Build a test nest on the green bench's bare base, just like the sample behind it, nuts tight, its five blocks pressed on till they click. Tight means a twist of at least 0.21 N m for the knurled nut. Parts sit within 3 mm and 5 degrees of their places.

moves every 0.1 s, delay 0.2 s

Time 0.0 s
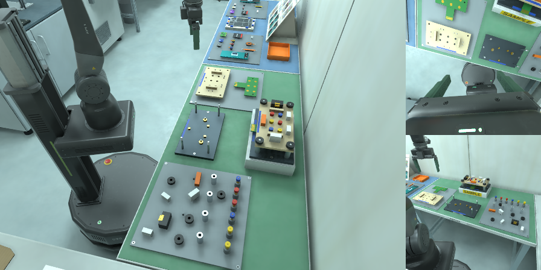C545 R490614491500600500514500401110e401536471

hold
R504500503500501500500
R511501507500502500460
R522506513500503500460
R533512519500505500467
R540520524500507500500
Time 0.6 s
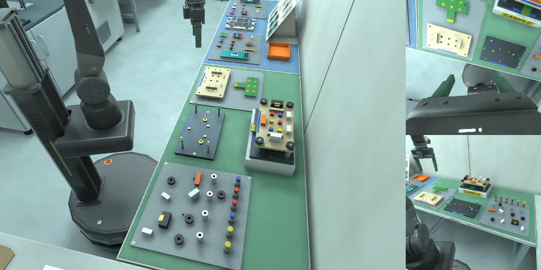C545 R495615494500600500511500401070e407537474

R543528526500507500500
R543535526500507499500
R542539525500507499500
R539542523501507499500
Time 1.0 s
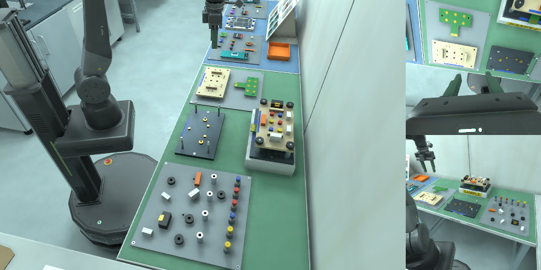C545 R513627505500600499501499400057e427543483

R537545521501507499500
R535547520500507499500
R533549520500507499500
R530551518500507499500
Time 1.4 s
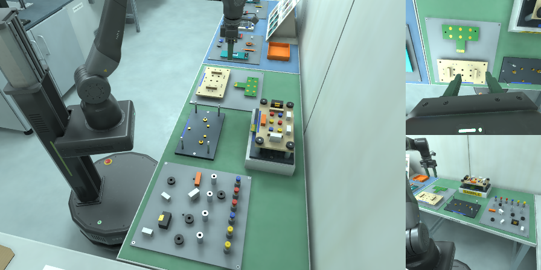C545 R530646514500600499490499401057e446554493

R527553516501507499500
R522551513501506499500
R516547509500505499500
R510537506500503499500
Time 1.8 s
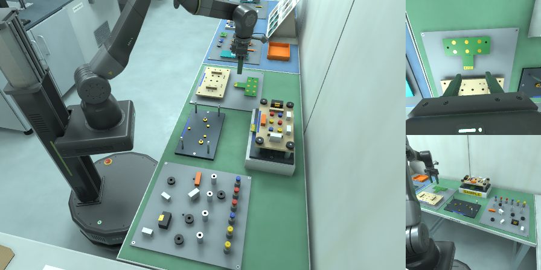C545 R542669522500600500480500402057e461568501

R504526503
R501513500
R500505499
hold
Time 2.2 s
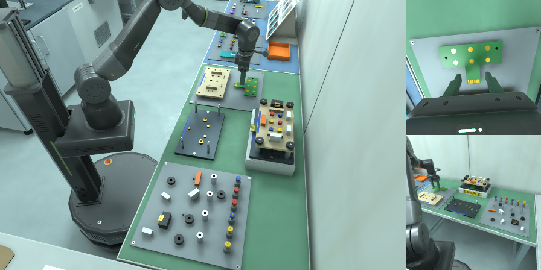C545 R544681523500600499477499403057e467575504

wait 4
R498498499
hold
hold
hold
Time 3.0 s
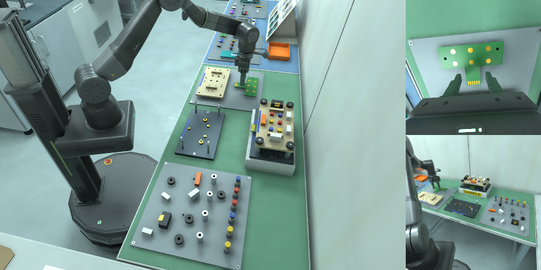C545 R544681523501600500477500403057e467575504

R501508500500501500500
R502516500
R502518500
R500514499
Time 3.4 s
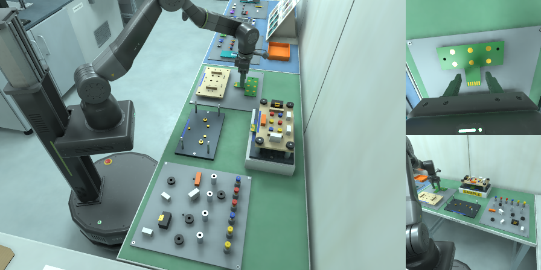C545 R545685523500600499477500403057e468577504

R499507499
hold
hold
R499499500500500500460
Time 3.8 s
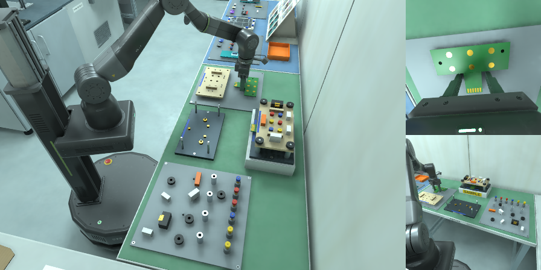C545 R545689523500600499477500403057e469579505

R499499500500500500460
R500499499500500500460
R500499499
R499499499501500500460
hold
R499500500500500500500
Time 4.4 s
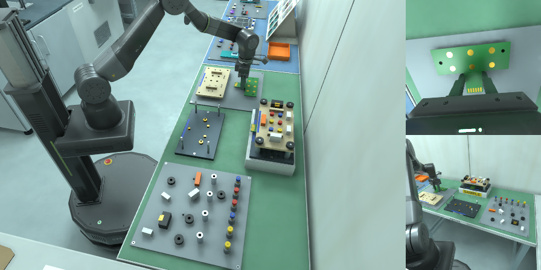C545 R545689523500600499477500403039e470579505

hold
hold
hold
hold
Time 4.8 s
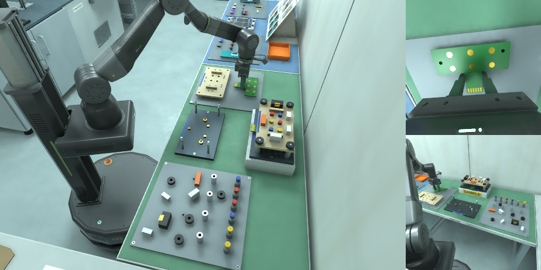C545 R545689524500600499477499403039e470579505

hold
R499490499
R498479498
R495464494
R490456487
R478459472
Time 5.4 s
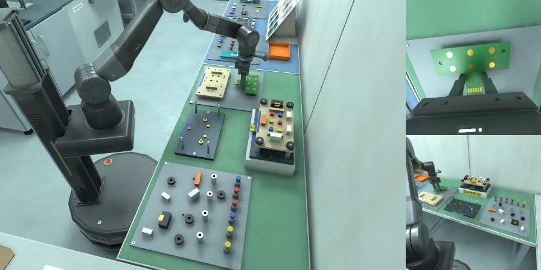C545 R544681523500600500477500403039e466575503

R467470458
R460483450
R457494447
R456499446
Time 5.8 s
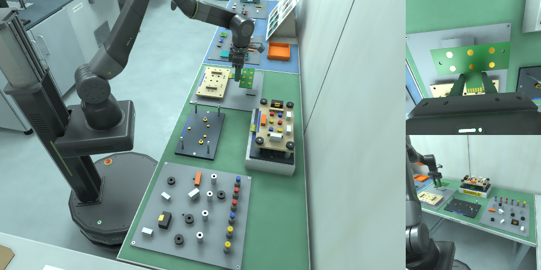C545 R532668507501600500477500403039e454559493

R456499446
R456499446
R456499446
R457499446
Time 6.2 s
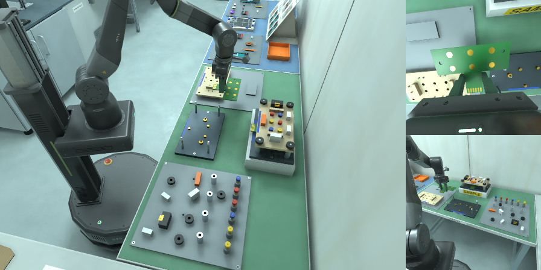C545 R513667484501600500477500403039e442549481

R457500446
R457502446
R458506449
R467519460
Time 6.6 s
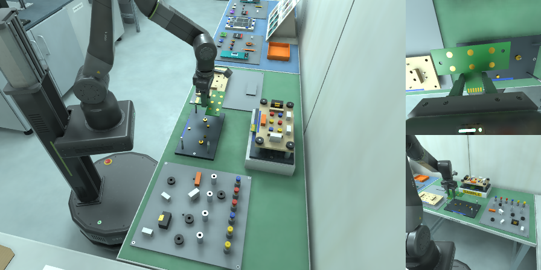C545 R495668460500600500477501403039e431543471

R477532472
R489532485
R496524495
R499512500
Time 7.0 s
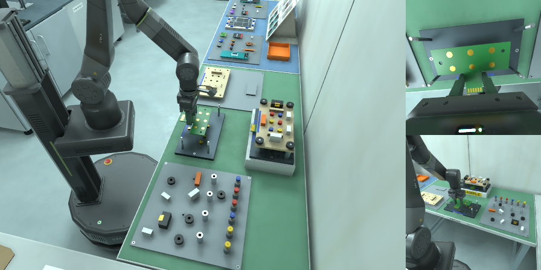C545 R484679448500600500477500403039e434544465

hold
hold
hold
hold
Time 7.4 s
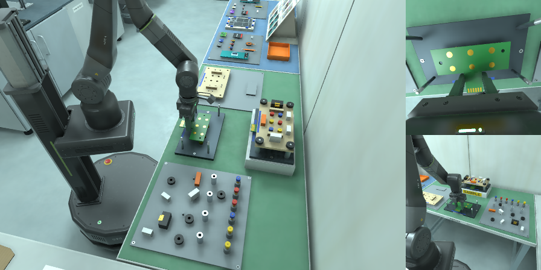C545 R484682447500600500477500403039e437546465

R500500501
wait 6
R501502501
R501505501
R501507501
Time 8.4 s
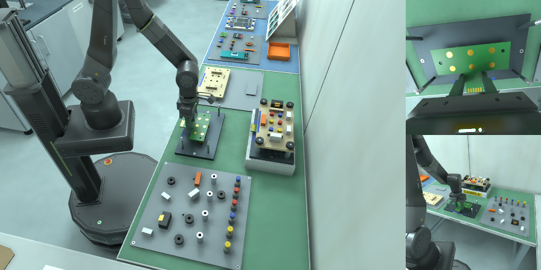C545 R484683448500600500477500403039e438546466

R500507501
R499506500
R499506500
hold
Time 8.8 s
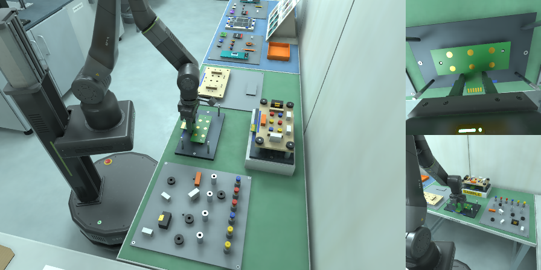C545 R485686448500600500477500403039e441548466

hold
hold
hold
R499500500500500500513
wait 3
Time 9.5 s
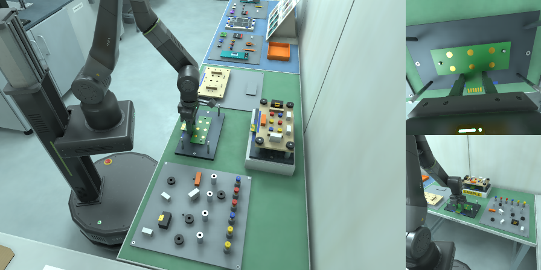C545 R485687448500600500477500403039e442548466

hold
hold
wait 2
R500489500
R500477498
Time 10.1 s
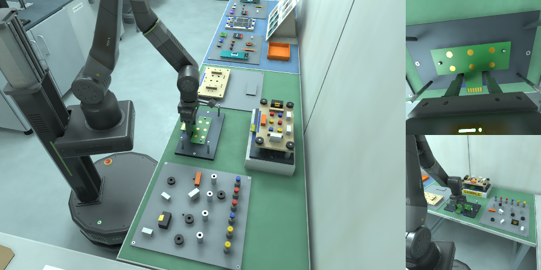C545 R485687448500600500477500403052e442548466

R503465487
R507461473500500500480
R513470456
R518484442
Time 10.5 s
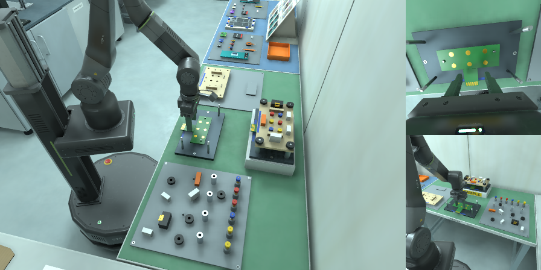C545 R487674442500600500477500403052e432543463

R521495435
R521499434
R520500434
R520501434499499500500
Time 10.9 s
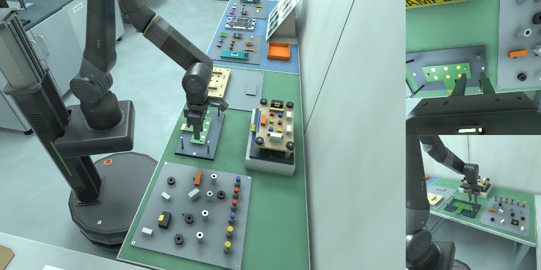C545 R495670416500600501477501403032e438547451

R518504439
R516507447
R511510463
R506512480
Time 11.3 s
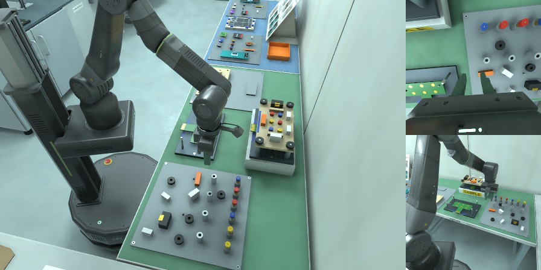C545 R503671390500600501478500403032e447556437

R502508493
hold
hold
hold
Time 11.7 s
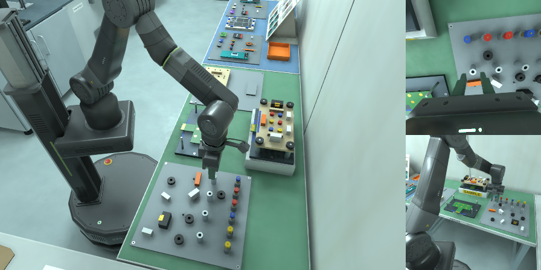C545 R505675384500600500478500403032e451559433

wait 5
R500510501
R502520501
R502523501
R500517501
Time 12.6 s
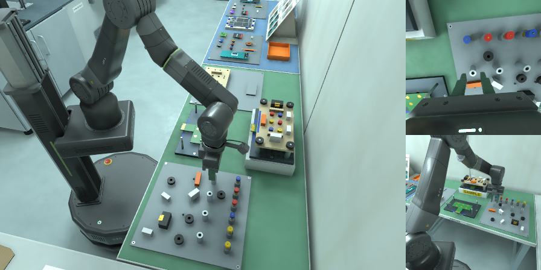C545 R505679384500600500478500403032e453562432

R499510501
hold
hold
R499499501500500500468
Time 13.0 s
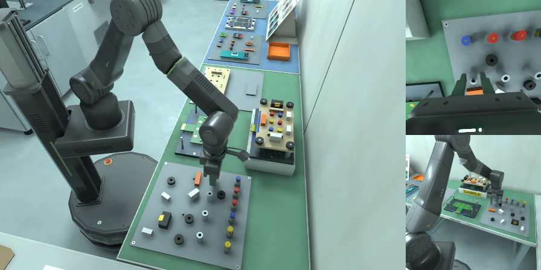C545 R506684384500600500478500403032e455564431

hold
R499499500
hold
hold
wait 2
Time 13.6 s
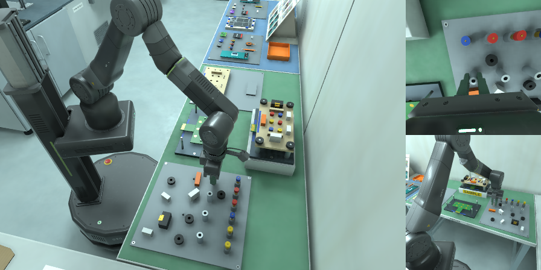C545 R506684384500600500478500403017e455564431

hold
R499490501
R499480502
R499466506
R500457512
R502456528
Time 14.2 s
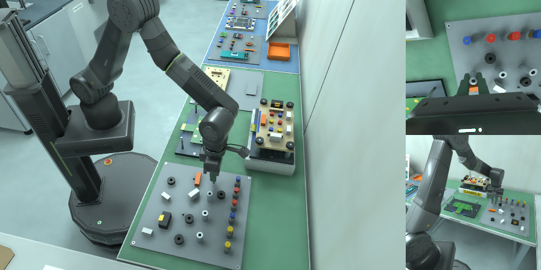C545 R506677385500600500478500403017e452560434

R504464546
R505479558
R505492564
R505498566
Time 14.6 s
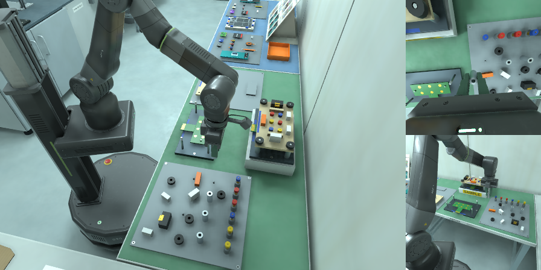C545 R507662402500600499478499403017e444551446

R505499566
R505499566
R505500566
R505500566
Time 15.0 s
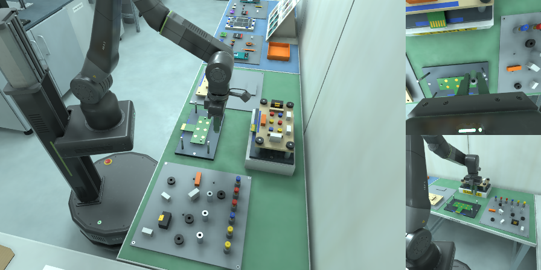C545 R510662431500600499478499403017e441548459

R506500565
R505502560
R504504552
R503507536
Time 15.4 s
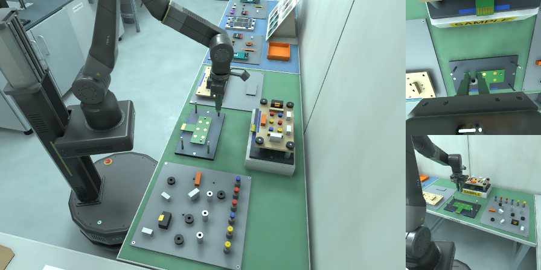C545 R513662458500600499478499403017e440547470

R502509521
R500507509
hold
hold
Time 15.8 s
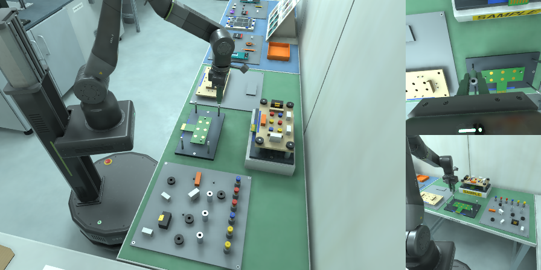C545 R514665469500600500478500403017e442548475

hold
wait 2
R499499499
hold
R499499499
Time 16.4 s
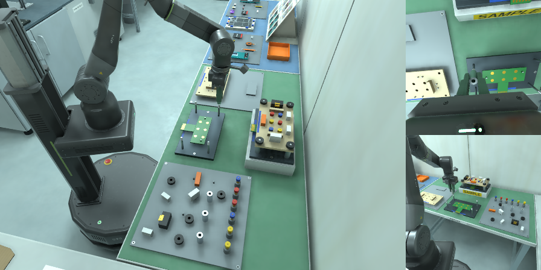C545 R514665469500600500478500403017e442548475

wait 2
R499503500
R499507500
R499508500
R499507500
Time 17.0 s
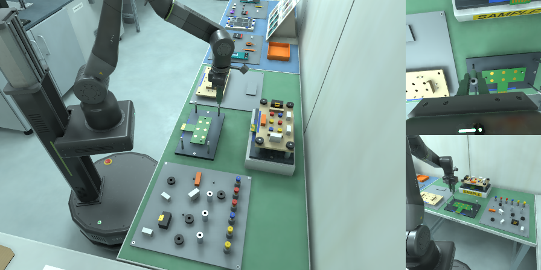C545 R514666469500600500478500403017e443549475

R499504500500500499500
hold
hold
hold
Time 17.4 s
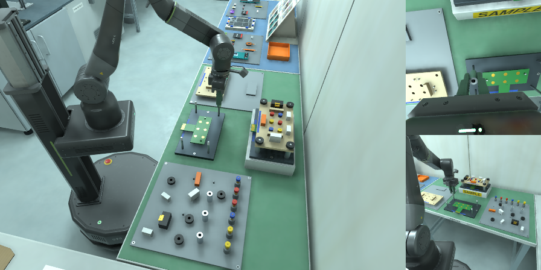C545 R514669469500600500478500403017e444549475

R499506500
R499513500
R499517500
R499519500
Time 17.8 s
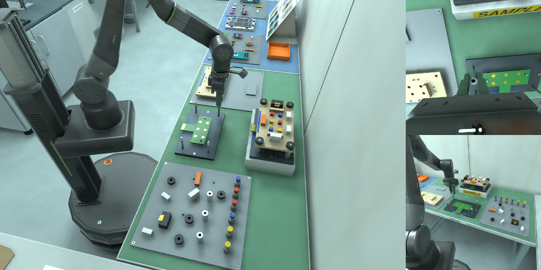C545 R514672469500600500478500403017e446550475

R499519500
R499519500
R500514499
R499510499500500500513
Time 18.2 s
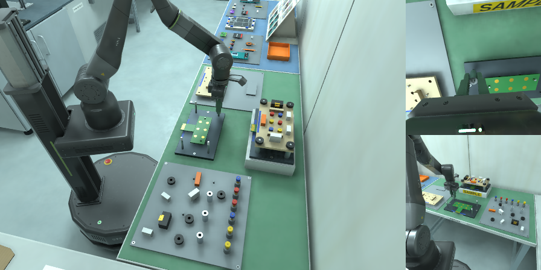C545 R514681469500600500478500403017e451554476

R499504500
hold
hold
hold
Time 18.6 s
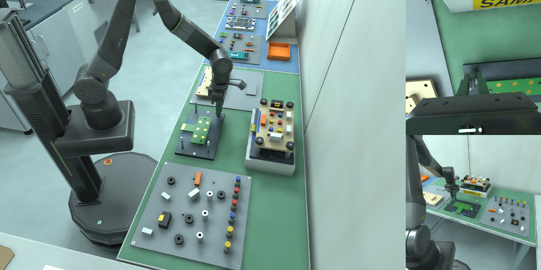C545 R514683469500600500478500403017e453555476

hold
hold
hold
R499491500
R499480500
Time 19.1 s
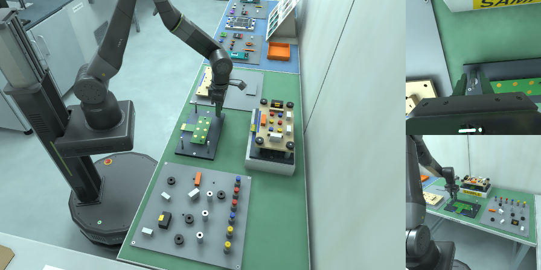C545 R514683469500600500478500403030e453555476

R499465500
R499457496
R497460477
R494472456500500500503
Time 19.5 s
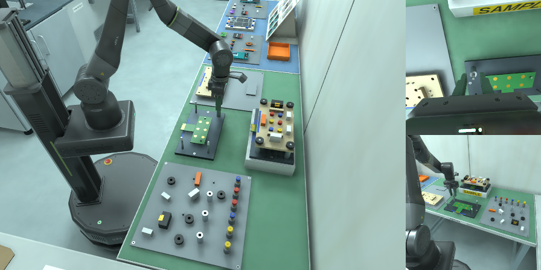C545 R513670468500600500478500403030e444550475

R493485443
R493494438
R492499437
R492500437
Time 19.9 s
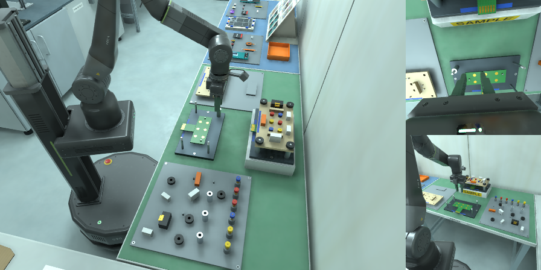C545 R511662446501600500478500403033e440547465

R492500437
R492500437
R491500437
R492500437
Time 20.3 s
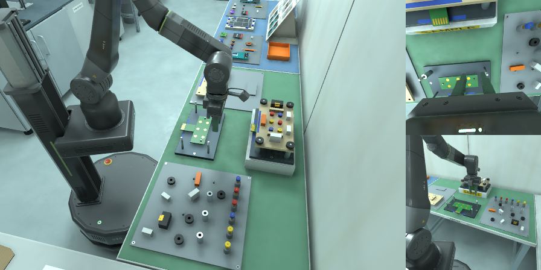C545 R508662419500600501478501403033e442549453

R492499437
R492500438
R492502438
R492506440
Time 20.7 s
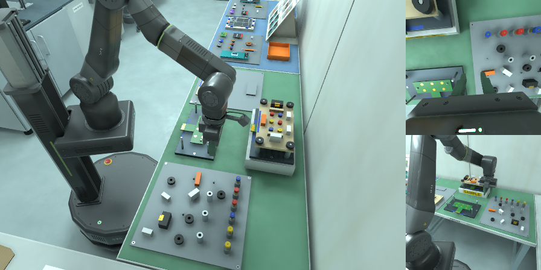C545 R505662391500600501478501403033e444553440

R493516451
R495525464
R497525481
R498519493
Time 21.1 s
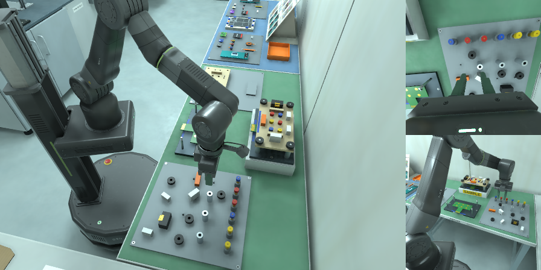C545 R502669369500600501478501403033e449561427

R499510500
hold
hold
hold
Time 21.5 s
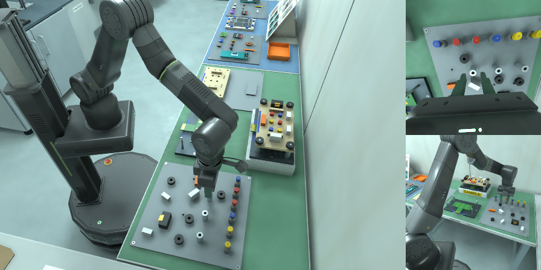C545 R502675367500600500478500403033e450564424

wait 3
R499498502
hold
R499499501
hold
R499501500
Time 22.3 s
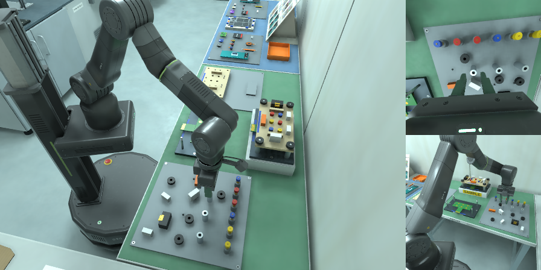C545 R502674368500600500478500403033e450563425

R499510501
R499520501
R500522501
R500518501
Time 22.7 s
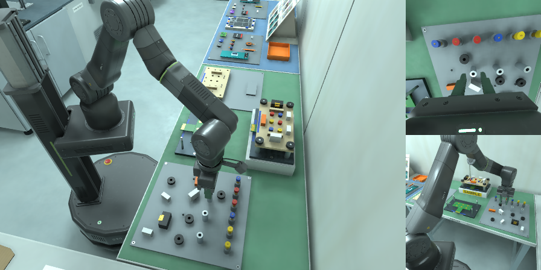C545 R502679368500600500478500403033e452565423

R499510501
hold
hold
R500498500500500500467
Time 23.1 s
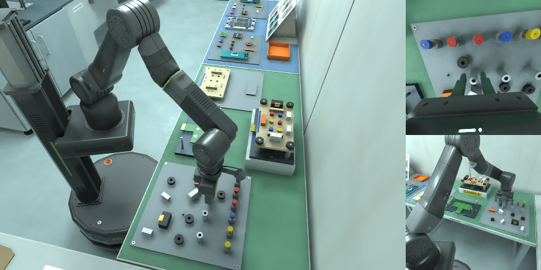C545 R502684368500600500478500403033e454568422

hold
hold
hold
hold
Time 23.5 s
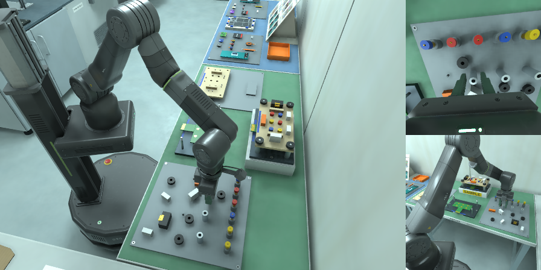C545 R502684368500600500478500403032e454568422

hold
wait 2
R499491501
R499481501
R498468504
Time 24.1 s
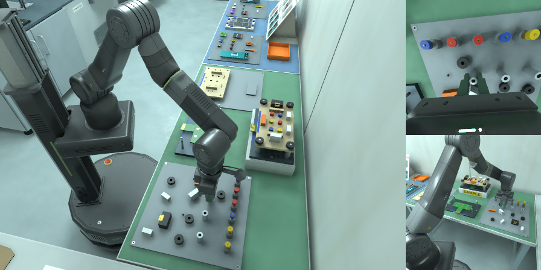C545 R502683368500600500478500403017e454567422

R498460510
R496457526
R494462542
R492476554
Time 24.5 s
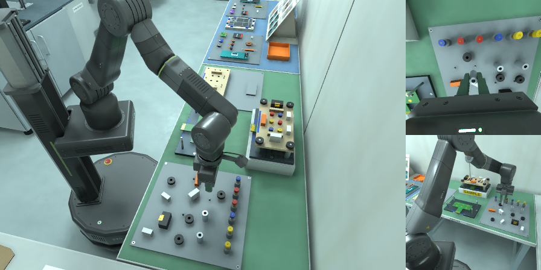C545 R501668373500600500478500403017e447559429

R492490560
R492498563
R492499563
R492499563
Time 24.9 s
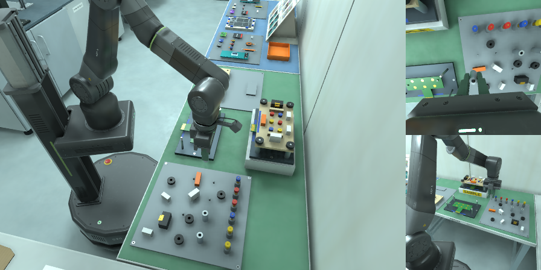C545 R499662398500600499478499403017e439549444

R492499564
R491499564
R491500563
R492500563
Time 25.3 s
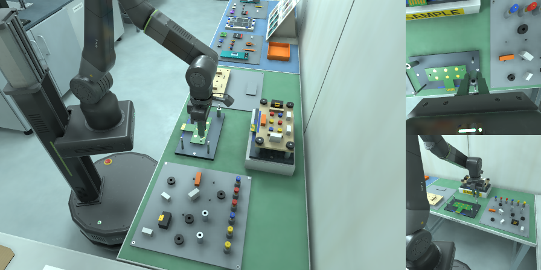C545 R495661425500600499478499403017e432544457

R493499564
R492499564
R492500562
R493502556
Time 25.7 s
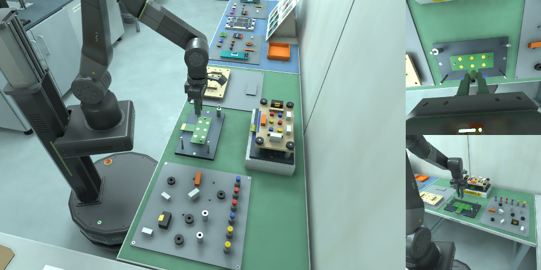C545 R492662452500600499478499403017e425541468

R494505548
R496508534
R498509519
R500506508
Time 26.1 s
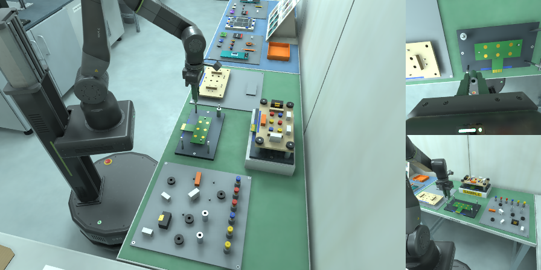C545 R489664473500600499478499403017e423540474

hold
hold
hold
hold
hold
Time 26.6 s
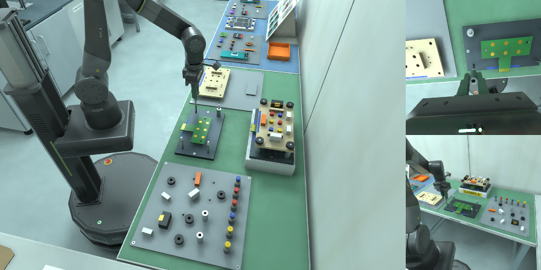C545 R489665475500600500478500403017e424541475

R500500499
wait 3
R499503500
R499507500
R499509500
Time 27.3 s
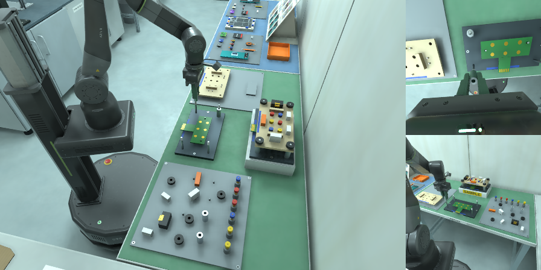C545 R489666474500600500478500403017e425541475

R499507500
R499504500
hold
hold
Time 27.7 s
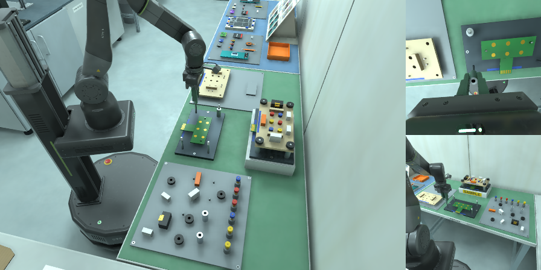C545 R489669474500600500478500403017e427542476

hold
R499506499
R499513499
R500518500
R500519500
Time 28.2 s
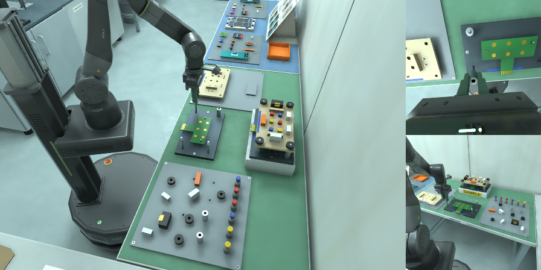C545 R489672474500600500478500403017e429543476

R499520500
R499519500
R499514500
R499509500500500500513
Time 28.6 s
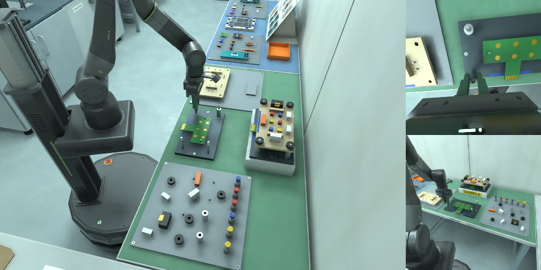C545 R489681474500600500478500403017e437546478

R499504500
hold
hold
R500501500
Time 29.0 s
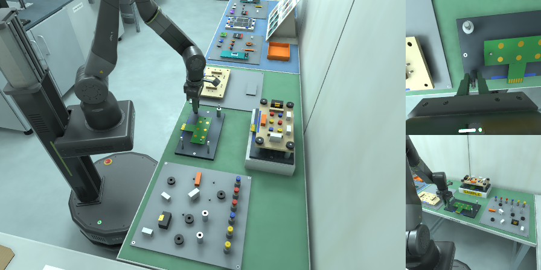C545 R489683474500600500478500403022e439547479

hold
hold
hold
R499490499
R499478499
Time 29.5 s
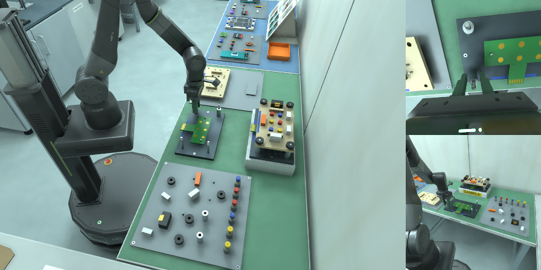C545 R489683474500600500478500403030e439547479

R499464498
R500455493
R501462472
R503477450500500500503
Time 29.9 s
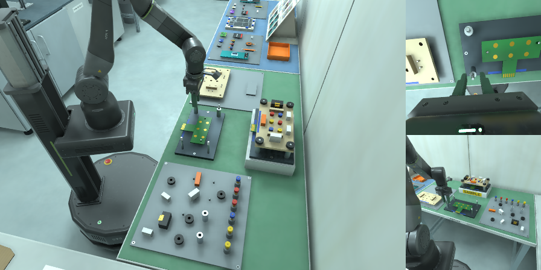C545 R490669473500600500478500403030e428542475

R505490437
R504497434
R504500433
R504500433499500500503
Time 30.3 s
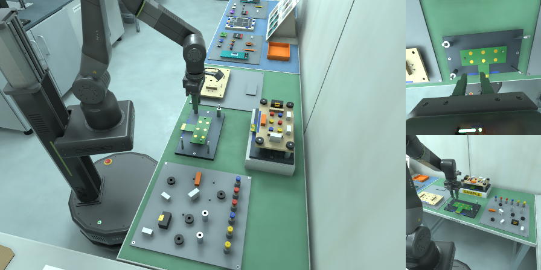C545 R491663449500600501478501403030e426541466

R504500433
R504500433
R504501433
R505501433
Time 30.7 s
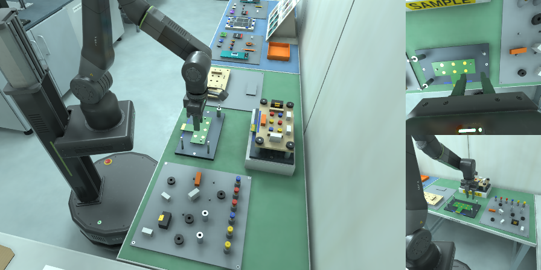C545 R493663420500600501478501403033e432544455

R504501433
R504500433
R504500434
R504501434
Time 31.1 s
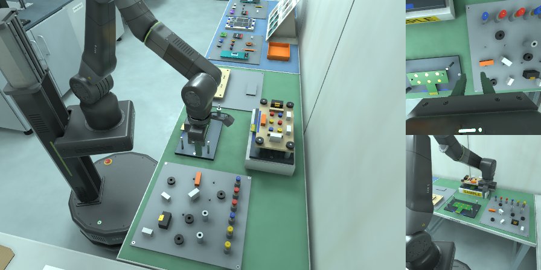C545 R495663391500600501478501403033e439550441

R504502434
R504505437
R503514447
R502523458
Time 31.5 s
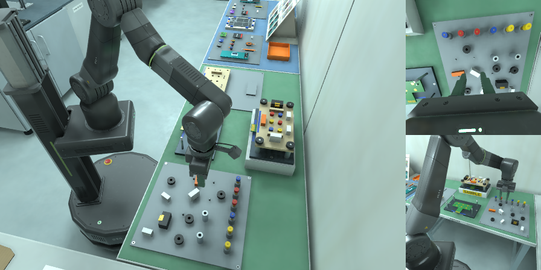C545 R497664363500600501478501403033e445560425

R502525476
R500520491
R499510499
R499503500
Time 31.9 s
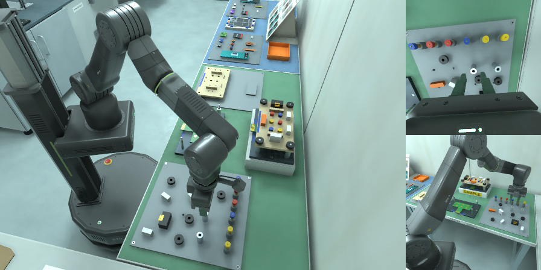C545 R498674351500600500478500403033e450569415

hold
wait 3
R499499502
hold
R499498502
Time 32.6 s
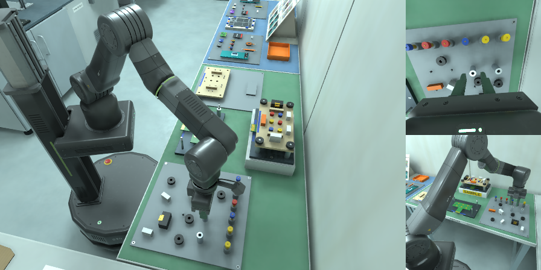C545 R498675351500600500478500403033e450569415

hold
hold
hold
R499510500
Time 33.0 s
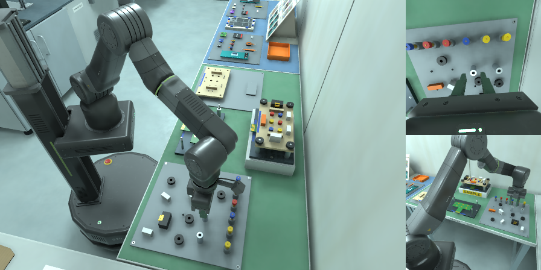C545 R498675351500600500478500403033e450569415

R499521500
R499524501
R500518501
R500510501
hold
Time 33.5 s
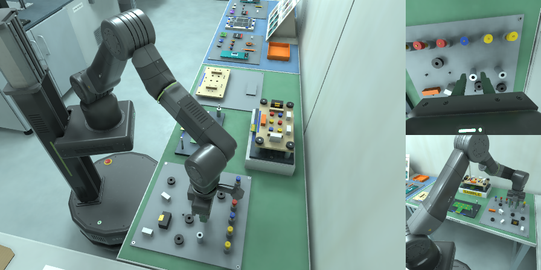C545 R498683351500600500478500403033e453573413

hold
R499498501500500500467
hold
hold
hold
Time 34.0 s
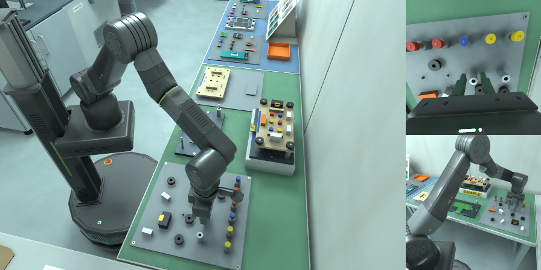C545 R498684351500600500478500403033e453573413

hold
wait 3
R499491500
R499482501
R499469504
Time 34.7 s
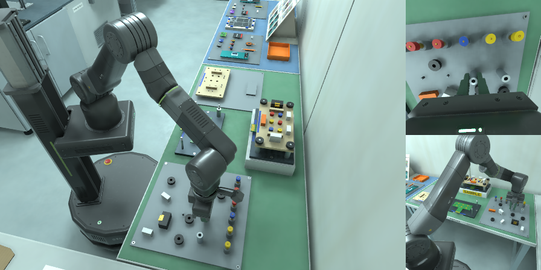C545 R498684351500600500478500403017e453573413

R499461510
R500457525
R501461540
R502475553
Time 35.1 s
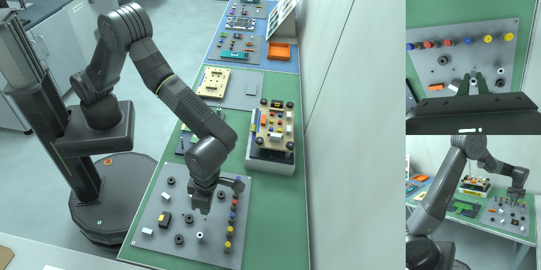C545 R498670354500600500478500403017e448564420

R503489560
R503497563
R502499564
R502499564
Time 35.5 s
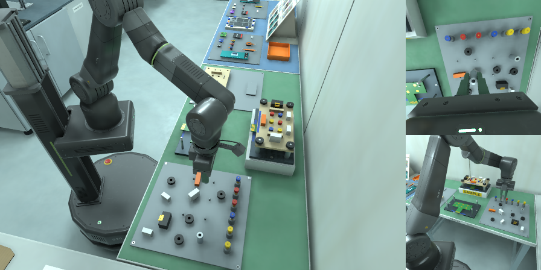C545 R500662377500600499478499403017e443554435

R503499563
R502502557
R502505548
R501507533
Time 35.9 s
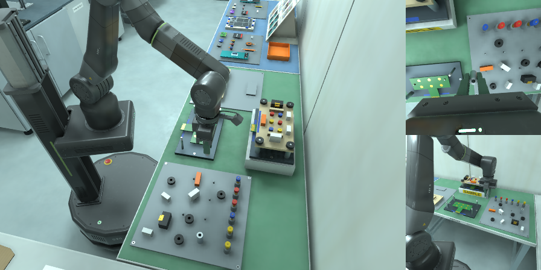C545 R501662404500600499478499403017e439548449

R500508519
R499506509
hold
hold
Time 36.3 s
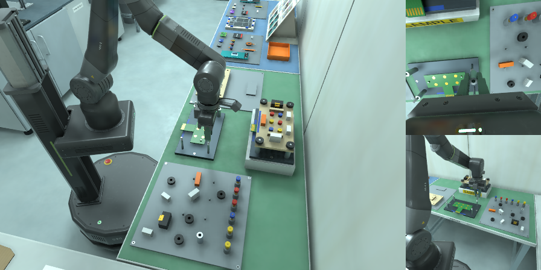C545 R502665417500600500478500403017e440548452

hold
hold
R500502500
R500506500
R499508500
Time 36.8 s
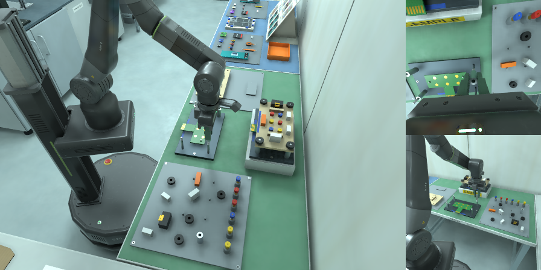C545 R502666417500600500478500403017e440548452

R499507500
R499504500
hold
hold
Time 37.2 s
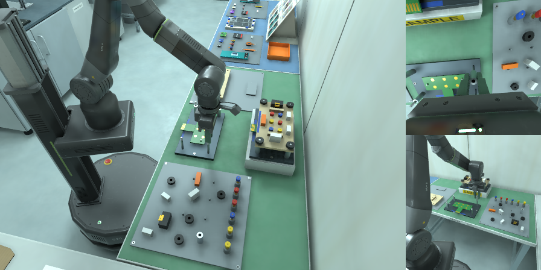C545 R502669417500600500478500403017e442549452

R499499501
R499500501
R499506501
R499512501
R500517500
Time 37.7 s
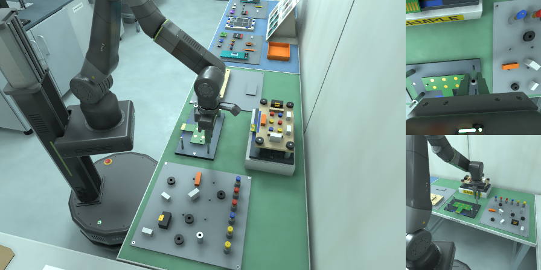C545 R502670417500600500478500403017e442549452

R500519500
R499520500
R499518501
R499514501
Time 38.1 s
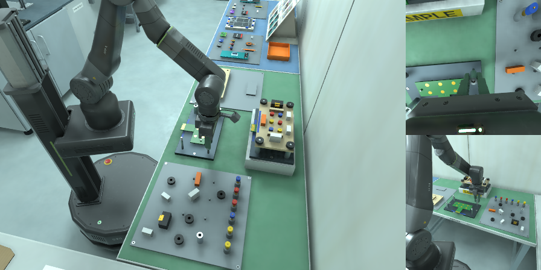C545 R502678417500600500478500403017e447553450

R499509501500500500513
R499504500
R499501500
hold
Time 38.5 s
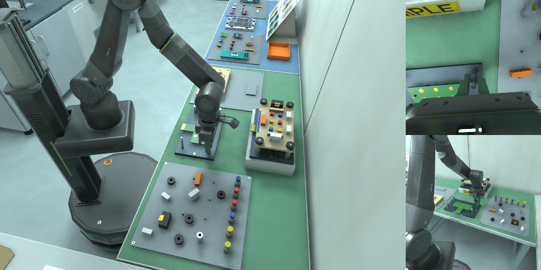C545 R502683417500600500478500403027e450555449

hold
hold
R499489501
R499477500
R499463499
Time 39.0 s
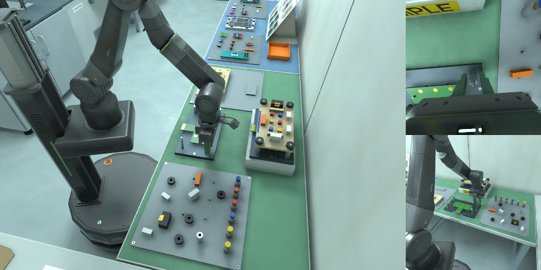C545 R502682417500600500478500403030e449554449

R498455493
R496462471
R495477448500500500503
R494490436
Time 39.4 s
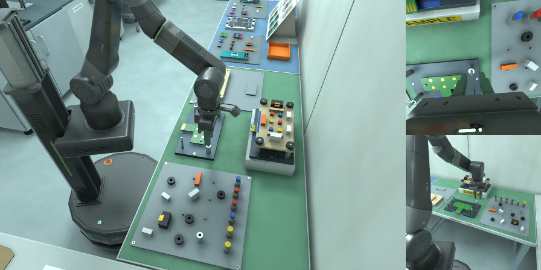C545 R501665411500600500478500403030e440549450

R493497434
R493500434
R493500434
R493499434
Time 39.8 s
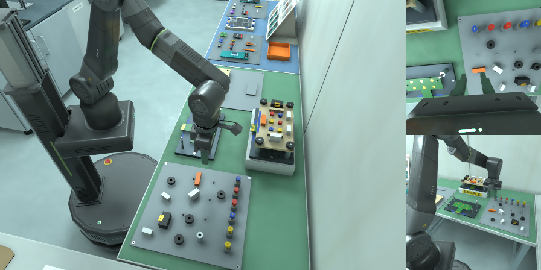C545 R499663383500600501478501403033e442553436

R493499434
R493501435
R494504436
R494514445
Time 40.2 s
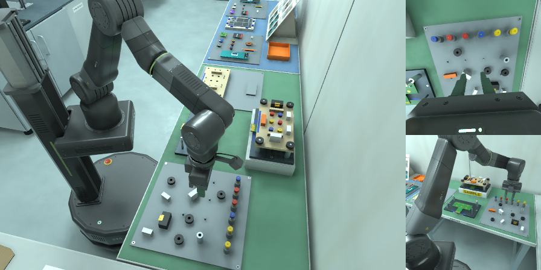C545 R496663354500600501478501403033e446563419

R495523457
R497524476
R499520491
R500511499
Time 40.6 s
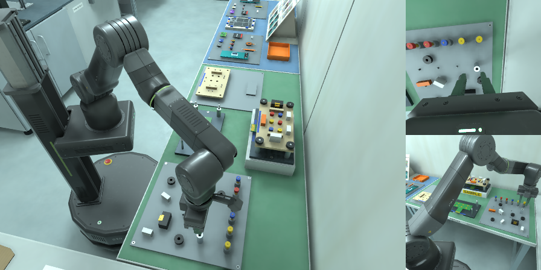C545 R494672335500600501478501403033e449575406

hold
hold
hold
R499510501
R499520501
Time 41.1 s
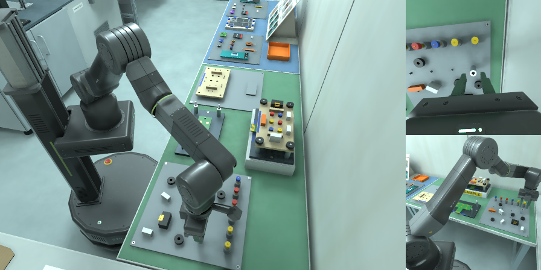C545 R494675334500600500478500403033e450576405

R499523501
R499518501
R499510501
hold
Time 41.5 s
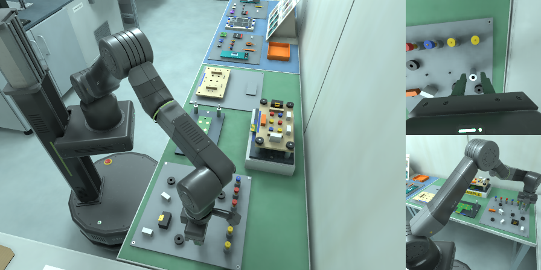C545 R494683334500600500478500403033e451580403

hold
R499498501500500500467
hold
hold
hold
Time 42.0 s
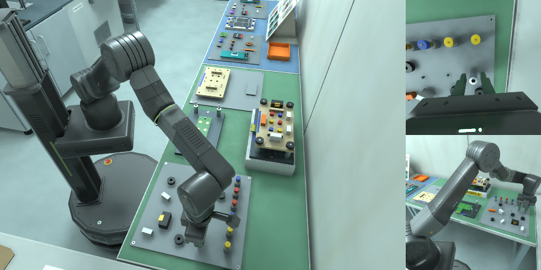C545 R494684335500600500478500403033e452580403

hold
hold
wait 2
R500490501
R499479502
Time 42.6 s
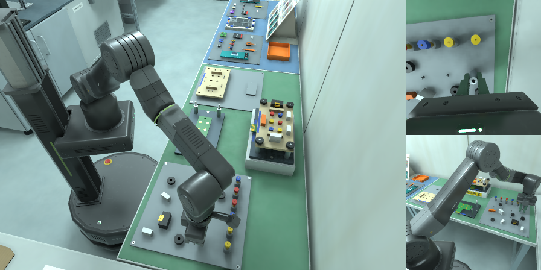C545 R494684335500600500478500403017e452580403

R498465506
R496456513
R493456531
R490465549
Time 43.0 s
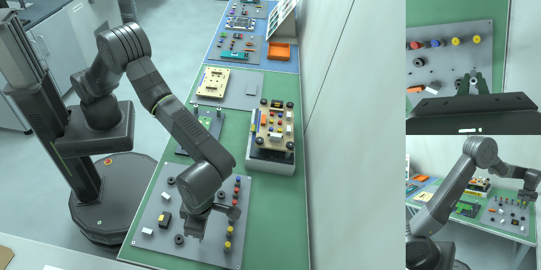C545 R494671337500600500478500403017e448573408

R488479561
R487492566
R486499567
R486500567
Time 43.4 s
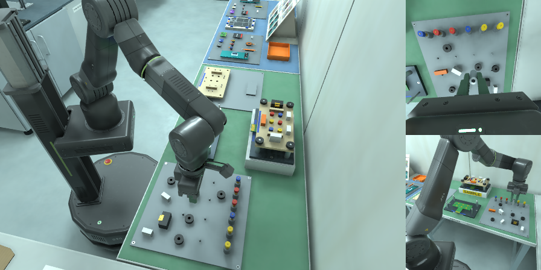C545 R489662361500600500478500403017e440557425

R486499568
R486499568
R486499568
R486500567
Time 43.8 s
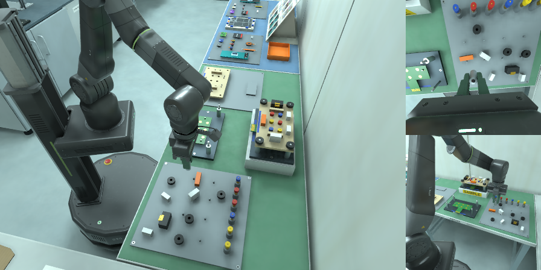C545 R484662390500600499478500403017e431546442

R487501562
R489504554
R493507538
R496509523
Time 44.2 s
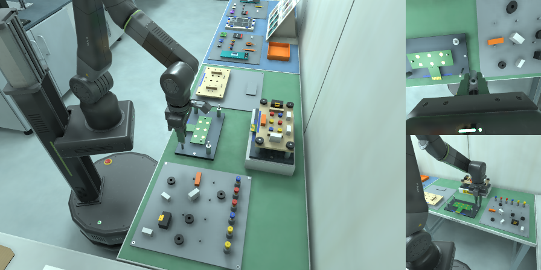C545 R478663416500600499478499403017e423541455

R498507510
hold
hold
hold
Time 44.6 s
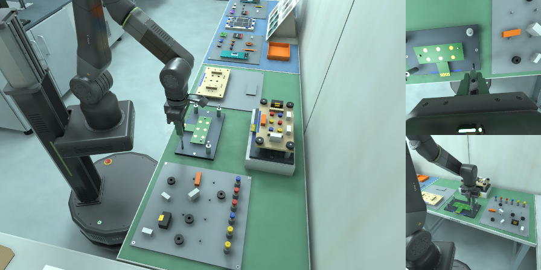C545 R477665422500600500478500403017e422540457

hold
hold
R500500500
hold
R500500500
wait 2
R500503501
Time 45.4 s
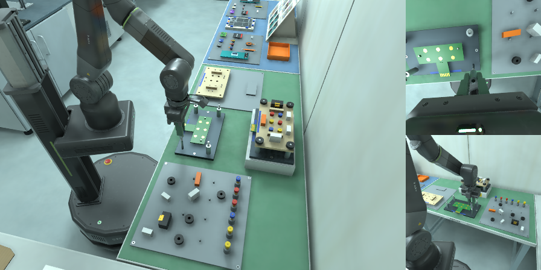C545 R477666422500600500478500403017e423541457

R500506501
R499508500
R499507500
R499504501
R500501501
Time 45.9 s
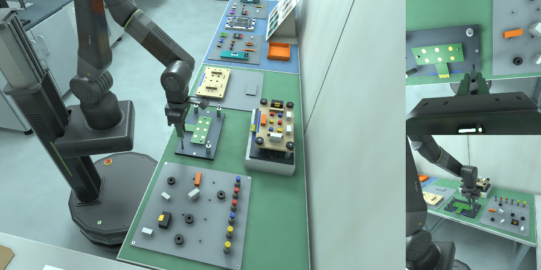C545 R477668422500600500478500403017e425541456

hold
hold
R499506500
R499513500
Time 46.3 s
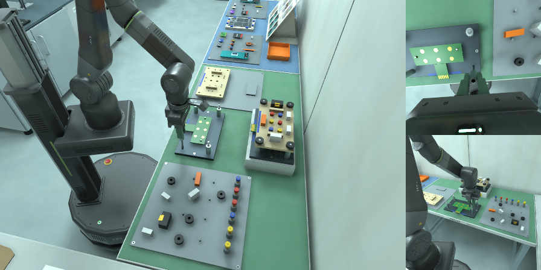C545 R477669422500600500478500403017e426542456

R500518501
R500519501
R499520500
R500519500
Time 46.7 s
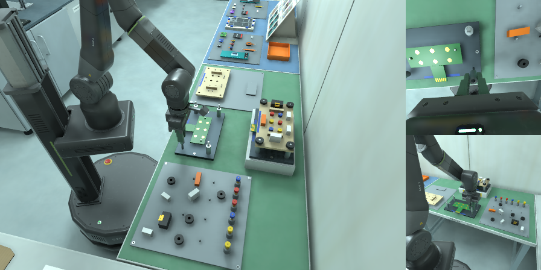C545 R477676422500600500478500403017e431544454

R500515501
R500509501500500499513
R499504500
hold
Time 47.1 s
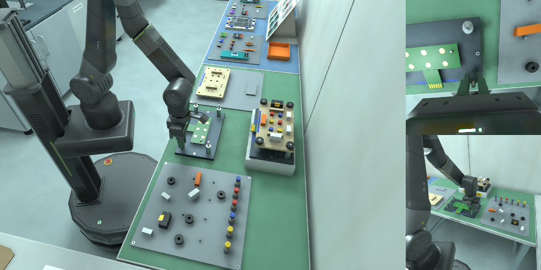C545 R477683422500600500478500403017e437547452

hold
hold
hold
hold
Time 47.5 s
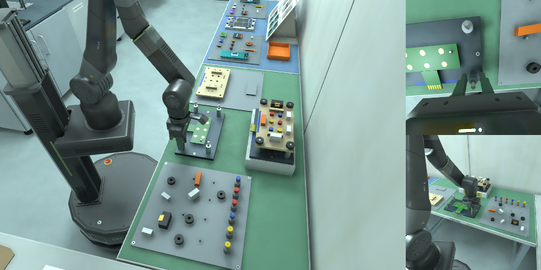C545 R477683422501600500478500403030e437547452

hold
R500489501
R500477501
R500462502
R501453508
R507461529
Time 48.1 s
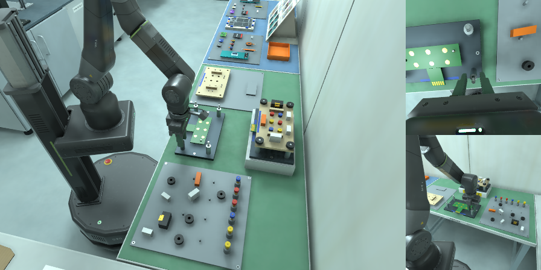C545 R478674422501600500478500403030e429543455

R515476551500500501493
R519490563
R519497566500500500500
R519500567
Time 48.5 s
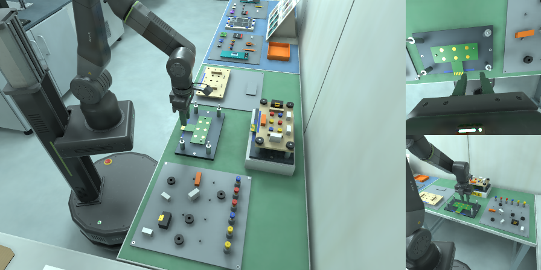C545 R483662441500600500478500403030e420539464

R519501567
R519501566
R519501566
R519501566
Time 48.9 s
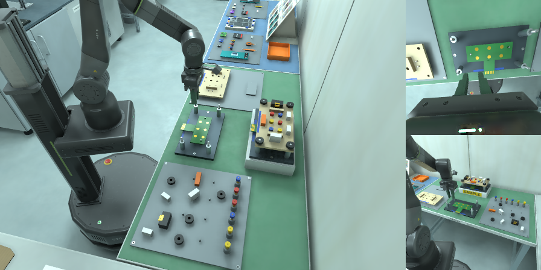C545 R491662469500600499478499403023e424541473

R520501567
R520500567
R519500566
R519501566
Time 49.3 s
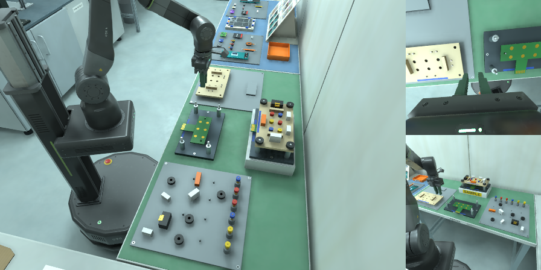C545 R500662498500600499478499403023e430544484

R520501566
R519503566
R518506564
R516517554
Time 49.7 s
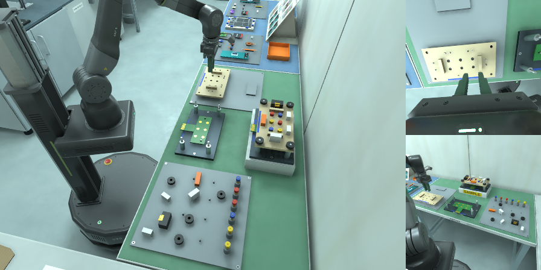C545 R508662526500600499478499403023e437551498

R512528541
R507529524
R503523510
R500512501
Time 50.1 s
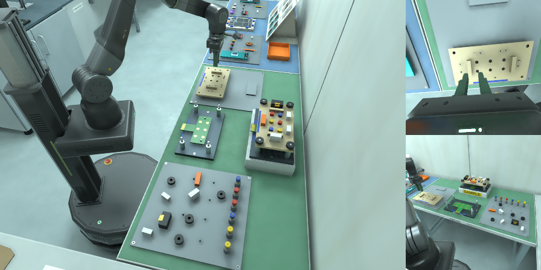C545 R514672544500600499478499403023e445560510

hold
hold
R500500499
hold
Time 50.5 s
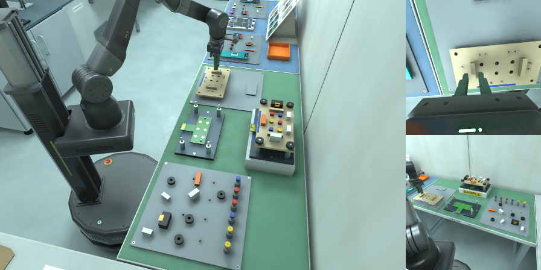C545 R514675545500600500478500403023e446562511

hold
R499499498
hold
hold
hold
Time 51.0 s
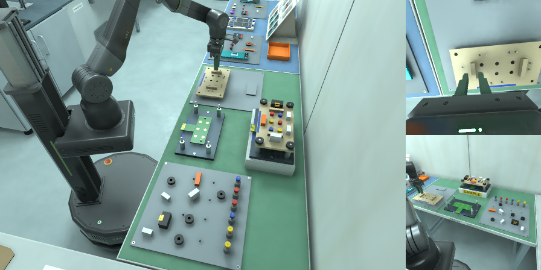C545 R514675545500600500478500403023e447562511

R500507499
R501516499
R501518499
R500514499
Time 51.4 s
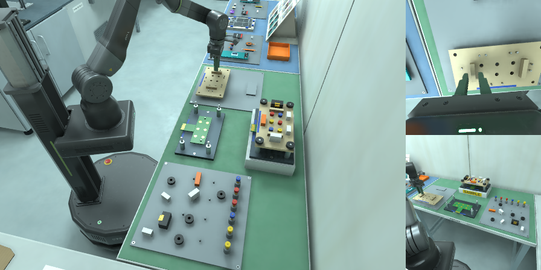C545 R514679544500600500478500403023e448564512

R500507499
hold
hold
R499499499500500500477
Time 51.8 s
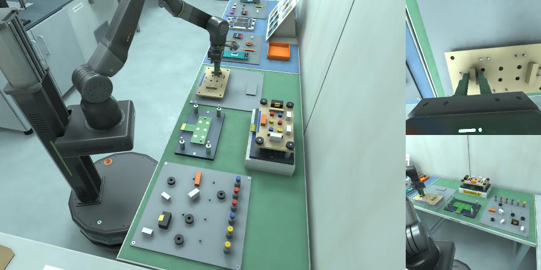C545 R515683544500600500478500403023e450565514

hold
hold
hold
hold
hold
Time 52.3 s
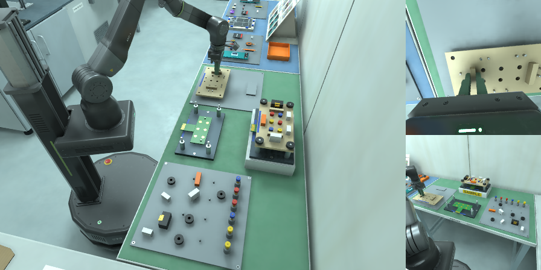C545 R515683544500600500478500403012e450565514

R499491499
R499481498
R498468492
R496461483
R493463466
R491472451
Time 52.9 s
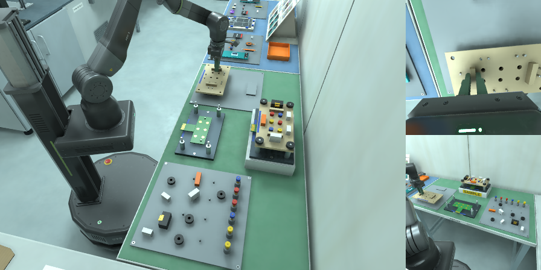C545 R514674542501600500478500403012e445559508

R489484441
R488493437
R488498436
R488498436
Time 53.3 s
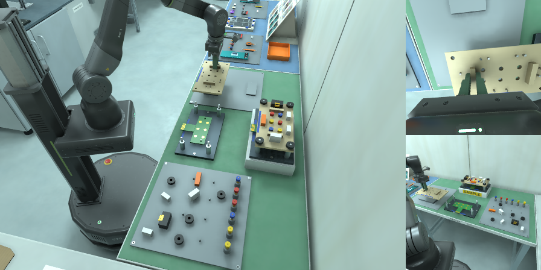C545 R510664521501600501478501402012e438550495

R488498436
R488499436
R488499437
R488499438
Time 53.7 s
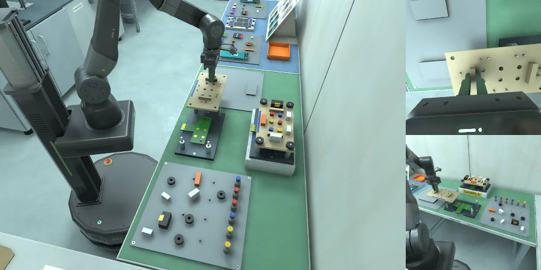C545 R505664494501600501478501403012e434546482

R489501443
R491504451
R494507466
R496508480
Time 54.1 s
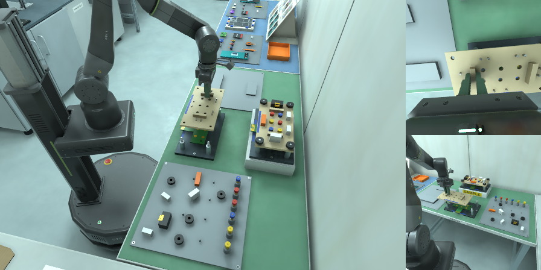C545 R501665469501600501478501403012e432544473

R498505491
hold
hold
R499499500
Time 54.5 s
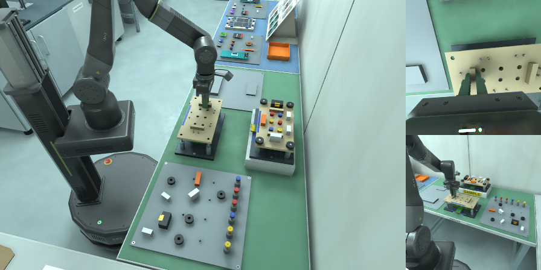C545 R500668461500600501478501403012e434544471

hold
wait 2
R498498501
hold
hold
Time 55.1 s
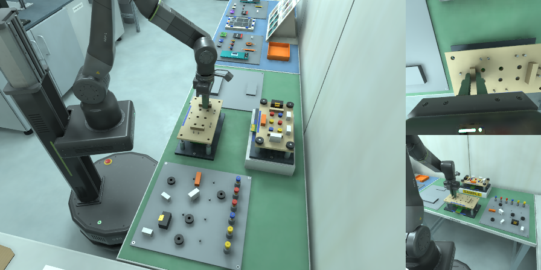C545 R500668461500600500478501403012e434544471

hold
R500502500
R500505500
R499507499
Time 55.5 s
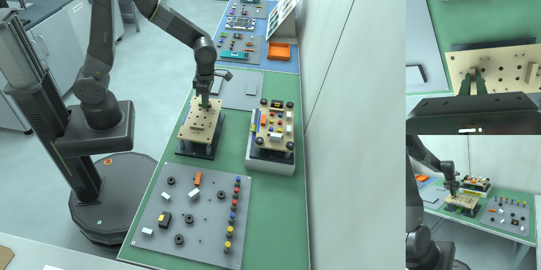C545 R499669462500600500478501403012e434544471

R499506499
R499503500
hold
hold
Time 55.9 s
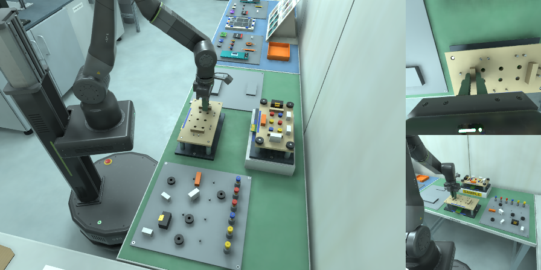C545 R500672462500600501478501403012e437545471

hold
R499502500
R499506500
R499508499
R499508499499500500510
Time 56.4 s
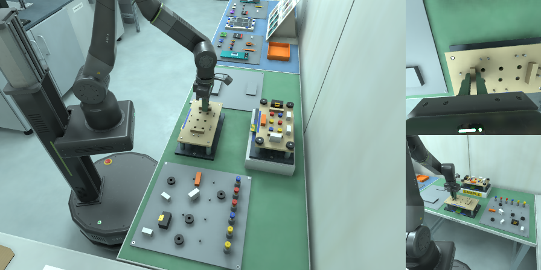C545 R499673462500600500478501403012e438546472

R499504500499500500508
hold
R499500500
hold
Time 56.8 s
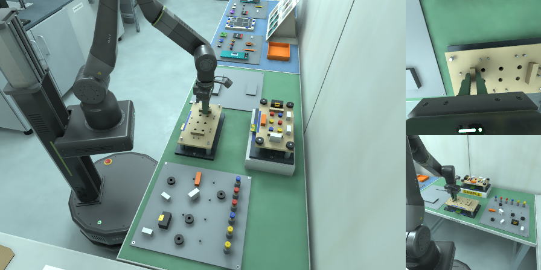C545 R499675462500600500478500403022e440547472

hold
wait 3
R499491500
R499481499
R497470495500497500500
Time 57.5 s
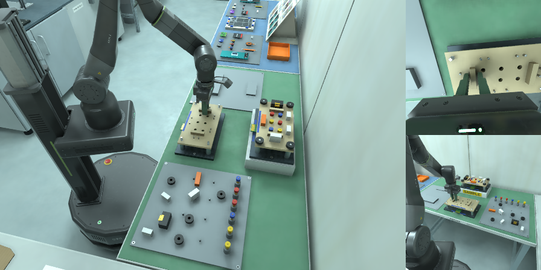C545 R499674462500600500478500403020e439546472

R494465487500493500522
R487471469500488500500
R480484452500484500500
R477494444500481500500
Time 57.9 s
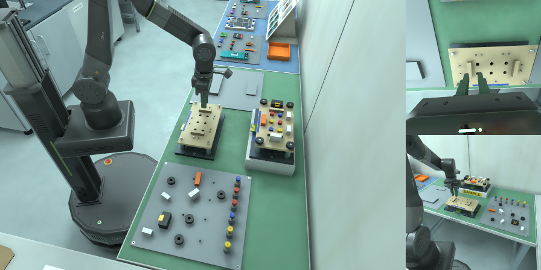C545 R497662455501600500488500401020e428542468

R476498443500480500500
R476499443500480500500
R476500443499480501500
R477501443499480501500
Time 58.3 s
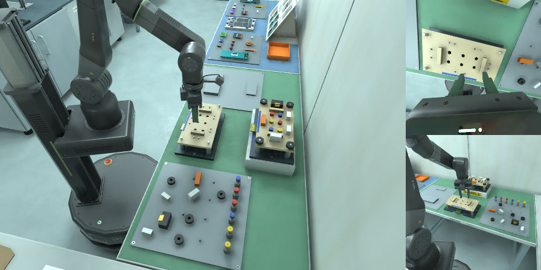C545 R487660431501600501517501401042e423541460

R477501442499480500500
R476501442499479500500
R477503443499479500500
R479515448499480500500
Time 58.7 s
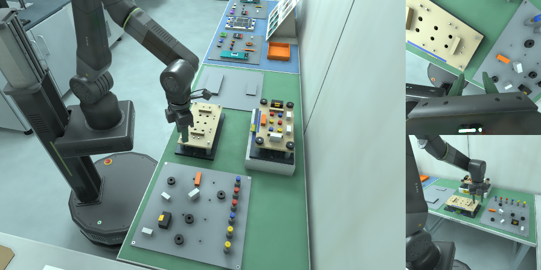C545 R477660406501600501545501411042e423541451

R482528455499481500500
R487538469499483500500
R493541483498486500500
R497533493498492500500
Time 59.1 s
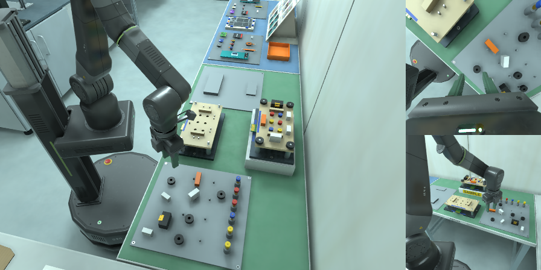C545 R470671387501600501568500427042e429546438

R498522499
R499510500
R499503501500500500500
hold
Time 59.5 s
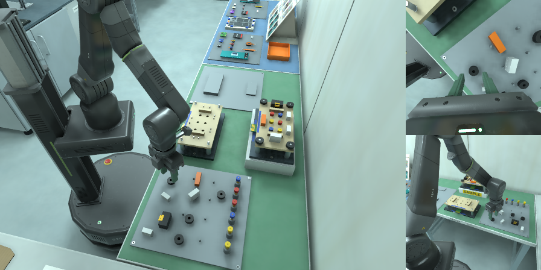C545 R469681385500600500573500432042e435551433

hold
R500499500
hold
R500504501
R502512501
R502517501
R501516501
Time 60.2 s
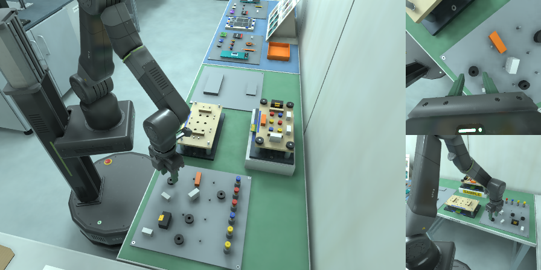C545 R469683385501600500573500432042e436552431

R499511501
hold
hold
hold
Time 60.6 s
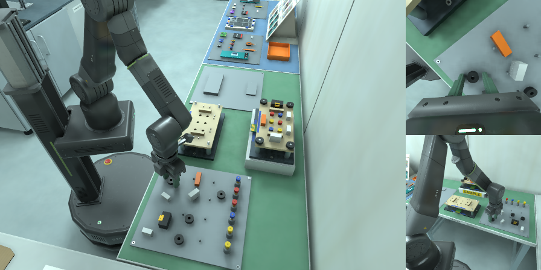C545 R470689385500600500573500432042e439554429

R500499501500500500460
R500499501500500500460
R499500501500500500460
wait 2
R500499501500500500472
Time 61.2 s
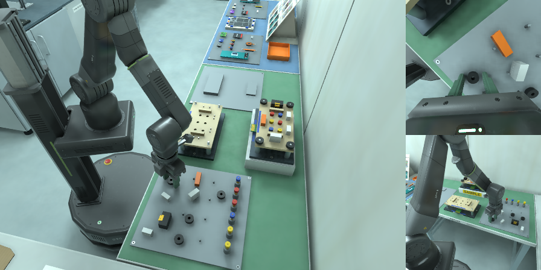C545 R469689385500600500573500432039e439554429

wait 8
R500499501
hold
hold
hold
R499491501500493500500
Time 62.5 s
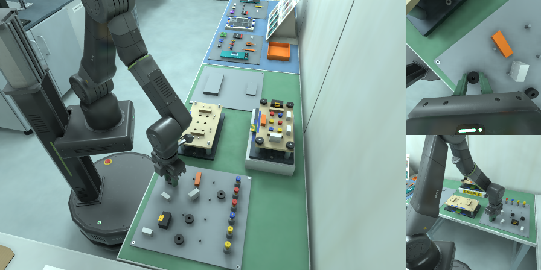C545 R470689385500600500573500432027e440554429

R500481502500485500500
R502468505499475500500
R505460511499468500500
R512458524500464500500
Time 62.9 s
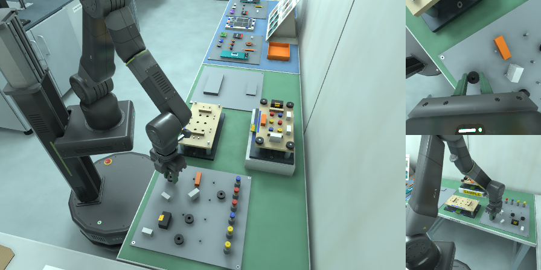C545 R470681386500600500586500449027e435551433

R519463537500464500500
R525477548500464500500
R527491554501464500500
R529498556501464500500
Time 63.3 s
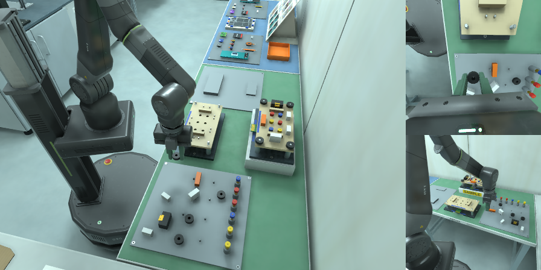C545 R478666401500600499600500501027e428544447

R529500557501464500500
R529500557501464500500
R530500557501464500500
R530500557500464500500
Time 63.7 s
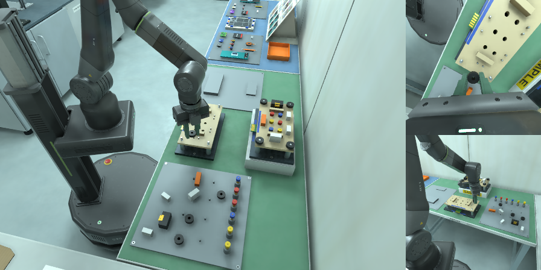C545 R491666425500600500585500553027e431544457

R529501557500464499500
R529501556501464499500
R529501555501465500500
R527503551501469500500
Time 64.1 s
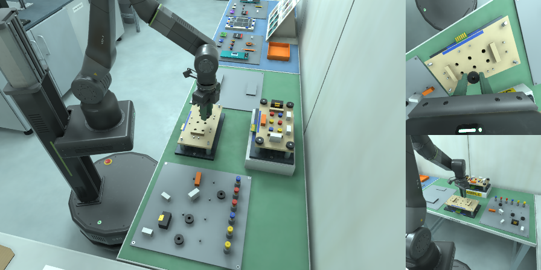C545 R503666449500600499545501589027e437545466

R523505543501475500500
R515508529501485500500
R508510517
R503507507
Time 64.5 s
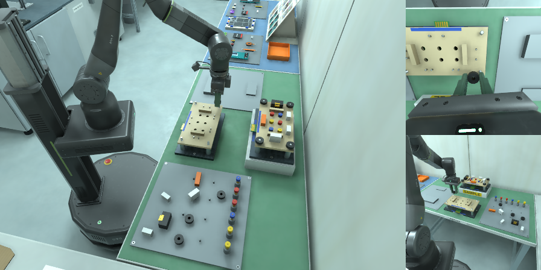C545 R513668467499600499510501600027e443549474

R501502502500500499500
hold
hold
hold
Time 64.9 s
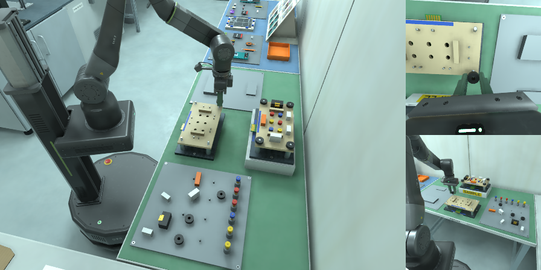C545 R514670469500600500509500600027e445550475

hold
R499499499
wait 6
R498502500
R498505500
R498507500
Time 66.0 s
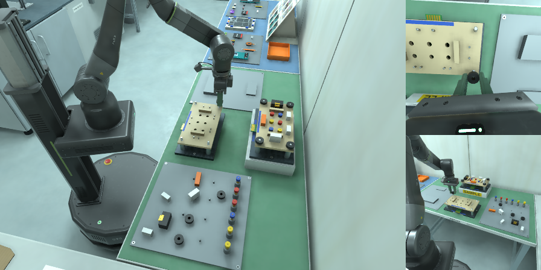C545 R514670469500600500509500600027e445550475

R499507500
R499506500
R499505500
R499503500
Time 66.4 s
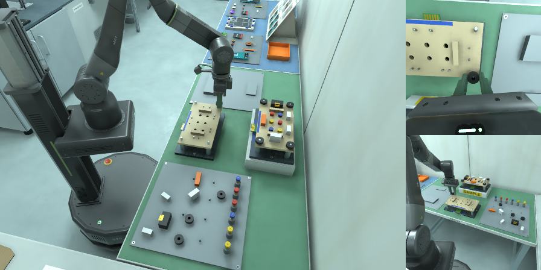C545 R514673469500600500509500600027e447551475

hold
hold
R499500499500525500500
R499500500500550500500
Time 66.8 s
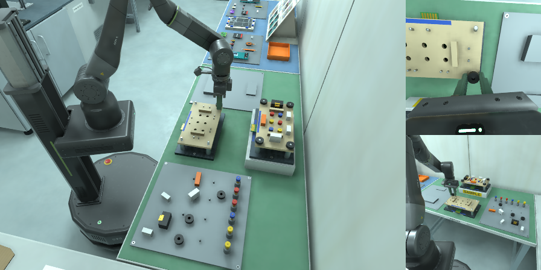C545 R514674469500600500509500600027e447551475

R498500500500559500500
R498500500500560500500
R499500500500560500500
R499500500500560500500
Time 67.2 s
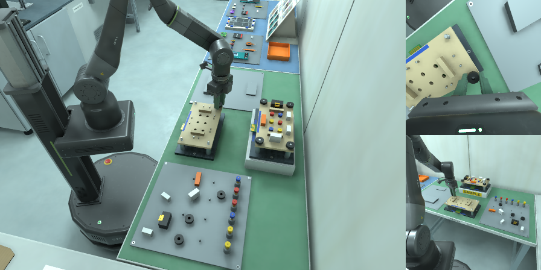C545 R514674469500600500578500562027e447551475

R499500500500560500500
R499500500500560499500
R499500500500560499500
R499500500500560500500
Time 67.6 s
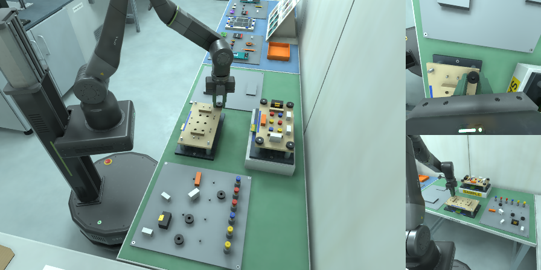C545 R513674469500600500598500478027e447551475

R500500500500560500500
R500500500500560500500
R500500500500560499500
R500500500500560499500
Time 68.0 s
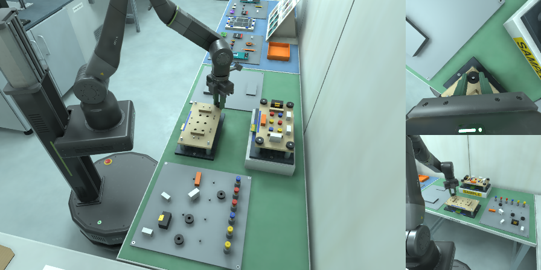C545 R513674469500600500544500410027e447551475

R500500500500560500500
R500500500500560500500
R500500499500560499500
R500500499500560499500
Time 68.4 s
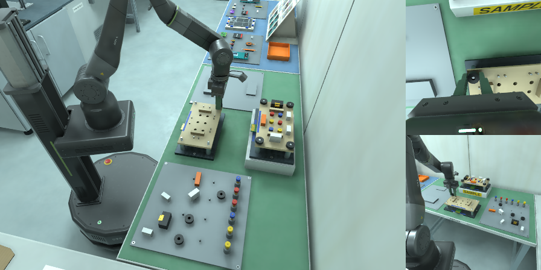C545 R513674469500600500457500410027e447551475

R500500499500560500500
R500500499500560500500
R500500499500560499500
R499500499500560499500
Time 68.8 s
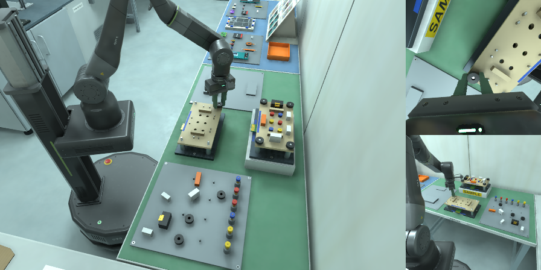C545 R513674469500600500403500477027e447551475

R499500499500560500500
R499500499500560500500
R499500499500560500500
R499500499500556500510
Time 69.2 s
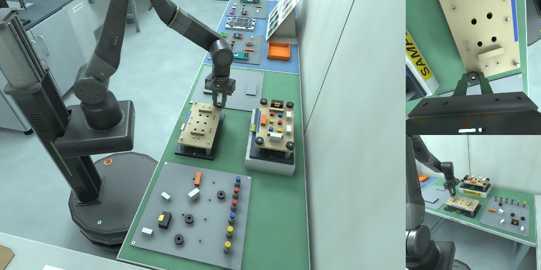C545 R514674469500600500421500562027e447551475

R499500499500535500509
R499500499500513500500
hold
R499500500500496500500
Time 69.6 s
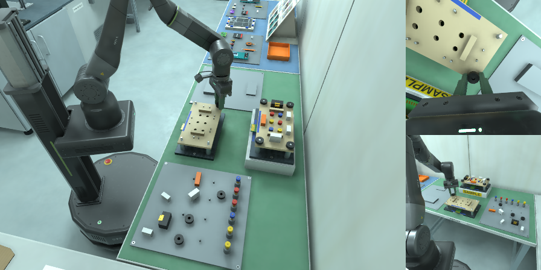C545 R514675469500600500464500593037e447551475

R499499500500475500500
R499499500500453500500
R499499500500443499500
R499499500500441499500
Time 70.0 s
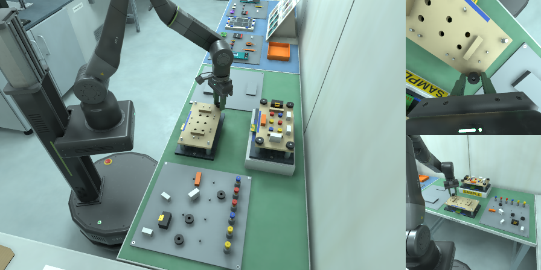C545 R514675469500600500434500575036e447551475

R499499500500441500500
R499499500500441500500
R500499500500441500500
R499499500500441500500
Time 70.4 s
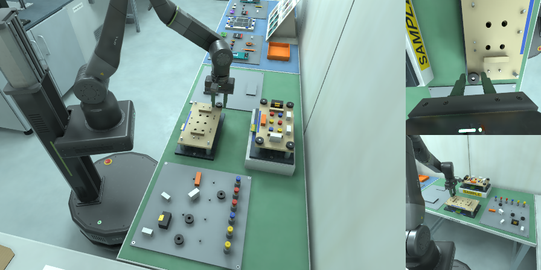C545 R513675469500600500400500497036e447551475

R499499500500441500500
R499499500500441500500
R499499500499441500500
R499499500499441500500
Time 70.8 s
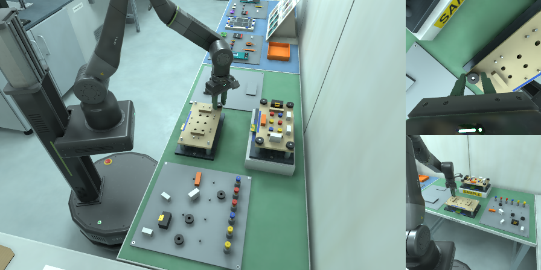C545 R513674469500600500439500421036e447551475

R499499500500441500500
R500499500500441500500
R500499500500441500500
R499499500500440500500
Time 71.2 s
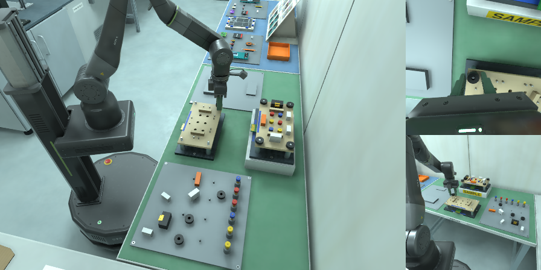C545 R513674469500600500522500403036e447551475

R499500500500441500500
R499500500500441500500
R499499500500441500500
R499499500500441500500
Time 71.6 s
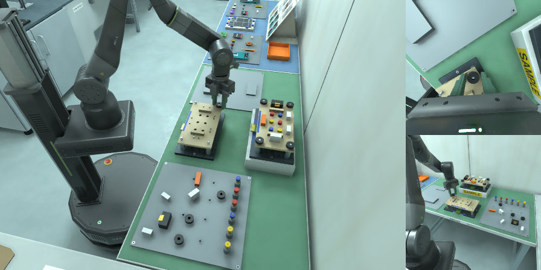C545 R514674469500600500590500456036e447551475

R499499500500441500500
R499499500500441500500
R499499499500441499500
R499499499500445499465
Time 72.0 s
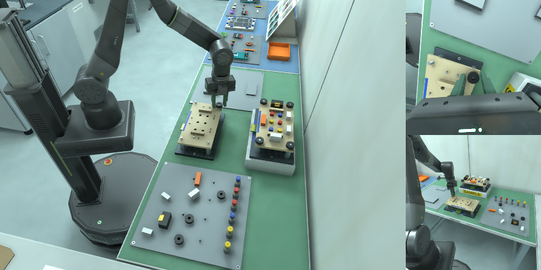C545 R513674469500600500591500541036e447551475

R499499500500465500500
hold
hold
hold
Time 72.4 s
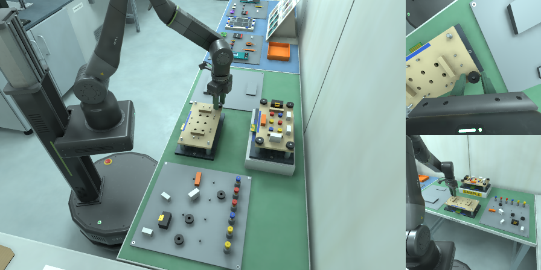C545 R514674469500600500558500582027e447551475

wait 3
R499500500500524500500
R499500500500549500500
R499500500500558500500
R499500500500559500500
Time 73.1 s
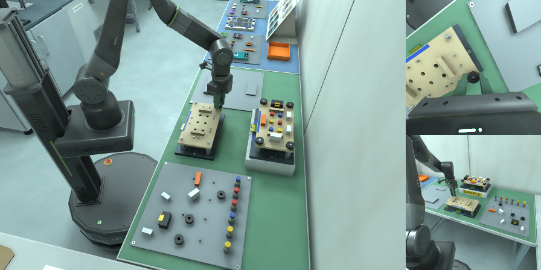C545 R514674469500600500576500565027e447551475

R499500500500559500500
R499500500500559500500
R499500500500559500500
R499500500500559500500
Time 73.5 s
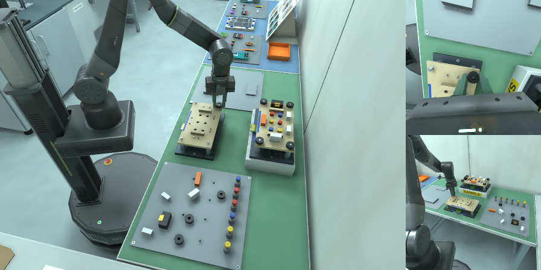C545 R513674469500600500599500483027e447551475

R499500500500559500500
R499500500500559500500
R499500500500559500500
R500500500500559500500
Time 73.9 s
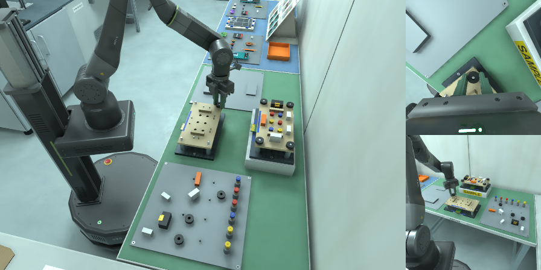C545 R513674469500600500550500413027e447551475

R500500500500559500500
R500500499500559500500
R500500499500559500500
R499500499500560500500
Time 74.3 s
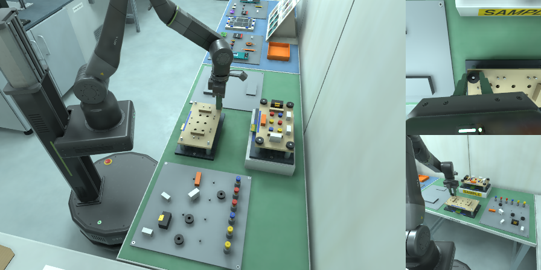C545 R513674469500600500465500406027e447551475

R499499499500560499500
R499499499500559500500
R499499499500559500500
R499499499500559499500
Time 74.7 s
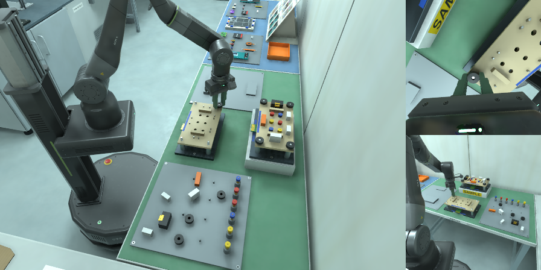C545 R513674469500600500405500468027e447551475

R499499499500559500500
R499499499500559500500
R499499499500559500500
R499499499500555500510
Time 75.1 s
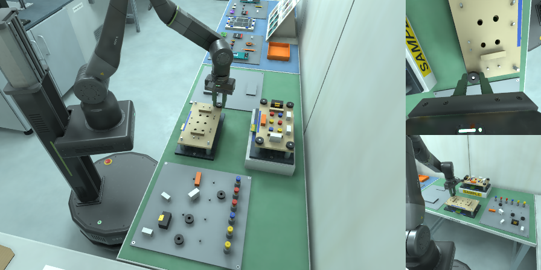C545 R514674469500600500415500553027e447551475

R499499499500535500508
R499499499500513500500
hold
R499500500500496500500
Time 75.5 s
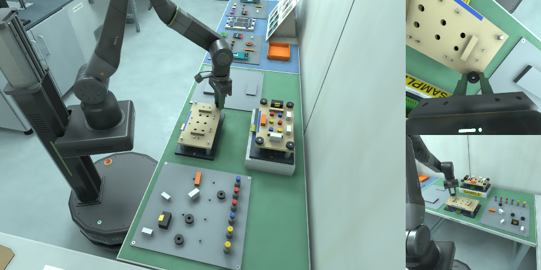C545 R513674469500600500464500593037e447551475

R499500501500476500500
R499499500500455500500
R500499500500445500500
R500499500500443500500
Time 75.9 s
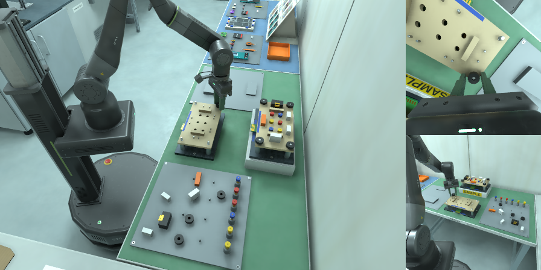C545 R513674469500600500443500582035e447551475

R499500500500443500500
R499500500500443500500
R499499500500443500500
R499499500500443500500
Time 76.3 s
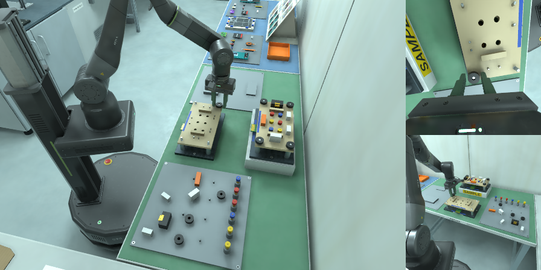C545 R514674469500600500401500512035e447551475

R499499500500443500500
R499500500500443500500
R499500500500443500500
R499500500500443500500
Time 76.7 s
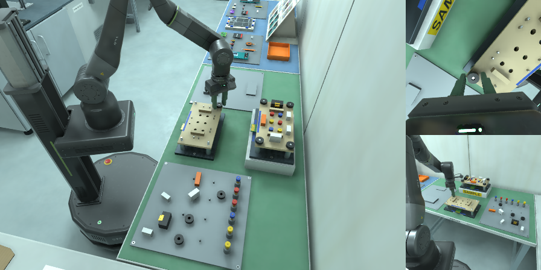C545 R514674469500600500426500433035e447551475

R499499500500443500500
R499499500500443500500
R499499500500443500500
R500499500500443500500
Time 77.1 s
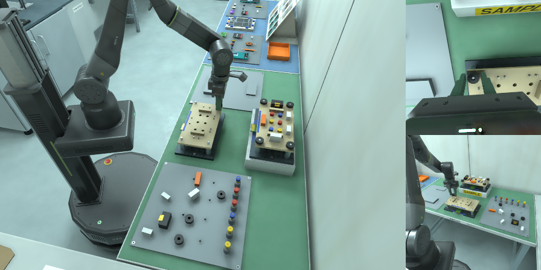C545 R513674469500600500502500400035e447551475

R500499500500443500500
R499500500500443500500
R499500500500443500500
R499500499500443500500
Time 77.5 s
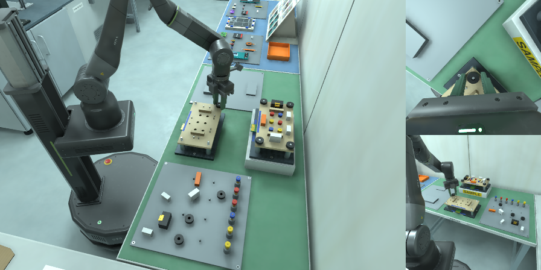C545 R514674469500600500577500436035e447551475

R499499499500443500500
R499499500500443499500
R499499500500443499500
R499500500500447500465
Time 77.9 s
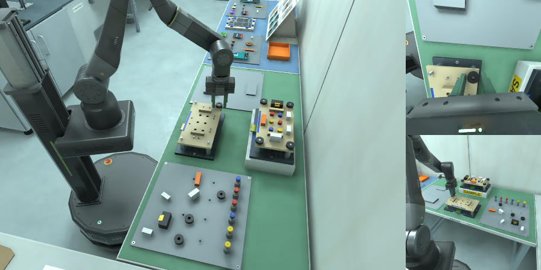C545 R514674469500600500599500515035e447551475

R500499500500467500500
R500499500500488500500
hold
hold
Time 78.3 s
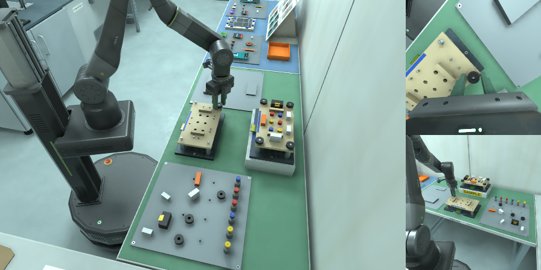C545 R514674469500600500572500569035e447551475

hold
hold
hold
R499500500500524500500
R499500500500547500500
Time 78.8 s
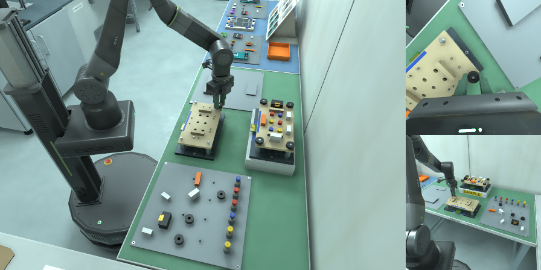C545 R514674469500600500572500570025e447551475

R499500500500556500500
R499500500500557500500
R499500500500557500500
R499500500500557500500
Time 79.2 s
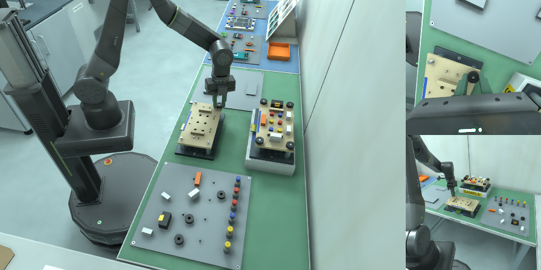C545 R513674469500600500600500500025e447551475

R499500500500557500500
R500500500500557500500
R500500500500557500500
R500500500500557499500
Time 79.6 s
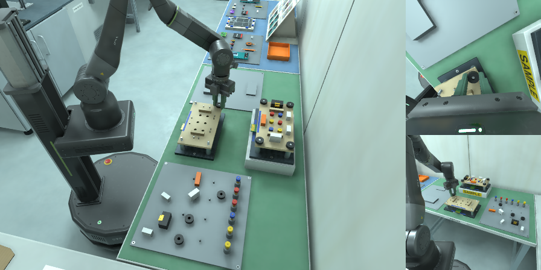C545 R513674469500600500566500425025e447551475

R500500500500557500500
R500500500500557500500
R500500500500557500500
R500500499500557500500
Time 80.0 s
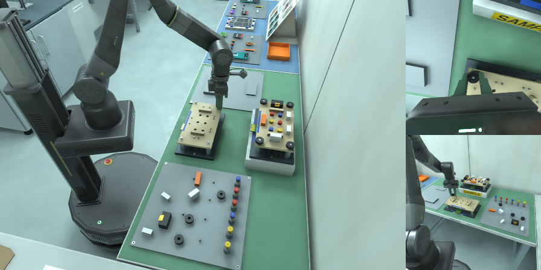C545 R513674469500600500487500401025e447551475

R500500499500557500500
R500500499500557500500
R500500499500557500500
R500500499500557500500
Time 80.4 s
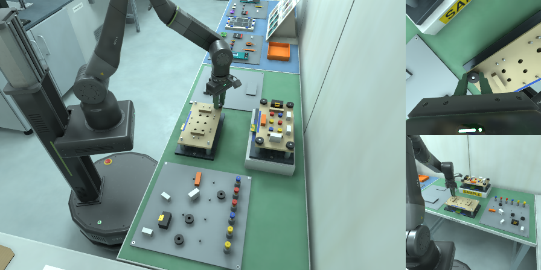C545 R513675469500600500417501444025e447551475

R500500499500557500500
R499500499500557500500
R499500499500557500500
R499500499500557500500
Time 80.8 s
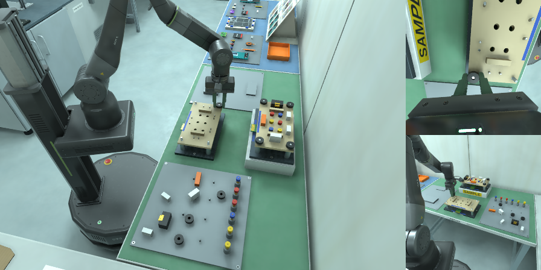C545 R514675469501600500403501526025e447551475

R499500499500557500500
R499500499500554500510
R499500499500534500500
R498500499500512500500
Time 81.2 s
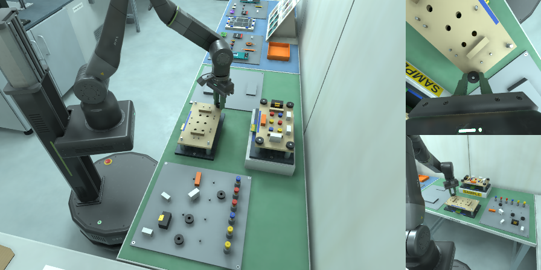C545 R514675469500600500454501589025e447551475

hold
hold
R500499500
R500499500500496500500
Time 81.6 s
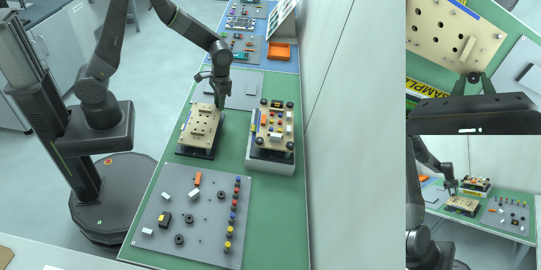C545 R513675469500600499464501593035e447551475

R499499500500477500500
R499499500500456500500
R499499500500445500500
R500499500500443500500
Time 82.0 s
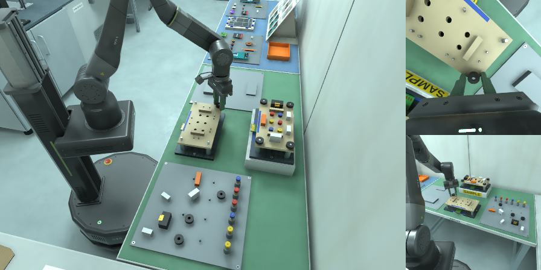C545 R513675469500600500435501576035e447551475

R499500500500444500500
R499500500500444500500
R499499500500443500500
R499499500500443500500
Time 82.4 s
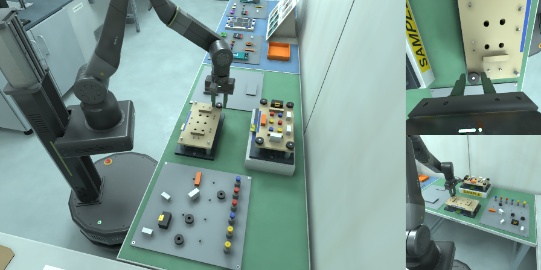C545 R513675469501600500400501502035e447551475

R499499500500444500500
R499500500500444500500
R500499500500444500500
R499499500499444500500
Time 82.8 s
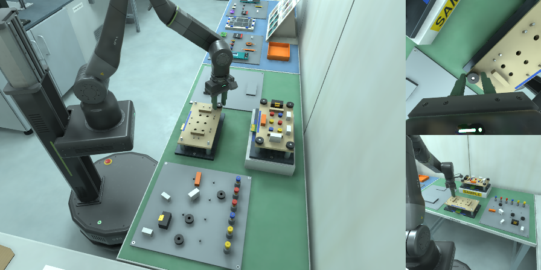C545 R513675469501600500432501427035e447551475

R499500500499444500500
R499500500500443500500
R500499500500443500500
R499499500500444500500
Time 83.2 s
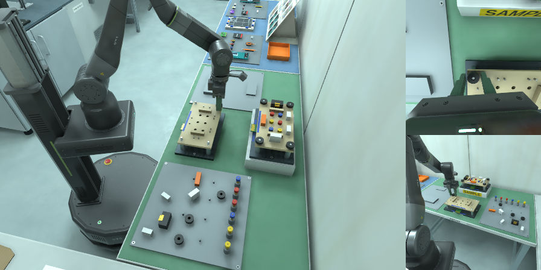C545 R514675469501600500510500400035e447551475

R499499500500444500500
R499500500499444500500
R499500500499443500500
R499499500500443500500
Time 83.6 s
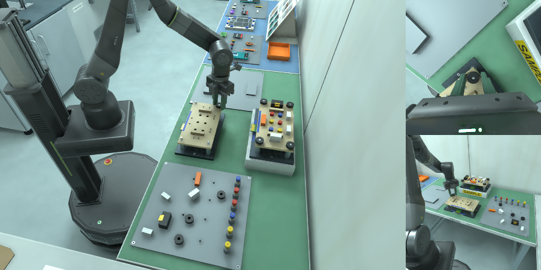C545 R514675469500600500580500441035e447551475

R499499499500444500500
R499499500500444500500
R499500500500444500500
R500500500500444500500
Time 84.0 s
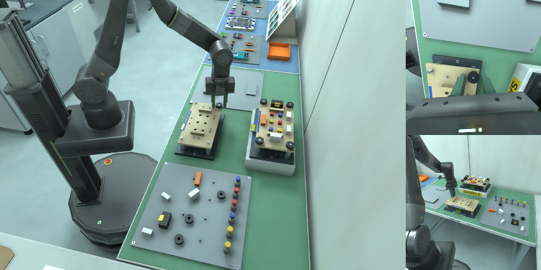C545 R513675469500600500598500521035e447551475

R500499500500444500500
R499499500500447500465
R499499500500467499500
R499500500500488499500
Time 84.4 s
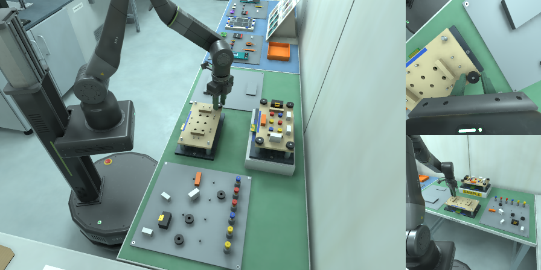C545 R514675469500600500551500586035e448552475

R499499500500498500500
hold
hold
hold
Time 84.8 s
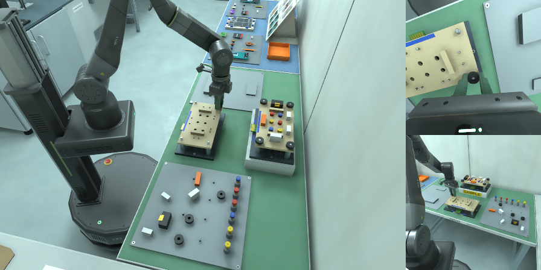C545 R514675469500600500542500591025e447551475

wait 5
R499498500500523500500
R499498500500547500500
R499498500500556500500
R499498500500556500500
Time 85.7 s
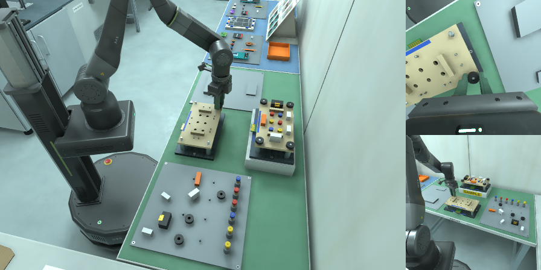C545 R514675469500600500570500572025e447551475

R499498500500556500500
R499498500500556500500
R499498500500557500500
R499498500500557500500
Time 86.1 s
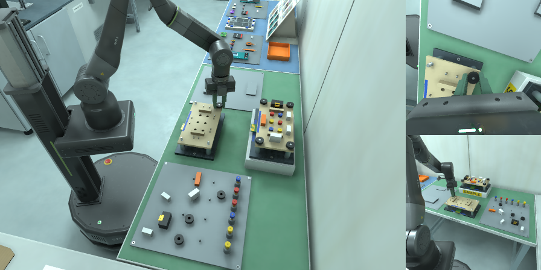C545 R513675469500600500600500496025e447551475

R499498500500556500500
R499498500500556500500
R499498500500557500500
R499498500500557500500
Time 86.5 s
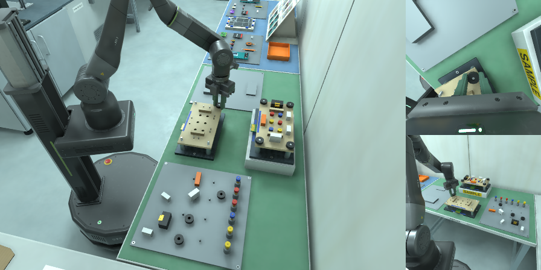C545 R513675469500600500564500423025e447551475

R499498500500556500500
R499498500500556499500
R499498500500557499500
R499498500500557500500
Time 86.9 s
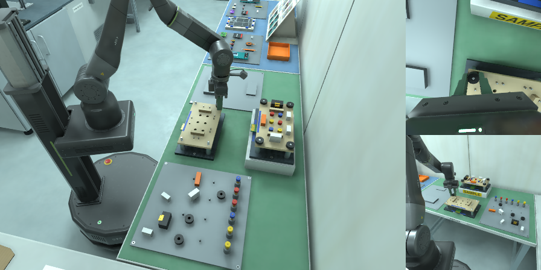C545 R513675469500600500484500401025e447551475

R499498500500556500500
R499498500500556500500
R499498500500556500500
R499498500500557500500
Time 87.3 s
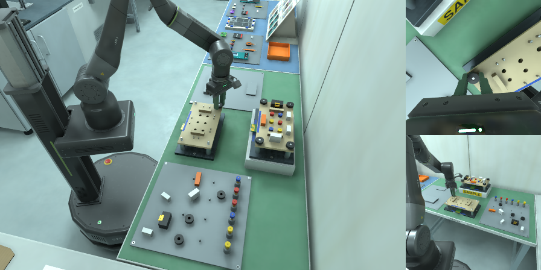C545 R513675469500600500416500446025e448552475

R499498500500557499500
R499498500500556499500
R499498499500556499500
R499498499500557499500
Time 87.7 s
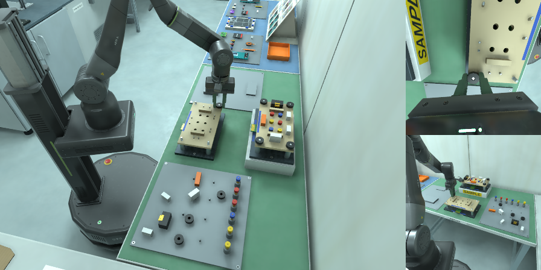C545 R513675469500600500404500527025e448552475

R499498500500557499500
R499498500500553500510
R499498500500533500500
hold
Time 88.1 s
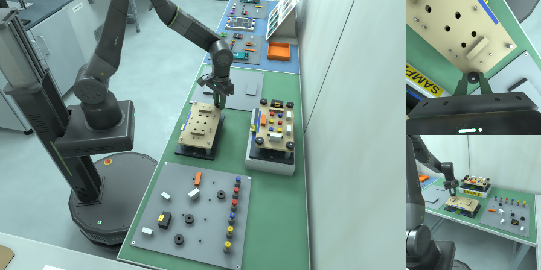C545 R514675469500600500454500589025e448552475

hold
R499499500500500499500
hold
R499500500500496500500
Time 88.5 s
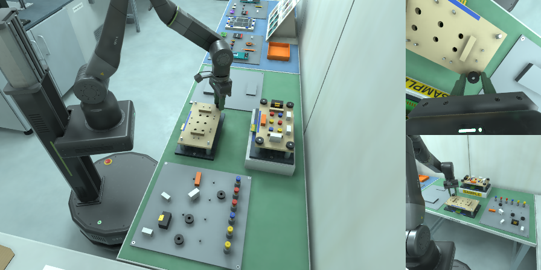C545 R513675469500600500464500593035e447551475

R499499500500476500500
R499499500500455500500
R499499499500444500500
R500499499500442500500
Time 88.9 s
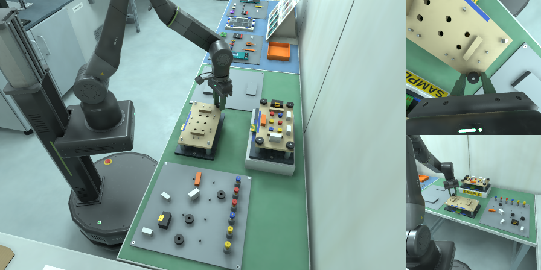C545 R513675469500600500434500576035e447551475

R500500500500442500500
R499500500500443500500
R499499500500443500500
R499499500500442500500
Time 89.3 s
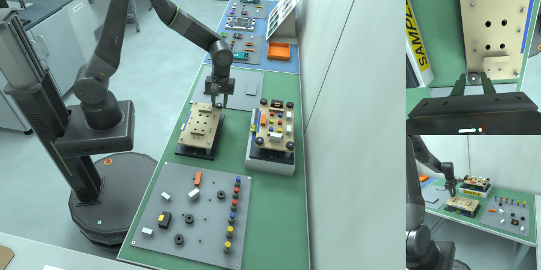C545 R514675469500600500400500499035e448552475

R499499500500442500500
R499499500500442500500
R499499500500442500500
R499500500500442500500
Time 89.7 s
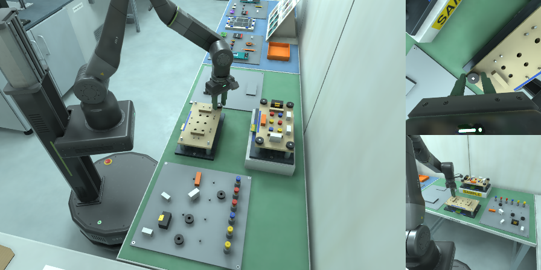C545 R513675469500600500436500423035e447551475

R499500500500443500500
R499499500500443499500
R500499500500442499500
R499499500499442500500
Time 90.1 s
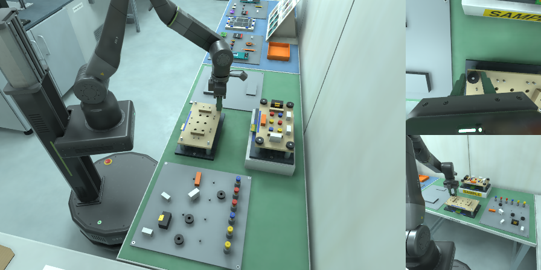C545 R513675469500600500516500401035e447551475

R499499500499442500500
R499499500500442500500
R499499500500443500500
R499500500500443500500
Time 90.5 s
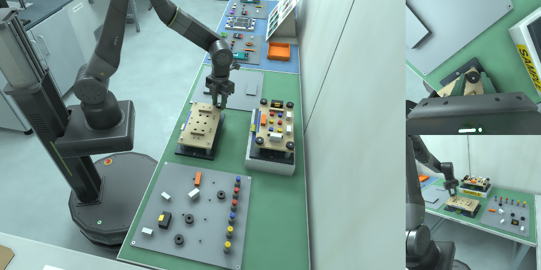C545 R513675469500600500586500448035e447551475

R499499500500442500500
R500499500500446500465
R500499500500466500500
hold
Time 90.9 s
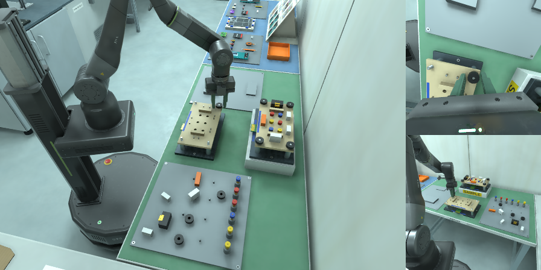C545 R514675469500600500596500529035e447551475

hold
R499500500500500499500
hold
hold
R499500500500524500500
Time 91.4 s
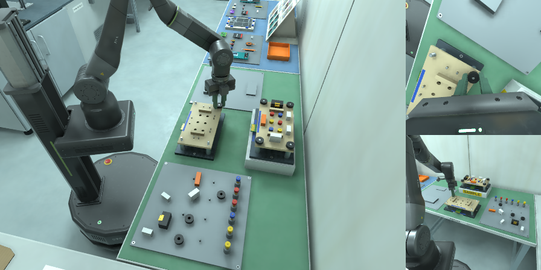C545 R513675469500600500592500540025e447551475

R499500500500549500500
R499500500500558500500
R499500500500558500500
R499500500500558500500
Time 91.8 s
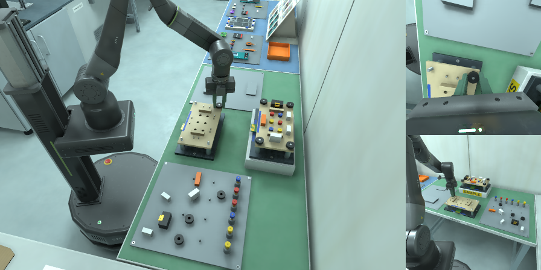C545 R513675469500600500599500484025e447551475

R499500500500559500500
R499500500500559500500
R499500500500558500500
R499500500500558500500
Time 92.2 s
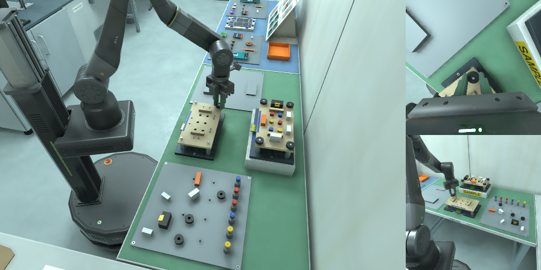C545 R513675469500600500551500414025e447551475

R499499500500559500500
R499499500500559500500
R499499500500558500500
R499499500500558500500
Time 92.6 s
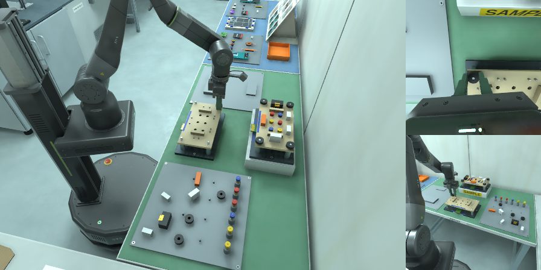C545 R513675469500600500467500406025e447551475

R499499500500559500500
R499499500500559500500
R499499499500558500500
R499499499500558500500
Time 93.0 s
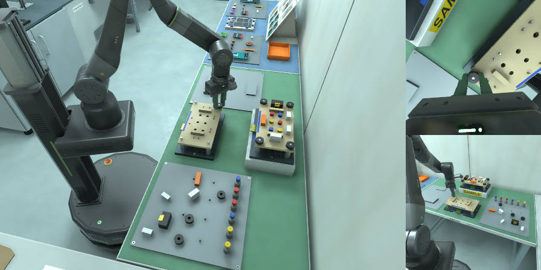C545 R513675469500600500406500465025e447551475

R499499500500559500500
R499499500500559500500
R499499500500556500500
R499499500500536500500
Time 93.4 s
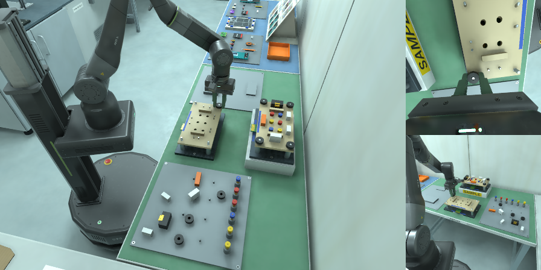C545 R513675469500600500412500548025e447551475

R499500500500514500500
hold
hold
R499500500500502500510
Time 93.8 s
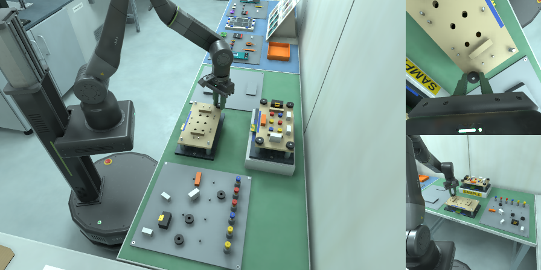C545 R513675469500600500431500572027e448552475

R499500500500502500509
hold
hold
hold
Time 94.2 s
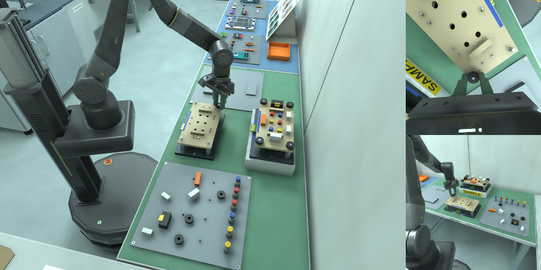C545 R513675469500600500432500573036e448552475

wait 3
R500491500
R499481498500498499500
R498472491500491499500
R498469480500483500506
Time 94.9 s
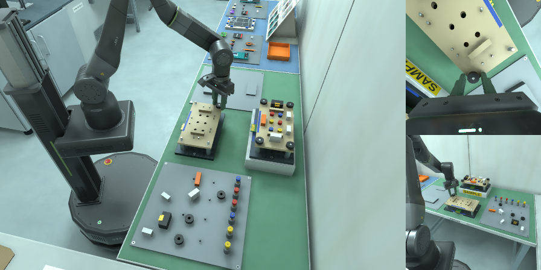C545 R514673469500600500432500573036e445550475

R499476463500474501500
R499487447500468500500
R498495440500465500500
R498498439500464500500
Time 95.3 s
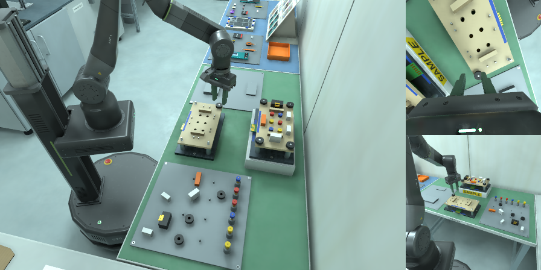C545 R513662457500600500413500550036e441547468

R498500439499465500500
R497500439499465500500
R497499439499465500500
R498499439499464500500
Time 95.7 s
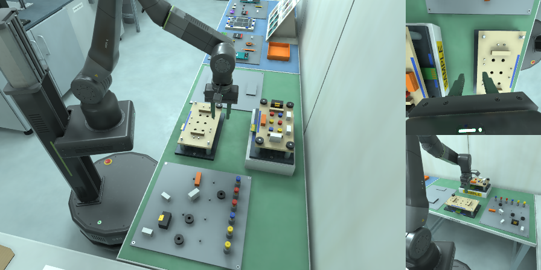C545 R513661430500600500400500500042e443549457

R498499439499464500500
R498500440499465500500
R498500440499465500500
R498502441499465500500
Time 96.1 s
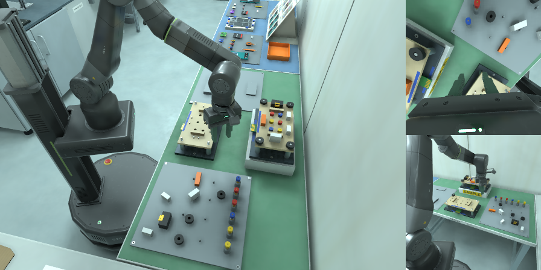C545 R512661404500600500414500449042e447553444

R497512444500465500500
R498524450500465500500
R498533466499470500500
R499537482499477499500
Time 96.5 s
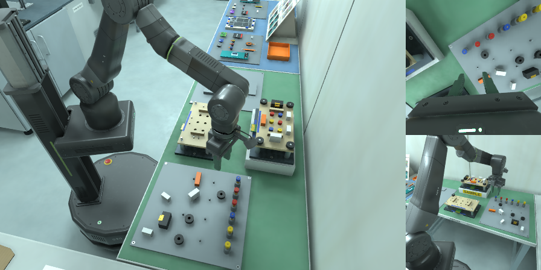C545 R512665379500600501451501413042e452562430

R499530493499487499500
R499520498499495500500
R499509500
hold
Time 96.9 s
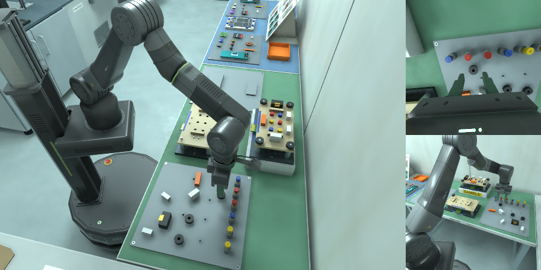C545 R511679371500600500478501403042e457569425

hold
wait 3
R499499502
hold
hold
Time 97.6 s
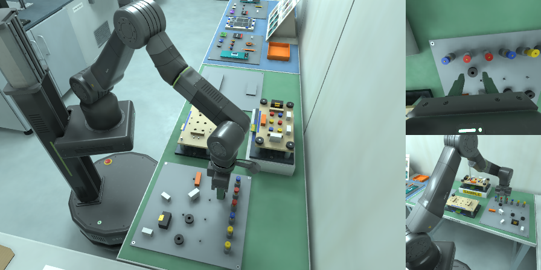C545 R511681371500600500478500402042e457569425

hold
R499508501
R499516501
R499518501
R499513502
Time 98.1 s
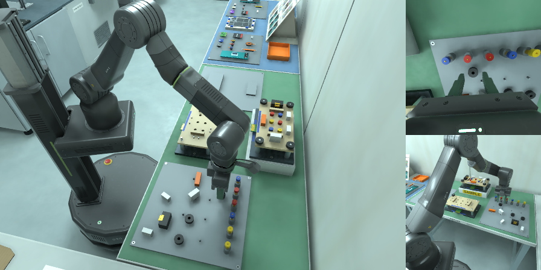C545 R511683371500600500478500402042e459571424

R499507502
hold
hold
R499499500500500500460
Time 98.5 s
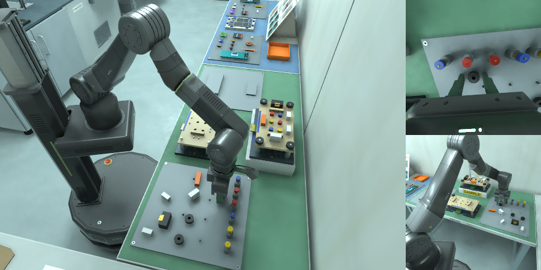C545 R511689371500600500478500402042e460572423

R499499500500500500460
R499499501500500500460
R499499501500500499464
hold
hold
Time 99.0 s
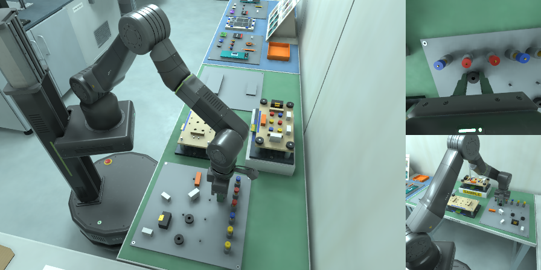C545 R511689371500600500478500402027e460572423

hold
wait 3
R499492501500492500500
R499485501500482500500
R498477502500467500500
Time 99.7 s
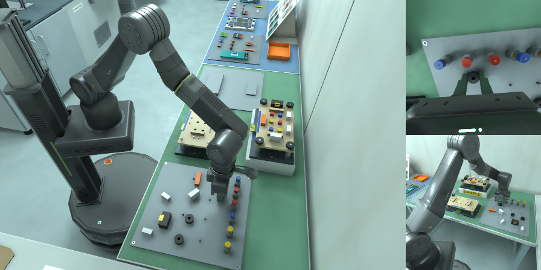C545 R511688371500600500479500402027e459572423

R496470505499454500500
R492463512499448500500
R487461520500447500500
R480468530500447501500
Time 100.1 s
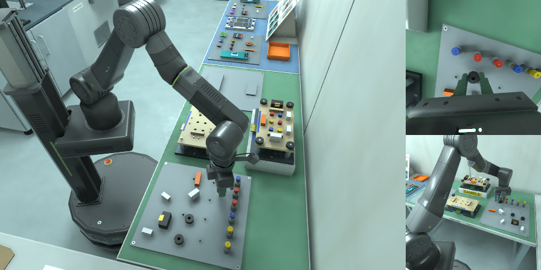C545 R510678373501600500533500406027e454565428

R475479537500447500500
R471490542500447500500
R470496544500447500500
R470499544500447501500
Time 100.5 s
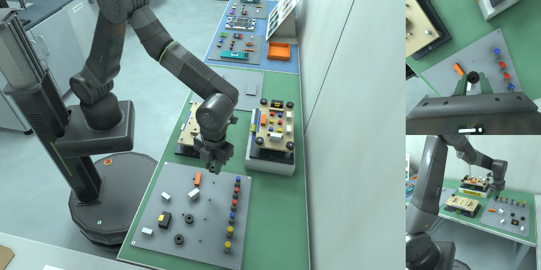C545 R501666386501600500591499458027e443553438

R470499544500446501500
R471500544500446500500
R471500543500448500500
R474502538501455500500
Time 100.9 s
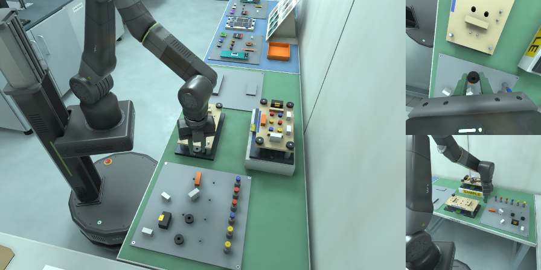C545 R489666405500600499593500536027e432545449

R479504531501463500500
R485507522500478500500
R491508514500492500500
R496506506
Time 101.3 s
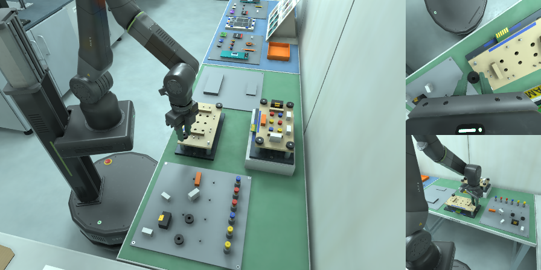C545 R479667420501600500555500584027e425542456

hold
hold
hold
hold
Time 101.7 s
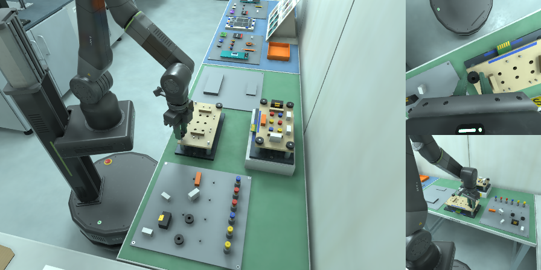C545 R477670422500600500553500585027e426542456

hold
hold
R500500500
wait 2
R499500501
hold
R499502501
R499505500
R499507500
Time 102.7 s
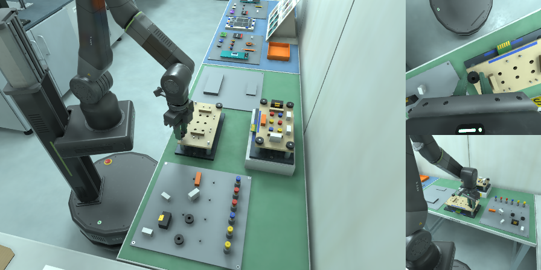C545 R477670422500600500553500585027e426542456

R499507500
R499506501
R500506501
hold
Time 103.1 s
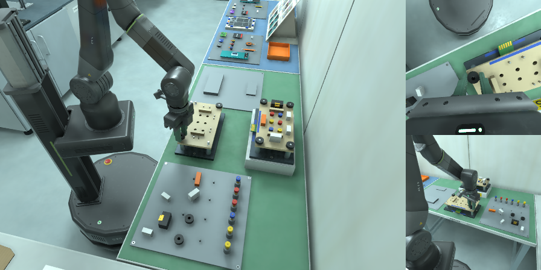C545 R477673422500600500553500585027e429543455

hold
R499501501500525500500
R499501501500550500500
R499501501500559500500
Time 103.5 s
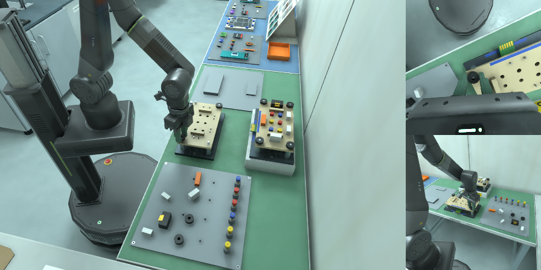C545 R477674422500600500556500583027e429543455

R499501501500560500500
R500501501500561500500
R500501501500561500500
R500501501500560499500
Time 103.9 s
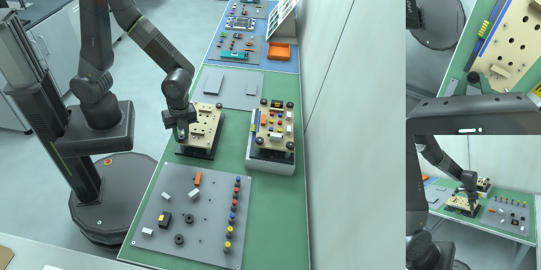C545 R477674422500600500599500510027e429543455

R500501501500560499500
R500501501500561500500
R500501501500561500500
R500501501500560499500
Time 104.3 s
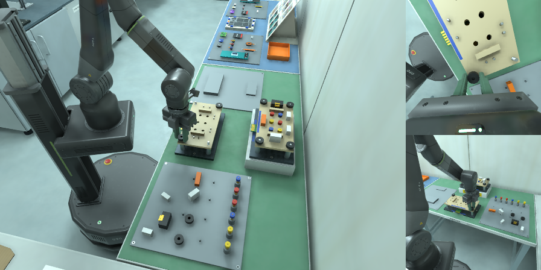C545 R477674422500600500570500429027e429543455

R500501500500560499500
R500501500500561499500
R500501500500561500500
R500501500500561500500
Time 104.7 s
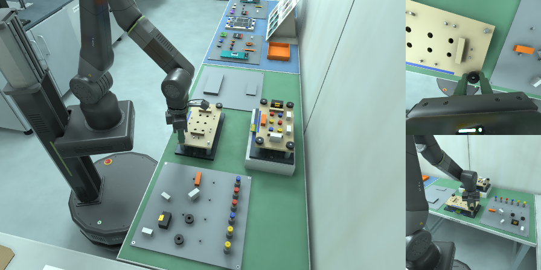C545 R477674422500600500489500401027e429543455

R500501500500561499500
R500501500500560499500
R500501500500560500500
R500501500500561500500
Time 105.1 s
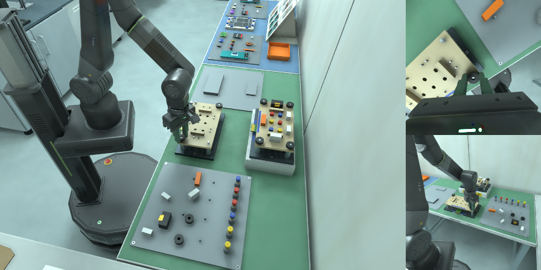C545 R477674422500600500415500447027e429543455

R500501500500561499500
R500501500500561499500
R500501500500560500500
R500501500500560500500
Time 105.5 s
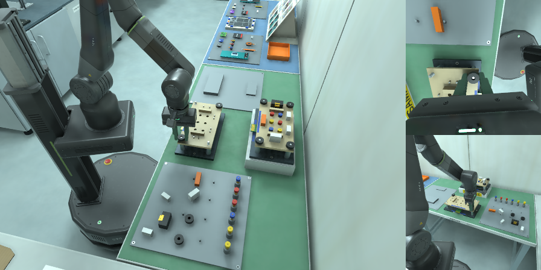C545 R477674422500600500406500533027e430543455

R500501500500561499500
R500501500500561499500
R499501500500557500510
R499501500500536500508
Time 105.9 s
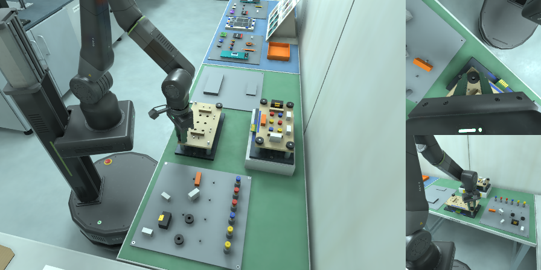C545 R477674422500600500467500594027e430543455

hold
hold
hold
hold
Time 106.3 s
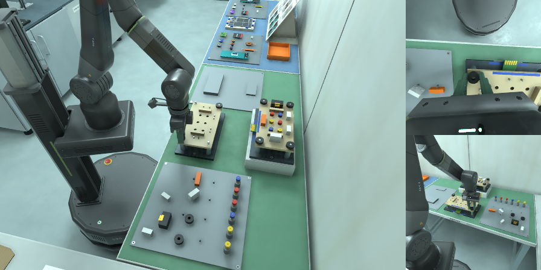C545 R477674422500600500508500600027e430543455

R500501500500501500500
hold
R499499501500496500500
R499499501500475500500
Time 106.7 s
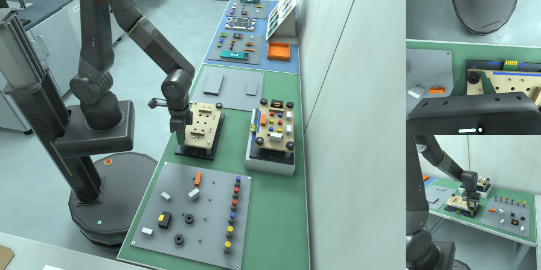C545 R477675422500600500509500600035e430543454

R499499501500454500500
R500499500500444500500
R500499500500442500500
R499500500500442499500
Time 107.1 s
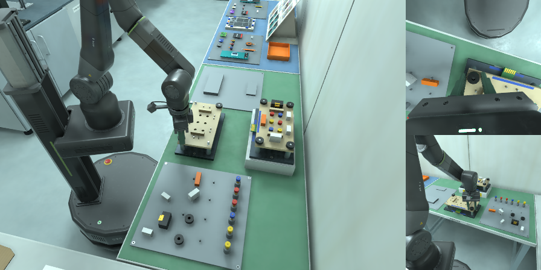C545 R477674422500600500464500593035e430543455

R499500501500442499500
R499499501500442500500
R500499501500441500500
R500499500500441500500
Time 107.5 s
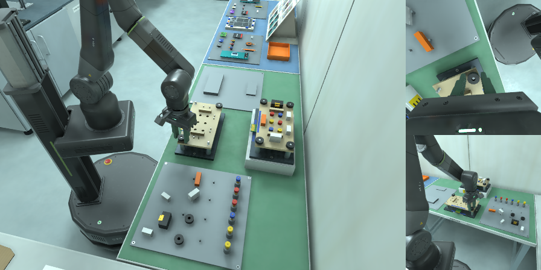C545 R477674422501600500406501533035e430543455

R499500500499442500500
R499500500499442500500
R499499501500442500500
R500499501500442500500
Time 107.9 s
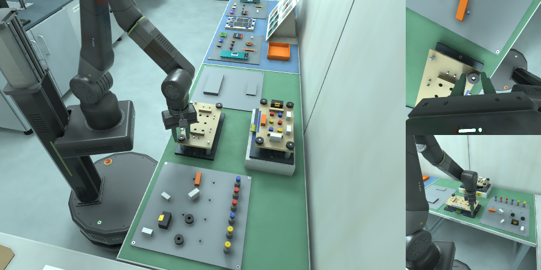C545 R477674422500600500414500449035e430543455

R500499500500442500500
R499500500500442500500
R499500500500442500500
R499499501499441500500
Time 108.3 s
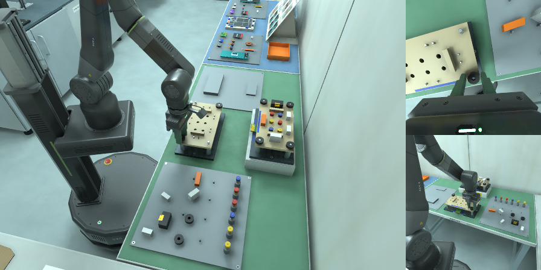C545 R477674422500600500484500401035e430543455

R500499501499441500500
R499499501500442500500
R499500500500442500500
R500499500500442500500
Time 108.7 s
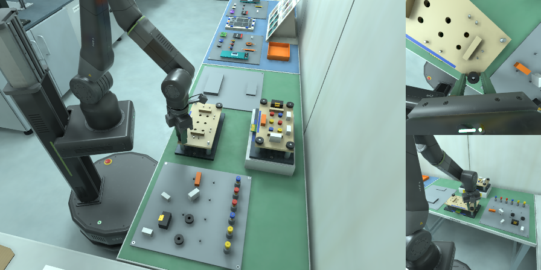C545 R477674422500600500565500424035e430543455

R500499500500442500500
R499499501500442500500
R499500501500446499465
R500500500500466499500
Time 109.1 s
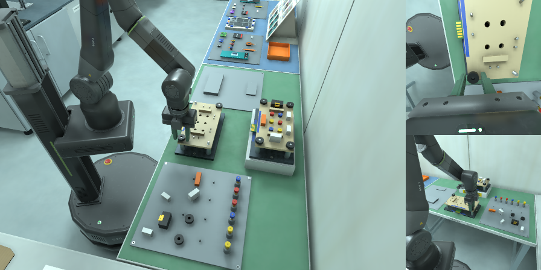C545 R477674422500600500600500501035e430543455

R500499500500487500500
hold
hold
hold
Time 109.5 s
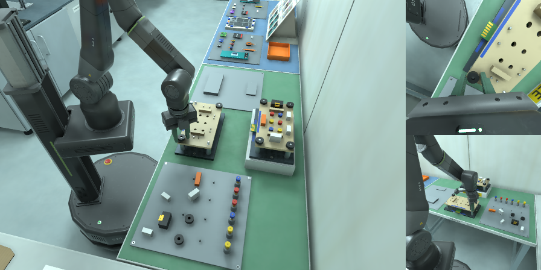C545 R477674422500600500591500542026e430543455

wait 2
R499499501499524500500
R499499501500549500500
R499499501500558500500
R500499501500559500500
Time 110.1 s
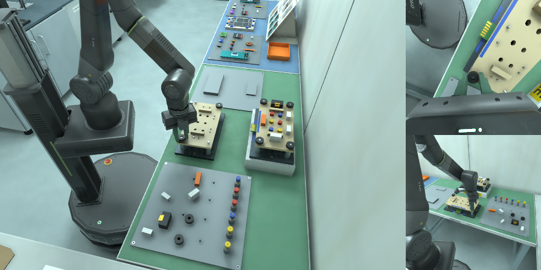C545 R477674422500600500598500519025e429543455

R500499501500558500500
R500499501500558500500
R500499501500559500500
R500499501500559500500
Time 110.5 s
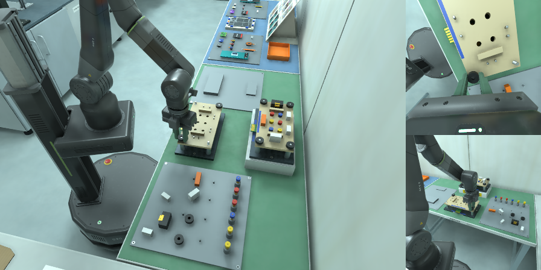C545 R477674422500600500578500437025e429543455

R500499501500558500500
R500499501500558500500
R500499500500558500500
R500499500500558499500
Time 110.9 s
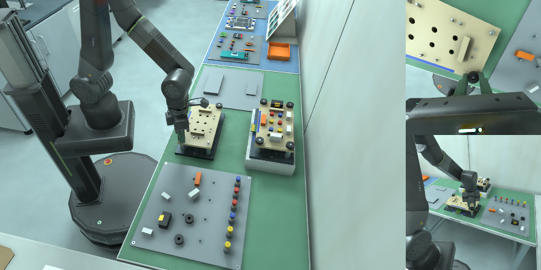C545 R477674422500600500502500400025e429543455

R500499500500559499500
R500499500500559500500
R500499500500558500500
R500499500500558499500
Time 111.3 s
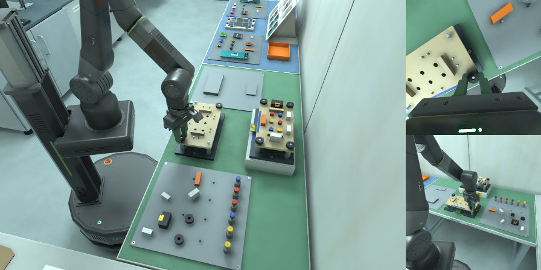C545 R477674422500600500424500435025e430543455

R500499500500559499500
R500499500500559499500
R500499500500558499500
R500499500500558500500
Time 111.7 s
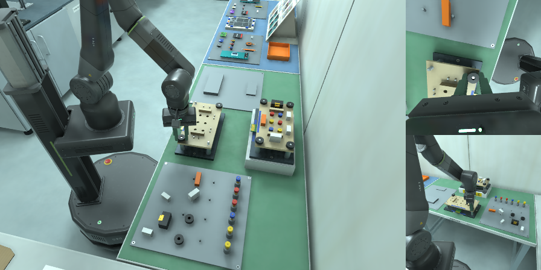C545 R477674422500600500401500516025e430543455

R499499500500558500500
R499499500500558499500
R499499500500559500500
R499499500500555500510
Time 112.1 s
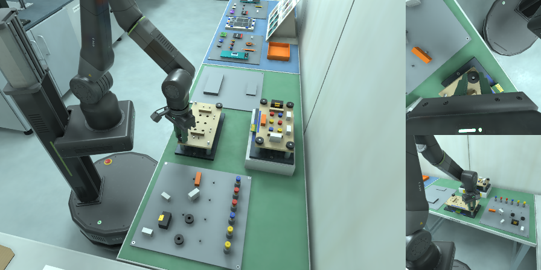C545 R477674422500600500448500586025e430543455

R499499500500534500500
R499499500500512500500
hold
hold
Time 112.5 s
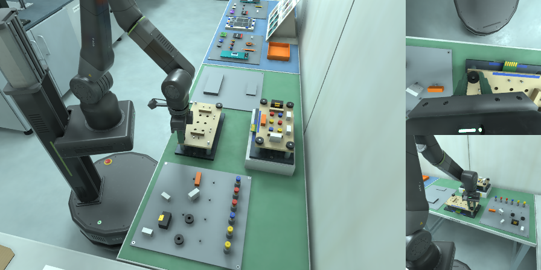C545 R477674422500600500509500600025e430543455

hold
R500500501500496500500
R500500501499477500500
R499500501499456500500
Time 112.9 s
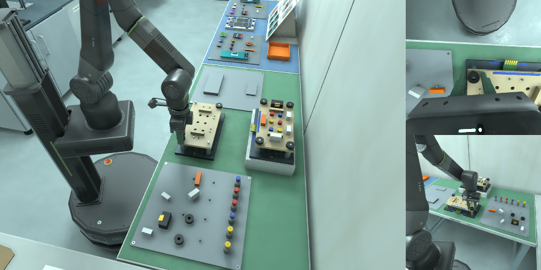C545 R477674422500600500507500600035e430543454

R499499501500446500500
R499499500500444500500
R499500500500443500500
R499500501500443500500
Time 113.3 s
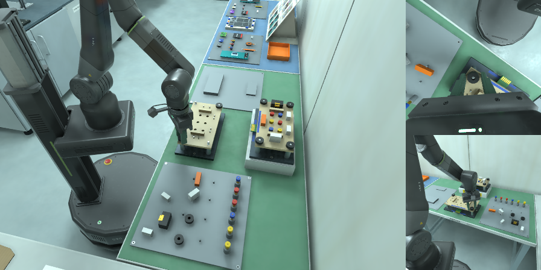C545 R477674422500600500438500579035e430543455

R500500501500444500500
R500499500500444500500
R499499500500444500500
R499499500500444500500
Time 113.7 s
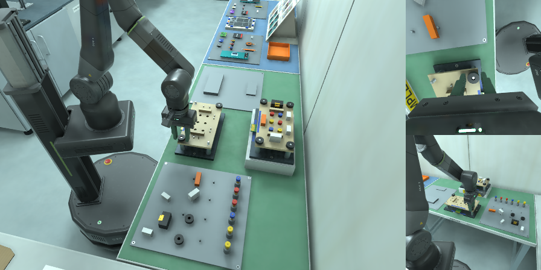C545 R477674422500600500400500506035e430543455

R499500501500444500500
R500500501500443500500
R500500501500443500500
R499499500499444500500
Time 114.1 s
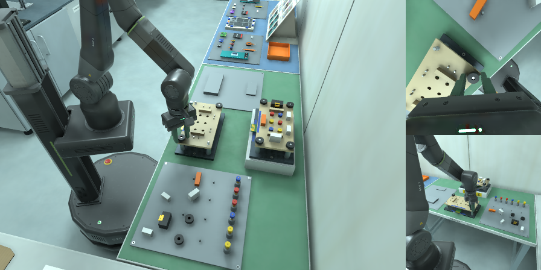C545 R477674422500600500429501430035e430543455

R499499500499444500500
R499499501500444500500
R500500501500444500500
R500500500500444500500
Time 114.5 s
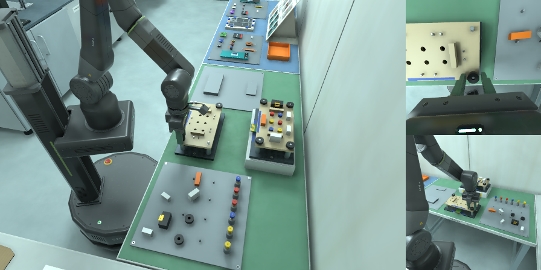C545 R477674422500600500505500400035e429543455

R499500500500443500500
R499499500499443500500
R499499500499444500500
R500499501500444500500
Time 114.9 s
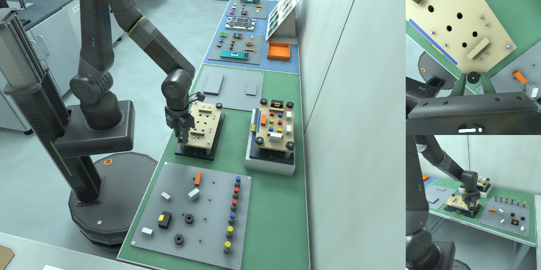C545 R477674422500600500578500438035e430543455

R500500501500444500500
R499500500500444500500
R499500500500444500500
R500499501500448500465
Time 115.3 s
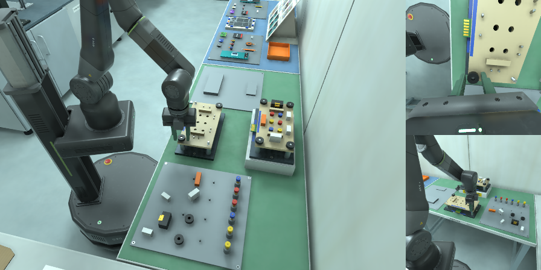C545 R477674422500600500599500516035e430543455

R500499501500467499500
R499499500500488499500
R499500500500498500500
hold
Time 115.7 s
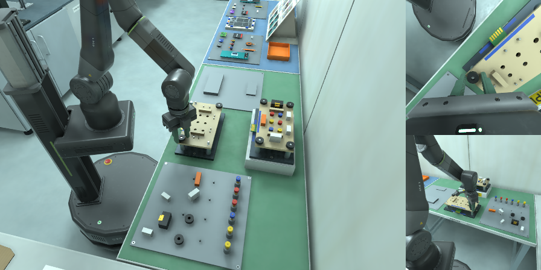C545 R477674422501600500578499562035e429543455

hold
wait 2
R499500501500524500500
R499500501500547500500
R499500501500555500500
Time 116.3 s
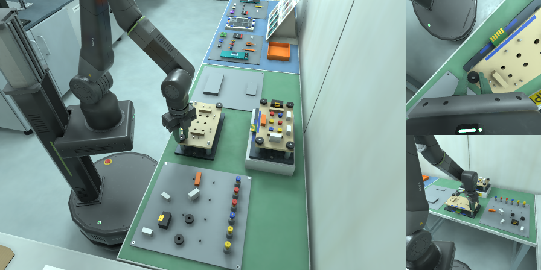C545 R477674422500600500581500559025e430543455

R500500501500556500500
R500500501500557500500
R500500501500556500500
R500500501500556500500
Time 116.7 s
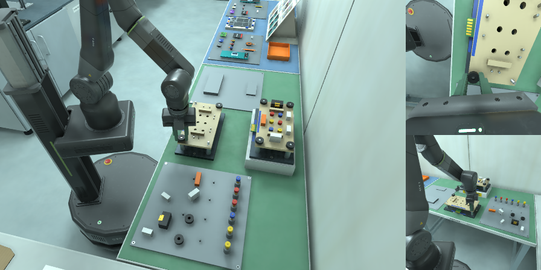C545 R477674422500600500598500481025e430543455

R500500501500556500500
R500500501500556500500
R500500501500557499500
R500500501500557499500
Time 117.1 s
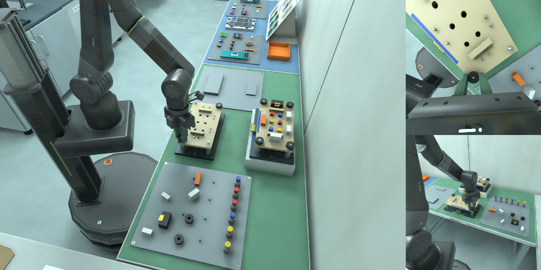C545 R477674422500600500551500414025e430543455

R500500500500556500500
R500500500500556500500
R500500500500557499500
R500500500500557499500
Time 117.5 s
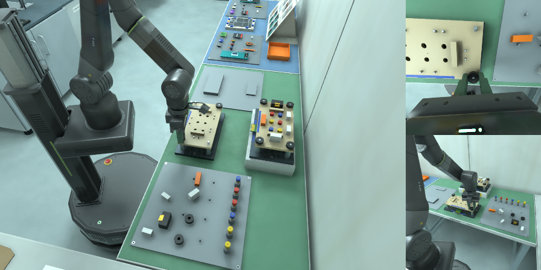C545 R477674422500600500470500405025e430543455

R500500500500556499500
R500500500500556499500
R500500500500556499500
R500500500500556499500
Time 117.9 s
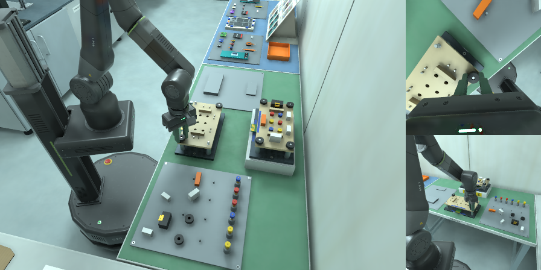C545 R477674422500600500409500459025e430543455

R500500500500557499500
R500500500500557500500
R500500500500556500500
R500500500500556500500
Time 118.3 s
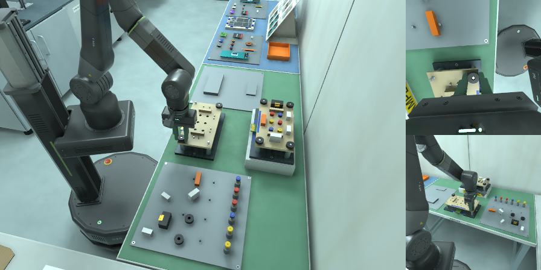C545 R477675422500600500409500541025e430543455

R499500500500556500500
R499500500500556500500
R499500500500553500510
R499500500500533500500
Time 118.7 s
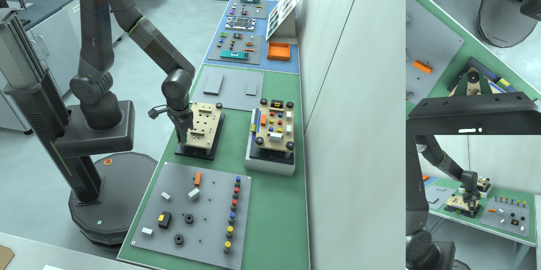C545 R477675422500600500469500595025e430543454

R499500500500512500500
hold
R500499501500496500500
R500499501500476500500
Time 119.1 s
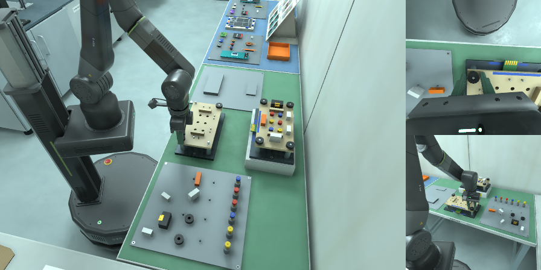C545 R477675422500600500509500600035e430543454

R499500501499455500500
R499500500499444500500
R499499500500442500500
R500499500500443500500
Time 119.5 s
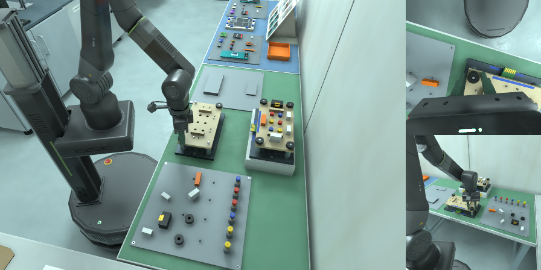C545 R477675422500600500465500594035e430543455

R500500501500443500500
R499500501500442500500
R499499501500442500500
R499499500500443500500
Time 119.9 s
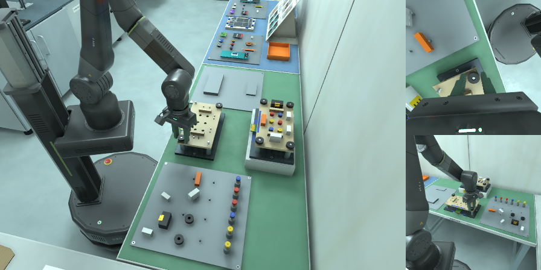C545 R477675422500600500406500534035e430543455

R500500500500443500500
R500500500500442500500
R499500501500442500500
R499499501500443500500
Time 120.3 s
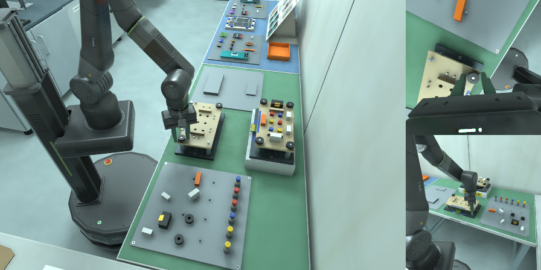C545 R477675422501600500413500451035e430543454

R499499501500443500500
R500500500499442500500
R500500500499442500500
R499500501500443500500
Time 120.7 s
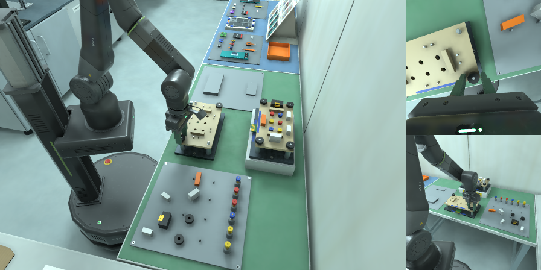C545 R477675422500600500480500402035e430543455

R499499501500443500500
R499499500500442500500
R500499500499442500500
R500500500499443500500
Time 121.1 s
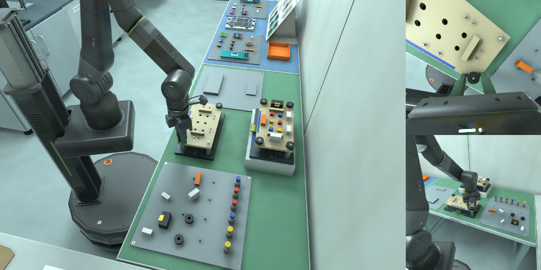C545 R477675422500600500561500421035e430543454

R499500501500447500465
R499500501500466500500
hold
R499499500500498500500
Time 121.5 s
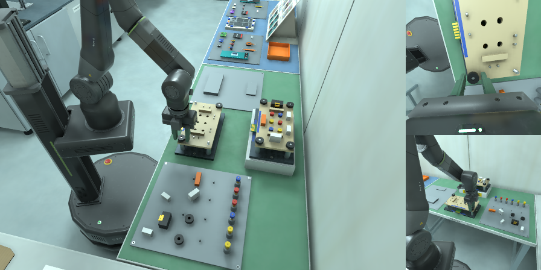C545 R477675422500600500599500488035e430543455

hold
hold
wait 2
R500499500500524500500
R500499500500548500500
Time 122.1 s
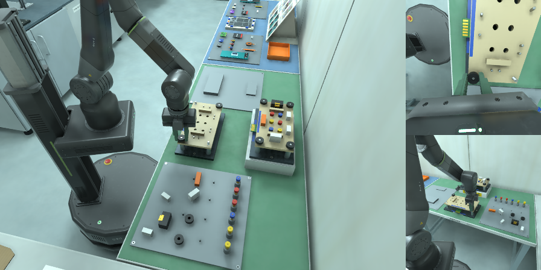C545 R477675422500600500600500493025e430543455

R500499500500557500500
R500499500500558500500
R500499500500558500500
R499499500500557500500
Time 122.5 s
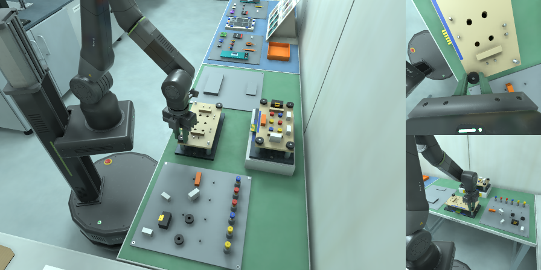C545 R477675422500600500574500433025e430543455

R499499500500557500500
R499499500500558500500
R499499500500558500500
R499499500500557500500
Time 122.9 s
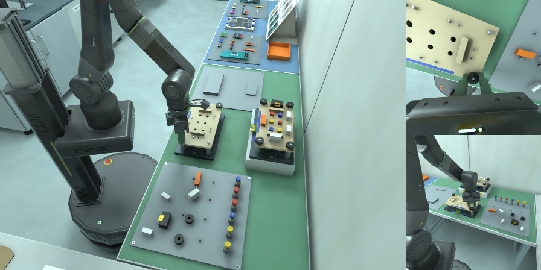C545 R477675422500600500497500400025e430543454

R499499500500557500500
R499499501500558500500
R500499501500558500500
R500499501500558500500
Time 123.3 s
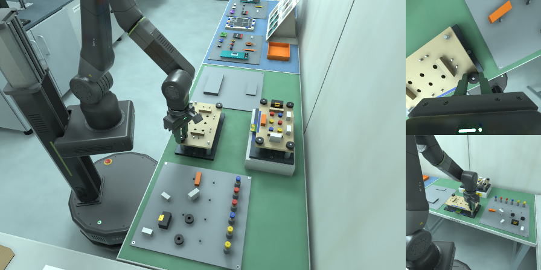C545 R477675422500600500423500437025e430543454

R500499501500557500500
R500499501500557500500
R500499501500558500500
R500499501500558500500
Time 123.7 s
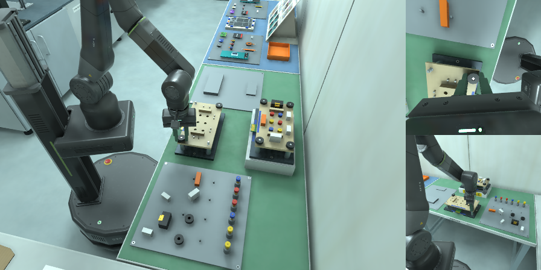C545 R477675422500600500402500517025e430543454

R500499500500557500500
R500499500500557500500
R500499500500558500500
R500499501500554500510
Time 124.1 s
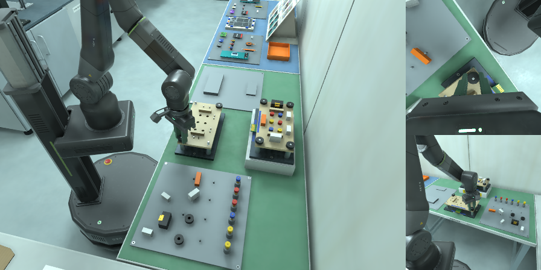C545 R477675422500600500449500586025e430543454

R500499501500534500500
hold
hold
R499500500500496500500
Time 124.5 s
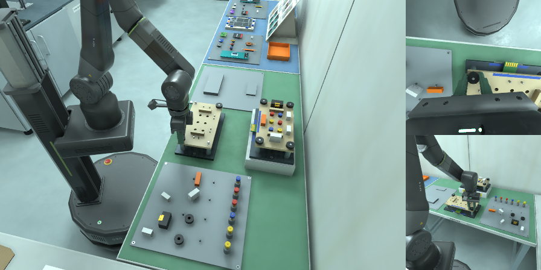C545 R477675422500600500509500600035e430543454

R499500500500477500500
R499500500500455500500
R499499501499445500500
R500499501500444499500
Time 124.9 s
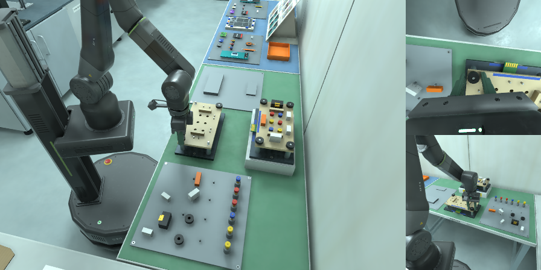C545 R477675422500600500485500599035e430543454

R500499501500443500500
R499500500500443500500
R499500500500443500500
R499500500500443500500
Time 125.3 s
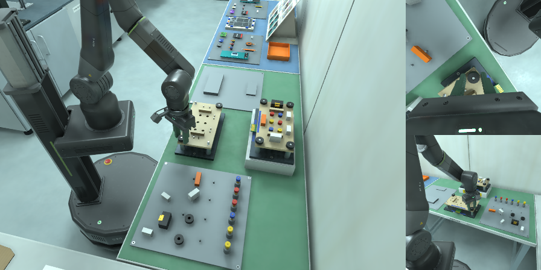C545 R477675422500600500416500555035e430543454

R500499501500444500500
R499499501500444500500
R499499500500443500500
R499500500500443500500
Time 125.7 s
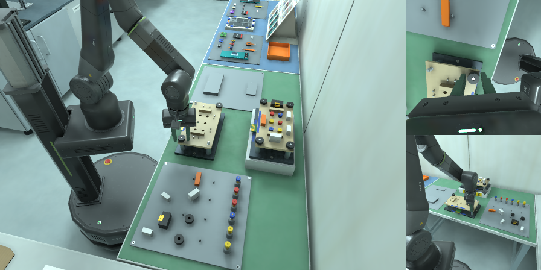C545 R477675422500600500404500474035e430543454

R500500500500443500500
R500499501499443500500
R499499501499443500500
R499499501500444500500
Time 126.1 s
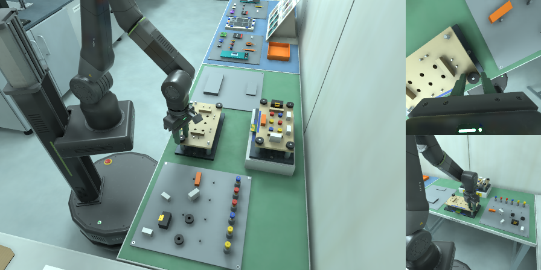C545 R477675422500600500456500410035e430543454

R500500500500444500500
R500500500500443500500
R499499500500443500500
R499499500500443500500
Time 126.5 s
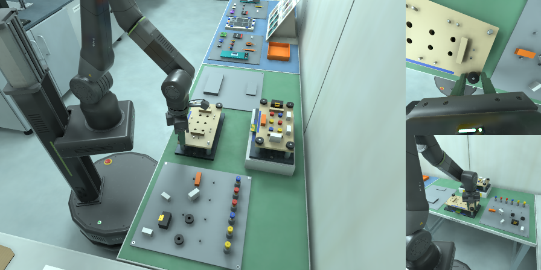C545 R477675422500600500538500408035e430543454

R499499501500443500500
R499500501500443500500
R500500501500444500500
R500499500500444499500
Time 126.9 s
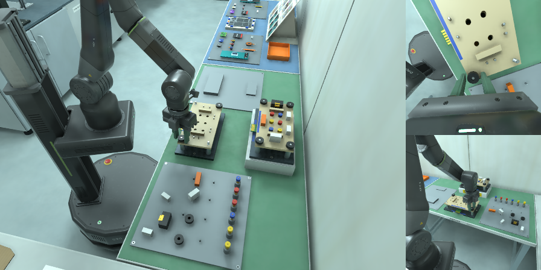C545 R477675422500600500595500468035e430543454

R499499500500443499500
R499499500499447500465
R500500501499467500500
R500500501500488500500
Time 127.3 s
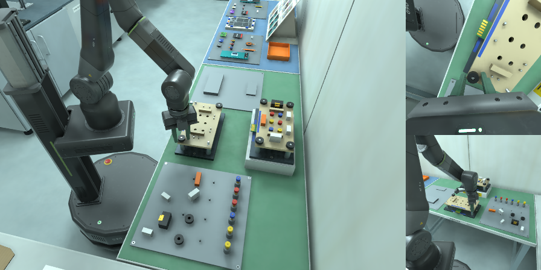C545 R477675422500600500587500549035e430543454

hold
R499499500
hold
hold
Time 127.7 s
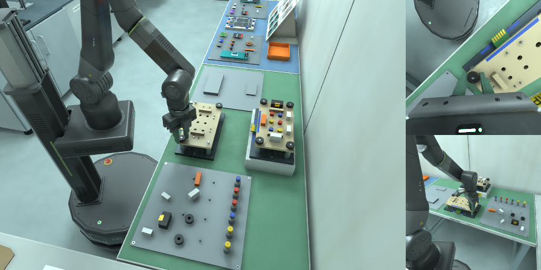C545 R477675422500600500576500565026e430543454

hold
R499499501500524500500
R499499501500549500500
R499499501500558500500
R500499501500558500500
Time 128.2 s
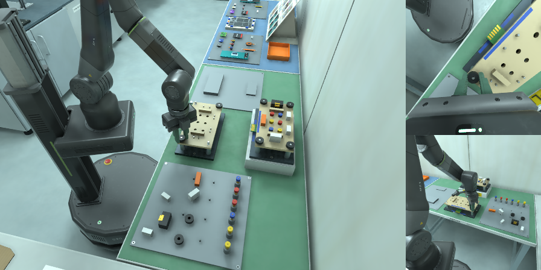C545 R477675422500600500594500535025e430543454

R500499501500559500500
R500499501500559500500
R500499501500559499500
R500499501500559499500
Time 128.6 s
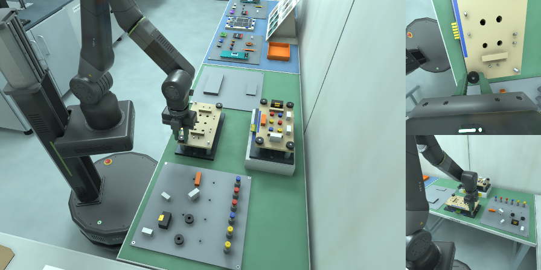C545 R477675422500600500587500451025e430543454

R500499501500559500500
R500499501500559500500
R500499501500559500500
R500499500500559500500
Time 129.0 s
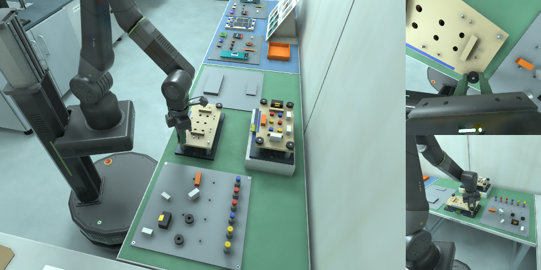C545 R477675422500600500517500402025e430543454

R500499500500559500500
R500499500500558500500
R500499500500558500500
R500499500500559500500
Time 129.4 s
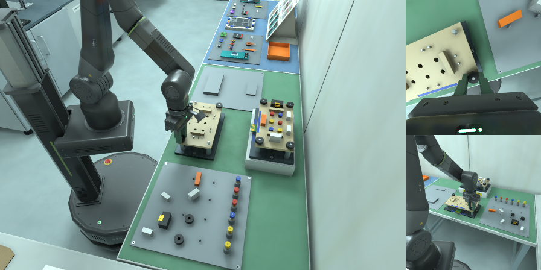C545 R477675422500600500436500424025e430543454

R500499500500559500500
R500499500500559500500
R500499500500559500500
R500499500500559500500
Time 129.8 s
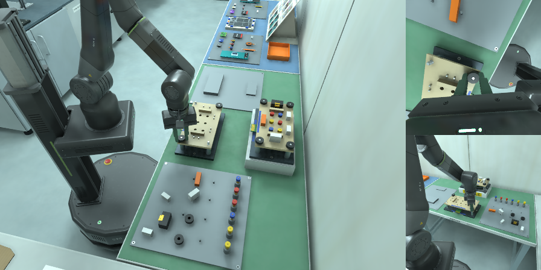C545 R477675422500600500400500501025e430543454

R500499500500559500500
R499499500500556500500
R499499500500536500500
R500499501500515500500
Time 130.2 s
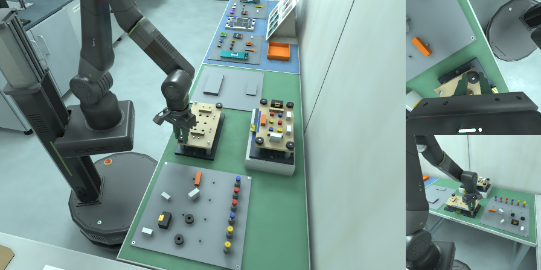C545 R477675422500600500434500575027e430543454

hold
hold
R500500500500501500510
R500500500500500500509
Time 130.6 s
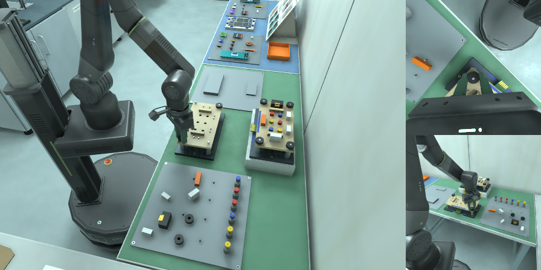C545 R477675422500600500444500583027e430543454

hold
hold
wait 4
R499499501
hold
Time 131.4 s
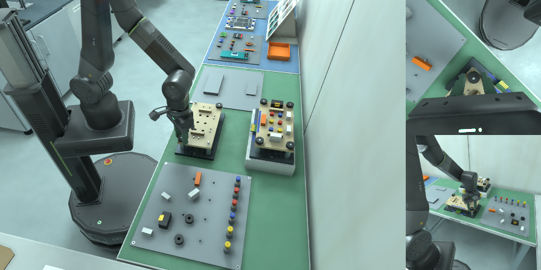C545 R477675422500600500444500583036e431544454

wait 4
R499491500
R499482499500498499500
R500473491500488499500
R502469480500476500506
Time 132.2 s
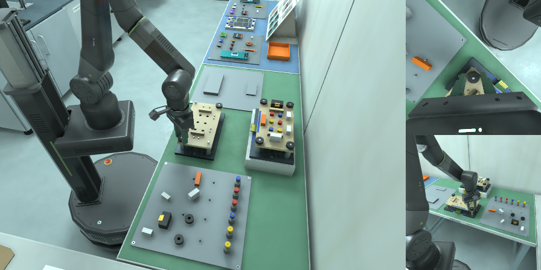C545 R477673422500600500443500582036e427542455

R505476462500463500500
R507488447500455500500
R507496440499451501500
R507499439499450500500
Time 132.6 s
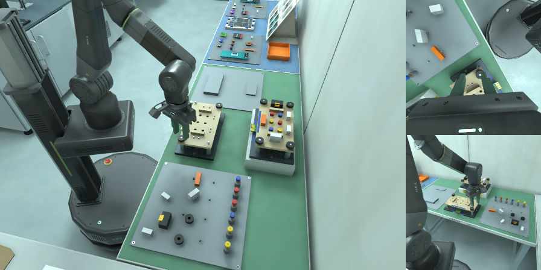C545 R479662410501600500415500552042e425542451

R507500439499450500500
R507500439499450500500
R507500440499450500500
R507502441499450500500
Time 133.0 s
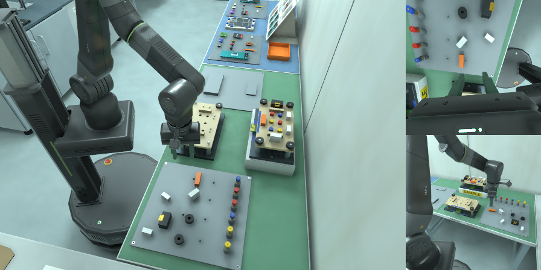C545 R482662384500600500402500481042e433549436

R506512444499450500500
R506523450499452500500
R504534465499458500500
R502538481499466500500
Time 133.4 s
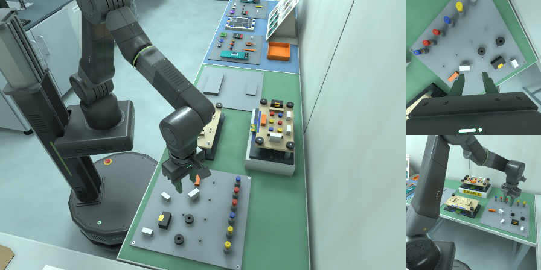C545 R485665358500600501441501420042e441559420

R501531492499480499500
R500521498
R499510501
R499503502500500500500
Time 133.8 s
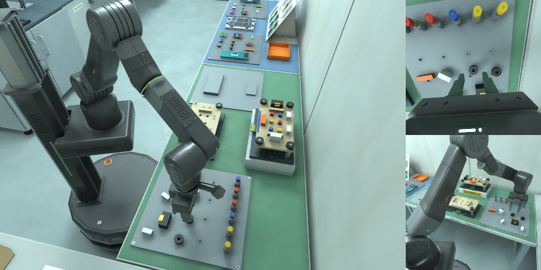C545 R486679350500600500478500403042e445567413

R500499501
hold
R499500501
R499507501
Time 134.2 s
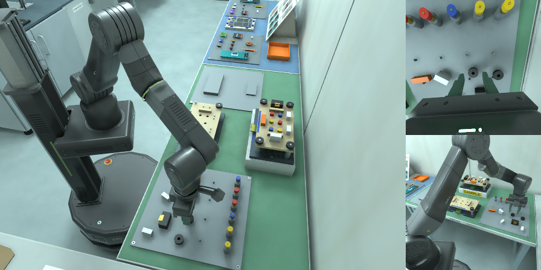C545 R486681350500600500478500403042e446567413

R499515501
R499517501
R499513501
R499507501
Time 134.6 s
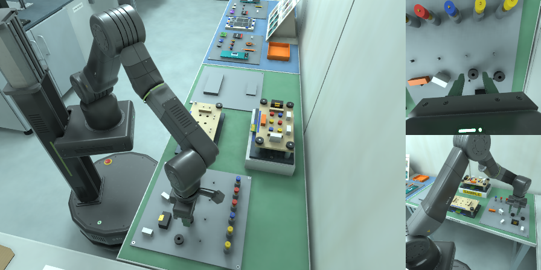C545 R486686350500600500478500403042e447570411

hold
hold
R499499501500500500460
R499499501500500500460
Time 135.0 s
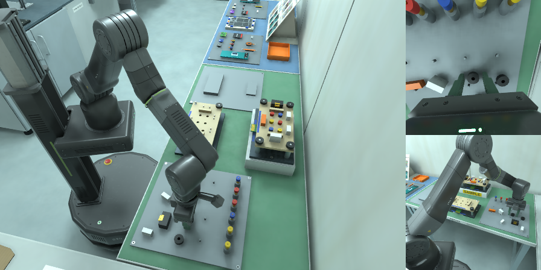C545 R486689350500600500478500403042e448571411

R499499501500500500460
hold
R500499501499500500468
hold
R499499501500500500500
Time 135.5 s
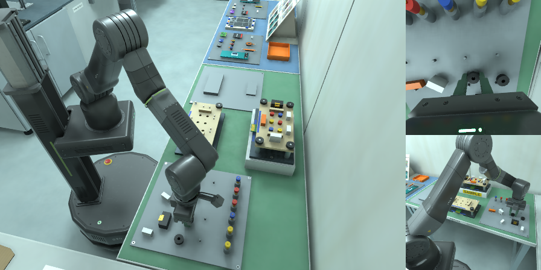C545 R486689350500600500478500403027e448570411

hold
hold
hold
hold
hold
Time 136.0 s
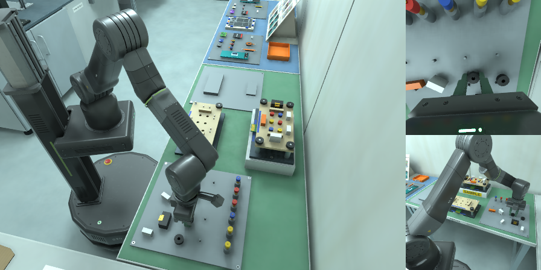C545 R486689351500600500478500403027e448570411

R500491500500499500500
R500481501500497500500
R499468505500486500500
R499460511500473500500
R500457526500462500500
R501462543500455500500
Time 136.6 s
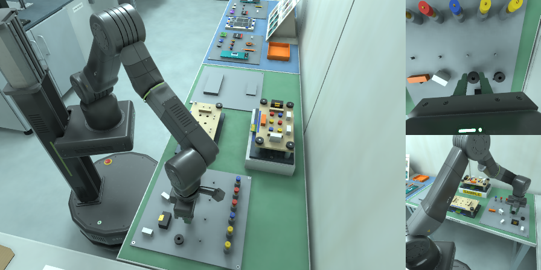C545 R486679352500600500492500400027e444564416

R501476556500453500500
R500491562500452500500
R501499564500452500500
R501499565500452500500
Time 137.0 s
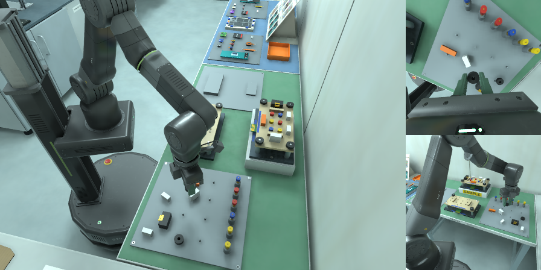C545 R487666371500600500555500417027e438553432

R501499565500453500500
R501499565501453500500
R501499565501452500500
R501499565500452500500
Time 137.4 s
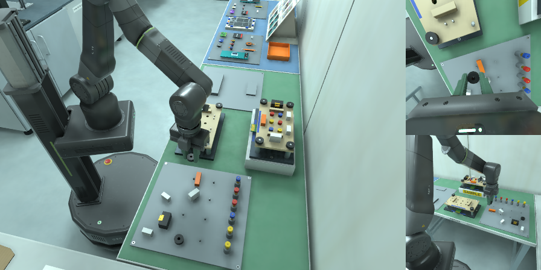C545 R487666399500600499597499474027e434546447

R501500565500453500500
R501500565501453500500
R501499565501452500500
R501499565501452500500
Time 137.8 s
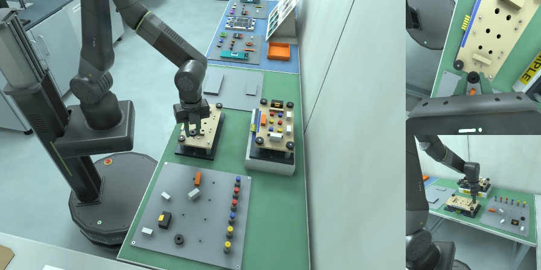C545 R488666427500600499590500544027e429542459

R502499565501453500500
R502500564501454500500
R502502559501459500500
R501505550501467500500
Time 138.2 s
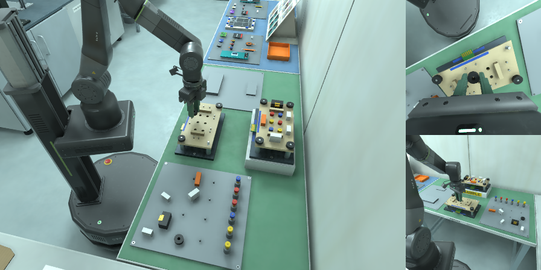C545 R489666455500600499539501592027e425541470

R501508535501481500500
R501509520501493500500
R501506509
hold
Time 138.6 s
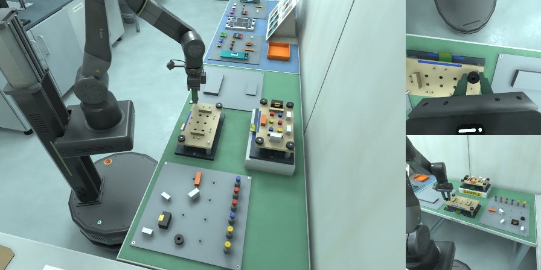C545 R489669473500600500500500600027e427542476

hold
hold
hold
R499503499
R499506499
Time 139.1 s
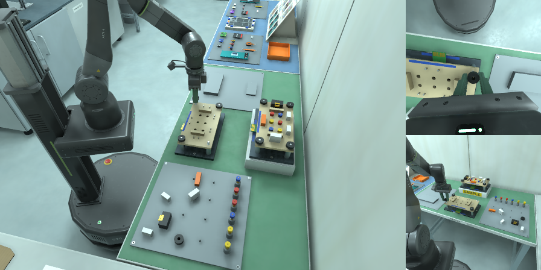C545 R489670475500600500499500600027e428542476

R500507499
R500506500
R499506500
R499506500
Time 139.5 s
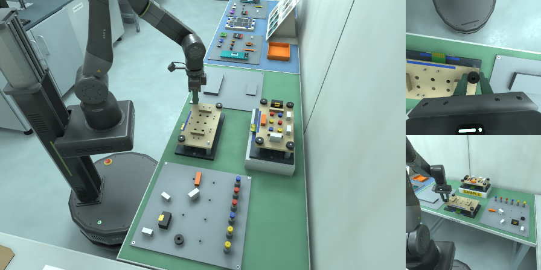C545 R489672474500600500500500600027e430543476

hold
hold
R500501500500525500500
R499501500500550500500
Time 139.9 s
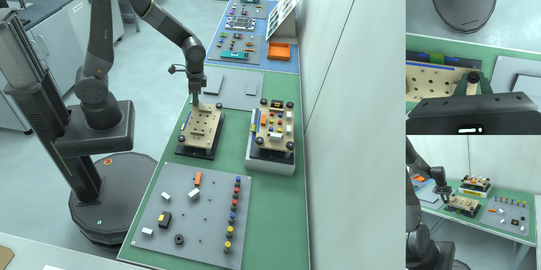C545 R489674474500600500500500600027e431543477

R499501500500560499500
R499501500500561500500
R500501501500561500500
R500501501500560500500
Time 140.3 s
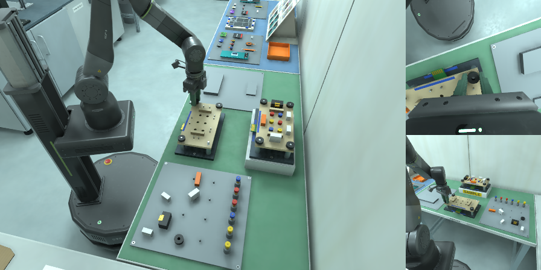C545 R489674474500600500564500577027e431543477

R500501501500560500500
R500501501500561500500
R500501501500561500500
R500501501500561499500
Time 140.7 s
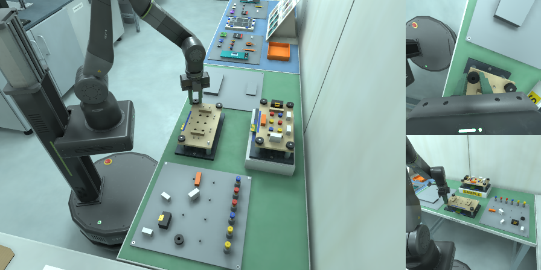C545 R489674474500600500600500499027e431543477

R500501500500561499500
R500501500501560499500
R500501501501560499500
R500501501500561500500
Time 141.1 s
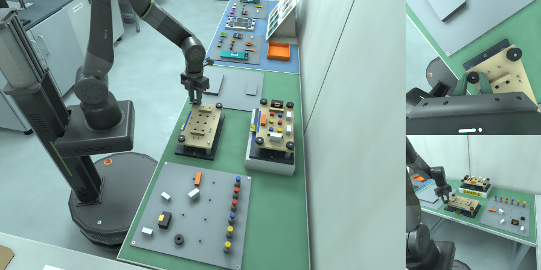C545 R489674474500600500561500421027e431543477

R500501501500561500500
R500501500500561500500
R500501500500560500500
R500501500500560499500
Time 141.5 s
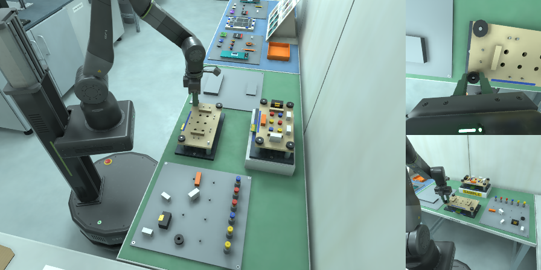C545 R489674474500600500477500403027e431544477

R500501500500561499500
R500501500500561500500
R500501500501561499500
R500501500500561499500
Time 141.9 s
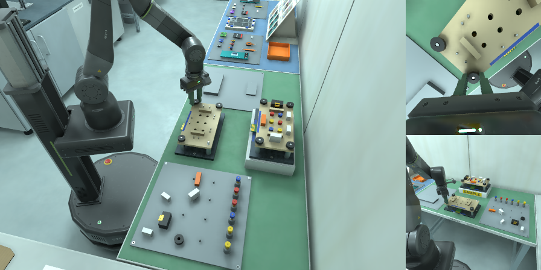C545 R489674474500600500410500457027e431544477

R500501500500560500500
R500501500500560500500
R500501500500561499500
R500501500500557499510
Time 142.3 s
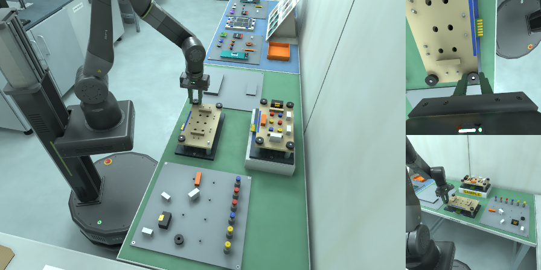C545 R489674474500600500410500543027e431544477

R500501500500536500508
hold
hold
hold
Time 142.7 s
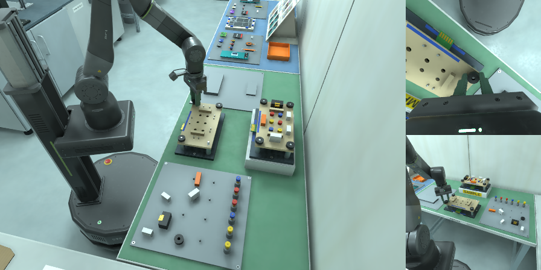C545 R489674474500600500455500589027e431544477

hold
R499499500500497500500
R499499500500477500500
R499499500500455500500
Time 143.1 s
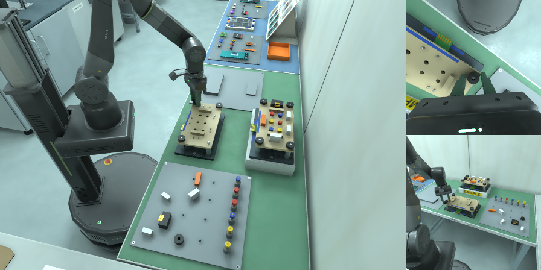C545 R489675474500600500454500589035e432544477

R499499500500445500500
R500499500500444500500
R500500500500443500500
R499500500500443500500
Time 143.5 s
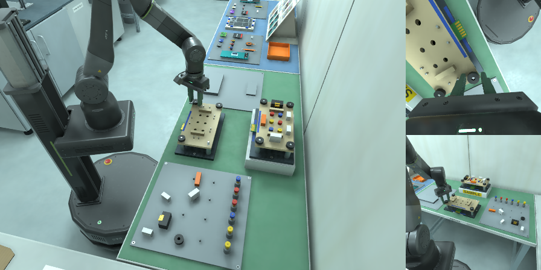C545 R489674475500600500410500543035e431544477

R499499500500443500500
R499499500500443500500
R500499500500443500500
R500499500500443500500
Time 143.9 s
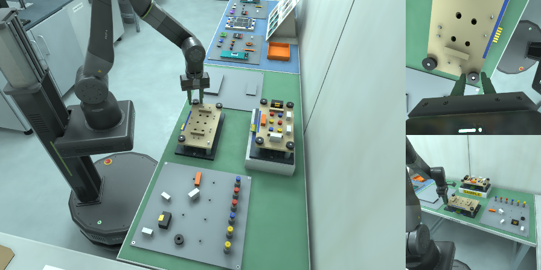C545 R489674475500600500408500461035e431544477

R499499500500443500500
R499500499500443500500
R499500499500443500500
R499499500500444500500
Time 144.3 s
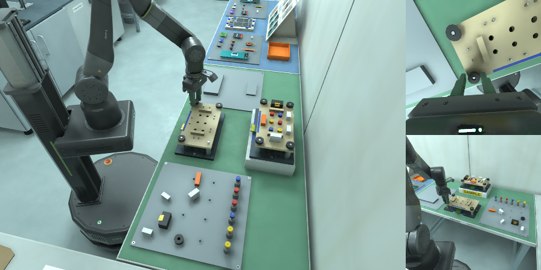C545 R489674475501600500469500405035e431543477

R499499500499444500500
R500499500499443500500
R500500500500443500500
R499500500500443500500
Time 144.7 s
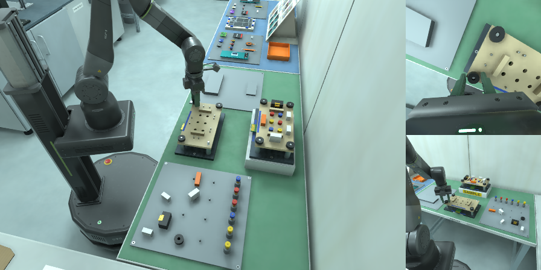C545 R489674475501600500551500414035e431543477

R499499500500443500500
R499499500500443500500
R500499500500443500500
R500500500499443500500
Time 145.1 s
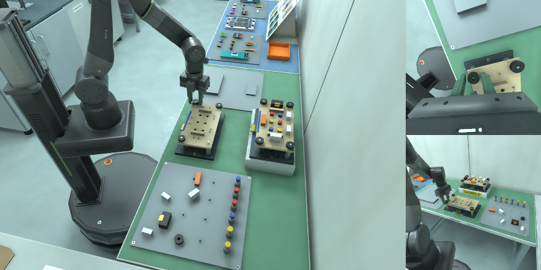C545 R489674475500600500598500481035e431543477

R499500500499443500500
R499499500500447500465
R499499499501467500500
R500499499500488500500
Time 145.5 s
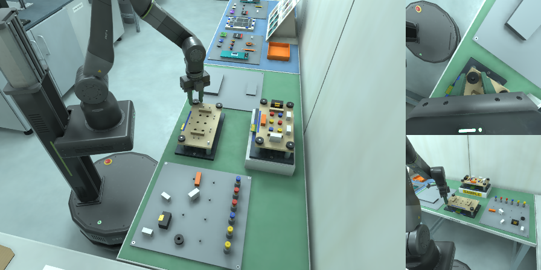C545 R489674475500600499579500561035e431543477

hold
hold
hold
hold
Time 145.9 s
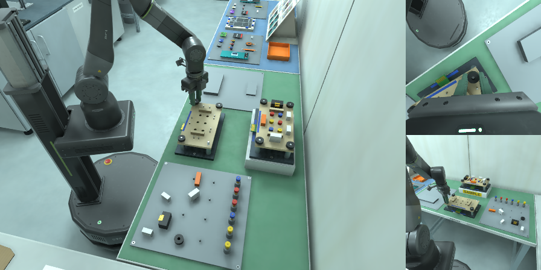C545 R489674474500600500565500576025e431543477

hold
R499500501500524499500
R499500501500547499500
R499500501500556500500
R499500501501557500500
R500500501501558499500
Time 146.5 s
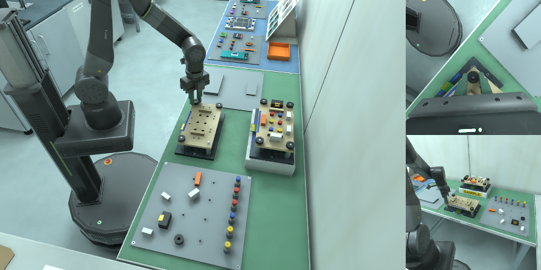C545 R489674474500600499591500541025e431543477

R500500501500558500500
R500500501500558500500
R500500501500557499500
R500500501500557499500
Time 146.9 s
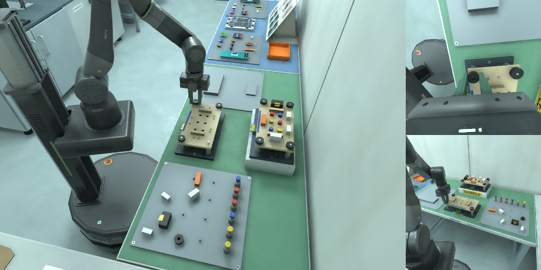C545 R489674474500600500591500458025e431544477

R500500501500558499500
R500500501500558499500
R500500501500557499500
R500500500500557499500
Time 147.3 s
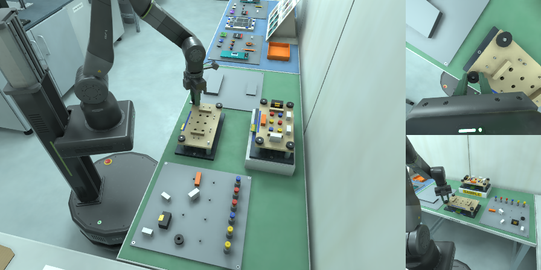C545 R489674474500600500528500404025e431543477

R500500500500557499500
R500500500500557499500
R500500500500557499500
R500500500500557500500
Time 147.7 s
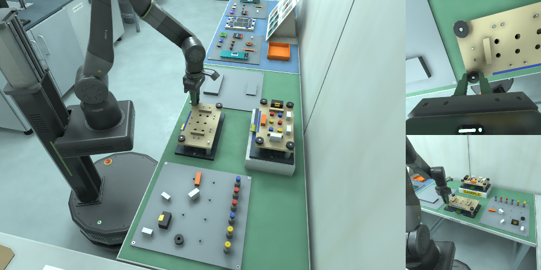C545 R489674475500600500446500416025e431543477

R500500500500557500500
R500500500500557499500
R500500500500557499500
R500500500500557500500
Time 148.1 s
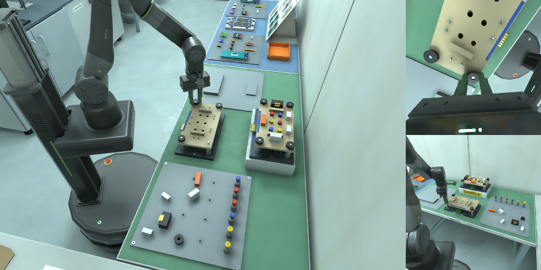C545 R489674475500600500401500485025e431543477

R500500500500557500500
R500500500500557499500
R499500500500553500510
R499500500500534500500
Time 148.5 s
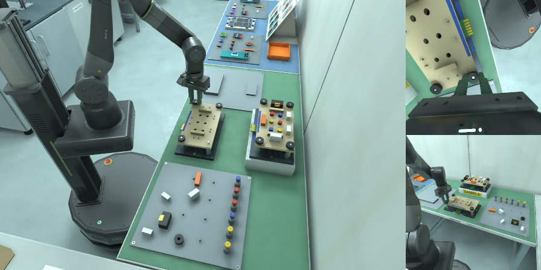C545 R489674475500600500424500565025e431544477

hold
hold
R500499500500496500500
R500499500500477500500
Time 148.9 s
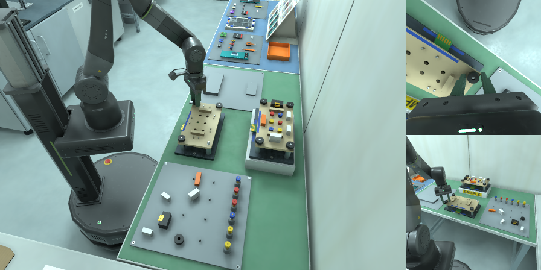C545 R489674475500600500455500590035e431544477

R499500500500456500500
R499500500500445500500
R499499500500443500500
R499499500500444500500
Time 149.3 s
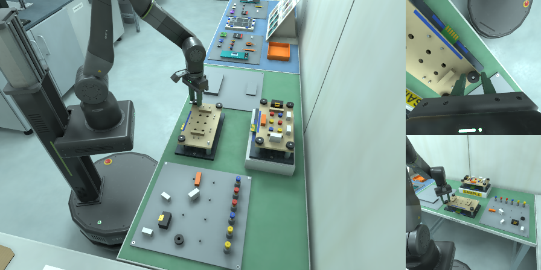C545 R489674475500600500422500562035e431544477

R499500500500444500500
R500500500500444500500
R500500499500444500500
R499499499500444500500
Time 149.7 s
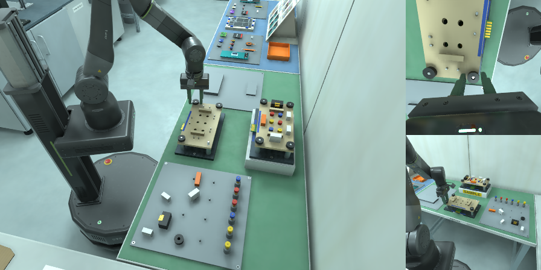C545 R489674475500600500402500483035e431544477

R499499500500443500500
R499500500500443500500
R500500500500444500500
R500500500500444500500
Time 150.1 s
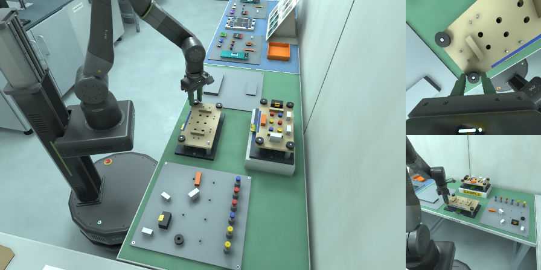C545 R489674475500600500448500415035e431544477

R499499500500444500500
R499499500500444500500
R499499500500444500500
R500500500500444500500
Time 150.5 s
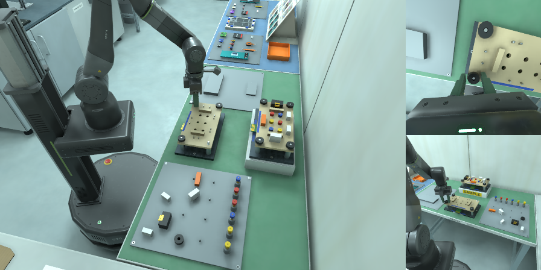C545 R489674475500600500528500404035e431544477

R500500500500443500500
R499500499499443500500
R499500499500444499500
R499499500500444500500
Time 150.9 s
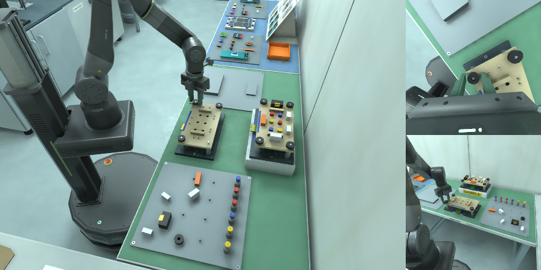C545 R489674475500600500591500458035e431544477

R499499500500444500500
R500500500500444500500
R500500500500444500500
R499499500500444500500
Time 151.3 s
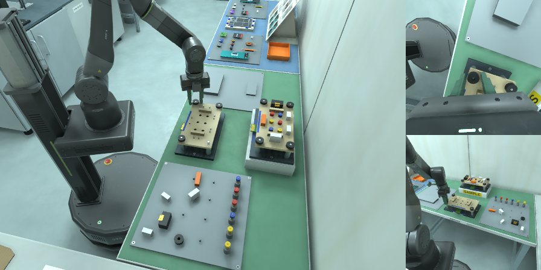C545 R489674475500600500592500539035e431544477

R499499500500447500465
R499500500500467499500
R500500500500488499500
hold
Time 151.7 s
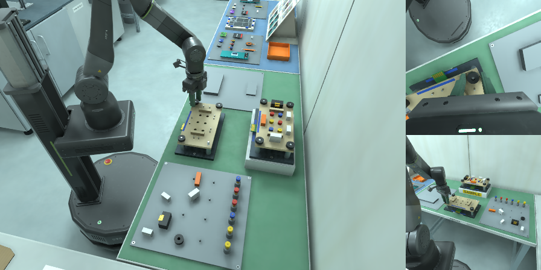C545 R489674475500600500538500593035e431544477

R500499500
hold
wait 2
R500499500500524500500
R500499500500547500500
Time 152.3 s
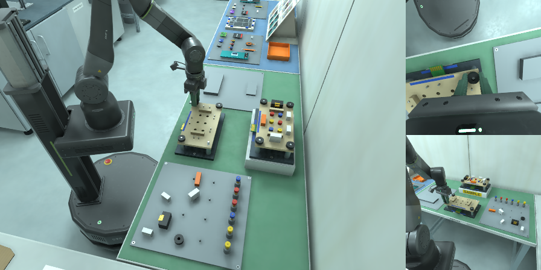C545 R489675474500600500534500594025e431544477

R500499500500556500500
R500499500500556500500
R500499500500556500500
R500499500500556500500
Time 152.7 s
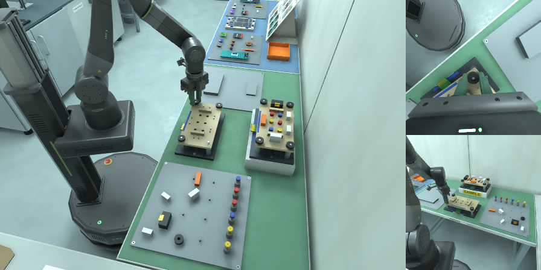C545 R489675474500600500584500554025e431544477

R500499500500556500500
R500499500500557499500
R500499500500557499500
R500499500500556500500
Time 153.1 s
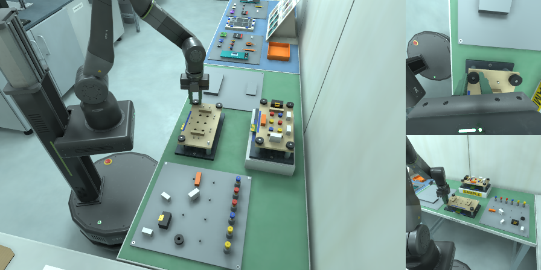C545 R489675474500600500596500473025e432544477

R500499500500556499500
R500499500500556499500
R500499500500556500500
R500499500500557499500
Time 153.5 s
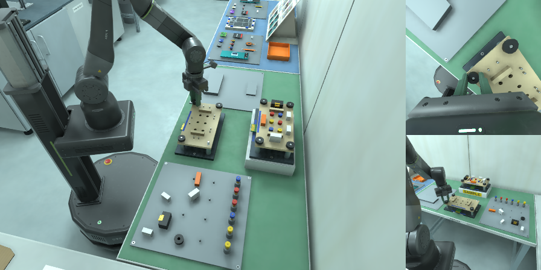C545 R489675474500600500544500410025e432544477

R500499500500557499500
R499499500500556500500
R499499500500556500500
R500499500500556499500
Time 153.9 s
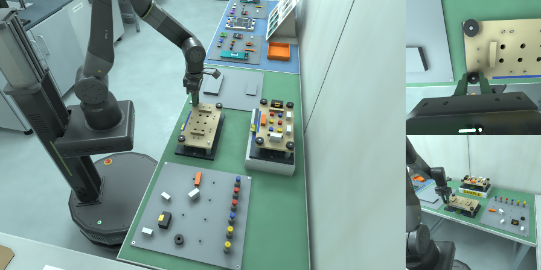C545 R489675474500600500462500407025e432544477

R500499501500556499500
R500499501500557499500
R500499501500557499500
R500499501500556499500
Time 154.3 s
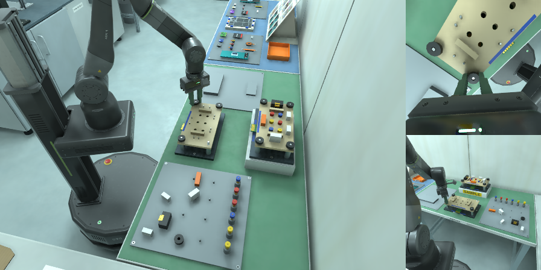C545 R489675474500600500406500466025e432544477

R500499500500556499500
R500499500500556499500
R500499500500556499500
R500499501500553499510
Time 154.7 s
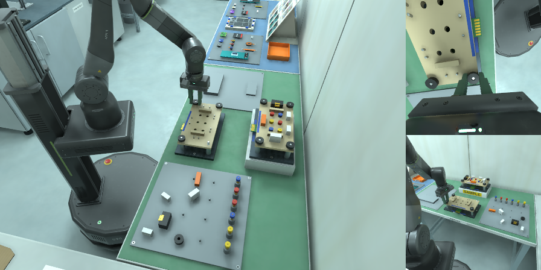C545 R489675474500600500412500548025e432544477

R500499501500533499500
R500499501500512499500
hold
R499500499500496500500
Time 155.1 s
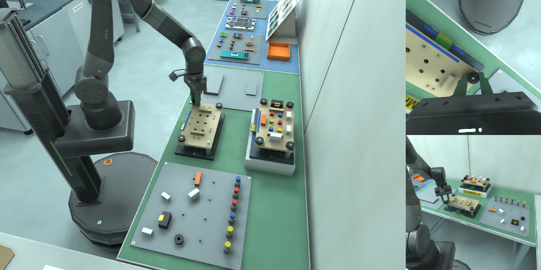C545 R489675475500600500455500589035e432544477

R499500499500476500500
R499499500500455500500
R499499500499444500500
R499500500499442500500
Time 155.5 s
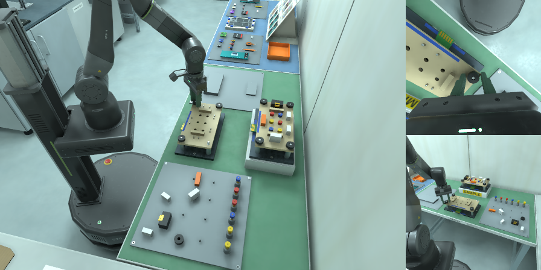C545 R489675475500600500435500576035e432544477

R499500500500443500500
R499499500500443500500
R499499499500442500500
R499500500500442500500
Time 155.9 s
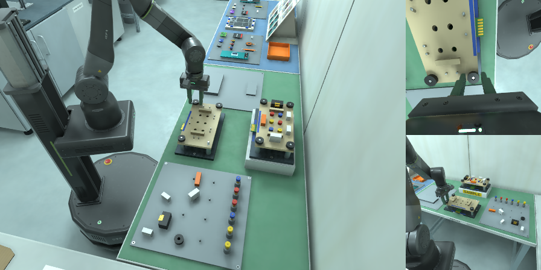C545 R489675475501600500400501501035e431544477

R500500500500443500500
R500499500500443500500
R499499500500442500500
R499499500499442500500
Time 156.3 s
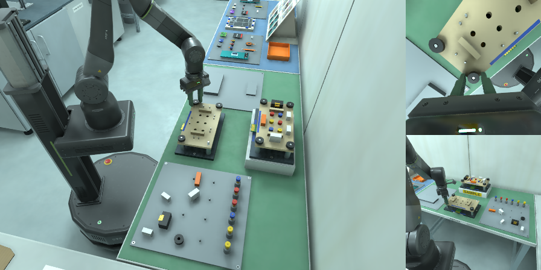C545 R489675475501600500434501425035e431544477

R499500500499443500500
R499500500500443500500
R500500499500442500500
R500499499500442500500
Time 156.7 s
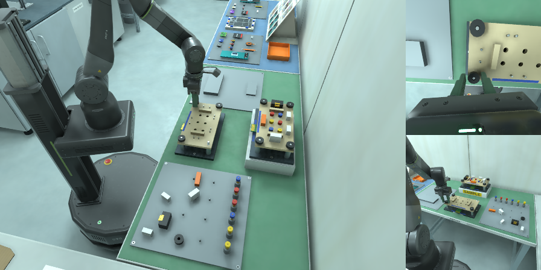C545 R489675475501600500514500401035e431544477

R499499500499443500500
R499499500499443500500
R499500500500442500500
R500500500500442500500
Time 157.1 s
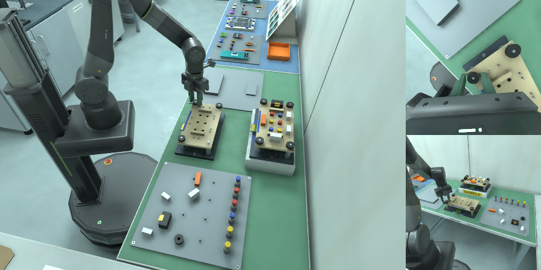C545 R489675475500600500584500446035e431544477

R500499500500443500500
R499499500500447500465
R499499500500466500500
hold
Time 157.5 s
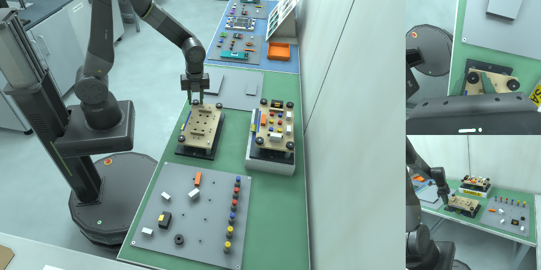C545 R489675475500600500596500528035e432544477

hold
hold
hold
R500500500500524500500
R500500500500548500500
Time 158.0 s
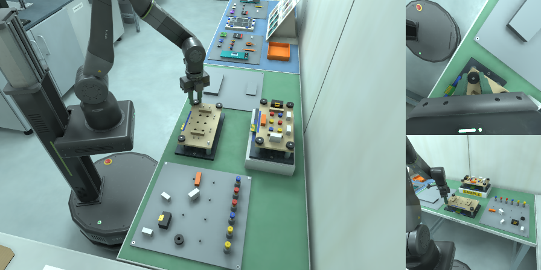C545 R489675475500600500589500546026e431544477

R500500500500557499500
R500500500500557500500
R500500500500557500500
R499500500500557500500
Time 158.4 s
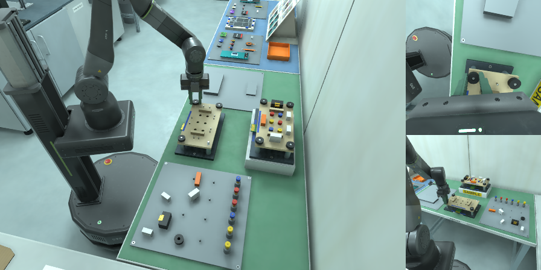C545 R489675475500600500598500481026e432544477

R499500500500558500500
R499500500500558500500
R499500500500558500500
R499500500500557500500
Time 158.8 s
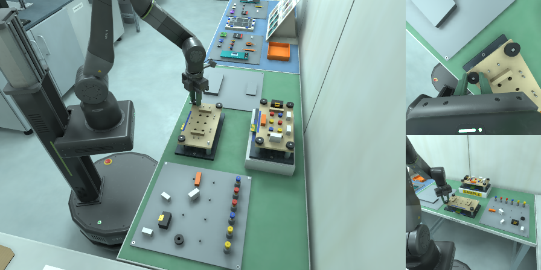C545 R489675475500600500550500413025e432544477

R499500500500557500500
R499500500500558500500
R499500500500558500500
R499500501500558500500
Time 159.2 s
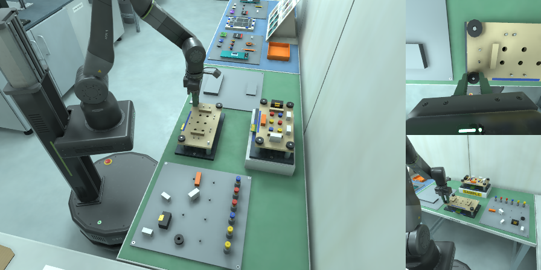C545 R489675474500600500467500405025e432544477

R499500501500558500500
R499500501500557500500
R499500501500557500500
R499500501500558500500
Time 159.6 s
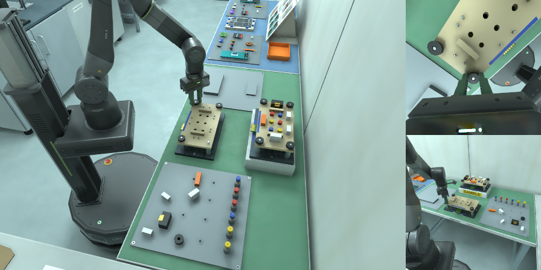C545 R489675474500600500407500463025e432544477

R500500501500558500500
R500500501500558500500
R500500501500558499500
R500500501500553499510
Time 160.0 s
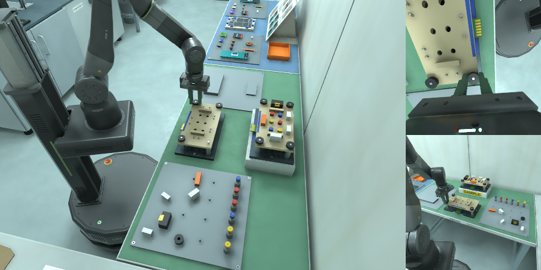C545 R489675474500600500411500547025e432544477

R500500501500533499500
R500500501500512499500
hold
R500500501500500500500
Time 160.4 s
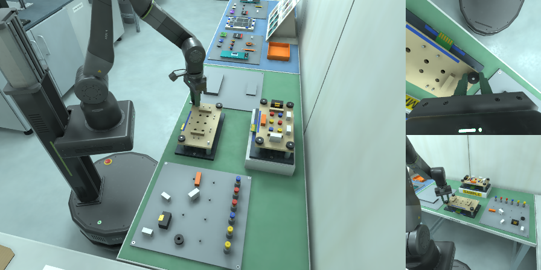C545 R489675474500600500455500589025e432544477

R500499500
R500499499500496500500
R499499499500476500500
R499500500500456500500
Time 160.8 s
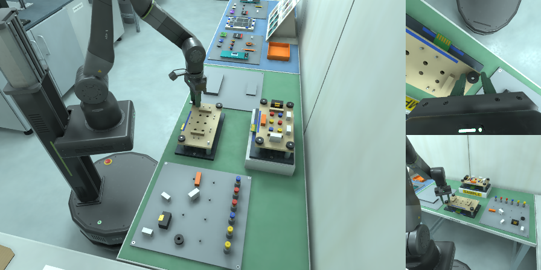C545 R489675475500600500455500589035e432544477

R499500500500446500500
R500499500500444500500
R500499500500444500500
R499500500500444500500
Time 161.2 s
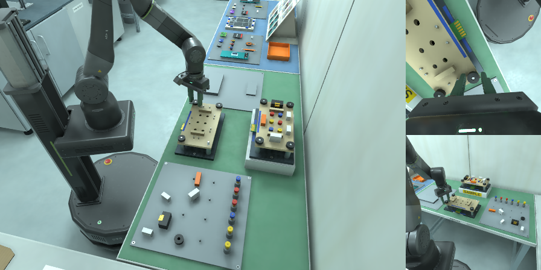C545 R489675475500600500410500544035e432544477

R499500500500444500500
R499499500500444500500
R499499500500444500500
R499500500500443500500
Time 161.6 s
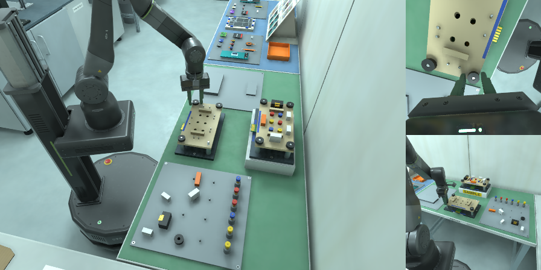C545 R489675475500600500407500463035e432544477

R500500500500443500500
R500500499500444500500
R499499499500444500500
R499499500500444500500
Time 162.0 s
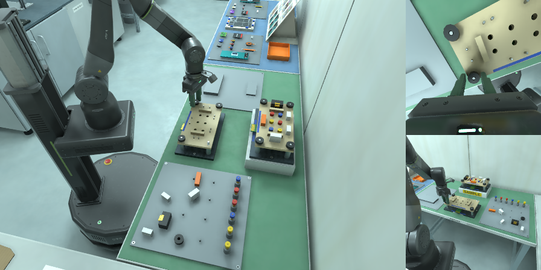C545 R489675475501600500466500406035e432544477

R499499500499444500500
R500500500499444500500
R499500500500444500500
R499500500500444500500
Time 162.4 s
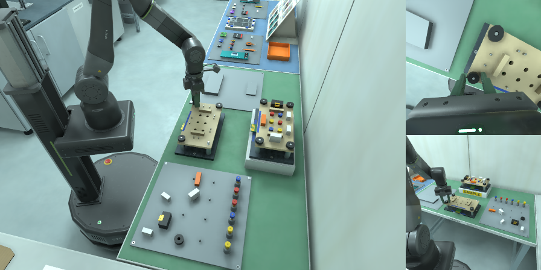C545 R489675475500600500547500412035e432544477

R499499500500444500500
R500499500500444500500
R500499500500444500500
R499500500500444500500
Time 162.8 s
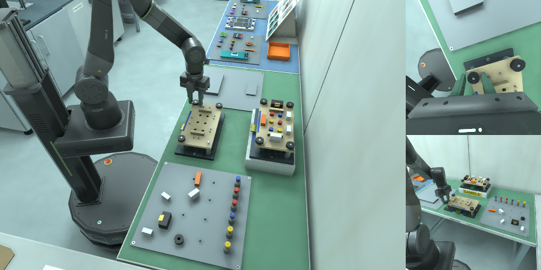C545 R489675475500600500597500476035e432544477

R499500500500443500500
R499500500500443499500
R500499500500444499500
R499499499500448500465
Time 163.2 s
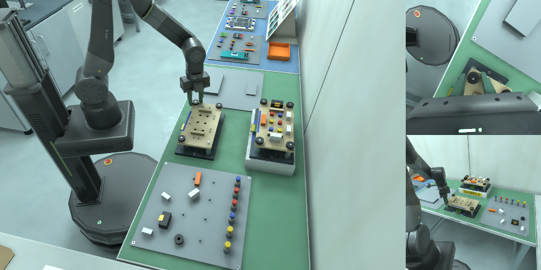C545 R489675475500600500582500557035e432544477

R499499499500467500500
hold
hold
R500500500500500500500
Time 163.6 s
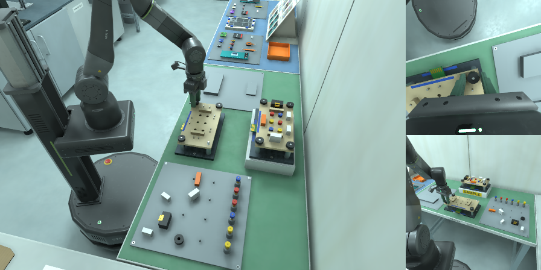C545 R489675474500600500535500594035e432544477

hold
hold
hold
R500500500500523500500
R500500500500546500500
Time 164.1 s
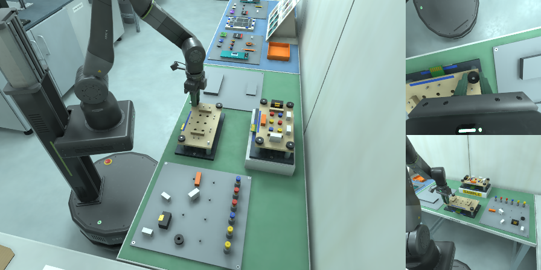C545 R489675474500600500535500594026e432544477

R500500500500555500500
R500500500500555500500
R500500500500555500500
R500500500500555500500
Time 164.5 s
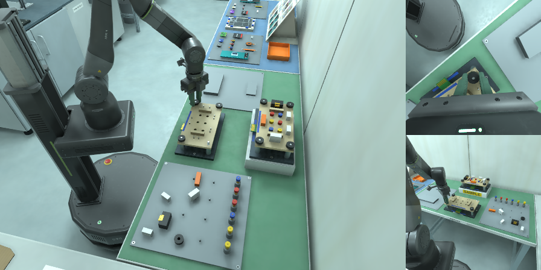C545 R489675474500600500584500554026e432544477

R500500500500555500500
R500500500500555500500
R500500500500555500500
R500500500500555500500
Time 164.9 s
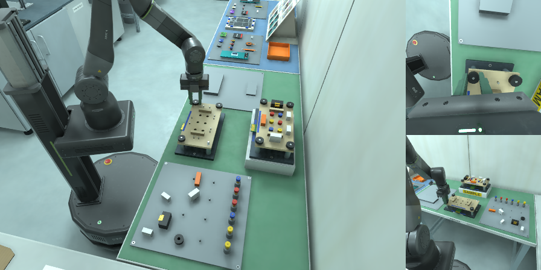C545 R489675474500600500597500475026e432544477

R500500500500555500500
R500500500500556500500
R500500500500556500500
R499500500500555500500
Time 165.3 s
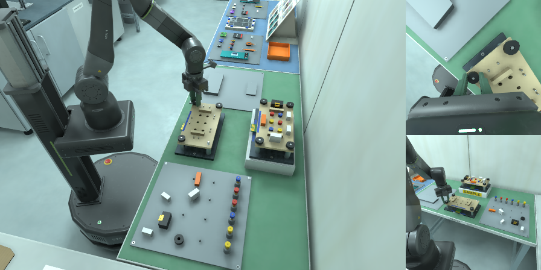C545 R489675474500600500548500412026e432544477

R499500500500555499500
R499500500500555499500
R499500500501555500500
R499500501501555500500
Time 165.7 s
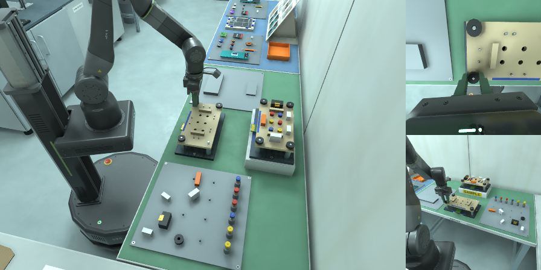C545 R489675474500600499468499405025e432544477

R500500501500556499500
R500500501500556499500
R500500501500555499500
R500500501501555499500
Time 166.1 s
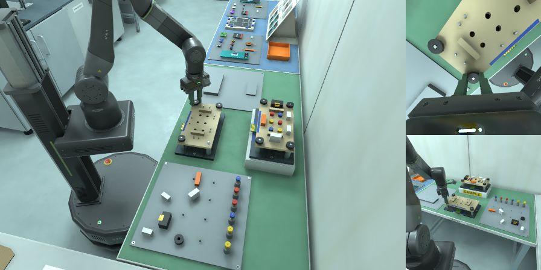C545 R489675474500600499408500460025e432544477

R500500501500556499500
R500500501500553499500
R500500500500534499500
R499500500500513500500
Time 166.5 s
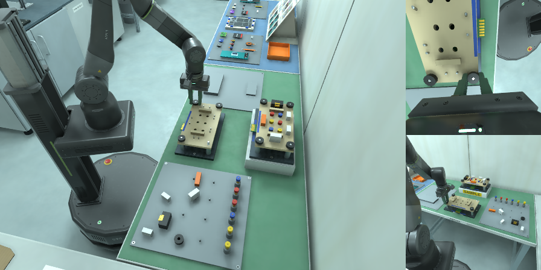C545 R489675475500600499408500538027e432544477

hold
hold
R499500500500501500510
R499500500500501500509
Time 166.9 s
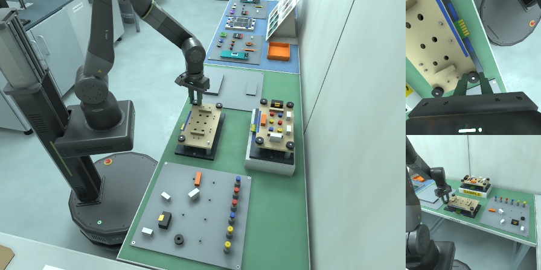C545 R489675475500600499417501556027e432544477

hold
hold
hold
hold
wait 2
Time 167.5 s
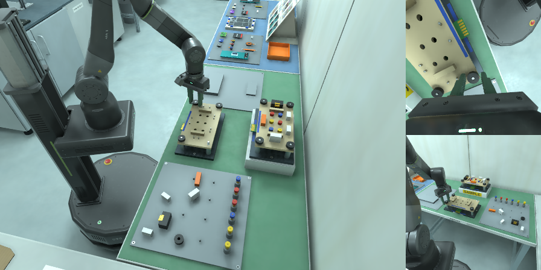C545 R489675475500600499417500556036e432544477

R500490500
R499480497500498500500
R498473484501492500500
R497473468500486500506
R496481452500481500500
R495492440500477500500
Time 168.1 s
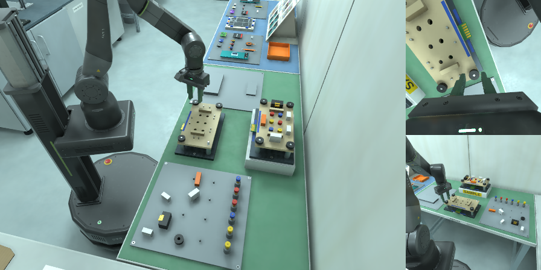C545 R489667470500600500413500549036e424541473

R495498435500475500500
R495499434499475500500
R495500434499475500500
R495501434499475500500
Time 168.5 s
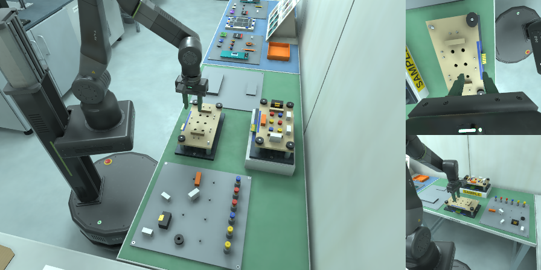C545 R487663445500600501402500517042e424540464

R495500434499475500500
R495500434499475500500
R495500434499475500500
R495500434499475500500
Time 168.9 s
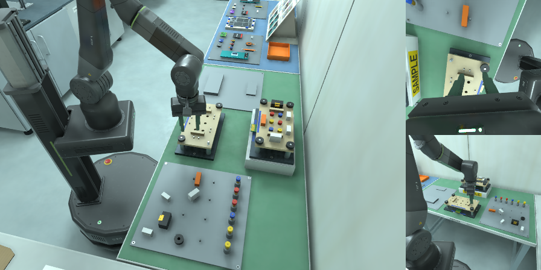C545 R485663416501600501402501480042e428543452

R495500434499475500500
R495500434499475500500
R495500434498475500500
R495500435498475500500
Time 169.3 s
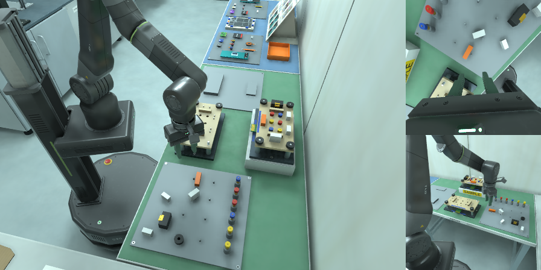C545 R483663388501600501416501446042e433548438

R495500435499475500500
R495501435499475500500
R495508437499476500500
R495516442499476500500
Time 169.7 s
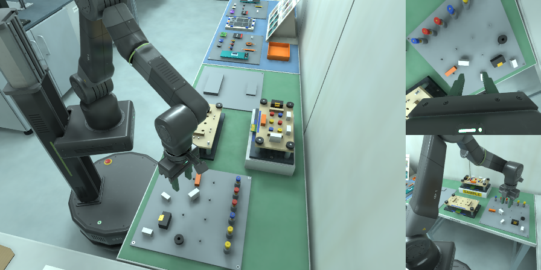C545 R481663359501600501442501419042e437556422

R496529456499478500500
R498537472499482500500
R499534487499490500500
R500523496
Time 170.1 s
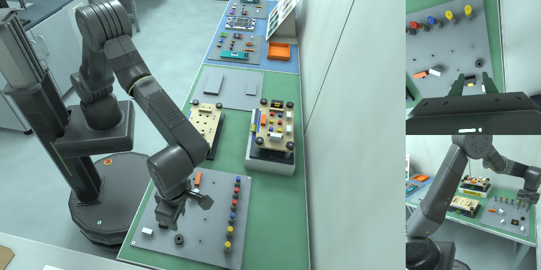C545 R479672337500600501472501404042e441569407

R499511501
hold
hold
hold
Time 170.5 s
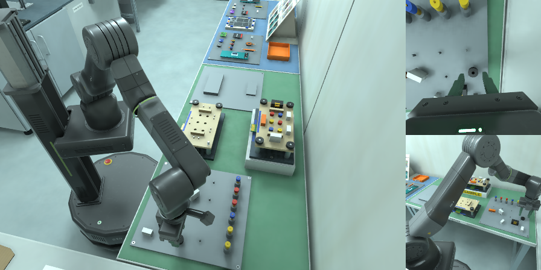C545 R479681335500600500477500403042e443572404

hold
R500508501
R500516500
R499518500
R499513500
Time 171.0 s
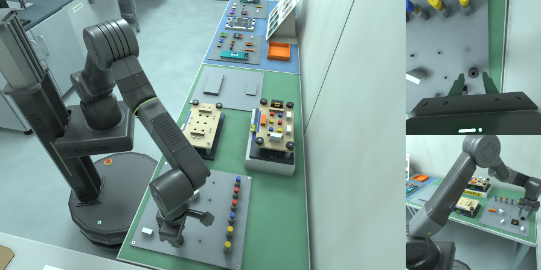C545 R479685335500600500477500403042e444574403

R499507501
hold
hold
R500499501500499500460
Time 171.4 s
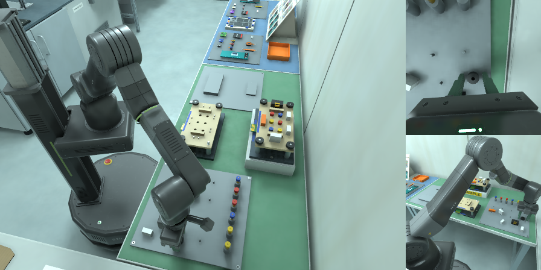C545 R479689335500600500477500403042e445576402

R500499501500499500460
R499499501500500500460
hold
R499499500500500500468
hold
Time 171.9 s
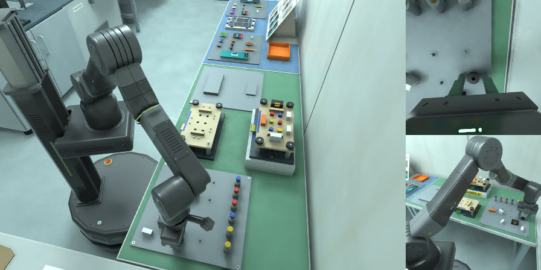C545 R479689335500600500478500403026e445576402

hold
hold
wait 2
R499491498
R499482499499497500500
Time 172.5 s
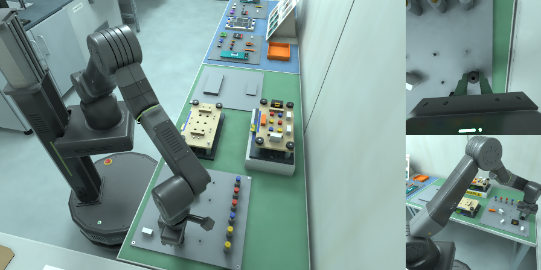C545 R479689335500600501478501403026e445576402

R499470501499486500500
R500463507499473500500
R505459520500461500500
R509461534500452500500
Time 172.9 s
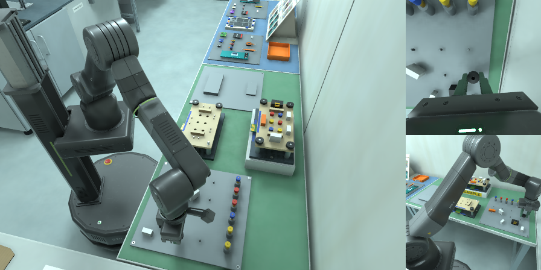C545 R479678336500600500498500400026e442570406

R512473546500449500500
R514487553500448500500
R515496557500448500500
R515498557500448500500
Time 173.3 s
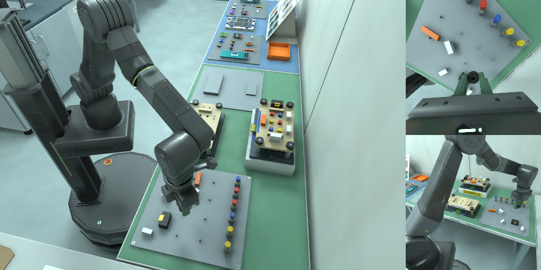C545 R485666354500600500566499425026e440559420

R515499557500449500500
R515499557500449500500
R515499557500448500500
R515499557501448500500
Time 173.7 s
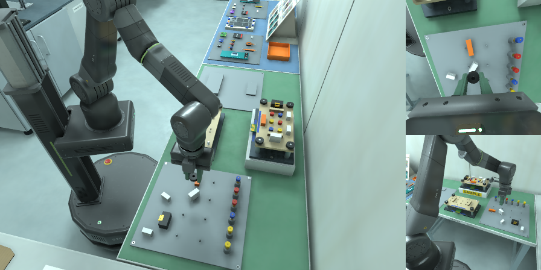C545 R492666378500600499600500493026e440553434

R515500557501448500500
R515500556500450500500
R513502550500457500500
R511504542501466500500
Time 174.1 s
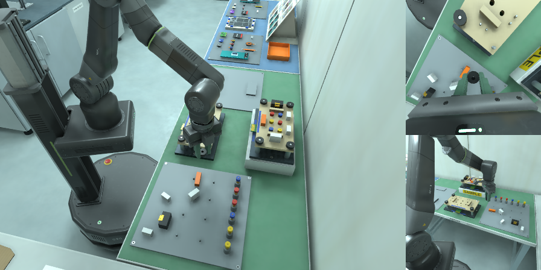C545 R498666403500600499576500565026e440549446

R507507529501480500500
R504508517
R501506507500499499500
hold
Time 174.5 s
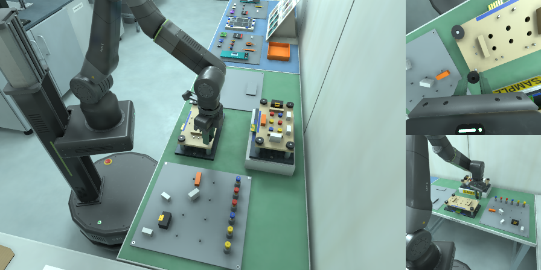C545 R502669416500600500551500586026e442549451

R499499500
hold
hold
hold
R499502500
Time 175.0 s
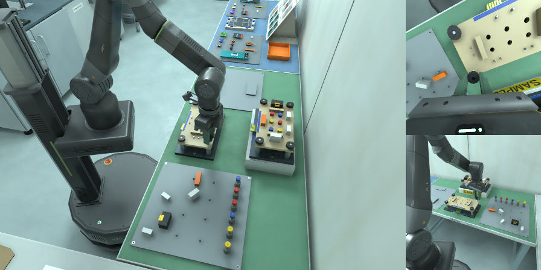C545 R502670416500600500551500586026e442549452

R499505500
R499507501
R499506501
R499506501
R499508501
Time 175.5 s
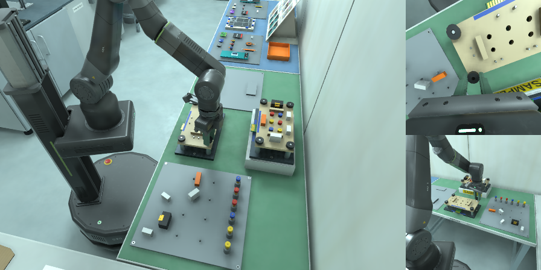C545 R502672416500600500551500586026e444550451

hold
hold
R499500501500525500500
R499500501500550500500
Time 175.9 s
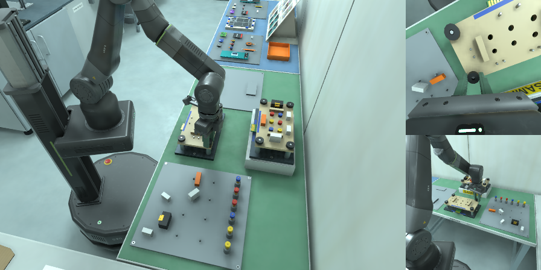C545 R502674417500600500551500586025e445551451

R499500501500559499500
R499500501500560499500
R499500502501560500500
R499500502501560500500
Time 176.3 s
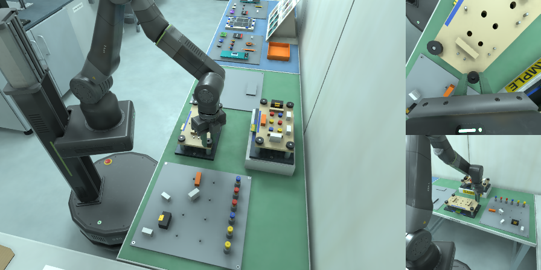C545 R502674416500600499594500534025e445551451

R500500502500560499500
R500500502500560499500
R500500502500560499500
R500500501500561499500
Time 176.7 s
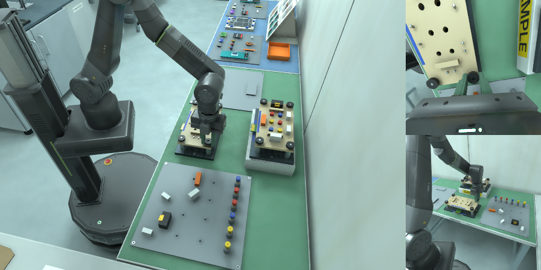C545 R501674416500600500585500448025e445551451

R501500501500561499500
R501500501500560499500
R501500501500560499500
R501500501500560499500
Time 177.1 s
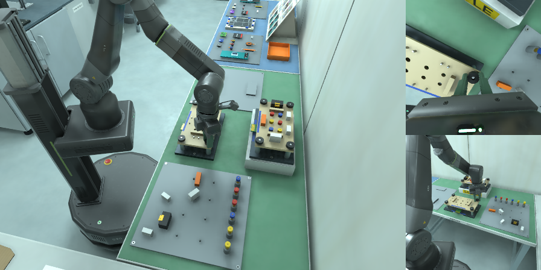C545 R501674417500600500512500401025e445551451

R501500500500560499500
R501500500500560499500
R501500500500561499500
R501500500500561500500
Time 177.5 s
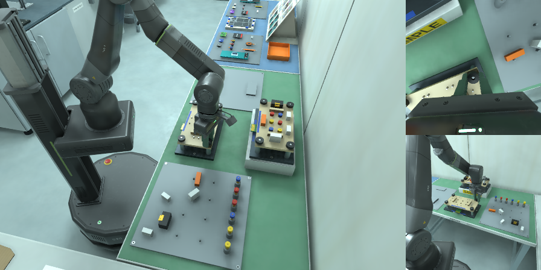C545 R501674417500600500431500428025e445551451

R500500499500560500500
R500500499499560500500
R500500499499560500500
R499500499500560500500
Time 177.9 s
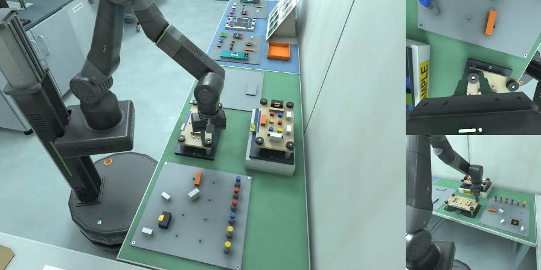C545 R502675417500600500400500509025e445551451

R499500499500560500500
R499500499500561500500
R499500500500561500500
R498500500500556500510
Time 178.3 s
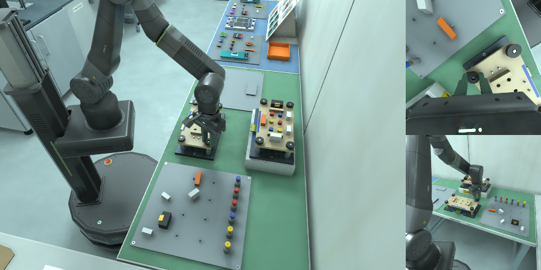C545 R502675417500600500445500584025e445551451

R498500500500535500500
hold
hold
R499499500500500500500
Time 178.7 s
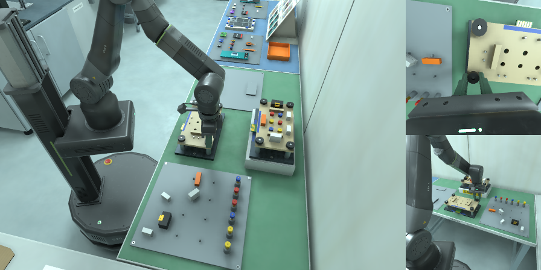C545 R502675417500600500507500600027e445551451

hold
R499499501500496500500
R499499501499477500500
R499499501499456500500
R499499501500446500500
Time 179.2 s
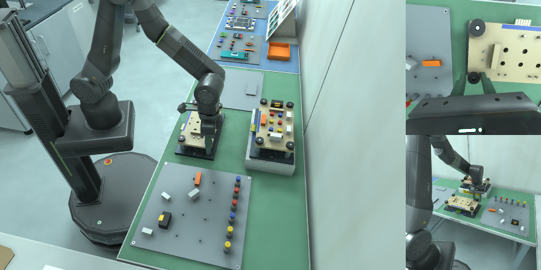C545 R502675417500600500501500600035e445551451

R499499500500445500500
R499499500500445500500
R499499501500444500500
R499499501500444500500
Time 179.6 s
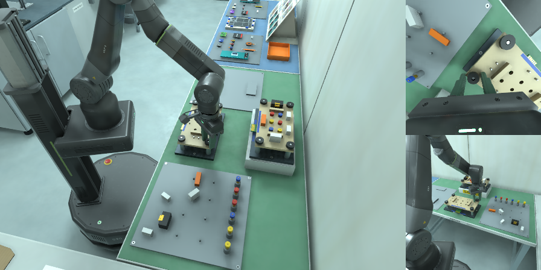C545 R502675417500600500430500571035e445551451

R499499500500444500500
R499499500500444500500
R499499501500445500500
R499499501500445500500
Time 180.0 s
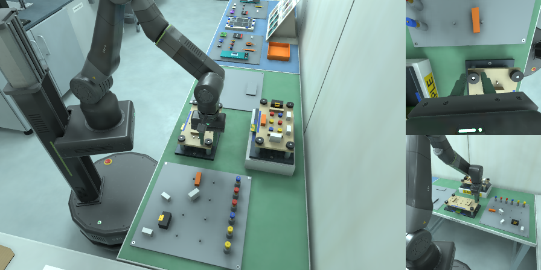C545 R502674417500600500400500496035e445551451

R499499500500444500500
R500499500500444500500
R500499501500445500500
R499499501499445500500
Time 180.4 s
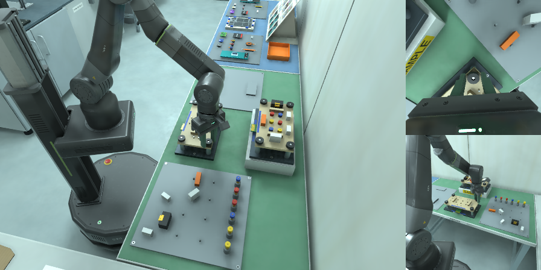C545 R502674417500600500436500423035e445551451

R499499500499444500500
R499499500500444500500
R499499501500445500500
R499499501500445500500
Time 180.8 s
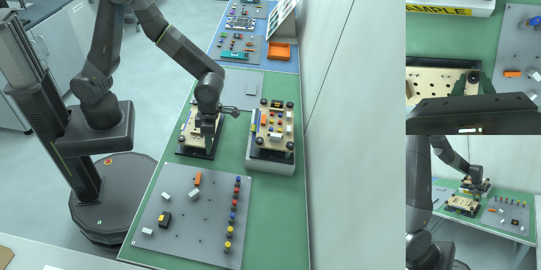C545 R502674417500600500513500401035e445551451

R499499501500444500500
R499499500500444500500
R499499500500445500500
R499499500500445499500
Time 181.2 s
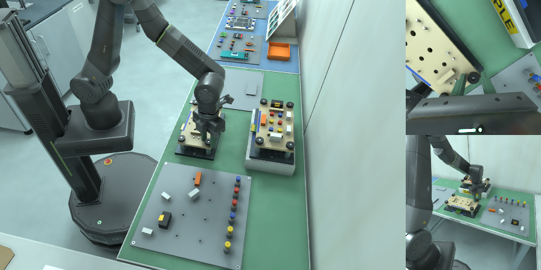C545 R502674417500600500582500443035e445551451

R499499501500444499500
R499499501499444500500
R499499501499448500465
R499499500500468500500
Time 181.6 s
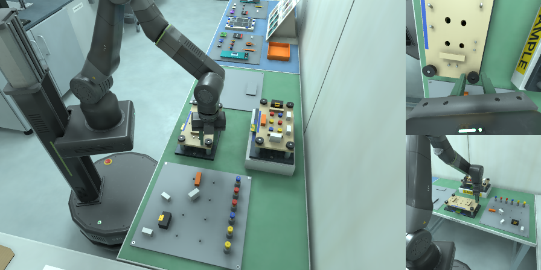C545 R502674417500600500597500522035e445551451

R499499500500489500500
hold
hold
R500499500500500500500
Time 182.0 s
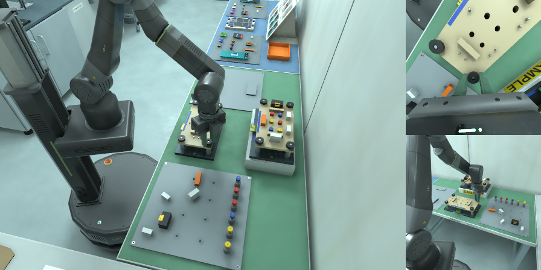C545 R502674417500600500582500558026e445551451

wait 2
R500499500500523500500
R500499500500546500500
R500499500500555500500
R500499500500556500500
R500499500500556500500
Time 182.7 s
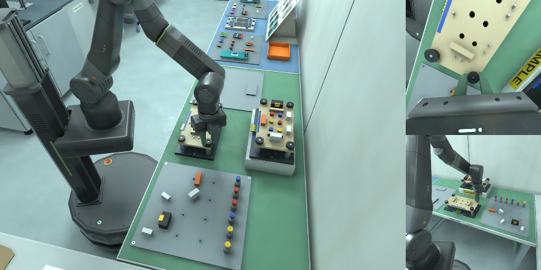C545 R502674417500600500598500519026e445551451

R500499500500556500500
R500499500500557500500
R499499500500557500500
R499499500500556500500
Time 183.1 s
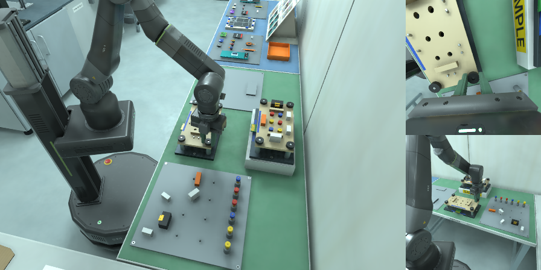C545 R502674417500600500580500440026e445551451

R499499500500556500500
R500499500500556500500
R500499500500555500500
R500499500500555500500
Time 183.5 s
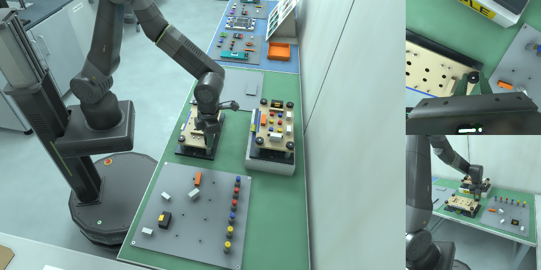C545 R502674417500600500509500400026e445551451

R500499500500556500500
R500499500500556499500
R500499500500556499500
R500499500500556500500
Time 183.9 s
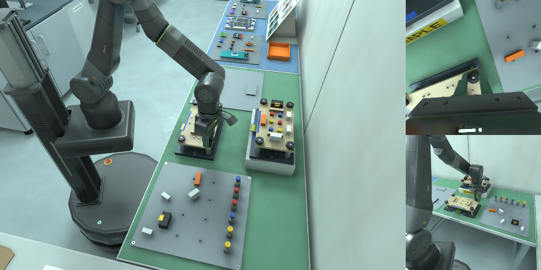C545 R502674417500600500432500426026e445551451

R500499500500555500500
R500499500500555499500
R500499500500556499500
R500499500500556500500
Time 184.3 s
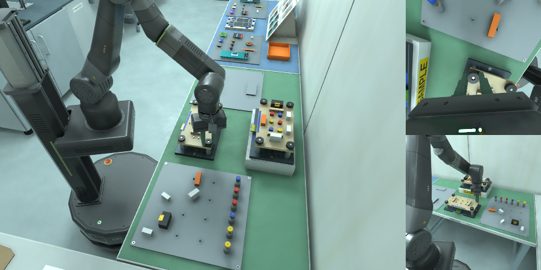C545 R502674417500600500400500500026e445551451

R500499500500556500500
R500499500500555500500
R500499500500555500500
R500499500499556500500
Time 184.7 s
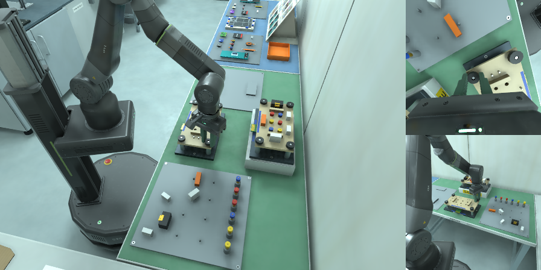C545 R502674417500600500433500574026e445551451

R500499500499552499510
R500499500500533499509
hold
hold
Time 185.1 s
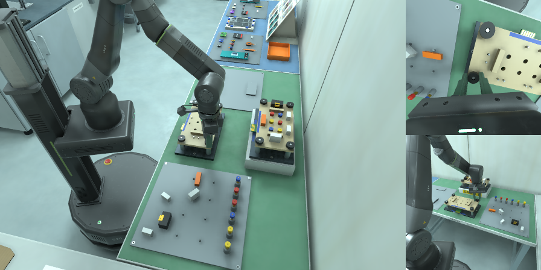C545 R502674417500600500503500600026e445551451

hold
hold
R499499501500496500500
R499499501500477500500
R499500501499456500500
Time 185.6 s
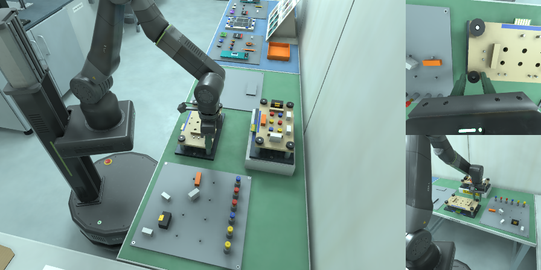C545 R502674417500600500506500600035e445551451

R499500501499446500500
R499499501500444500500
R499499500500444500500
R499499500500444500500
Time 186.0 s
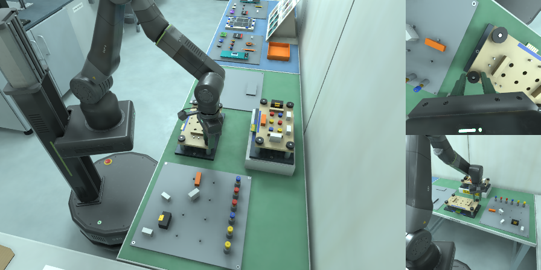C545 R502674417500600500445500584035e445551451

R498499501500444500500
R499499501500444500500
R499499500500444500500
R499500500500444500500
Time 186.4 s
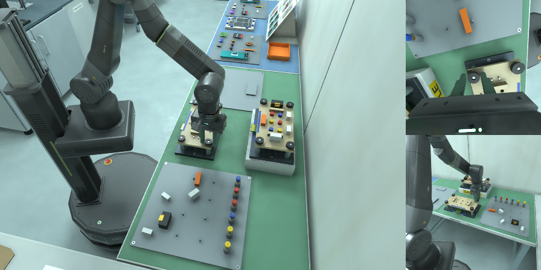C545 R502674417500600500401500515035e445551451

R499500501500444500500
R499499501500444500500
R499499501500444500500
R499499500499444500500
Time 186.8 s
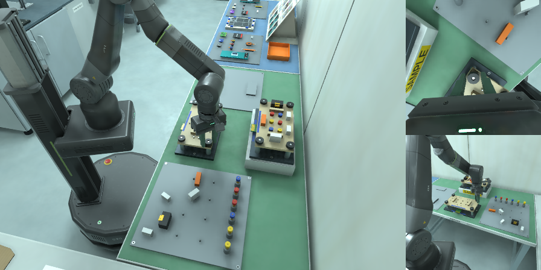C545 R502674417500600500422500437035e445551451

R499499500499444500500
R499499501500444500500
R499499501500444500500
R499500500500444500500
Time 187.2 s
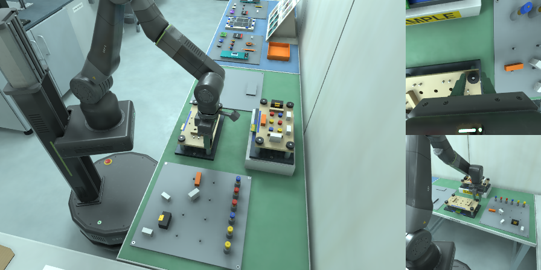C545 R502674417500600500495500400035e445551451

R499499500500444500500
R499499500500444500500
R500499501500444500500
R500500501500444500500
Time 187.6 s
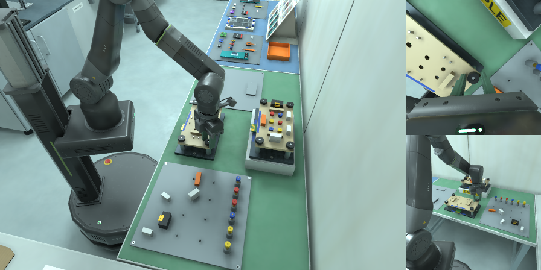C545 R502674417500600500571500430035e445551451

R499499501500444499500
R499499500500444499500
R499499500499444500500
R499500500499448500465
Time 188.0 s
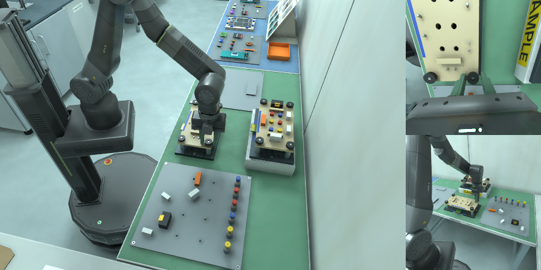C545 R502674417500600500600500506035e445551451

R499499501500467500500
hold
hold
hold
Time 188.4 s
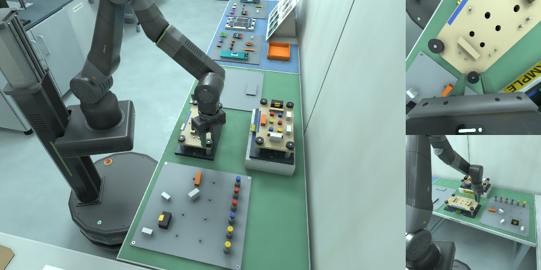C545 R502674417500600500579500562026e445551451

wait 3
R499498501
hold
hold
R499498501500523499500
R499498501500546499500
R499498501500555500500
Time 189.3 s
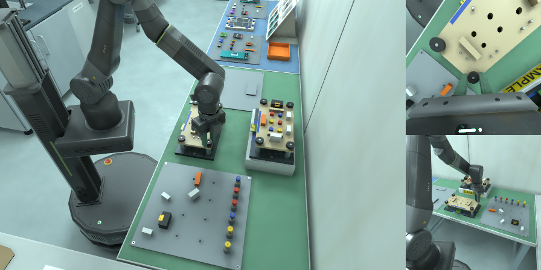C545 R502674417500600500581500558026e445551451

R499498501500556500500
R499498501500556500500
R499498501500556500500
R499498501500556499500
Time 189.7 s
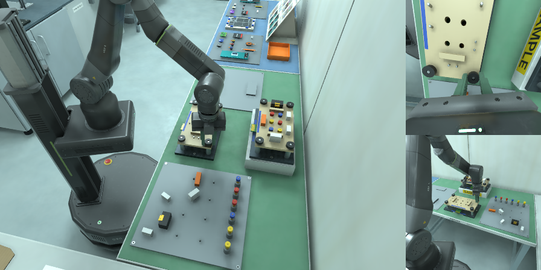C545 R502675417500600500598500480026e445551451

R499498501500556500500
R499498501500556500500
R500498501500556500500
R500498501500556499500
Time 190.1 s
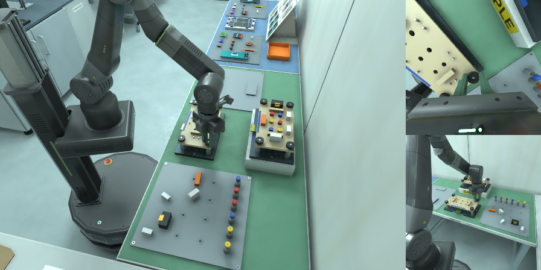C545 R502675417500600500551500414026e445551451

R500498501500556499500
R500498501500556499500
R500498501500557500500
R500498501500556500500
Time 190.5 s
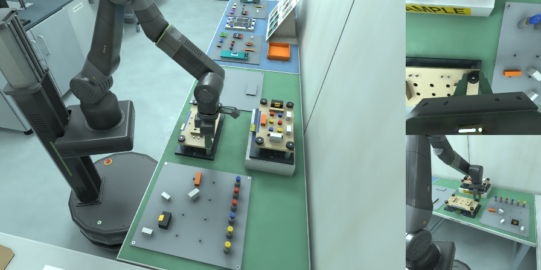C545 R502675417500600500471500404026e445551451

R499498501500556499500
R499498500500556499500
R499498500500556499500
R499498501500556500500
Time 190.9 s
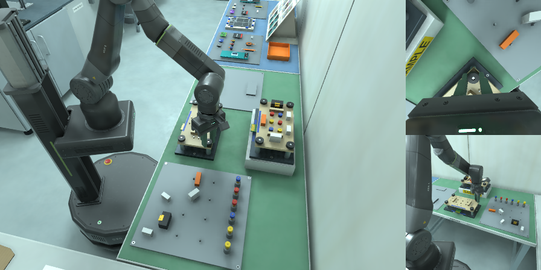C545 R502675417500600500409500458026e445551451

R499498501500556500500
R499498501500556499500
R499498500500556499500
R499498500500556500500
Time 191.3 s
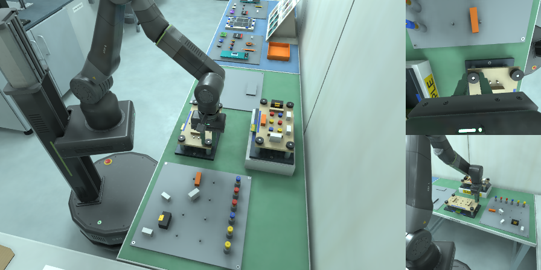C545 R502675417500600500408500539026e445551451

R499498500500556500500
R499498501500557500500
R499498501500553500510
R499498501500533500500
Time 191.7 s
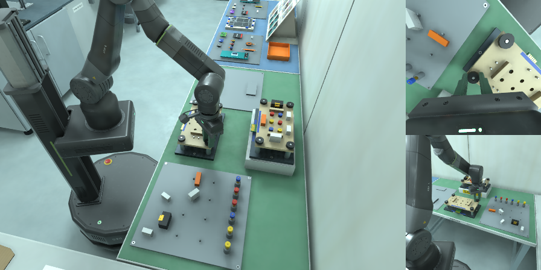C545 R502675417500600500468500595026e445551451

hold
hold
hold
hold
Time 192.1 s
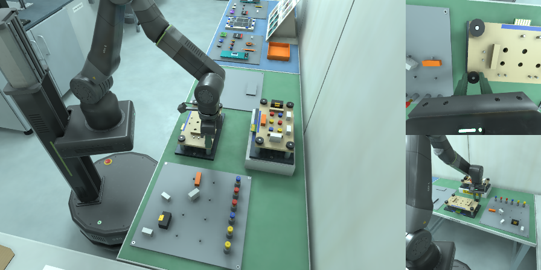C545 R502675417500600500507500600036e445551451

R499500500500496500500
R499500500500476500500
R499499500500454499500
R499499501500444499500
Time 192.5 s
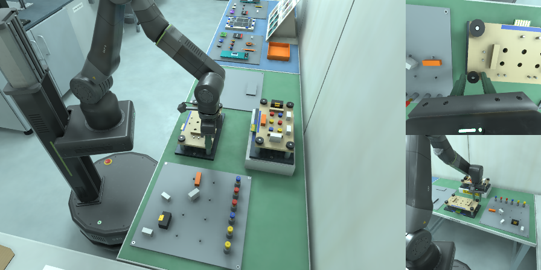C545 R502675417500600500500500600036e445551451

R499499501500442500500
R499499501499441500500
R499499500500441500500
R499499501500442500500
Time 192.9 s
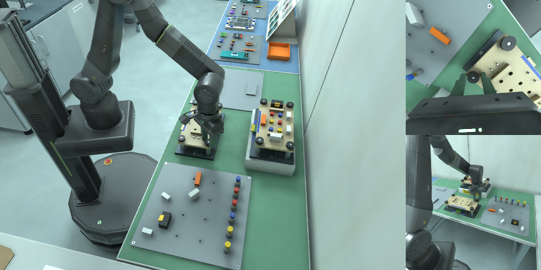C545 R502674417500600500427500568036e445551451

R499500500500442500500
R499499501500441500500
R499499500500441500500
R499499501500442500500
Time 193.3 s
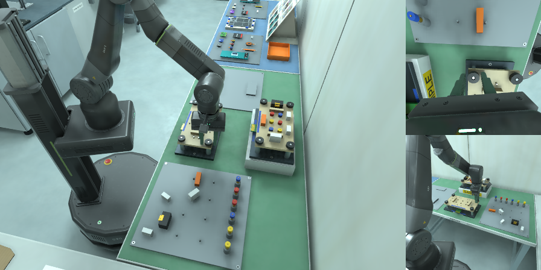C545 R502675417500600500401500487036e445551451

R499499501499442500500
R499499501499442500500
R499499500500442500500
R499500500500441500500
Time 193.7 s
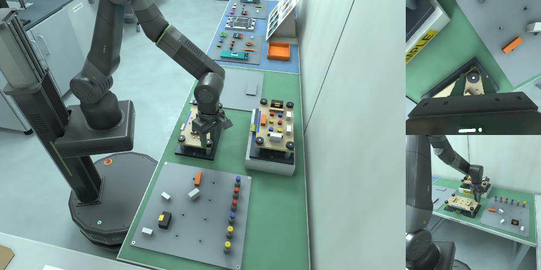C545 R502674417500600500446500416036e445551451

R499500500500441500500
R499499501500442500500
R499499501500442500500
R499499500500441500500
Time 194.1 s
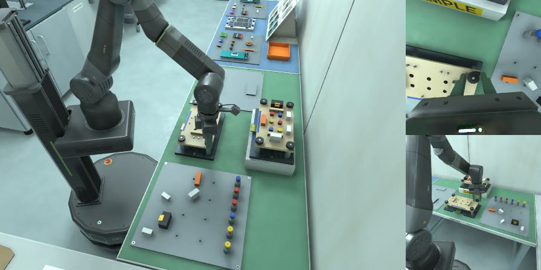C545 R502675417500600500530500405036e445551451

R499499500499441500500
R500499500499442499500
R499499501500446500464
R499499501500466500500
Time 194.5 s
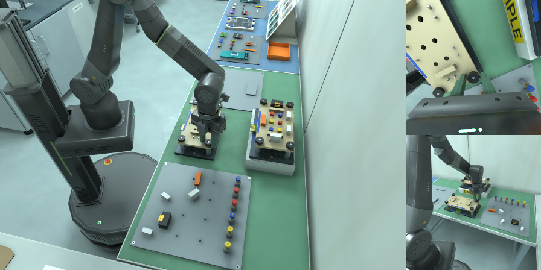C545 R502675417500600500592500462036e445551451

R499499501500487500500
hold
hold
hold
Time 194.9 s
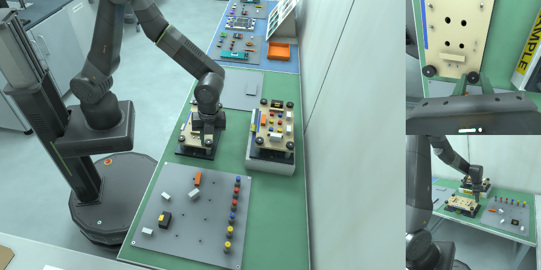C545 R502674417500600500600500503026e445551451

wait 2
R499499500500525500500
R499499500500549500500
R499499500500558500500
R499499500500558500500
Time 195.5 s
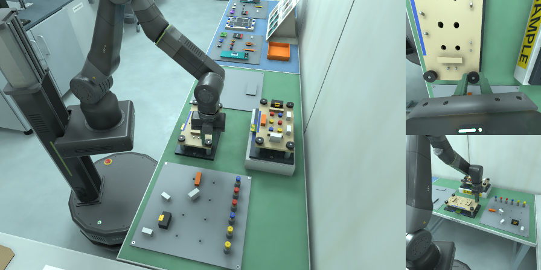C545 R502674417500600500595500468025e445551451

R499499501500558500500
R499499501500558500500
R499499501500559500500
R499499501500559500500
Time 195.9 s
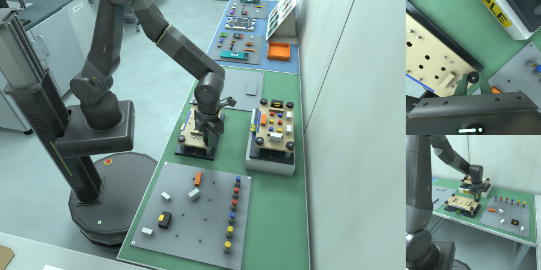C545 R502675417500600500537500407025e445551451

R499499501500559500500
R499499501500558499500
R499499501500558499500
R499499501500559500500
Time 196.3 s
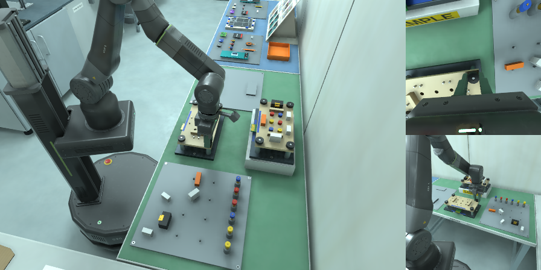C545 R502675417500600500452500412025e445551451

R499499501500559500500
R499499501500558500500
R499499501500558500500
R499499501500559500500
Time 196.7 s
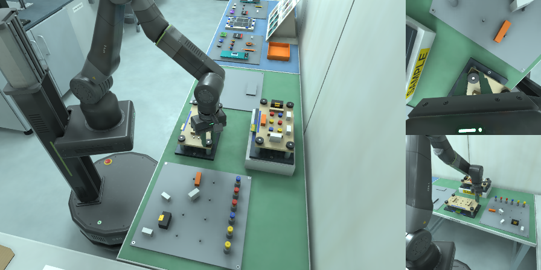C545 R502675417500600500402500481025e445551451

R499499501500559500500
R499499501500559500500
R499499501500558500500
R499499501500558500500
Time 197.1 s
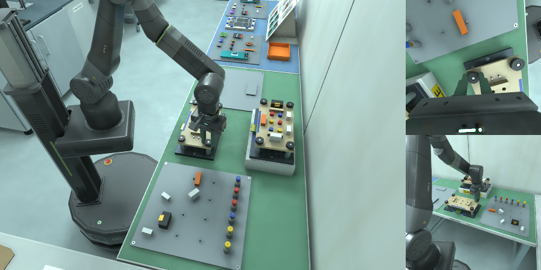C545 R502675417500600500422500563025e445551451

R500499501500559500500
R500499501500555500510
R500499501500534500500
R500499501500512500500
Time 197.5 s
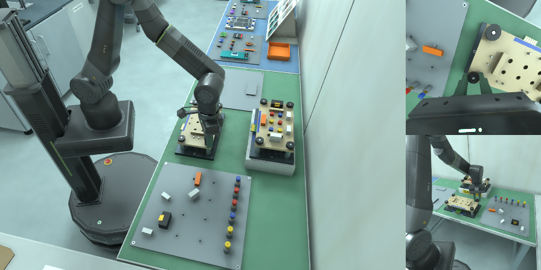C545 R501675417500600500496500600025e445551451

hold
hold
hold
R499499500500496500500
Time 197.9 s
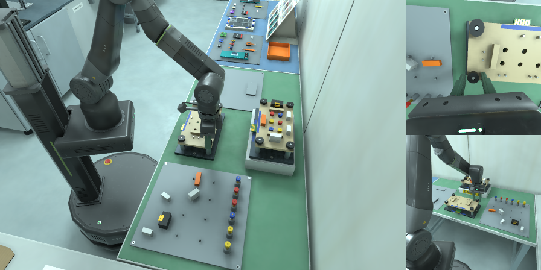C545 R502675417500600500507500600035e445551451

R499499500500477499500
R499500500500456499500
R499500501500445500500
R499499501499443500500
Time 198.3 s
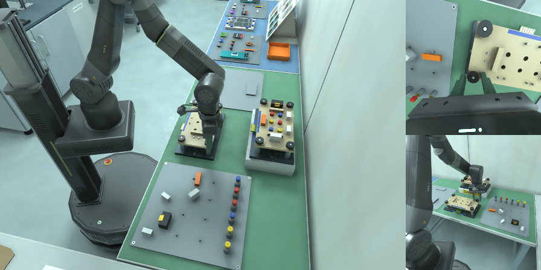C545 R502675417501600500474500597035e445551451

R499499501500443500500
R498499500500443500500
R499499500500444500500
R499499501500444500500
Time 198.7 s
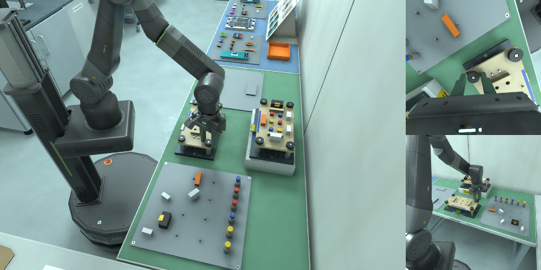C545 R502675417500600500410500544035e445551451

R499500501500443500500
R499500500500443500500
R499499500500443500500
R499499501499444500500
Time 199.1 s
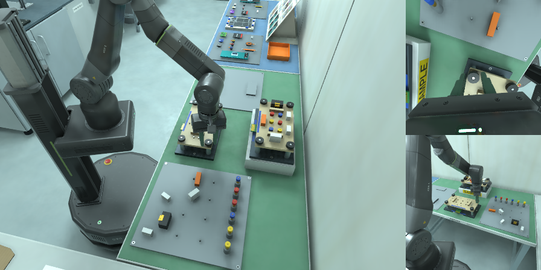C545 R502675417500600500408500462035e445551451

R499499501499444500500
R499499501500443500500
R499499500500443500500
R499499500500443500500
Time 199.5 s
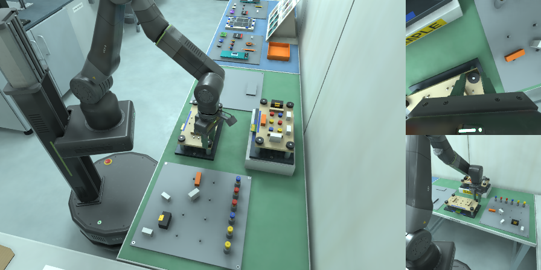C545 R502675417500600500467500405035e445551451

R499499501500444500500
R499500501500444500500
R499500500500443500500
R499499500500443500500
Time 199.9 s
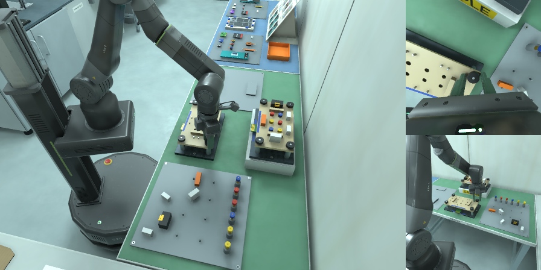C545 R502675417500600500549500413035e445551451

R499499500500443500500
R500499501499443499500
R500499501500444499500
R499499501500444500500
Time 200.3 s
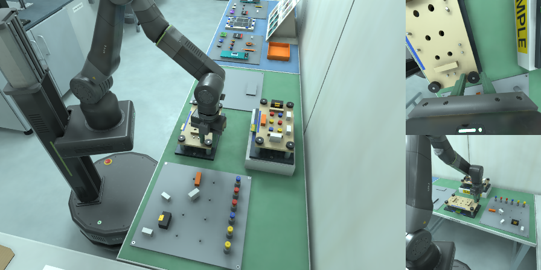C545 R502675417500600500598500480035e445551451

R499500500500443500500
R499500500500447500465
R499499500500467500500
hold
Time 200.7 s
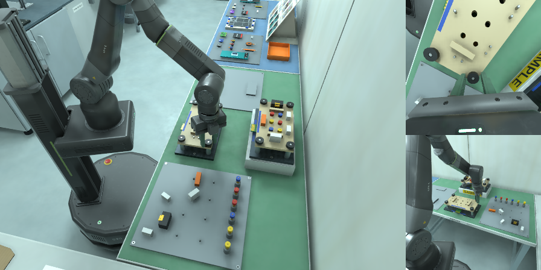C545 R502675417500600500582500558035e445551451

R499499501499498499500
hold
R499499501500500500500
hold
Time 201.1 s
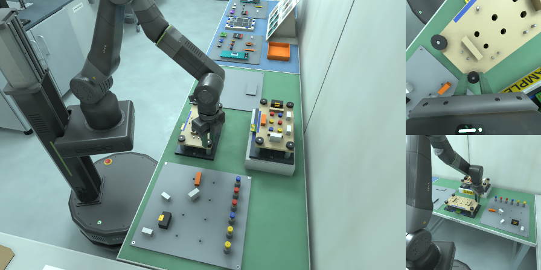C545 R502675417500600500575500566025e445551451

hold
R499499501500524500500
R499499501500547500500
R499499501500555500500
R499499501500556500500
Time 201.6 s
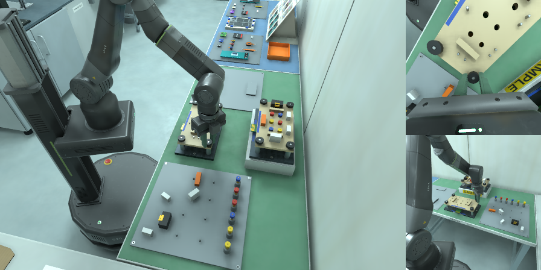C545 R502675417500600500593500537025e445551451

R499499501500556500500
R499499501500556500500
R499499501500556500500
R499499501500556500500
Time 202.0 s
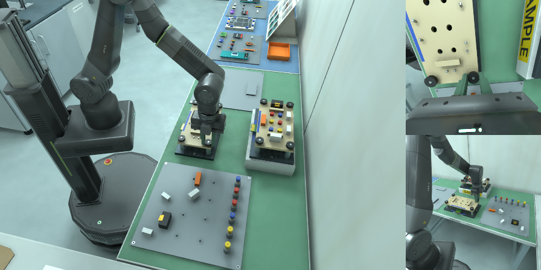C545 R502675417500600500590500456025e445551451

R499499501500556500500
R499499501500556499500
R500499501500556499500
R500499501500556499500
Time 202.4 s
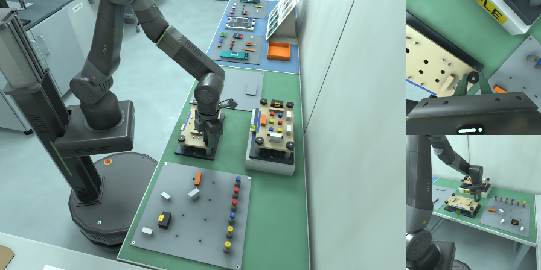C545 R502675417500600500528500404025e445551451

R500499501500556499500
R500499501500556499500
R500499501500556499500
R499499501500556499500
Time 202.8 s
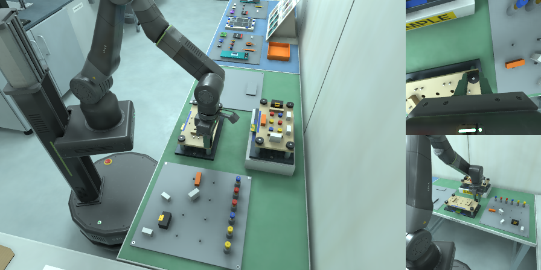C545 R502675417500600500448500415025e445551451

R499499500500556500500
R499499500500556500500
R499499501500556500500
R499499501500556500500
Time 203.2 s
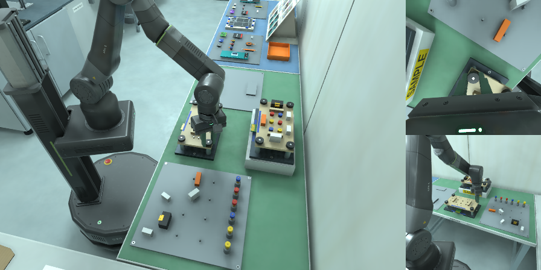C545 R502675417500600500402500482025e445551451

R499499501500557500500
R499499500500554499500
R499499500500535499500
hold
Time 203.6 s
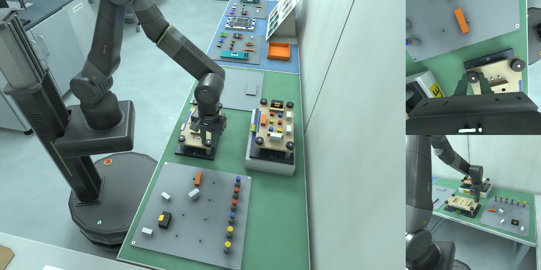C545 R502675417500600500419500558027e445551451

hold
hold
R499499501500501500510
R499499501500501500509
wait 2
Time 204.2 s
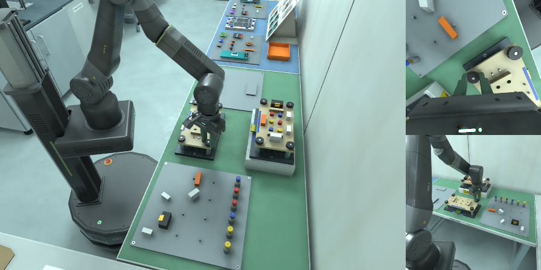C545 R502675417501600500426500567027e445551451

hold
hold
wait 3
R499490500
R500479499
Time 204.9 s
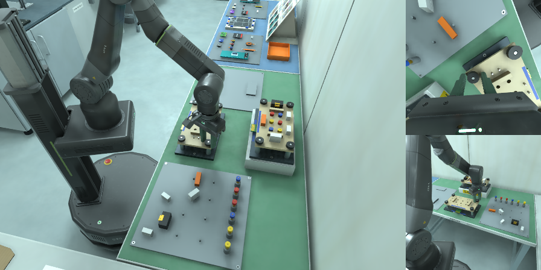C545 R502675417501600500426500567036e445551451

R504468492500498500500
R511465482500496500492
R522473466500493500500
R531487453500491500500
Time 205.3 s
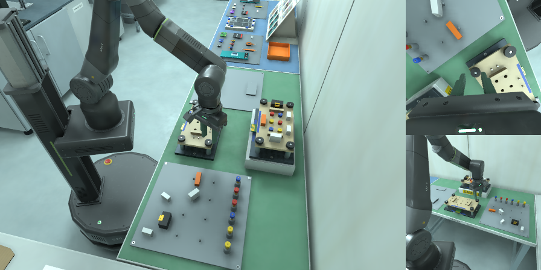C545 R504663413501600500424500565036e440549451

R535498446500490500500
R534505446499489500500
R529515454499490500500
R522525466499492500500
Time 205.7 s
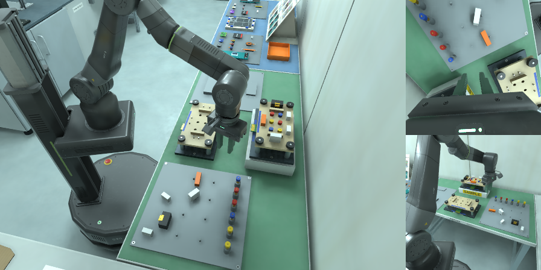C545 R518661391500600501415500553028e452559439

R512526481
R504520493
R500510499
hold
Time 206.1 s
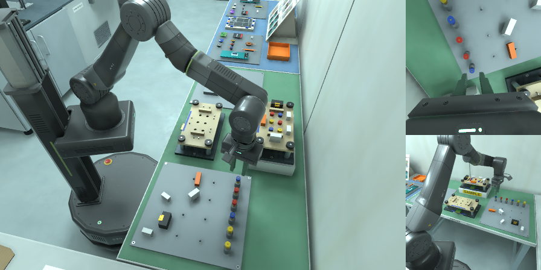C545 R525671381500600500412500547028e461568432

hold
hold
R500508501
R501516501
R501518501
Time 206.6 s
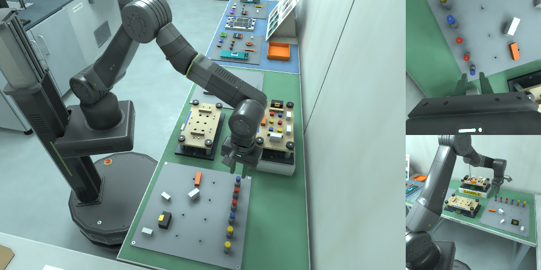C545 R525672381500600500412500547028e461569431

R500513501
R499507501
hold
hold
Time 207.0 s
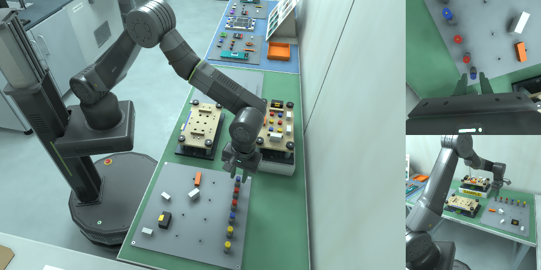C545 R525679381500600500412500547028e464572430

R499499501500499499472
hold
R499499501500500500500
hold
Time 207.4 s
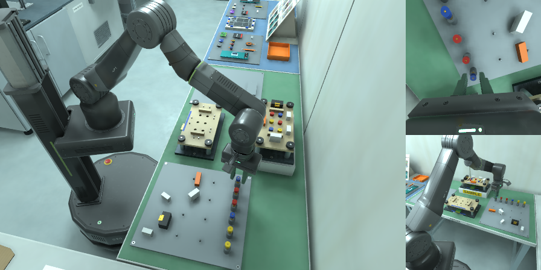C545 R525680381501600500411501546028e464572430

hold
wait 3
R499490500
R499481500
R499470501
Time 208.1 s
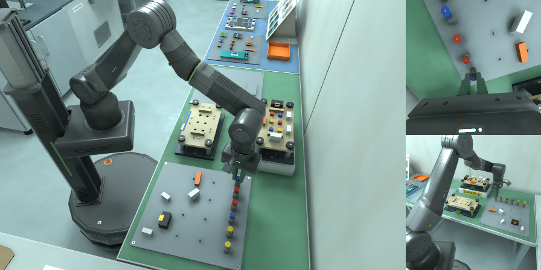C545 R525679381500600500412500547014e463571431

R498465506
R492464522
R486470540
R482481552
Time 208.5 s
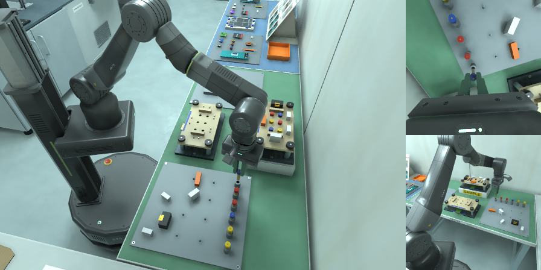C545 R525667383500600500412501547014e458564435

R481492558
R481498559
R480499560
R479499560
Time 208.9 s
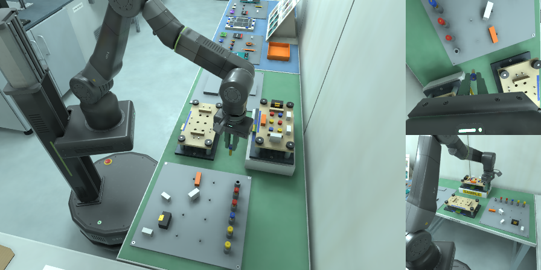C545 R518660405500600499412501547014e448553448

R479499560
R480499560
R481500558
R482502553
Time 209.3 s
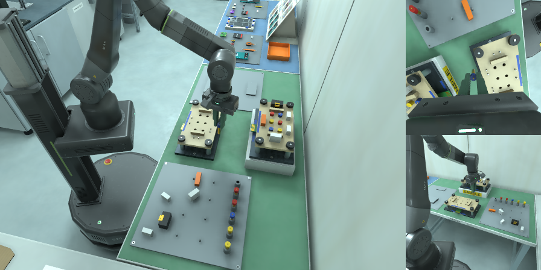C545 R509660431500600499412501547014e438546461

R484504545
R489507531
R494509517
R498506507
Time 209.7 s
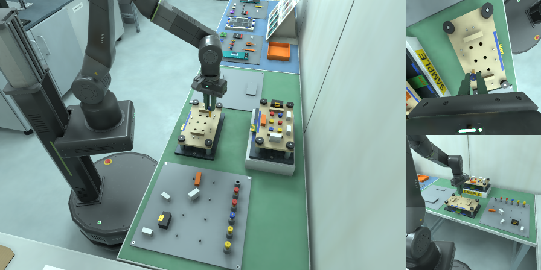C545 R502662452500600499412501547014e433544468

hold
hold
hold
hold
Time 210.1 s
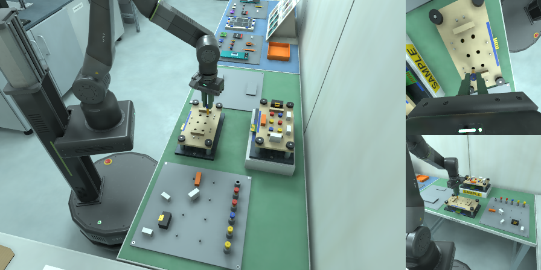C545 R501664455500600500412500547014e433544469

R499500500
hold
R499500499
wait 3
R499503501
R499507501
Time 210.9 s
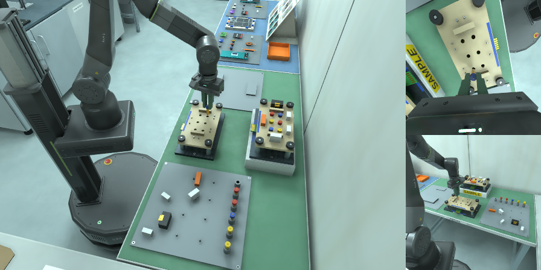C545 R501664455500600500412500547014e433544469

R499508500
R499507500
R499504500
hold
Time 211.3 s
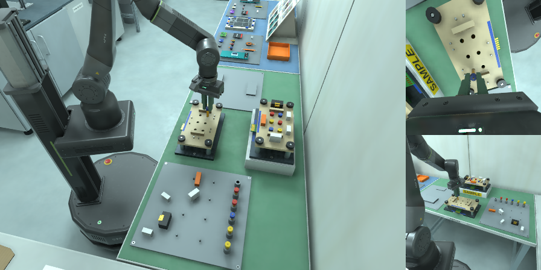C545 R501667455500600500412500547014e436545469

hold
R499508500
R499516500
R500518500
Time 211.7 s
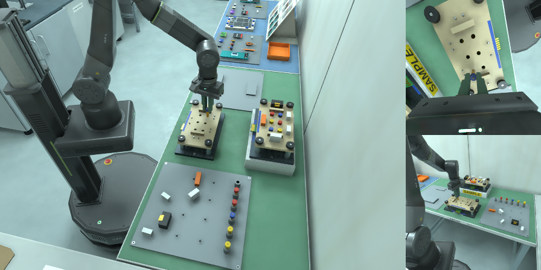C545 R501669455500600500412500547014e437545469

R500513500500500500510
R499507500500500500507
hold
hold
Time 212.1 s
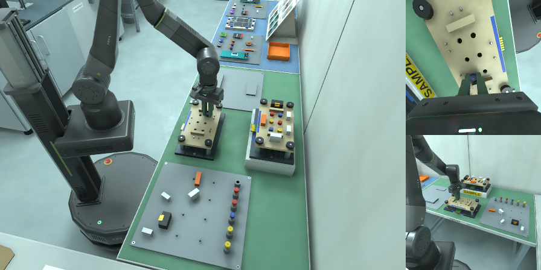C545 R501675455500600500412500547014e441548469

hold
hold
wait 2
R499490500
R500479498
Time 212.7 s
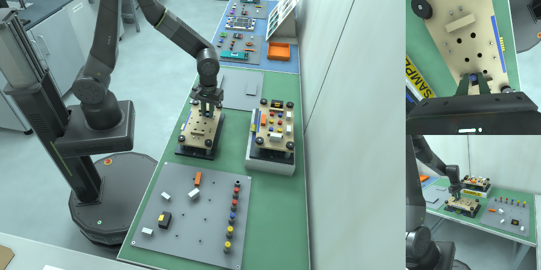C545 R501675455500600500412500547021e441548469

R502470489500499499500
R505467476500497500508
R509475458500496500500
R514488443500495500500
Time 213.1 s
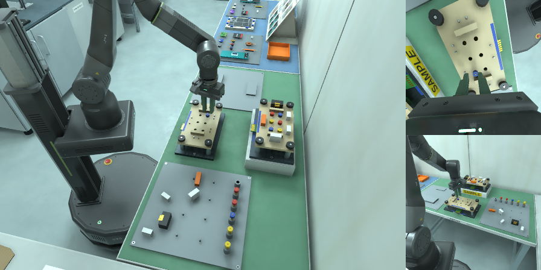C545 R503664450500600500411500545021e435544467

R515497436500495500500
R515499435500495500500
R515499436499494500500
R515500436499494500500
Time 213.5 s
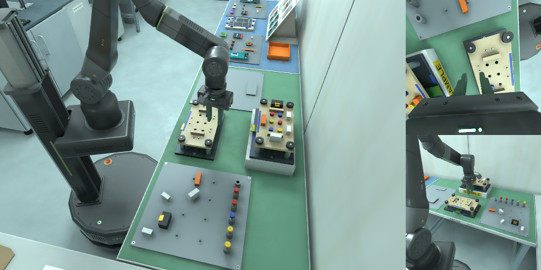C545 R509661424500600501408500538029e441548456

R515500436499495500500
R515500435499495500500
R515501436499494500500
R514504438500494500500
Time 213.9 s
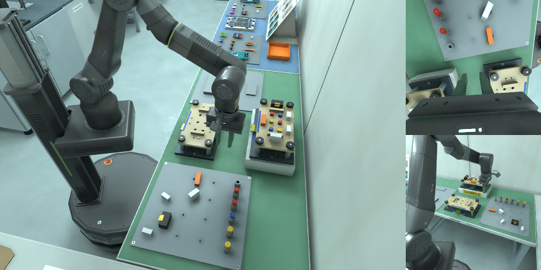C545 R516661396500600500405500530029e450556442

R512513447500495499500
R509522459499496499500
R505524477
R502520491
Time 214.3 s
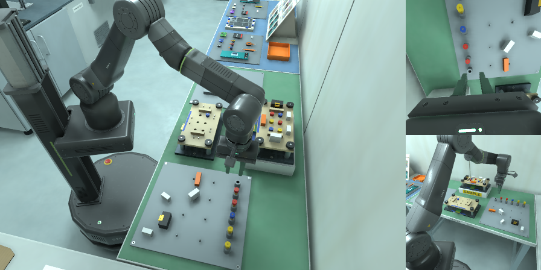C545 R522667373500600501403500523029e458568428

R499510499
hold
R499499501
hold
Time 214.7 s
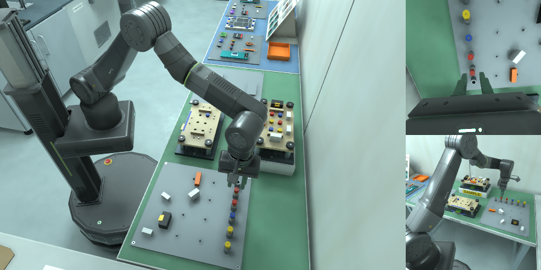C545 R522672370500600500403500522029e460571426

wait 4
R499499502
hold
hold
hold
R501507501
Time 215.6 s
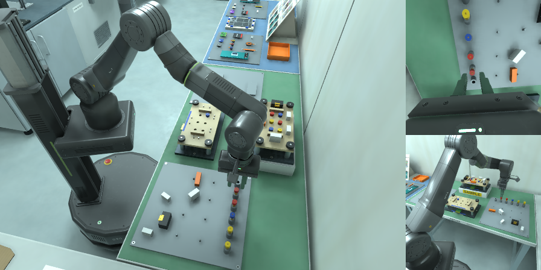C545 R522672370500600500403500522029e461571426

R502515501
R501518501
R500513501
R499507501
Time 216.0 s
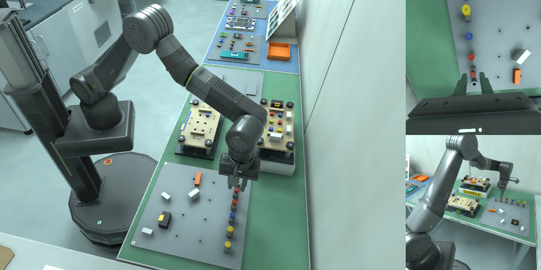C545 R523678370500600500403500522029e463574425

hold
hold
R499499500500500500472
hold
R499499501
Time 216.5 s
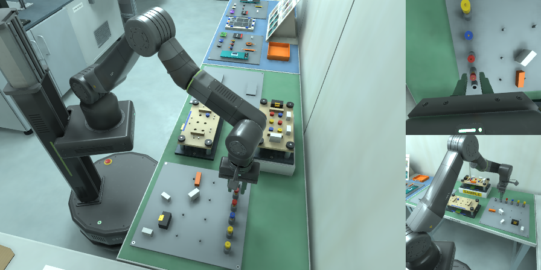C545 R523680370500600500403500522029e463575424

hold
hold
hold
hold
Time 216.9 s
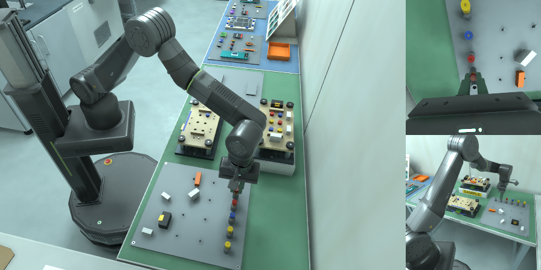C545 R523680370500600500403500522014e463575425

hold
R499490500
R499480501
R499470502
R498466505
R492465521
R486470540
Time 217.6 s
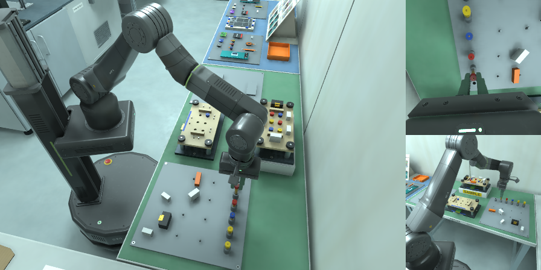C545 R523670371500600500403500522014e460570427

R482481553
R480492557
R479498559
R479499560
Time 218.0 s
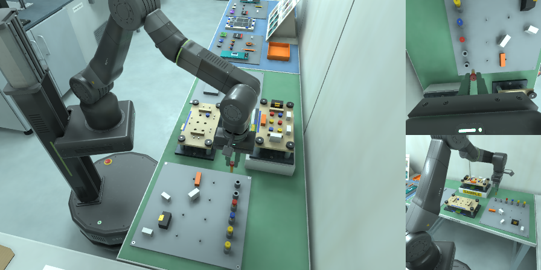C545 R517661388500600500403501522014e450557440

R479499560
R480499559
R480499559
R479499559
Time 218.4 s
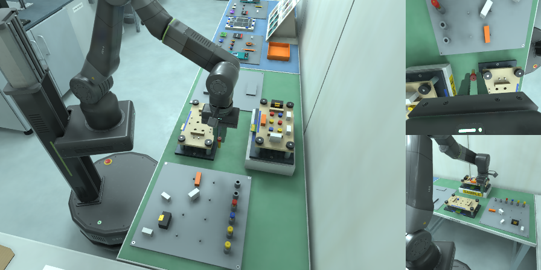C545 R509660414500600499403500522014e441548453

R479499560
R480500558
R482502552
R484504544
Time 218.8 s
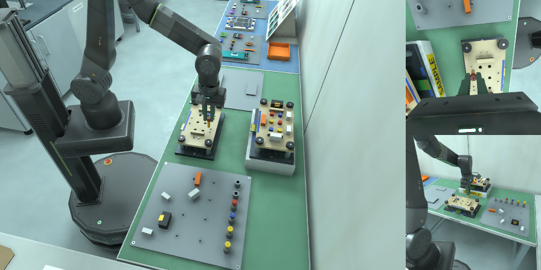C545 R500660439500600499403500522014e431543464

R489507531
R494509518
R498507508
hold
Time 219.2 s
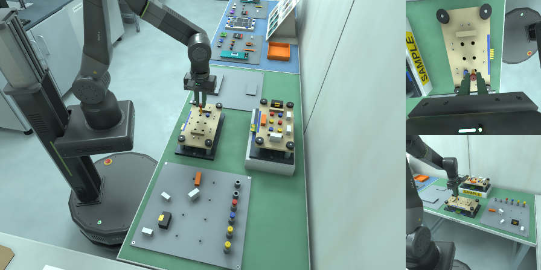C545 R494663456500600500403500522014e428542469

hold
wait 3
R500500499
hold
hold
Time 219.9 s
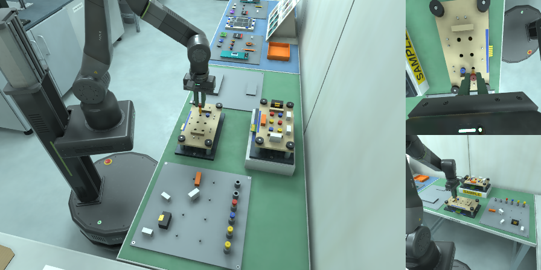C545 R494664457500600500403500522014e428542469

R499499500
hold
R499500500
R499503500
R499506500
R499508500
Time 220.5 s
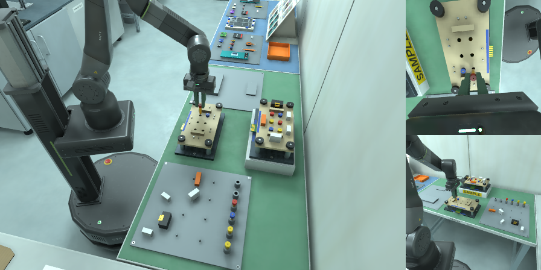C545 R494665457500600500403500522014e429542469

R499507500
R499504500
hold
hold
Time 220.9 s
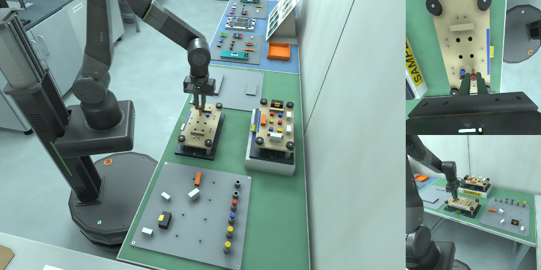C545 R494668457500600500403500522014e431543469

hold
R499508500
R500517500
R500518500
R499513500500500500510
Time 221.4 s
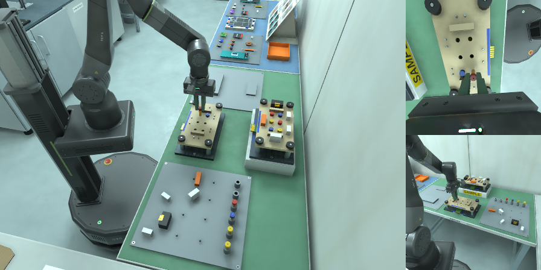C545 R494670457500600500403500522014e434544469

R499507500500500499506
hold
R499500500500500500500
hold
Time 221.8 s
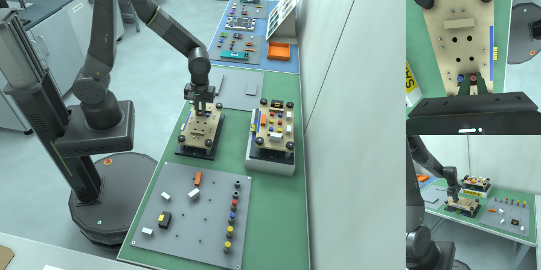C545 R494675457500600500403500522021e436545470

hold
hold
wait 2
R499489500
R500479499
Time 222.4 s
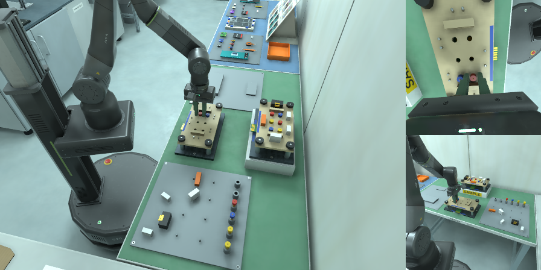C545 R494675457500600500403500522020e437545470

R502468491
R505464479500500500508
R510473460
R515487444
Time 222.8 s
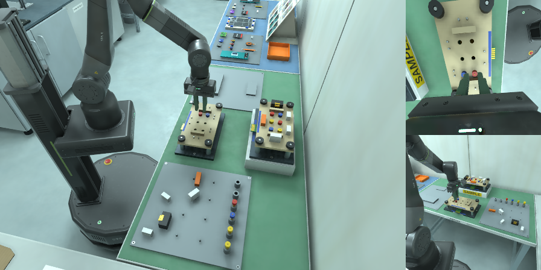C545 R495663452501600500403501522020e429542467

R517497436
R517499435
R517500436
R517500436
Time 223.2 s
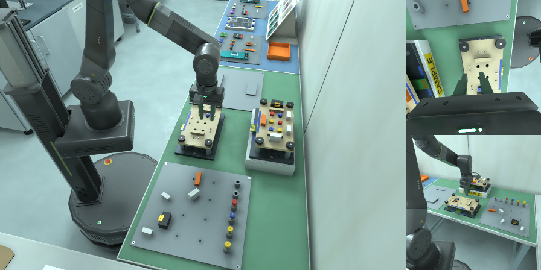C545 R502660427500600501403500522028e435545457

R516500436
R517500435
R517500436
R517500436
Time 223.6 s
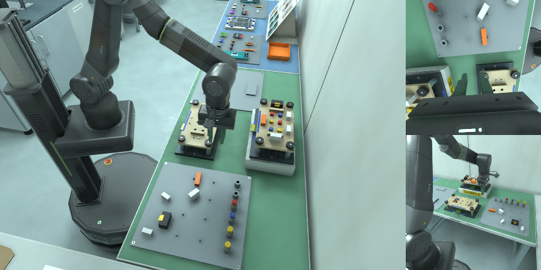C545 R510660399500600501403500522028e445553444

R516501437
R516505439
R513515448
R510524460
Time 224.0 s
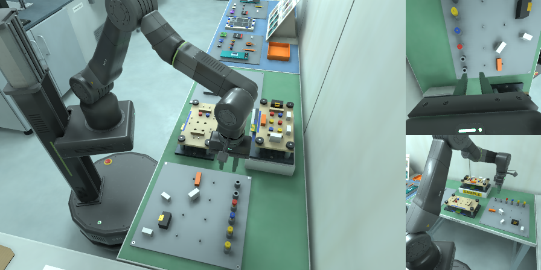C545 R517661371500600501403500522028e455565428

R506525478
R502520492
R500511500
R499503501
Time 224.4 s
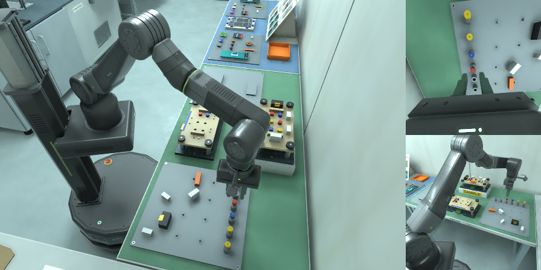C545 R521671359500600500403500522028e461575420

hold
hold
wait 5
R499507502
R499515501
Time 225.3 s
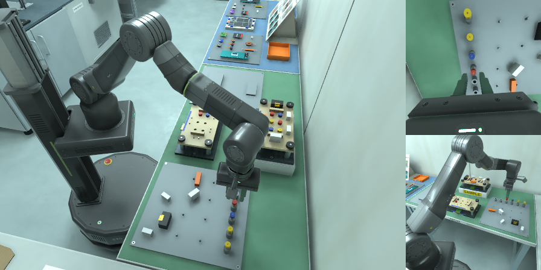C545 R521672360500600500403500522028e461575420

R499517501
R499514501
R499507501
hold
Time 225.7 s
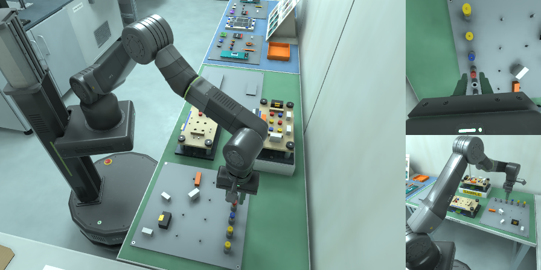C545 R521678360500600500403500522028e462578419

hold
R499499501500500500472
hold
hold
hold
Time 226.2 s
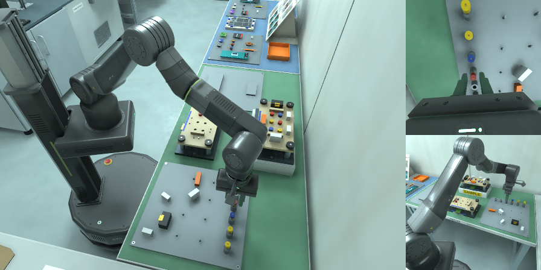C545 R521680360500600500403500522028e463578419

hold
hold
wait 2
R499489500
R499478500
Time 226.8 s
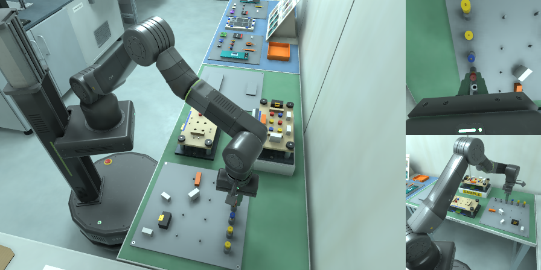C545 R521680360500600500403500522014e463578419

R498466502
R497460507
R493464528
R487475550
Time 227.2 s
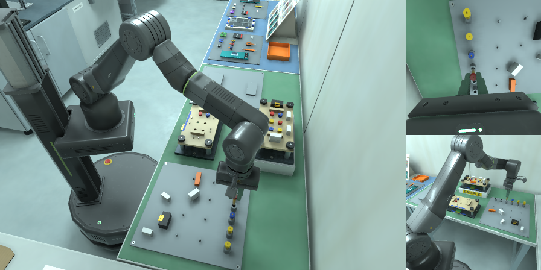C545 R520667361500600500403500522014e459573421

R484486563
R483494566
R482499566
R482499566
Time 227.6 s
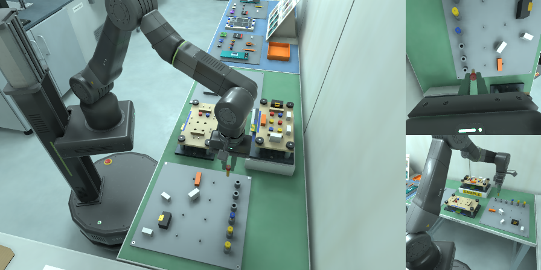C545 R514660385500600500403500522014e450558437

R483499566
R483499567
R482499567
R482500565
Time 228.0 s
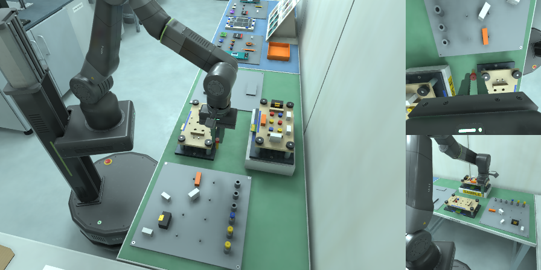C545 R507660414500600500403500522014e441549451

R484502560
R487504553
R490507538
R494509522
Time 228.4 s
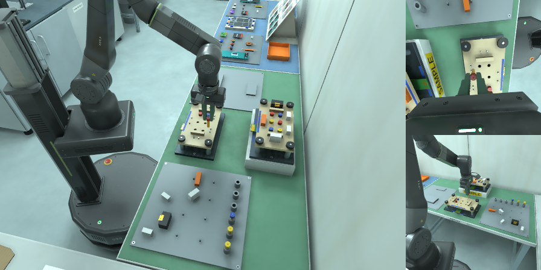C545 R500661439500600499403500522014e433544463

R498506509
hold
R499500500
hold
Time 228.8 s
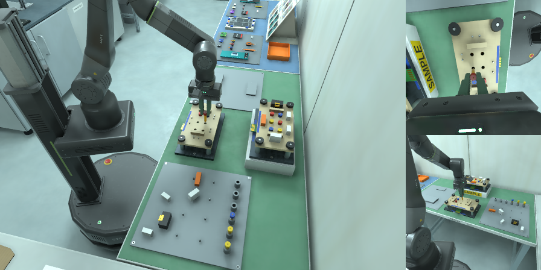C545 R499664445500600500403500522014e433544465

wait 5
R499503500
R499507499
R500509499
R500507500
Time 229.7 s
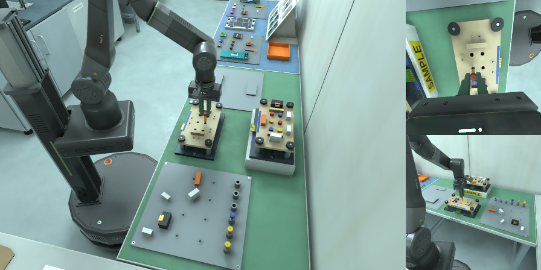C545 R499666445500600500403500522014e434544465

R499504501
hold
hold
hold
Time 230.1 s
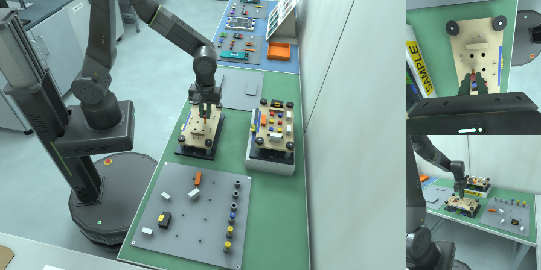C545 R499668445500600500403500522014e435545465

R499508500
R499516500
R500518500
R500513500500500500510
R499507500500500500506
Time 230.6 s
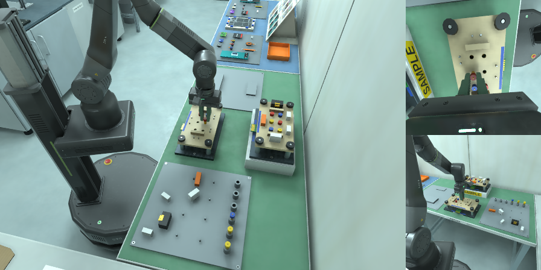C545 R499673445500600500403500522014e439547464

hold
hold
hold
hold
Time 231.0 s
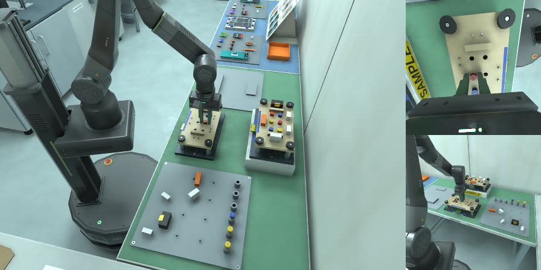C545 R499675445500600500403500522020e441547464

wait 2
R499491500
R499480499
R500469493500498499500
R502465482500495500508
R505473463500491500500
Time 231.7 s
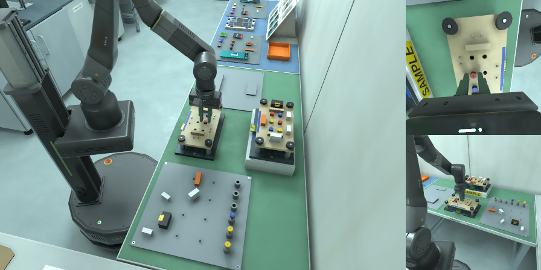C545 R499670444500600500402500522020e435545464

R508486446500488500500
R508495438500487500500
R508499437499487500500
R508500437499488500500
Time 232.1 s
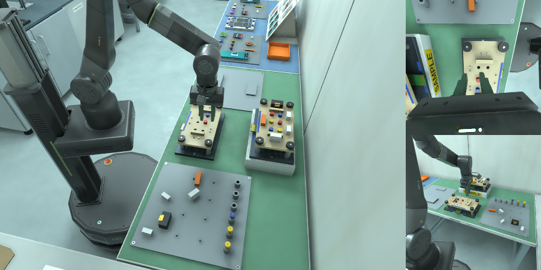C545 R502660427500600501400500508028e436546456

R509500438499488500500
R509499438499487500500
R509499438499487500500
R508500437499487500500
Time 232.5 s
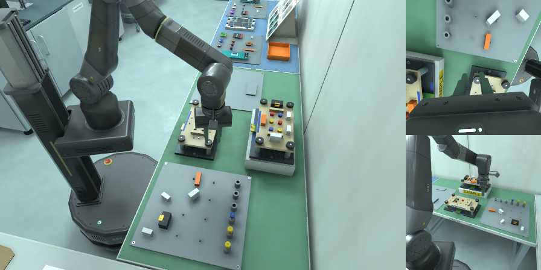C545 R506660399500600500401500489028e444552443

R508500438500487500500
R508499438500487500500
R508499438499488499500
R508502438499488499500
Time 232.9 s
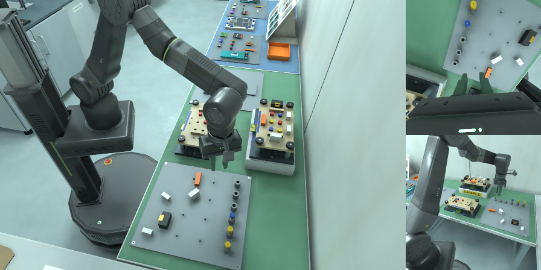C545 R510660372500600501405500470028e451562427

R508506441499488500500
R506516451499489500500
R504524464499491500500
R502524480499495500500
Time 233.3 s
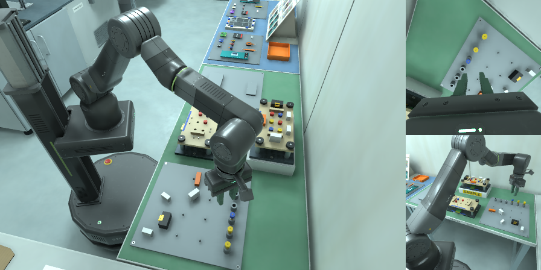C545 R514662346500600500412500453028e457578412

R501519492499498499500
R500509500
R499503501
R499499501500500500500
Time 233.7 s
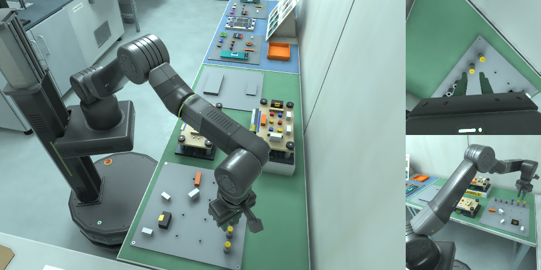C545 R515672338500600500415500447028e460585407

R499499501
hold
hold
hold
hold
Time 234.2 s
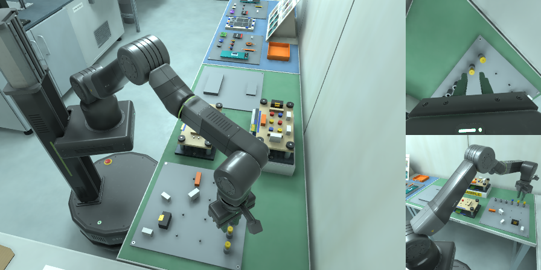C545 R515672338500600500415500447028e460585407

hold
R499498501
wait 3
R501508502
R503516502
R502518502
R500513501
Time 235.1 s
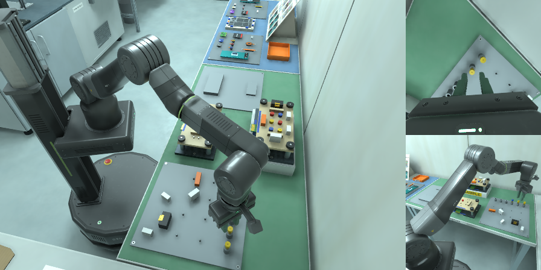C545 R515675338500600500415500447028e461586407

R499506501
hold
R499499500
R499499500500500500472
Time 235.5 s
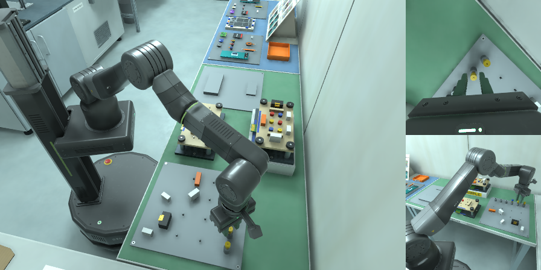C545 R516680338500600500415500447028e462588406

hold
hold
hold
hold
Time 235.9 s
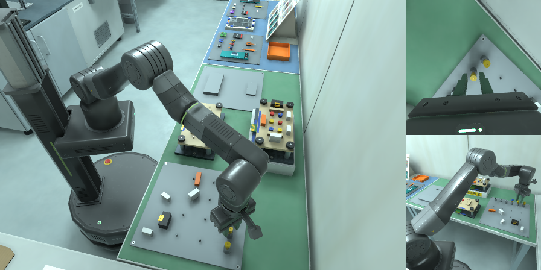C545 R516680338500600500415500447016e462588406

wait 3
R499490501
R499480501
R498468502
R497462507
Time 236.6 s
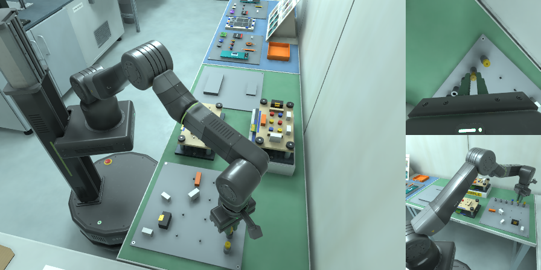C545 R516677338500600500415500447014e461587407

R494464526
R490472546
R486483558
R485493562
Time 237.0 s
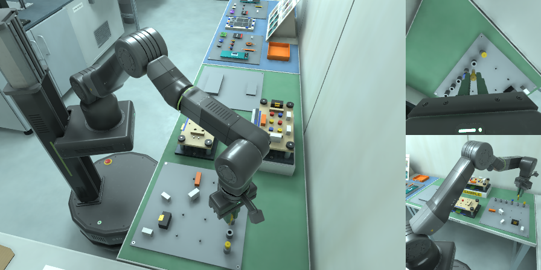C545 R514663346500600500415500447014e456574416

R485499564
R485499564
R485499564
R485499564
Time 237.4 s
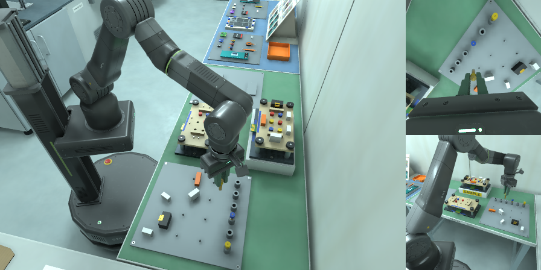C545 R508661372500600500415500447014e448558432

R485499564
R485499564
R485499564
R485499564
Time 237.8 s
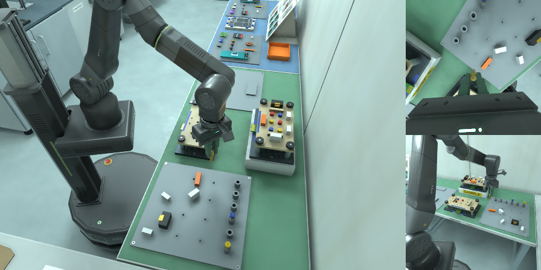C545 R502661400500600499415500447014e439549447

R485499564
R486499562
R487501557
R488504549
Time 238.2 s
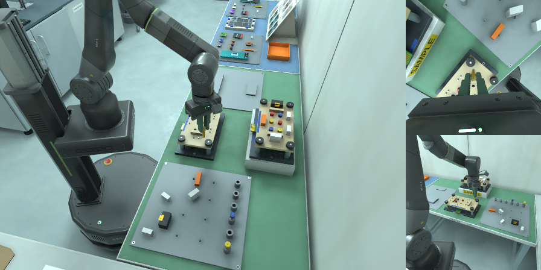C545 R496661427500600499415500447014e430543460

R492507534
R496509520
R498507509
hold
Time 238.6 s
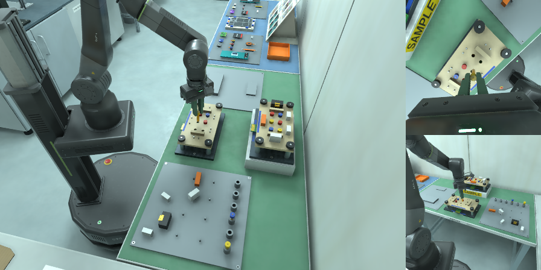C545 R492663445500600500415500447014e427541465

hold
hold
hold
hold
R500500499
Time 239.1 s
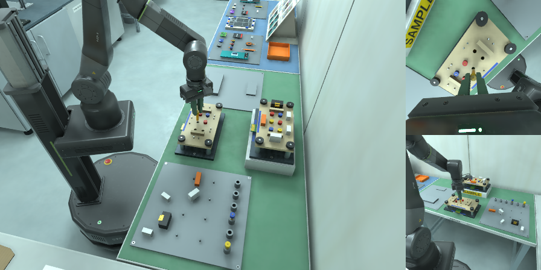C545 R492664447500600500415500447014e427542465

hold
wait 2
R500503501
R500506501
R499508500
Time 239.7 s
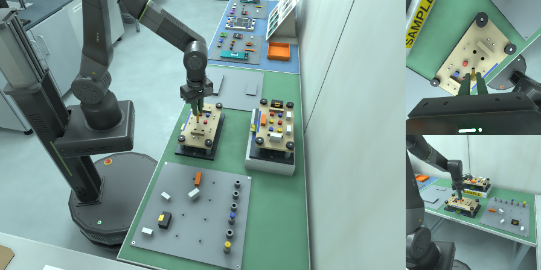C545 R492664446500600500415500447014e428542465

R499507500
R499504500
hold
hold
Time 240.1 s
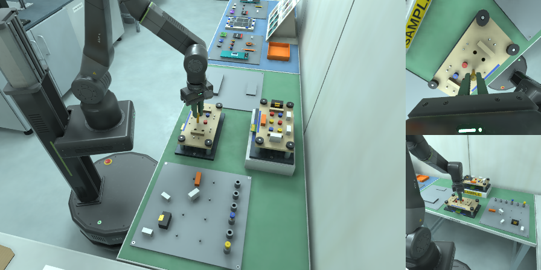C545 R492668446500600500415500447014e430543465

R499509500
R499517500
R500518500
R500513501500500500510
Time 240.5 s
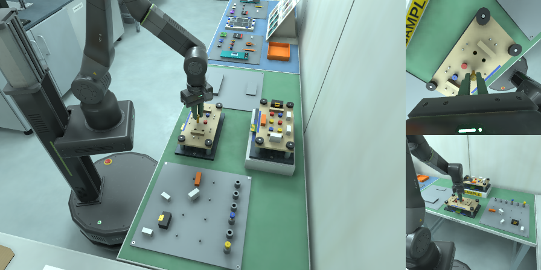C545 R492672446500600500415500447014e433544465

R499507501500500500507
hold
hold
hold
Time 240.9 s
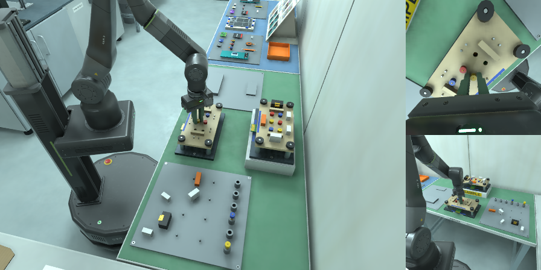C545 R492675447500600500415500447020e436545465

hold
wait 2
R499489500
R500478498
R502469487
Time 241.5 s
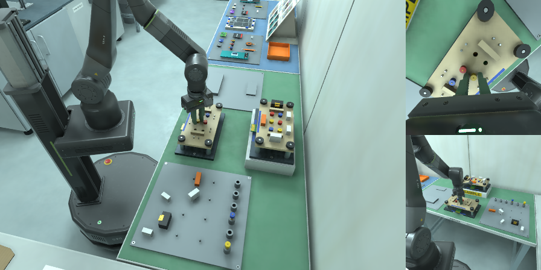C545 R492674447500600500415500447021e435545465

R504467473500500500508
R507476454
R510489440
R511497433
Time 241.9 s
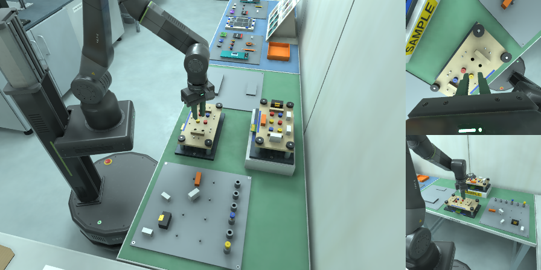C545 R494662435500600500415500447029e429542461

R511499433
R511500433
R511500432
R511500432
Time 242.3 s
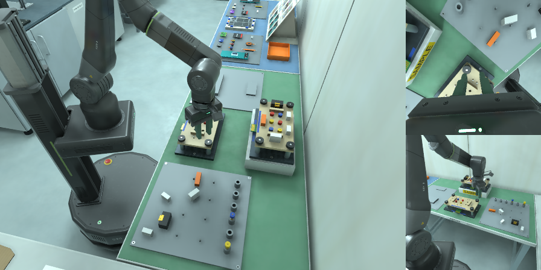C545 R499661406500600501415500447029e437547448

R511500433
R511500433
R511500433
R511500434
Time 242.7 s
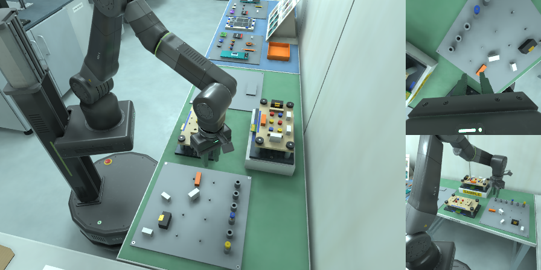C545 R504661377500600501415500447029e446557432

R511500434499500499500
R511500434
R510503435
R509513443
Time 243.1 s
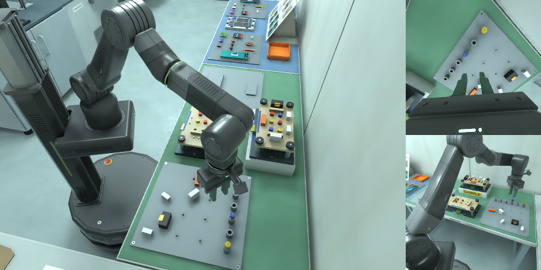C545 R509661348500600501415500447029e453572415

R507523455
R505524474
R502520490
R500510499
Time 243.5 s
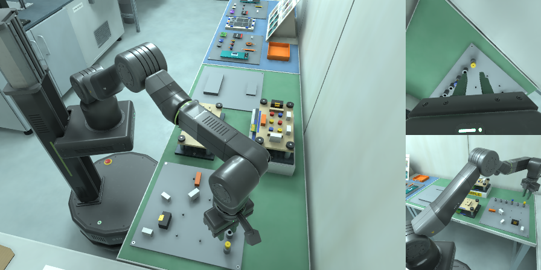C545 R512669328500600501415500447029e459591401

R499503500
R499499501
hold
R500500501
R501507501
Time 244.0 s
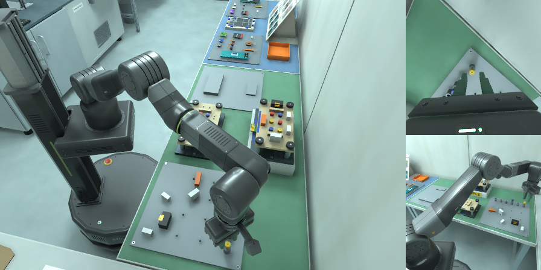C545 R512672327500600500415500447029e460592401

R502515501
R501517501
R500514501
R499507501
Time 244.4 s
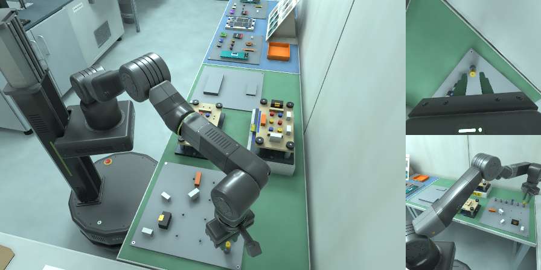C545 R513677327500600500415500447029e461595400

R499501501
hold
R499499501500500500472
hold
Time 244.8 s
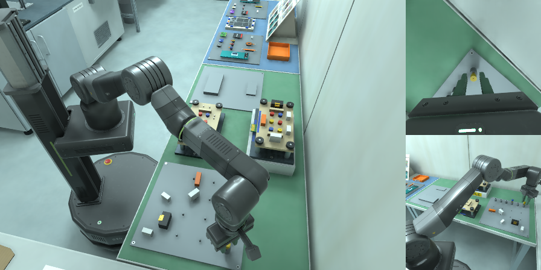C545 R513680327500600500415500447029e461595400

hold
hold
hold
hold
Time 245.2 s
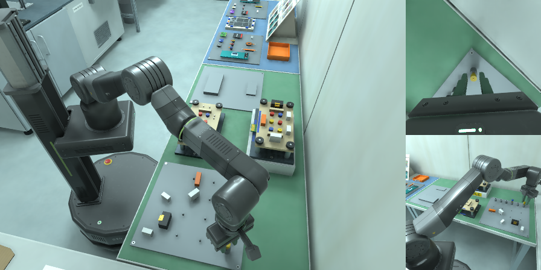C545 R513680327500600500415500447014e461595400

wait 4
R499498501
hold
R498498501
hold
hold
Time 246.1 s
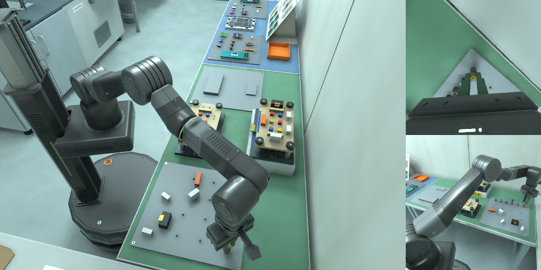C545 R513680327500600500415500447014e461595400

R499490501
R499481501
R499470501500501500500
R499464504500502500500
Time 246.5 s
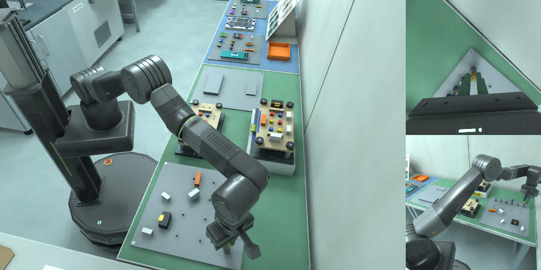C545 R513676327500600500415500447014e460594400

R497457515500504500500
R494456529500506500500
R492468545500507500500
R491484557500507500500
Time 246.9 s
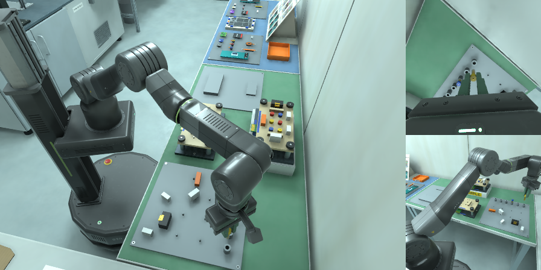C545 R512659333500600500412500452014e457582406

R490494561500508500500
R489497562501508500500
R489499562501508500500
R490499562501508500500
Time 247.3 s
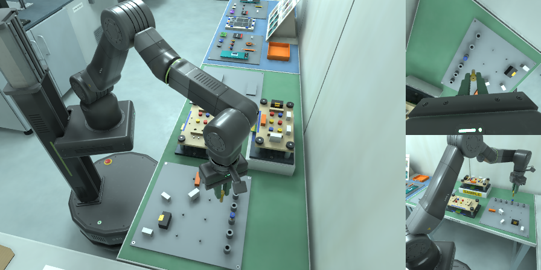C545 R508655359501600500407500462014e450564423

R490499562500508500500
R490499562500508501500
R489499562501508500500
R490499561501508500500
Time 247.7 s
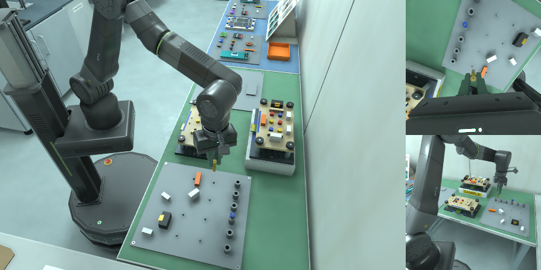C545 R504655385500600499403500474014e442552439

R490499561500508500500
R490499562500507500500
R489499562501507500500
R490502560501508500500
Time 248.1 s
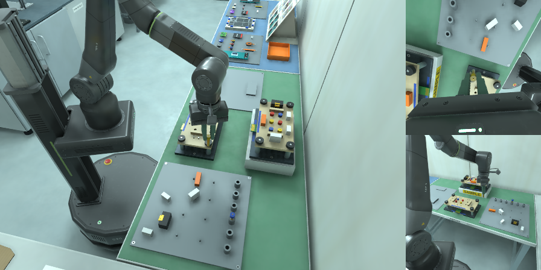C545 R500655412500600499401500485014e434545452

R491510550501507500500
R494516537501505500500
R497519520501503500500
R499517507
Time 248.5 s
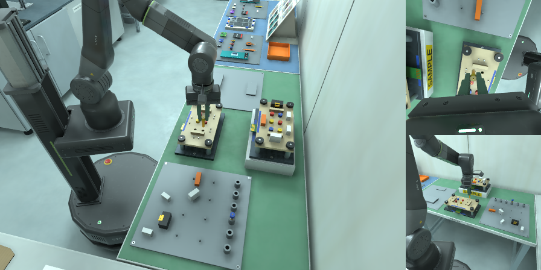C545 R497659433500600500400500495014e430543461

R499510501
hold
hold
hold
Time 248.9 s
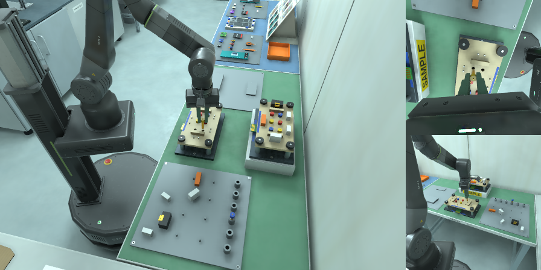C545 R497664435500600500400500496014e433544461

R500503500
R500507499
R500509500
R499507500
R499504500
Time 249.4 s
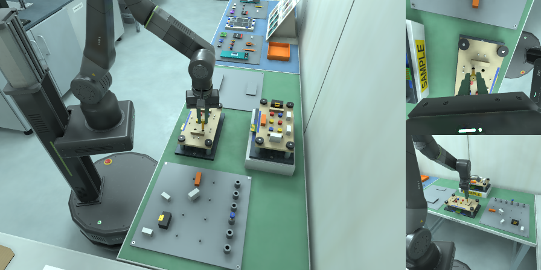C545 R497666435500600500400500496014e435545460

hold
hold
hold
R499508501
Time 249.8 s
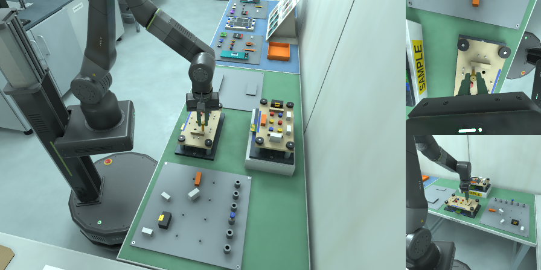C545 R497668435500600500400500496014e435545460

R499516501
R499517501
R499513500500500500510
R499507500500500500507
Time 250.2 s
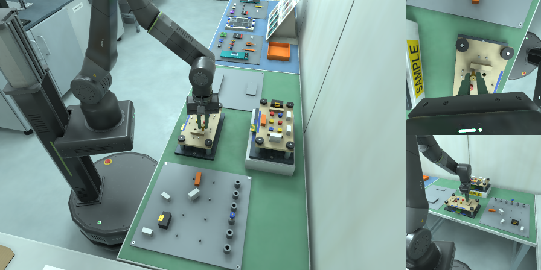C545 R497673435500600500400500496014e439547460

hold
R499500501
hold
hold
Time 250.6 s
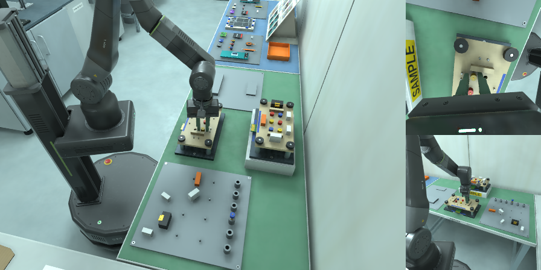C545 R497675435500600500400500496021e440547459

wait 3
R499489500
R500478498
R502468490
R505464477500500500508
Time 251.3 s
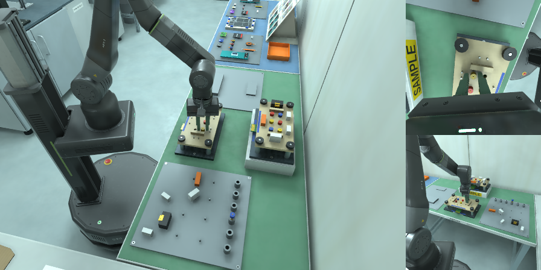C545 R497671434500600500400500496021e437546460

R509474458
R514487443
R516497435
R516499434
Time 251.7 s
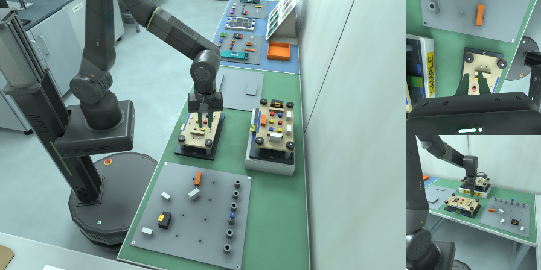C545 R501660418500600501400500496029e436546454

R516500435
R516500435499500499500
R515500435
R515500435
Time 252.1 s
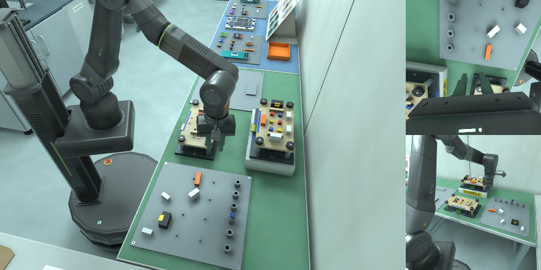C545 R508660389500600501400500496029e446554439

R515501435
R515504437
R513514446
R510524459
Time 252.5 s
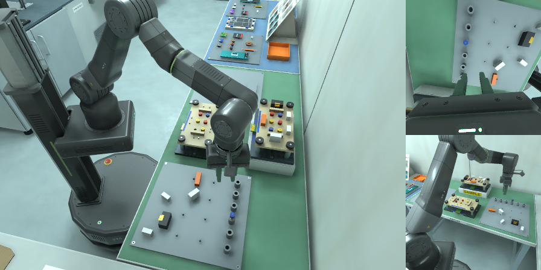C545 R515661361500600501400500496029e455568423

R505526477
R501521491
R500511499
hold
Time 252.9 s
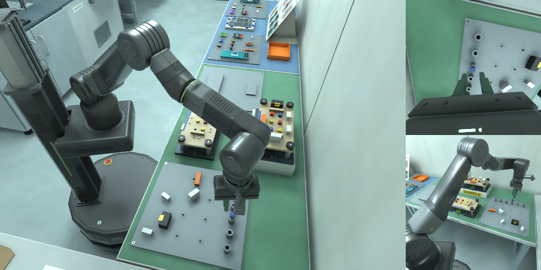C545 R518671349500600501400500496029e460579414

hold
hold
R499507501
R499515501
R499518501
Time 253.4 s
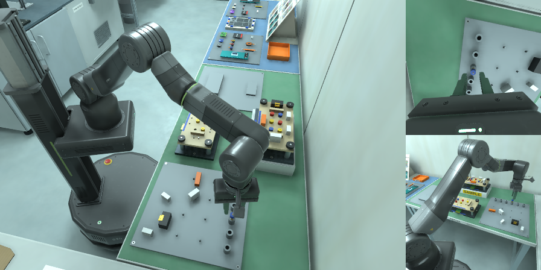C545 R518672349500600500400500496029e461580413

R499513501
R499507501
hold
hold
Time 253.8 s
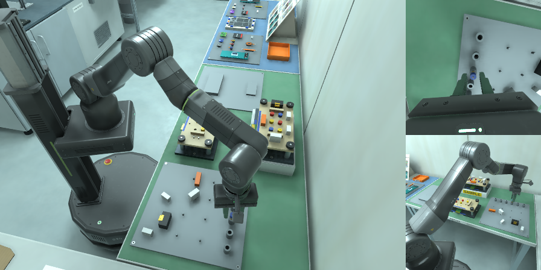C545 R518679349500600500400500496029e462582412

R499499501500500500472
hold
hold
hold
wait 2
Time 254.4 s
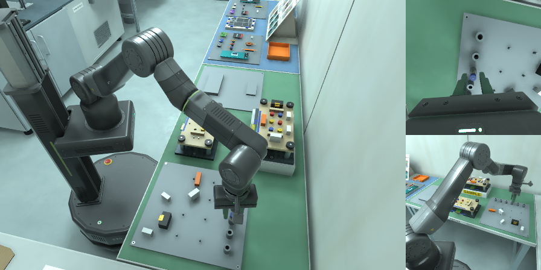C545 R518680349500600500400500496014e462582412

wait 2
R499489500
R499478500
R499466501
R498459505500501500500
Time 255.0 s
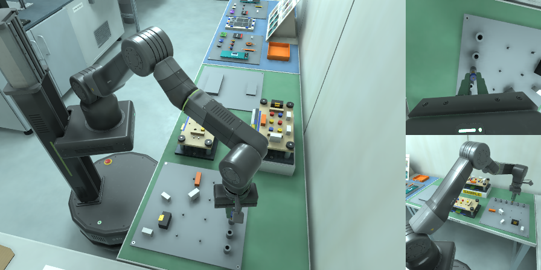C545 R518675349500600500400500496014e461581413

R493456520500503500500
R487458537500504500500
R482472553500505500500
R480488560500505500500
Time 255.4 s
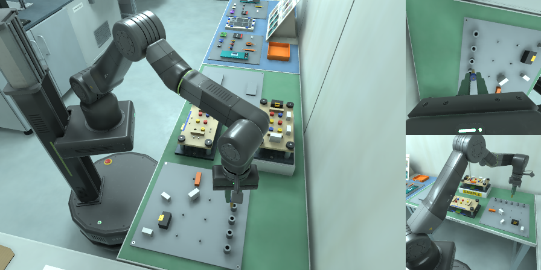C545 R515658357501600500400501500014e455569421

R479497564500505501500
R478498564500505501500
R478499564501505500500
R478499564501505500500
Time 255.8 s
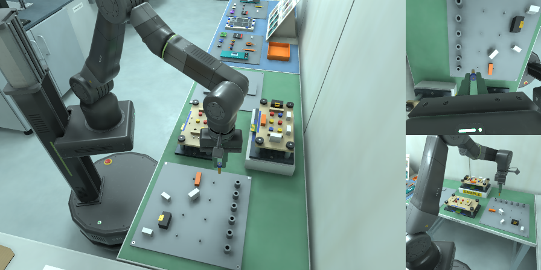C545 R507655384500600499400500507014e444554438

R478499564501505500500
R478499565500505500500
R478500564500505500500
R479501563501505500500
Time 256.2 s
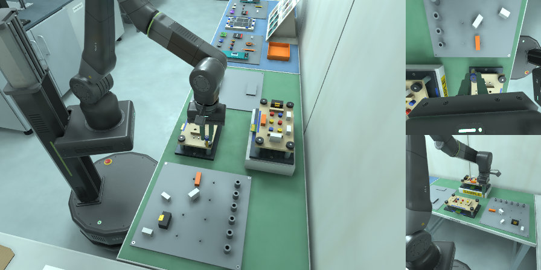C545 R498655411500600499401501515014e432545452

R481508555501504500500
R485515543501504500500
R492519524
R497519508
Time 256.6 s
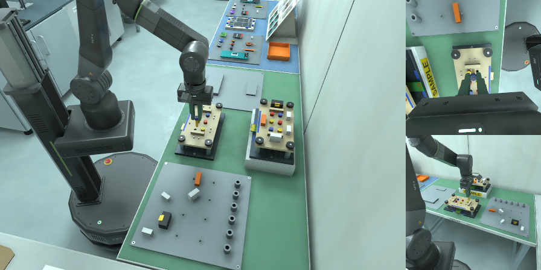C545 R490659434500600499402501522014e424541462

R500512501
R500504500
hold
hold
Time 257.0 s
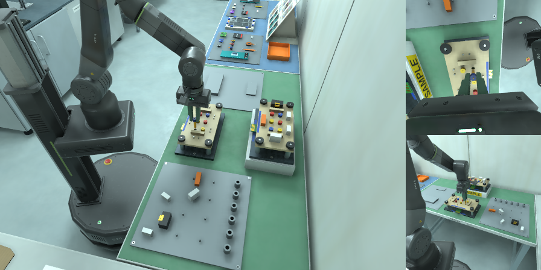C545 R489664436500600500403500522014e427542462

hold
hold
R500499500
R500500500
R500500500
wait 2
R499503500
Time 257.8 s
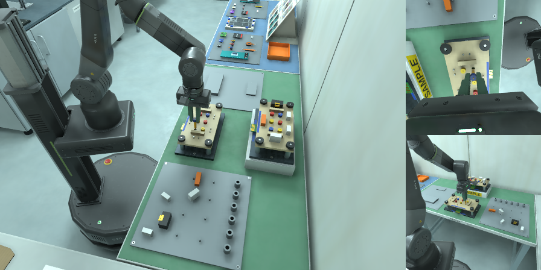C545 R489664436500600500403500522014e427542462

R499507500
R500508500
R500507500
R499504501
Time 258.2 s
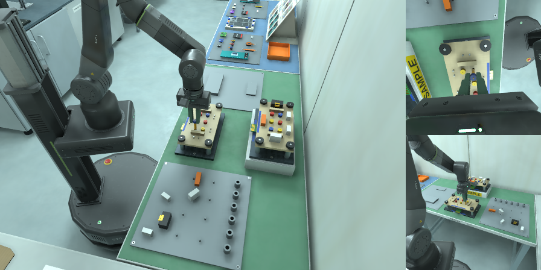C545 R490667436500600500403500522014e429542461

hold
hold
hold
R499508500
R499517500
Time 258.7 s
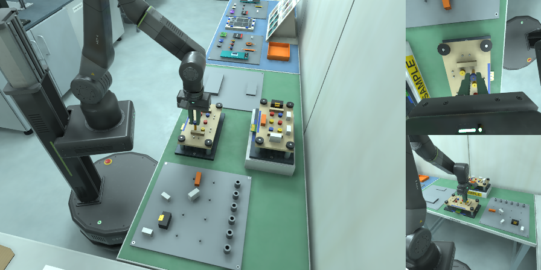C545 R489668436500600500402500522014e430543461

R500518500
R500513500500500500510
R499507500500500500507
hold
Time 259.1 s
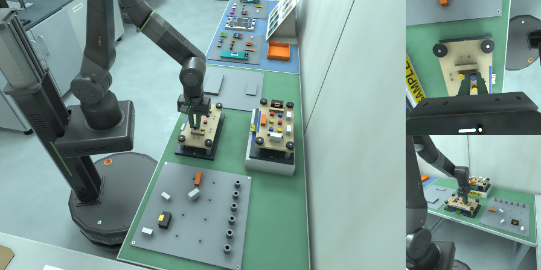C545 R490674436500600500403500522014e435545460

hold
hold
hold
hold
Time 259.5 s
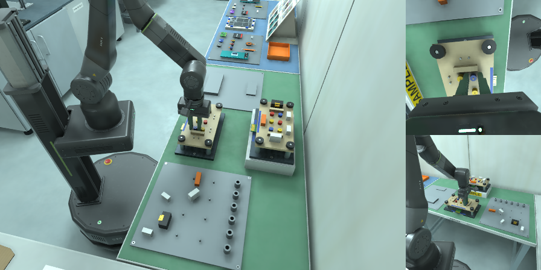C545 R489675436500600500403500522021e436545460

hold
R499490501
R499479500
R498467494500496500500
R496461485500491500538
R491470466500483500500
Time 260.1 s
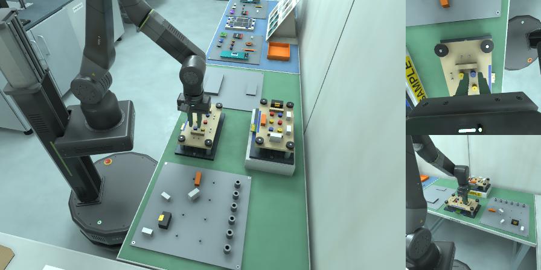C545 R489667435500600500402500520021e430543461

R486484448500476500500
R484494438500472500500
R483498437499471500500
R483500437499470500500
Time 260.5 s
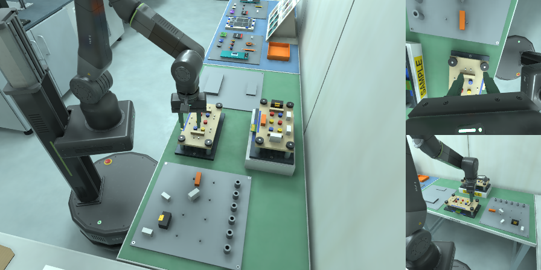C545 R484659416501600501401501488059e424541455

R483501436499470500500
R483500436499470500500
R483500437499470501500
R483500437499470501500
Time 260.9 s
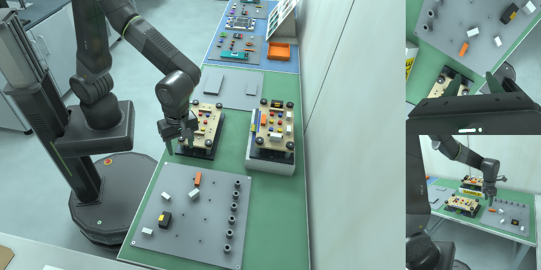C545 R477658388501600501416501446059e427544442

R484502437499471500500
R484511439499471500500
R485522445499471500500
R489534460499474500500
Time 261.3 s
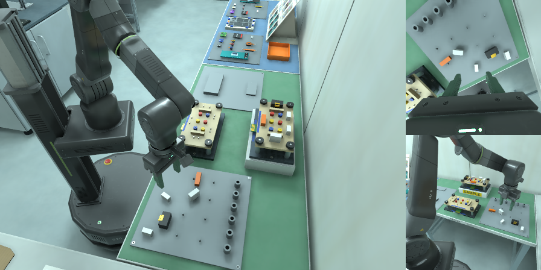C545 R471660361500600501447501415059e430551427

R494540476499478500500
R497535489499487500500
R499524497499495500500
R499511500
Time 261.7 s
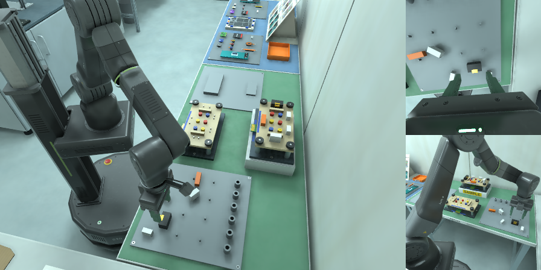C545 R467675349500600501475501403059e435560414

R500504501
hold
hold
R500507501
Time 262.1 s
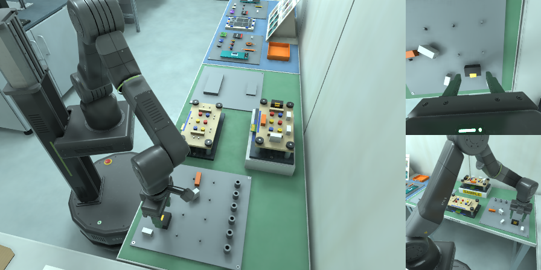C545 R467678349500600500476500403059e436561413

R501515501
R501518501
R501514501
R500507501
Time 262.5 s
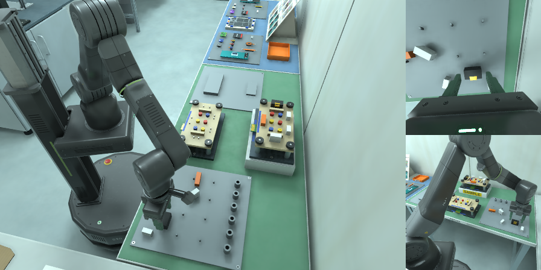C545 R468684349500600500476500403059e438563411

hold
R499500501
R499500501500500500460
R500499501500500500460
R500499501500500500460
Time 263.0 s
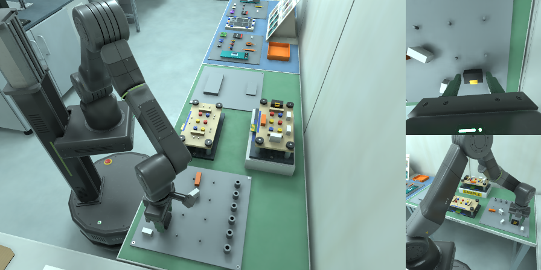C545 R468686349500600500476500403059e438564410

R500499501500500500460
R499499500500500500490
R499499500500500500490
R499499501499500500490
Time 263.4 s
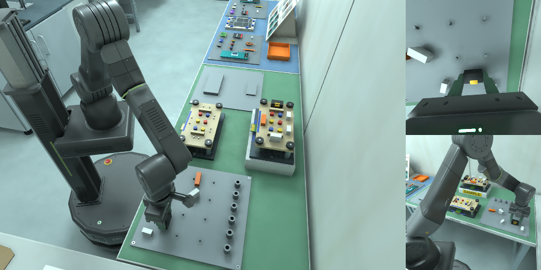C545 R468686349500600500476500403043e438564410

hold
hold
hold
hold
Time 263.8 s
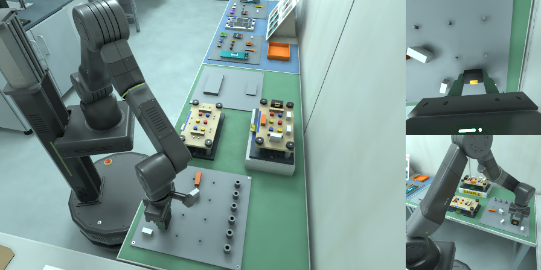C545 R468686349500600500476500403043e438564411

hold
R500491501
R500480501500498500500
R501466505500491499500
R502456512500484500500
R506454527500481500500
R511460542501479500500
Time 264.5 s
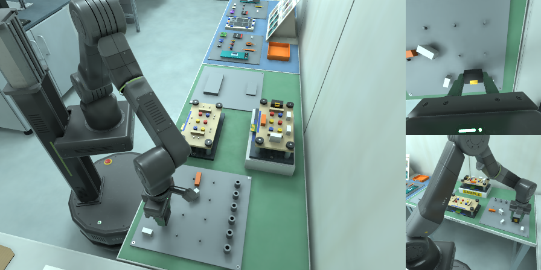C545 R468675350501600500485500401043e434558417

R514476554501478500500
R516490560500478500500
R517498564500478500500
R517499565500479500500
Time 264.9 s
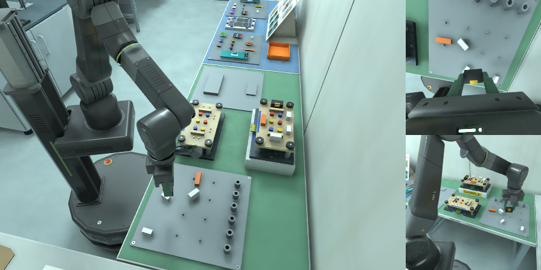C545 R473662369500600500517500401043e430548433

R517500564501479500500
R517499564501478500500
R517499564500478500500
R517500565500478500500
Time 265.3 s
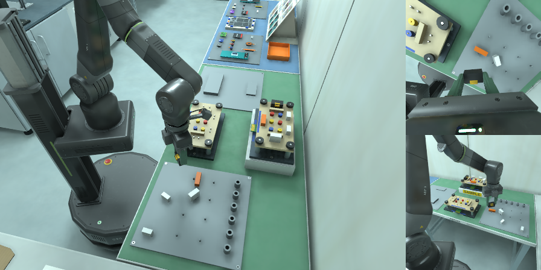C545 R481662397500600500547500412043e428544447

R517500564501478500500
R517500564501479500500
R517499564501479499500
R517499564501478499500
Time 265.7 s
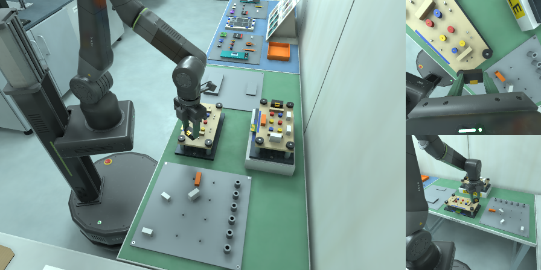C545 R489662424500600499573500432043e427542459

R518500564501478500500
R518501563501479500500
R516505558501481500500
R513509549501484500500
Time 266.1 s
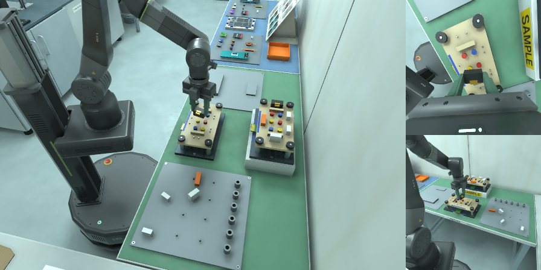C545 R496662452500600499591500459043e429542469

R508514529501490500500
R503516511
R501511502
hold
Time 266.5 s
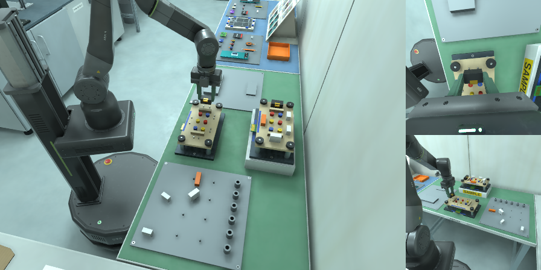C545 R501666469500600500598500478043e434545474

hold
hold
R499503499
R499507499
R499509500
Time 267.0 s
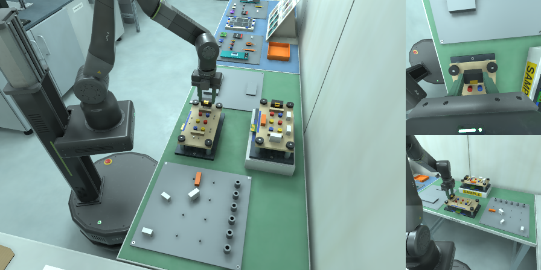C545 R501668469500600500597500478043e435545474

R499508500
hold
R499501500
hold
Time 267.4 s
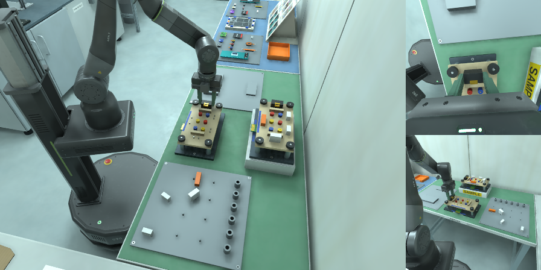C545 R501672469500600500597500478043e438546475

hold
R499503500
R500505500
R500507500
R500508500
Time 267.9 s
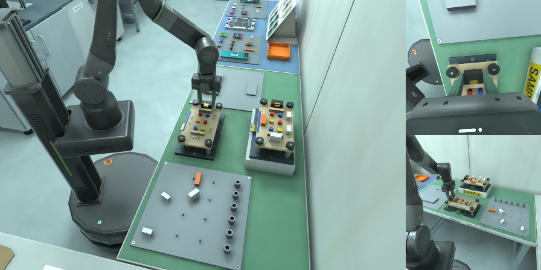C545 R501672469500600500597500478043e438546475

R500509500
R500508500
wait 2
R500503500
R500498500
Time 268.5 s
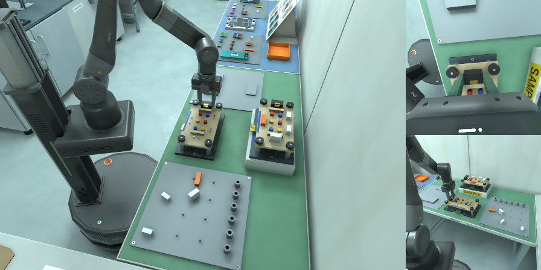C545 R501672469500600500597500478043e438546475

R500497500500500499500
hold
hold
R500497500500500499510
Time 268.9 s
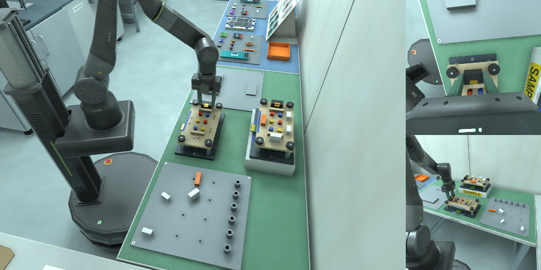C545 R501672469500600500597500478043e438546475

R500497500500500500507
hold
R500497500500500499500
hold
hold
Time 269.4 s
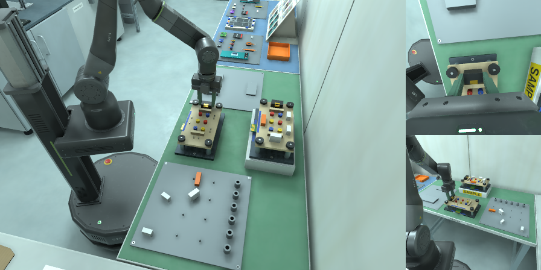C545 R501672469500600500597500478050e437546475

hold
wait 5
R498491499
R497483496
R493479484500502500500
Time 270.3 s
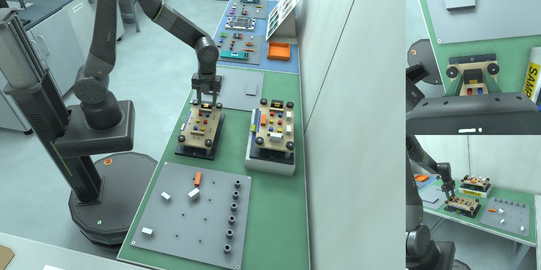C545 R501670469500600500597500478050e436545474

R488480468500505500494
R483486453500506500500
R480494445500507500500
R480498442500507500500
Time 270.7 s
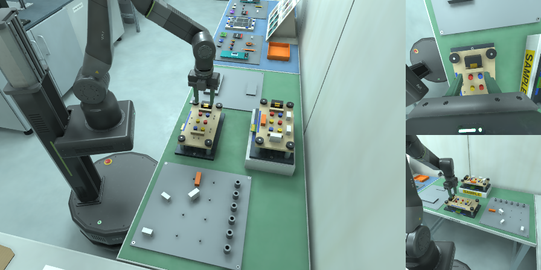C545 R496663456500600500596500472050e429542469

R479499442499507500500
R479500442499507500500
R479500441499506500500
R479500441499506500500
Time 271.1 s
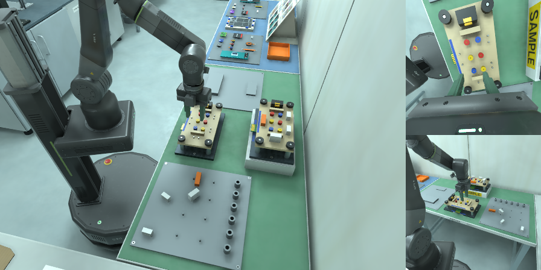C545 R487662431501600501593500462044e425541460

R479500441499507501500
R479500441499507501500
R480500441499507500500
R479500442499507500500
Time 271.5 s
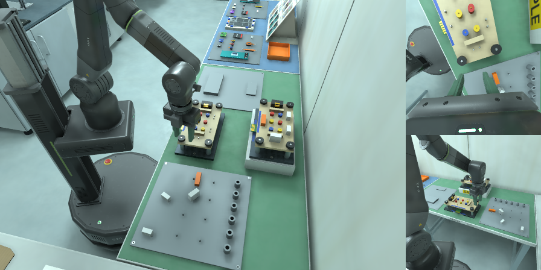C545 R479662406500600501588500453044e425542450

R479501442499507500500
R480509443499507500500
R482518448499507501500
R487529462499506501500
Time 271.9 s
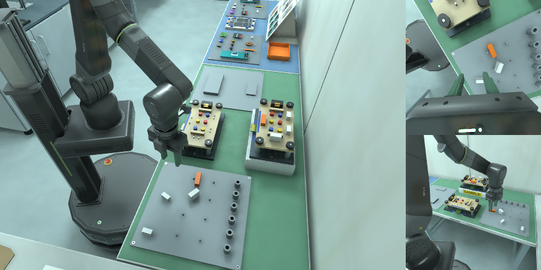C545 R470664381501600501583500444044e427546437

R492536477499504500500
R496532490499502500500
R499521497
R499510500
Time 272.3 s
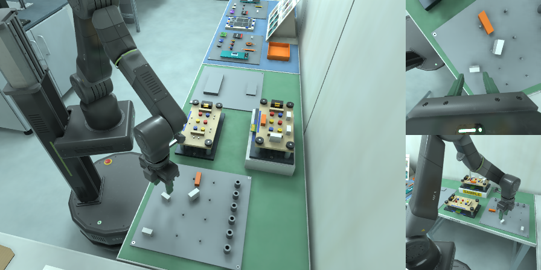C545 R466677369500600501579500439044e433553425

hold
hold
hold
hold
hold
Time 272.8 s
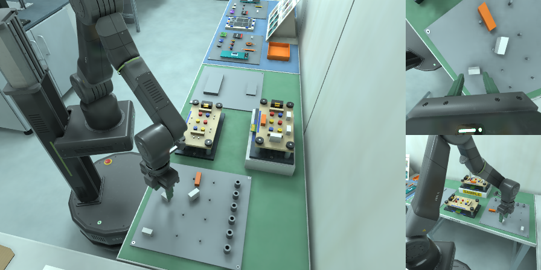C545 R466680369500600500579500439044e434554424

R501499501
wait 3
R501509502
R502518502
R501520501
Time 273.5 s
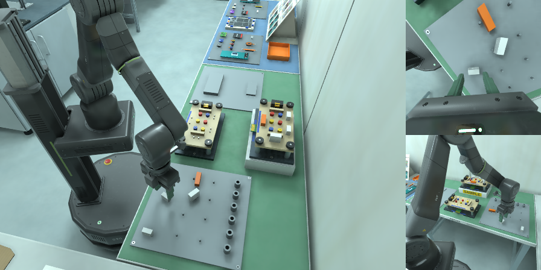C545 R466681369500600500579500439044e435554424

R500516501
R500509501
hold
hold
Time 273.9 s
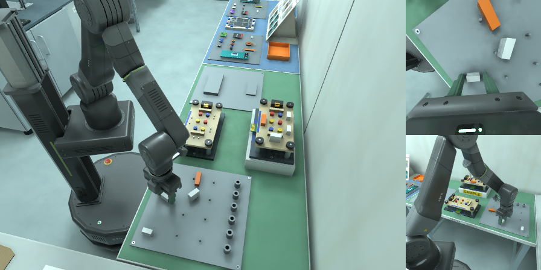C545 R467688369500600500579500439044e438558421

R499499501500500500460
R499499500500500500460
R499499500500500500460
R499499501500500500466
hold
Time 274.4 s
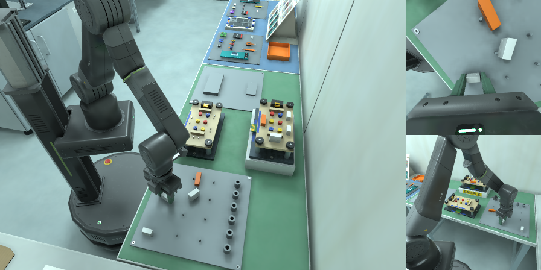C545 R467688369500600500579500439030e438558421

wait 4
R500492501500503500500
R500483502500508500500
R502470505500513500500
R505462510500516500500
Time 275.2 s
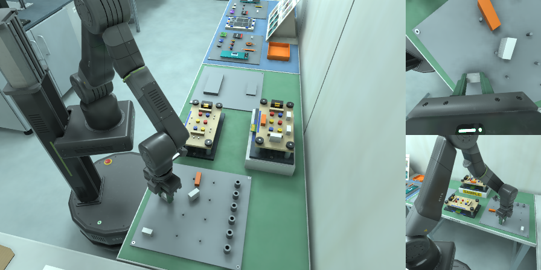C545 R467686370500600500577500436029e437556422

R511460524500518500500
R518465538500519500500
R523478549500519500500
R526492554500518500500
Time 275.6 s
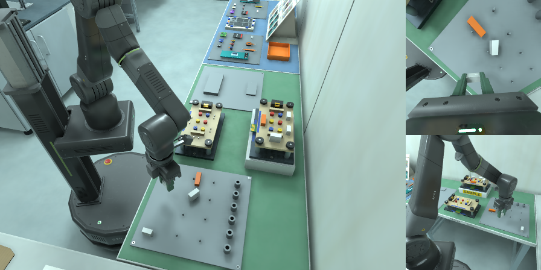C545 R470671377500600500559500419029e431548435

R528498555500518500500
R528499556501519499500
R527500557501519499500
R527500557501519500500
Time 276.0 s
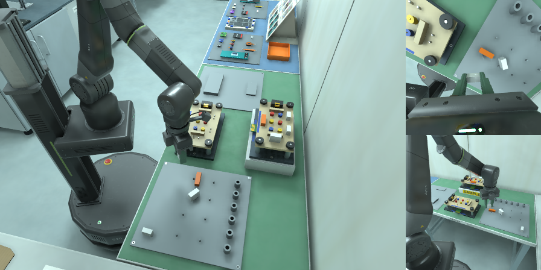C545 R482667400500600499535499406029e432545447

R527500556501518500500
R527500556500518499500
R527500557500519499500
R527501556501519500500
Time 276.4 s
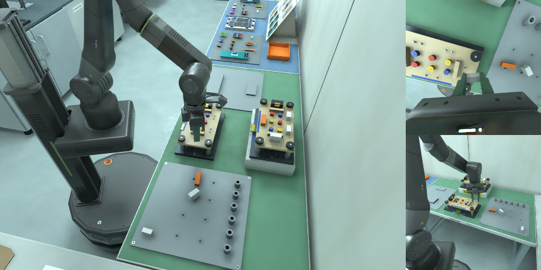C545 R494667424500600499507499400029e435545457

R524503550501516500500
R521505542501512499500
R515508529501507499500
R508509516
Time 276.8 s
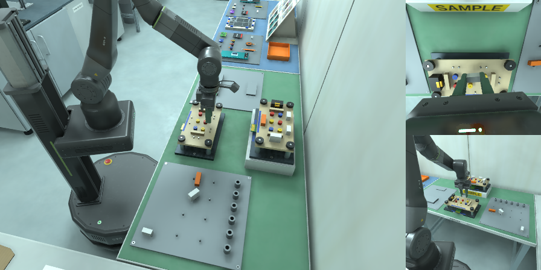C545 R505668446500600499482499402029e440547466

R503506507
hold
R499500500
hold
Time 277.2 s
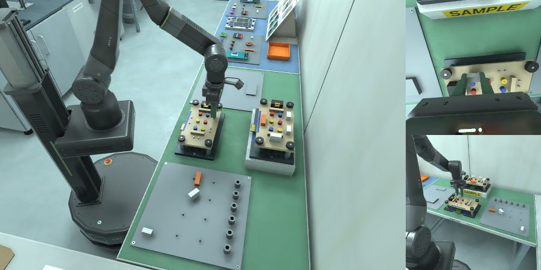C545 R508671453500600500478500403029e442548468

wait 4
R498499499
hold
R499499500
hold
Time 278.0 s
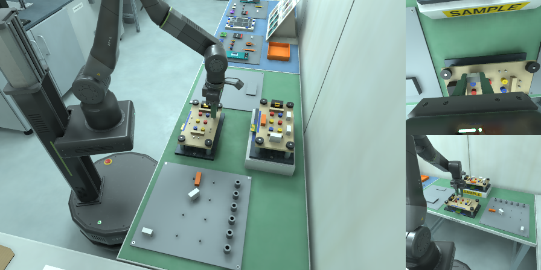C545 R508671452500600500478500402029e442548468

R499502500
R499505500
R500508501
R500508501
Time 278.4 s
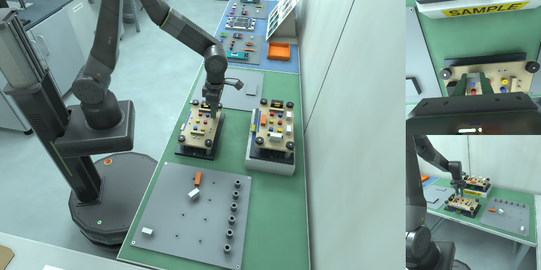C545 R508672452500600500478500402029e443549468

R499506500
hold
R499506500
hold
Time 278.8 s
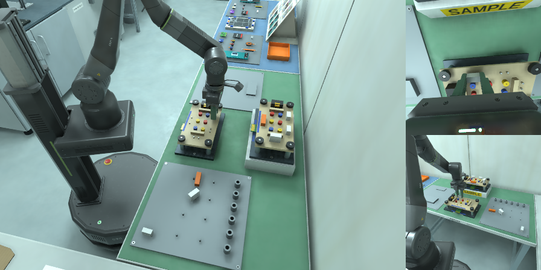C545 R508673452500600500478500402029e444549468

hold
R499502500
R499498500
R499494500
R499492500
R499494500
hold
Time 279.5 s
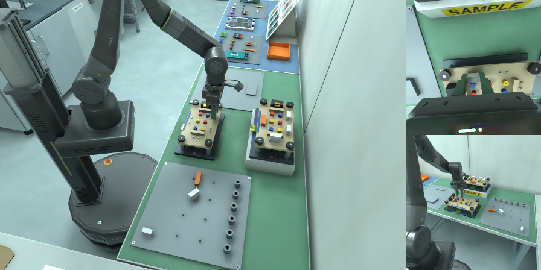C545 R508672452500600500478500402029e443549468

hold
hold
R499503500
R499507500
R499508500
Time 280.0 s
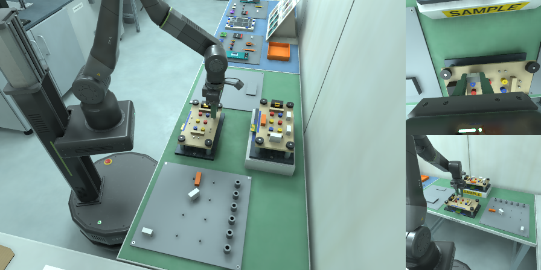C545 R508671452500600500478500402029e443549468

R499507500
R499506500
hold
hold
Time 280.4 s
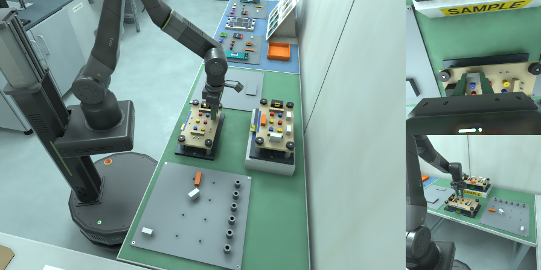C545 R508674452500600500478500402029e445550468

R499503500
R499505500
R499507500
R499508500
R499508500
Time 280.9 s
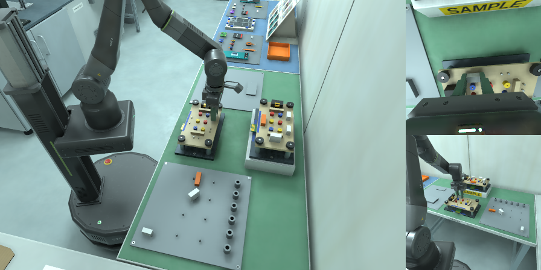C545 R508675452501600500478500402029e445550468

hold
hold
R499502500
R499498500
R499497500
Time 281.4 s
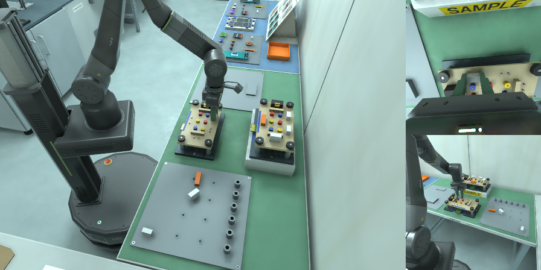C545 R508675452500600500478500402029e445550468

hold
hold
R499497500500500500510
R499497500500500500507
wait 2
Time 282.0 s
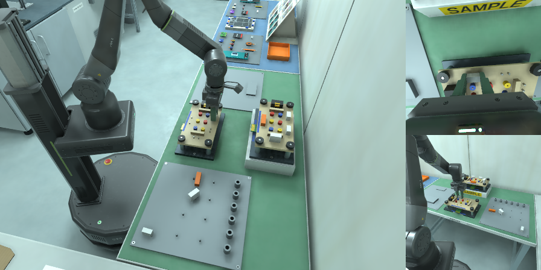C545 R508675452501600500478500402031e445550468

hold
hold
hold
hold
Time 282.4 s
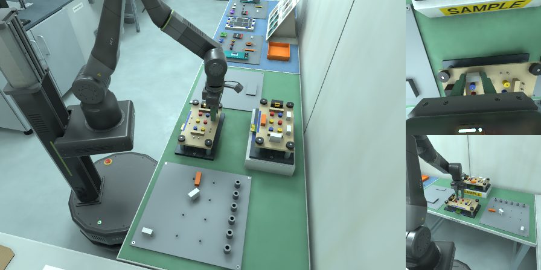C545 R508674452500600500478500402036e445549468

R499491500
R499481499
R497469495
R496463488500500500528
R492470470500499500500
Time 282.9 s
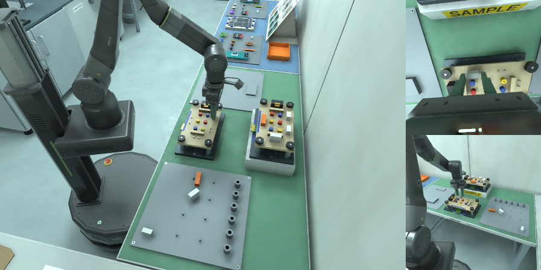C545 R508667451500600500478500402036e440547467

R487483451
R485493441500499500500
R485497440500498500500
R485500440
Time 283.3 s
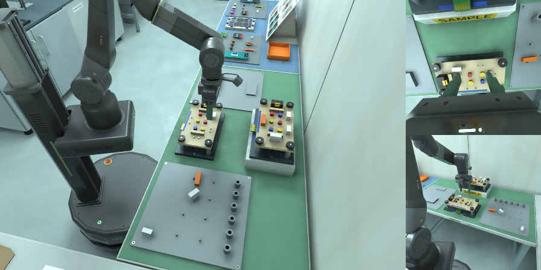C545 R503658433501600500479501402064e434544460

R485501440499498501500
R485501440
R485505441499498500500
R486519447
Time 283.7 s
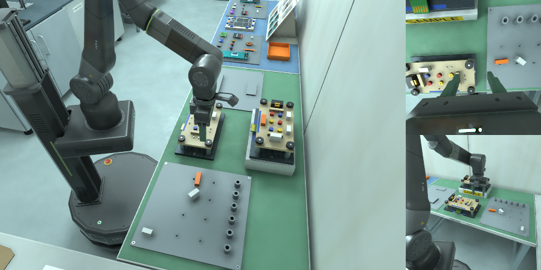C545 R497658407500600501482501402064e435546450

R489534456499499500500
R493542471499499500500
R496542485499499500500
R498533496499499500500
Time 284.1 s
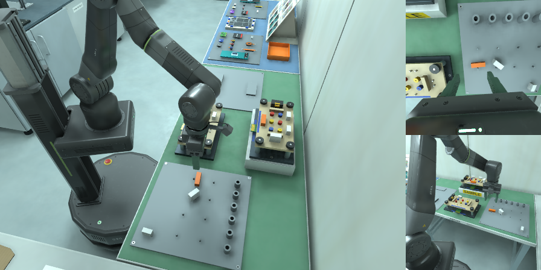C545 R493670388500600501484501401064e441552437

R499522499
R499510500
hold
hold
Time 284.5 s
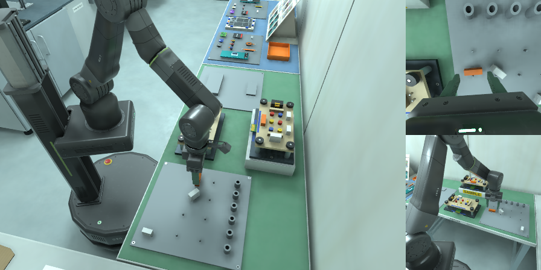C545 R492681387500600500485500401064e447557434

hold
hold
R499499502
hold
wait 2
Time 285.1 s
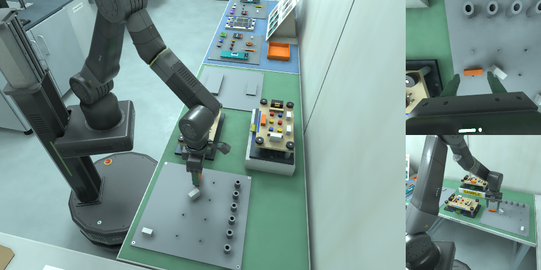C545 R492681387500600500484500401064e446557434

R499508501
R499516501
R500518501
R500514501
R499508501
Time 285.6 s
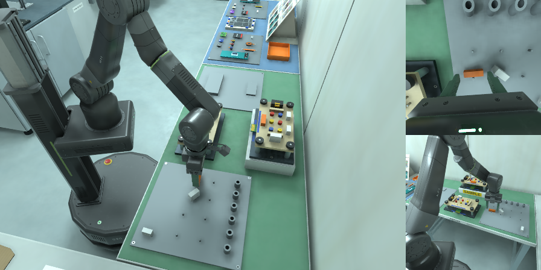C545 R492686387500600500484500401064e449559432

hold
R499499500
R500499500500500500460
R499499500500500500460
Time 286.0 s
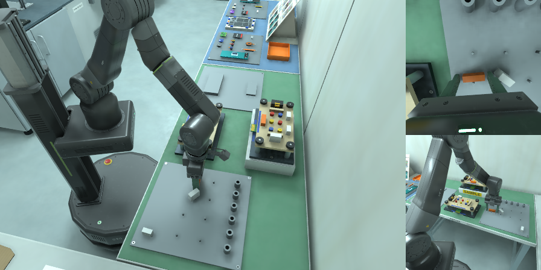C545 R492689387500600500484500401064e450560431

R499499501500500500460
hold
R499499501500500499460
R499499501500500499490
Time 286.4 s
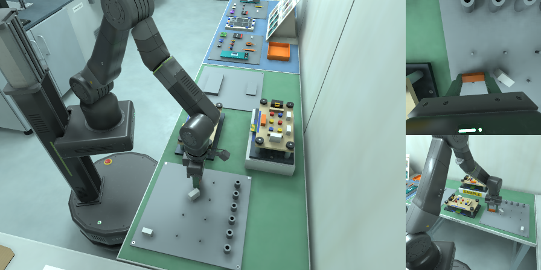C545 R492689387500600500484500401050e450560431

R499499500500500500490
R500499500500500500490
hold
R499499501
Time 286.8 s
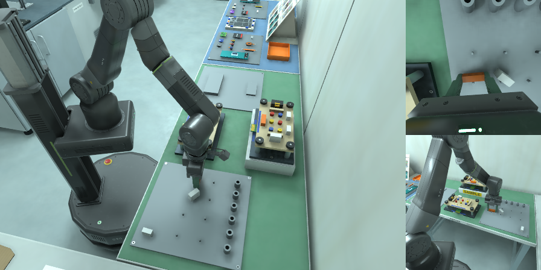C545 R492689387500600500485500401049e450560431

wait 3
R499490501
R499479502
R498464506
R498455513
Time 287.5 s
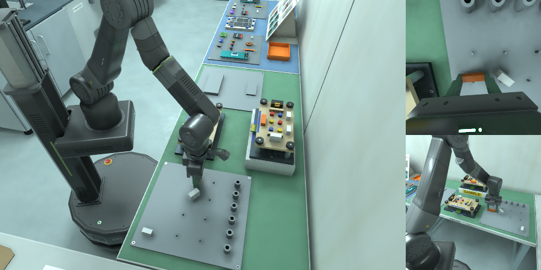C545 R492686387501600500484500401049e448558433

R495459533500501500500
R493471553500502501500
R491485565500503501500
R491495568
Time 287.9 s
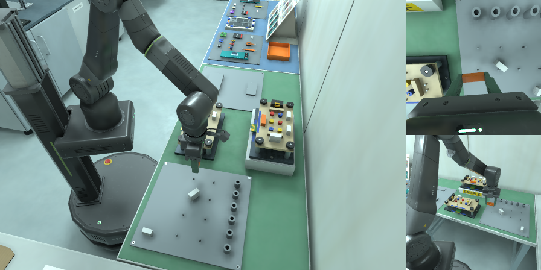C545 R491670397501600500483500401049e437548445

R491500569501502500500
R490501568501502500500
R491502564501502500500
R492505556501502500500
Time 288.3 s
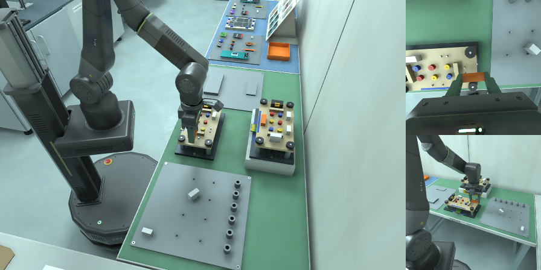C545 R487667426500600499480499402049e429543459

R494508540
R496510524
R499507511
hold
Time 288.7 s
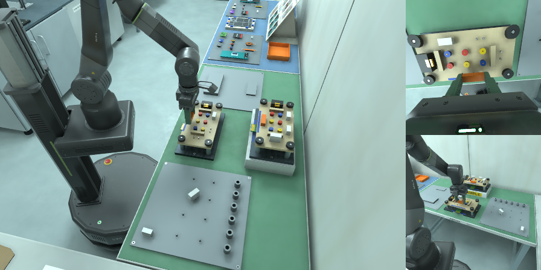C545 R485670447500600500478500402049e427542466

hold
R499500500
hold
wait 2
R500500500
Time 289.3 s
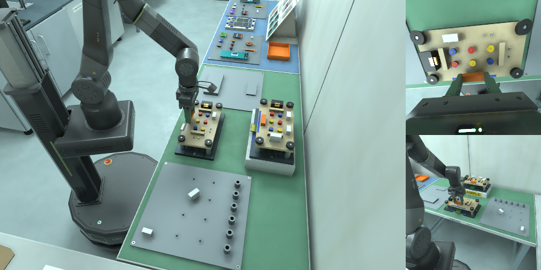C545 R484671448500600500478500402049e428542466

hold
R499500500
R499500500
hold
R499502500
R499505500
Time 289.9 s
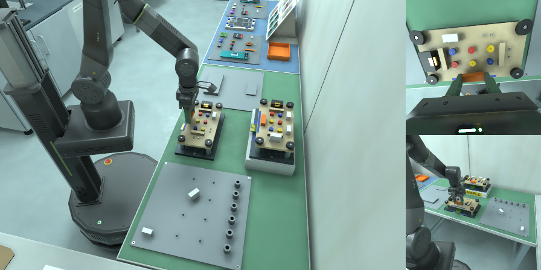C545 R485671448500600500478500402049e428542466

R499507500
R500508500
R500507500
hold
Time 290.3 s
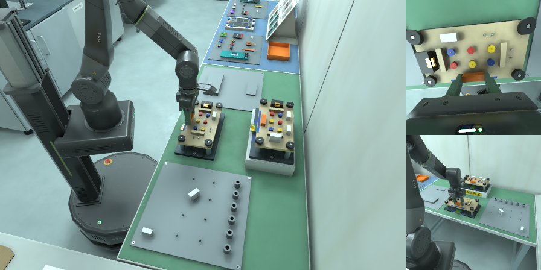C545 R484674448500600500478500402049e431543466

hold
R499503500
R499506500
R499507500
R499509500
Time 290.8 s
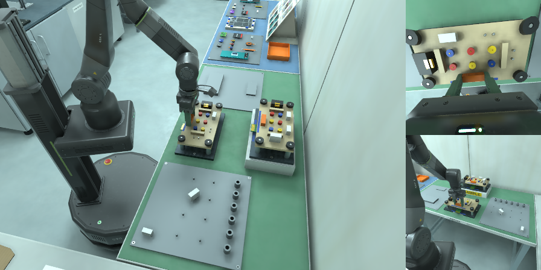C545 R485675448500600500478500402049e431543466

hold
hold
R499503500
R499499500500500500500
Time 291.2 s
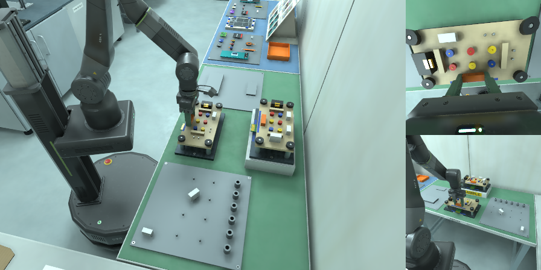C545 R485675448500600500478500402049e432543466

R499498500
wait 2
R499498500500500500510
R499498500500500500507
hold
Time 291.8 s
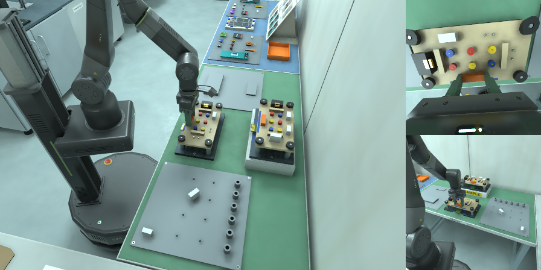C545 R485675448500600500478500402049e431543466

hold
hold
hold
hold
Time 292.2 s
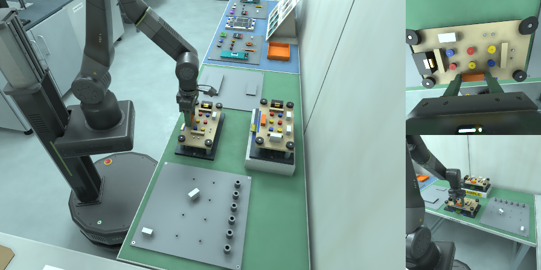C545 R484675448500600500478500402056e431543466

hold
R500490500
R499479498500502500500
R496470488500508499500
R492468475500514500488
R487477457500520500500
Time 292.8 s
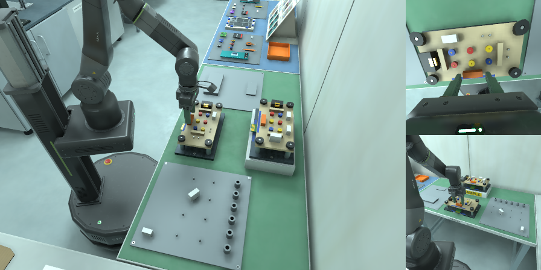C545 R484667446500600500473500404056e424541465

R484489442500524500500
R482497436500525500500
R482499435499526500500
R482500435499526501500
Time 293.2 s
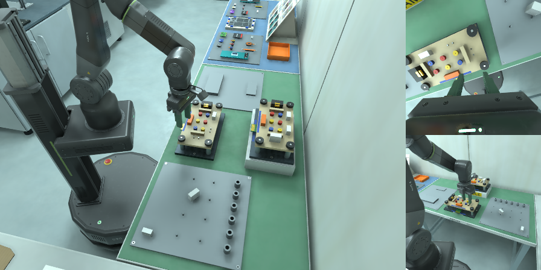C545 R478661424501600501443501418044e419539458

R482501435499526501500
R482501435499526500500
R482500435499526500500
R482500435499526501500
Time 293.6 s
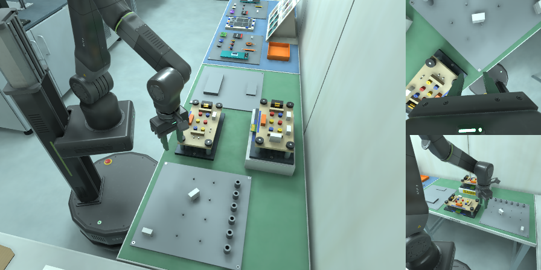C545 R470661396501600501416501446044e422542447

R482500435499526501500
R482500435499525500500
R482502436499525500500
R482509438499526500500
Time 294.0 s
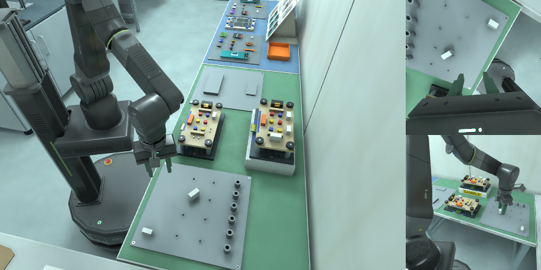C545 R463661367501600501402501481044e425547431

R484518442499526500500
R488531456500523501500
R493540473499519501500
R497536488499511500500
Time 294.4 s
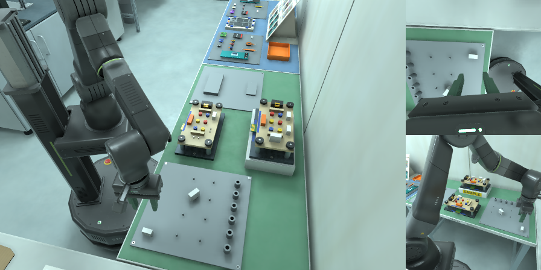C545 R456668344500600501402500518044e427557414

R499525497
R500513500499501500500
hold
hold
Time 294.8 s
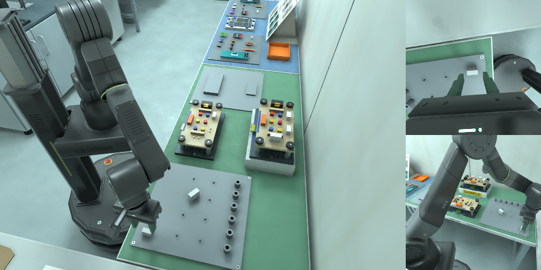C545 R455680340500600500404500528044e430562407

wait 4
R500499501
hold
hold
R501509501
R502518501
R501520501
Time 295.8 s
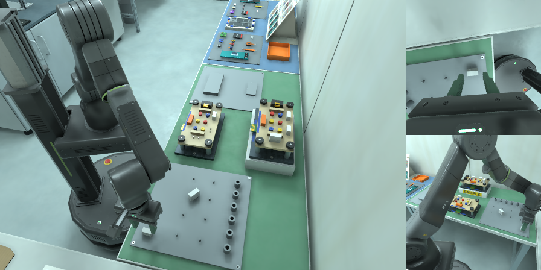C545 R456680340500600500404500528044e431563407

R500515501
R500509501
hold
hold
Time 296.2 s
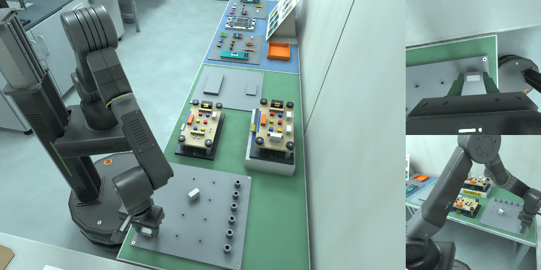C545 R456688340500600500404500528044e433566404

R499499501500500500460
R499499501500500500460
R499499501500500500460
hold
R500499501500500500470
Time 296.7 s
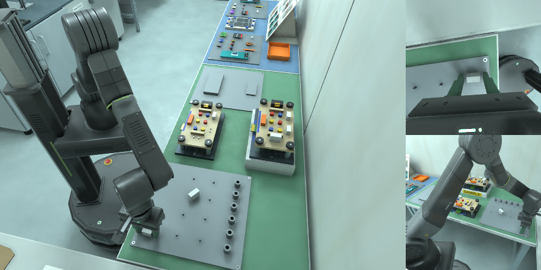C545 R456688340500600500404500528030e433566404

hold
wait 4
R500492501500496500500
R500482501500490500500
R501470504500484499500
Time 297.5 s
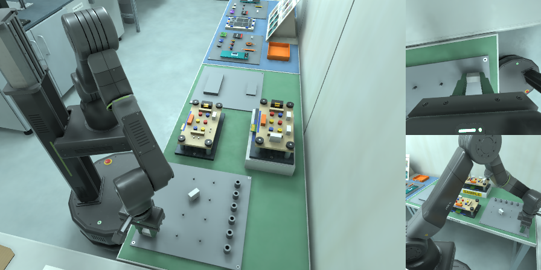C545 R456687340500600500403500526029e433566405

R504462510500479500500
R511459523500477500500
R518463537500476500500
R523476548500476500500
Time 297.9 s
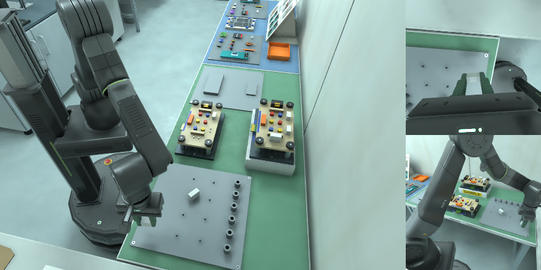C545 R459672345500600500400500497029e430558413

R527490553500476500500
R528498555500476500500
R528500556501476500500
R527499557501477500500
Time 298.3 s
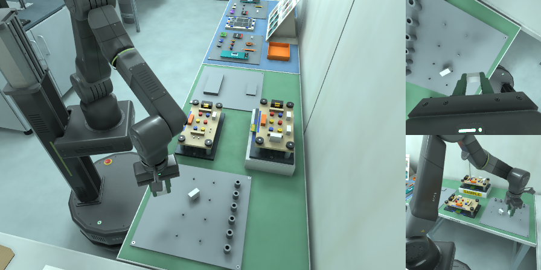C545 R470666367500600499408500462029e430550429

R527499556500477500500
R527499556500476500500
R528500556501476500500
R528500556501477499500
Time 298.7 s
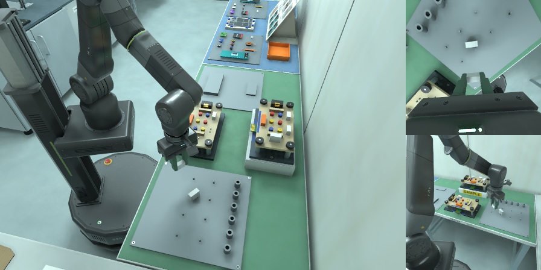C545 R482666391500600499427499432029e433547441

R528499556501477499500
R527499557500476500500
R527500555500477500500
R524503550501480500500
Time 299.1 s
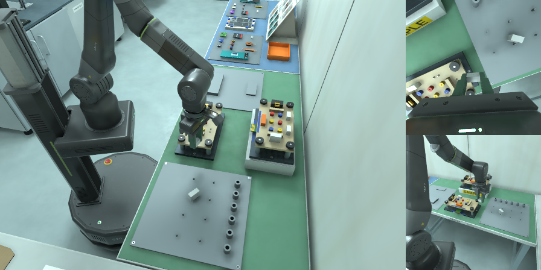C545 R494666415500600499455499411029e436546452

R521506542501484499500
R514509527501491499500
R507510514
R502507505
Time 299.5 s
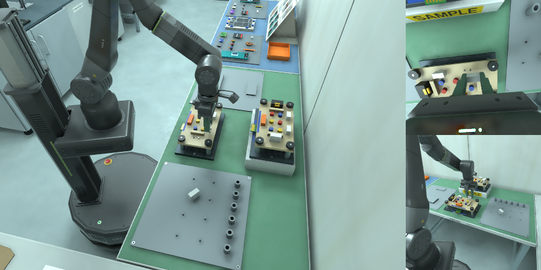C545 R503669433500600500477500403029e440547459

R500502502500500500500
hold
hold
hold
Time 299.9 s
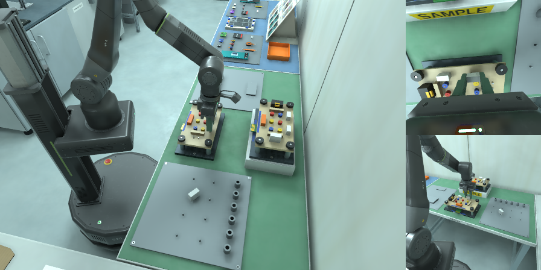C545 R504671434500600500478500403029e442548460

hold
R498499500
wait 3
R499503500
R499507500
R499509500
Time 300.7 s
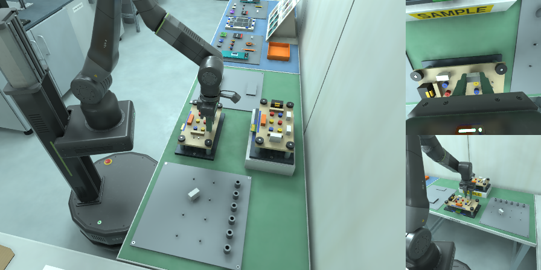C545 R503671434500600500478500403029e442548459

R499508500
hold
hold
hold
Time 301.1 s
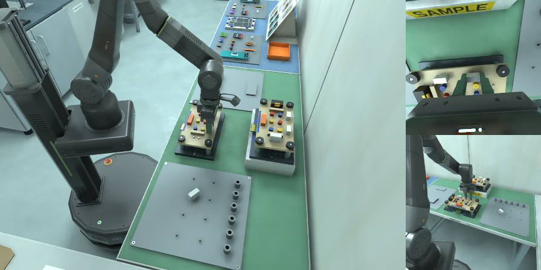C545 R503675434500600500478500403029e444549459

R499502500
R499505500
R499506500
R499508500
hold
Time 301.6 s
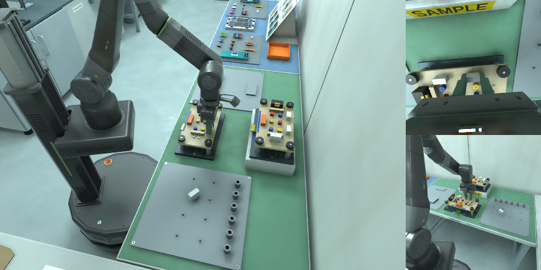C545 R503675434500600500478500403029e444549459

hold
R499502500
R499498500
R499497500
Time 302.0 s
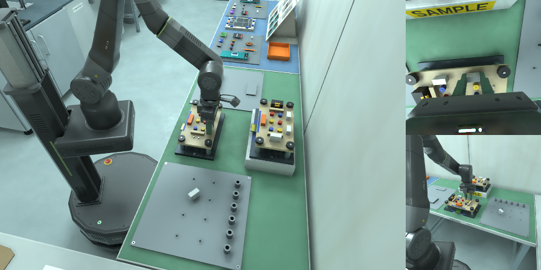C545 R504675434500600500478500403029e444550459

hold
hold
R499497500500500500510
R499497500500500500507
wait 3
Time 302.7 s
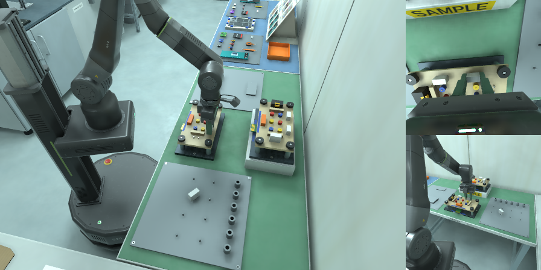C545 R504675434500600500478500403029e444549459

hold
hold
hold
R499491501
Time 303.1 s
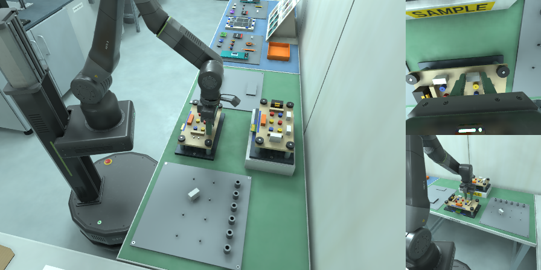C545 R504674434500600500478500403036e444549459

R499481500
R498469498500501500500
R497463492500503500514
R493468474500507500500
R488480455500512500500
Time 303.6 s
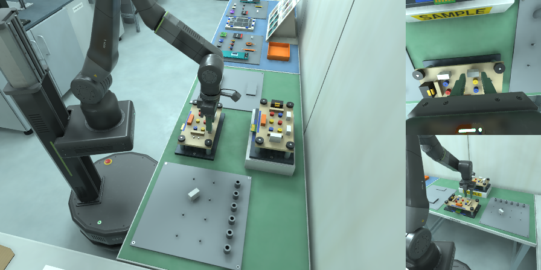C545 R503665433500600500477500403036e436546460

R486491444500514500500
R485497442500514500500
R485499442499515500500
R485500442499515500500
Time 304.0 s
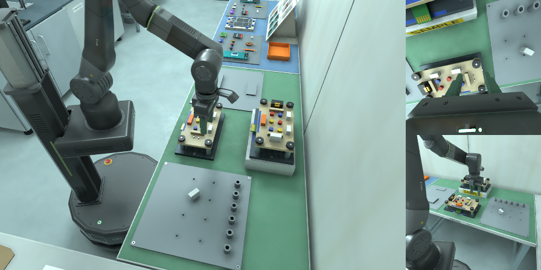C545 R499657414500600501460501408050e434545451

R485501442499515500500
R486504443500515500500
R487515448500515500500
R488527455499514501500
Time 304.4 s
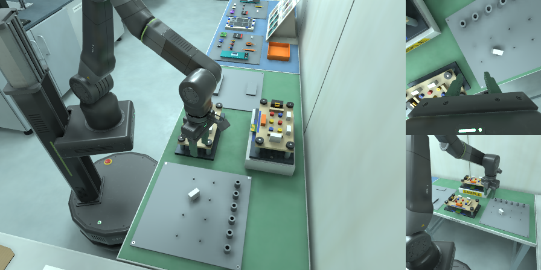C545 R493658388501600500441501420050e436549439

R492536470499512501500
R496538485499509500500
R498531495499506499500
R499520499
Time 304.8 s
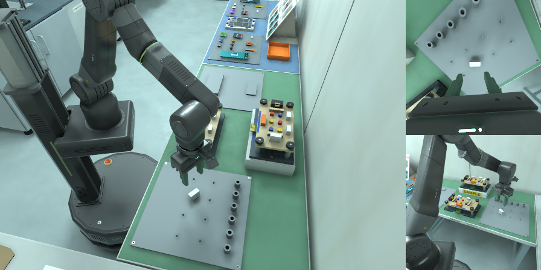C545 R489670371500600501426500433050e442557428

R499509500
hold
R499499501
hold
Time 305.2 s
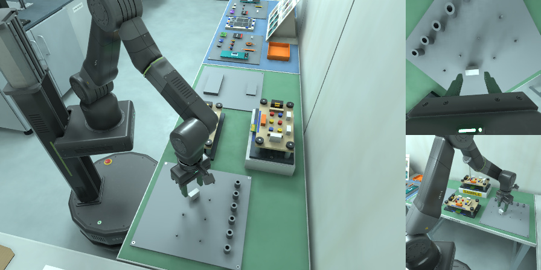C545 R488678370500600500424500435050e444559426

hold
hold
R500499501
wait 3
R501508501
R502516502500499500500
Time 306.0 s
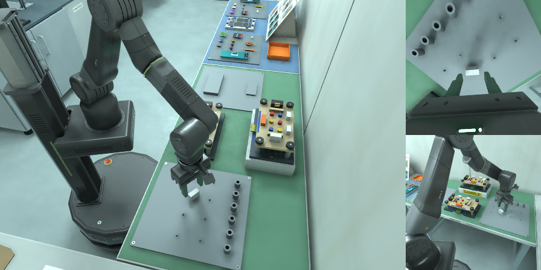C545 R488678371501600500424500435050e444559426

R501519502
R500515501
R499508501
R499502501
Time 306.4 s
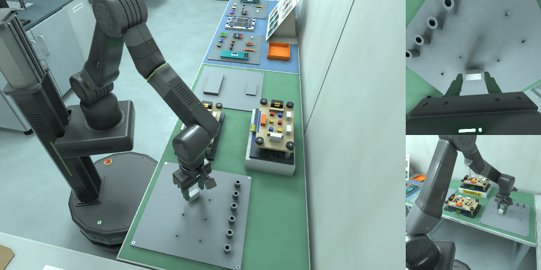C545 R489685371500600500424500435050e448562423

hold
R499499501500500500460
R499499501500500500460
R500499500500500500460
hold
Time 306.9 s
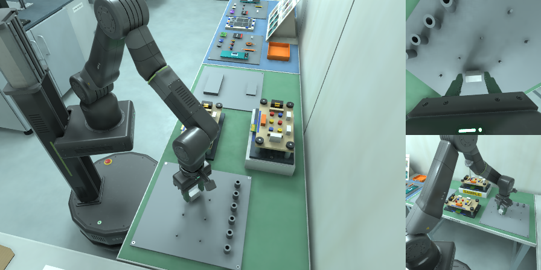C545 R489686371500600500424500435049e448562423

R499499501500500500490
R499499501500500500490
R499499501500500500490
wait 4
R499491500
R499481501499502500500
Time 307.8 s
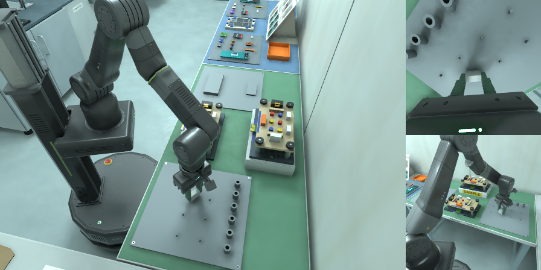C545 R489685371500600500424500435035e448562423

R499469505500508500500
R500461512500515500500
R500460527500522500500
R500466544500527500500
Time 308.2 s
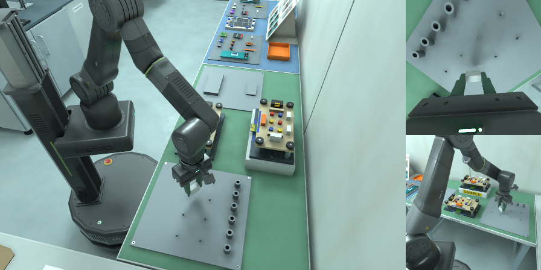C545 R489674373500600500417500444035e443557428

R500479556500528500500
R501492561501528500500
R501499563501529500500
R501500563501528500500
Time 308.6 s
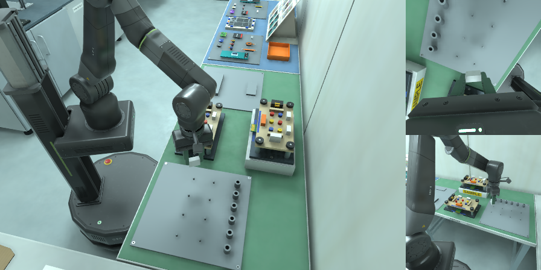C545 R490664395500600499402500482035e436548443

R500502558500525500500
R500504549500520499500
R500507534501512499500
R500509519
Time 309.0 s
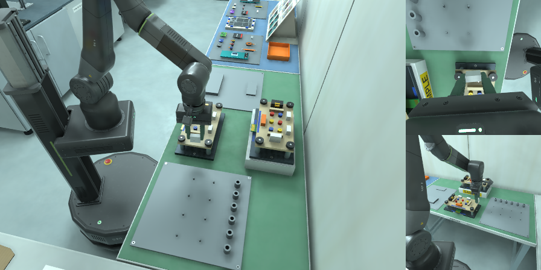C545 R490665419500600499402500518035e432544455

R500507508
hold
R499500500500500500500
hold
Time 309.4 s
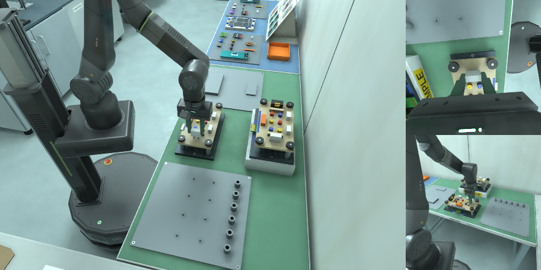C545 R490668424500600500402500522035e433544456

R500499500
hold
R499501501
R499505501
R499508500
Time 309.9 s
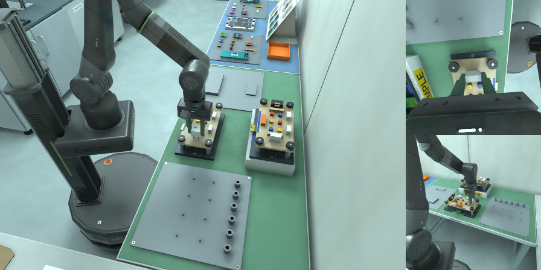C545 R491668424500600500402500522035e433544456

R500508500
R500506500
hold
hold
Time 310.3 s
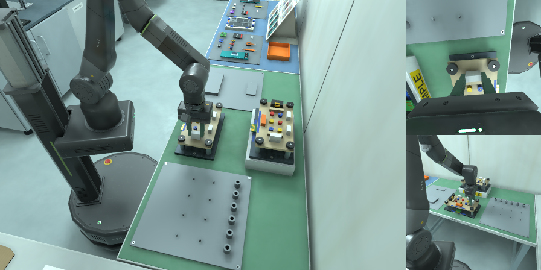C545 R491672424500600500402500522035e435545455

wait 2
R499503501
R499505501
R499507501
R499508501
hold
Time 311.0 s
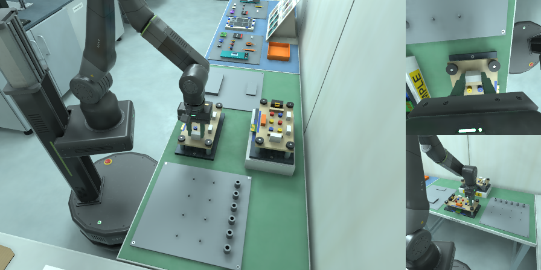C545 R491672424501600500402501522035e436546455

hold
R500502501
R499497501
R499496501
hold
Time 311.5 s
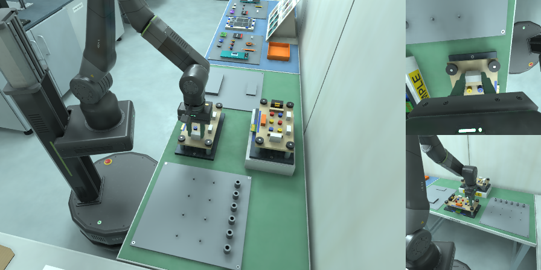C545 R491672424500600500402500522035e435546455

hold
R499496501500500500510
R499496501500500500507
hold
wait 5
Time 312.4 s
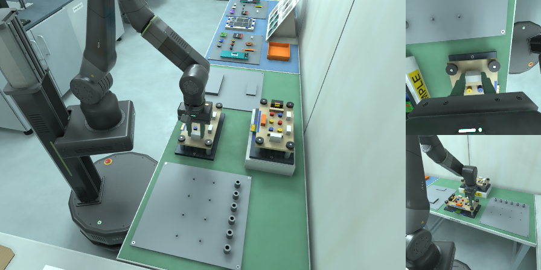C545 R491672424500600500402500522040e435545456

hold
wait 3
R499500500
hold
R499500500
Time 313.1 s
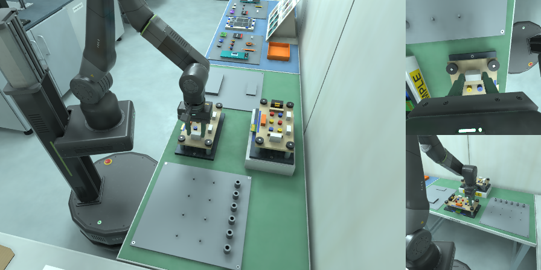C545 R490671424500600500402500522042e435545456

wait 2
R499490501
R499478501
R500463500
R499452500500500500540
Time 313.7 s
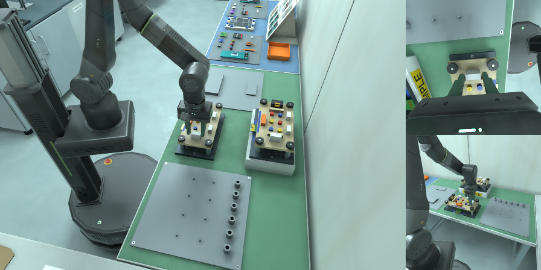C545 R490667424500600500402500522042e432544456

R499446500500500500540
R499449501500500500540
R499461501500500500540
R499475501500500500540
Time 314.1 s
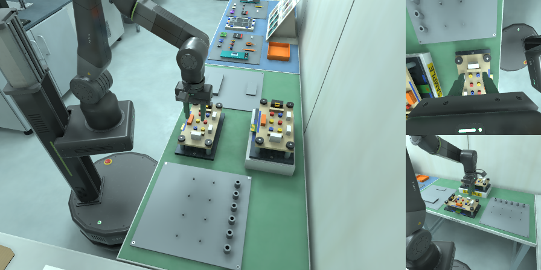C545 R490646424501600500402501522050e419539460

R500488500500500501539
R500496500
hold
hold
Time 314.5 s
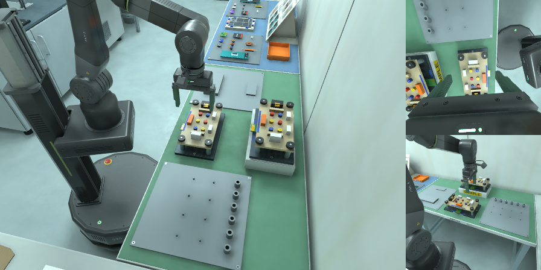C545 R490639424500600500402500522110e416538460

hold
hold
hold
hold
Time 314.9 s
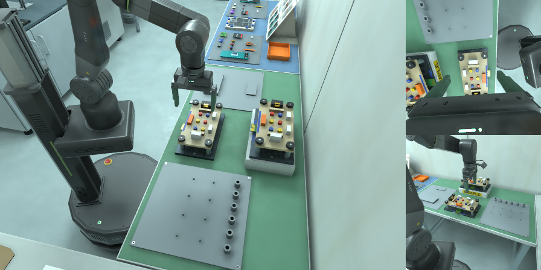C545 R490639424500600500402500522110e416538460

hold
hold
hold
hold
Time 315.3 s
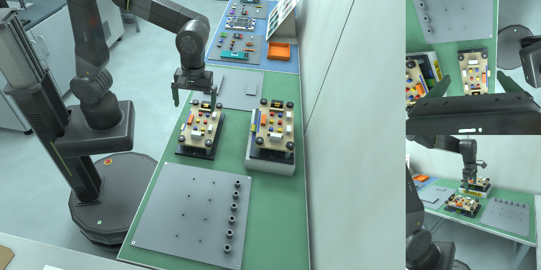C545 R490639424500600500402500522110e416539460

done
